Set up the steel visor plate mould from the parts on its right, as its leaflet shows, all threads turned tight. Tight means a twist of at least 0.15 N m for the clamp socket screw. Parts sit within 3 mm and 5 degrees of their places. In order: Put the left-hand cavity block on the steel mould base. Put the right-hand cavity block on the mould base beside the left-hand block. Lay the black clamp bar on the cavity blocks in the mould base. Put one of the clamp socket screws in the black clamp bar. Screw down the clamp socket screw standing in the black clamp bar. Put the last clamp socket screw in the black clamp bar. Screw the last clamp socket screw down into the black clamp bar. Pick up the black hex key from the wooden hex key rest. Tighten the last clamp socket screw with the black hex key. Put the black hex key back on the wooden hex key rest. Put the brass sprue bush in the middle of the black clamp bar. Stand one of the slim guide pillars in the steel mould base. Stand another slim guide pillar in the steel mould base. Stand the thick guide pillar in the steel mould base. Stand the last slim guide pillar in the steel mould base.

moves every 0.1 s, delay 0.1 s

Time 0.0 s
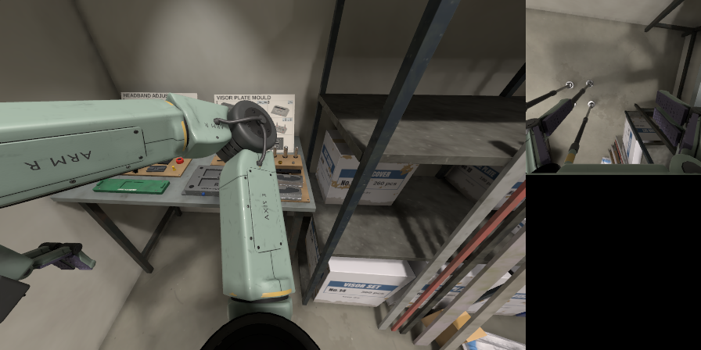C539 R432575265490599510499490600120e497538324

hold
B500501499
B502505497
B504510494
B506515491
B507520488
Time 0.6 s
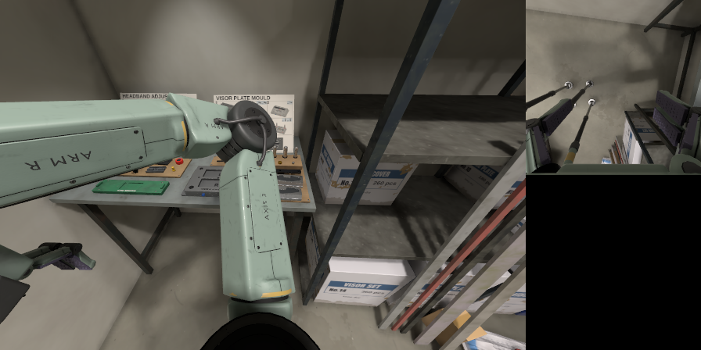C539 R432575265490599510499490600120e497538324

B509524486
B511528483
B513532481
B514535479
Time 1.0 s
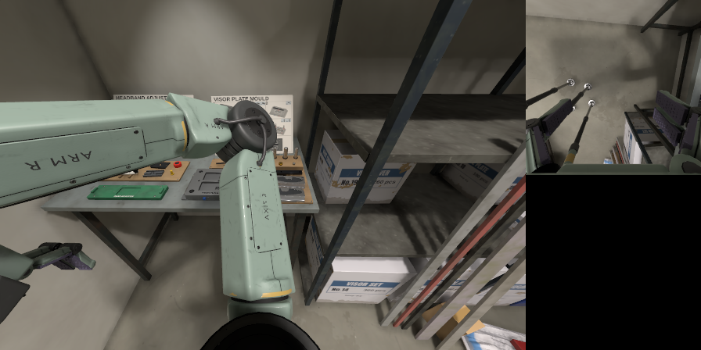C539 R432575265490599510499490600120e496538324

B515538477
B516540475
B517542474
B517544473
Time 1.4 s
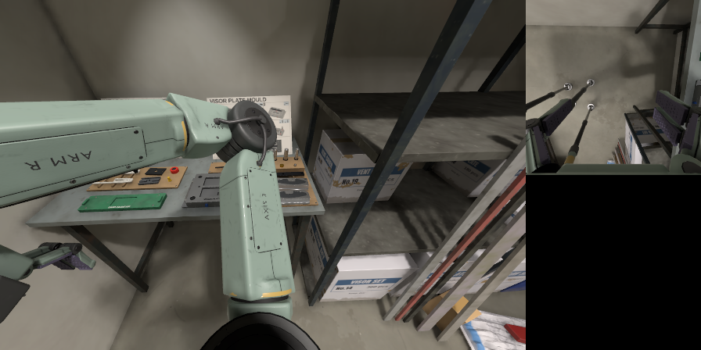C539 R432575265490599510499490600120e497538324

B517545473
B517544473
B518543473
B517542474
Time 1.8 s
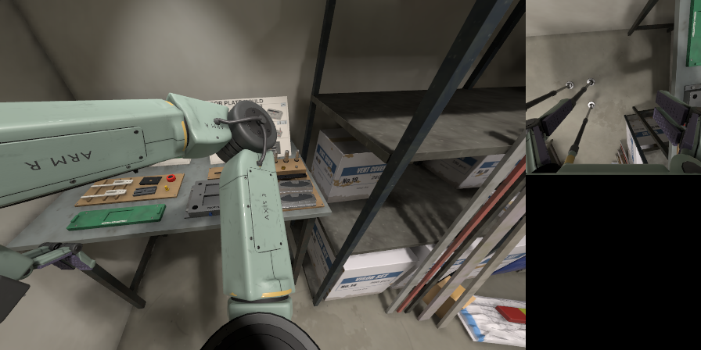C539 R432575265490599510499490600120e496538325

B516541475
B515538477
B514536478
B513533480
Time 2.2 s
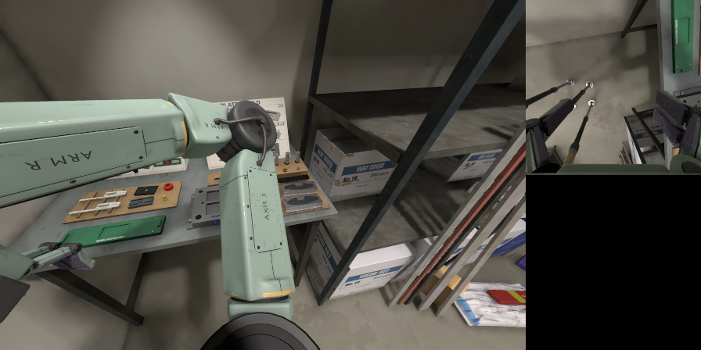C539 R432575265490599510499490600120e496538324

B512530482
B510526485
B508521487
B506517489
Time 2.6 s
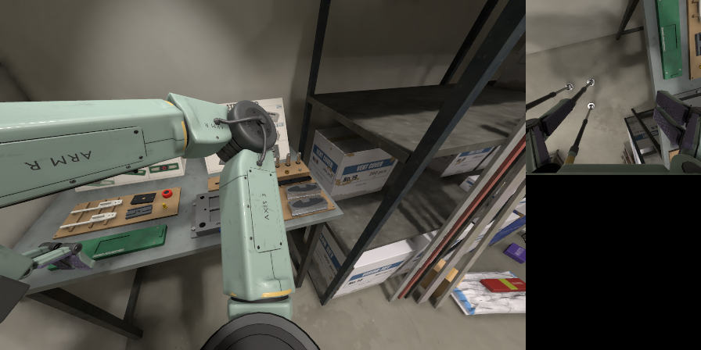C539 R432575265490599510499490600120e497538324

B504512493
B503507496
hold
hold
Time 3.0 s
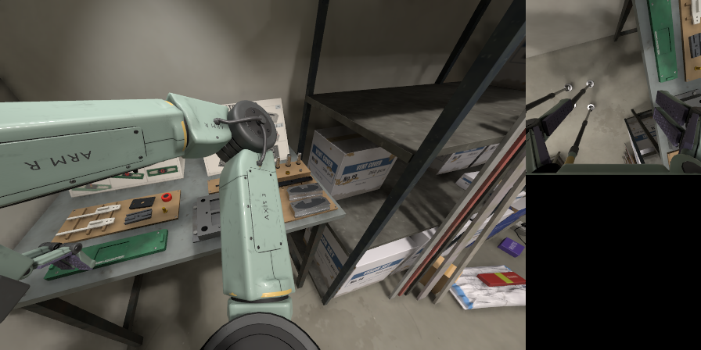C539 R432575265490599510499490600120e497538324

hold
hold
hold
R506502510500504503500
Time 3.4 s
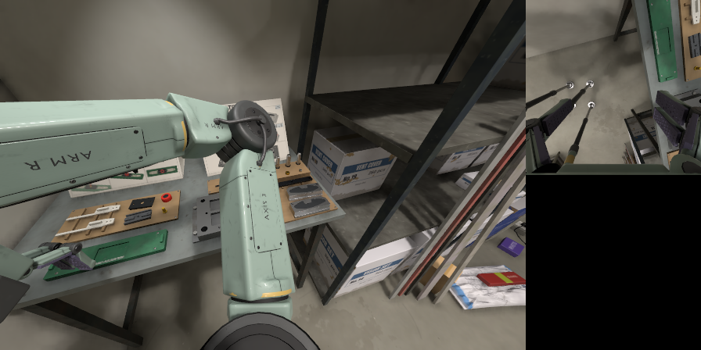C539 R432575265490599510499490600120e497538324

R513503521501510506500
R522506536501517509500
R528508546501522511500
R532509552501525510500
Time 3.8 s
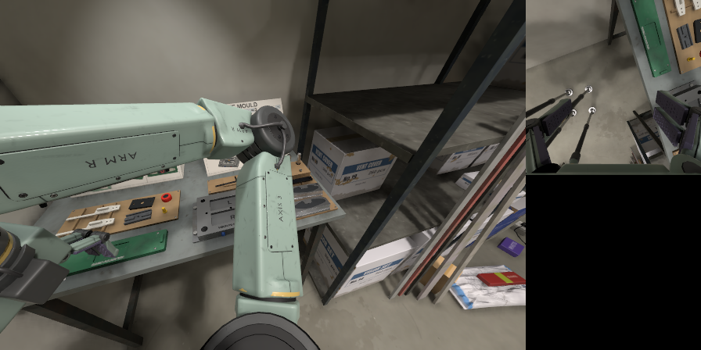C539 R439577276482597513517490598120e517545327

R533508554501525508500e575520488
R534509555501526505500e571515480
R536509556501527503500e568503468
R535509555501527501500e556501468
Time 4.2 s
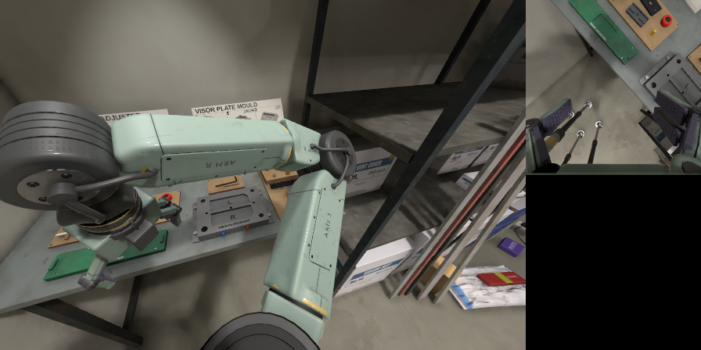C539 R455581301479595523557493582120e547552319

R535509555501527500500
R534509554501526501500
R535509555501527502500e532498471
R534509554501526503500e528494471
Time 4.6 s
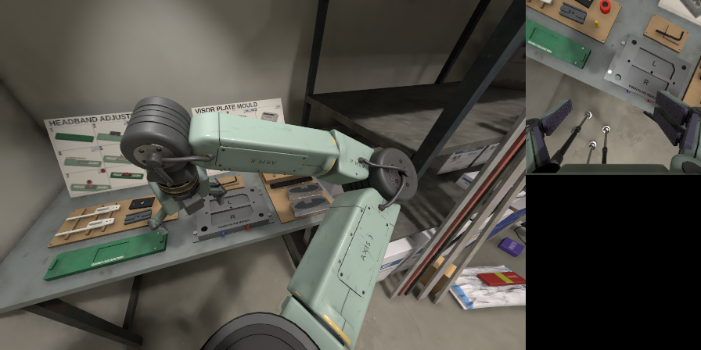C539 R470585324487595530584495554120e564554307

R531508550501524503500
R523506538501518503500
R515504525501511502500
R507502512501506501500
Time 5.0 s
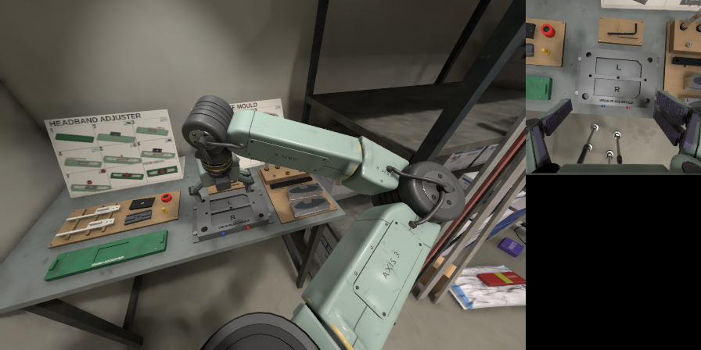C539 R480588339491594533595498531120e570555301

R502501504501502500500
hold
hold
R510500502499507501460
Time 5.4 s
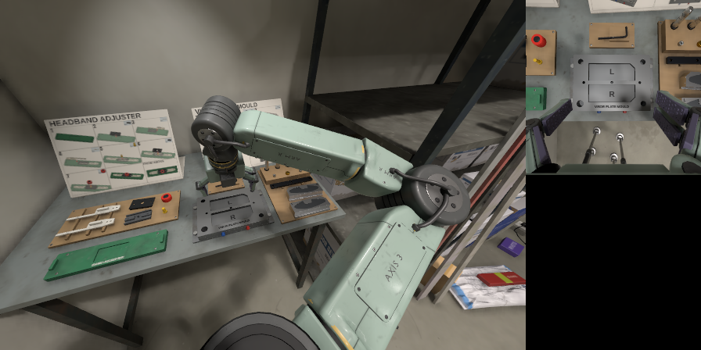C539 R481588342492594534596498528120e571555300

R524501506498515503460
R540503509498525505460
R552505512499533507460
R558508513500537507460
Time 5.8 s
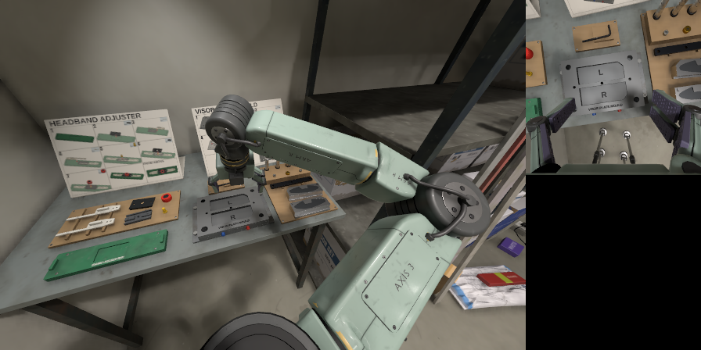C539 R496589345496594534600506495100e578557291

R562512514501539507460e523511463
R561517514501538507465e520513465
R559522513499538507500e517515470
R558526513495537508500
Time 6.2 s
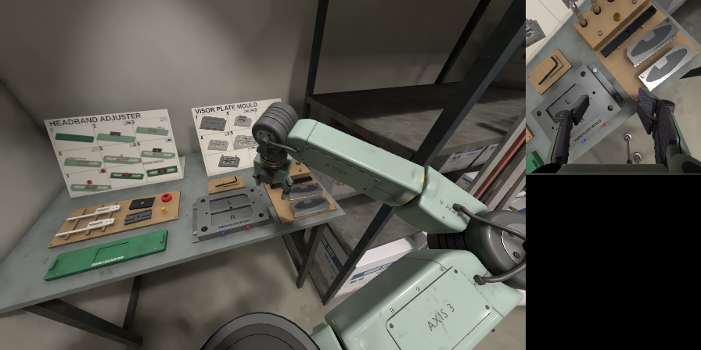C539 R522596351505594533580516442063e587563276

R555529512491535509500
R550530510486533509500
R543527508482529508500
R532522506483522506500e496497510
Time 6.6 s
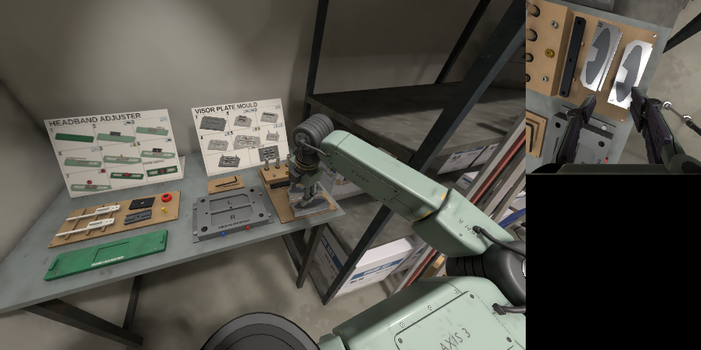C539 R544608355503599512541510409056e589568273

R521515504487514504500e495489508
R510506502494507502500e496489505
hold
R500500500
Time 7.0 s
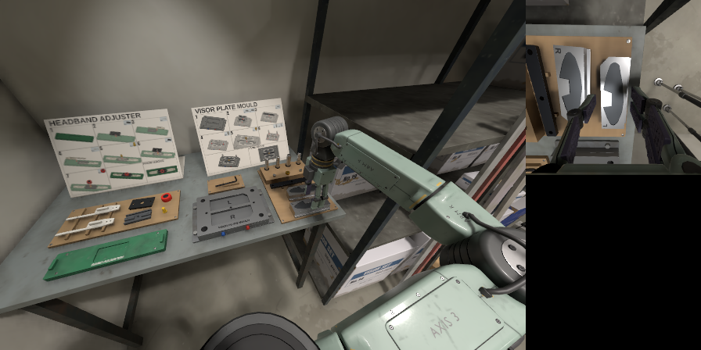C539 R549612356500600500528500404056e588565275

hold
R500501500500500500500
R500508500
R500515500500501500500
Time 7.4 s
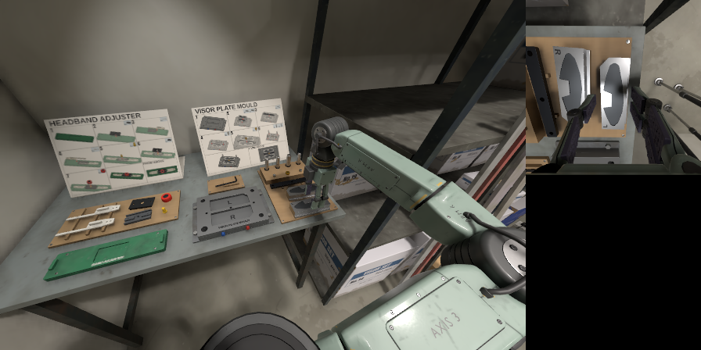C539 R549613356500600500528500404056e588565275

R500516500
R500512500
R500506500
R500502500
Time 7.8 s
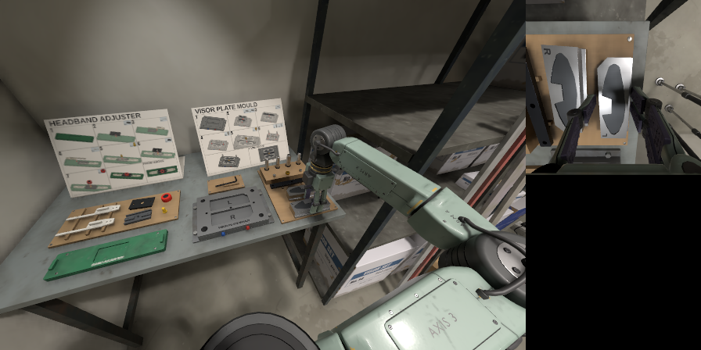C539 R549619356500600500527500404056e588568275

hold
R500500500500500500460
R500500500500500500460
R500500500500500500460
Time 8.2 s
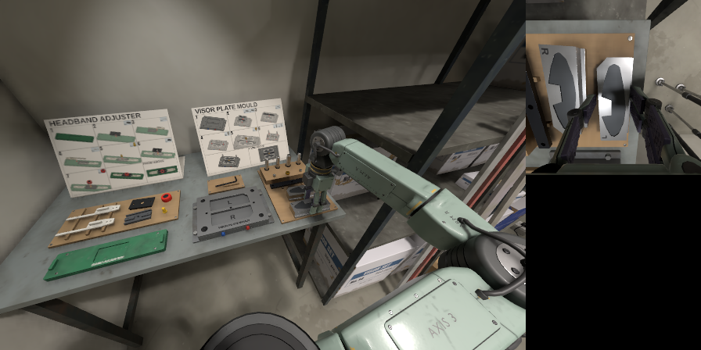C539 R549619356500600500527500404050e588568275

R500500500500500500460
R500500500500500500490
R500500500500500500490
R500500500500500500490
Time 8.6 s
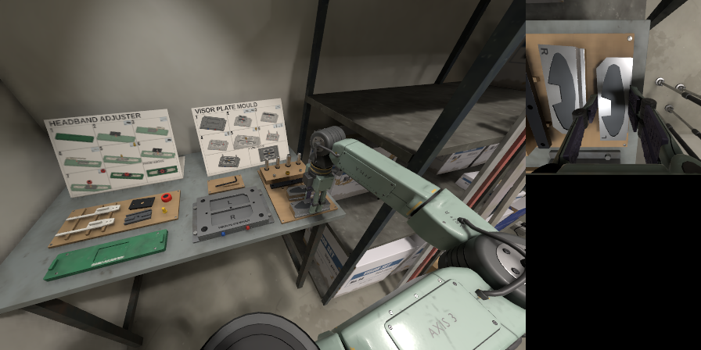C539 R550619356500600500527500404045e588568275

hold
hold
hold
hold
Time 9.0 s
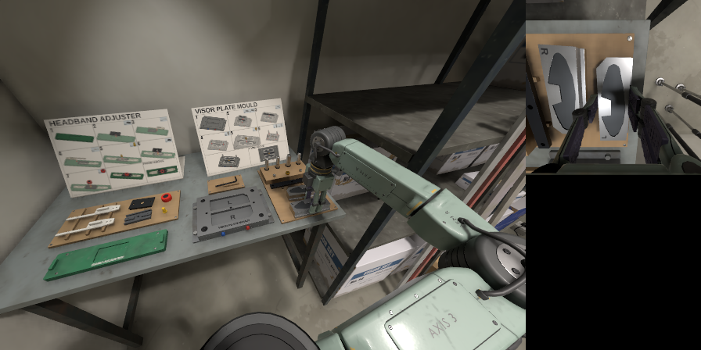C539 R550619356500600500527500404045e588568275

hold
R500491500
R499481500
R496469501
R491461500
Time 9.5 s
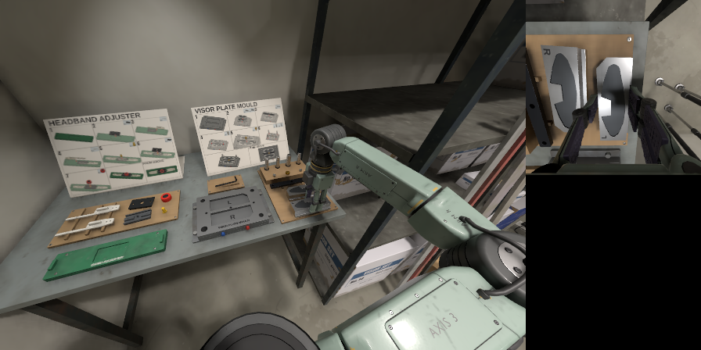C539 R549615355500600500527500404045e588564275

R478468501
R463479502
R452489503
R448492503
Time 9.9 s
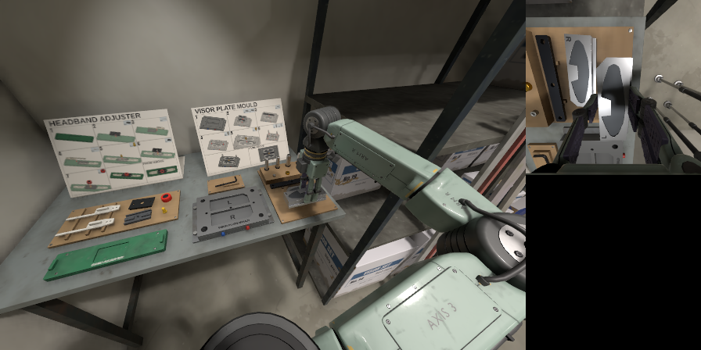C539 R538605356500600500527500404045e583558281

R446494503e482494530
R446495503500499500500e480495531
R446495503e477494532
R448496503
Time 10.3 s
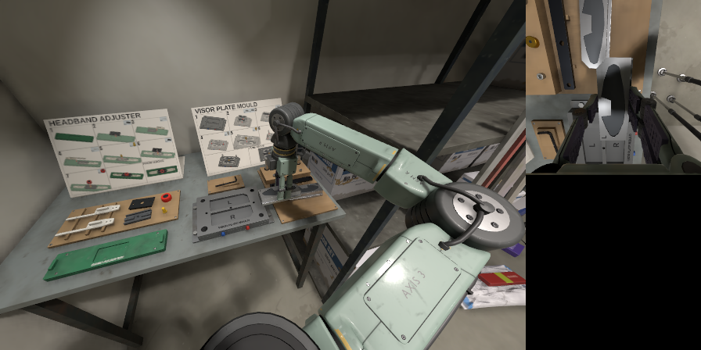C539 R513604358501600500528500404045e575556295

R447496502
R447497503
R447498503
R449499503
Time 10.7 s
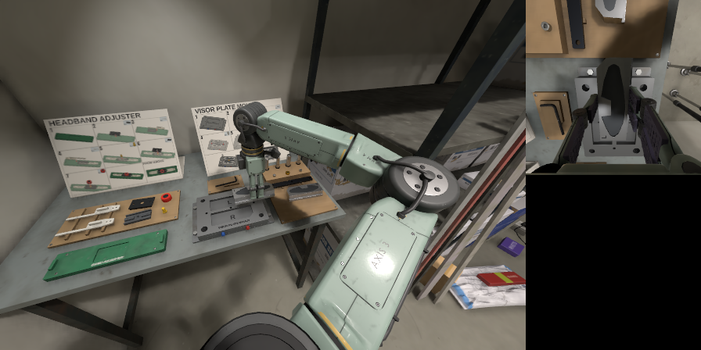C539 R493605360501600500528500404045e563553308

R458502502
R467505501
R482509500e490509511
R494511500e498512506
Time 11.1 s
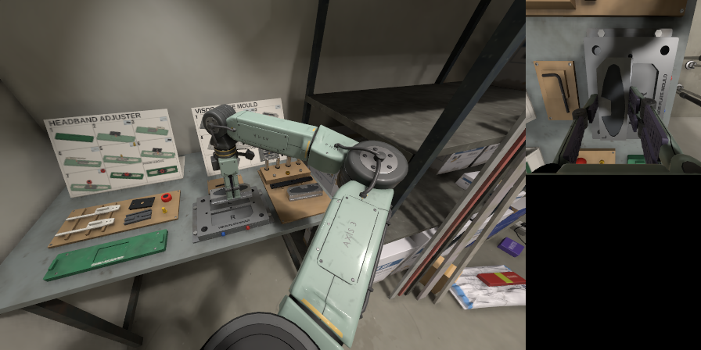C539 R476608361501600500528500404045e553554315

R501507500e502507501
Re501500499
hold
hold
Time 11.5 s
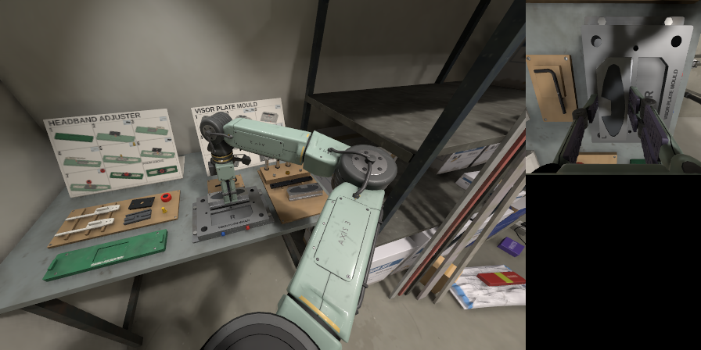C539 R476611361501600500528500404045e554555316

hold
hold
hold
R500495499
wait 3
R501497500
R501499500
R501500499
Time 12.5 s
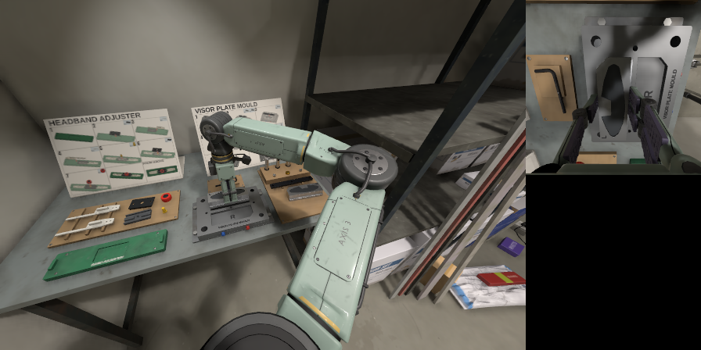C539 R476612361501600500528500404045e554556316

R500500499
R500500499
R500501500
R500501500
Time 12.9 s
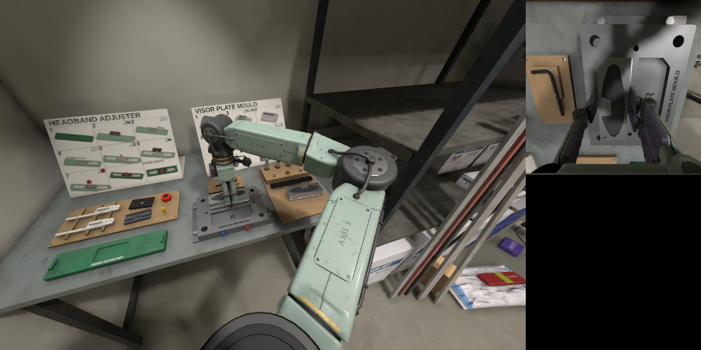C539 R476614361501600500528500404045e554557316

R500501499
R501501499
R501501499
R500499500
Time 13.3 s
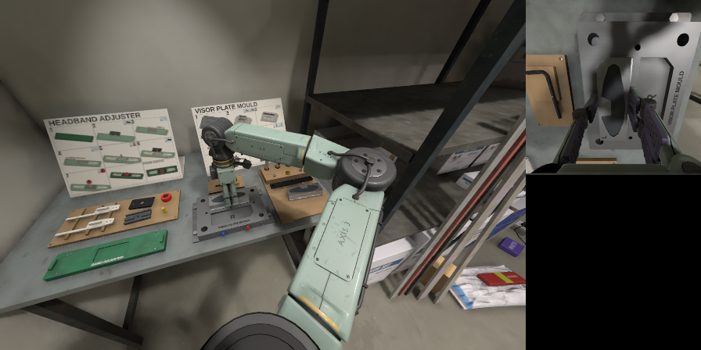C539 R476616361500600500528500404045e555558316

hold
R500499500500500500500
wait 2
R500496500
hold
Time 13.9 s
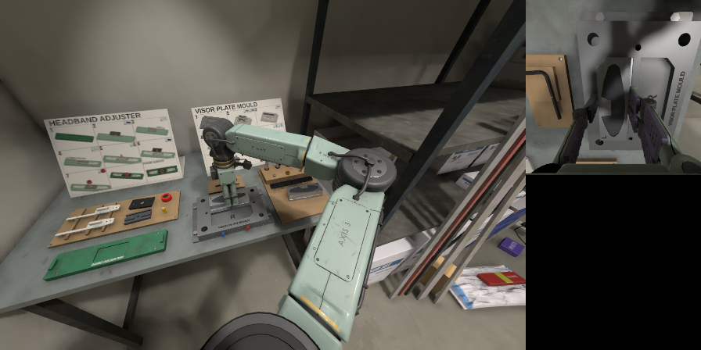C539 R476616361500600500528500404045e555558316

hold
hold
R500500500500500500510
R500500500500500500509
hold
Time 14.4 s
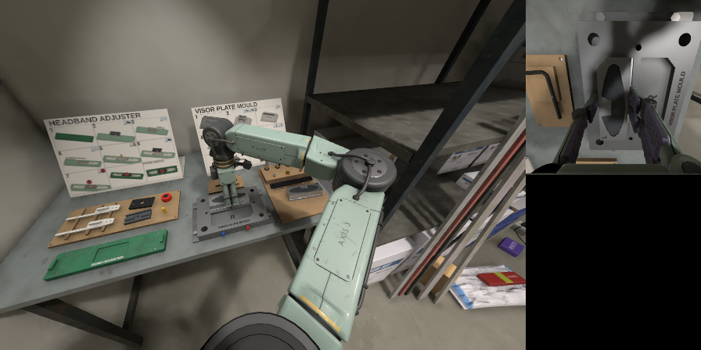C539 R476616361500600500528500404051e555558316

hold
R500497499
R500488499
R505479501502500500500
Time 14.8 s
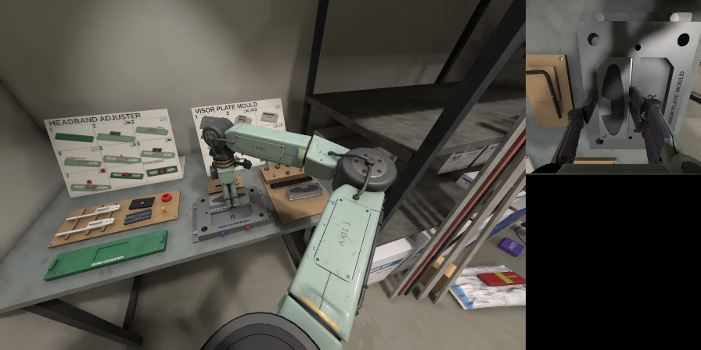C539 R476612361500600500528500404054e554557316

R515474504508500501500
R529475506514501502500
R546480510520501502500
R556488513521502501500e546502453
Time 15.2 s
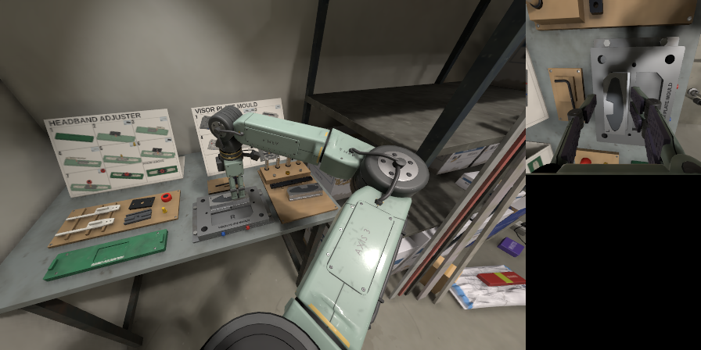C539 R488604363498598519527519406054e566552305

R560493513517502499500e540507455
R561497513511502497500e531508461
R562502512505502496500e523508468
R561507512498503496500e516508477
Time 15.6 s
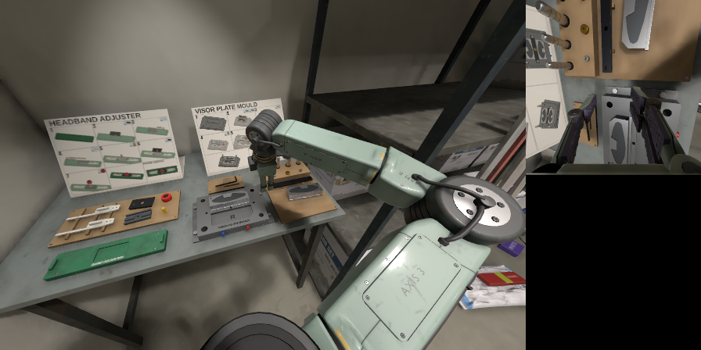C539 R517603369503593536525534409054e580555287

R559512511492503497500
R559515510486503499500
R554517509480502502500
R548517508479501503500
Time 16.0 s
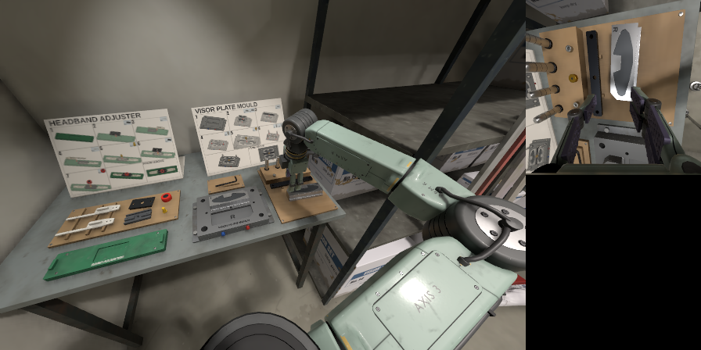C539 R539608373503598517522516404054e582559285

R532513505483501503500
R519507502489501502500
R508503501
hold
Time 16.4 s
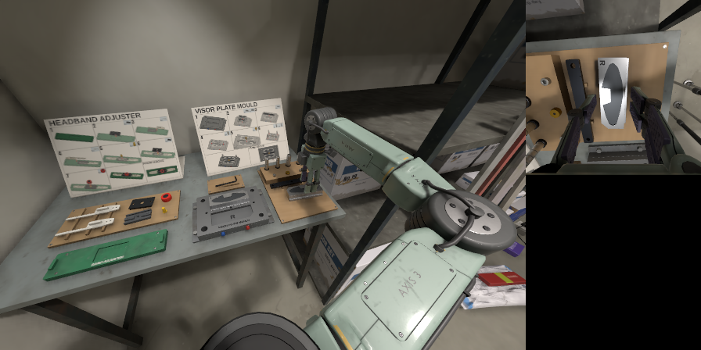C539 R548612374499600500521500402054e580561290

hold
hold
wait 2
R499500501
hold
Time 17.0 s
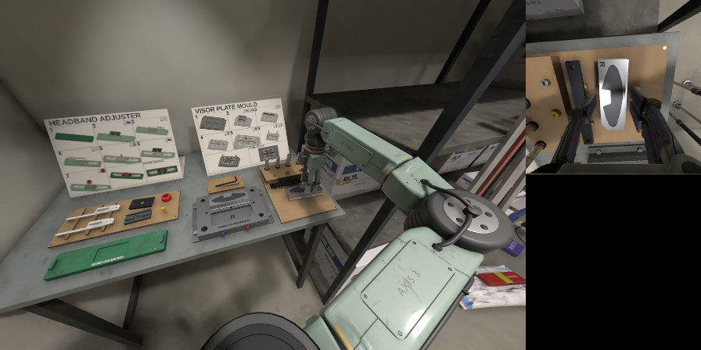C539 R548612374500600500521500402054e580561290

hold
hold
R500508500
R499515500
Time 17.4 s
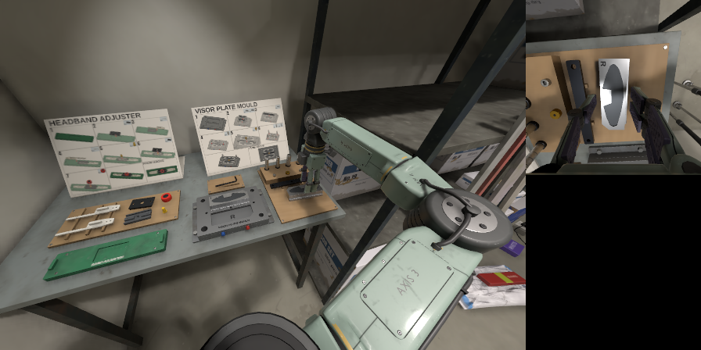C539 R548612374500600500521500402054e580562290

R499516500
R499512500
R500507500
hold
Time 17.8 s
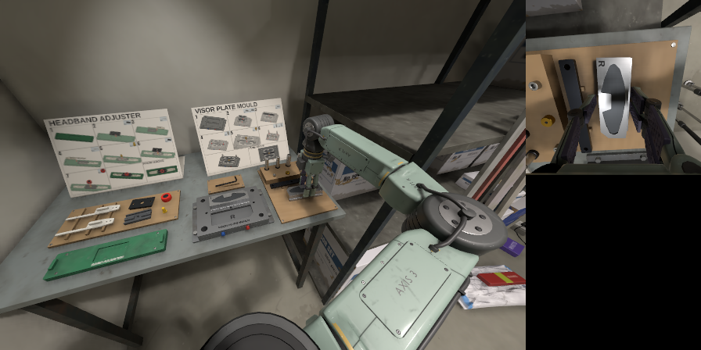C539 R548618374500600500521500402054e580564290

hold
R500500500500500500460
R500500500500500500460
R500500500500500500460
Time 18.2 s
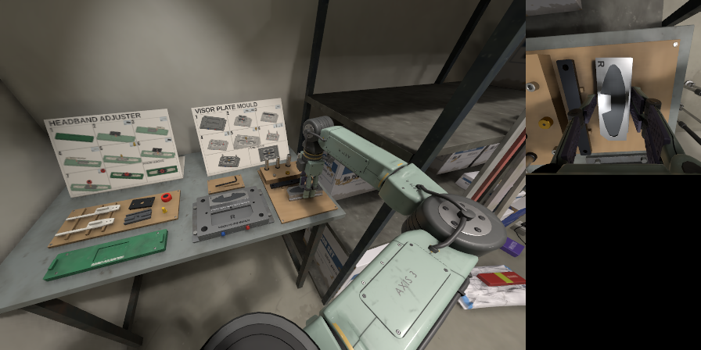C539 R548619374500600500521500402050e580564290

R500500500500500500460
R500500500500500500490
R500500500500500500490
R500500500500500500490
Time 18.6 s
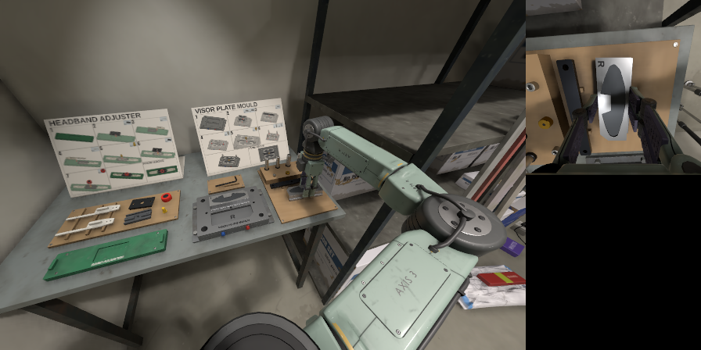C539 R548619374500600500521500402045e581564290

hold
hold
hold
R500489500
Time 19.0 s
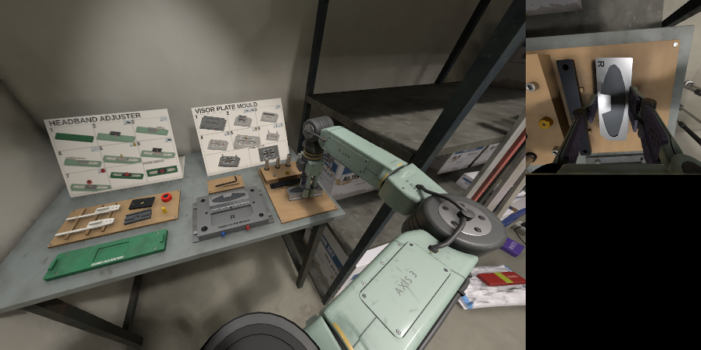C539 R548619374500600500521500402045e581564290

R499478500
R496467499500498500500
R492461496500493500500
R485470493500481500500
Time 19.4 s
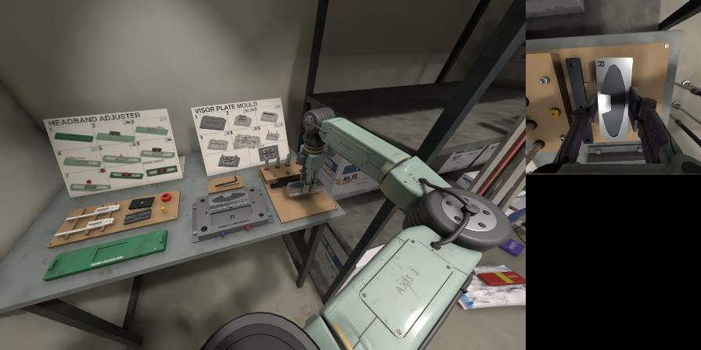C539 R546609373500600499526499403045e579559290

R479482490501469500500e500500500
R473491487500462500500e500506503
R471493487500460500500e499505504
R470494486500460500500e499503503
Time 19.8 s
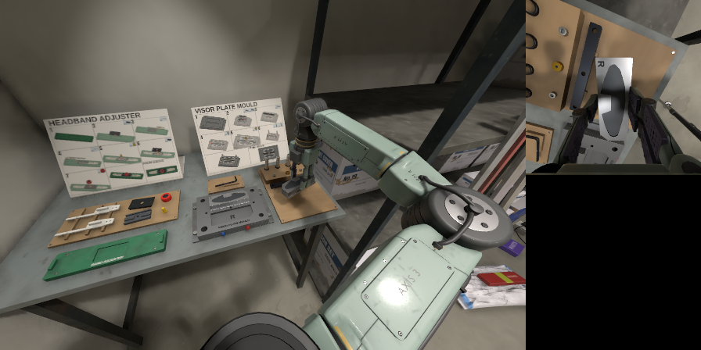C539 R534604368501600500575500434045e579560291

R470495486500461500500e498504505
R469495486499460500500e495490503
R470494486499460500500e494487503
R470494485500460500500e495494505
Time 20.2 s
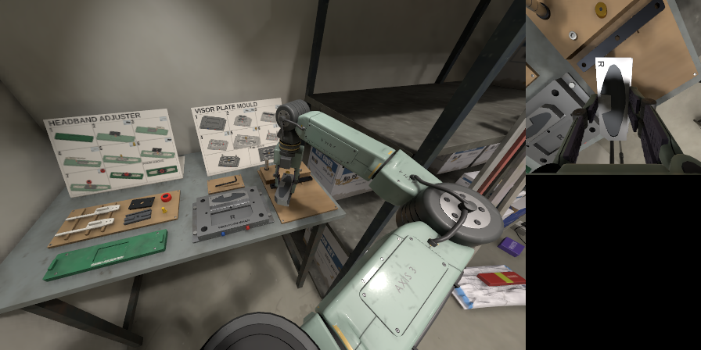C539 R521604362501600500599499487045e577558293

R469495485500460501500e496504508
R469496486499459500500e494505511
R469496486499459500500e492500511
R469496486500460500500e491490508
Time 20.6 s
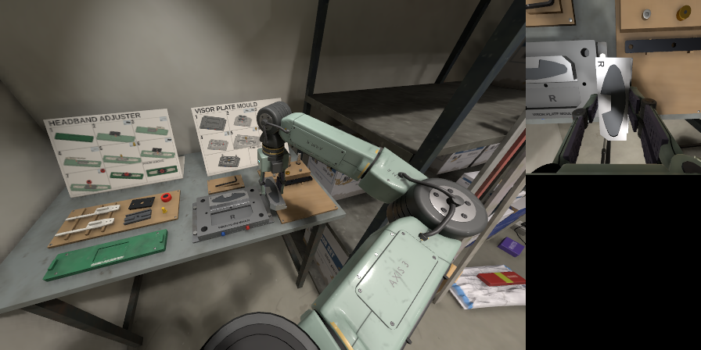C539 R510604357500600500592500539045e575560297

R470496485500460500500e491491508
R470497485500460500500e490499512
R470497486500460500500e489505515
R470497486500460500500e488506516
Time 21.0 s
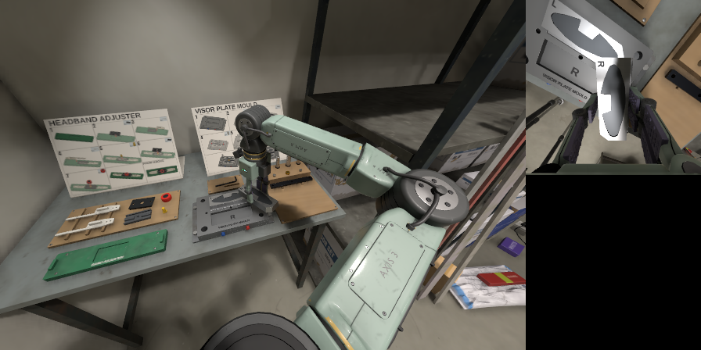C539 R497604352500600501554499584045e571559302

R470497486499460500500e487503516
R469498485499459500500e486491512
R471498486500461500500e485490511
R475500488500466500500e487499512
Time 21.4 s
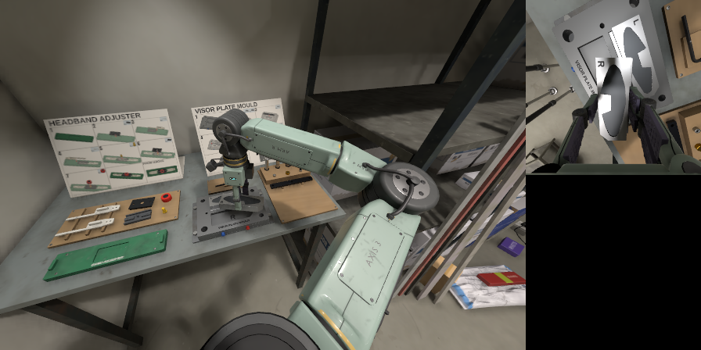C539 R484605346500600500498500600045e565558308

R480503491500472500500e489505512
R489509494500484500500
R495512497
R499507499
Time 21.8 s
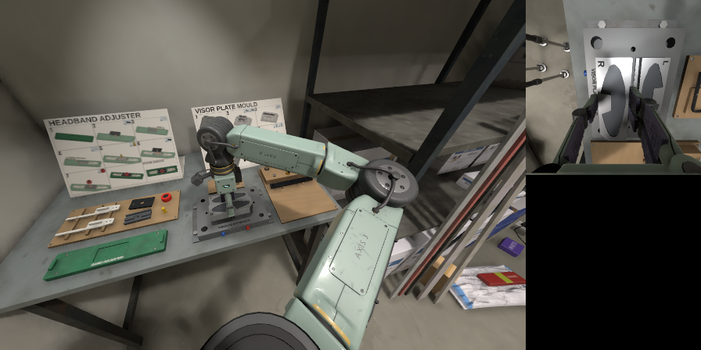C539 R478610343500600500472500596045e562562311

R501500500
hold
hold
hold
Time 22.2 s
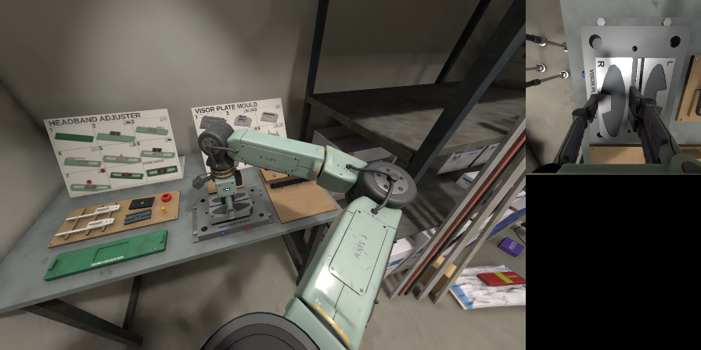C539 R479611343500600500472500596045e562562311

hold
hold
R500495499
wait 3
R500497499
R500499499
R500501500501500499500
R500501500
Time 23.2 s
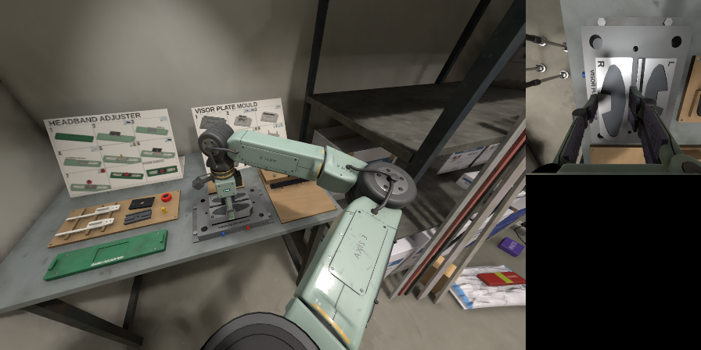C539 R479613343501600500472500596045e562563311

R500501500
R500501500
R500501500
R500501499
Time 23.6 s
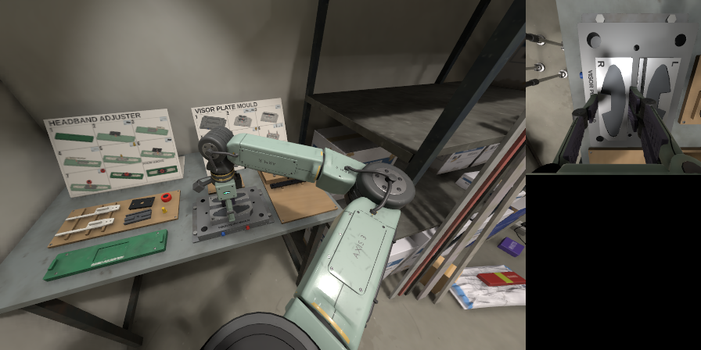C539 R478615343500600500472500596045e562563312

R500501499
R501501500
R500499500
hold
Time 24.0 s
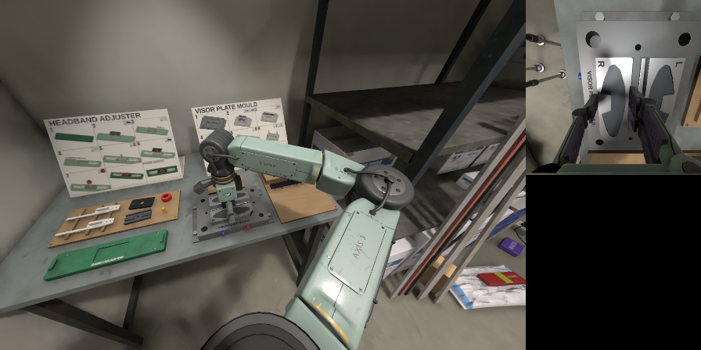C539 R478616343500600500472500596045e562564312

hold
R500496500500500500500
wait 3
R500500500500500500510
R500500500500500500509
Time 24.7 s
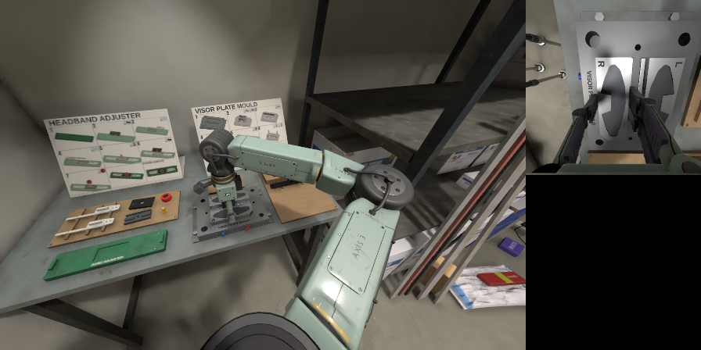C539 R478616343500600500472500596045e562564312

hold
hold
R500497499
R501488499
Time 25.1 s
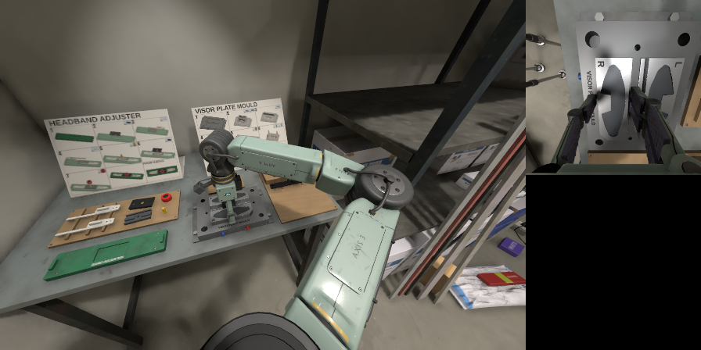C539 R478615343500600500472500596054e562564312

R505479502502500500500
R514474510507500501500
R526476519512500502474
R540483529517500502500
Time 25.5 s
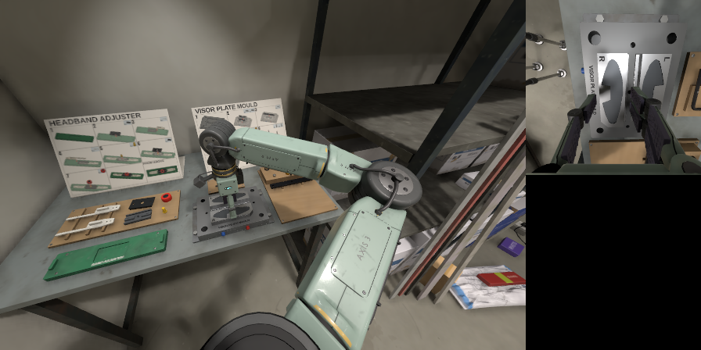C539 R484606347499600510472490596053e567560306

R548490534519500500500
R552494536517500498500
R553495536514500497500
R555497537510501496500
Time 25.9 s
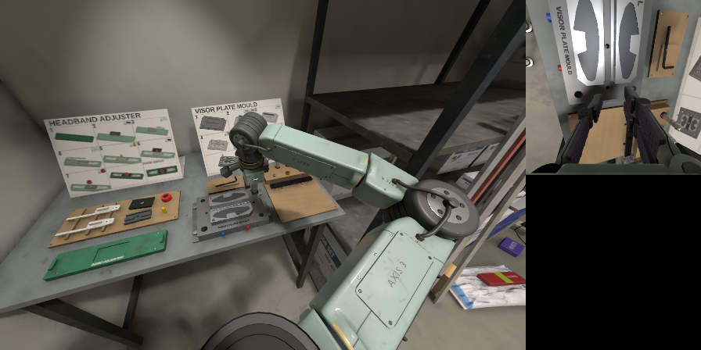C539 R503603360500595531472470591028e579563292

R555500536505501495500
R554503536500501496500
R553505535496501497500
R553507535491500498500
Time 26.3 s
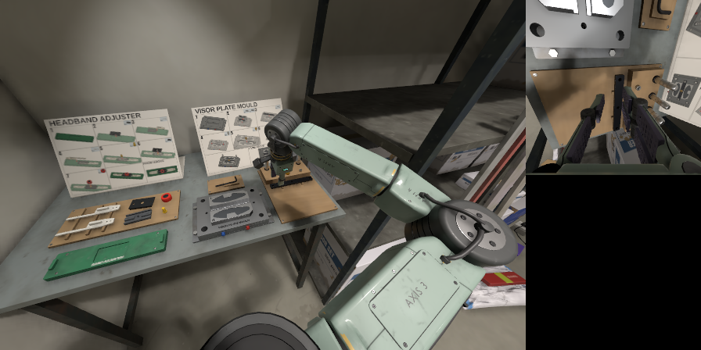C539 R526603375505593535471467590028e582565288

R551509534486500500500e488503521
R548510531482500502500e480502532
R542510527480500504500e474501536
R530507520484500503500
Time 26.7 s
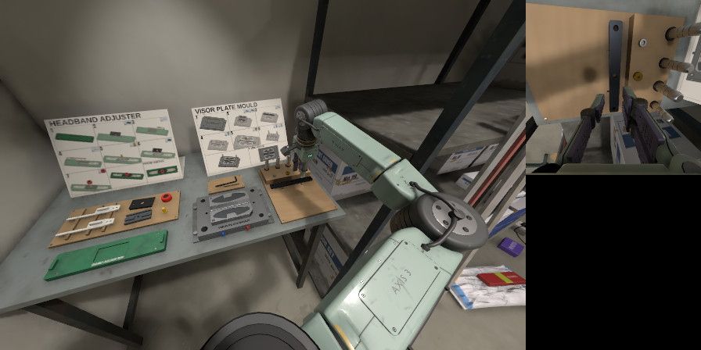C539 R550607390502599510471491595028e575566299

R519504513489500502500
R509502506495500501500
R502501502
hold
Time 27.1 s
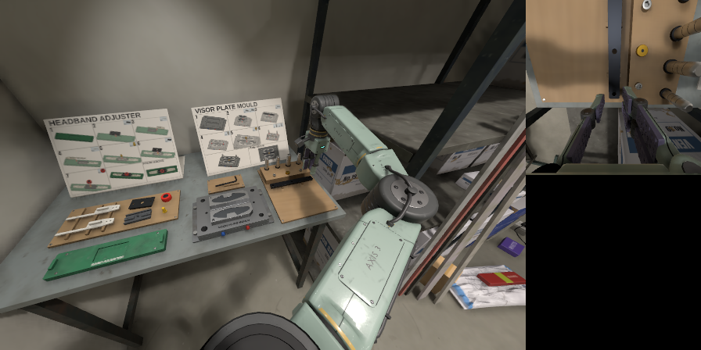C539 R555608393499600500472499596028e569566306

hold
hold
hold
R499500500
hold
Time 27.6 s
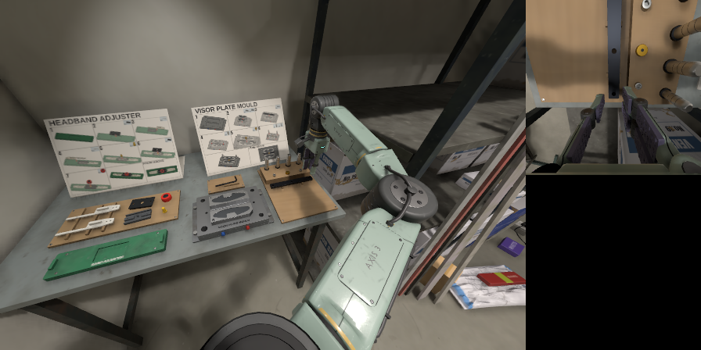C539 R555608393500600501472499596028e569566306

hold
R499501501
R499507500
R498515500
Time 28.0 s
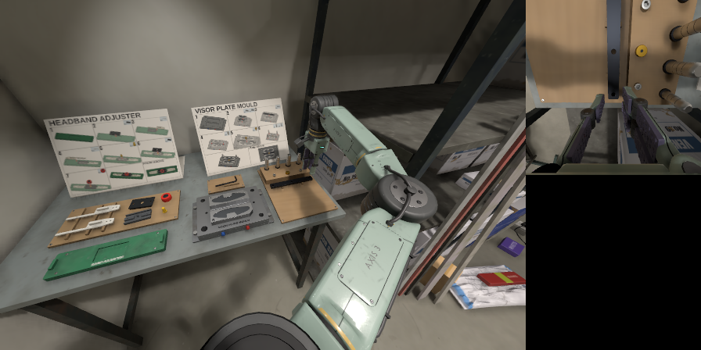C539 R554609393500600501472499596028e569566306

R498522500
R497524500499501500500
R498519500
R499512500500500500500
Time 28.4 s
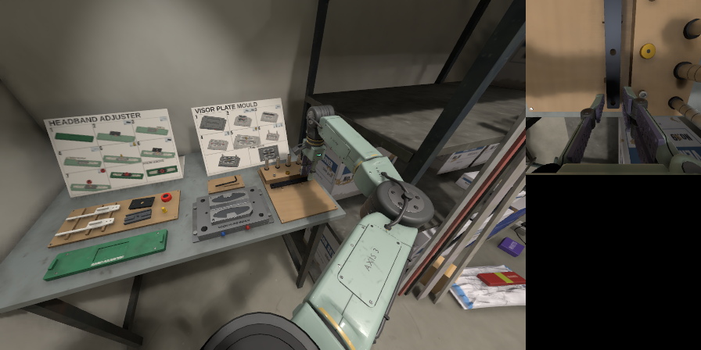C539 R553618393500600500472500596028e570571306

R500506500
hold
hold
R500499500500500500471
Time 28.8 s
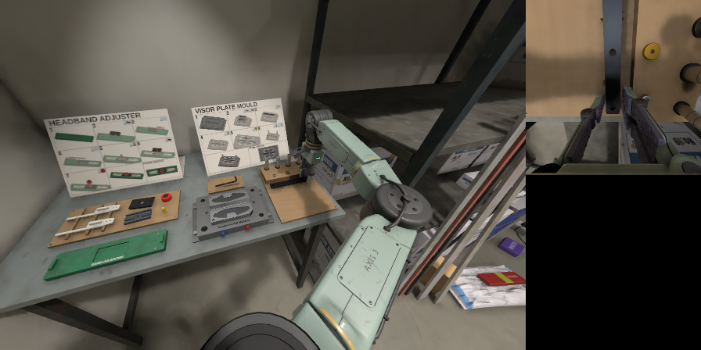C539 R553620393500600500472500596028e571572305

hold
hold
hold
hold
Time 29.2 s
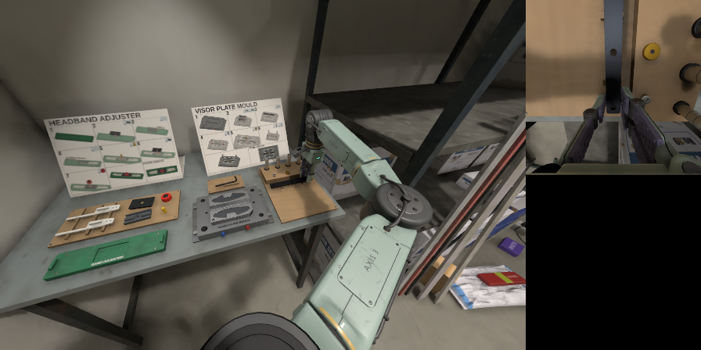C539 R553619393500600500472500596022e571571305

hold
hold
hold
hold
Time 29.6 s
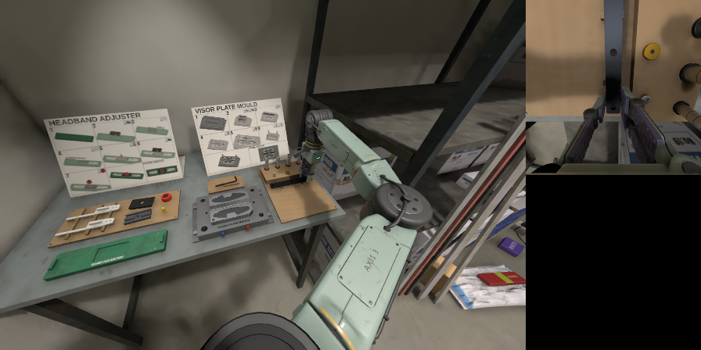C539 R553619393500600500472500596022e571571305

hold
R500490500
R499479499
R493471495
R485471490
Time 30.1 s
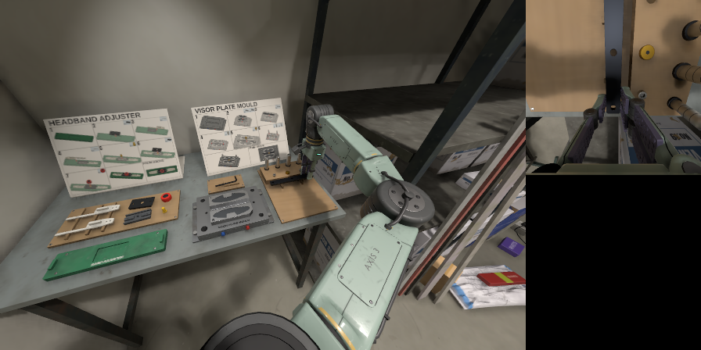C539 R552613393500600500472500596022e570568305

R473478482e504484492
R462489474e506482489
R454496470
R452498469
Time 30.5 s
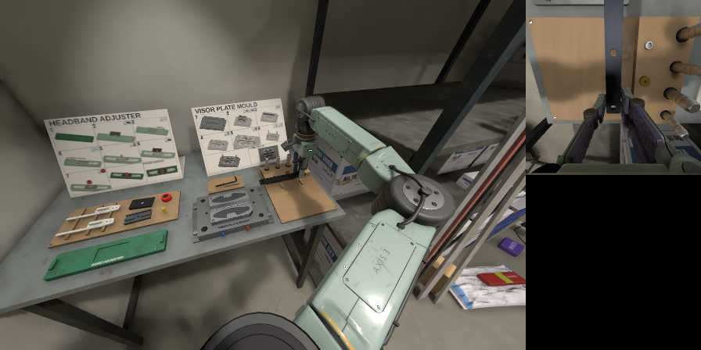C539 R538607383501600501472500596022e572562301

R452498469
R451499468
R452500469
R452502469
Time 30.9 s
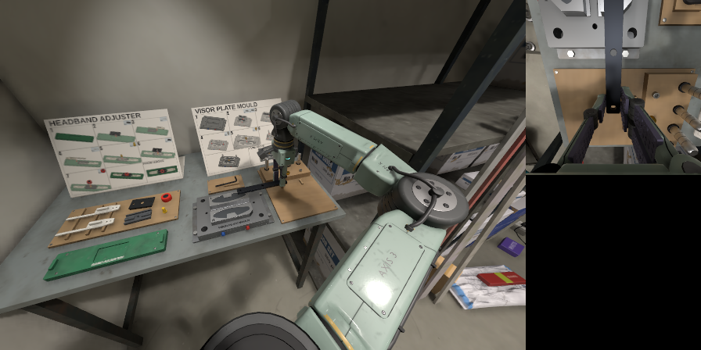C539 R517607370501600501472500596022e573560300

R454502470
R460503474
R471507482
R486510492
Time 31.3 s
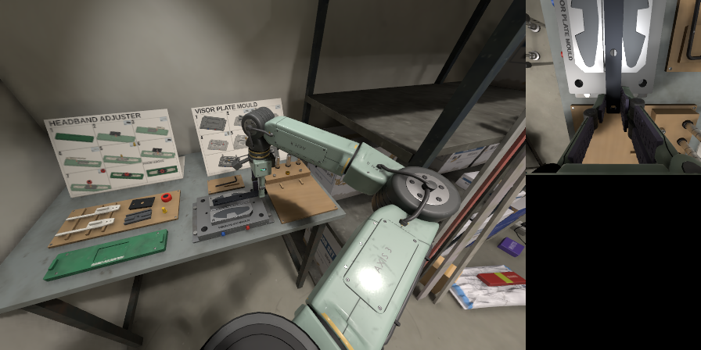C539 R500610359501600500472500596022e570559303

R495508497
hold
hold
R500499500
hold
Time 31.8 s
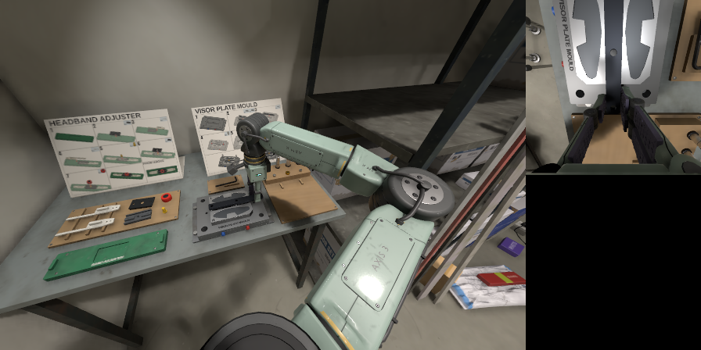C539 R500611359500600500472500596022e570560303

R500501500
R500503500500499501500
R500505499
R500505499
R500504500
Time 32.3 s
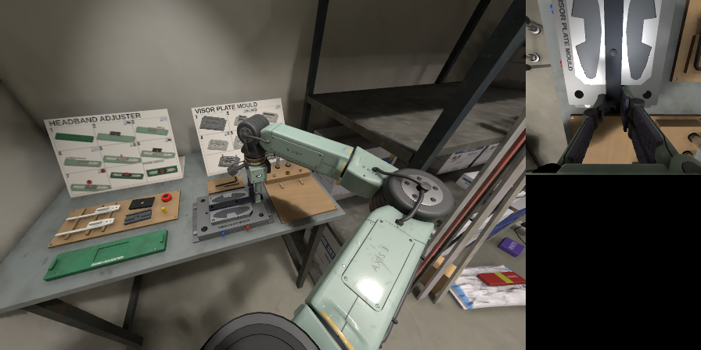C539 R500613359500600500472500596022e571561303

R499504500
R499504500
R500504500
R500504500
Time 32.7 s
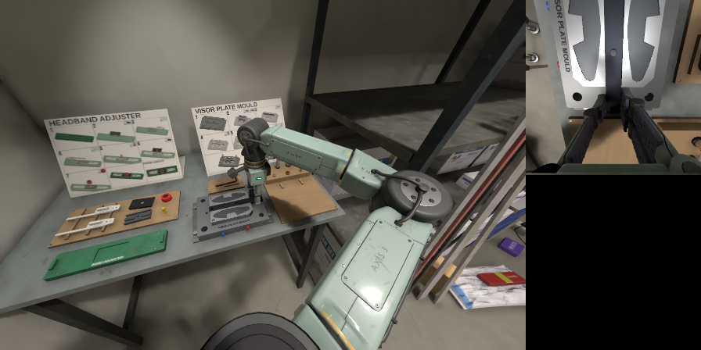C539 R500615359500600500471500596022e571562303

R500504500
hold
R500500500
hold
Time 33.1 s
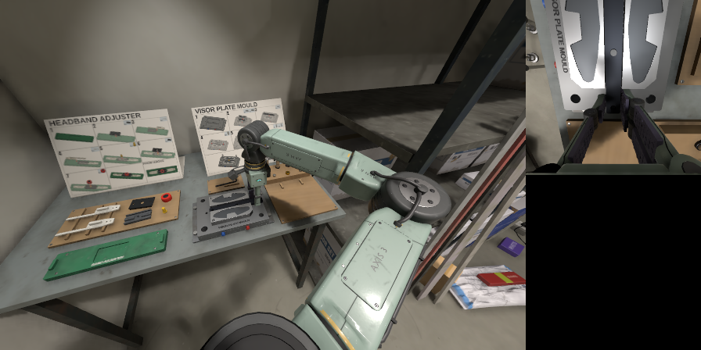C539 R500616359500600500471500596022e571563303

hold
R500501500500500500510
R500501500500500500507
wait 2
R504500501
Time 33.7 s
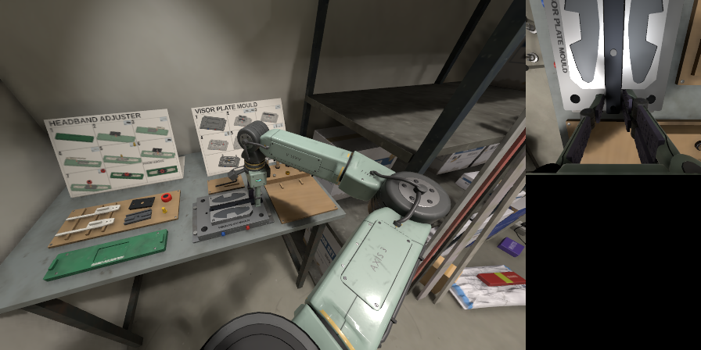C539 R500617359500600500471500596029e571563303

R509500502
R513500504
R514499504
R510499503
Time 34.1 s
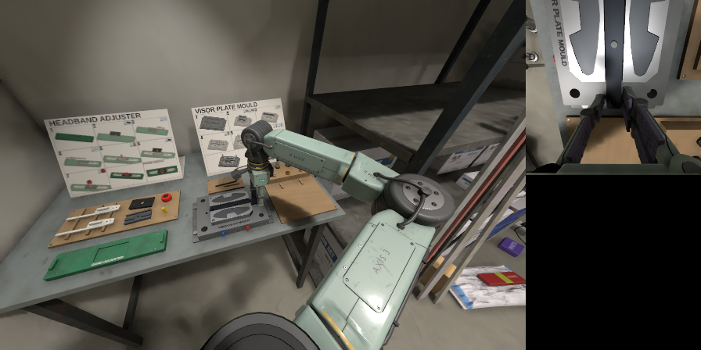C539 R504616360500600500471500596029e573563301

R504500501
hold
R500500500500500500488
hold
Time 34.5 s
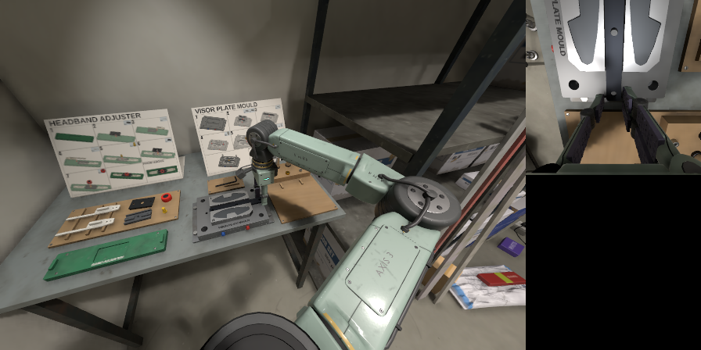C539 R505616360500600500471500596029e573563301

hold
hold
hold
hold
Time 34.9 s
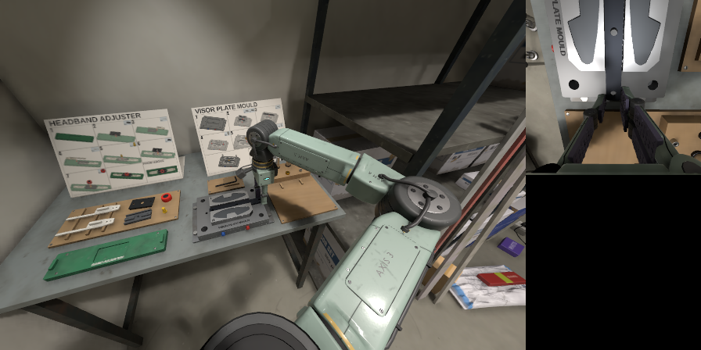C539 R505616360500600500471500596022e573563301

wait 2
R496500499
R493500498
R491500497
R491500497
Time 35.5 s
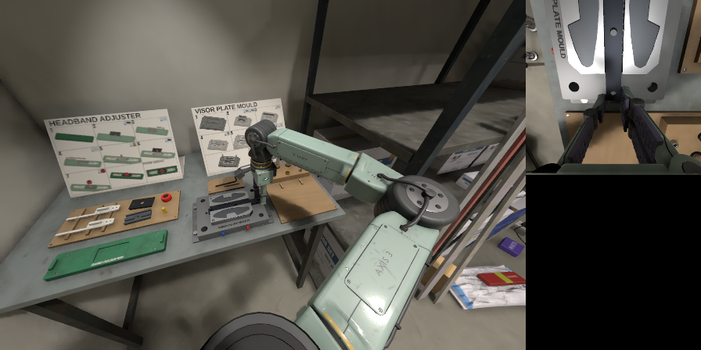C539 R504616360500600500472500596022e572563302

R491500497
R492500498
R495500499
hold
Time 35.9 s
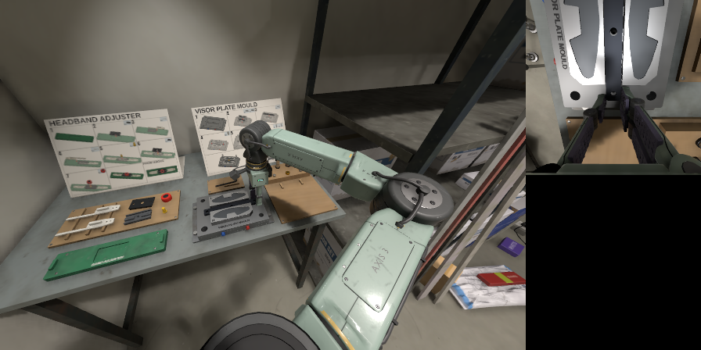C539 R500616359500600500471500596022e571562303

hold
R500500500500500500510
R500500500500500500506
hold
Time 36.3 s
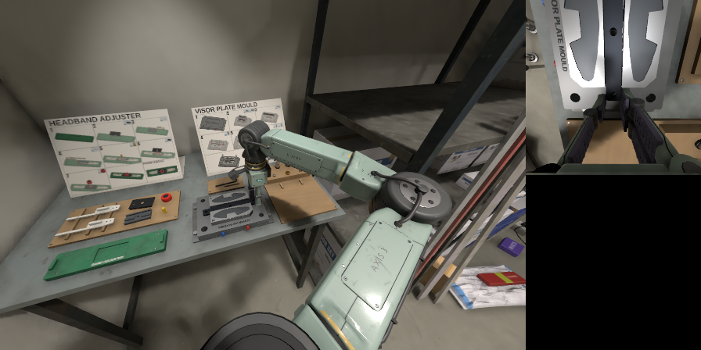C539 R500616359500600500471500596026e571562303

hold
R500498500
R500491500
R501482501500501500500
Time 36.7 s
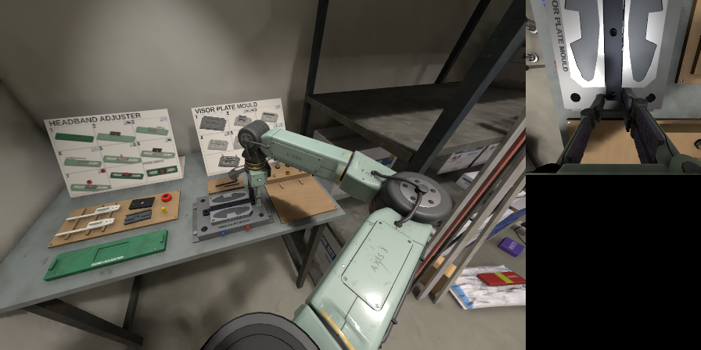C539 R500615359500600500471500596028e571562303

R504475507505503500500
R507474516510506501495
R514479530515511501500
R521487542518516502500
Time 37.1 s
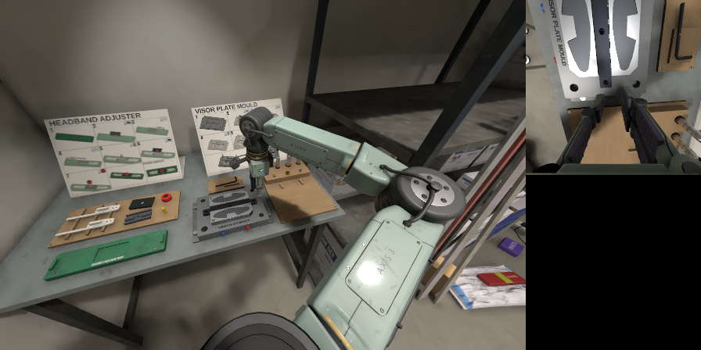C539 R503605366500599513480487597023e572557300

R525495549512519502500
R526501551503519503500
R523507548493518503500
R521511542485516503500
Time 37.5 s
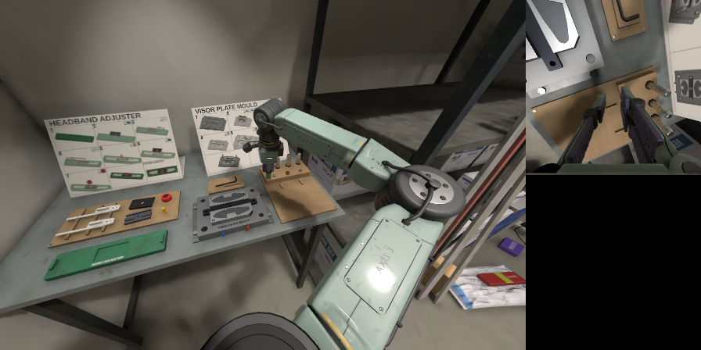C539 R514604386501598519508481598023e568558304

R514510528484511502500
R509507517487508501500
R504503508493504500500
hold
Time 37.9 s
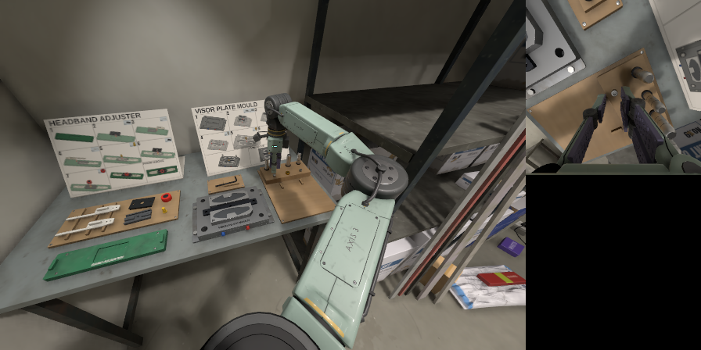C539 R518607395500600500520500598023e558560314

hold
hold
R500510500
R500519499
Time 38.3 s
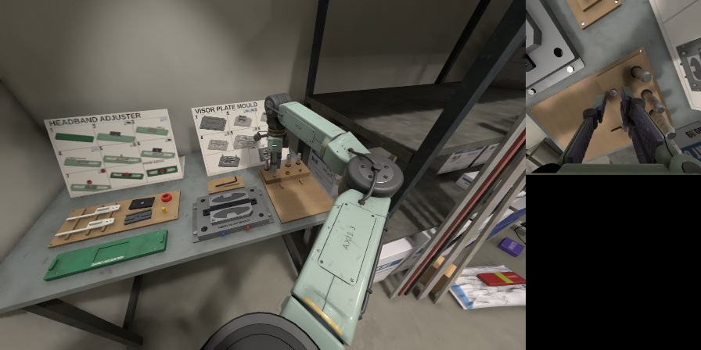C539 R518609395500600500520500598023e558560315

R500521499
R499515499
R499509499
hold
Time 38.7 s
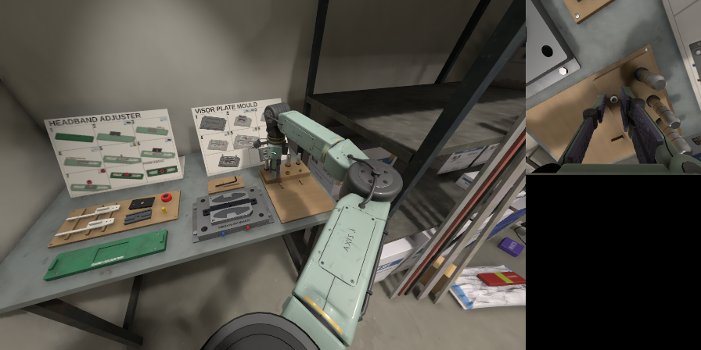C539 R518615394500600500520500598023e559564314

hold
R500499500500500500476
hold
hold
hold
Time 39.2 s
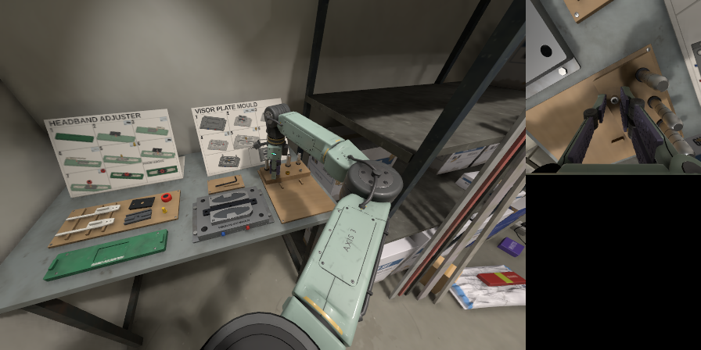C539 R518615394500600500520500598016e559563314

hold
hold
hold
hold
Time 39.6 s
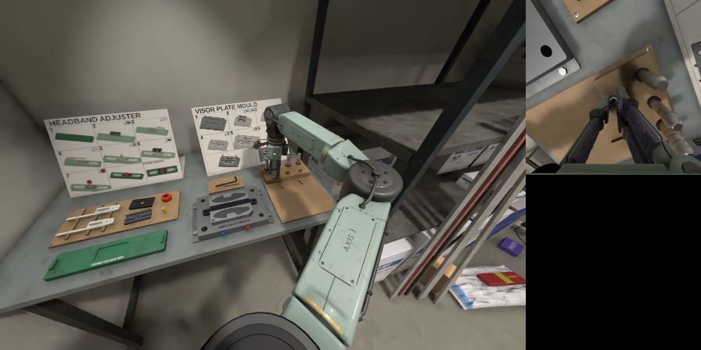C539 R518615394500600500520500598009e559563314

hold
hold
R500491500
R500482500500501500500
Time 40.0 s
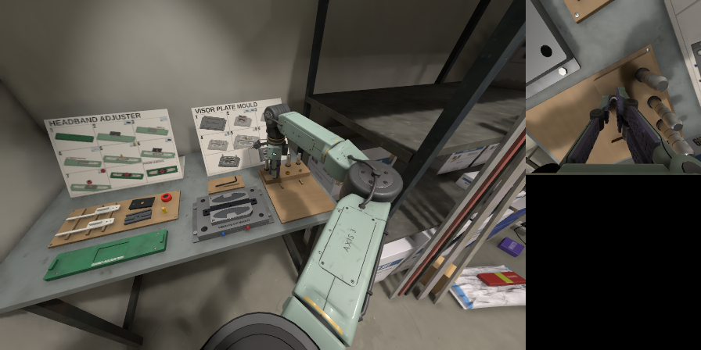C539 R518615394500600500520500598008e559563314

R497476496501504500500
R494477489500509500500
R487484477500519500500
R481491466500530500500
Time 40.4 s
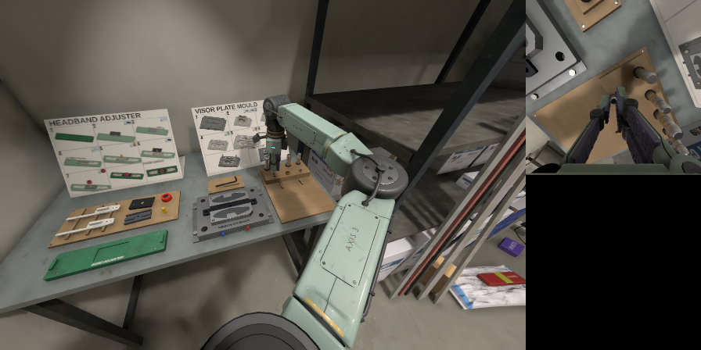C539 R516606391500600501529499596008e560558312

R477497459499535500500
R476499457499536501500
R476501457499536501500
R476502458499536500500
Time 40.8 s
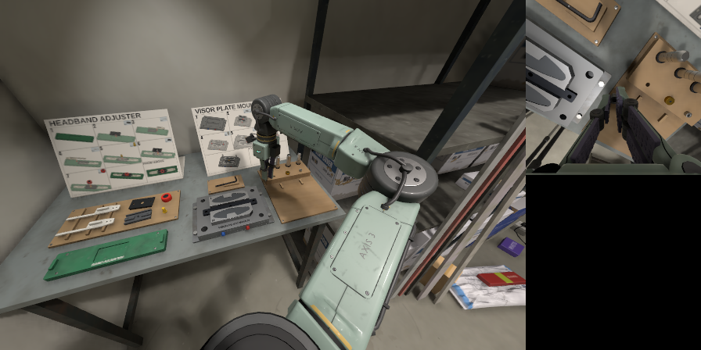C539 R505605372501600501577499564008e565552304

R478504462499534501500e505490490
R481506468500530501500e506500494
R488511480500518501500e506514501
R495514491499507500500e504517504
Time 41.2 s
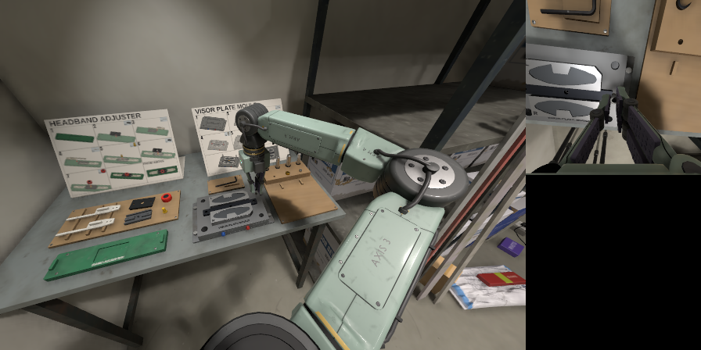C539 R498607359501600501595499530008e568552302

R499510498
hold
hold
R500500500
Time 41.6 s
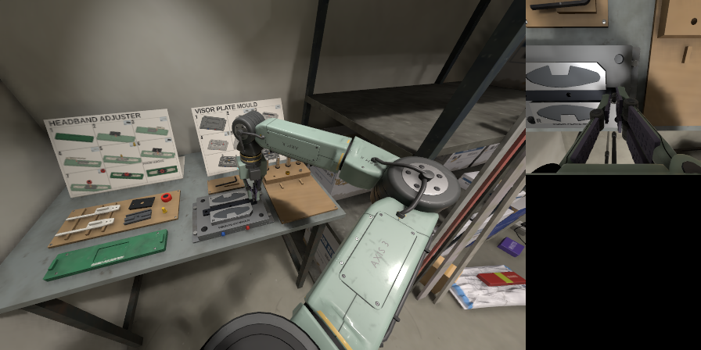C539 R497610358501600500596499528008e568554303

hold
R500502500
R500504500
R500506500
R500506500
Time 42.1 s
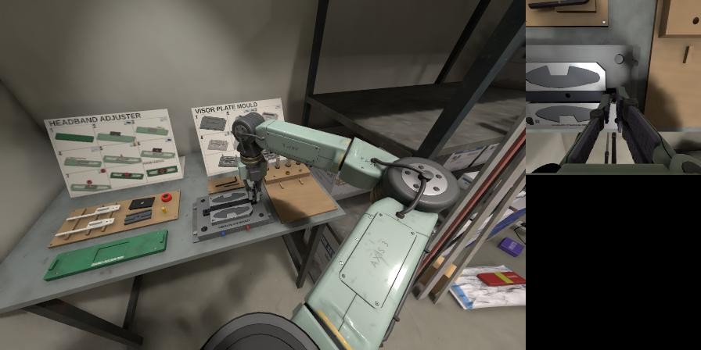C539 R497612358501600500596499528008e568555303

R500506499
R500505499
R500503500
hold
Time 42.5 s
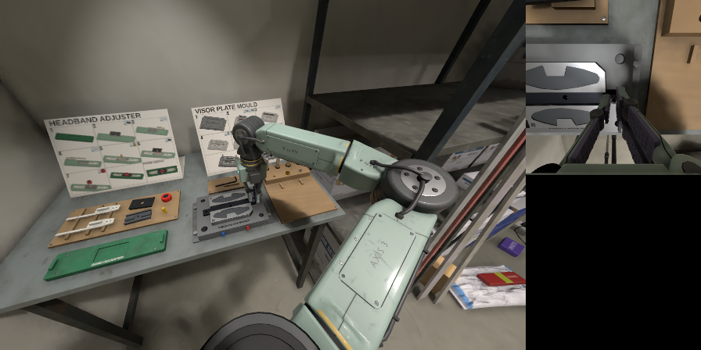C539 R497613358501600500596499528008e569555303

hold
R500502500500500501512
hold
R500502500500500500500
hold
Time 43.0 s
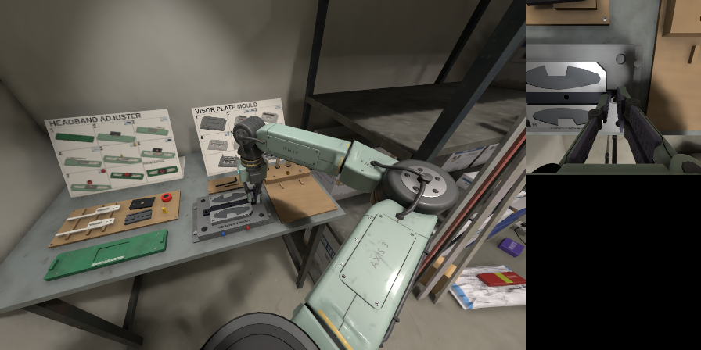C539 R497613358500600500596500528020e569556303

hold
hold
R500495500
R499487500
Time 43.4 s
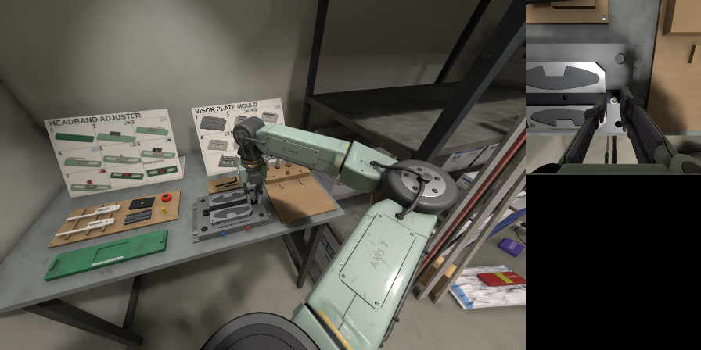C539 R497613358500600500596500528020e569555303

R498485501506500500479
R497491502516501499500
R496497503526503498500
R494499503533504498500e515498480
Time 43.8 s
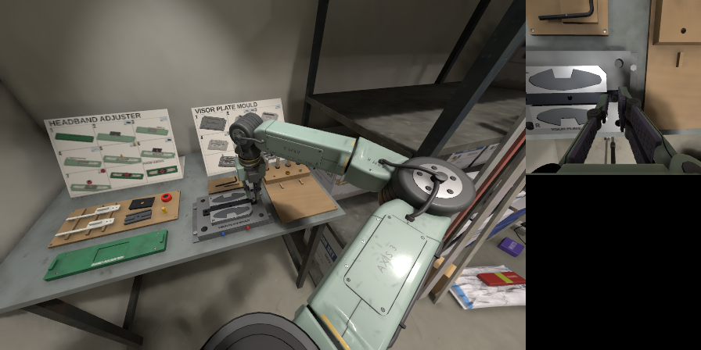C539 R496609359502598521597492525007e571551298

R493499503532503498500e514510488
R494499502525502499500e508509494
R496500502516501500500
R498503501
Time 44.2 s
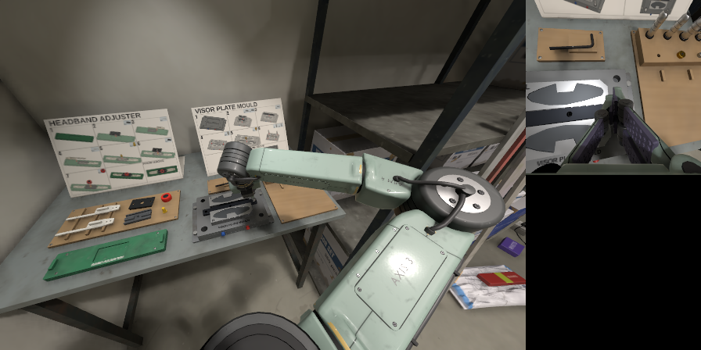C539 R494608360505583556597482517000e575553294

R500506500
R500507500
R500505500
R500503500
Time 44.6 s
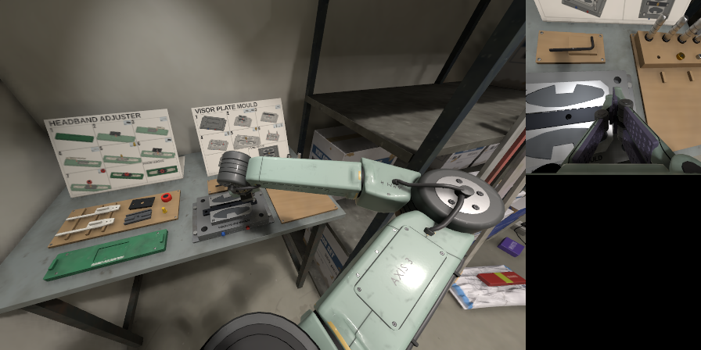C539 R493610360505583556597482517000e575554294

hold
hold
R502503505
R504503509
R508503509
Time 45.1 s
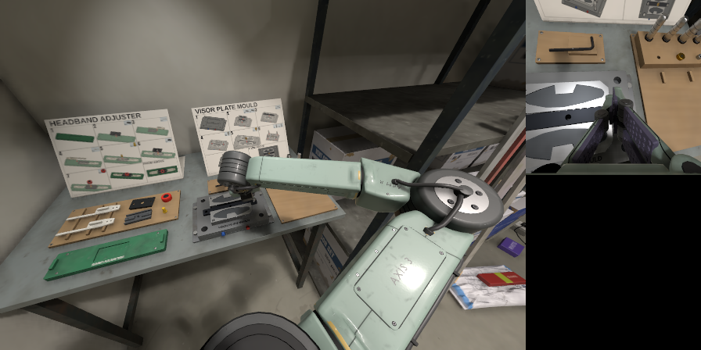C539 R494610361505583556597482517000e575554295

R512504505
R512504497
R507503490
R499502488
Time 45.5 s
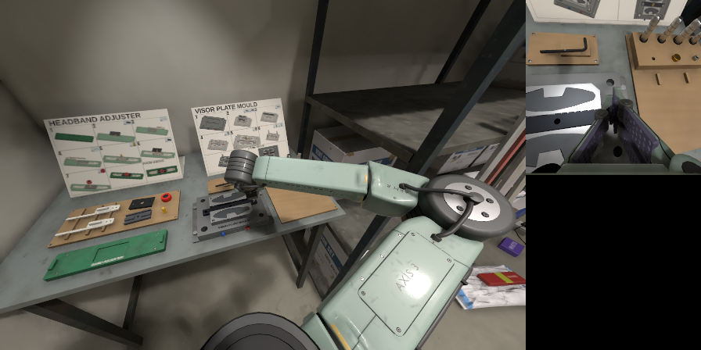C539 R498611360505583556597482517000e577555291

R492501491
R488501498
R486502504
R491503511
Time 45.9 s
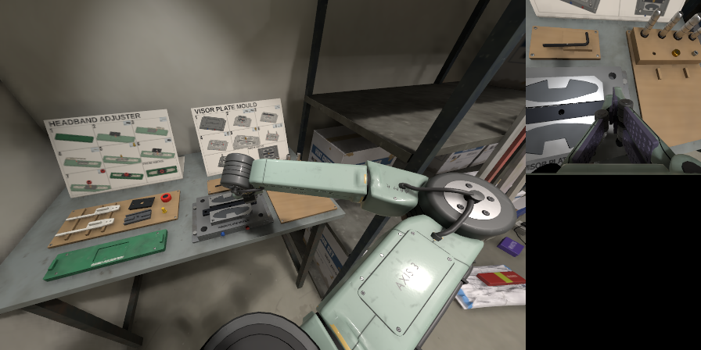C539 R495610359506583556597482517000e575554294

R499503514
R507504510
R512504505
R510503497
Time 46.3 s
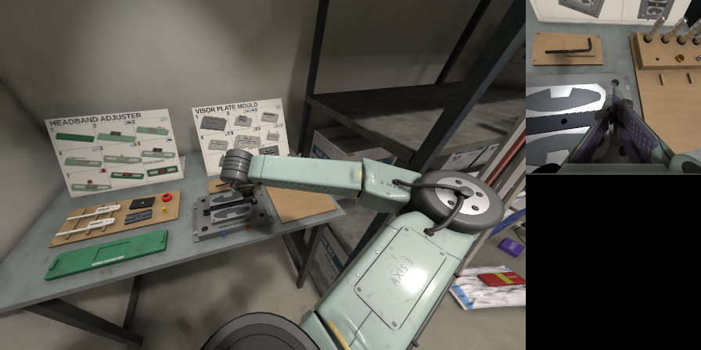C539 R497611362505583556597482517000e576555293

R506501490
R499502487
R492502490
R488501498
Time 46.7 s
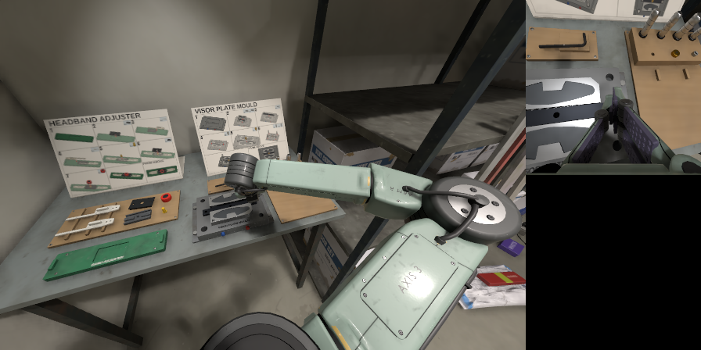C539 R497611359506582556597482516000e577555291

R486501504
R490502510
R499504513
R507504510
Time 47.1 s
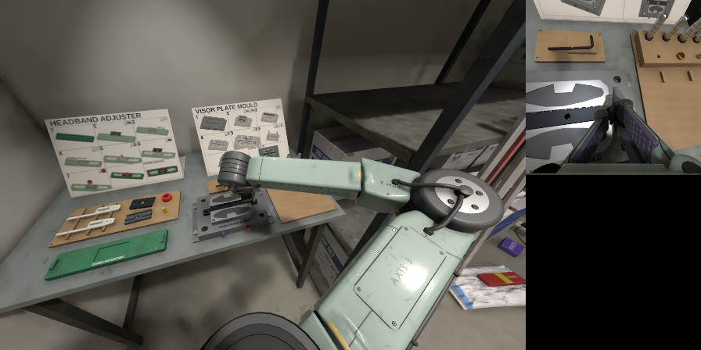C539 R494611361506583555597482517000e575554295

R512504506
R511504498
R507503491
R499503488
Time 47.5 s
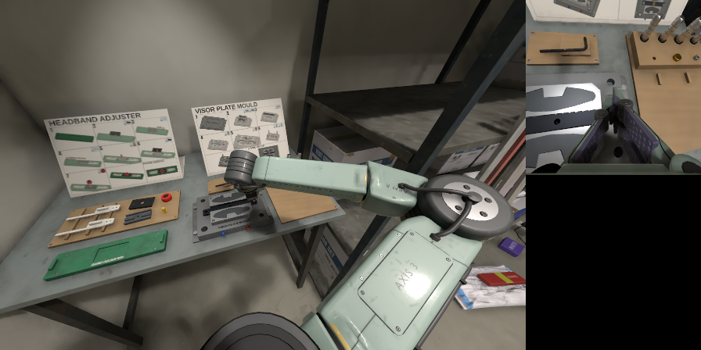C539 R498611361505583556597482517000e577555291

R492502490
R488501498
R486501504
R490502510
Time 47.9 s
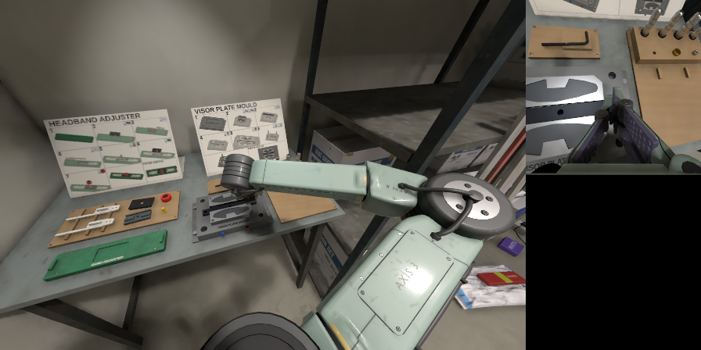C539 R495611359506583556597482517000e575554294

R499504513
R507504509
R512504505
R512504498
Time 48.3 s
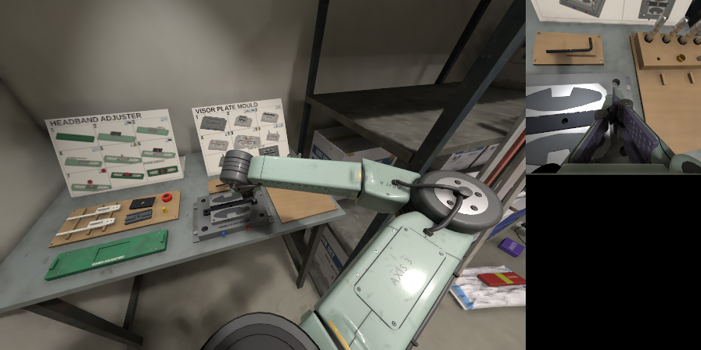C539 R496611362505583556597482517000e576555293

R507503490
R499503487
R492502490
R488501498
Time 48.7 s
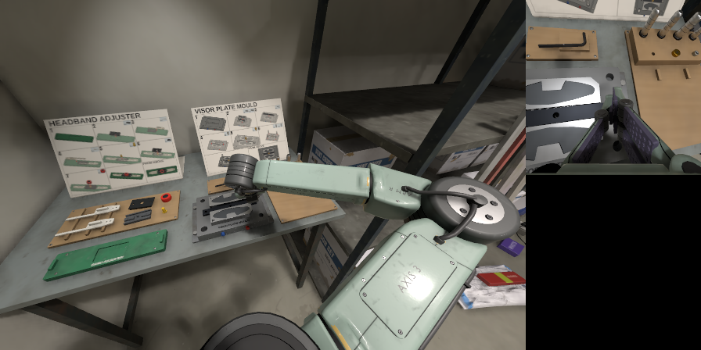C539 R497611359506582556597482516000e577555291

R486501503
R490502510
R500504513
R508504508
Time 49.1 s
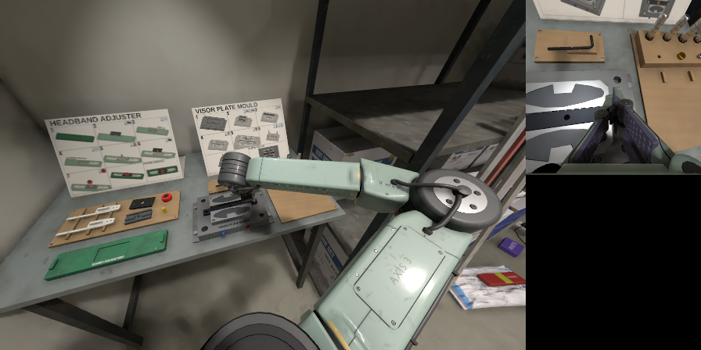C539 R494611361506583556597482517000e575555295

R511504504
R511503497
R506502490
R500502487
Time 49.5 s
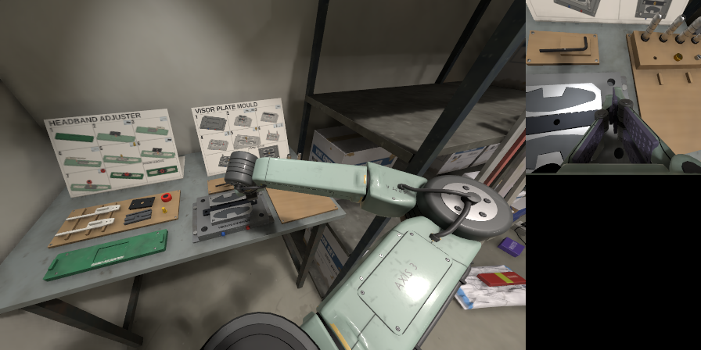C539 R498611361505582556597482517000e577556291

R492502490
R488501497
R486501503
R490502510
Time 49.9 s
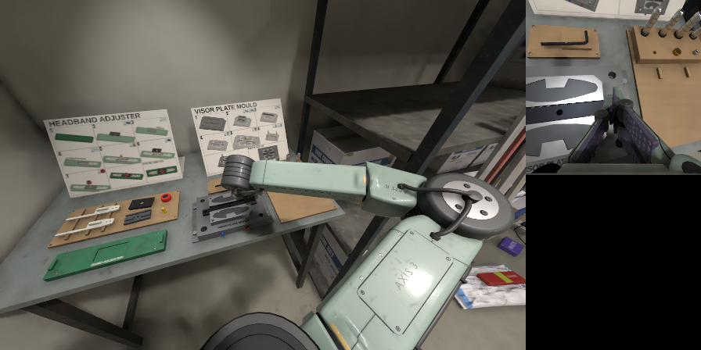C539 R495611359506583556597482517000e575555294

R499504514
R507504509
R512504504
R511504497
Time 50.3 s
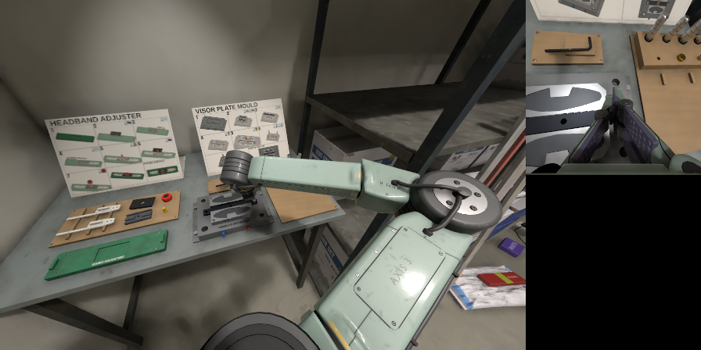C539 R496612362505583556597482517000e576555293

R506502490
R500502487
R494502487
R489503490
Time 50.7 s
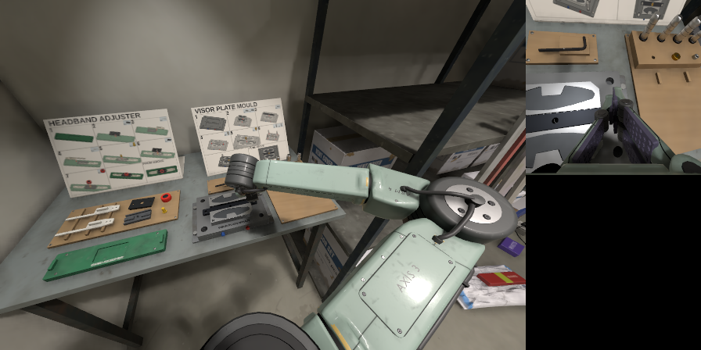C539 R497611361506581558597482516000e577555291

R486503493
R490501497
R495498500
hold
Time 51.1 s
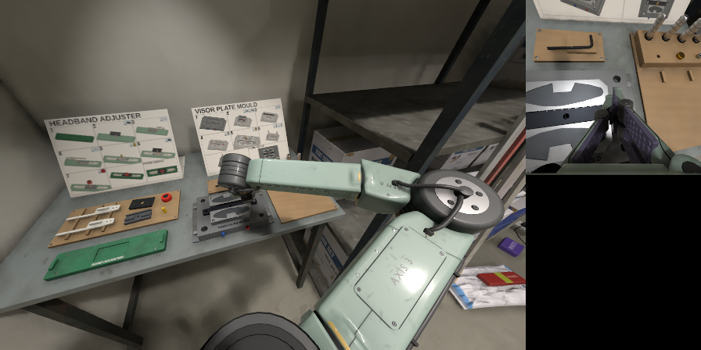C539 R494611360506583556597482517000e575554294

R500499500
R500503500
R500506500
hold
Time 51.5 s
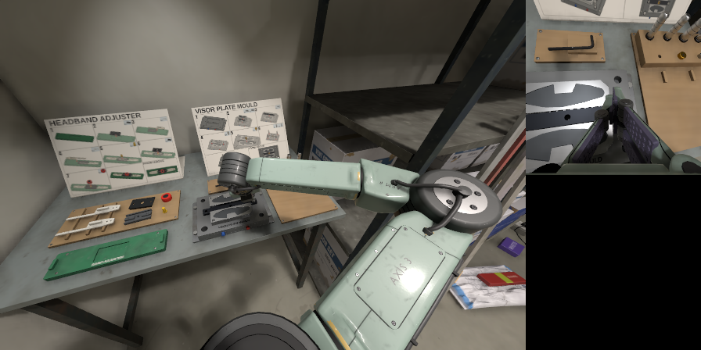C539 R494611360505583556597482517000e575555295

hold
hold
R501497498
R503491497500500500534
R505488495
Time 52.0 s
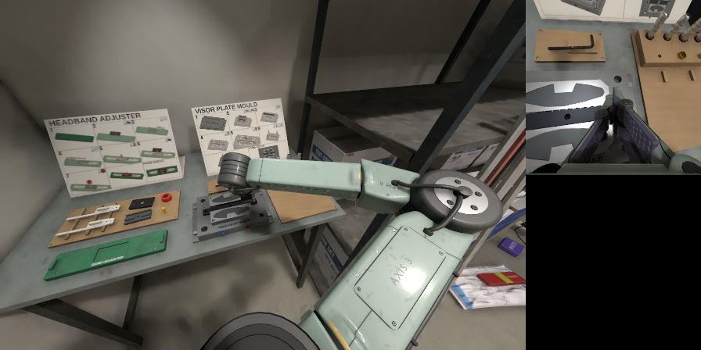C539 R494610359505583556597482517000e575554293

R505489494
R503494496
hold
hold
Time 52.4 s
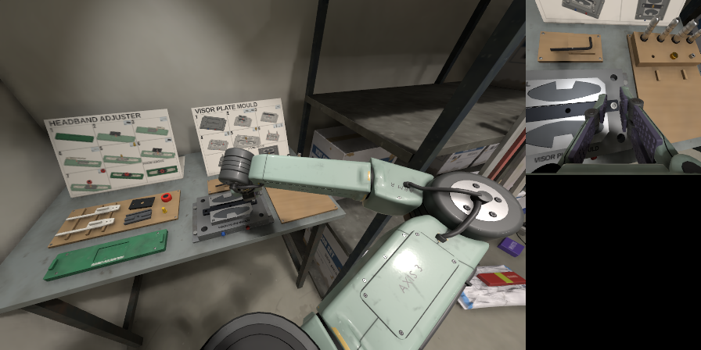C539 R495607358505583556597482517033e577553291

hold
hold
hold
R507498506496493497490
R516496514491485494500
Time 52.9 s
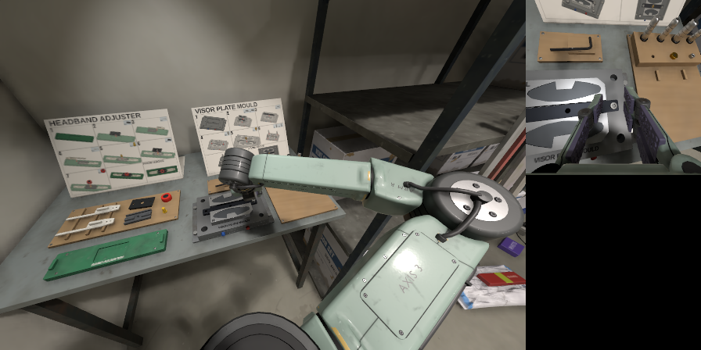C539 R496607358505584555596481521033e577553291

R526494523487477490500
R532492529487470486500
R536492532490466483500
R538494534494464482500
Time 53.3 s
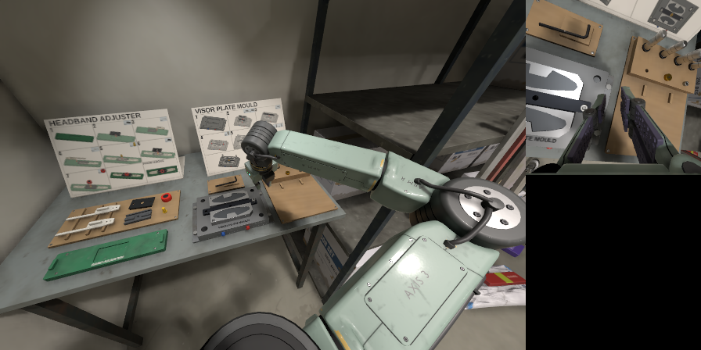C539 R509604370502592540575472560024e578554289

R539496535497463482500
R541498536499462481500
R540500535498462481500
R539503535496463482500
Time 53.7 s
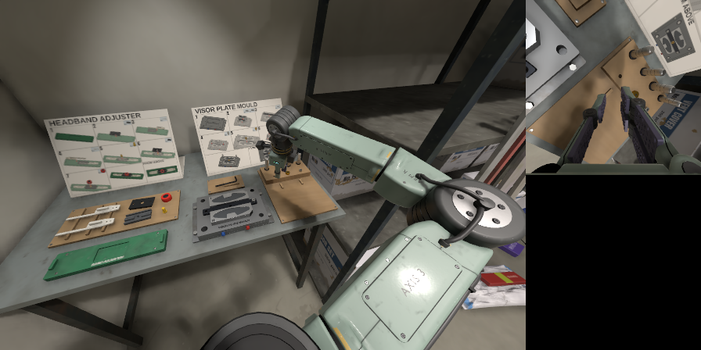C539 R526603384505592538524462589024e578556290

R538506534492463485500
R538508534487463488500
R531508528482468494500
R526507523479472498500
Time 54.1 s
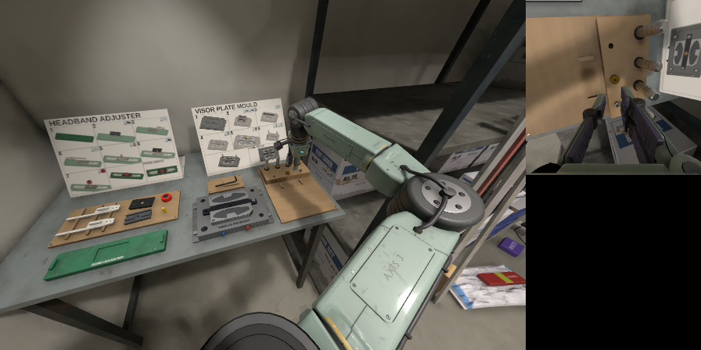C539 R543606399502598518467483593024e572559301

R519506517481477500500
R514505513485483500500
R508503507491490499500
R503501503497496499500
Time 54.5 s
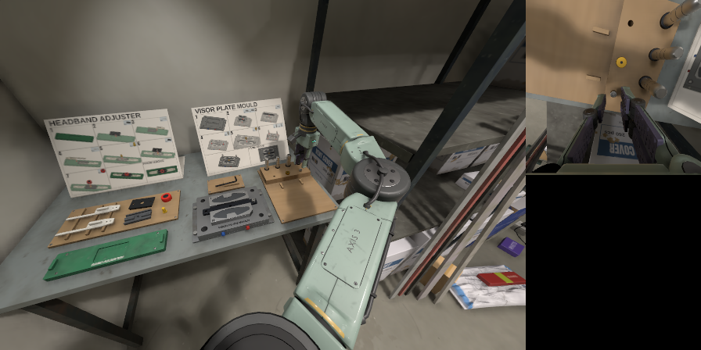C539 R548607403499600500449500586024e558561314

hold
hold
R499509500
R499518499
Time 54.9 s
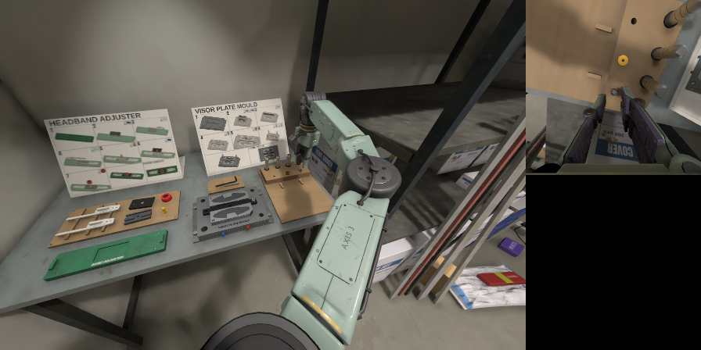C539 R548609403500600500448500586024e558562315

R500520499
R500516500
R500508500500499500500
R500503500
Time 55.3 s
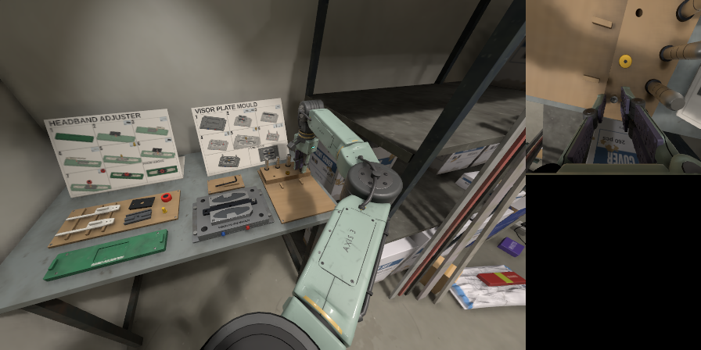C539 R548615403500600500448500585024e560565314

R500500500500500500500
R500500500500500500476
hold
hold
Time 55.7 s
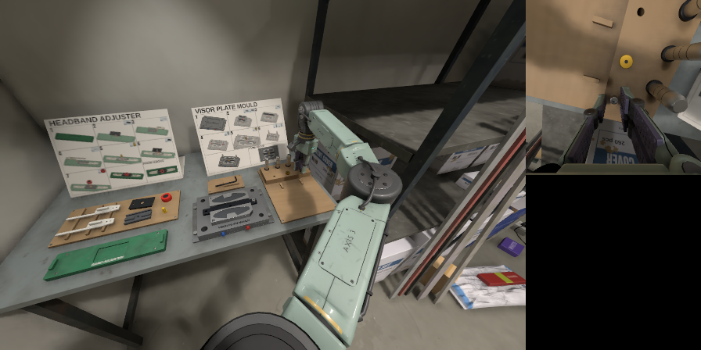C539 R548615403500600500447500585016e560565314

hold
hold
hold
hold
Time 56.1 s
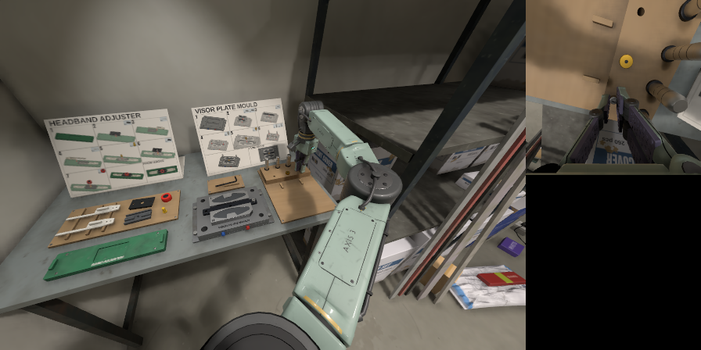C539 R548615403500600500447500585010e560565314

hold
hold
hold
R500490500
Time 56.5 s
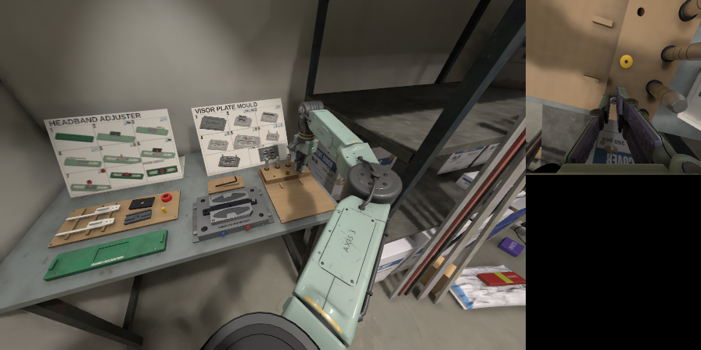C539 R548615403500600500447500585009e560565314

R499480499
R493475496500498500500
R485478491500494500500
R472486482500488500500
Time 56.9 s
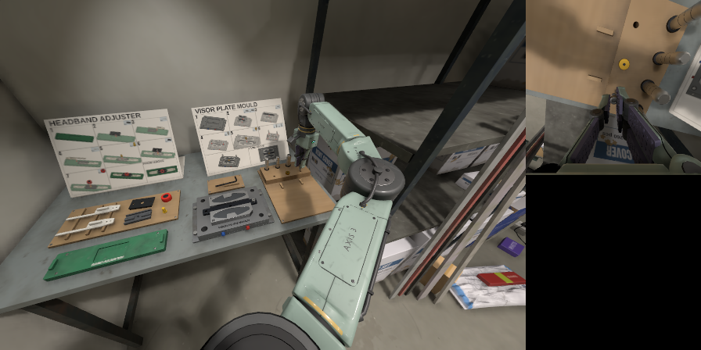C539 R545607402500600500444500583009e560560313

R461493474500484500500
R456497471499482500500
R453499470499480500500
R452499470499480501500
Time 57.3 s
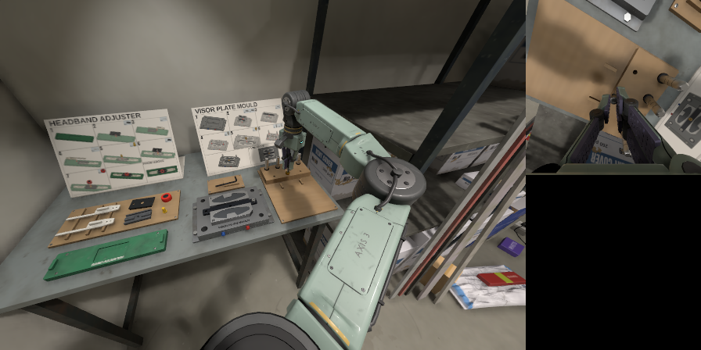C539 R525605389501600501423500563009e564558309

R453499470499481501500
R452499470499480501500
R453500470499480501500
R453500471499481501500
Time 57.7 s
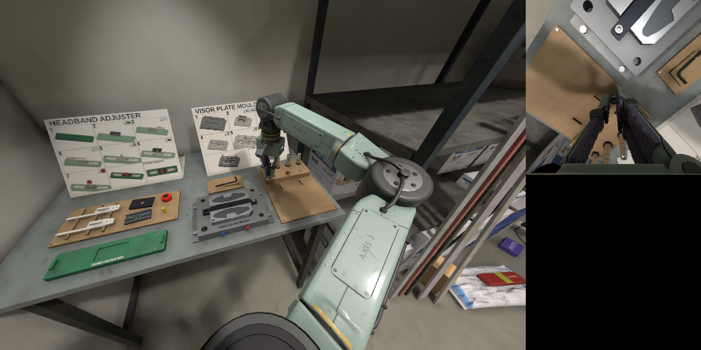C539 R508604378500600501409500542009e564558308

R452501470499481500500
R453501470499481500500
R454501471500481501500
R453501471500480501500
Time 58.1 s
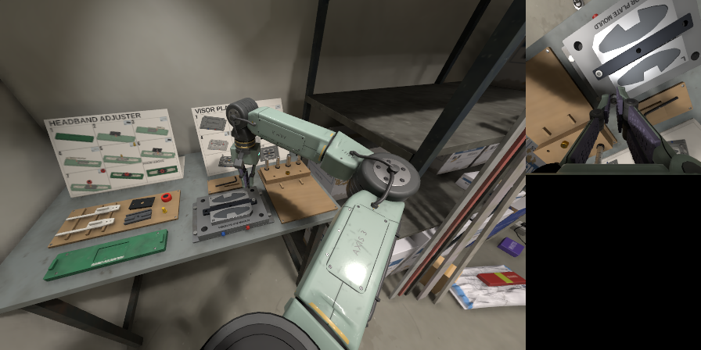C539 R488604365500600501401500515009e560557312

R453501471499481500500
R453501470499481500500
R455502471500481500500
R459503473500482501500
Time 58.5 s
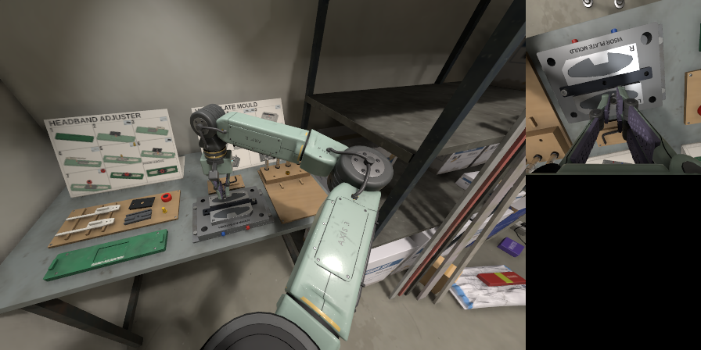C539 R468605353501600501401501487009e550557319

R464505477499484501500
R477510485499490501500
R490513494
R498510498
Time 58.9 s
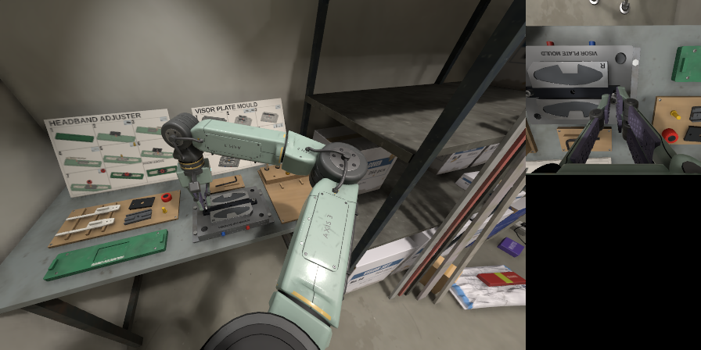C539 R457609346500600500404500472009e544559323

R500504500500500500500
hold
hold
R500501500
R500503500
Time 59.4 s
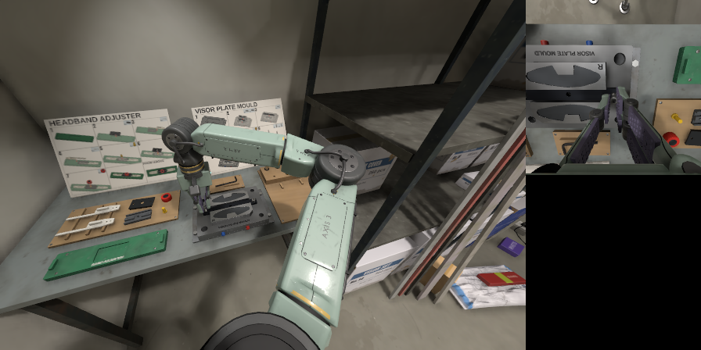C539 R457610346500600500404500472009e544559323

R500505500
R500506501
R500506500
R500506500
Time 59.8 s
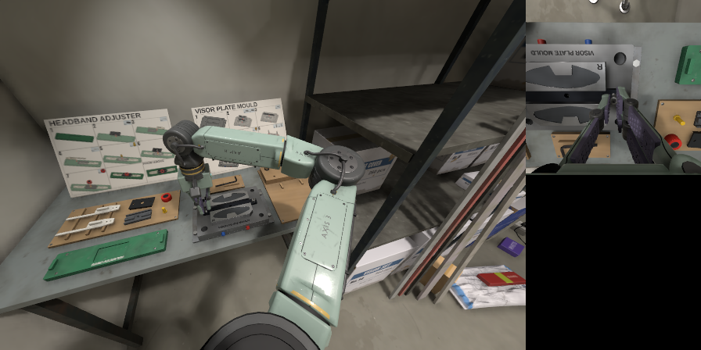C539 R457612346500600500404500472009e544560323

R500504500501500500500
hold
R500500500500500500500
hold
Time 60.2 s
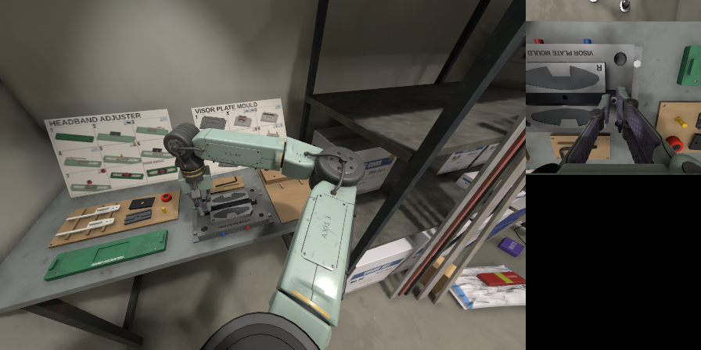C539 R457613346500600500404500472009e544561323

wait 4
R500500501500500500512
hold
hold
hold
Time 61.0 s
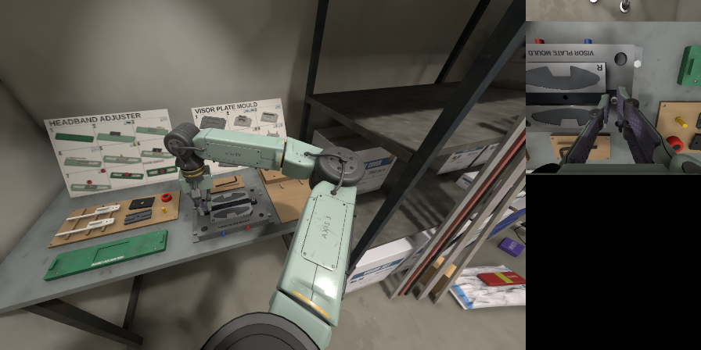C539 R458613346500600500404500472016e544561323

hold
hold
R500497499
R499490499
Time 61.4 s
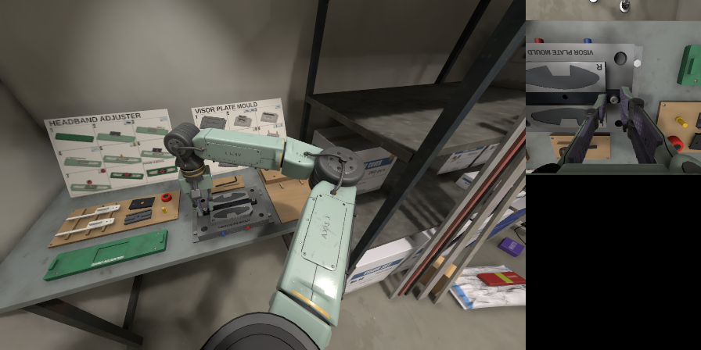C539 R457613346500600500404500472021e544561323

R499486499499504501479
R499490499498514504500
R499496499496524507500
R499499498494531510500
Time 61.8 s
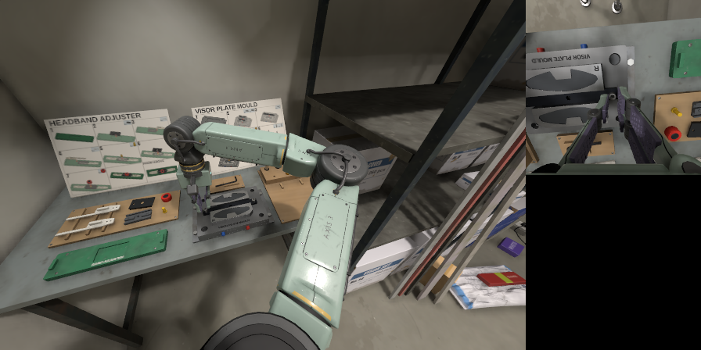C539 R457609346494600498401494490006e546560322

R498500498493535511500
R498500498493536512500
R498500497492538512500
R498499498492538512500
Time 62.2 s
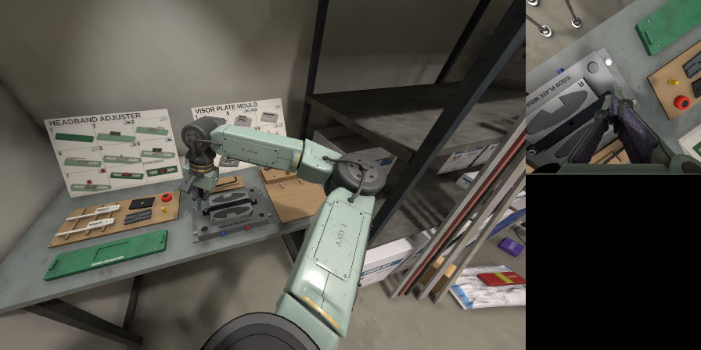C539 R456609345475597496412480543000e555563317

R497499498493536511500
R498500498493536511500
R498500498493536512500
R498500499493537512500
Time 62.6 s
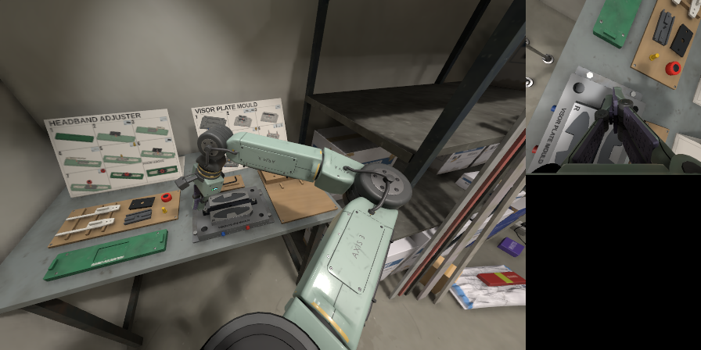C539 R455608344459591504450474583000e564564311

R498499499493537512500
R498499498493536511500
R499500498493533510500
R499500499495524508500
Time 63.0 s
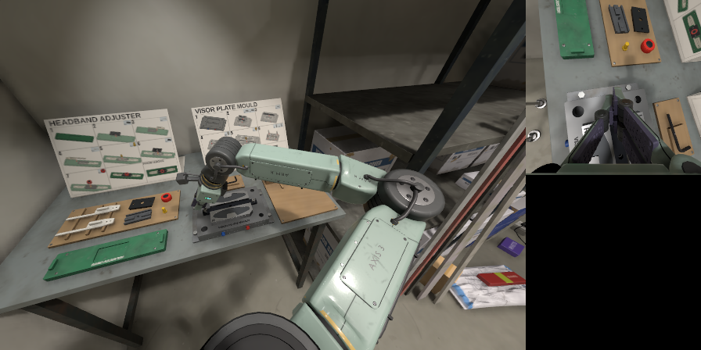C539 R454608343451585519503479598000e570561303

R500501500497515505500
R500503500498507502500
R500505500
R500506500
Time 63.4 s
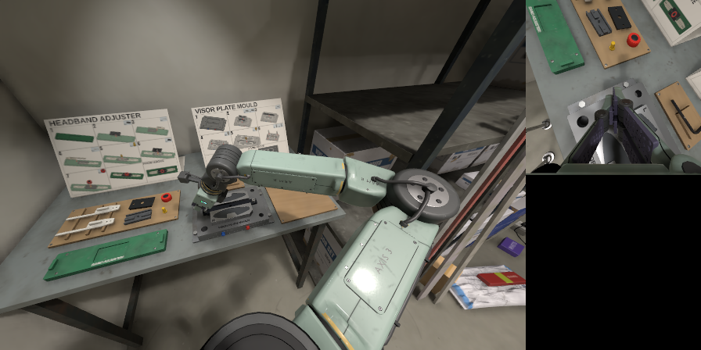C539 R454610343450583524517483597000e571560302

R500506500
hold
R500503500500500500500
hold
hold
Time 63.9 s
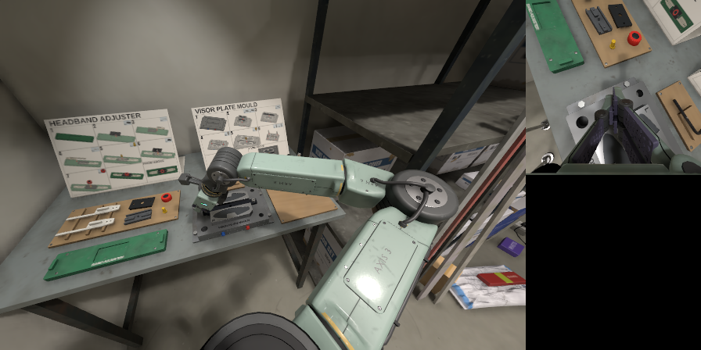C539 R454610343450583524517482597000e571560302

R496502503
R493502507
R495503511
R501504512
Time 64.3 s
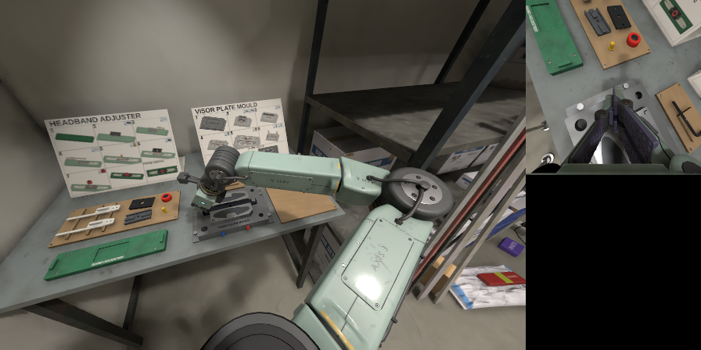C539 R452610345450583524517483597000e569560304

R507503508
R512501502
R511501495
R506501489
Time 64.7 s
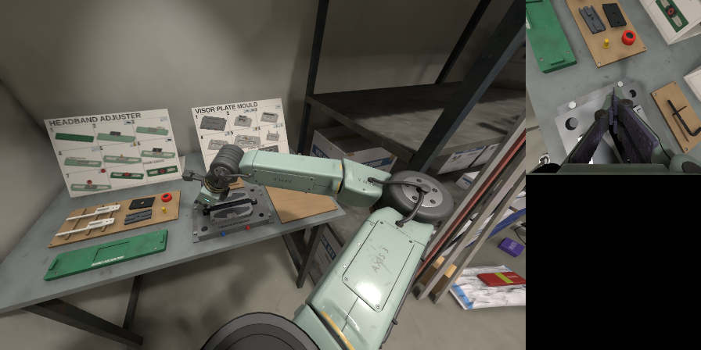C539 R456611347450583524517482597000e572562302

R498501488
R492502489
R487503496
R487503504
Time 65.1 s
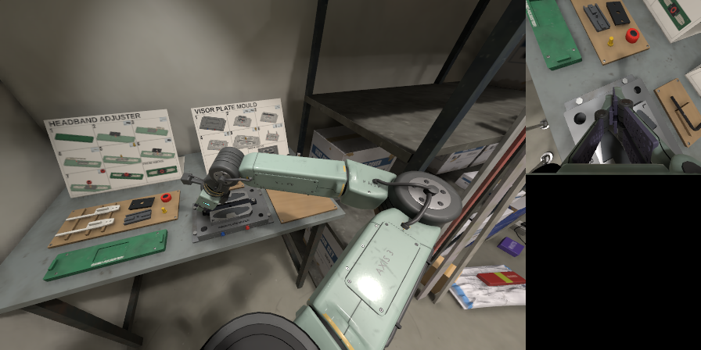C539 R454610344451584524517482597000e571560302

R491504510
R500504513
R507501508
R511500501
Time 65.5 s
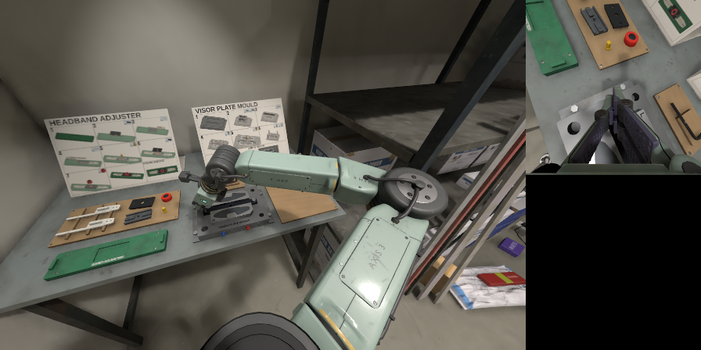C539 R454611348450583524517483597000e570561304

R510501494
R506501489500500500500
R498500488
R491501489
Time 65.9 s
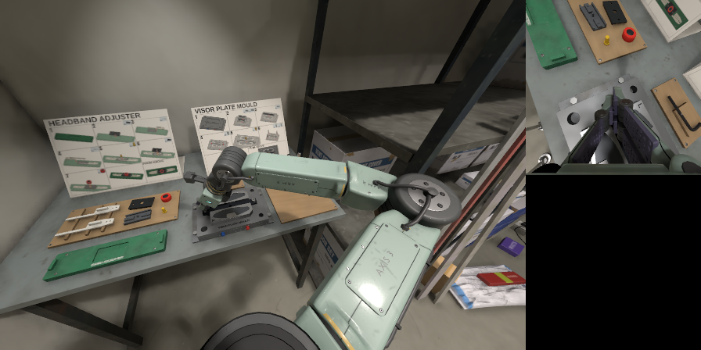C539 R456611345450583525518482597000e572561301

R487502495
R487503503
R493504510
R500504513
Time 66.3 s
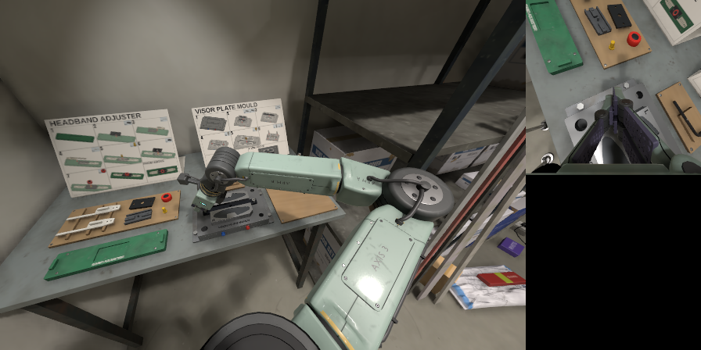C539 R453611345450583524517482597000e570560304

R507501508
R511500501
R510501494
R506501489e505495492
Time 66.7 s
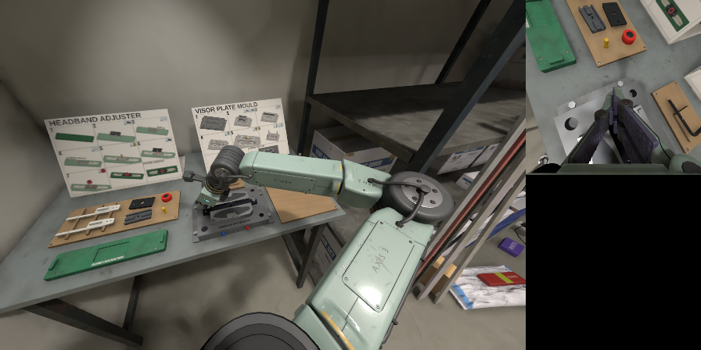C539 R456611347449583524517482597000e572562302

R498500488
R492501488
R487502494
R486503502
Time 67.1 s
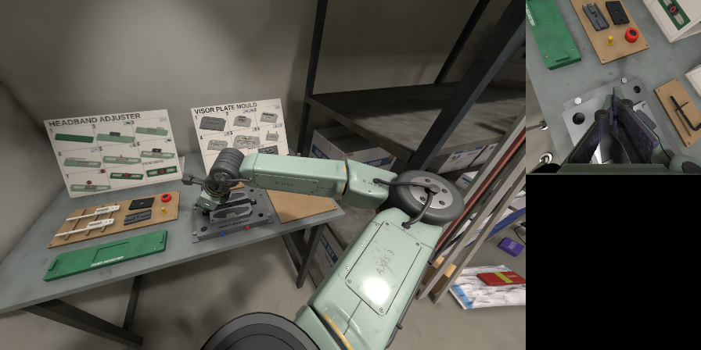C539 R454611344450583524517482597000e571559302

R492503510
R500503513
R507501507
R511500501
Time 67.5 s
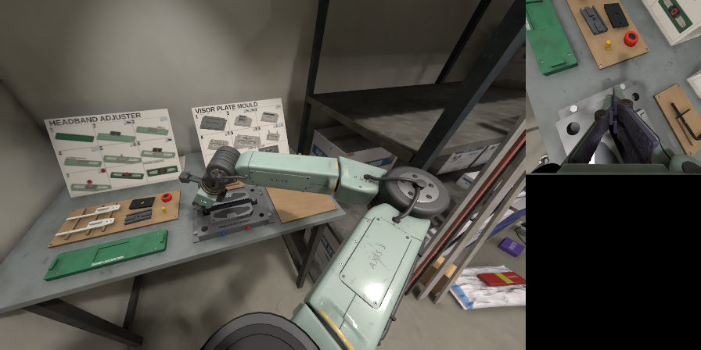C539 R454612347450583524517483597000e570561303

R509500494
R505501490
R498501488
R492501488
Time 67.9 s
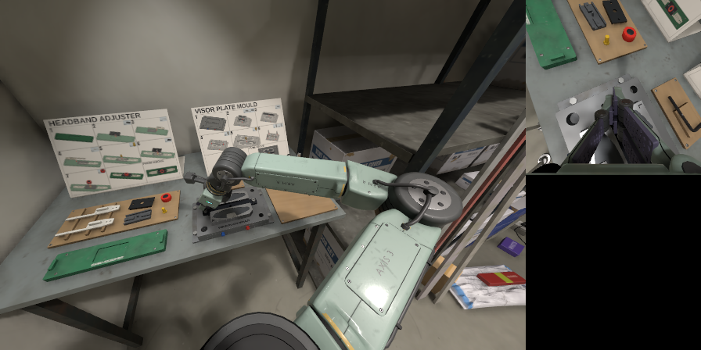C539 R456611345450583525518481597000e572561301

R487502493
R485503501
R490504509
R498504512
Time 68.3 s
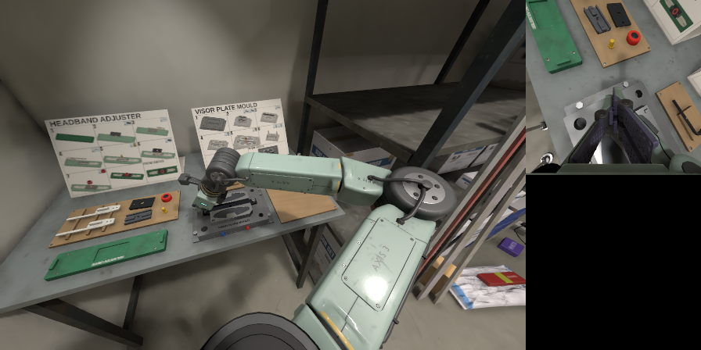C539 R453611346450583524517482597000e570559304

R507503508
R511501501
R509501494
R504500490
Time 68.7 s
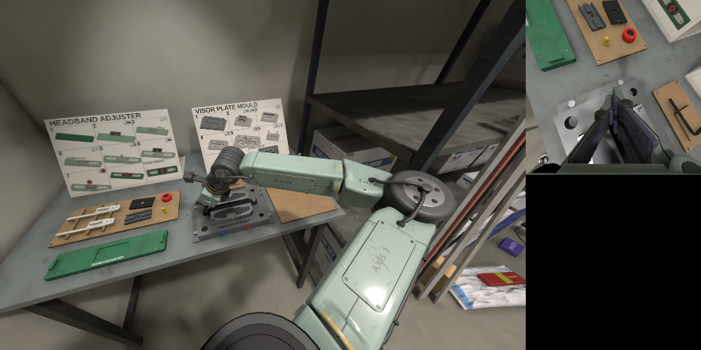C539 R456612347450583524517482597000e572561301

R498501488
R492501488
R487502493
R485503500
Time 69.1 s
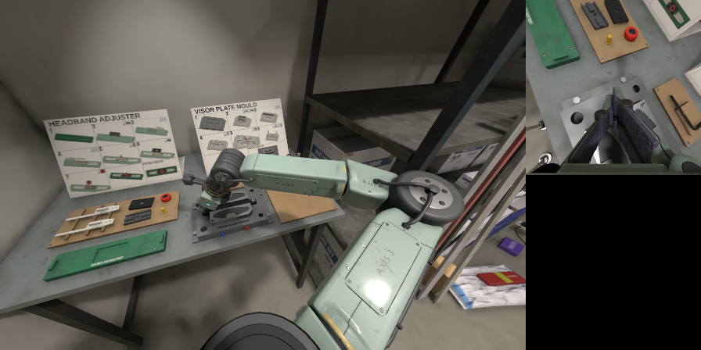C539 R455611344451583525518482597000e571560302

R489504508
R496505512
R506504508
R511501502
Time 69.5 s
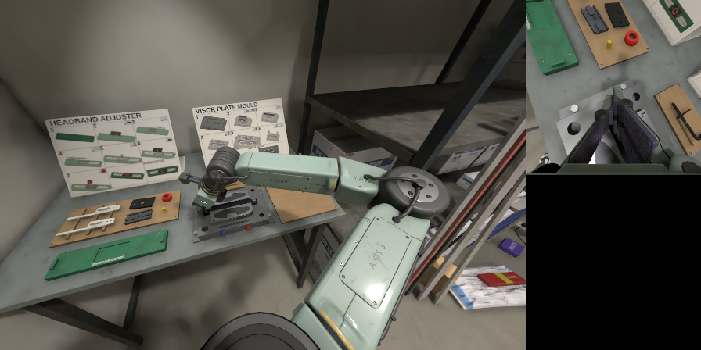C539 R453612347449583524517483597000e570561304

R512501496
R506501489
R498500487
R492501487
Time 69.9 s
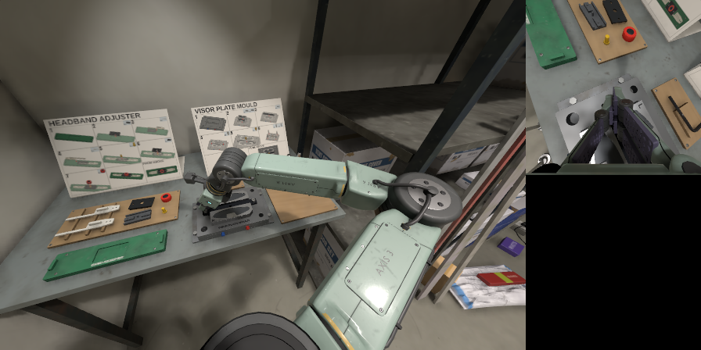C539 R456612346450583525518481597000e572561301

R491499490
R492497493
hold
hold
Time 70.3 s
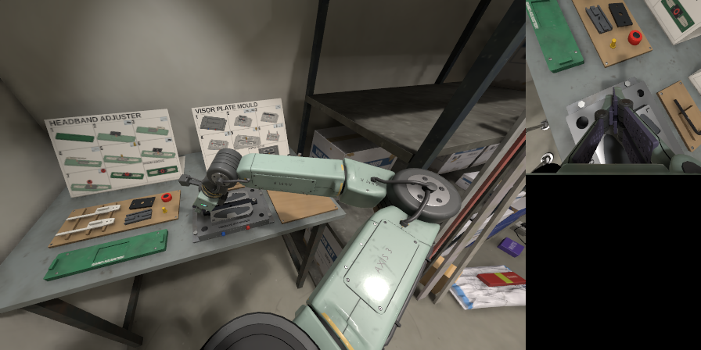C539 R454611343450583524517482597000e571559302

R500503500
R500505500
R500504500
R500503500
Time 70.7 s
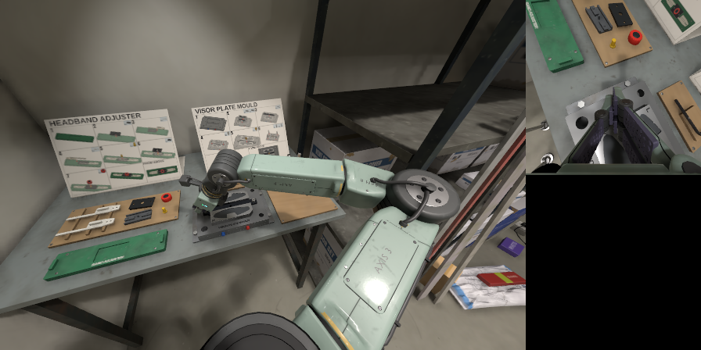C539 R454612343450583524517482597000e571560302

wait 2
R502497501
R504491502500500500534
R506488503
R507489502
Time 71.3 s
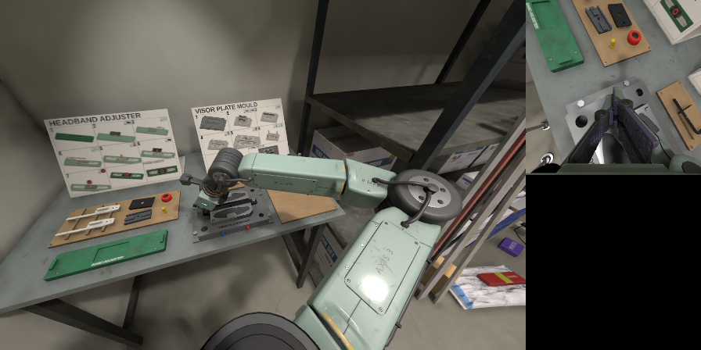C539 R455609344450583524517482597000e572559300

R505494501
R502498501
hold
hold
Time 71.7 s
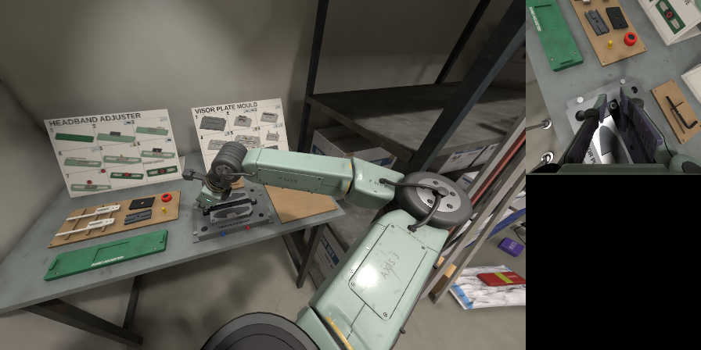C539 R457607344449583524517482597030e573559299

hold
hold
R502500507503499492488
R504501517507496484500
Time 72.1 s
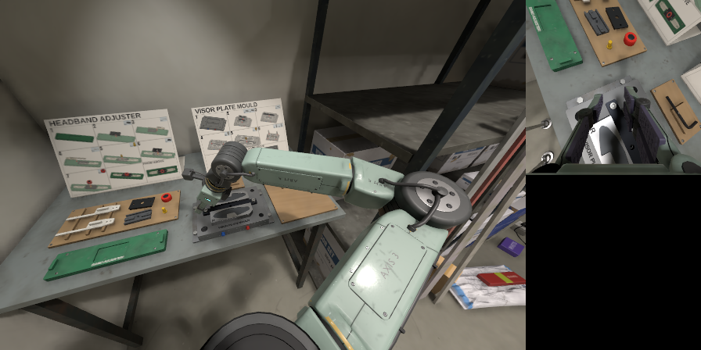C539 R457607345453585525516480597034e571557300

R506501534512491477500e470478522
R509503549516486474500e467489527
R510508558516483477500e473497523
R510512558515481483500
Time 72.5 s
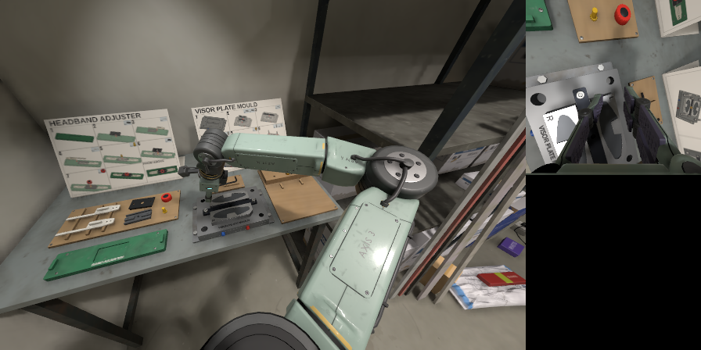C539 R461609367478590537484459590030e560551310

R509511547514484488500
R506508530512489492500
R502504515508494496500
R501502505
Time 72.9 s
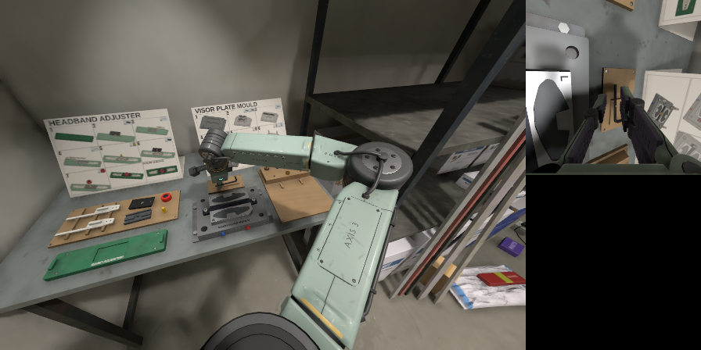C539 R463612378482587546467451581022e557552313

hold
hold
R497510505500502500490
R494519510500503501500
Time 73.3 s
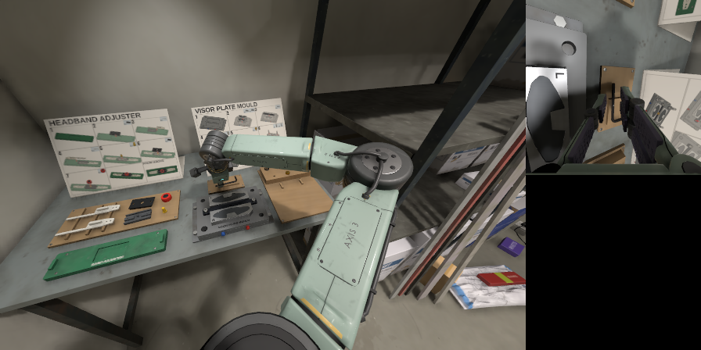C539 R463614379482587547468450580022e556553313

R494522511
R497517509500501500500
R498509505
hold
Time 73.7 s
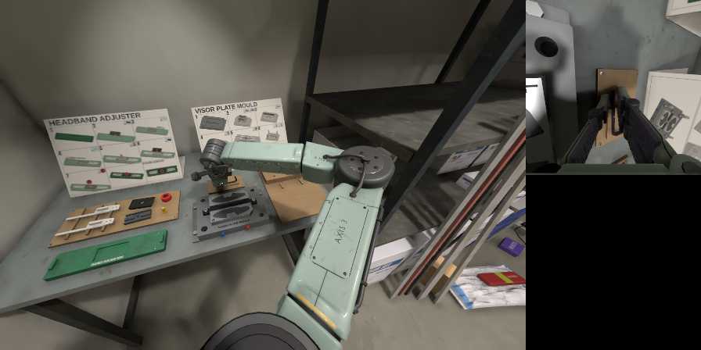C539 R461621383483587547470450581012e554557317

hold
R500502500500500500488
hold
hold
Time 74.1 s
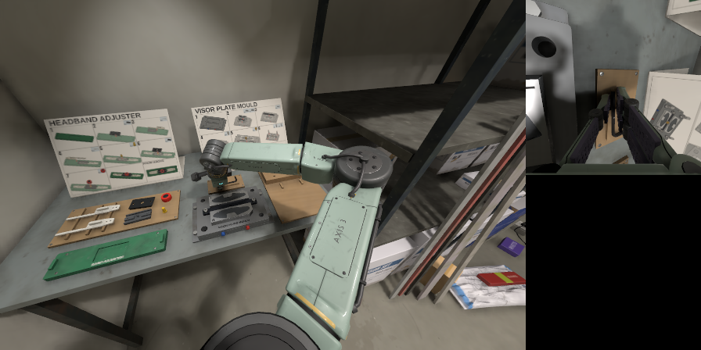C539 R461621383483587547470450581006e554557317

hold
R500500500
hold
hold
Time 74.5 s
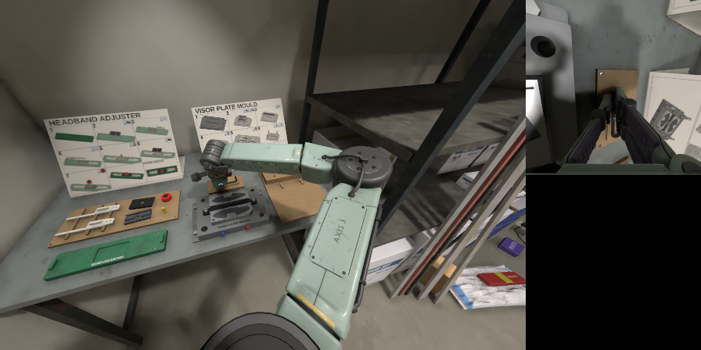C539 R461621383483587547470450581005e554557317

hold
R499489500
R498478500498502500500
R494475498490510498500
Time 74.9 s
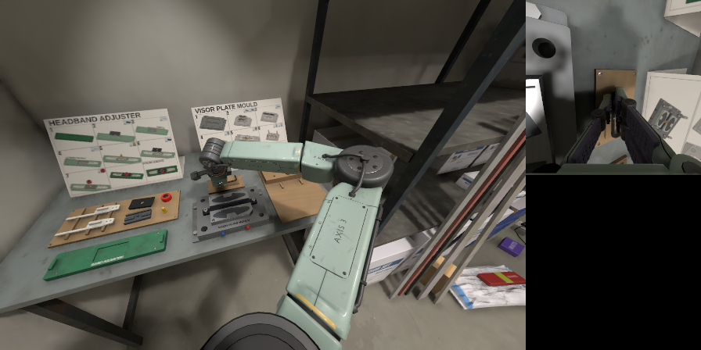C539 R461615383484588545472452583004e553555316

R488477495481518496500
R484481493475524495500
R484483492473526497500
R486485491472527499500
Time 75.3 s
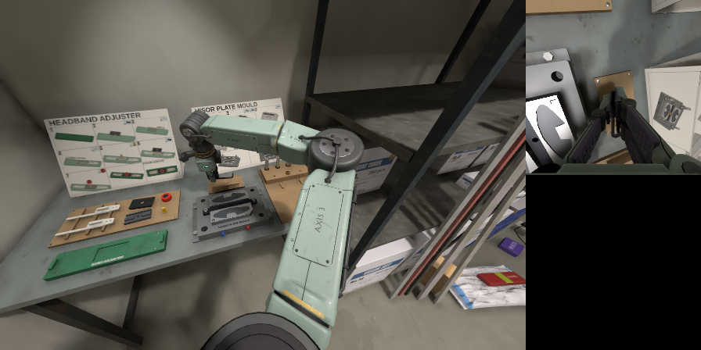C539 R455607380498599513502487599004e535550324

R488487492472527502500
R491490492472527504500
R494492492473526507500
R495495491474526510500
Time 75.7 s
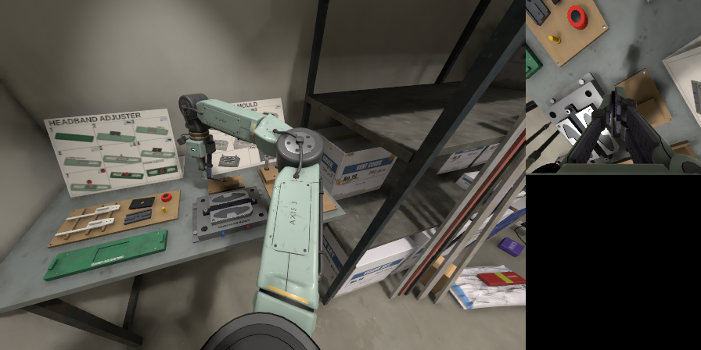C539 R451603377491597479535523591004e523554329

R497498490475526513500
R499501488477526516500
R501502487479527518500
R502502486481527520500
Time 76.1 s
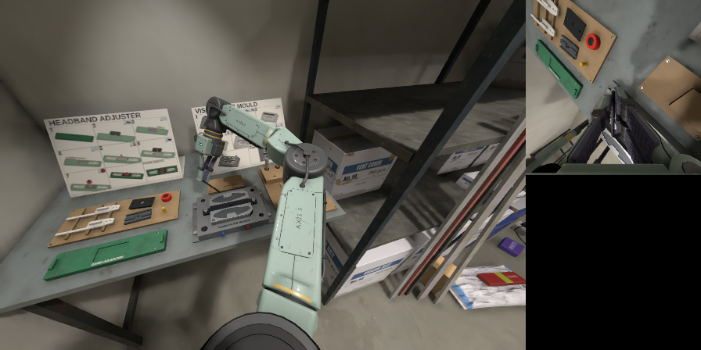C539 R450603371453577458556563553004e534565329

R503502484482526522500
R504502485485523521500
R503503488489519518500
R502506492494512511500
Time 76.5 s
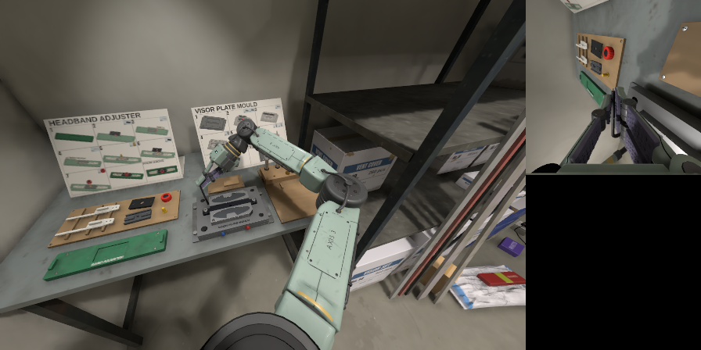C539 R451605365422552464547585522004e555581319

R501509495
R501507498499501501500
R500503499500500500500
hold
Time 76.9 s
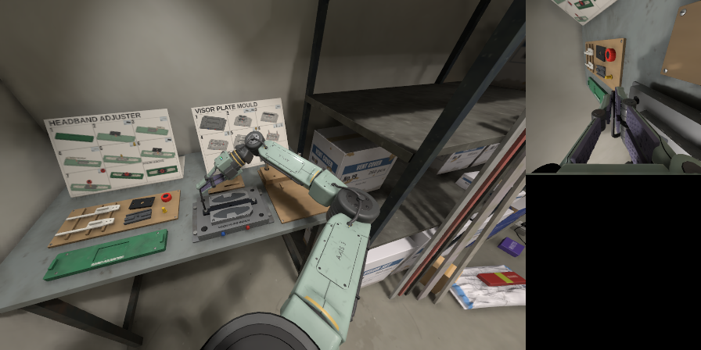C539 R452607364420550466546587519004e559585317

hold
R500502500
R500503500
R500504500
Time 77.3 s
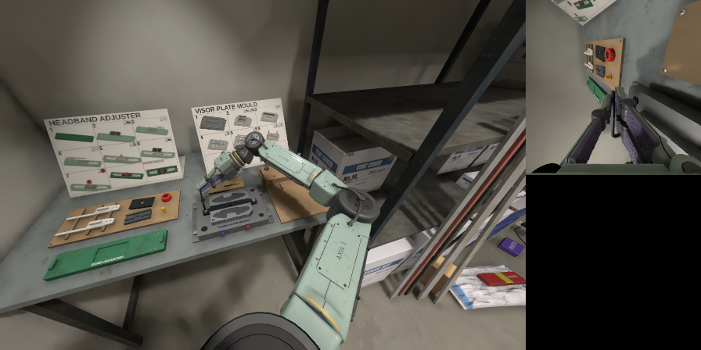C539 R452608364420550466546587520004e559586317

R500503500500499500500
R497503499501494500500
R494502498501491500500
R498501499501498500500
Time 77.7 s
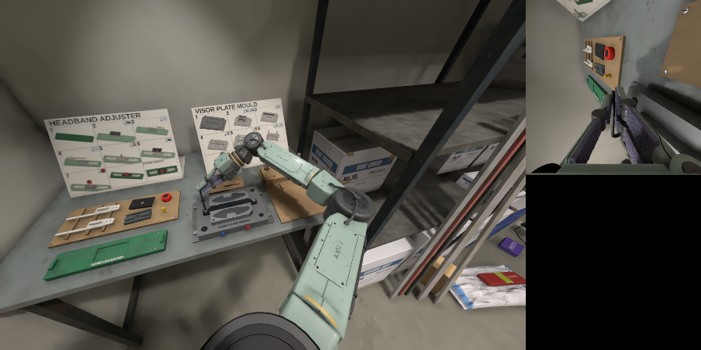C539 R451608364423550460544587523005e555586319

R504500501500508500500
R509500503500514500500
R508500502500513500500
R506500501500508500500
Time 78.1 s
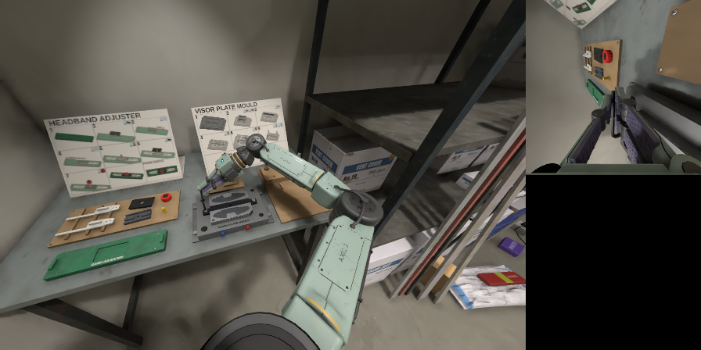C539 R453608365417550474548587516005e563586314

hold
hold
R500500500
hold
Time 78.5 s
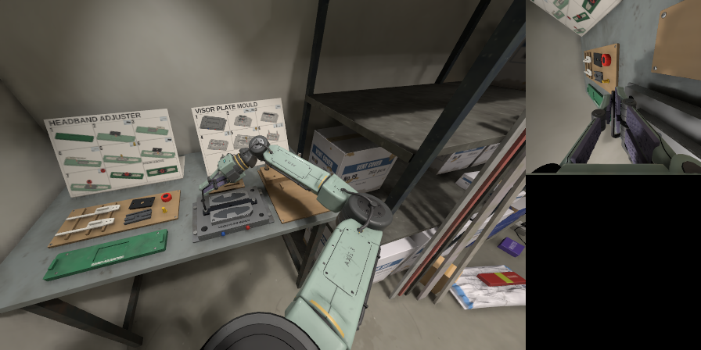C539 R454608365417550474548587515004e564586313

R499500500500498500500
R497501499500494500500
R503501500500503500500
R518502502500524500500
R529500500500539500500
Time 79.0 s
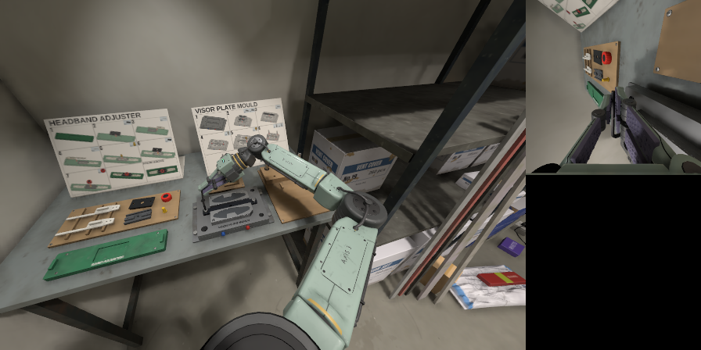C539 R454609365417550477548586513005e569585308

R532499496500541500500e550464437
R524500494499529499500e531459453
R513500496499513499500
hold
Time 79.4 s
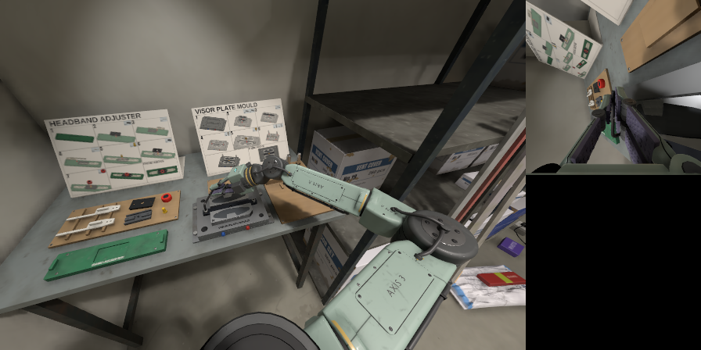C539 R465609364416549522548587489005e583573289

hold
hold
R498500501499497499500
R495500501499495499500
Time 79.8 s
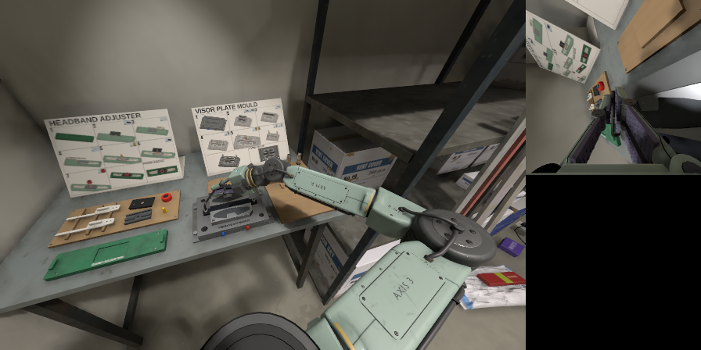C539 R465609364416550521548587488005e582573290

R495498501499495500500
R497495501500497501500
R498491501500497501500
R497491501500497500500
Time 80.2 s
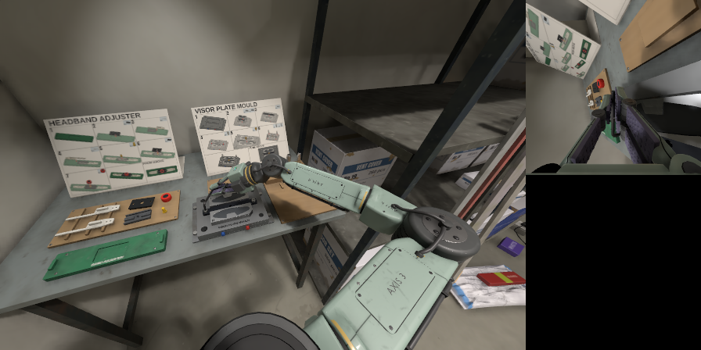C539 R463608364415550516549587490005e581575292

R496491501500495500500
R493492501500491500500
R488495502500481500500
R482499502500472500500
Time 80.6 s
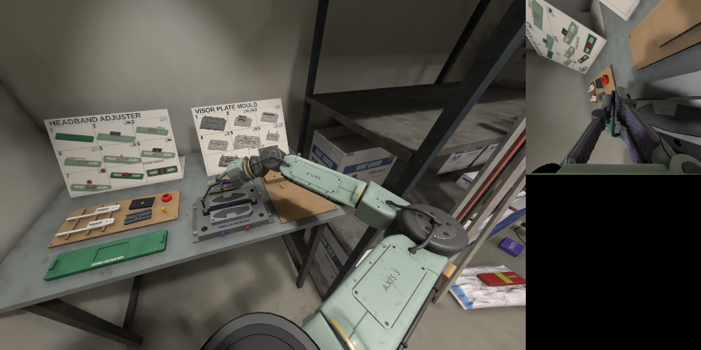C539 R461604365414550506550586496005e576578299

R478502500499467500500
R476501498500465500500
R476500494500464500500
R478501492500465500500
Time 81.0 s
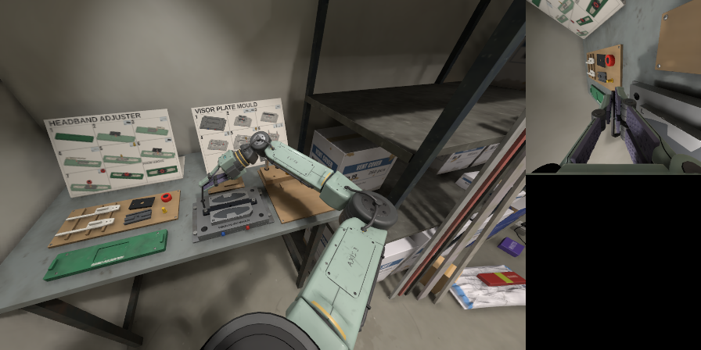C539 R451604364423550460545587522005e555584319

R482501491500469500500
R486502491500474500500
R492505494500485500500
R496509497500494500500
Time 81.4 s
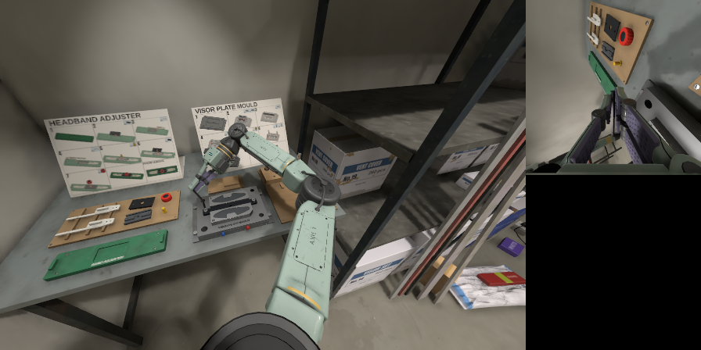C539 R445605361442549435534587536005e536584330

hold
R499502500
R500500500501500499500
hold
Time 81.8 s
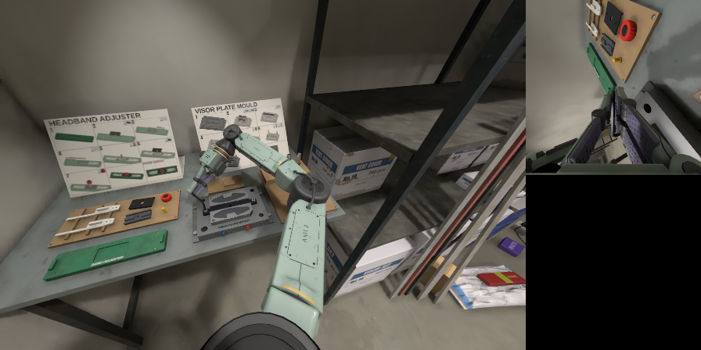C539 R445607360443550434533587537005e535585330

R500500500500500500500
R500502500
R500504500
R500504500
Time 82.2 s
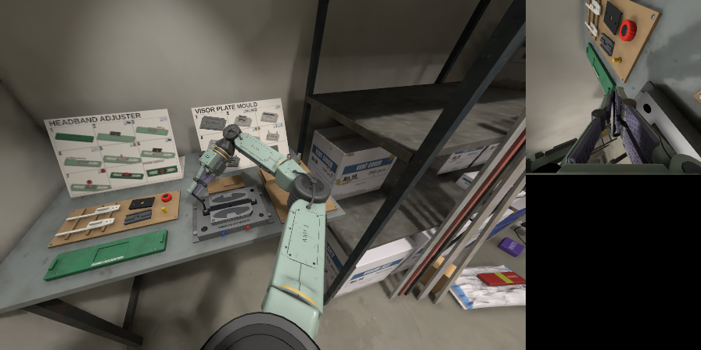C539 R445607360443550434533587537005e535585330

R500503500500499500500
R497503498501494500500
R496502496501491500500
R498502499501498500500
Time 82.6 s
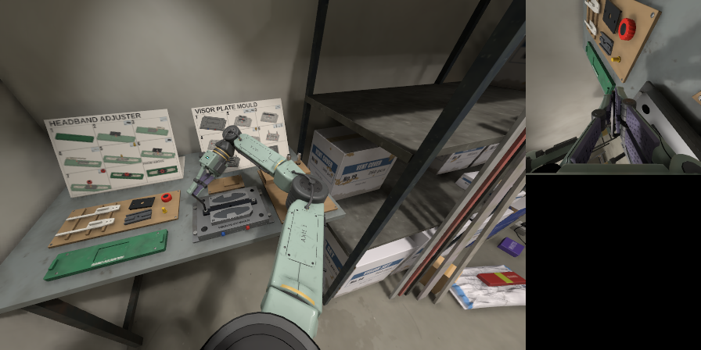C539 R444608360447550431532587538005e531585331

R503502503501508501500
R507501506501513501500
R508501505501513500500
R505500503500508500500
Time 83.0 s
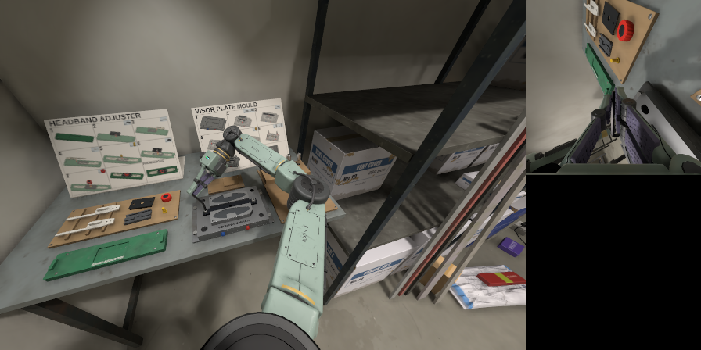C539 R445608361440550438535587535005e539586328

R502500501500503500500
hold
hold
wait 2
R498501499500496500500
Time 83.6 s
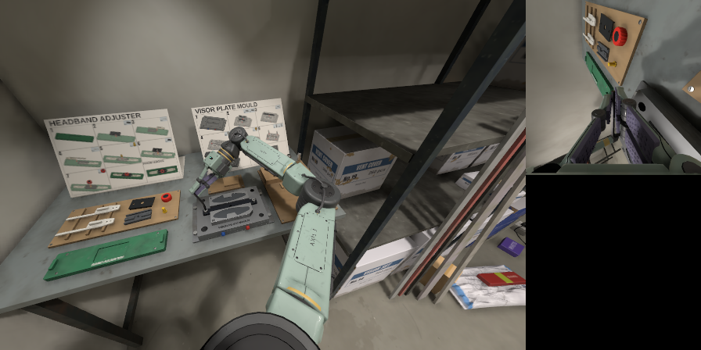C539 R446608362437550441537586534005e541586327

R498502498
R508502504500512500500
R519500511500531500500
R526499511500538500500e570500457
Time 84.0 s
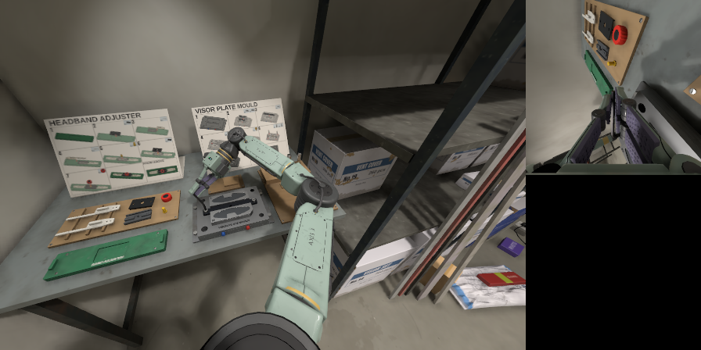C539 R448609362431550448540586530005e551587322

R526500508499535500500e561493456
R526500504499533499500e551490456
R527500501498532499500e546485453
R528500498499532499500
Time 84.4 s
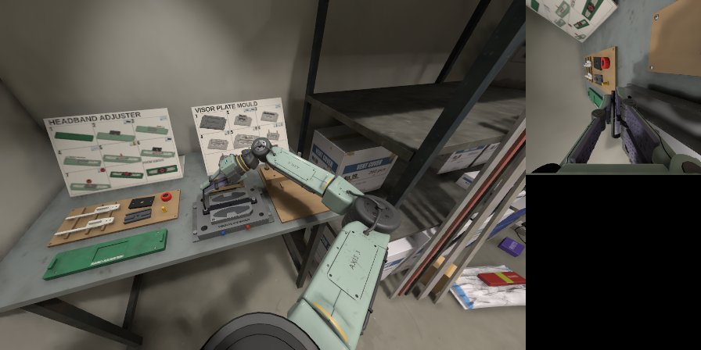C539 R457608365414549490549587507005e574583303

R527500495498531499500
R519500496498519499500
R511500497
hold
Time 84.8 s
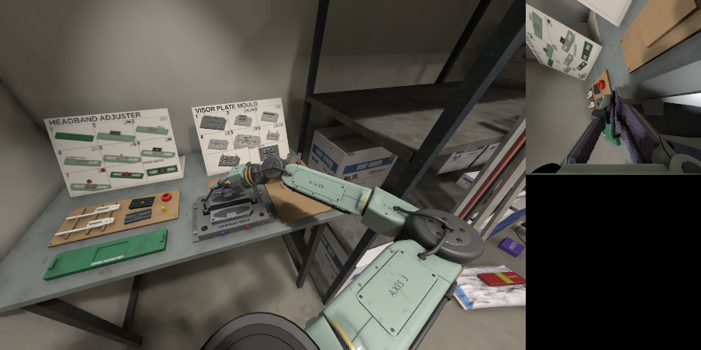C539 R464608364415549521548587490005e582574290

R506500499498500499500
hold
hold
R501500500499495499500
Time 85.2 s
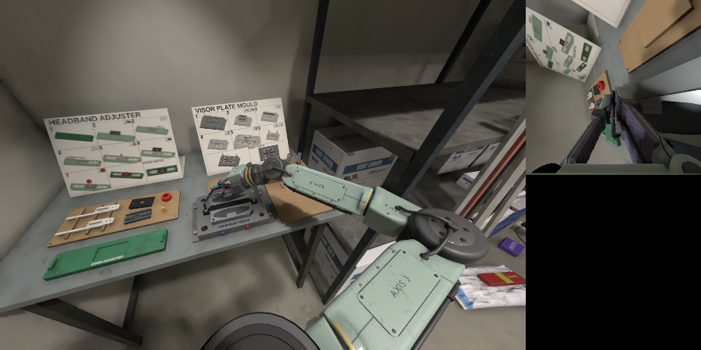C539 R464608364415549520548587489005e582573290

R496499501499491499500
R496497502499492499500
R497495501500495500500
R498492501500497500500
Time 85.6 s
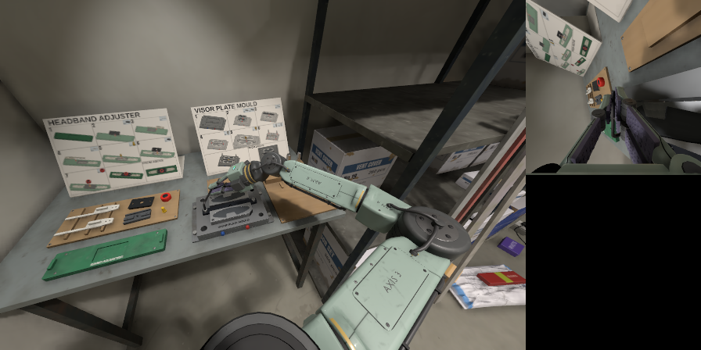C539 R462608364414550512550586492005e580576294

R500491501500497500500
R507491503500497500500
R518492506500497500500
R534495512500496500500
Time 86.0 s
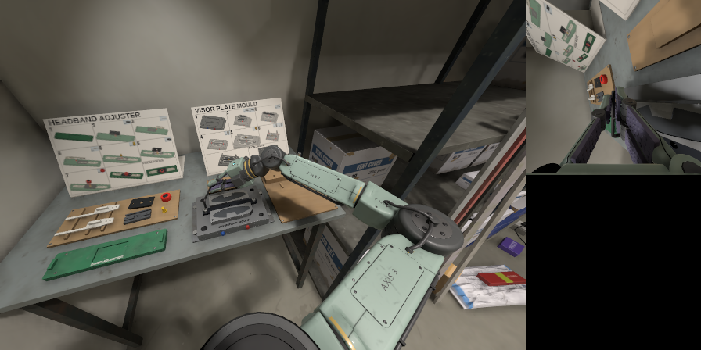C539 R464604365414550509550586495005e580577295

R547499517500495500500
R553501518500494501500
R554501518500494500500
R548501516500494500500
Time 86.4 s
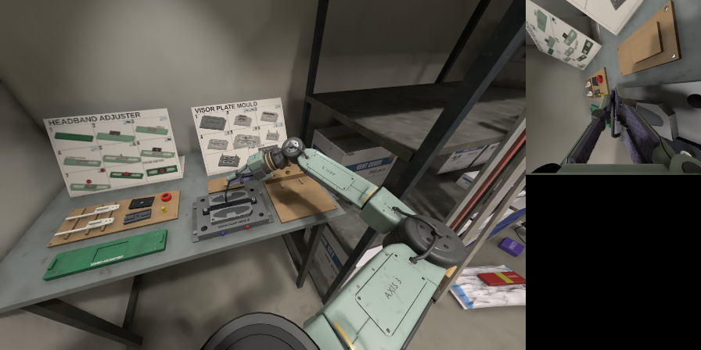C539 R487604373413550501550587499005e581583292

R541501514500495500500
R526506509500497500500
R512510505500498499500
hold
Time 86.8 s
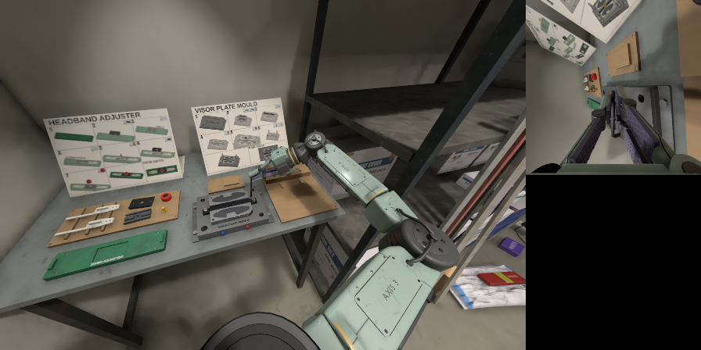C539 R499606377413550497550587502005e580585294

R500503500
hold
hold
R501502501
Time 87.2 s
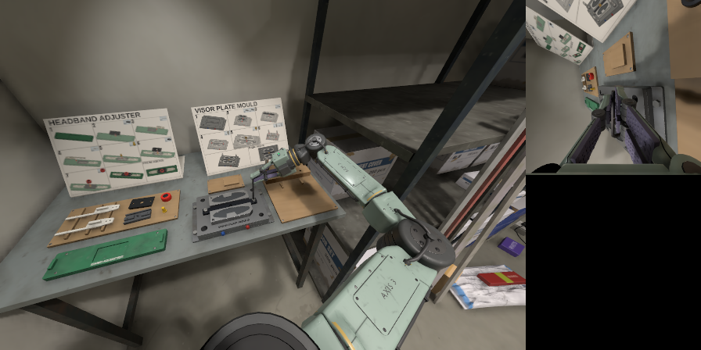C539 R499606377414550496550586502005e580585294

R501504501
R500504500
R499503500
R496502500500495500500
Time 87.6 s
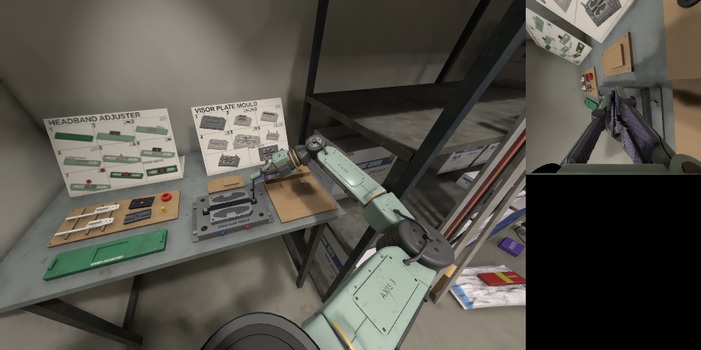C539 R499608377414550496550586502005e580586294

R494500500500491500500
R498500500500497500500
R505500500500508500500
R509500499500513500500
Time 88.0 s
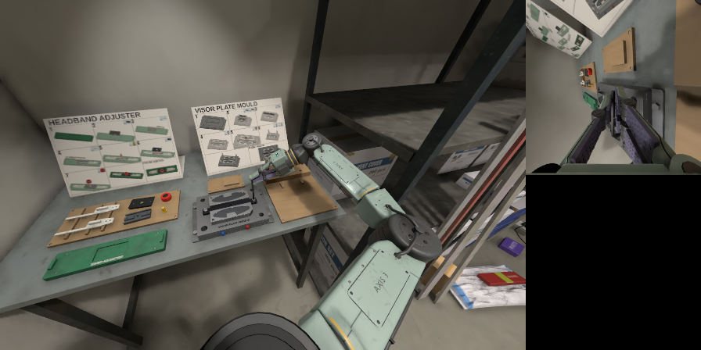C539 R499608377414550495550586503005e580586295

R509500499500513500500
R505500499500508500500
hold
hold
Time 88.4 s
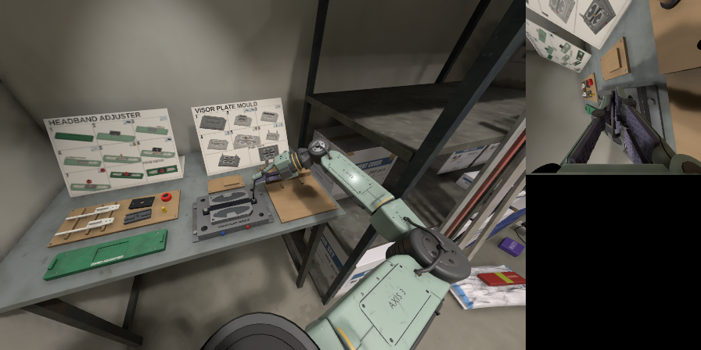C539 R501608377414550505550587498005e583586289

R499501500500497500500
hold
R509502498499511500500
R522501494500528500500
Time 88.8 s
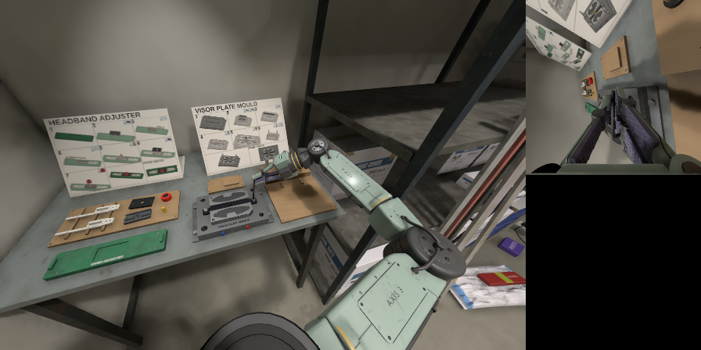C539 R501608376414550508549587495005e584587287

R527500489500536499500
R525501487498532499500
R517501490498518499500
R510501494498506499500
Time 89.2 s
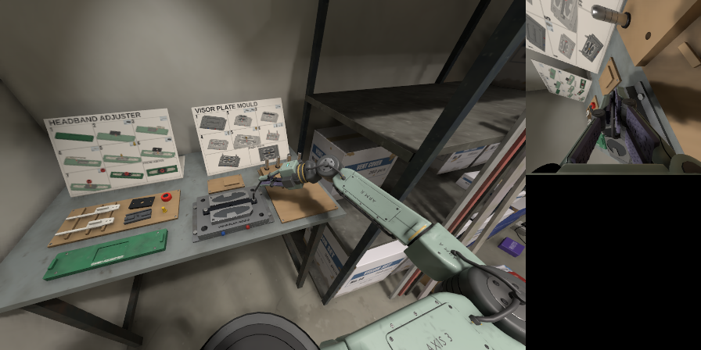C539 R509608373425549544543587477005e593579263

hold
hold
R501500500499495499500
R496500503499491499500
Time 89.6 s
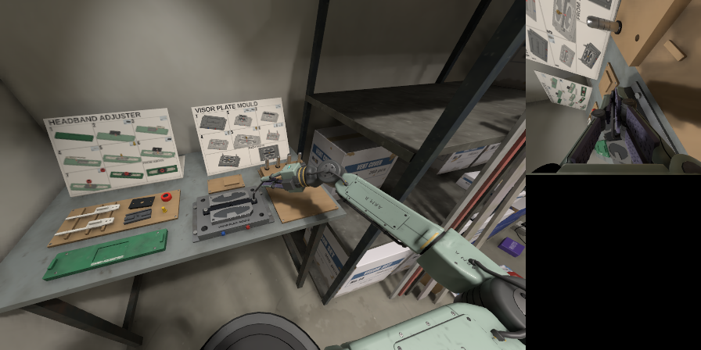C539 R509608373425549545543587476005e593579264

R496498503499492499500
R498495502500495500500
R499492501500496500500
R498491501500496499500
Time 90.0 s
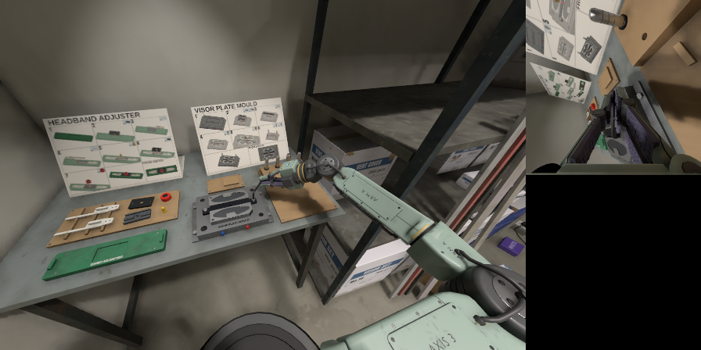C539 R508607374422550537545587479005e591581269

R494490504500494497500
R489491507499490494500
R482494514497481488500
R474497519496473482500
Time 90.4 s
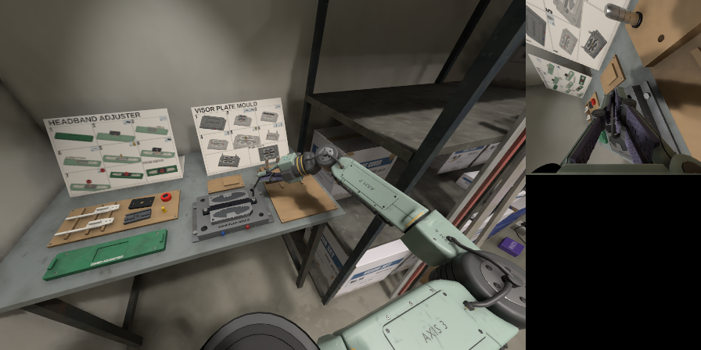C539 R504603376421556527553583484005e587576281

R469498519498469478500
R467498517501468477500
R466498515503468477500
R467499513505467478500
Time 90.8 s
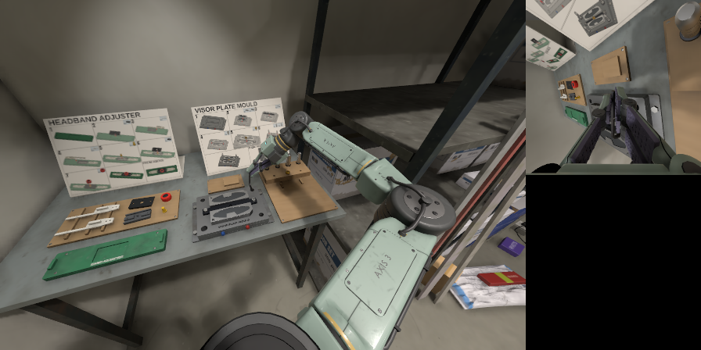C539 R492602384438578493577563513005e564564310

R468499510509467479500
R470500506512468480500
R472501503514468481500
R474503502515468483500
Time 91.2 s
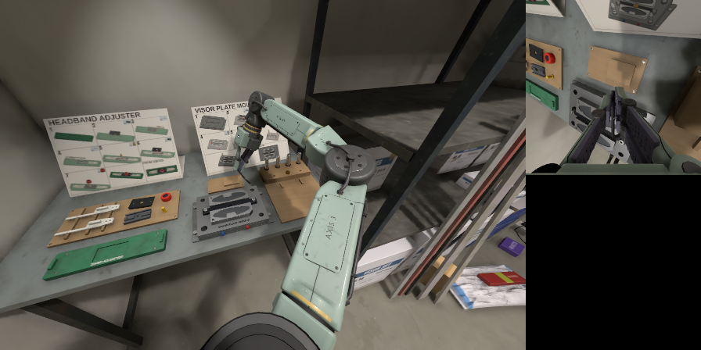C539 R479602388471594482575535556005e541555323

R475506500517468485500
R477507497519468487500
R480509495520467490500
R483510495520468493500e511501497
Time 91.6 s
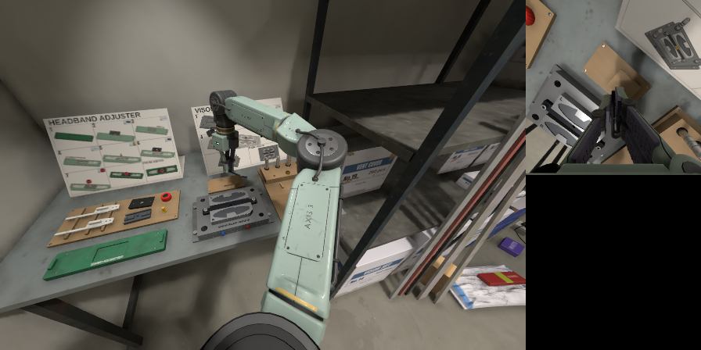C539 R468605387499600503538498592005e535550324

R486512495522468495500e520506495
R488512494522468498500
R491512493522468500500
R494511493520469503500
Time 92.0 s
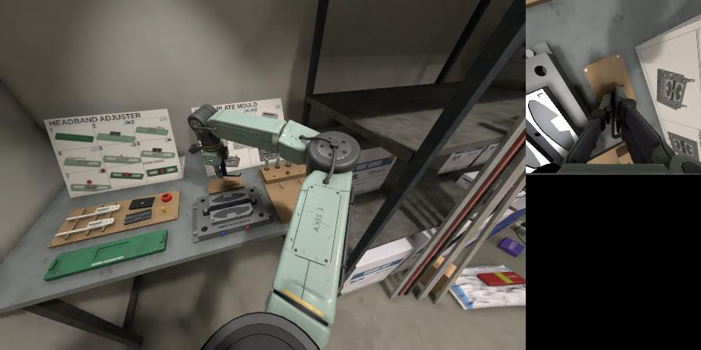C539 R462611385495594534492466594005e545552320

R496513494516476503500
R498514496511484503500
R499515498505491501500
R500515499
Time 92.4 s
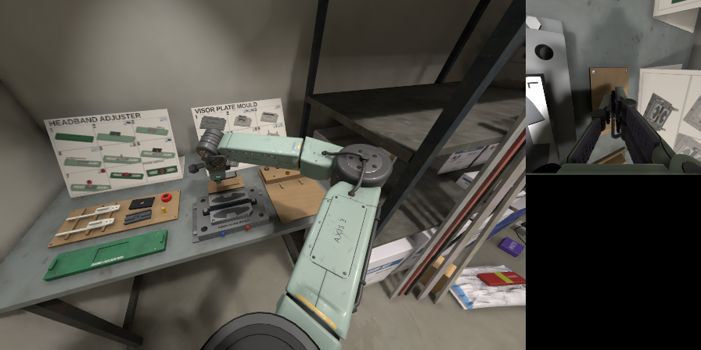C539 R461617383481586547470450581005e555558316

R500510500
hold
hold
hold
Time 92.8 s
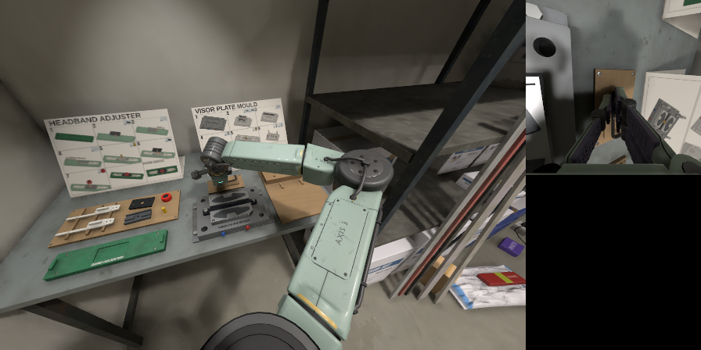C539 R461619383481587546469450581005e555559317

R500501500
R500503500
R500505500
R500506500
R500504500
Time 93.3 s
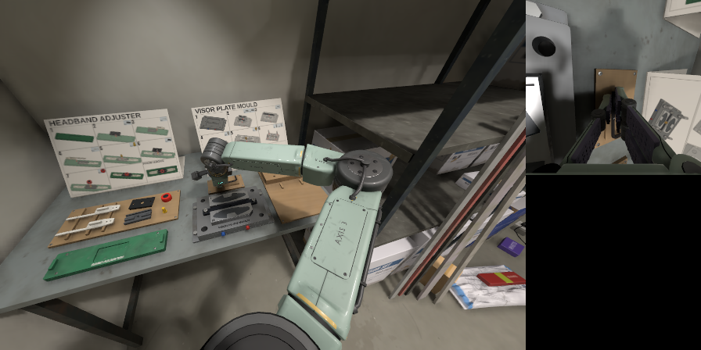C539 R461621383481587546469450581005e554559317

hold
hold
R500501500500501500510
R500501500500501500507
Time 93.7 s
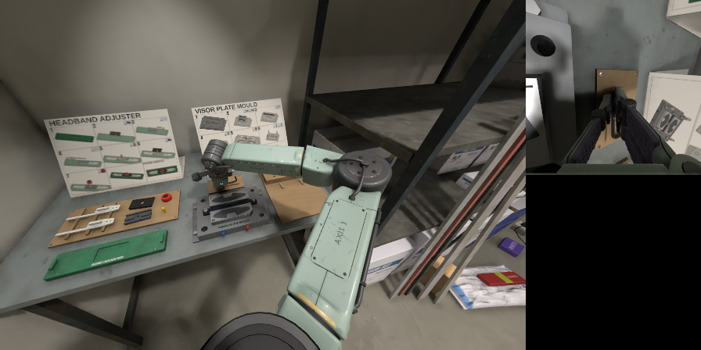C539 R461621383482586547470450581007e554559317

hold
hold
R501496497
R503485494
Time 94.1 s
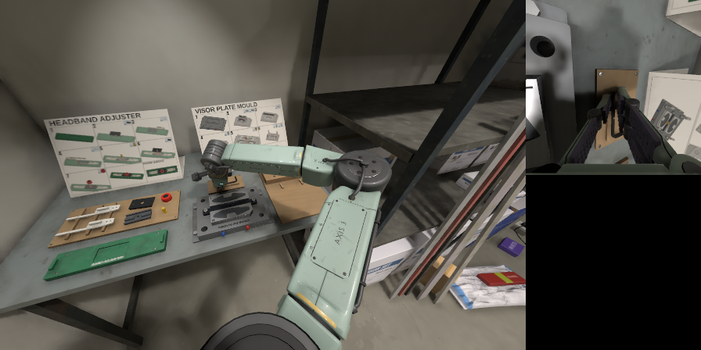C539 R461620382482587546470450581012e555559317

R509474493499502501500
R519467493496507501500
R533468500493515502519
R547474510490524503500
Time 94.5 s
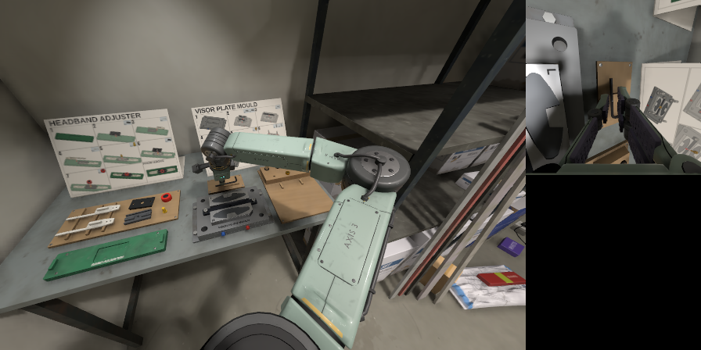C539 R469608380485589544480454586013e559553311

R557481518491531505500
R561485520495533506500
R563490520498534507500
R563496520498534508500
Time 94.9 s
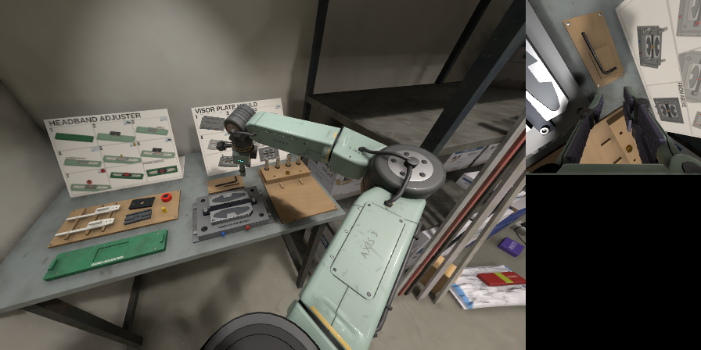C539 R494602388496591540525462589032e565550304

R564502521495534508500
R563507520490534509500
R557510517485532508500
R549512515479528506500
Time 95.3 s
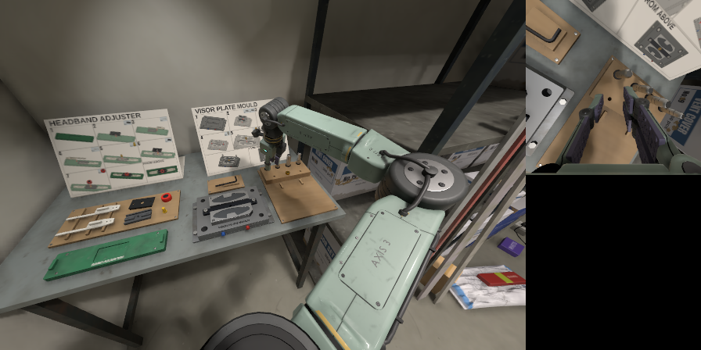C539 R523604396501597523573483566032e568552302

R539511511477523504500
R526508507482515502500
R515504504489509501500
hold
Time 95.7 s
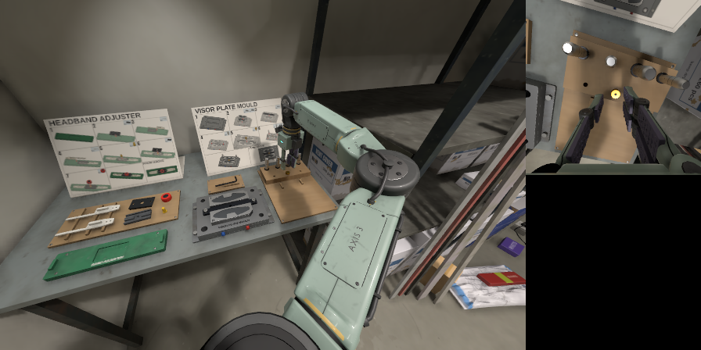C539 R533607399500600501585500552032e559556312

hold
R500500500
hold
hold
R499509500
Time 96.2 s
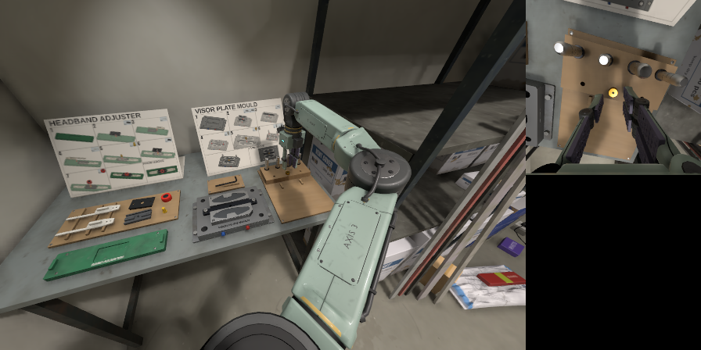C539 R533607399500600500586500552032e559556313

R499518500
R500520500
R500515500
R500508500
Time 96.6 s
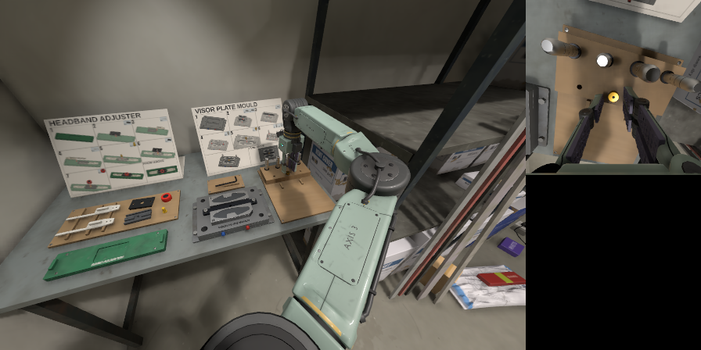C539 R533614399500600500586500552032e560559312

hold
hold
R499500500499500500468
hold
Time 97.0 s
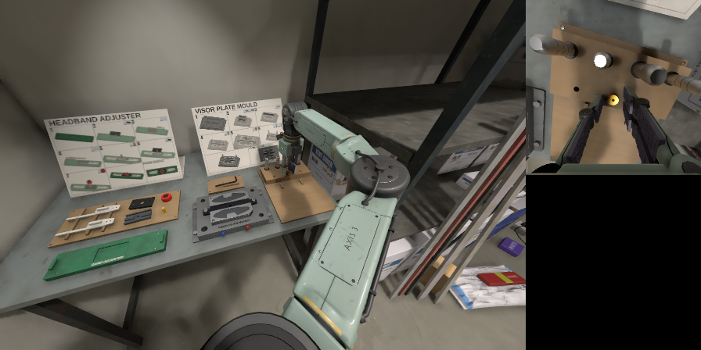C539 R533615399500600500586500552032e560559313

R500500500
hold
hold
hold
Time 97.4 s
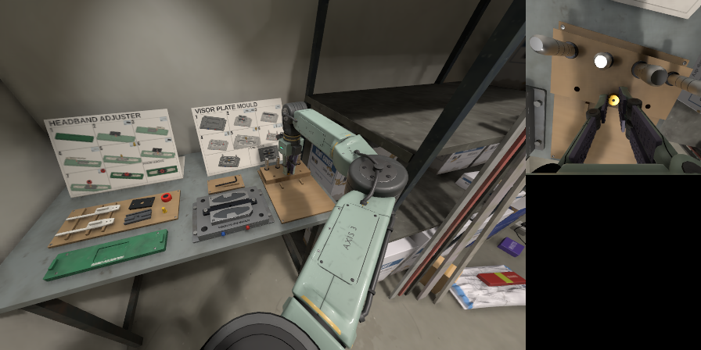C539 R533615399500600500586500552016e560559313

hold
hold
hold
hold
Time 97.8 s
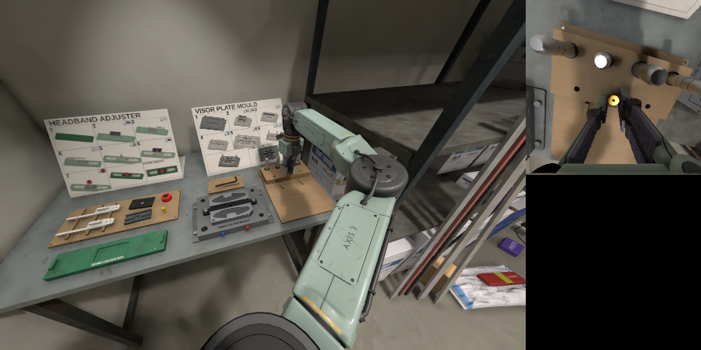C539 R533615399500600500586500552015e560559313

R500489500
R499478500
R496470497
R491471492
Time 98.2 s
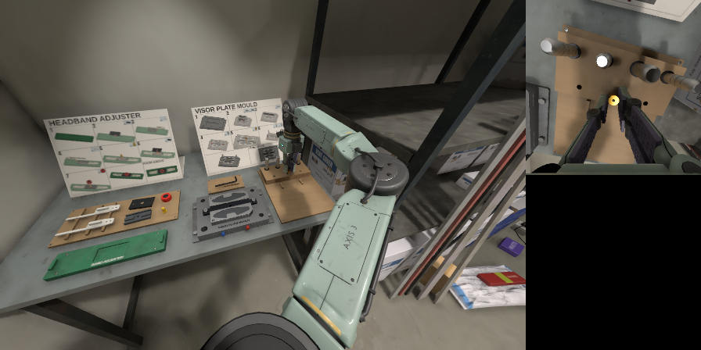C539 R533609399500600500586500552015e558556313

R478479481
R466490470
R458496464
R456498462
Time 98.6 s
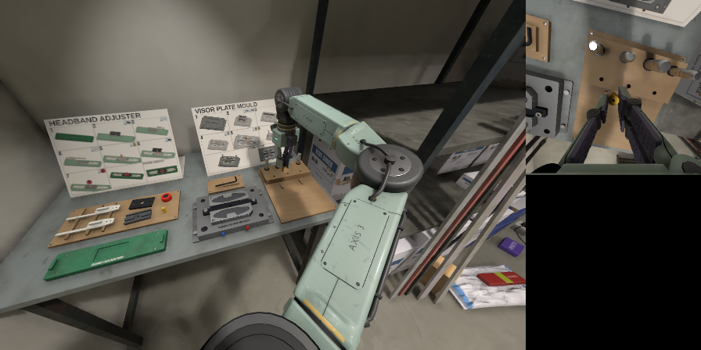C539 R522602390501600500586499552015e561550308

R454499461
R455499462
R455500462e500502501
R455502462e499509506
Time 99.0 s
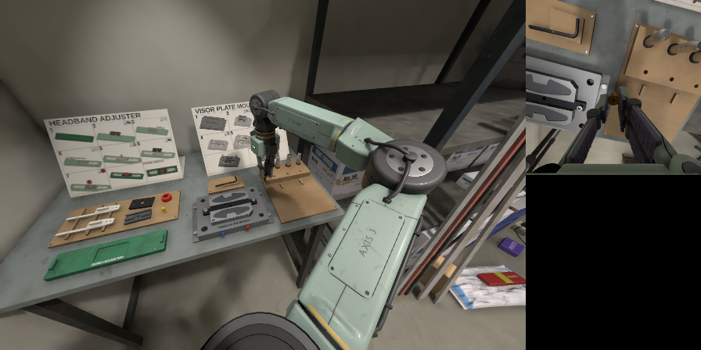C539 R503601374501600500586499552015e562548306

R455503462e496506507
R456502463500499500500
R459503466
R467505472e491505510
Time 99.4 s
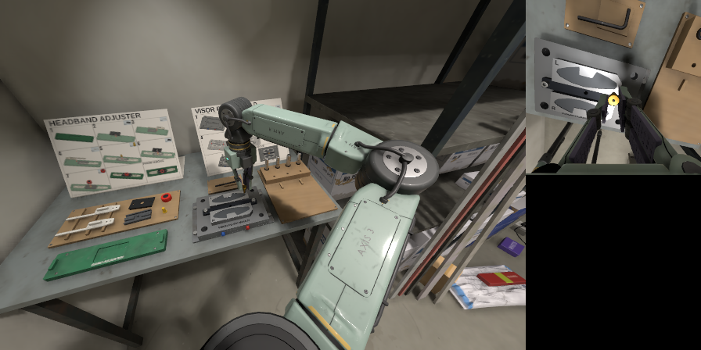C539 R483602357501600501585499552015e559547309

R479511482e496518512
R491515493e500519509
R498511499
R500504500
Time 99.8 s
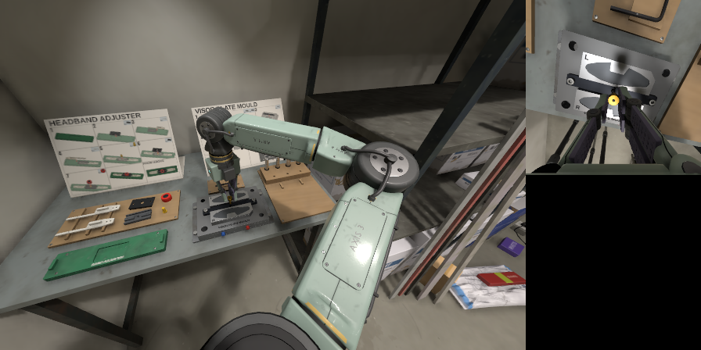C539 R477607352500600500585499552015e558553312

hold
hold
hold
R500502500
R500504500
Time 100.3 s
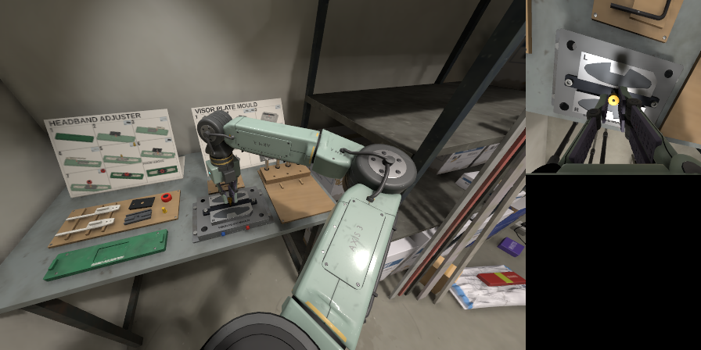C539 R477608352500600500585499552015e558553312

R500505500
R500505500
R500505500
R500505500
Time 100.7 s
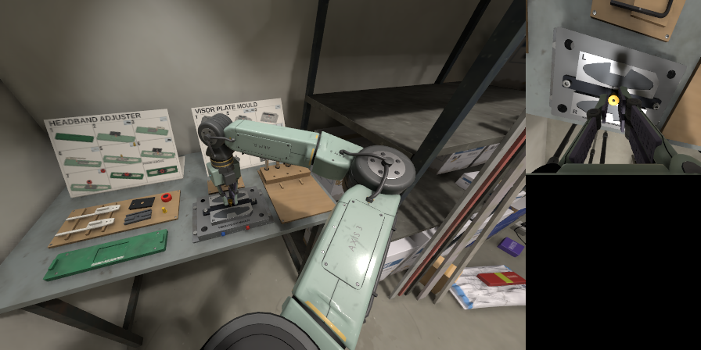C539 R477610352500600500585499552015e558554312

R500505500
R500505500
R500505500
R500505500
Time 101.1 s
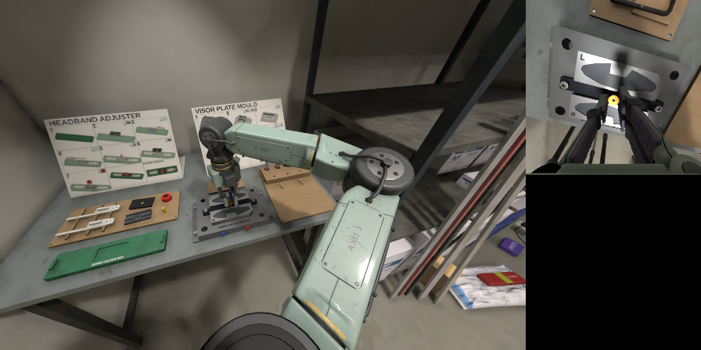C539 R477612352500600500585499552015e558555313

hold
hold
hold
R500500500500501500510
hold
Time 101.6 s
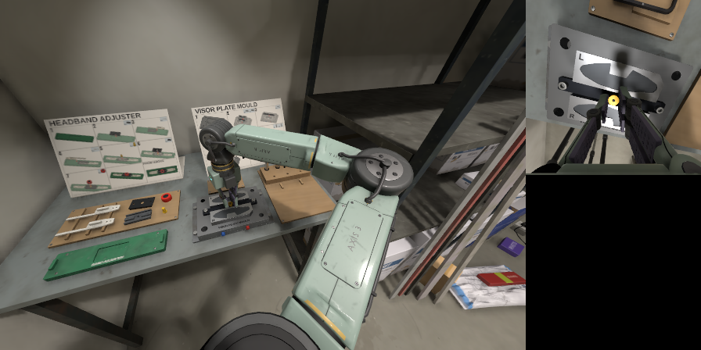C539 R477613352500600500585500552016e558555313

hold
hold
R500495500
R500486500
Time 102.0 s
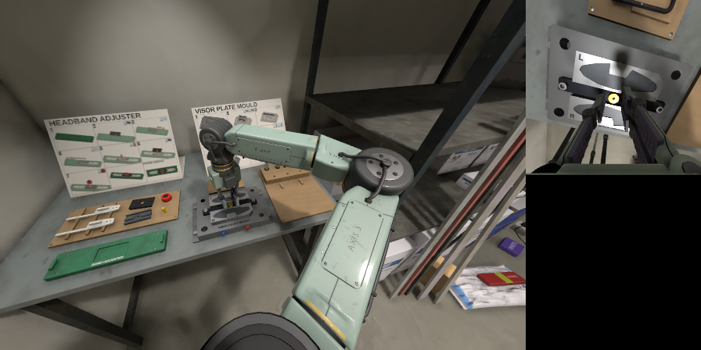C539 R477612352500600500586500552025e558555312

R504477506504501501500
R510472515512502503500
R518475527519505504505
R526480538523508505500
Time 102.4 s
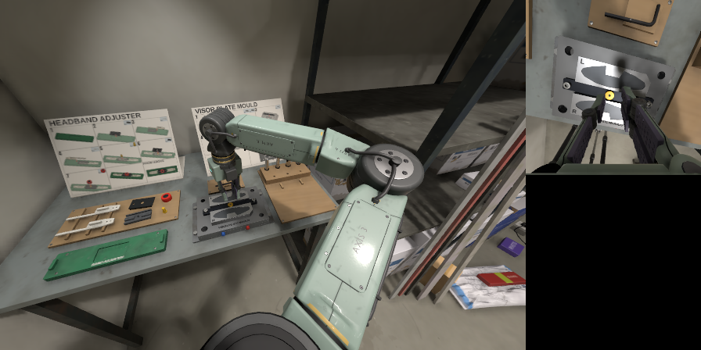C539 R480603356498599512587496550025e563551307

R531487545521509504500
R535490549516510503500
R535493550509510502500
R535495550503510502500
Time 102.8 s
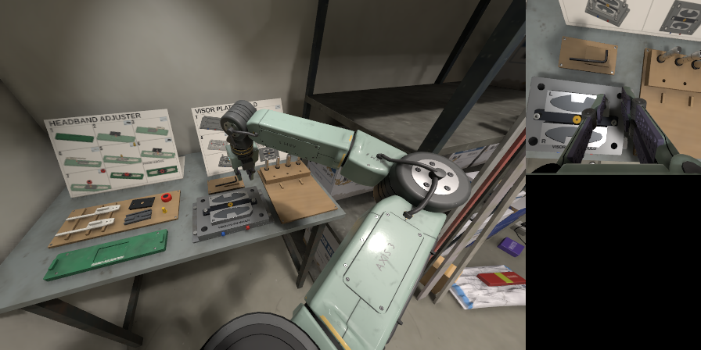C539 R495597378497592538594489534030e569552301

R535498550501509504500
R532501546501508507500
R527502539502507507500
R519502527503505506500
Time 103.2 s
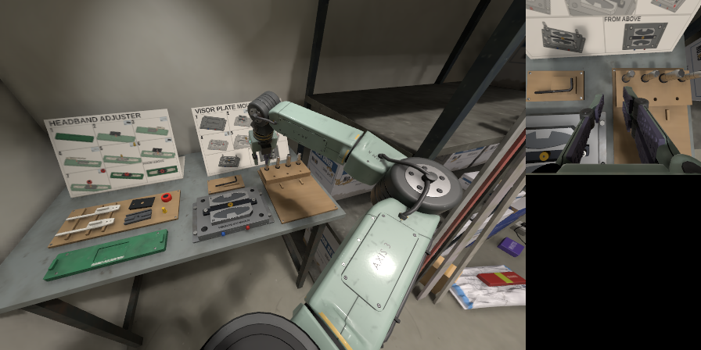C539 R508596395494592539597496523030e569556303

R511501515503502504500
R504501506
hold
hold
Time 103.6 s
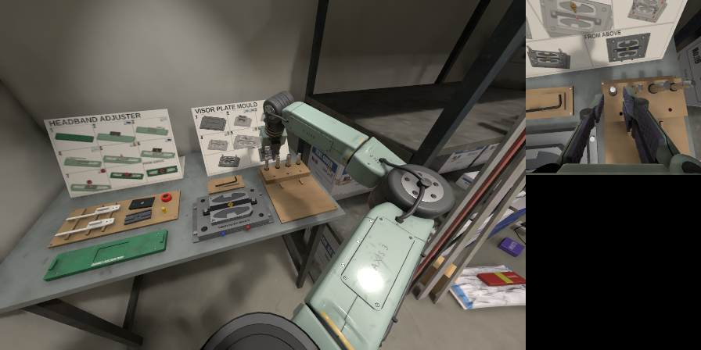C539 R512597401491590542598500520030e569558303

hold
R499508503500501500500
R498517507
R497523510
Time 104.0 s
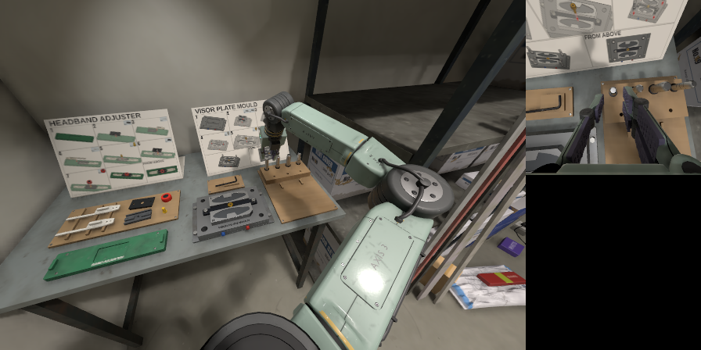C539 R512599402492590542598500519030e569560304

R497523511
R498520509
R499514507
R499509504
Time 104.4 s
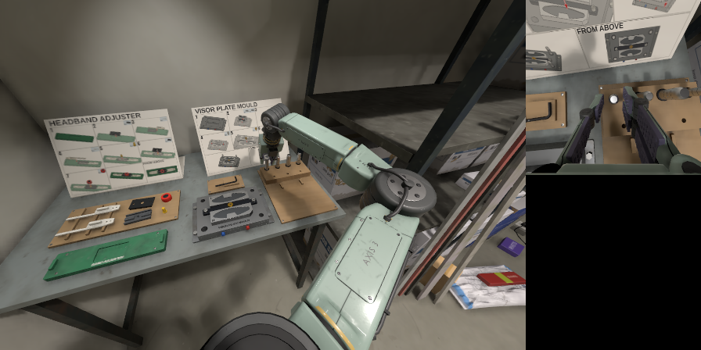C539 R511608406492590542598500519030e567564307

hold
hold
R500499500500500500469
hold
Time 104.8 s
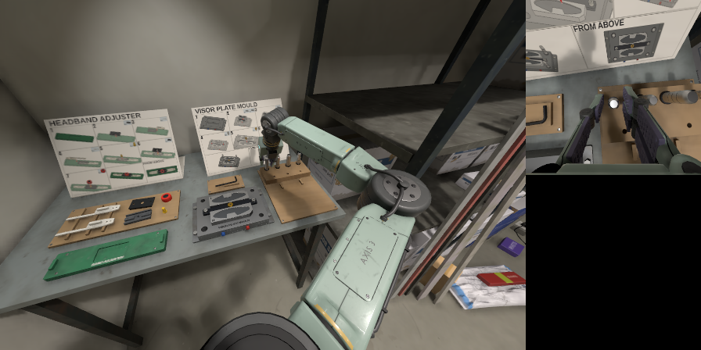C539 R511609407492590542598500519030e567564307

hold
hold
hold
hold
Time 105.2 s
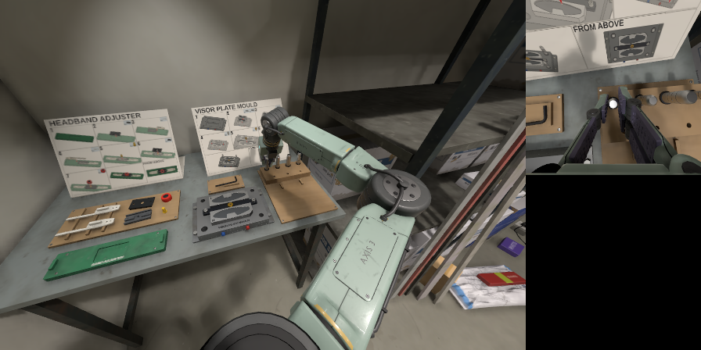C539 R510609407492590542598500519015e567564307

hold
hold
hold
hold
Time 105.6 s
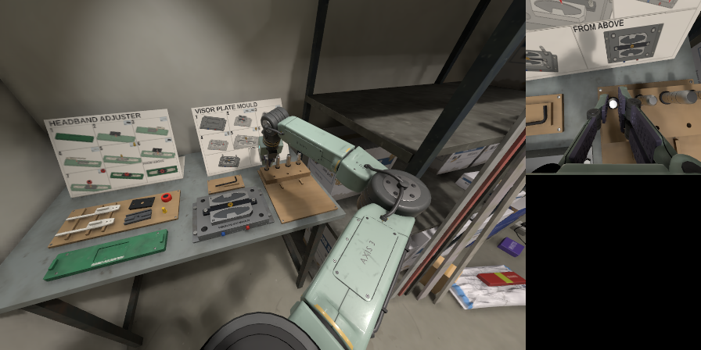C539 R510609407492590542598500519015e567564307

R500490500
R500480499
R497473498
R493473495
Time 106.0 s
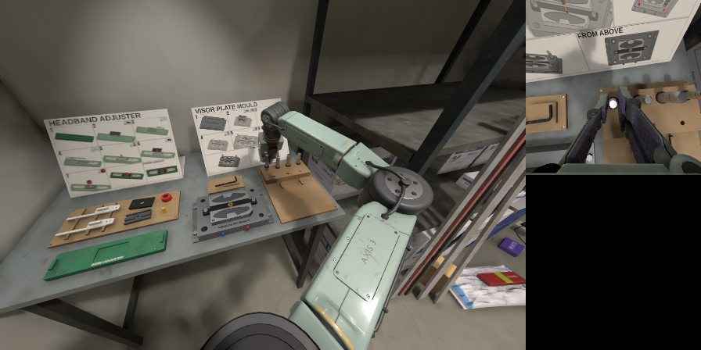C539 R510601406492590542598500519015e566561307

R482481486
R470490476e498492499
R462496469e498495500
R459497468e495493502
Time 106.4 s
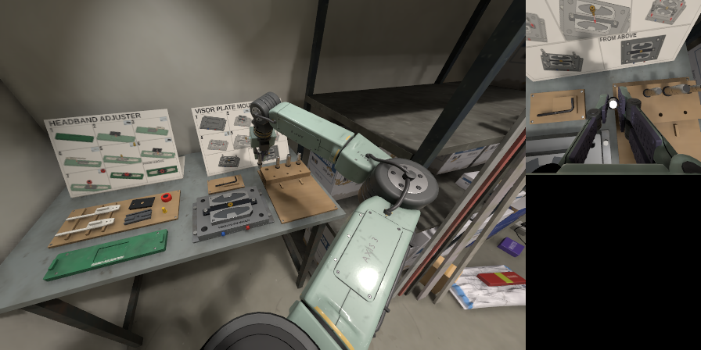C539 R497597396492590543598500519015e565557307

R457498467
R457499466
R458499467
R458500467
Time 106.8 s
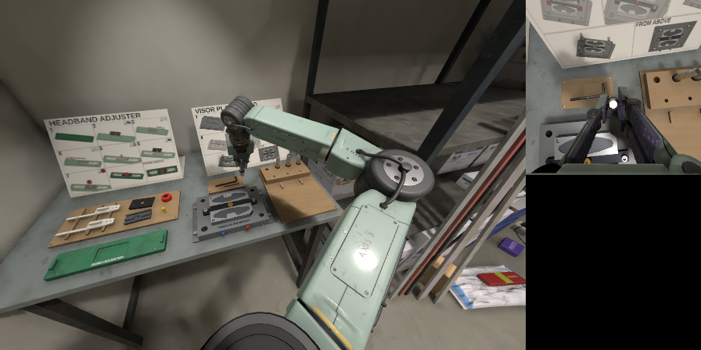C539 R478596382492590543598500519015e561553309

R457500466
R458501467
R457502467e479505518
R459503468e476510521
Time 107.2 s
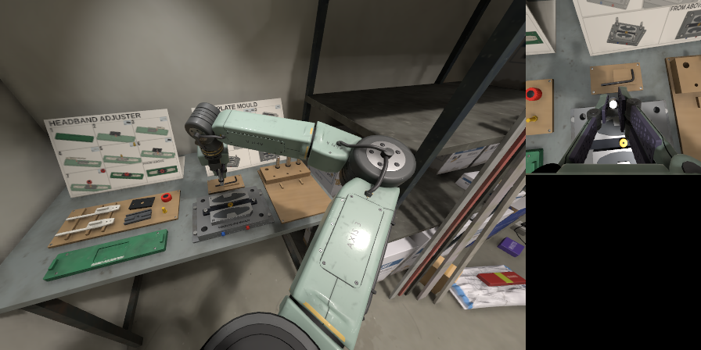C539 R460597368492590542598500519015e553550315

R465506473
R472508478
R483513487
R494515495
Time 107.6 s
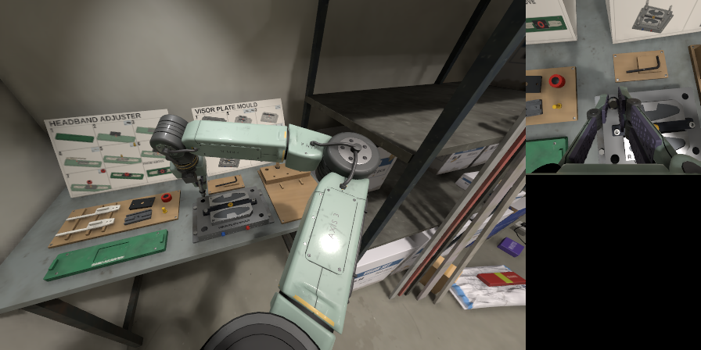C539 R450602360492590542598500519015e544551320

R500510500
R501503500
hold
hold
hold
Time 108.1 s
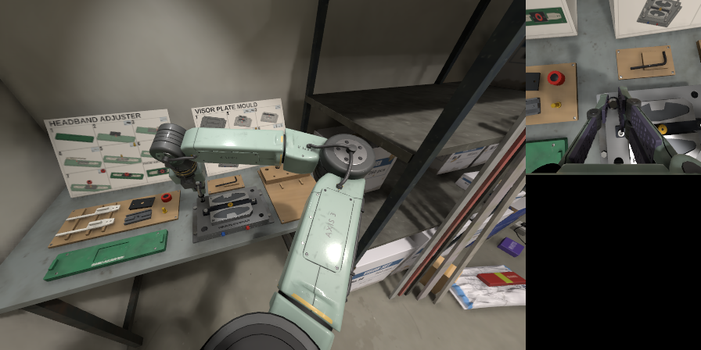C539 R450603360492590542598500519015e545552320

hold
R500501500
R500503500
R500505500
R500505500
R500505500
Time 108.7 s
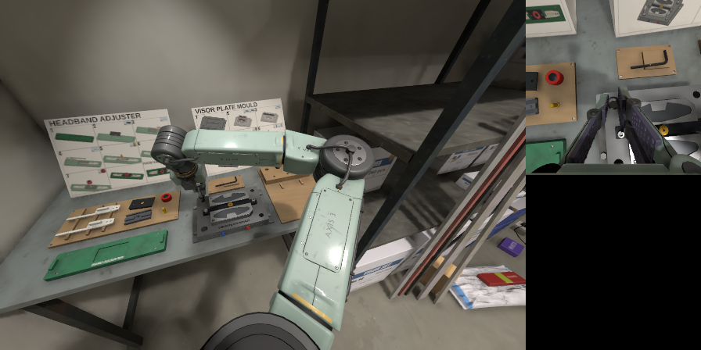C539 R450605360492590542598500519015e545553321

R500505500
R500505500
R500505500
R500505500
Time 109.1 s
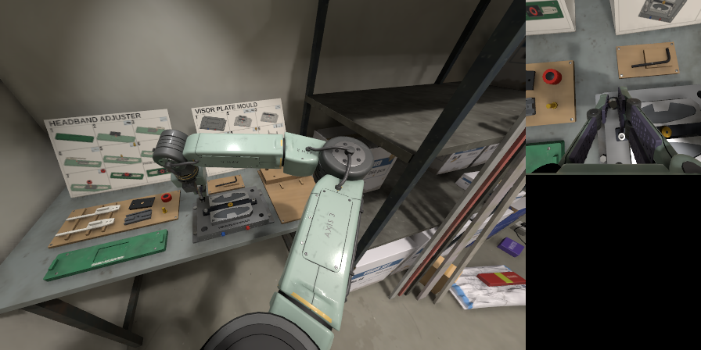C539 R450608360492590542598500519015e545554321

R500505500
R500505500
R500505500
R500503500
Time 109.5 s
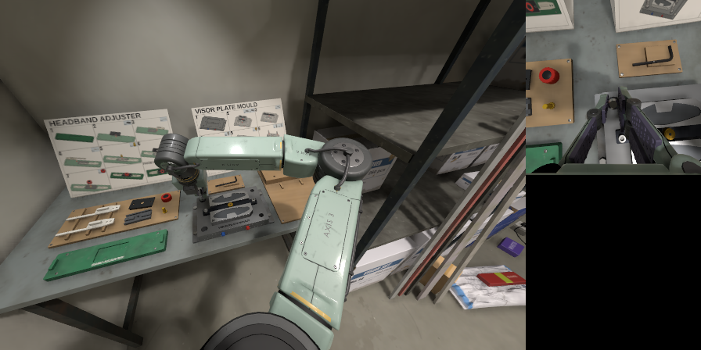C539 R450610360492590542598500519015e545555321

R500501500
hold
hold
R500501500500500500513
hold
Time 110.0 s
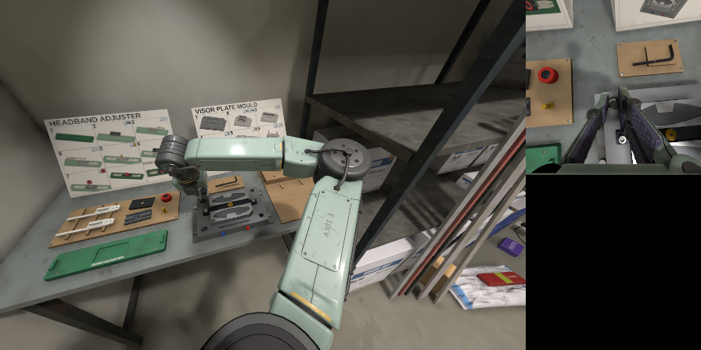C539 R450610360492590542598500519016e545555321

hold
hold
hold
hold
R501494497
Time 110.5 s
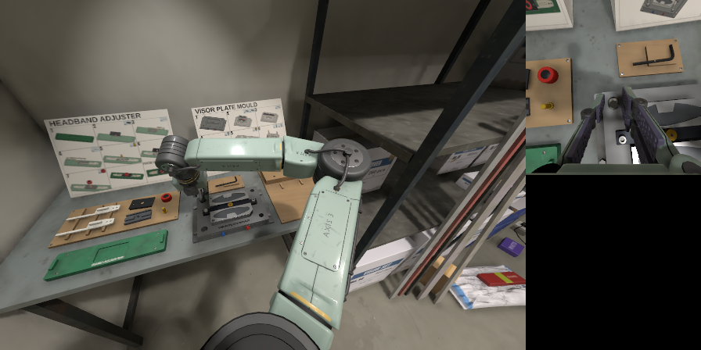C539 R450610360492590542598500519028e545555321

R502484492
R504473489
R508466488
R518469498499499501503
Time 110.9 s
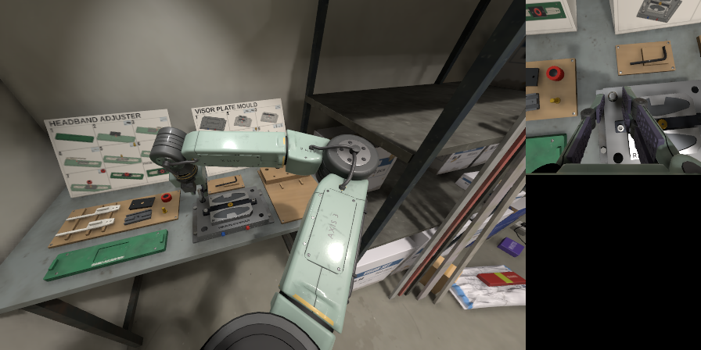C539 R453598356491590542598500520028e547550318

R533481515497499502500
R545492529496500501500
R552495537497500499500
R553496538499500497500
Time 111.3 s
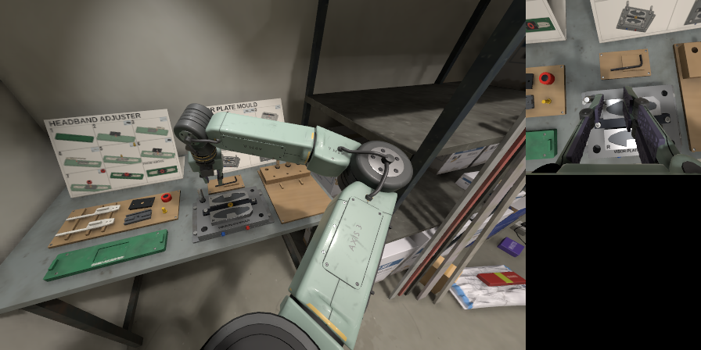C539 R469595366490592538598502520031e559553311

R555497539501501496500e521510486
R555499539502501496500
R555501539502501495500
R554502538502501496500
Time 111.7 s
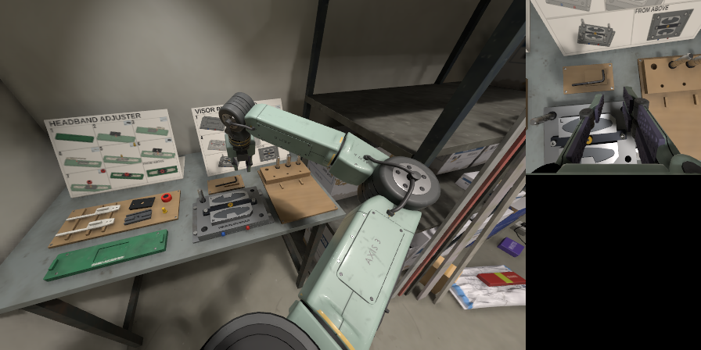C539 R492594382496592540598496520031e566557306

R555503539503501498500
R553505538503500501500
R552506538502500503500
R543506531502500504500
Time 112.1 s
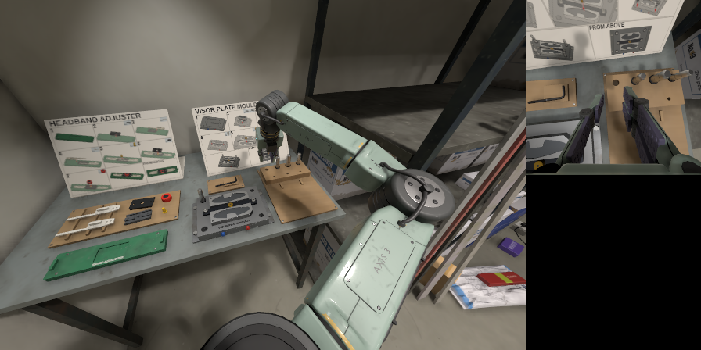C539 R515596398495591542598497519031e571562302

R530504522502499504500
R517502513
R507500506
hold
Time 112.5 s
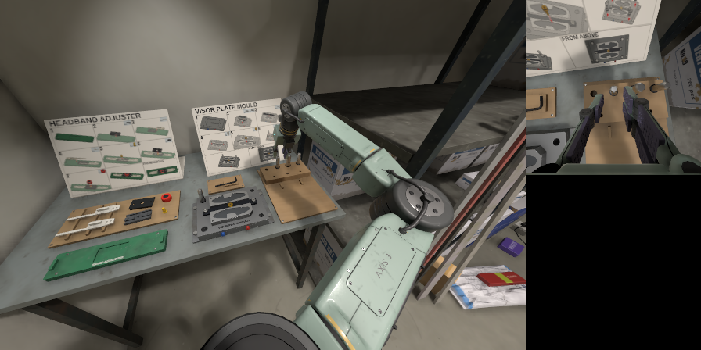C539 R524597405491590543598500520031e572566302

R499500500
hold
R499505502
R498512505
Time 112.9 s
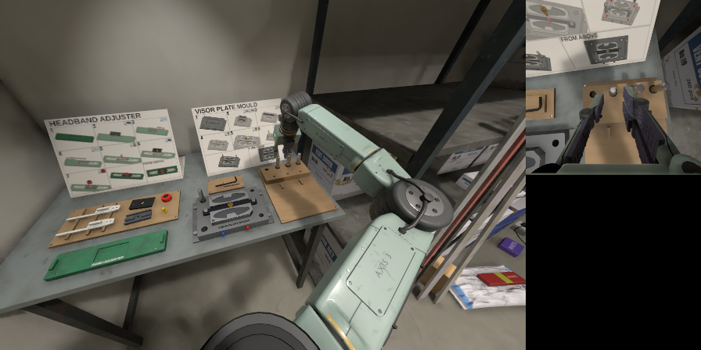C539 R524597405491590543598500520031e572566302

R497519509
R497523511
R498522511
R498518509
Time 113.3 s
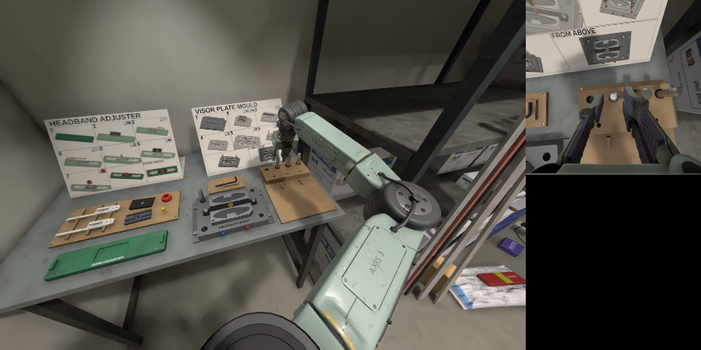C539 R523607410491590543598500520031e571570305

R499511505
hold
R500501500
hold
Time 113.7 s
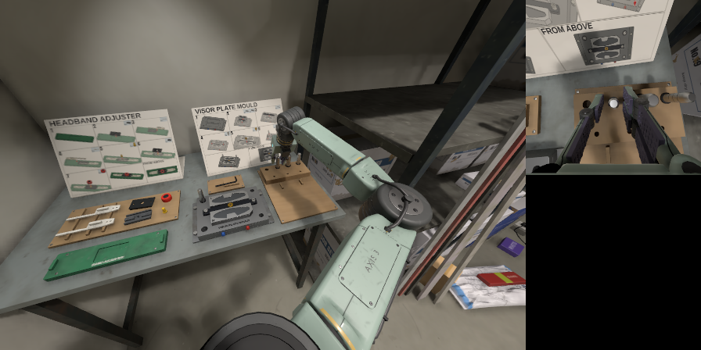C539 R523609410491590543598500520031e570571306

R500500500499500500469
hold
hold
hold
hold
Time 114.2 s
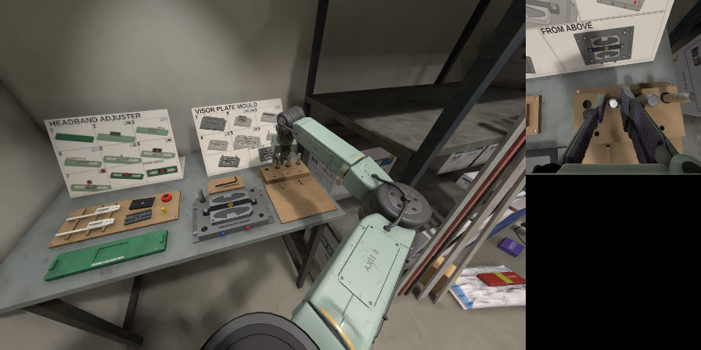C539 R523609410491590542598500520015e570571306

hold
hold
hold
hold
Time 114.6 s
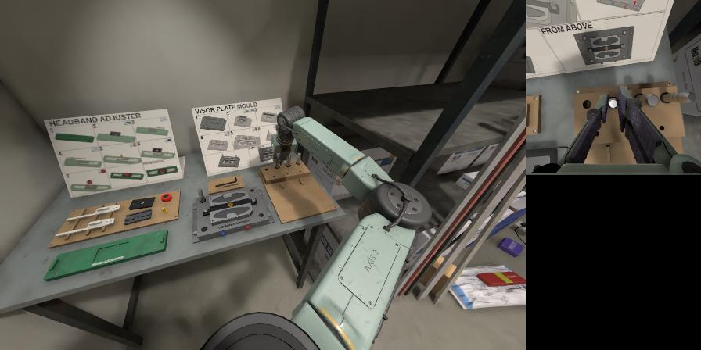C539 R523609410491590542598500520015e570571306

hold
R500490500
R500479500
R499472496
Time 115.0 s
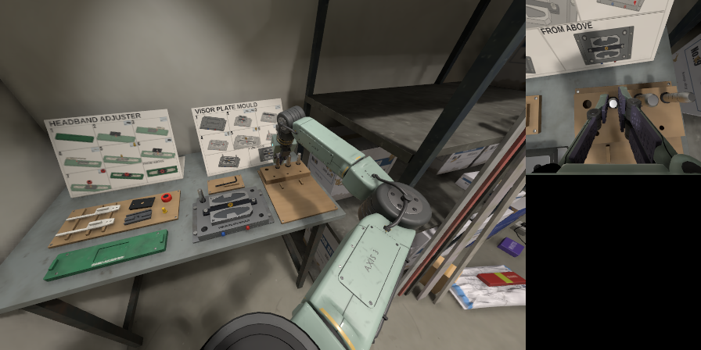C539 R523605410491590542598500520015e570569306

R496473489
R493481473
R489490458e518497478
R487496449
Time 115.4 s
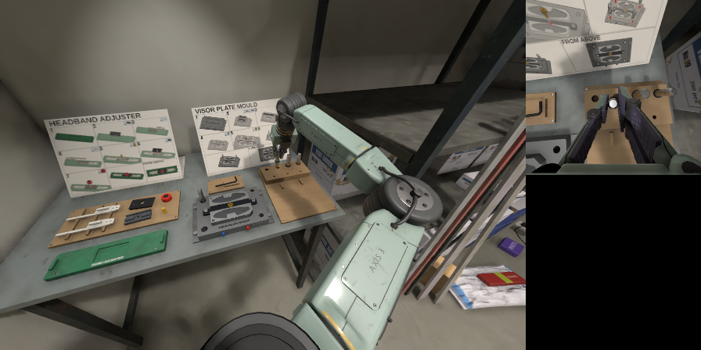C539 R521597402492590543598499520015e574565300

R486498447500500501500
R485499444
R485500445
R485501444
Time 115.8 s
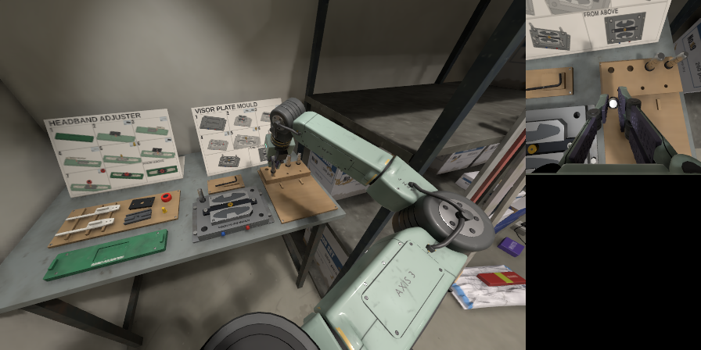C539 R515596380491589544598500520015e581564289

R485501445
R485502444
R486503447499500500500
R487505453e507501484
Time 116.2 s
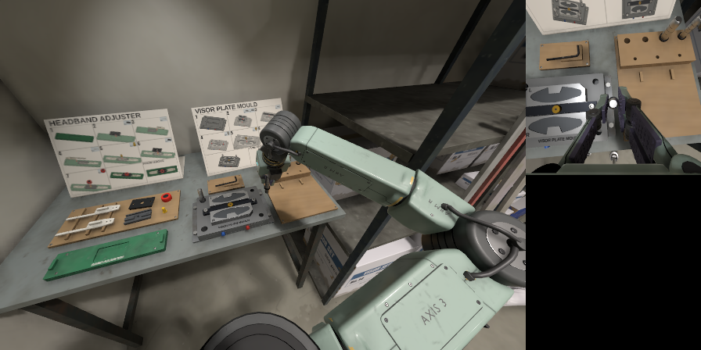C539 R508597357491589544598500520015e586563278

R489508461
R494513477
R497516491
R499512498
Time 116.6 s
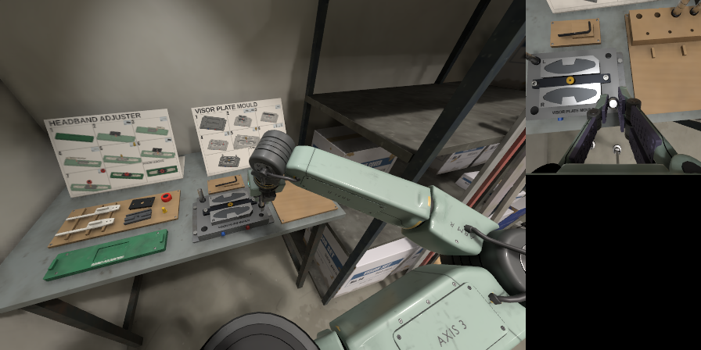C539 R504601343492590544598500520015e588564275

hold
hold
hold
hold
R500502501
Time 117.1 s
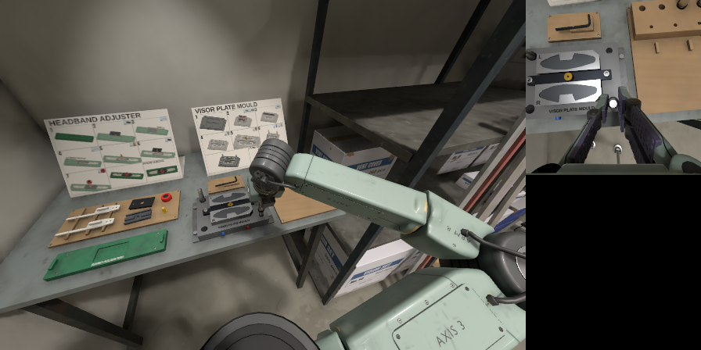C539 R504603343491590543598500520015e588565275

R500504501
R500505500
R500505500
R500505500
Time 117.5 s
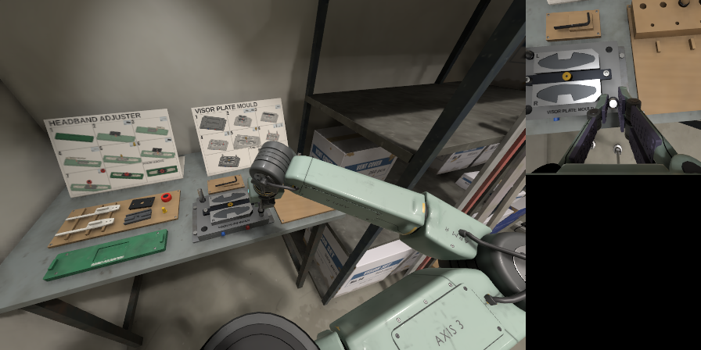C539 R504605343491590543598500520015e588566275

R500505500
R500505500
R500505500
R500505500
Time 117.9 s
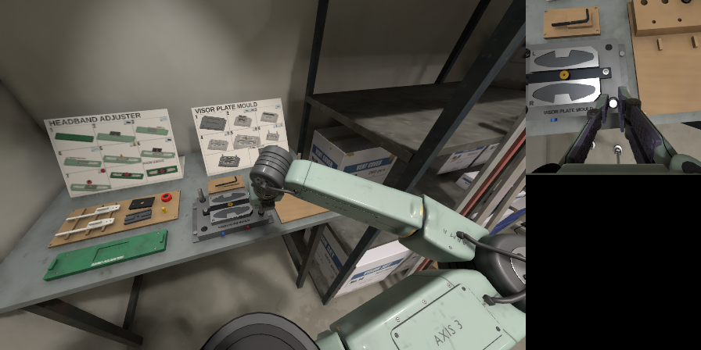C539 R504607343491590543598500520015e588567275

R500505500
R500505500
R500505500
R500503500
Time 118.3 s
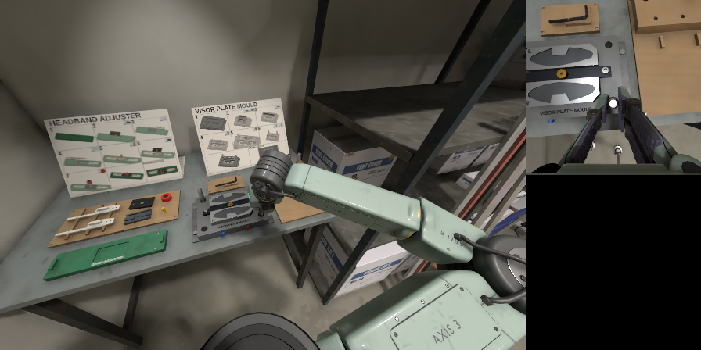C539 R504610343491590543598500520015e589568275

hold
hold
R500501500500500500513
hold
hold
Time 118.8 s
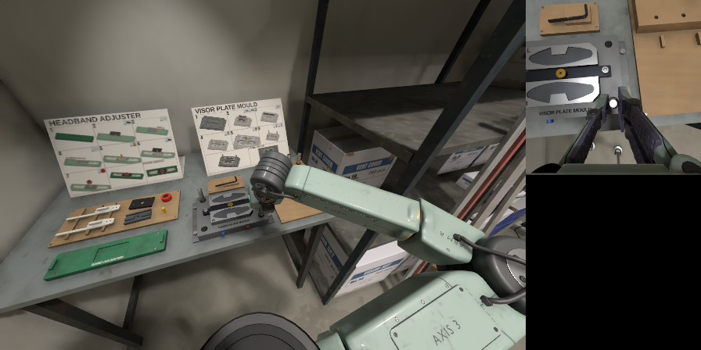C539 R504610343491590543598500520018e589568275

hold
hold
hold
R500495498
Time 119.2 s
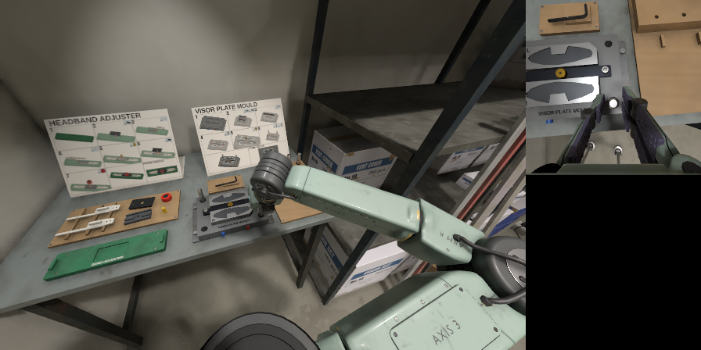C539 R504610343491590543598500520028e589568275

R501486494
R503476490
R505468488
R508470498498500498500
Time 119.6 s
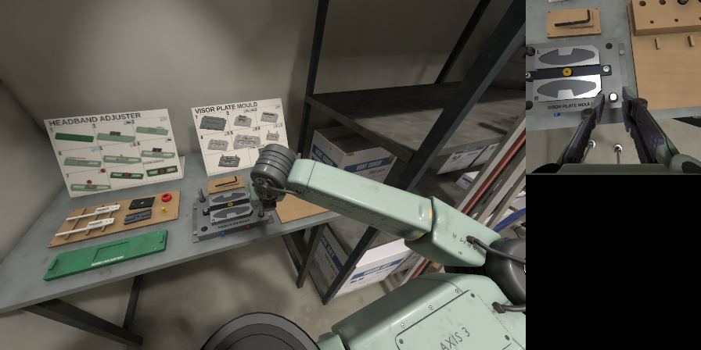C539 R506599339491590543598500520028e589564271

R513480516496501496500
R518489536496501494503
R522494548497501493500
R523495554498501493500
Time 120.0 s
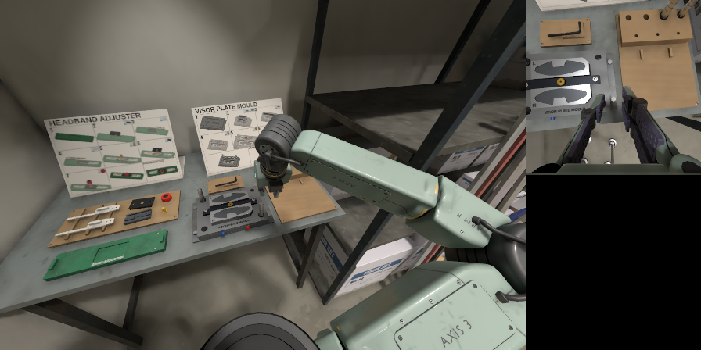C539 R513595352498592539598494519031e585558277

R524497556500502494500
R525498558501501496500
R526500558503501498500
R525502558504500500500
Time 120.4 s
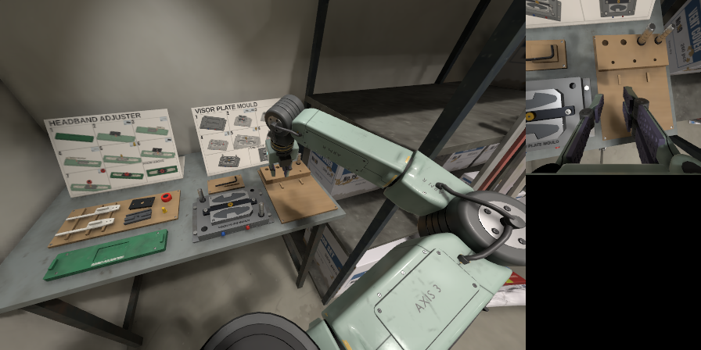C539 R523593376504592538598488517031e580557287

R524504558504500502500
R524505557504499505500
R523507555504498507500
R518506544503498508500
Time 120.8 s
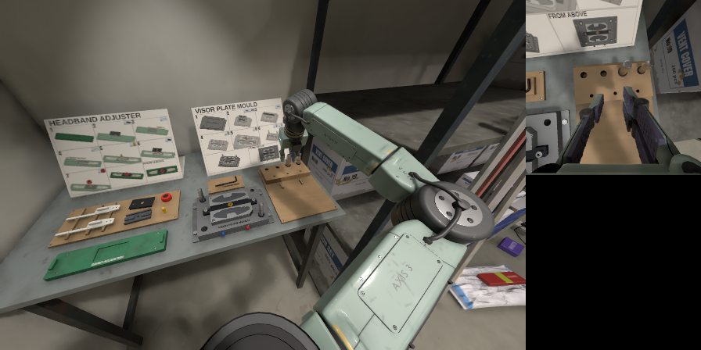C539 R534596401496591542598496519031e576562296

R513505532502499506500
R507503519502500504500
R503502508
hold
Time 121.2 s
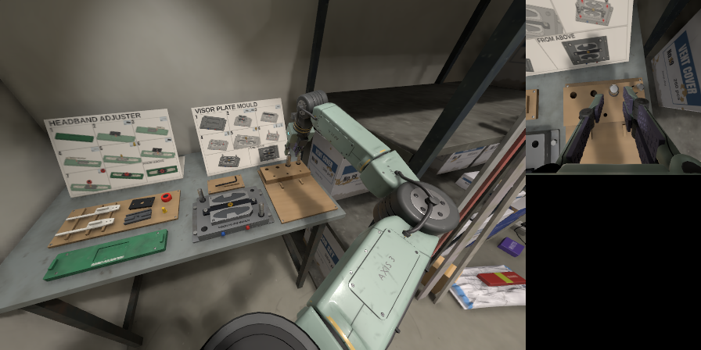C539 R537597408491590543598501520031e574566301

hold
R499508504
R499516509
R498522511
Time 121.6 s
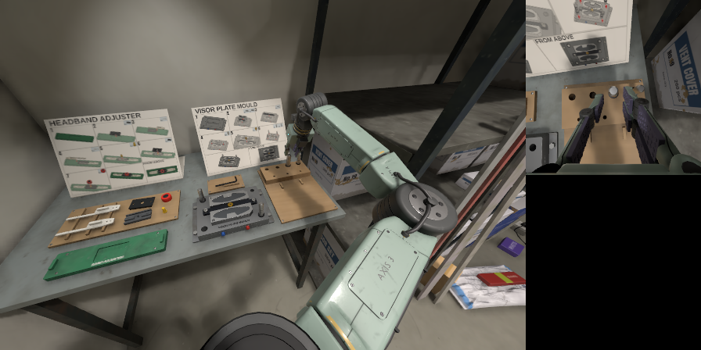C539 R537600410491590543598500519031e573568301

R497523511e496515508
R497521510
R499515507
R499508503
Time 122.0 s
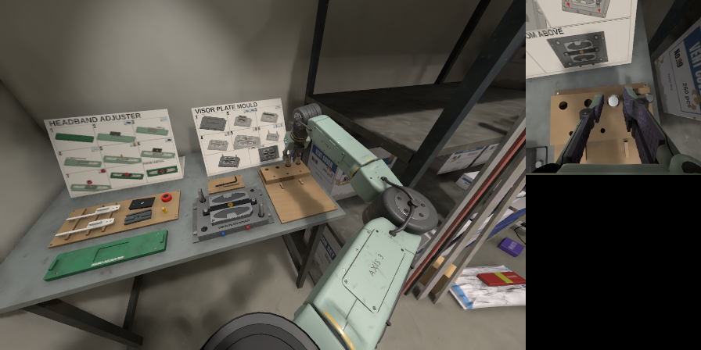C539 R536609414491590543598500519031e572573304

hold
hold
R500500500501500499469
hold
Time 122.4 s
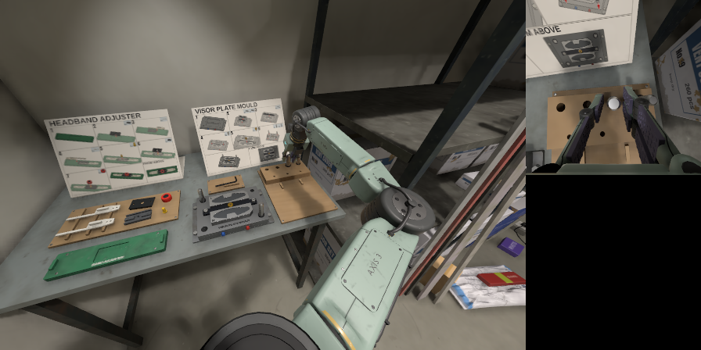C539 R535609414492589544598500519030e572573304

R500500500500500500500
hold
hold
hold
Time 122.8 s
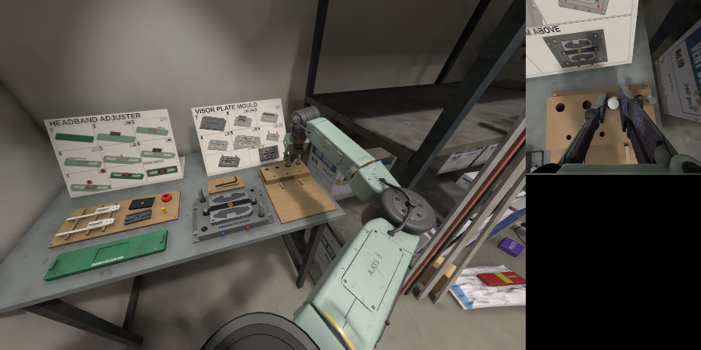C539 R535609414492589544598500519019e572573304

hold
hold
hold
hold
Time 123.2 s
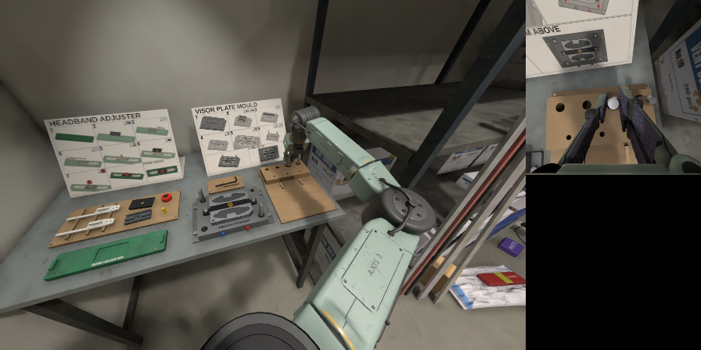C539 R535609414492589544598500519019e572573304

R500490501
R500479500
R498472497
R494472492
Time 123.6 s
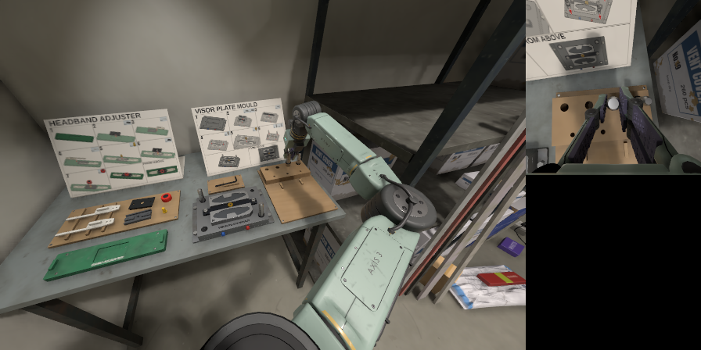C539 R535602414492589544598500519019e571569305

R483481481
R473490469
R467497462
R465498460
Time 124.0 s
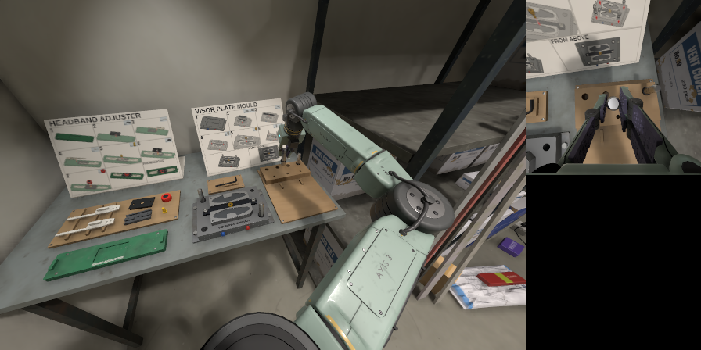C539 R525597403492589545598499519019e574566300

R463498459
R462498458
R462498458
R462499458
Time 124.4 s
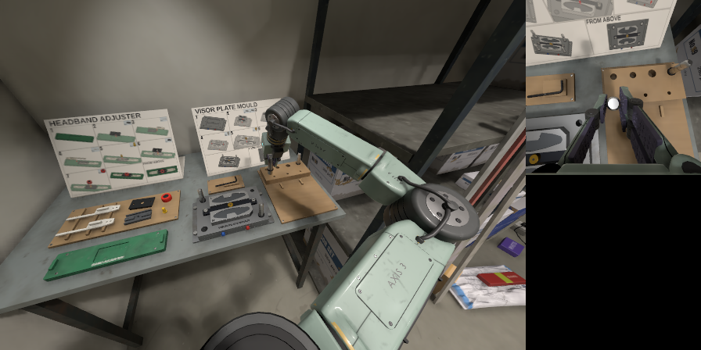C539 R507596383492589545598499519019e577563296

R463500459
R463500458499499501500
R463499458e495494504
R462500458
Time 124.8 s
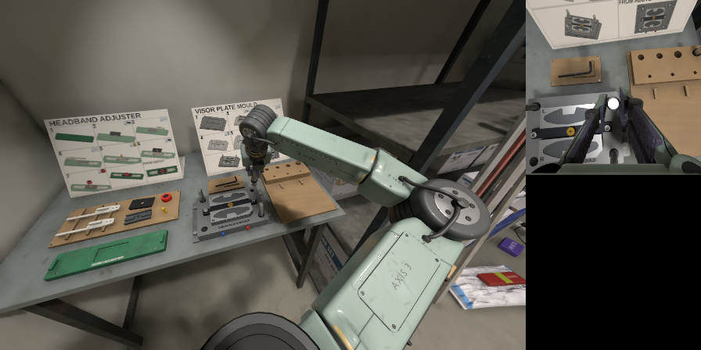C539 R494596368491589544598500520019e576559296

R463501459
R463501459
R463500458
R463501459
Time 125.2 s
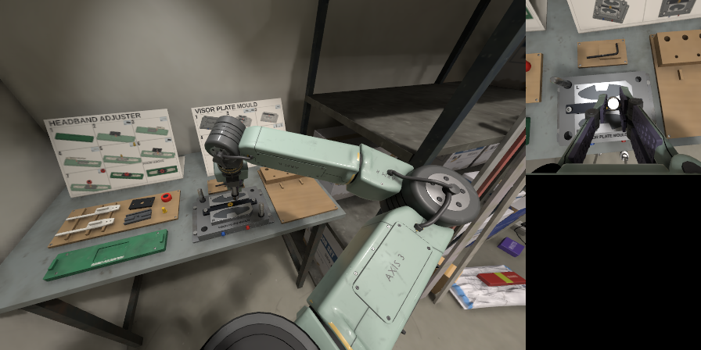C539 R478597351491589544598500520019e570553300

R463502459
R464502460e471493524
R468504465e471504528
R474508472e473503524
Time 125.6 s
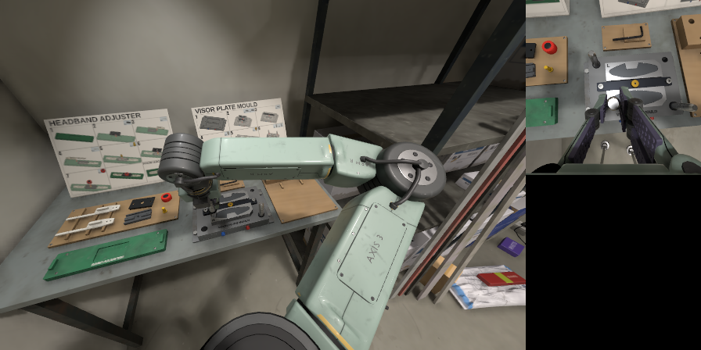C539 R463598334491589544598500520019e559550310

R486512484
R495514493
R499510499
hold
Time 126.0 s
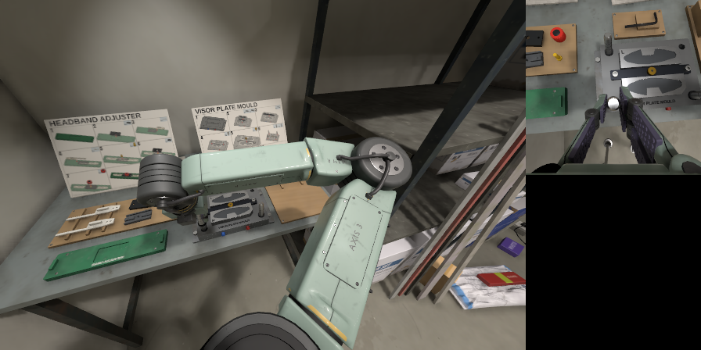C539 R459603330491589544598500520019e555551313

R500500500
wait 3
R500500500
R500503500
R500505500
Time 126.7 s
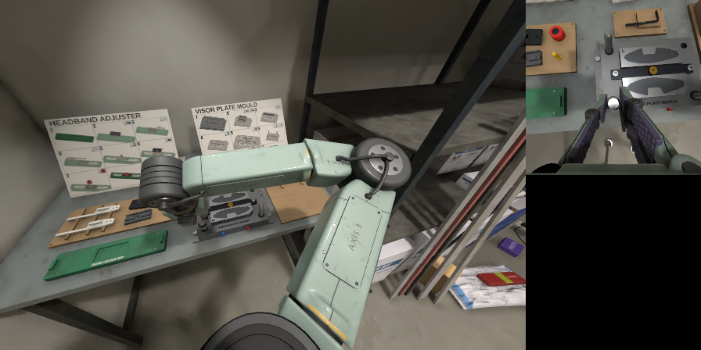C539 R459604330491589544598500520019e555551313

R500505500
R500504500
R500505500
R500505500
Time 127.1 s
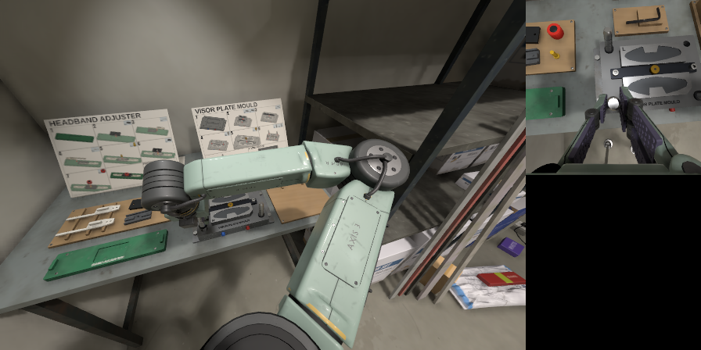C539 R459606330491589544598500520019e555552314

R500505499
R500504499
R500504500
R500505500
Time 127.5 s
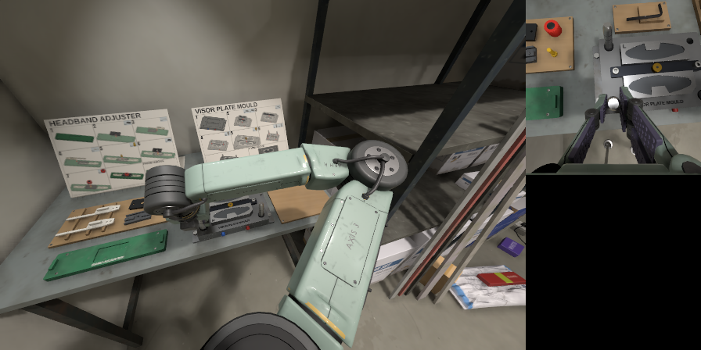C539 R459609330491589544598500520019e555552314

R500505500
R500503500
R500501500
hold
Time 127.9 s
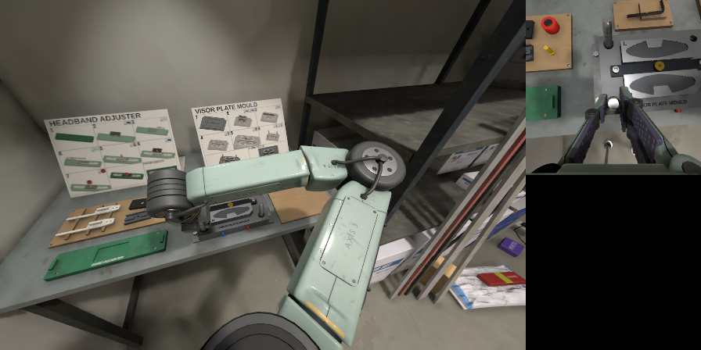C539 R459610330491589544598500520019e554553315

hold
R500501500500500500513
hold
hold
hold
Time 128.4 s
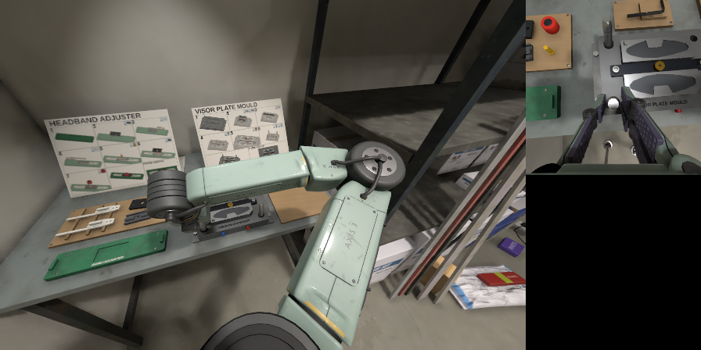C539 R459610330491589544598500520032e554553315

hold
hold
R501494497
R502485492
R504475489
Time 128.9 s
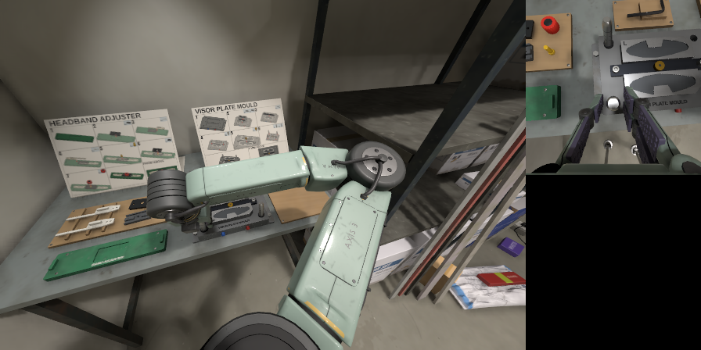C539 R459609329491589544598500520032e555552314

R506468488
R514470498498500500500
R525480515496500500500
R535491532495500500500e532525482
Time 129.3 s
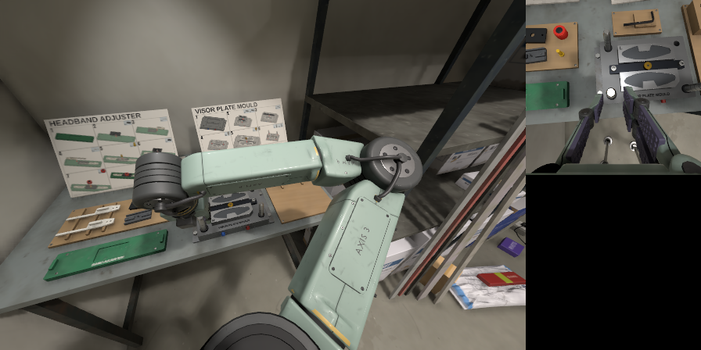C539 R464597327491590542598501520032e561551308

R541496541496500499500
R545497545497500498500
R546497546498501497500
R547497547500501496500
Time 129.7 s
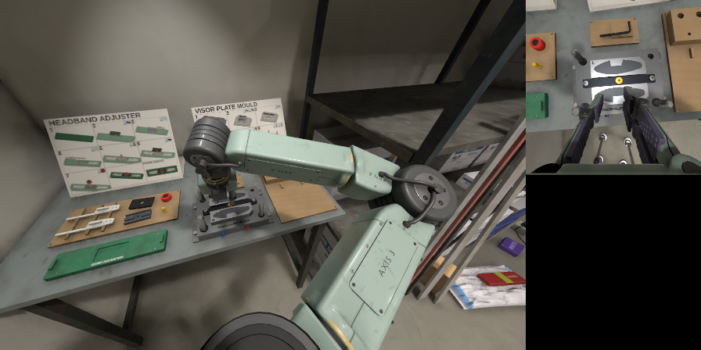C539 R482594344492593537598501520032e573560300

R545498546501501495500
R546499546502501495500
R546500547502501495500
R546500547502501495500
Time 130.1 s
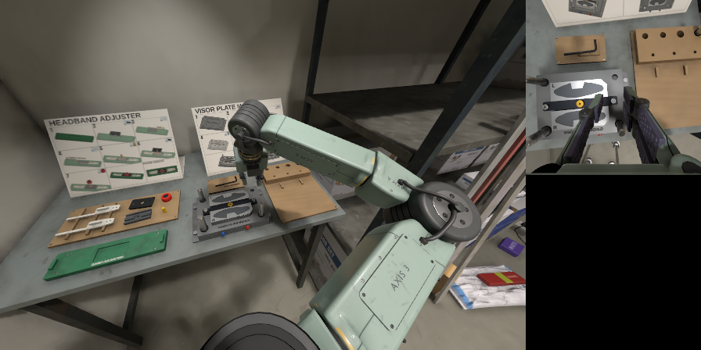C539 R501594363498593537598495519032e577563295

R546500547503501496500
R545501547504501498500
R546502548
R545503547503500500500
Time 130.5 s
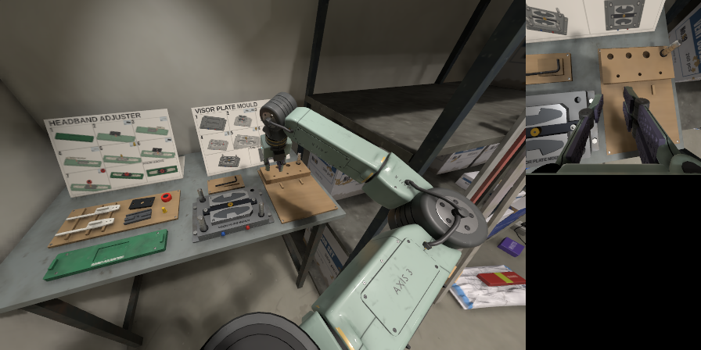C539 R523594385501592540598491518032e578565295

R545504547503500502500
R544504546504499504500
R543504545503499506500
R535504538503499506500
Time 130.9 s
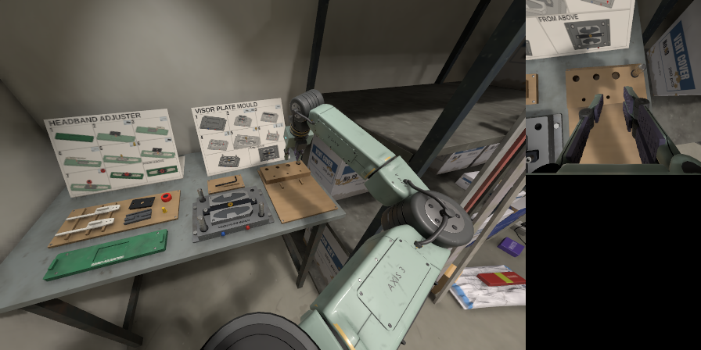C539 R540596402497591542598495519032e576570298

R524502528503499504500
R513501517502500502500
hold
R500499502501500500500
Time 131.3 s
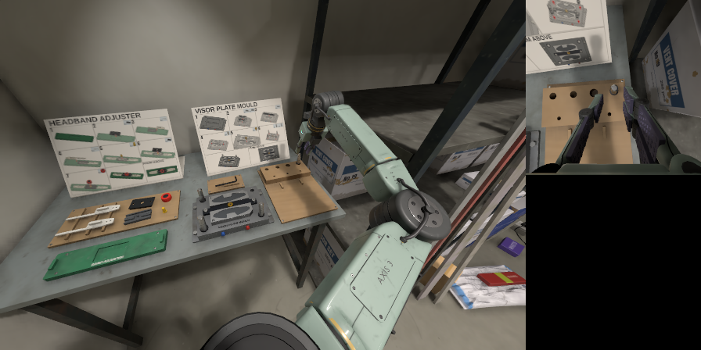C539 R549597412491589544598500520032e574571301

R499499500
hold
R499504502
R498512506
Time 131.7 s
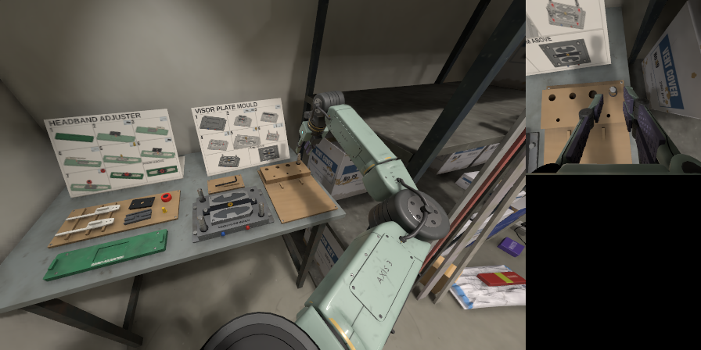C539 R549597412491589544598500520032e574572301

R497519510
R497523512
R498522511
R498518509
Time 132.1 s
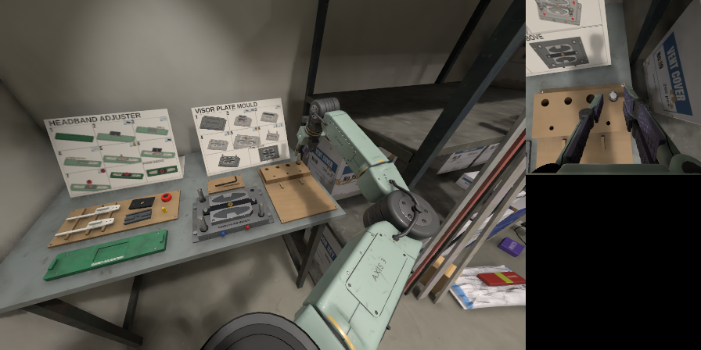C539 R548606416491589544598500520032e572575304

R498511506
R500505502
hold
hold
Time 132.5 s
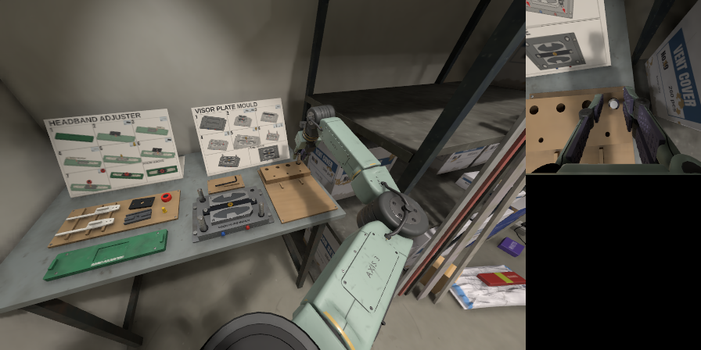C539 R548609418491589544598500520032e572577305

R500500500500500500468
hold
hold
hold
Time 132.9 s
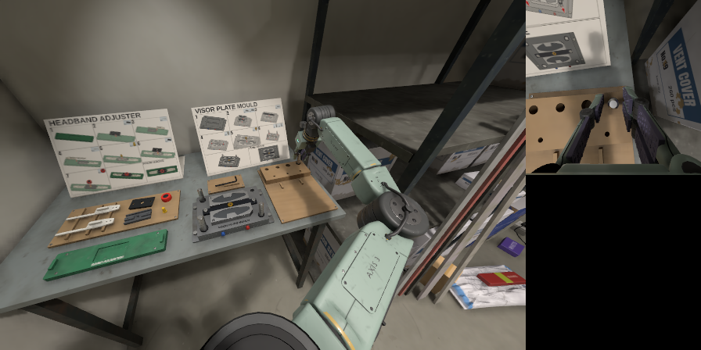C539 R548609418491589544598500520020e572577305

hold
hold
hold
hold
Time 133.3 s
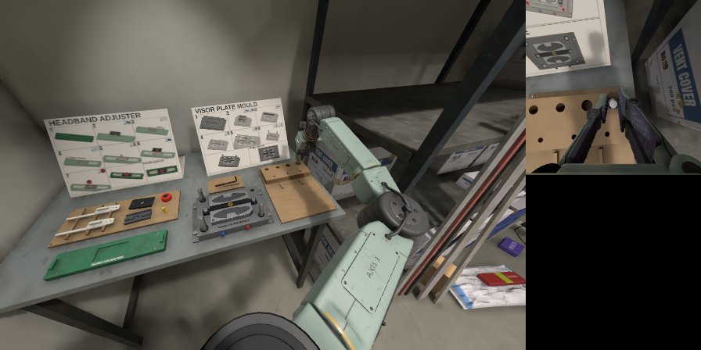C539 R548609418491589544598500520015e572577305

hold
hold
R500489500
R499479500e497492502
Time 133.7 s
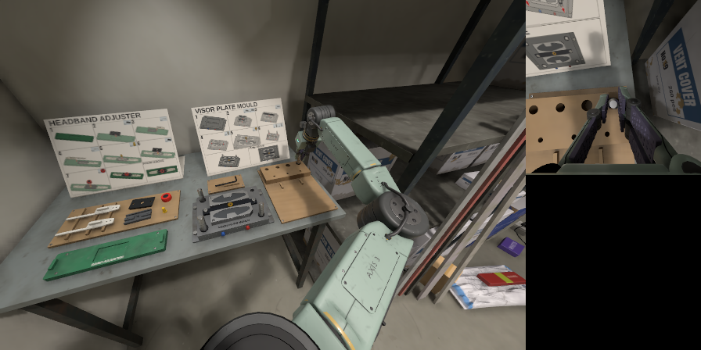C539 R548609418491589544598500520015e571576305

R496472497e497489502
R492473493
R480481482
R467490472
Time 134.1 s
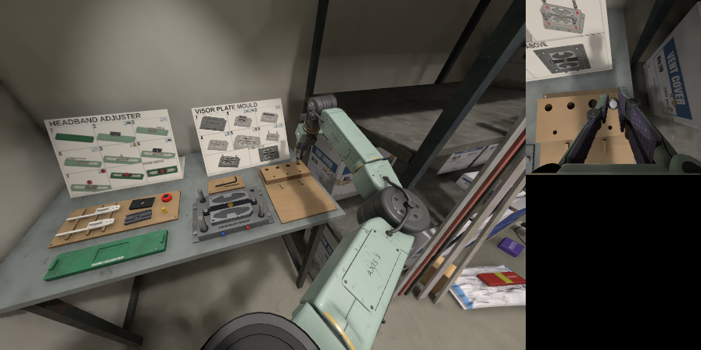C539 R544598414491589544598500520015e572572304

R461497466
R458498464
R458498464
R457499464
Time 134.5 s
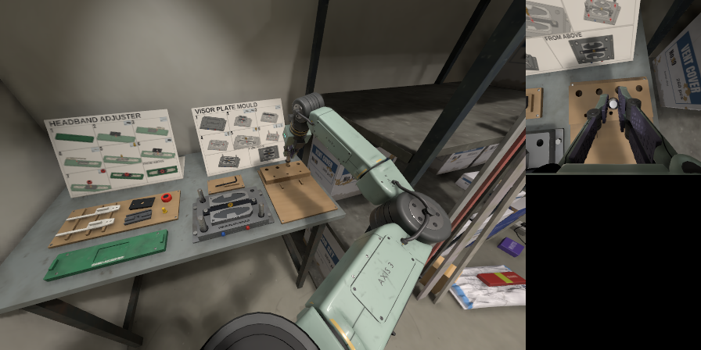C539 R529597402492589545598499520015e576572299

R457500463
R458501463
R457502463
R458503465e496499505
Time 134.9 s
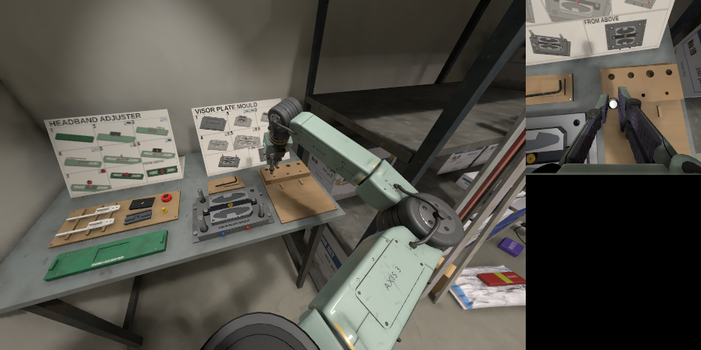C539 R511597386492589545598499520015e576570298

R463506468
R469509474
R482512485
R492516494
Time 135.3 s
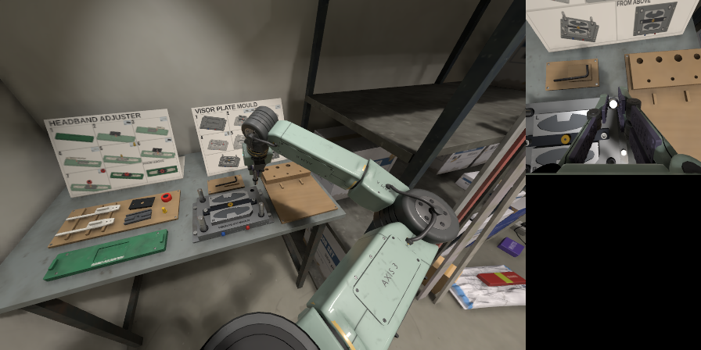C539 R496599374491589545598500520015e575570300

R499512499
hold
hold
R500499500
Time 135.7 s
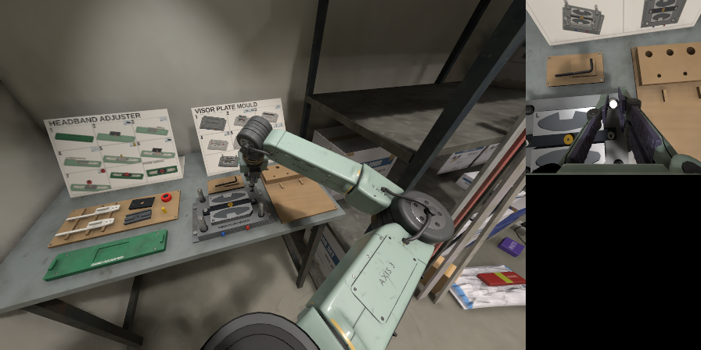C539 R495603374491589544598500520015e575571300

hold
R500502500
R500504500
R500505500
R500505500
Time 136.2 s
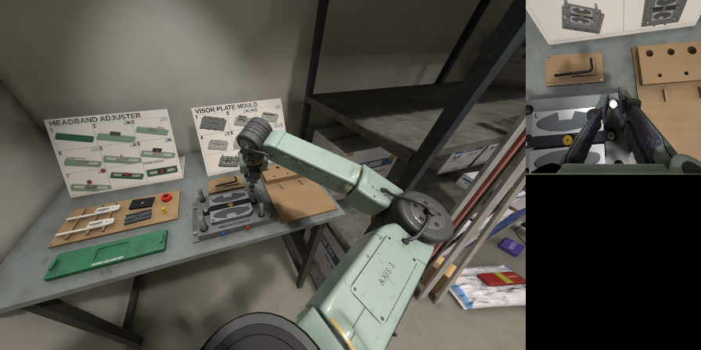C539 R495605374491589544598500520015e575572300

R500505500
R500505500
R500505500
R500505500
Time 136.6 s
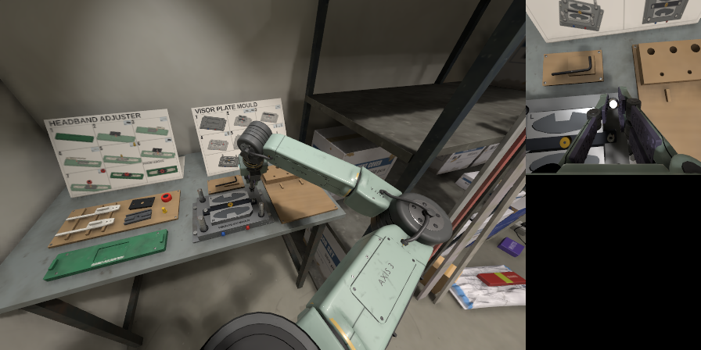C539 R495607374491589544598500520015e575573300

R500505500
R500505500
R500505500
R500504500
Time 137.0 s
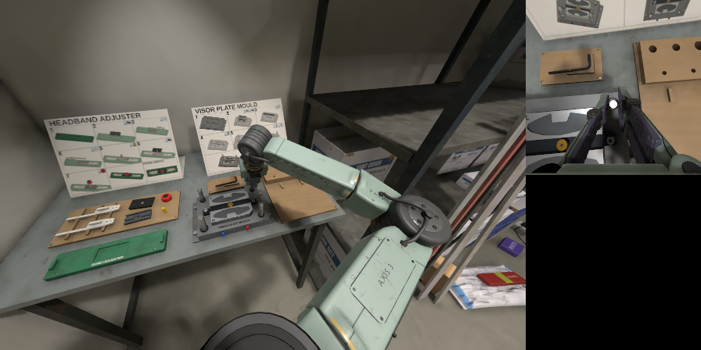C539 R495609374491589544598500520015e576574300

R500502500
hold
R500500499
hold
R500501500500500500513
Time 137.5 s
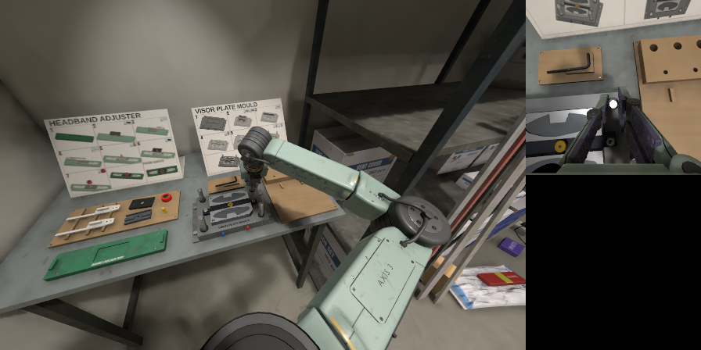C539 R495610374491589544598500520015e576575300

hold
hold
hold
R500498499
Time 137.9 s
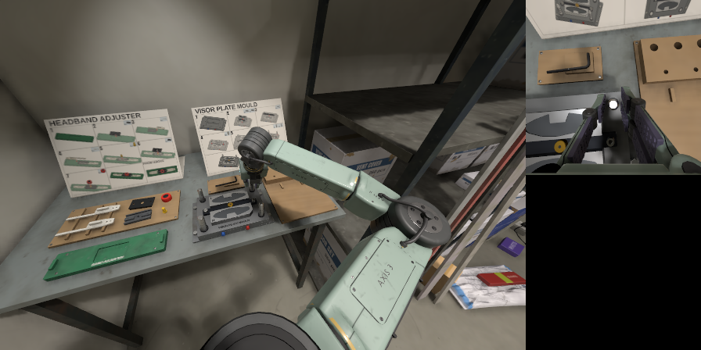C539 R495610374491589544598500520028e576575300

R501489495
R502478489
R502466481
R500460475498500499532
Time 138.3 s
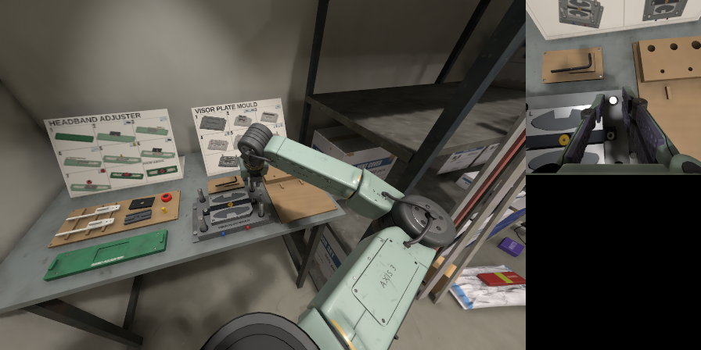C539 R496604371491589544598500520028e577570298

R494460466495499497500
R486464457493498496500
R481469450494498497500
R481474450495498499500
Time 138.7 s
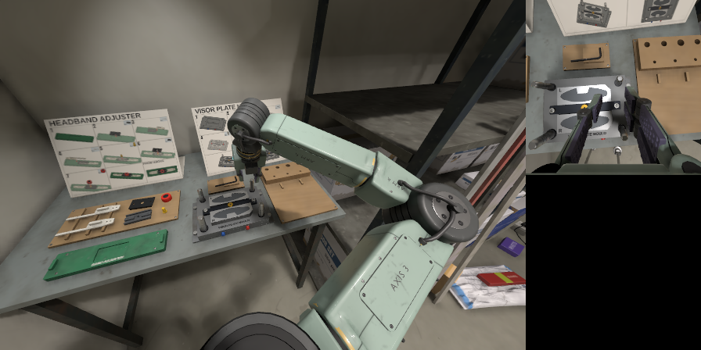C539 R492588355494592539598498522044e575558297

R485482460496498499500e494485501
R489490474497498499500e495492503
R494496487
hold
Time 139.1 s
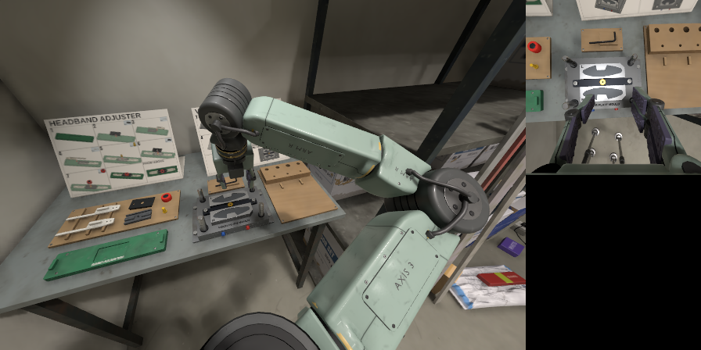C539 R486581340494593535597497524060e573553297

hold
R500500500
hold
hold
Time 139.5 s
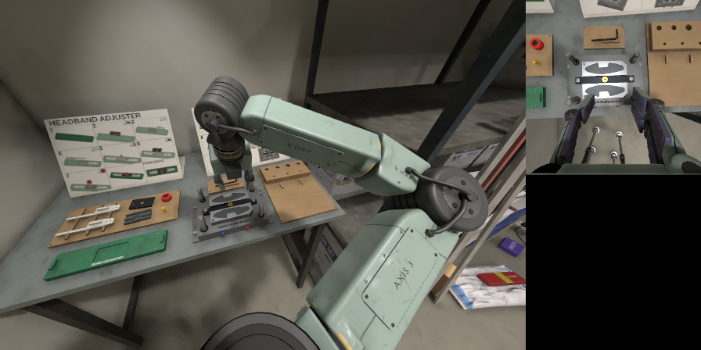C539 R486581340494594534597497524060e572553297

hold
hold
hold
hold
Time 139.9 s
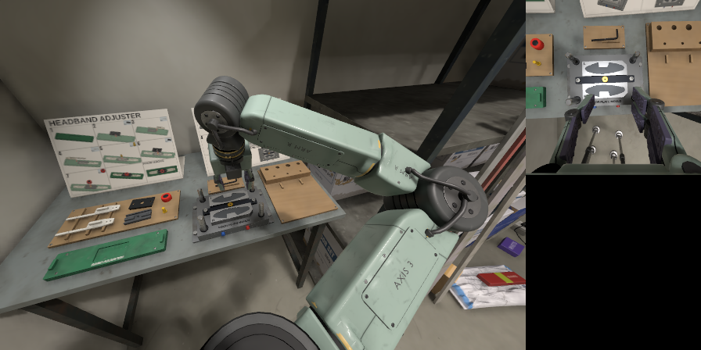C539 R486581340494594534597497524060e572553297

done
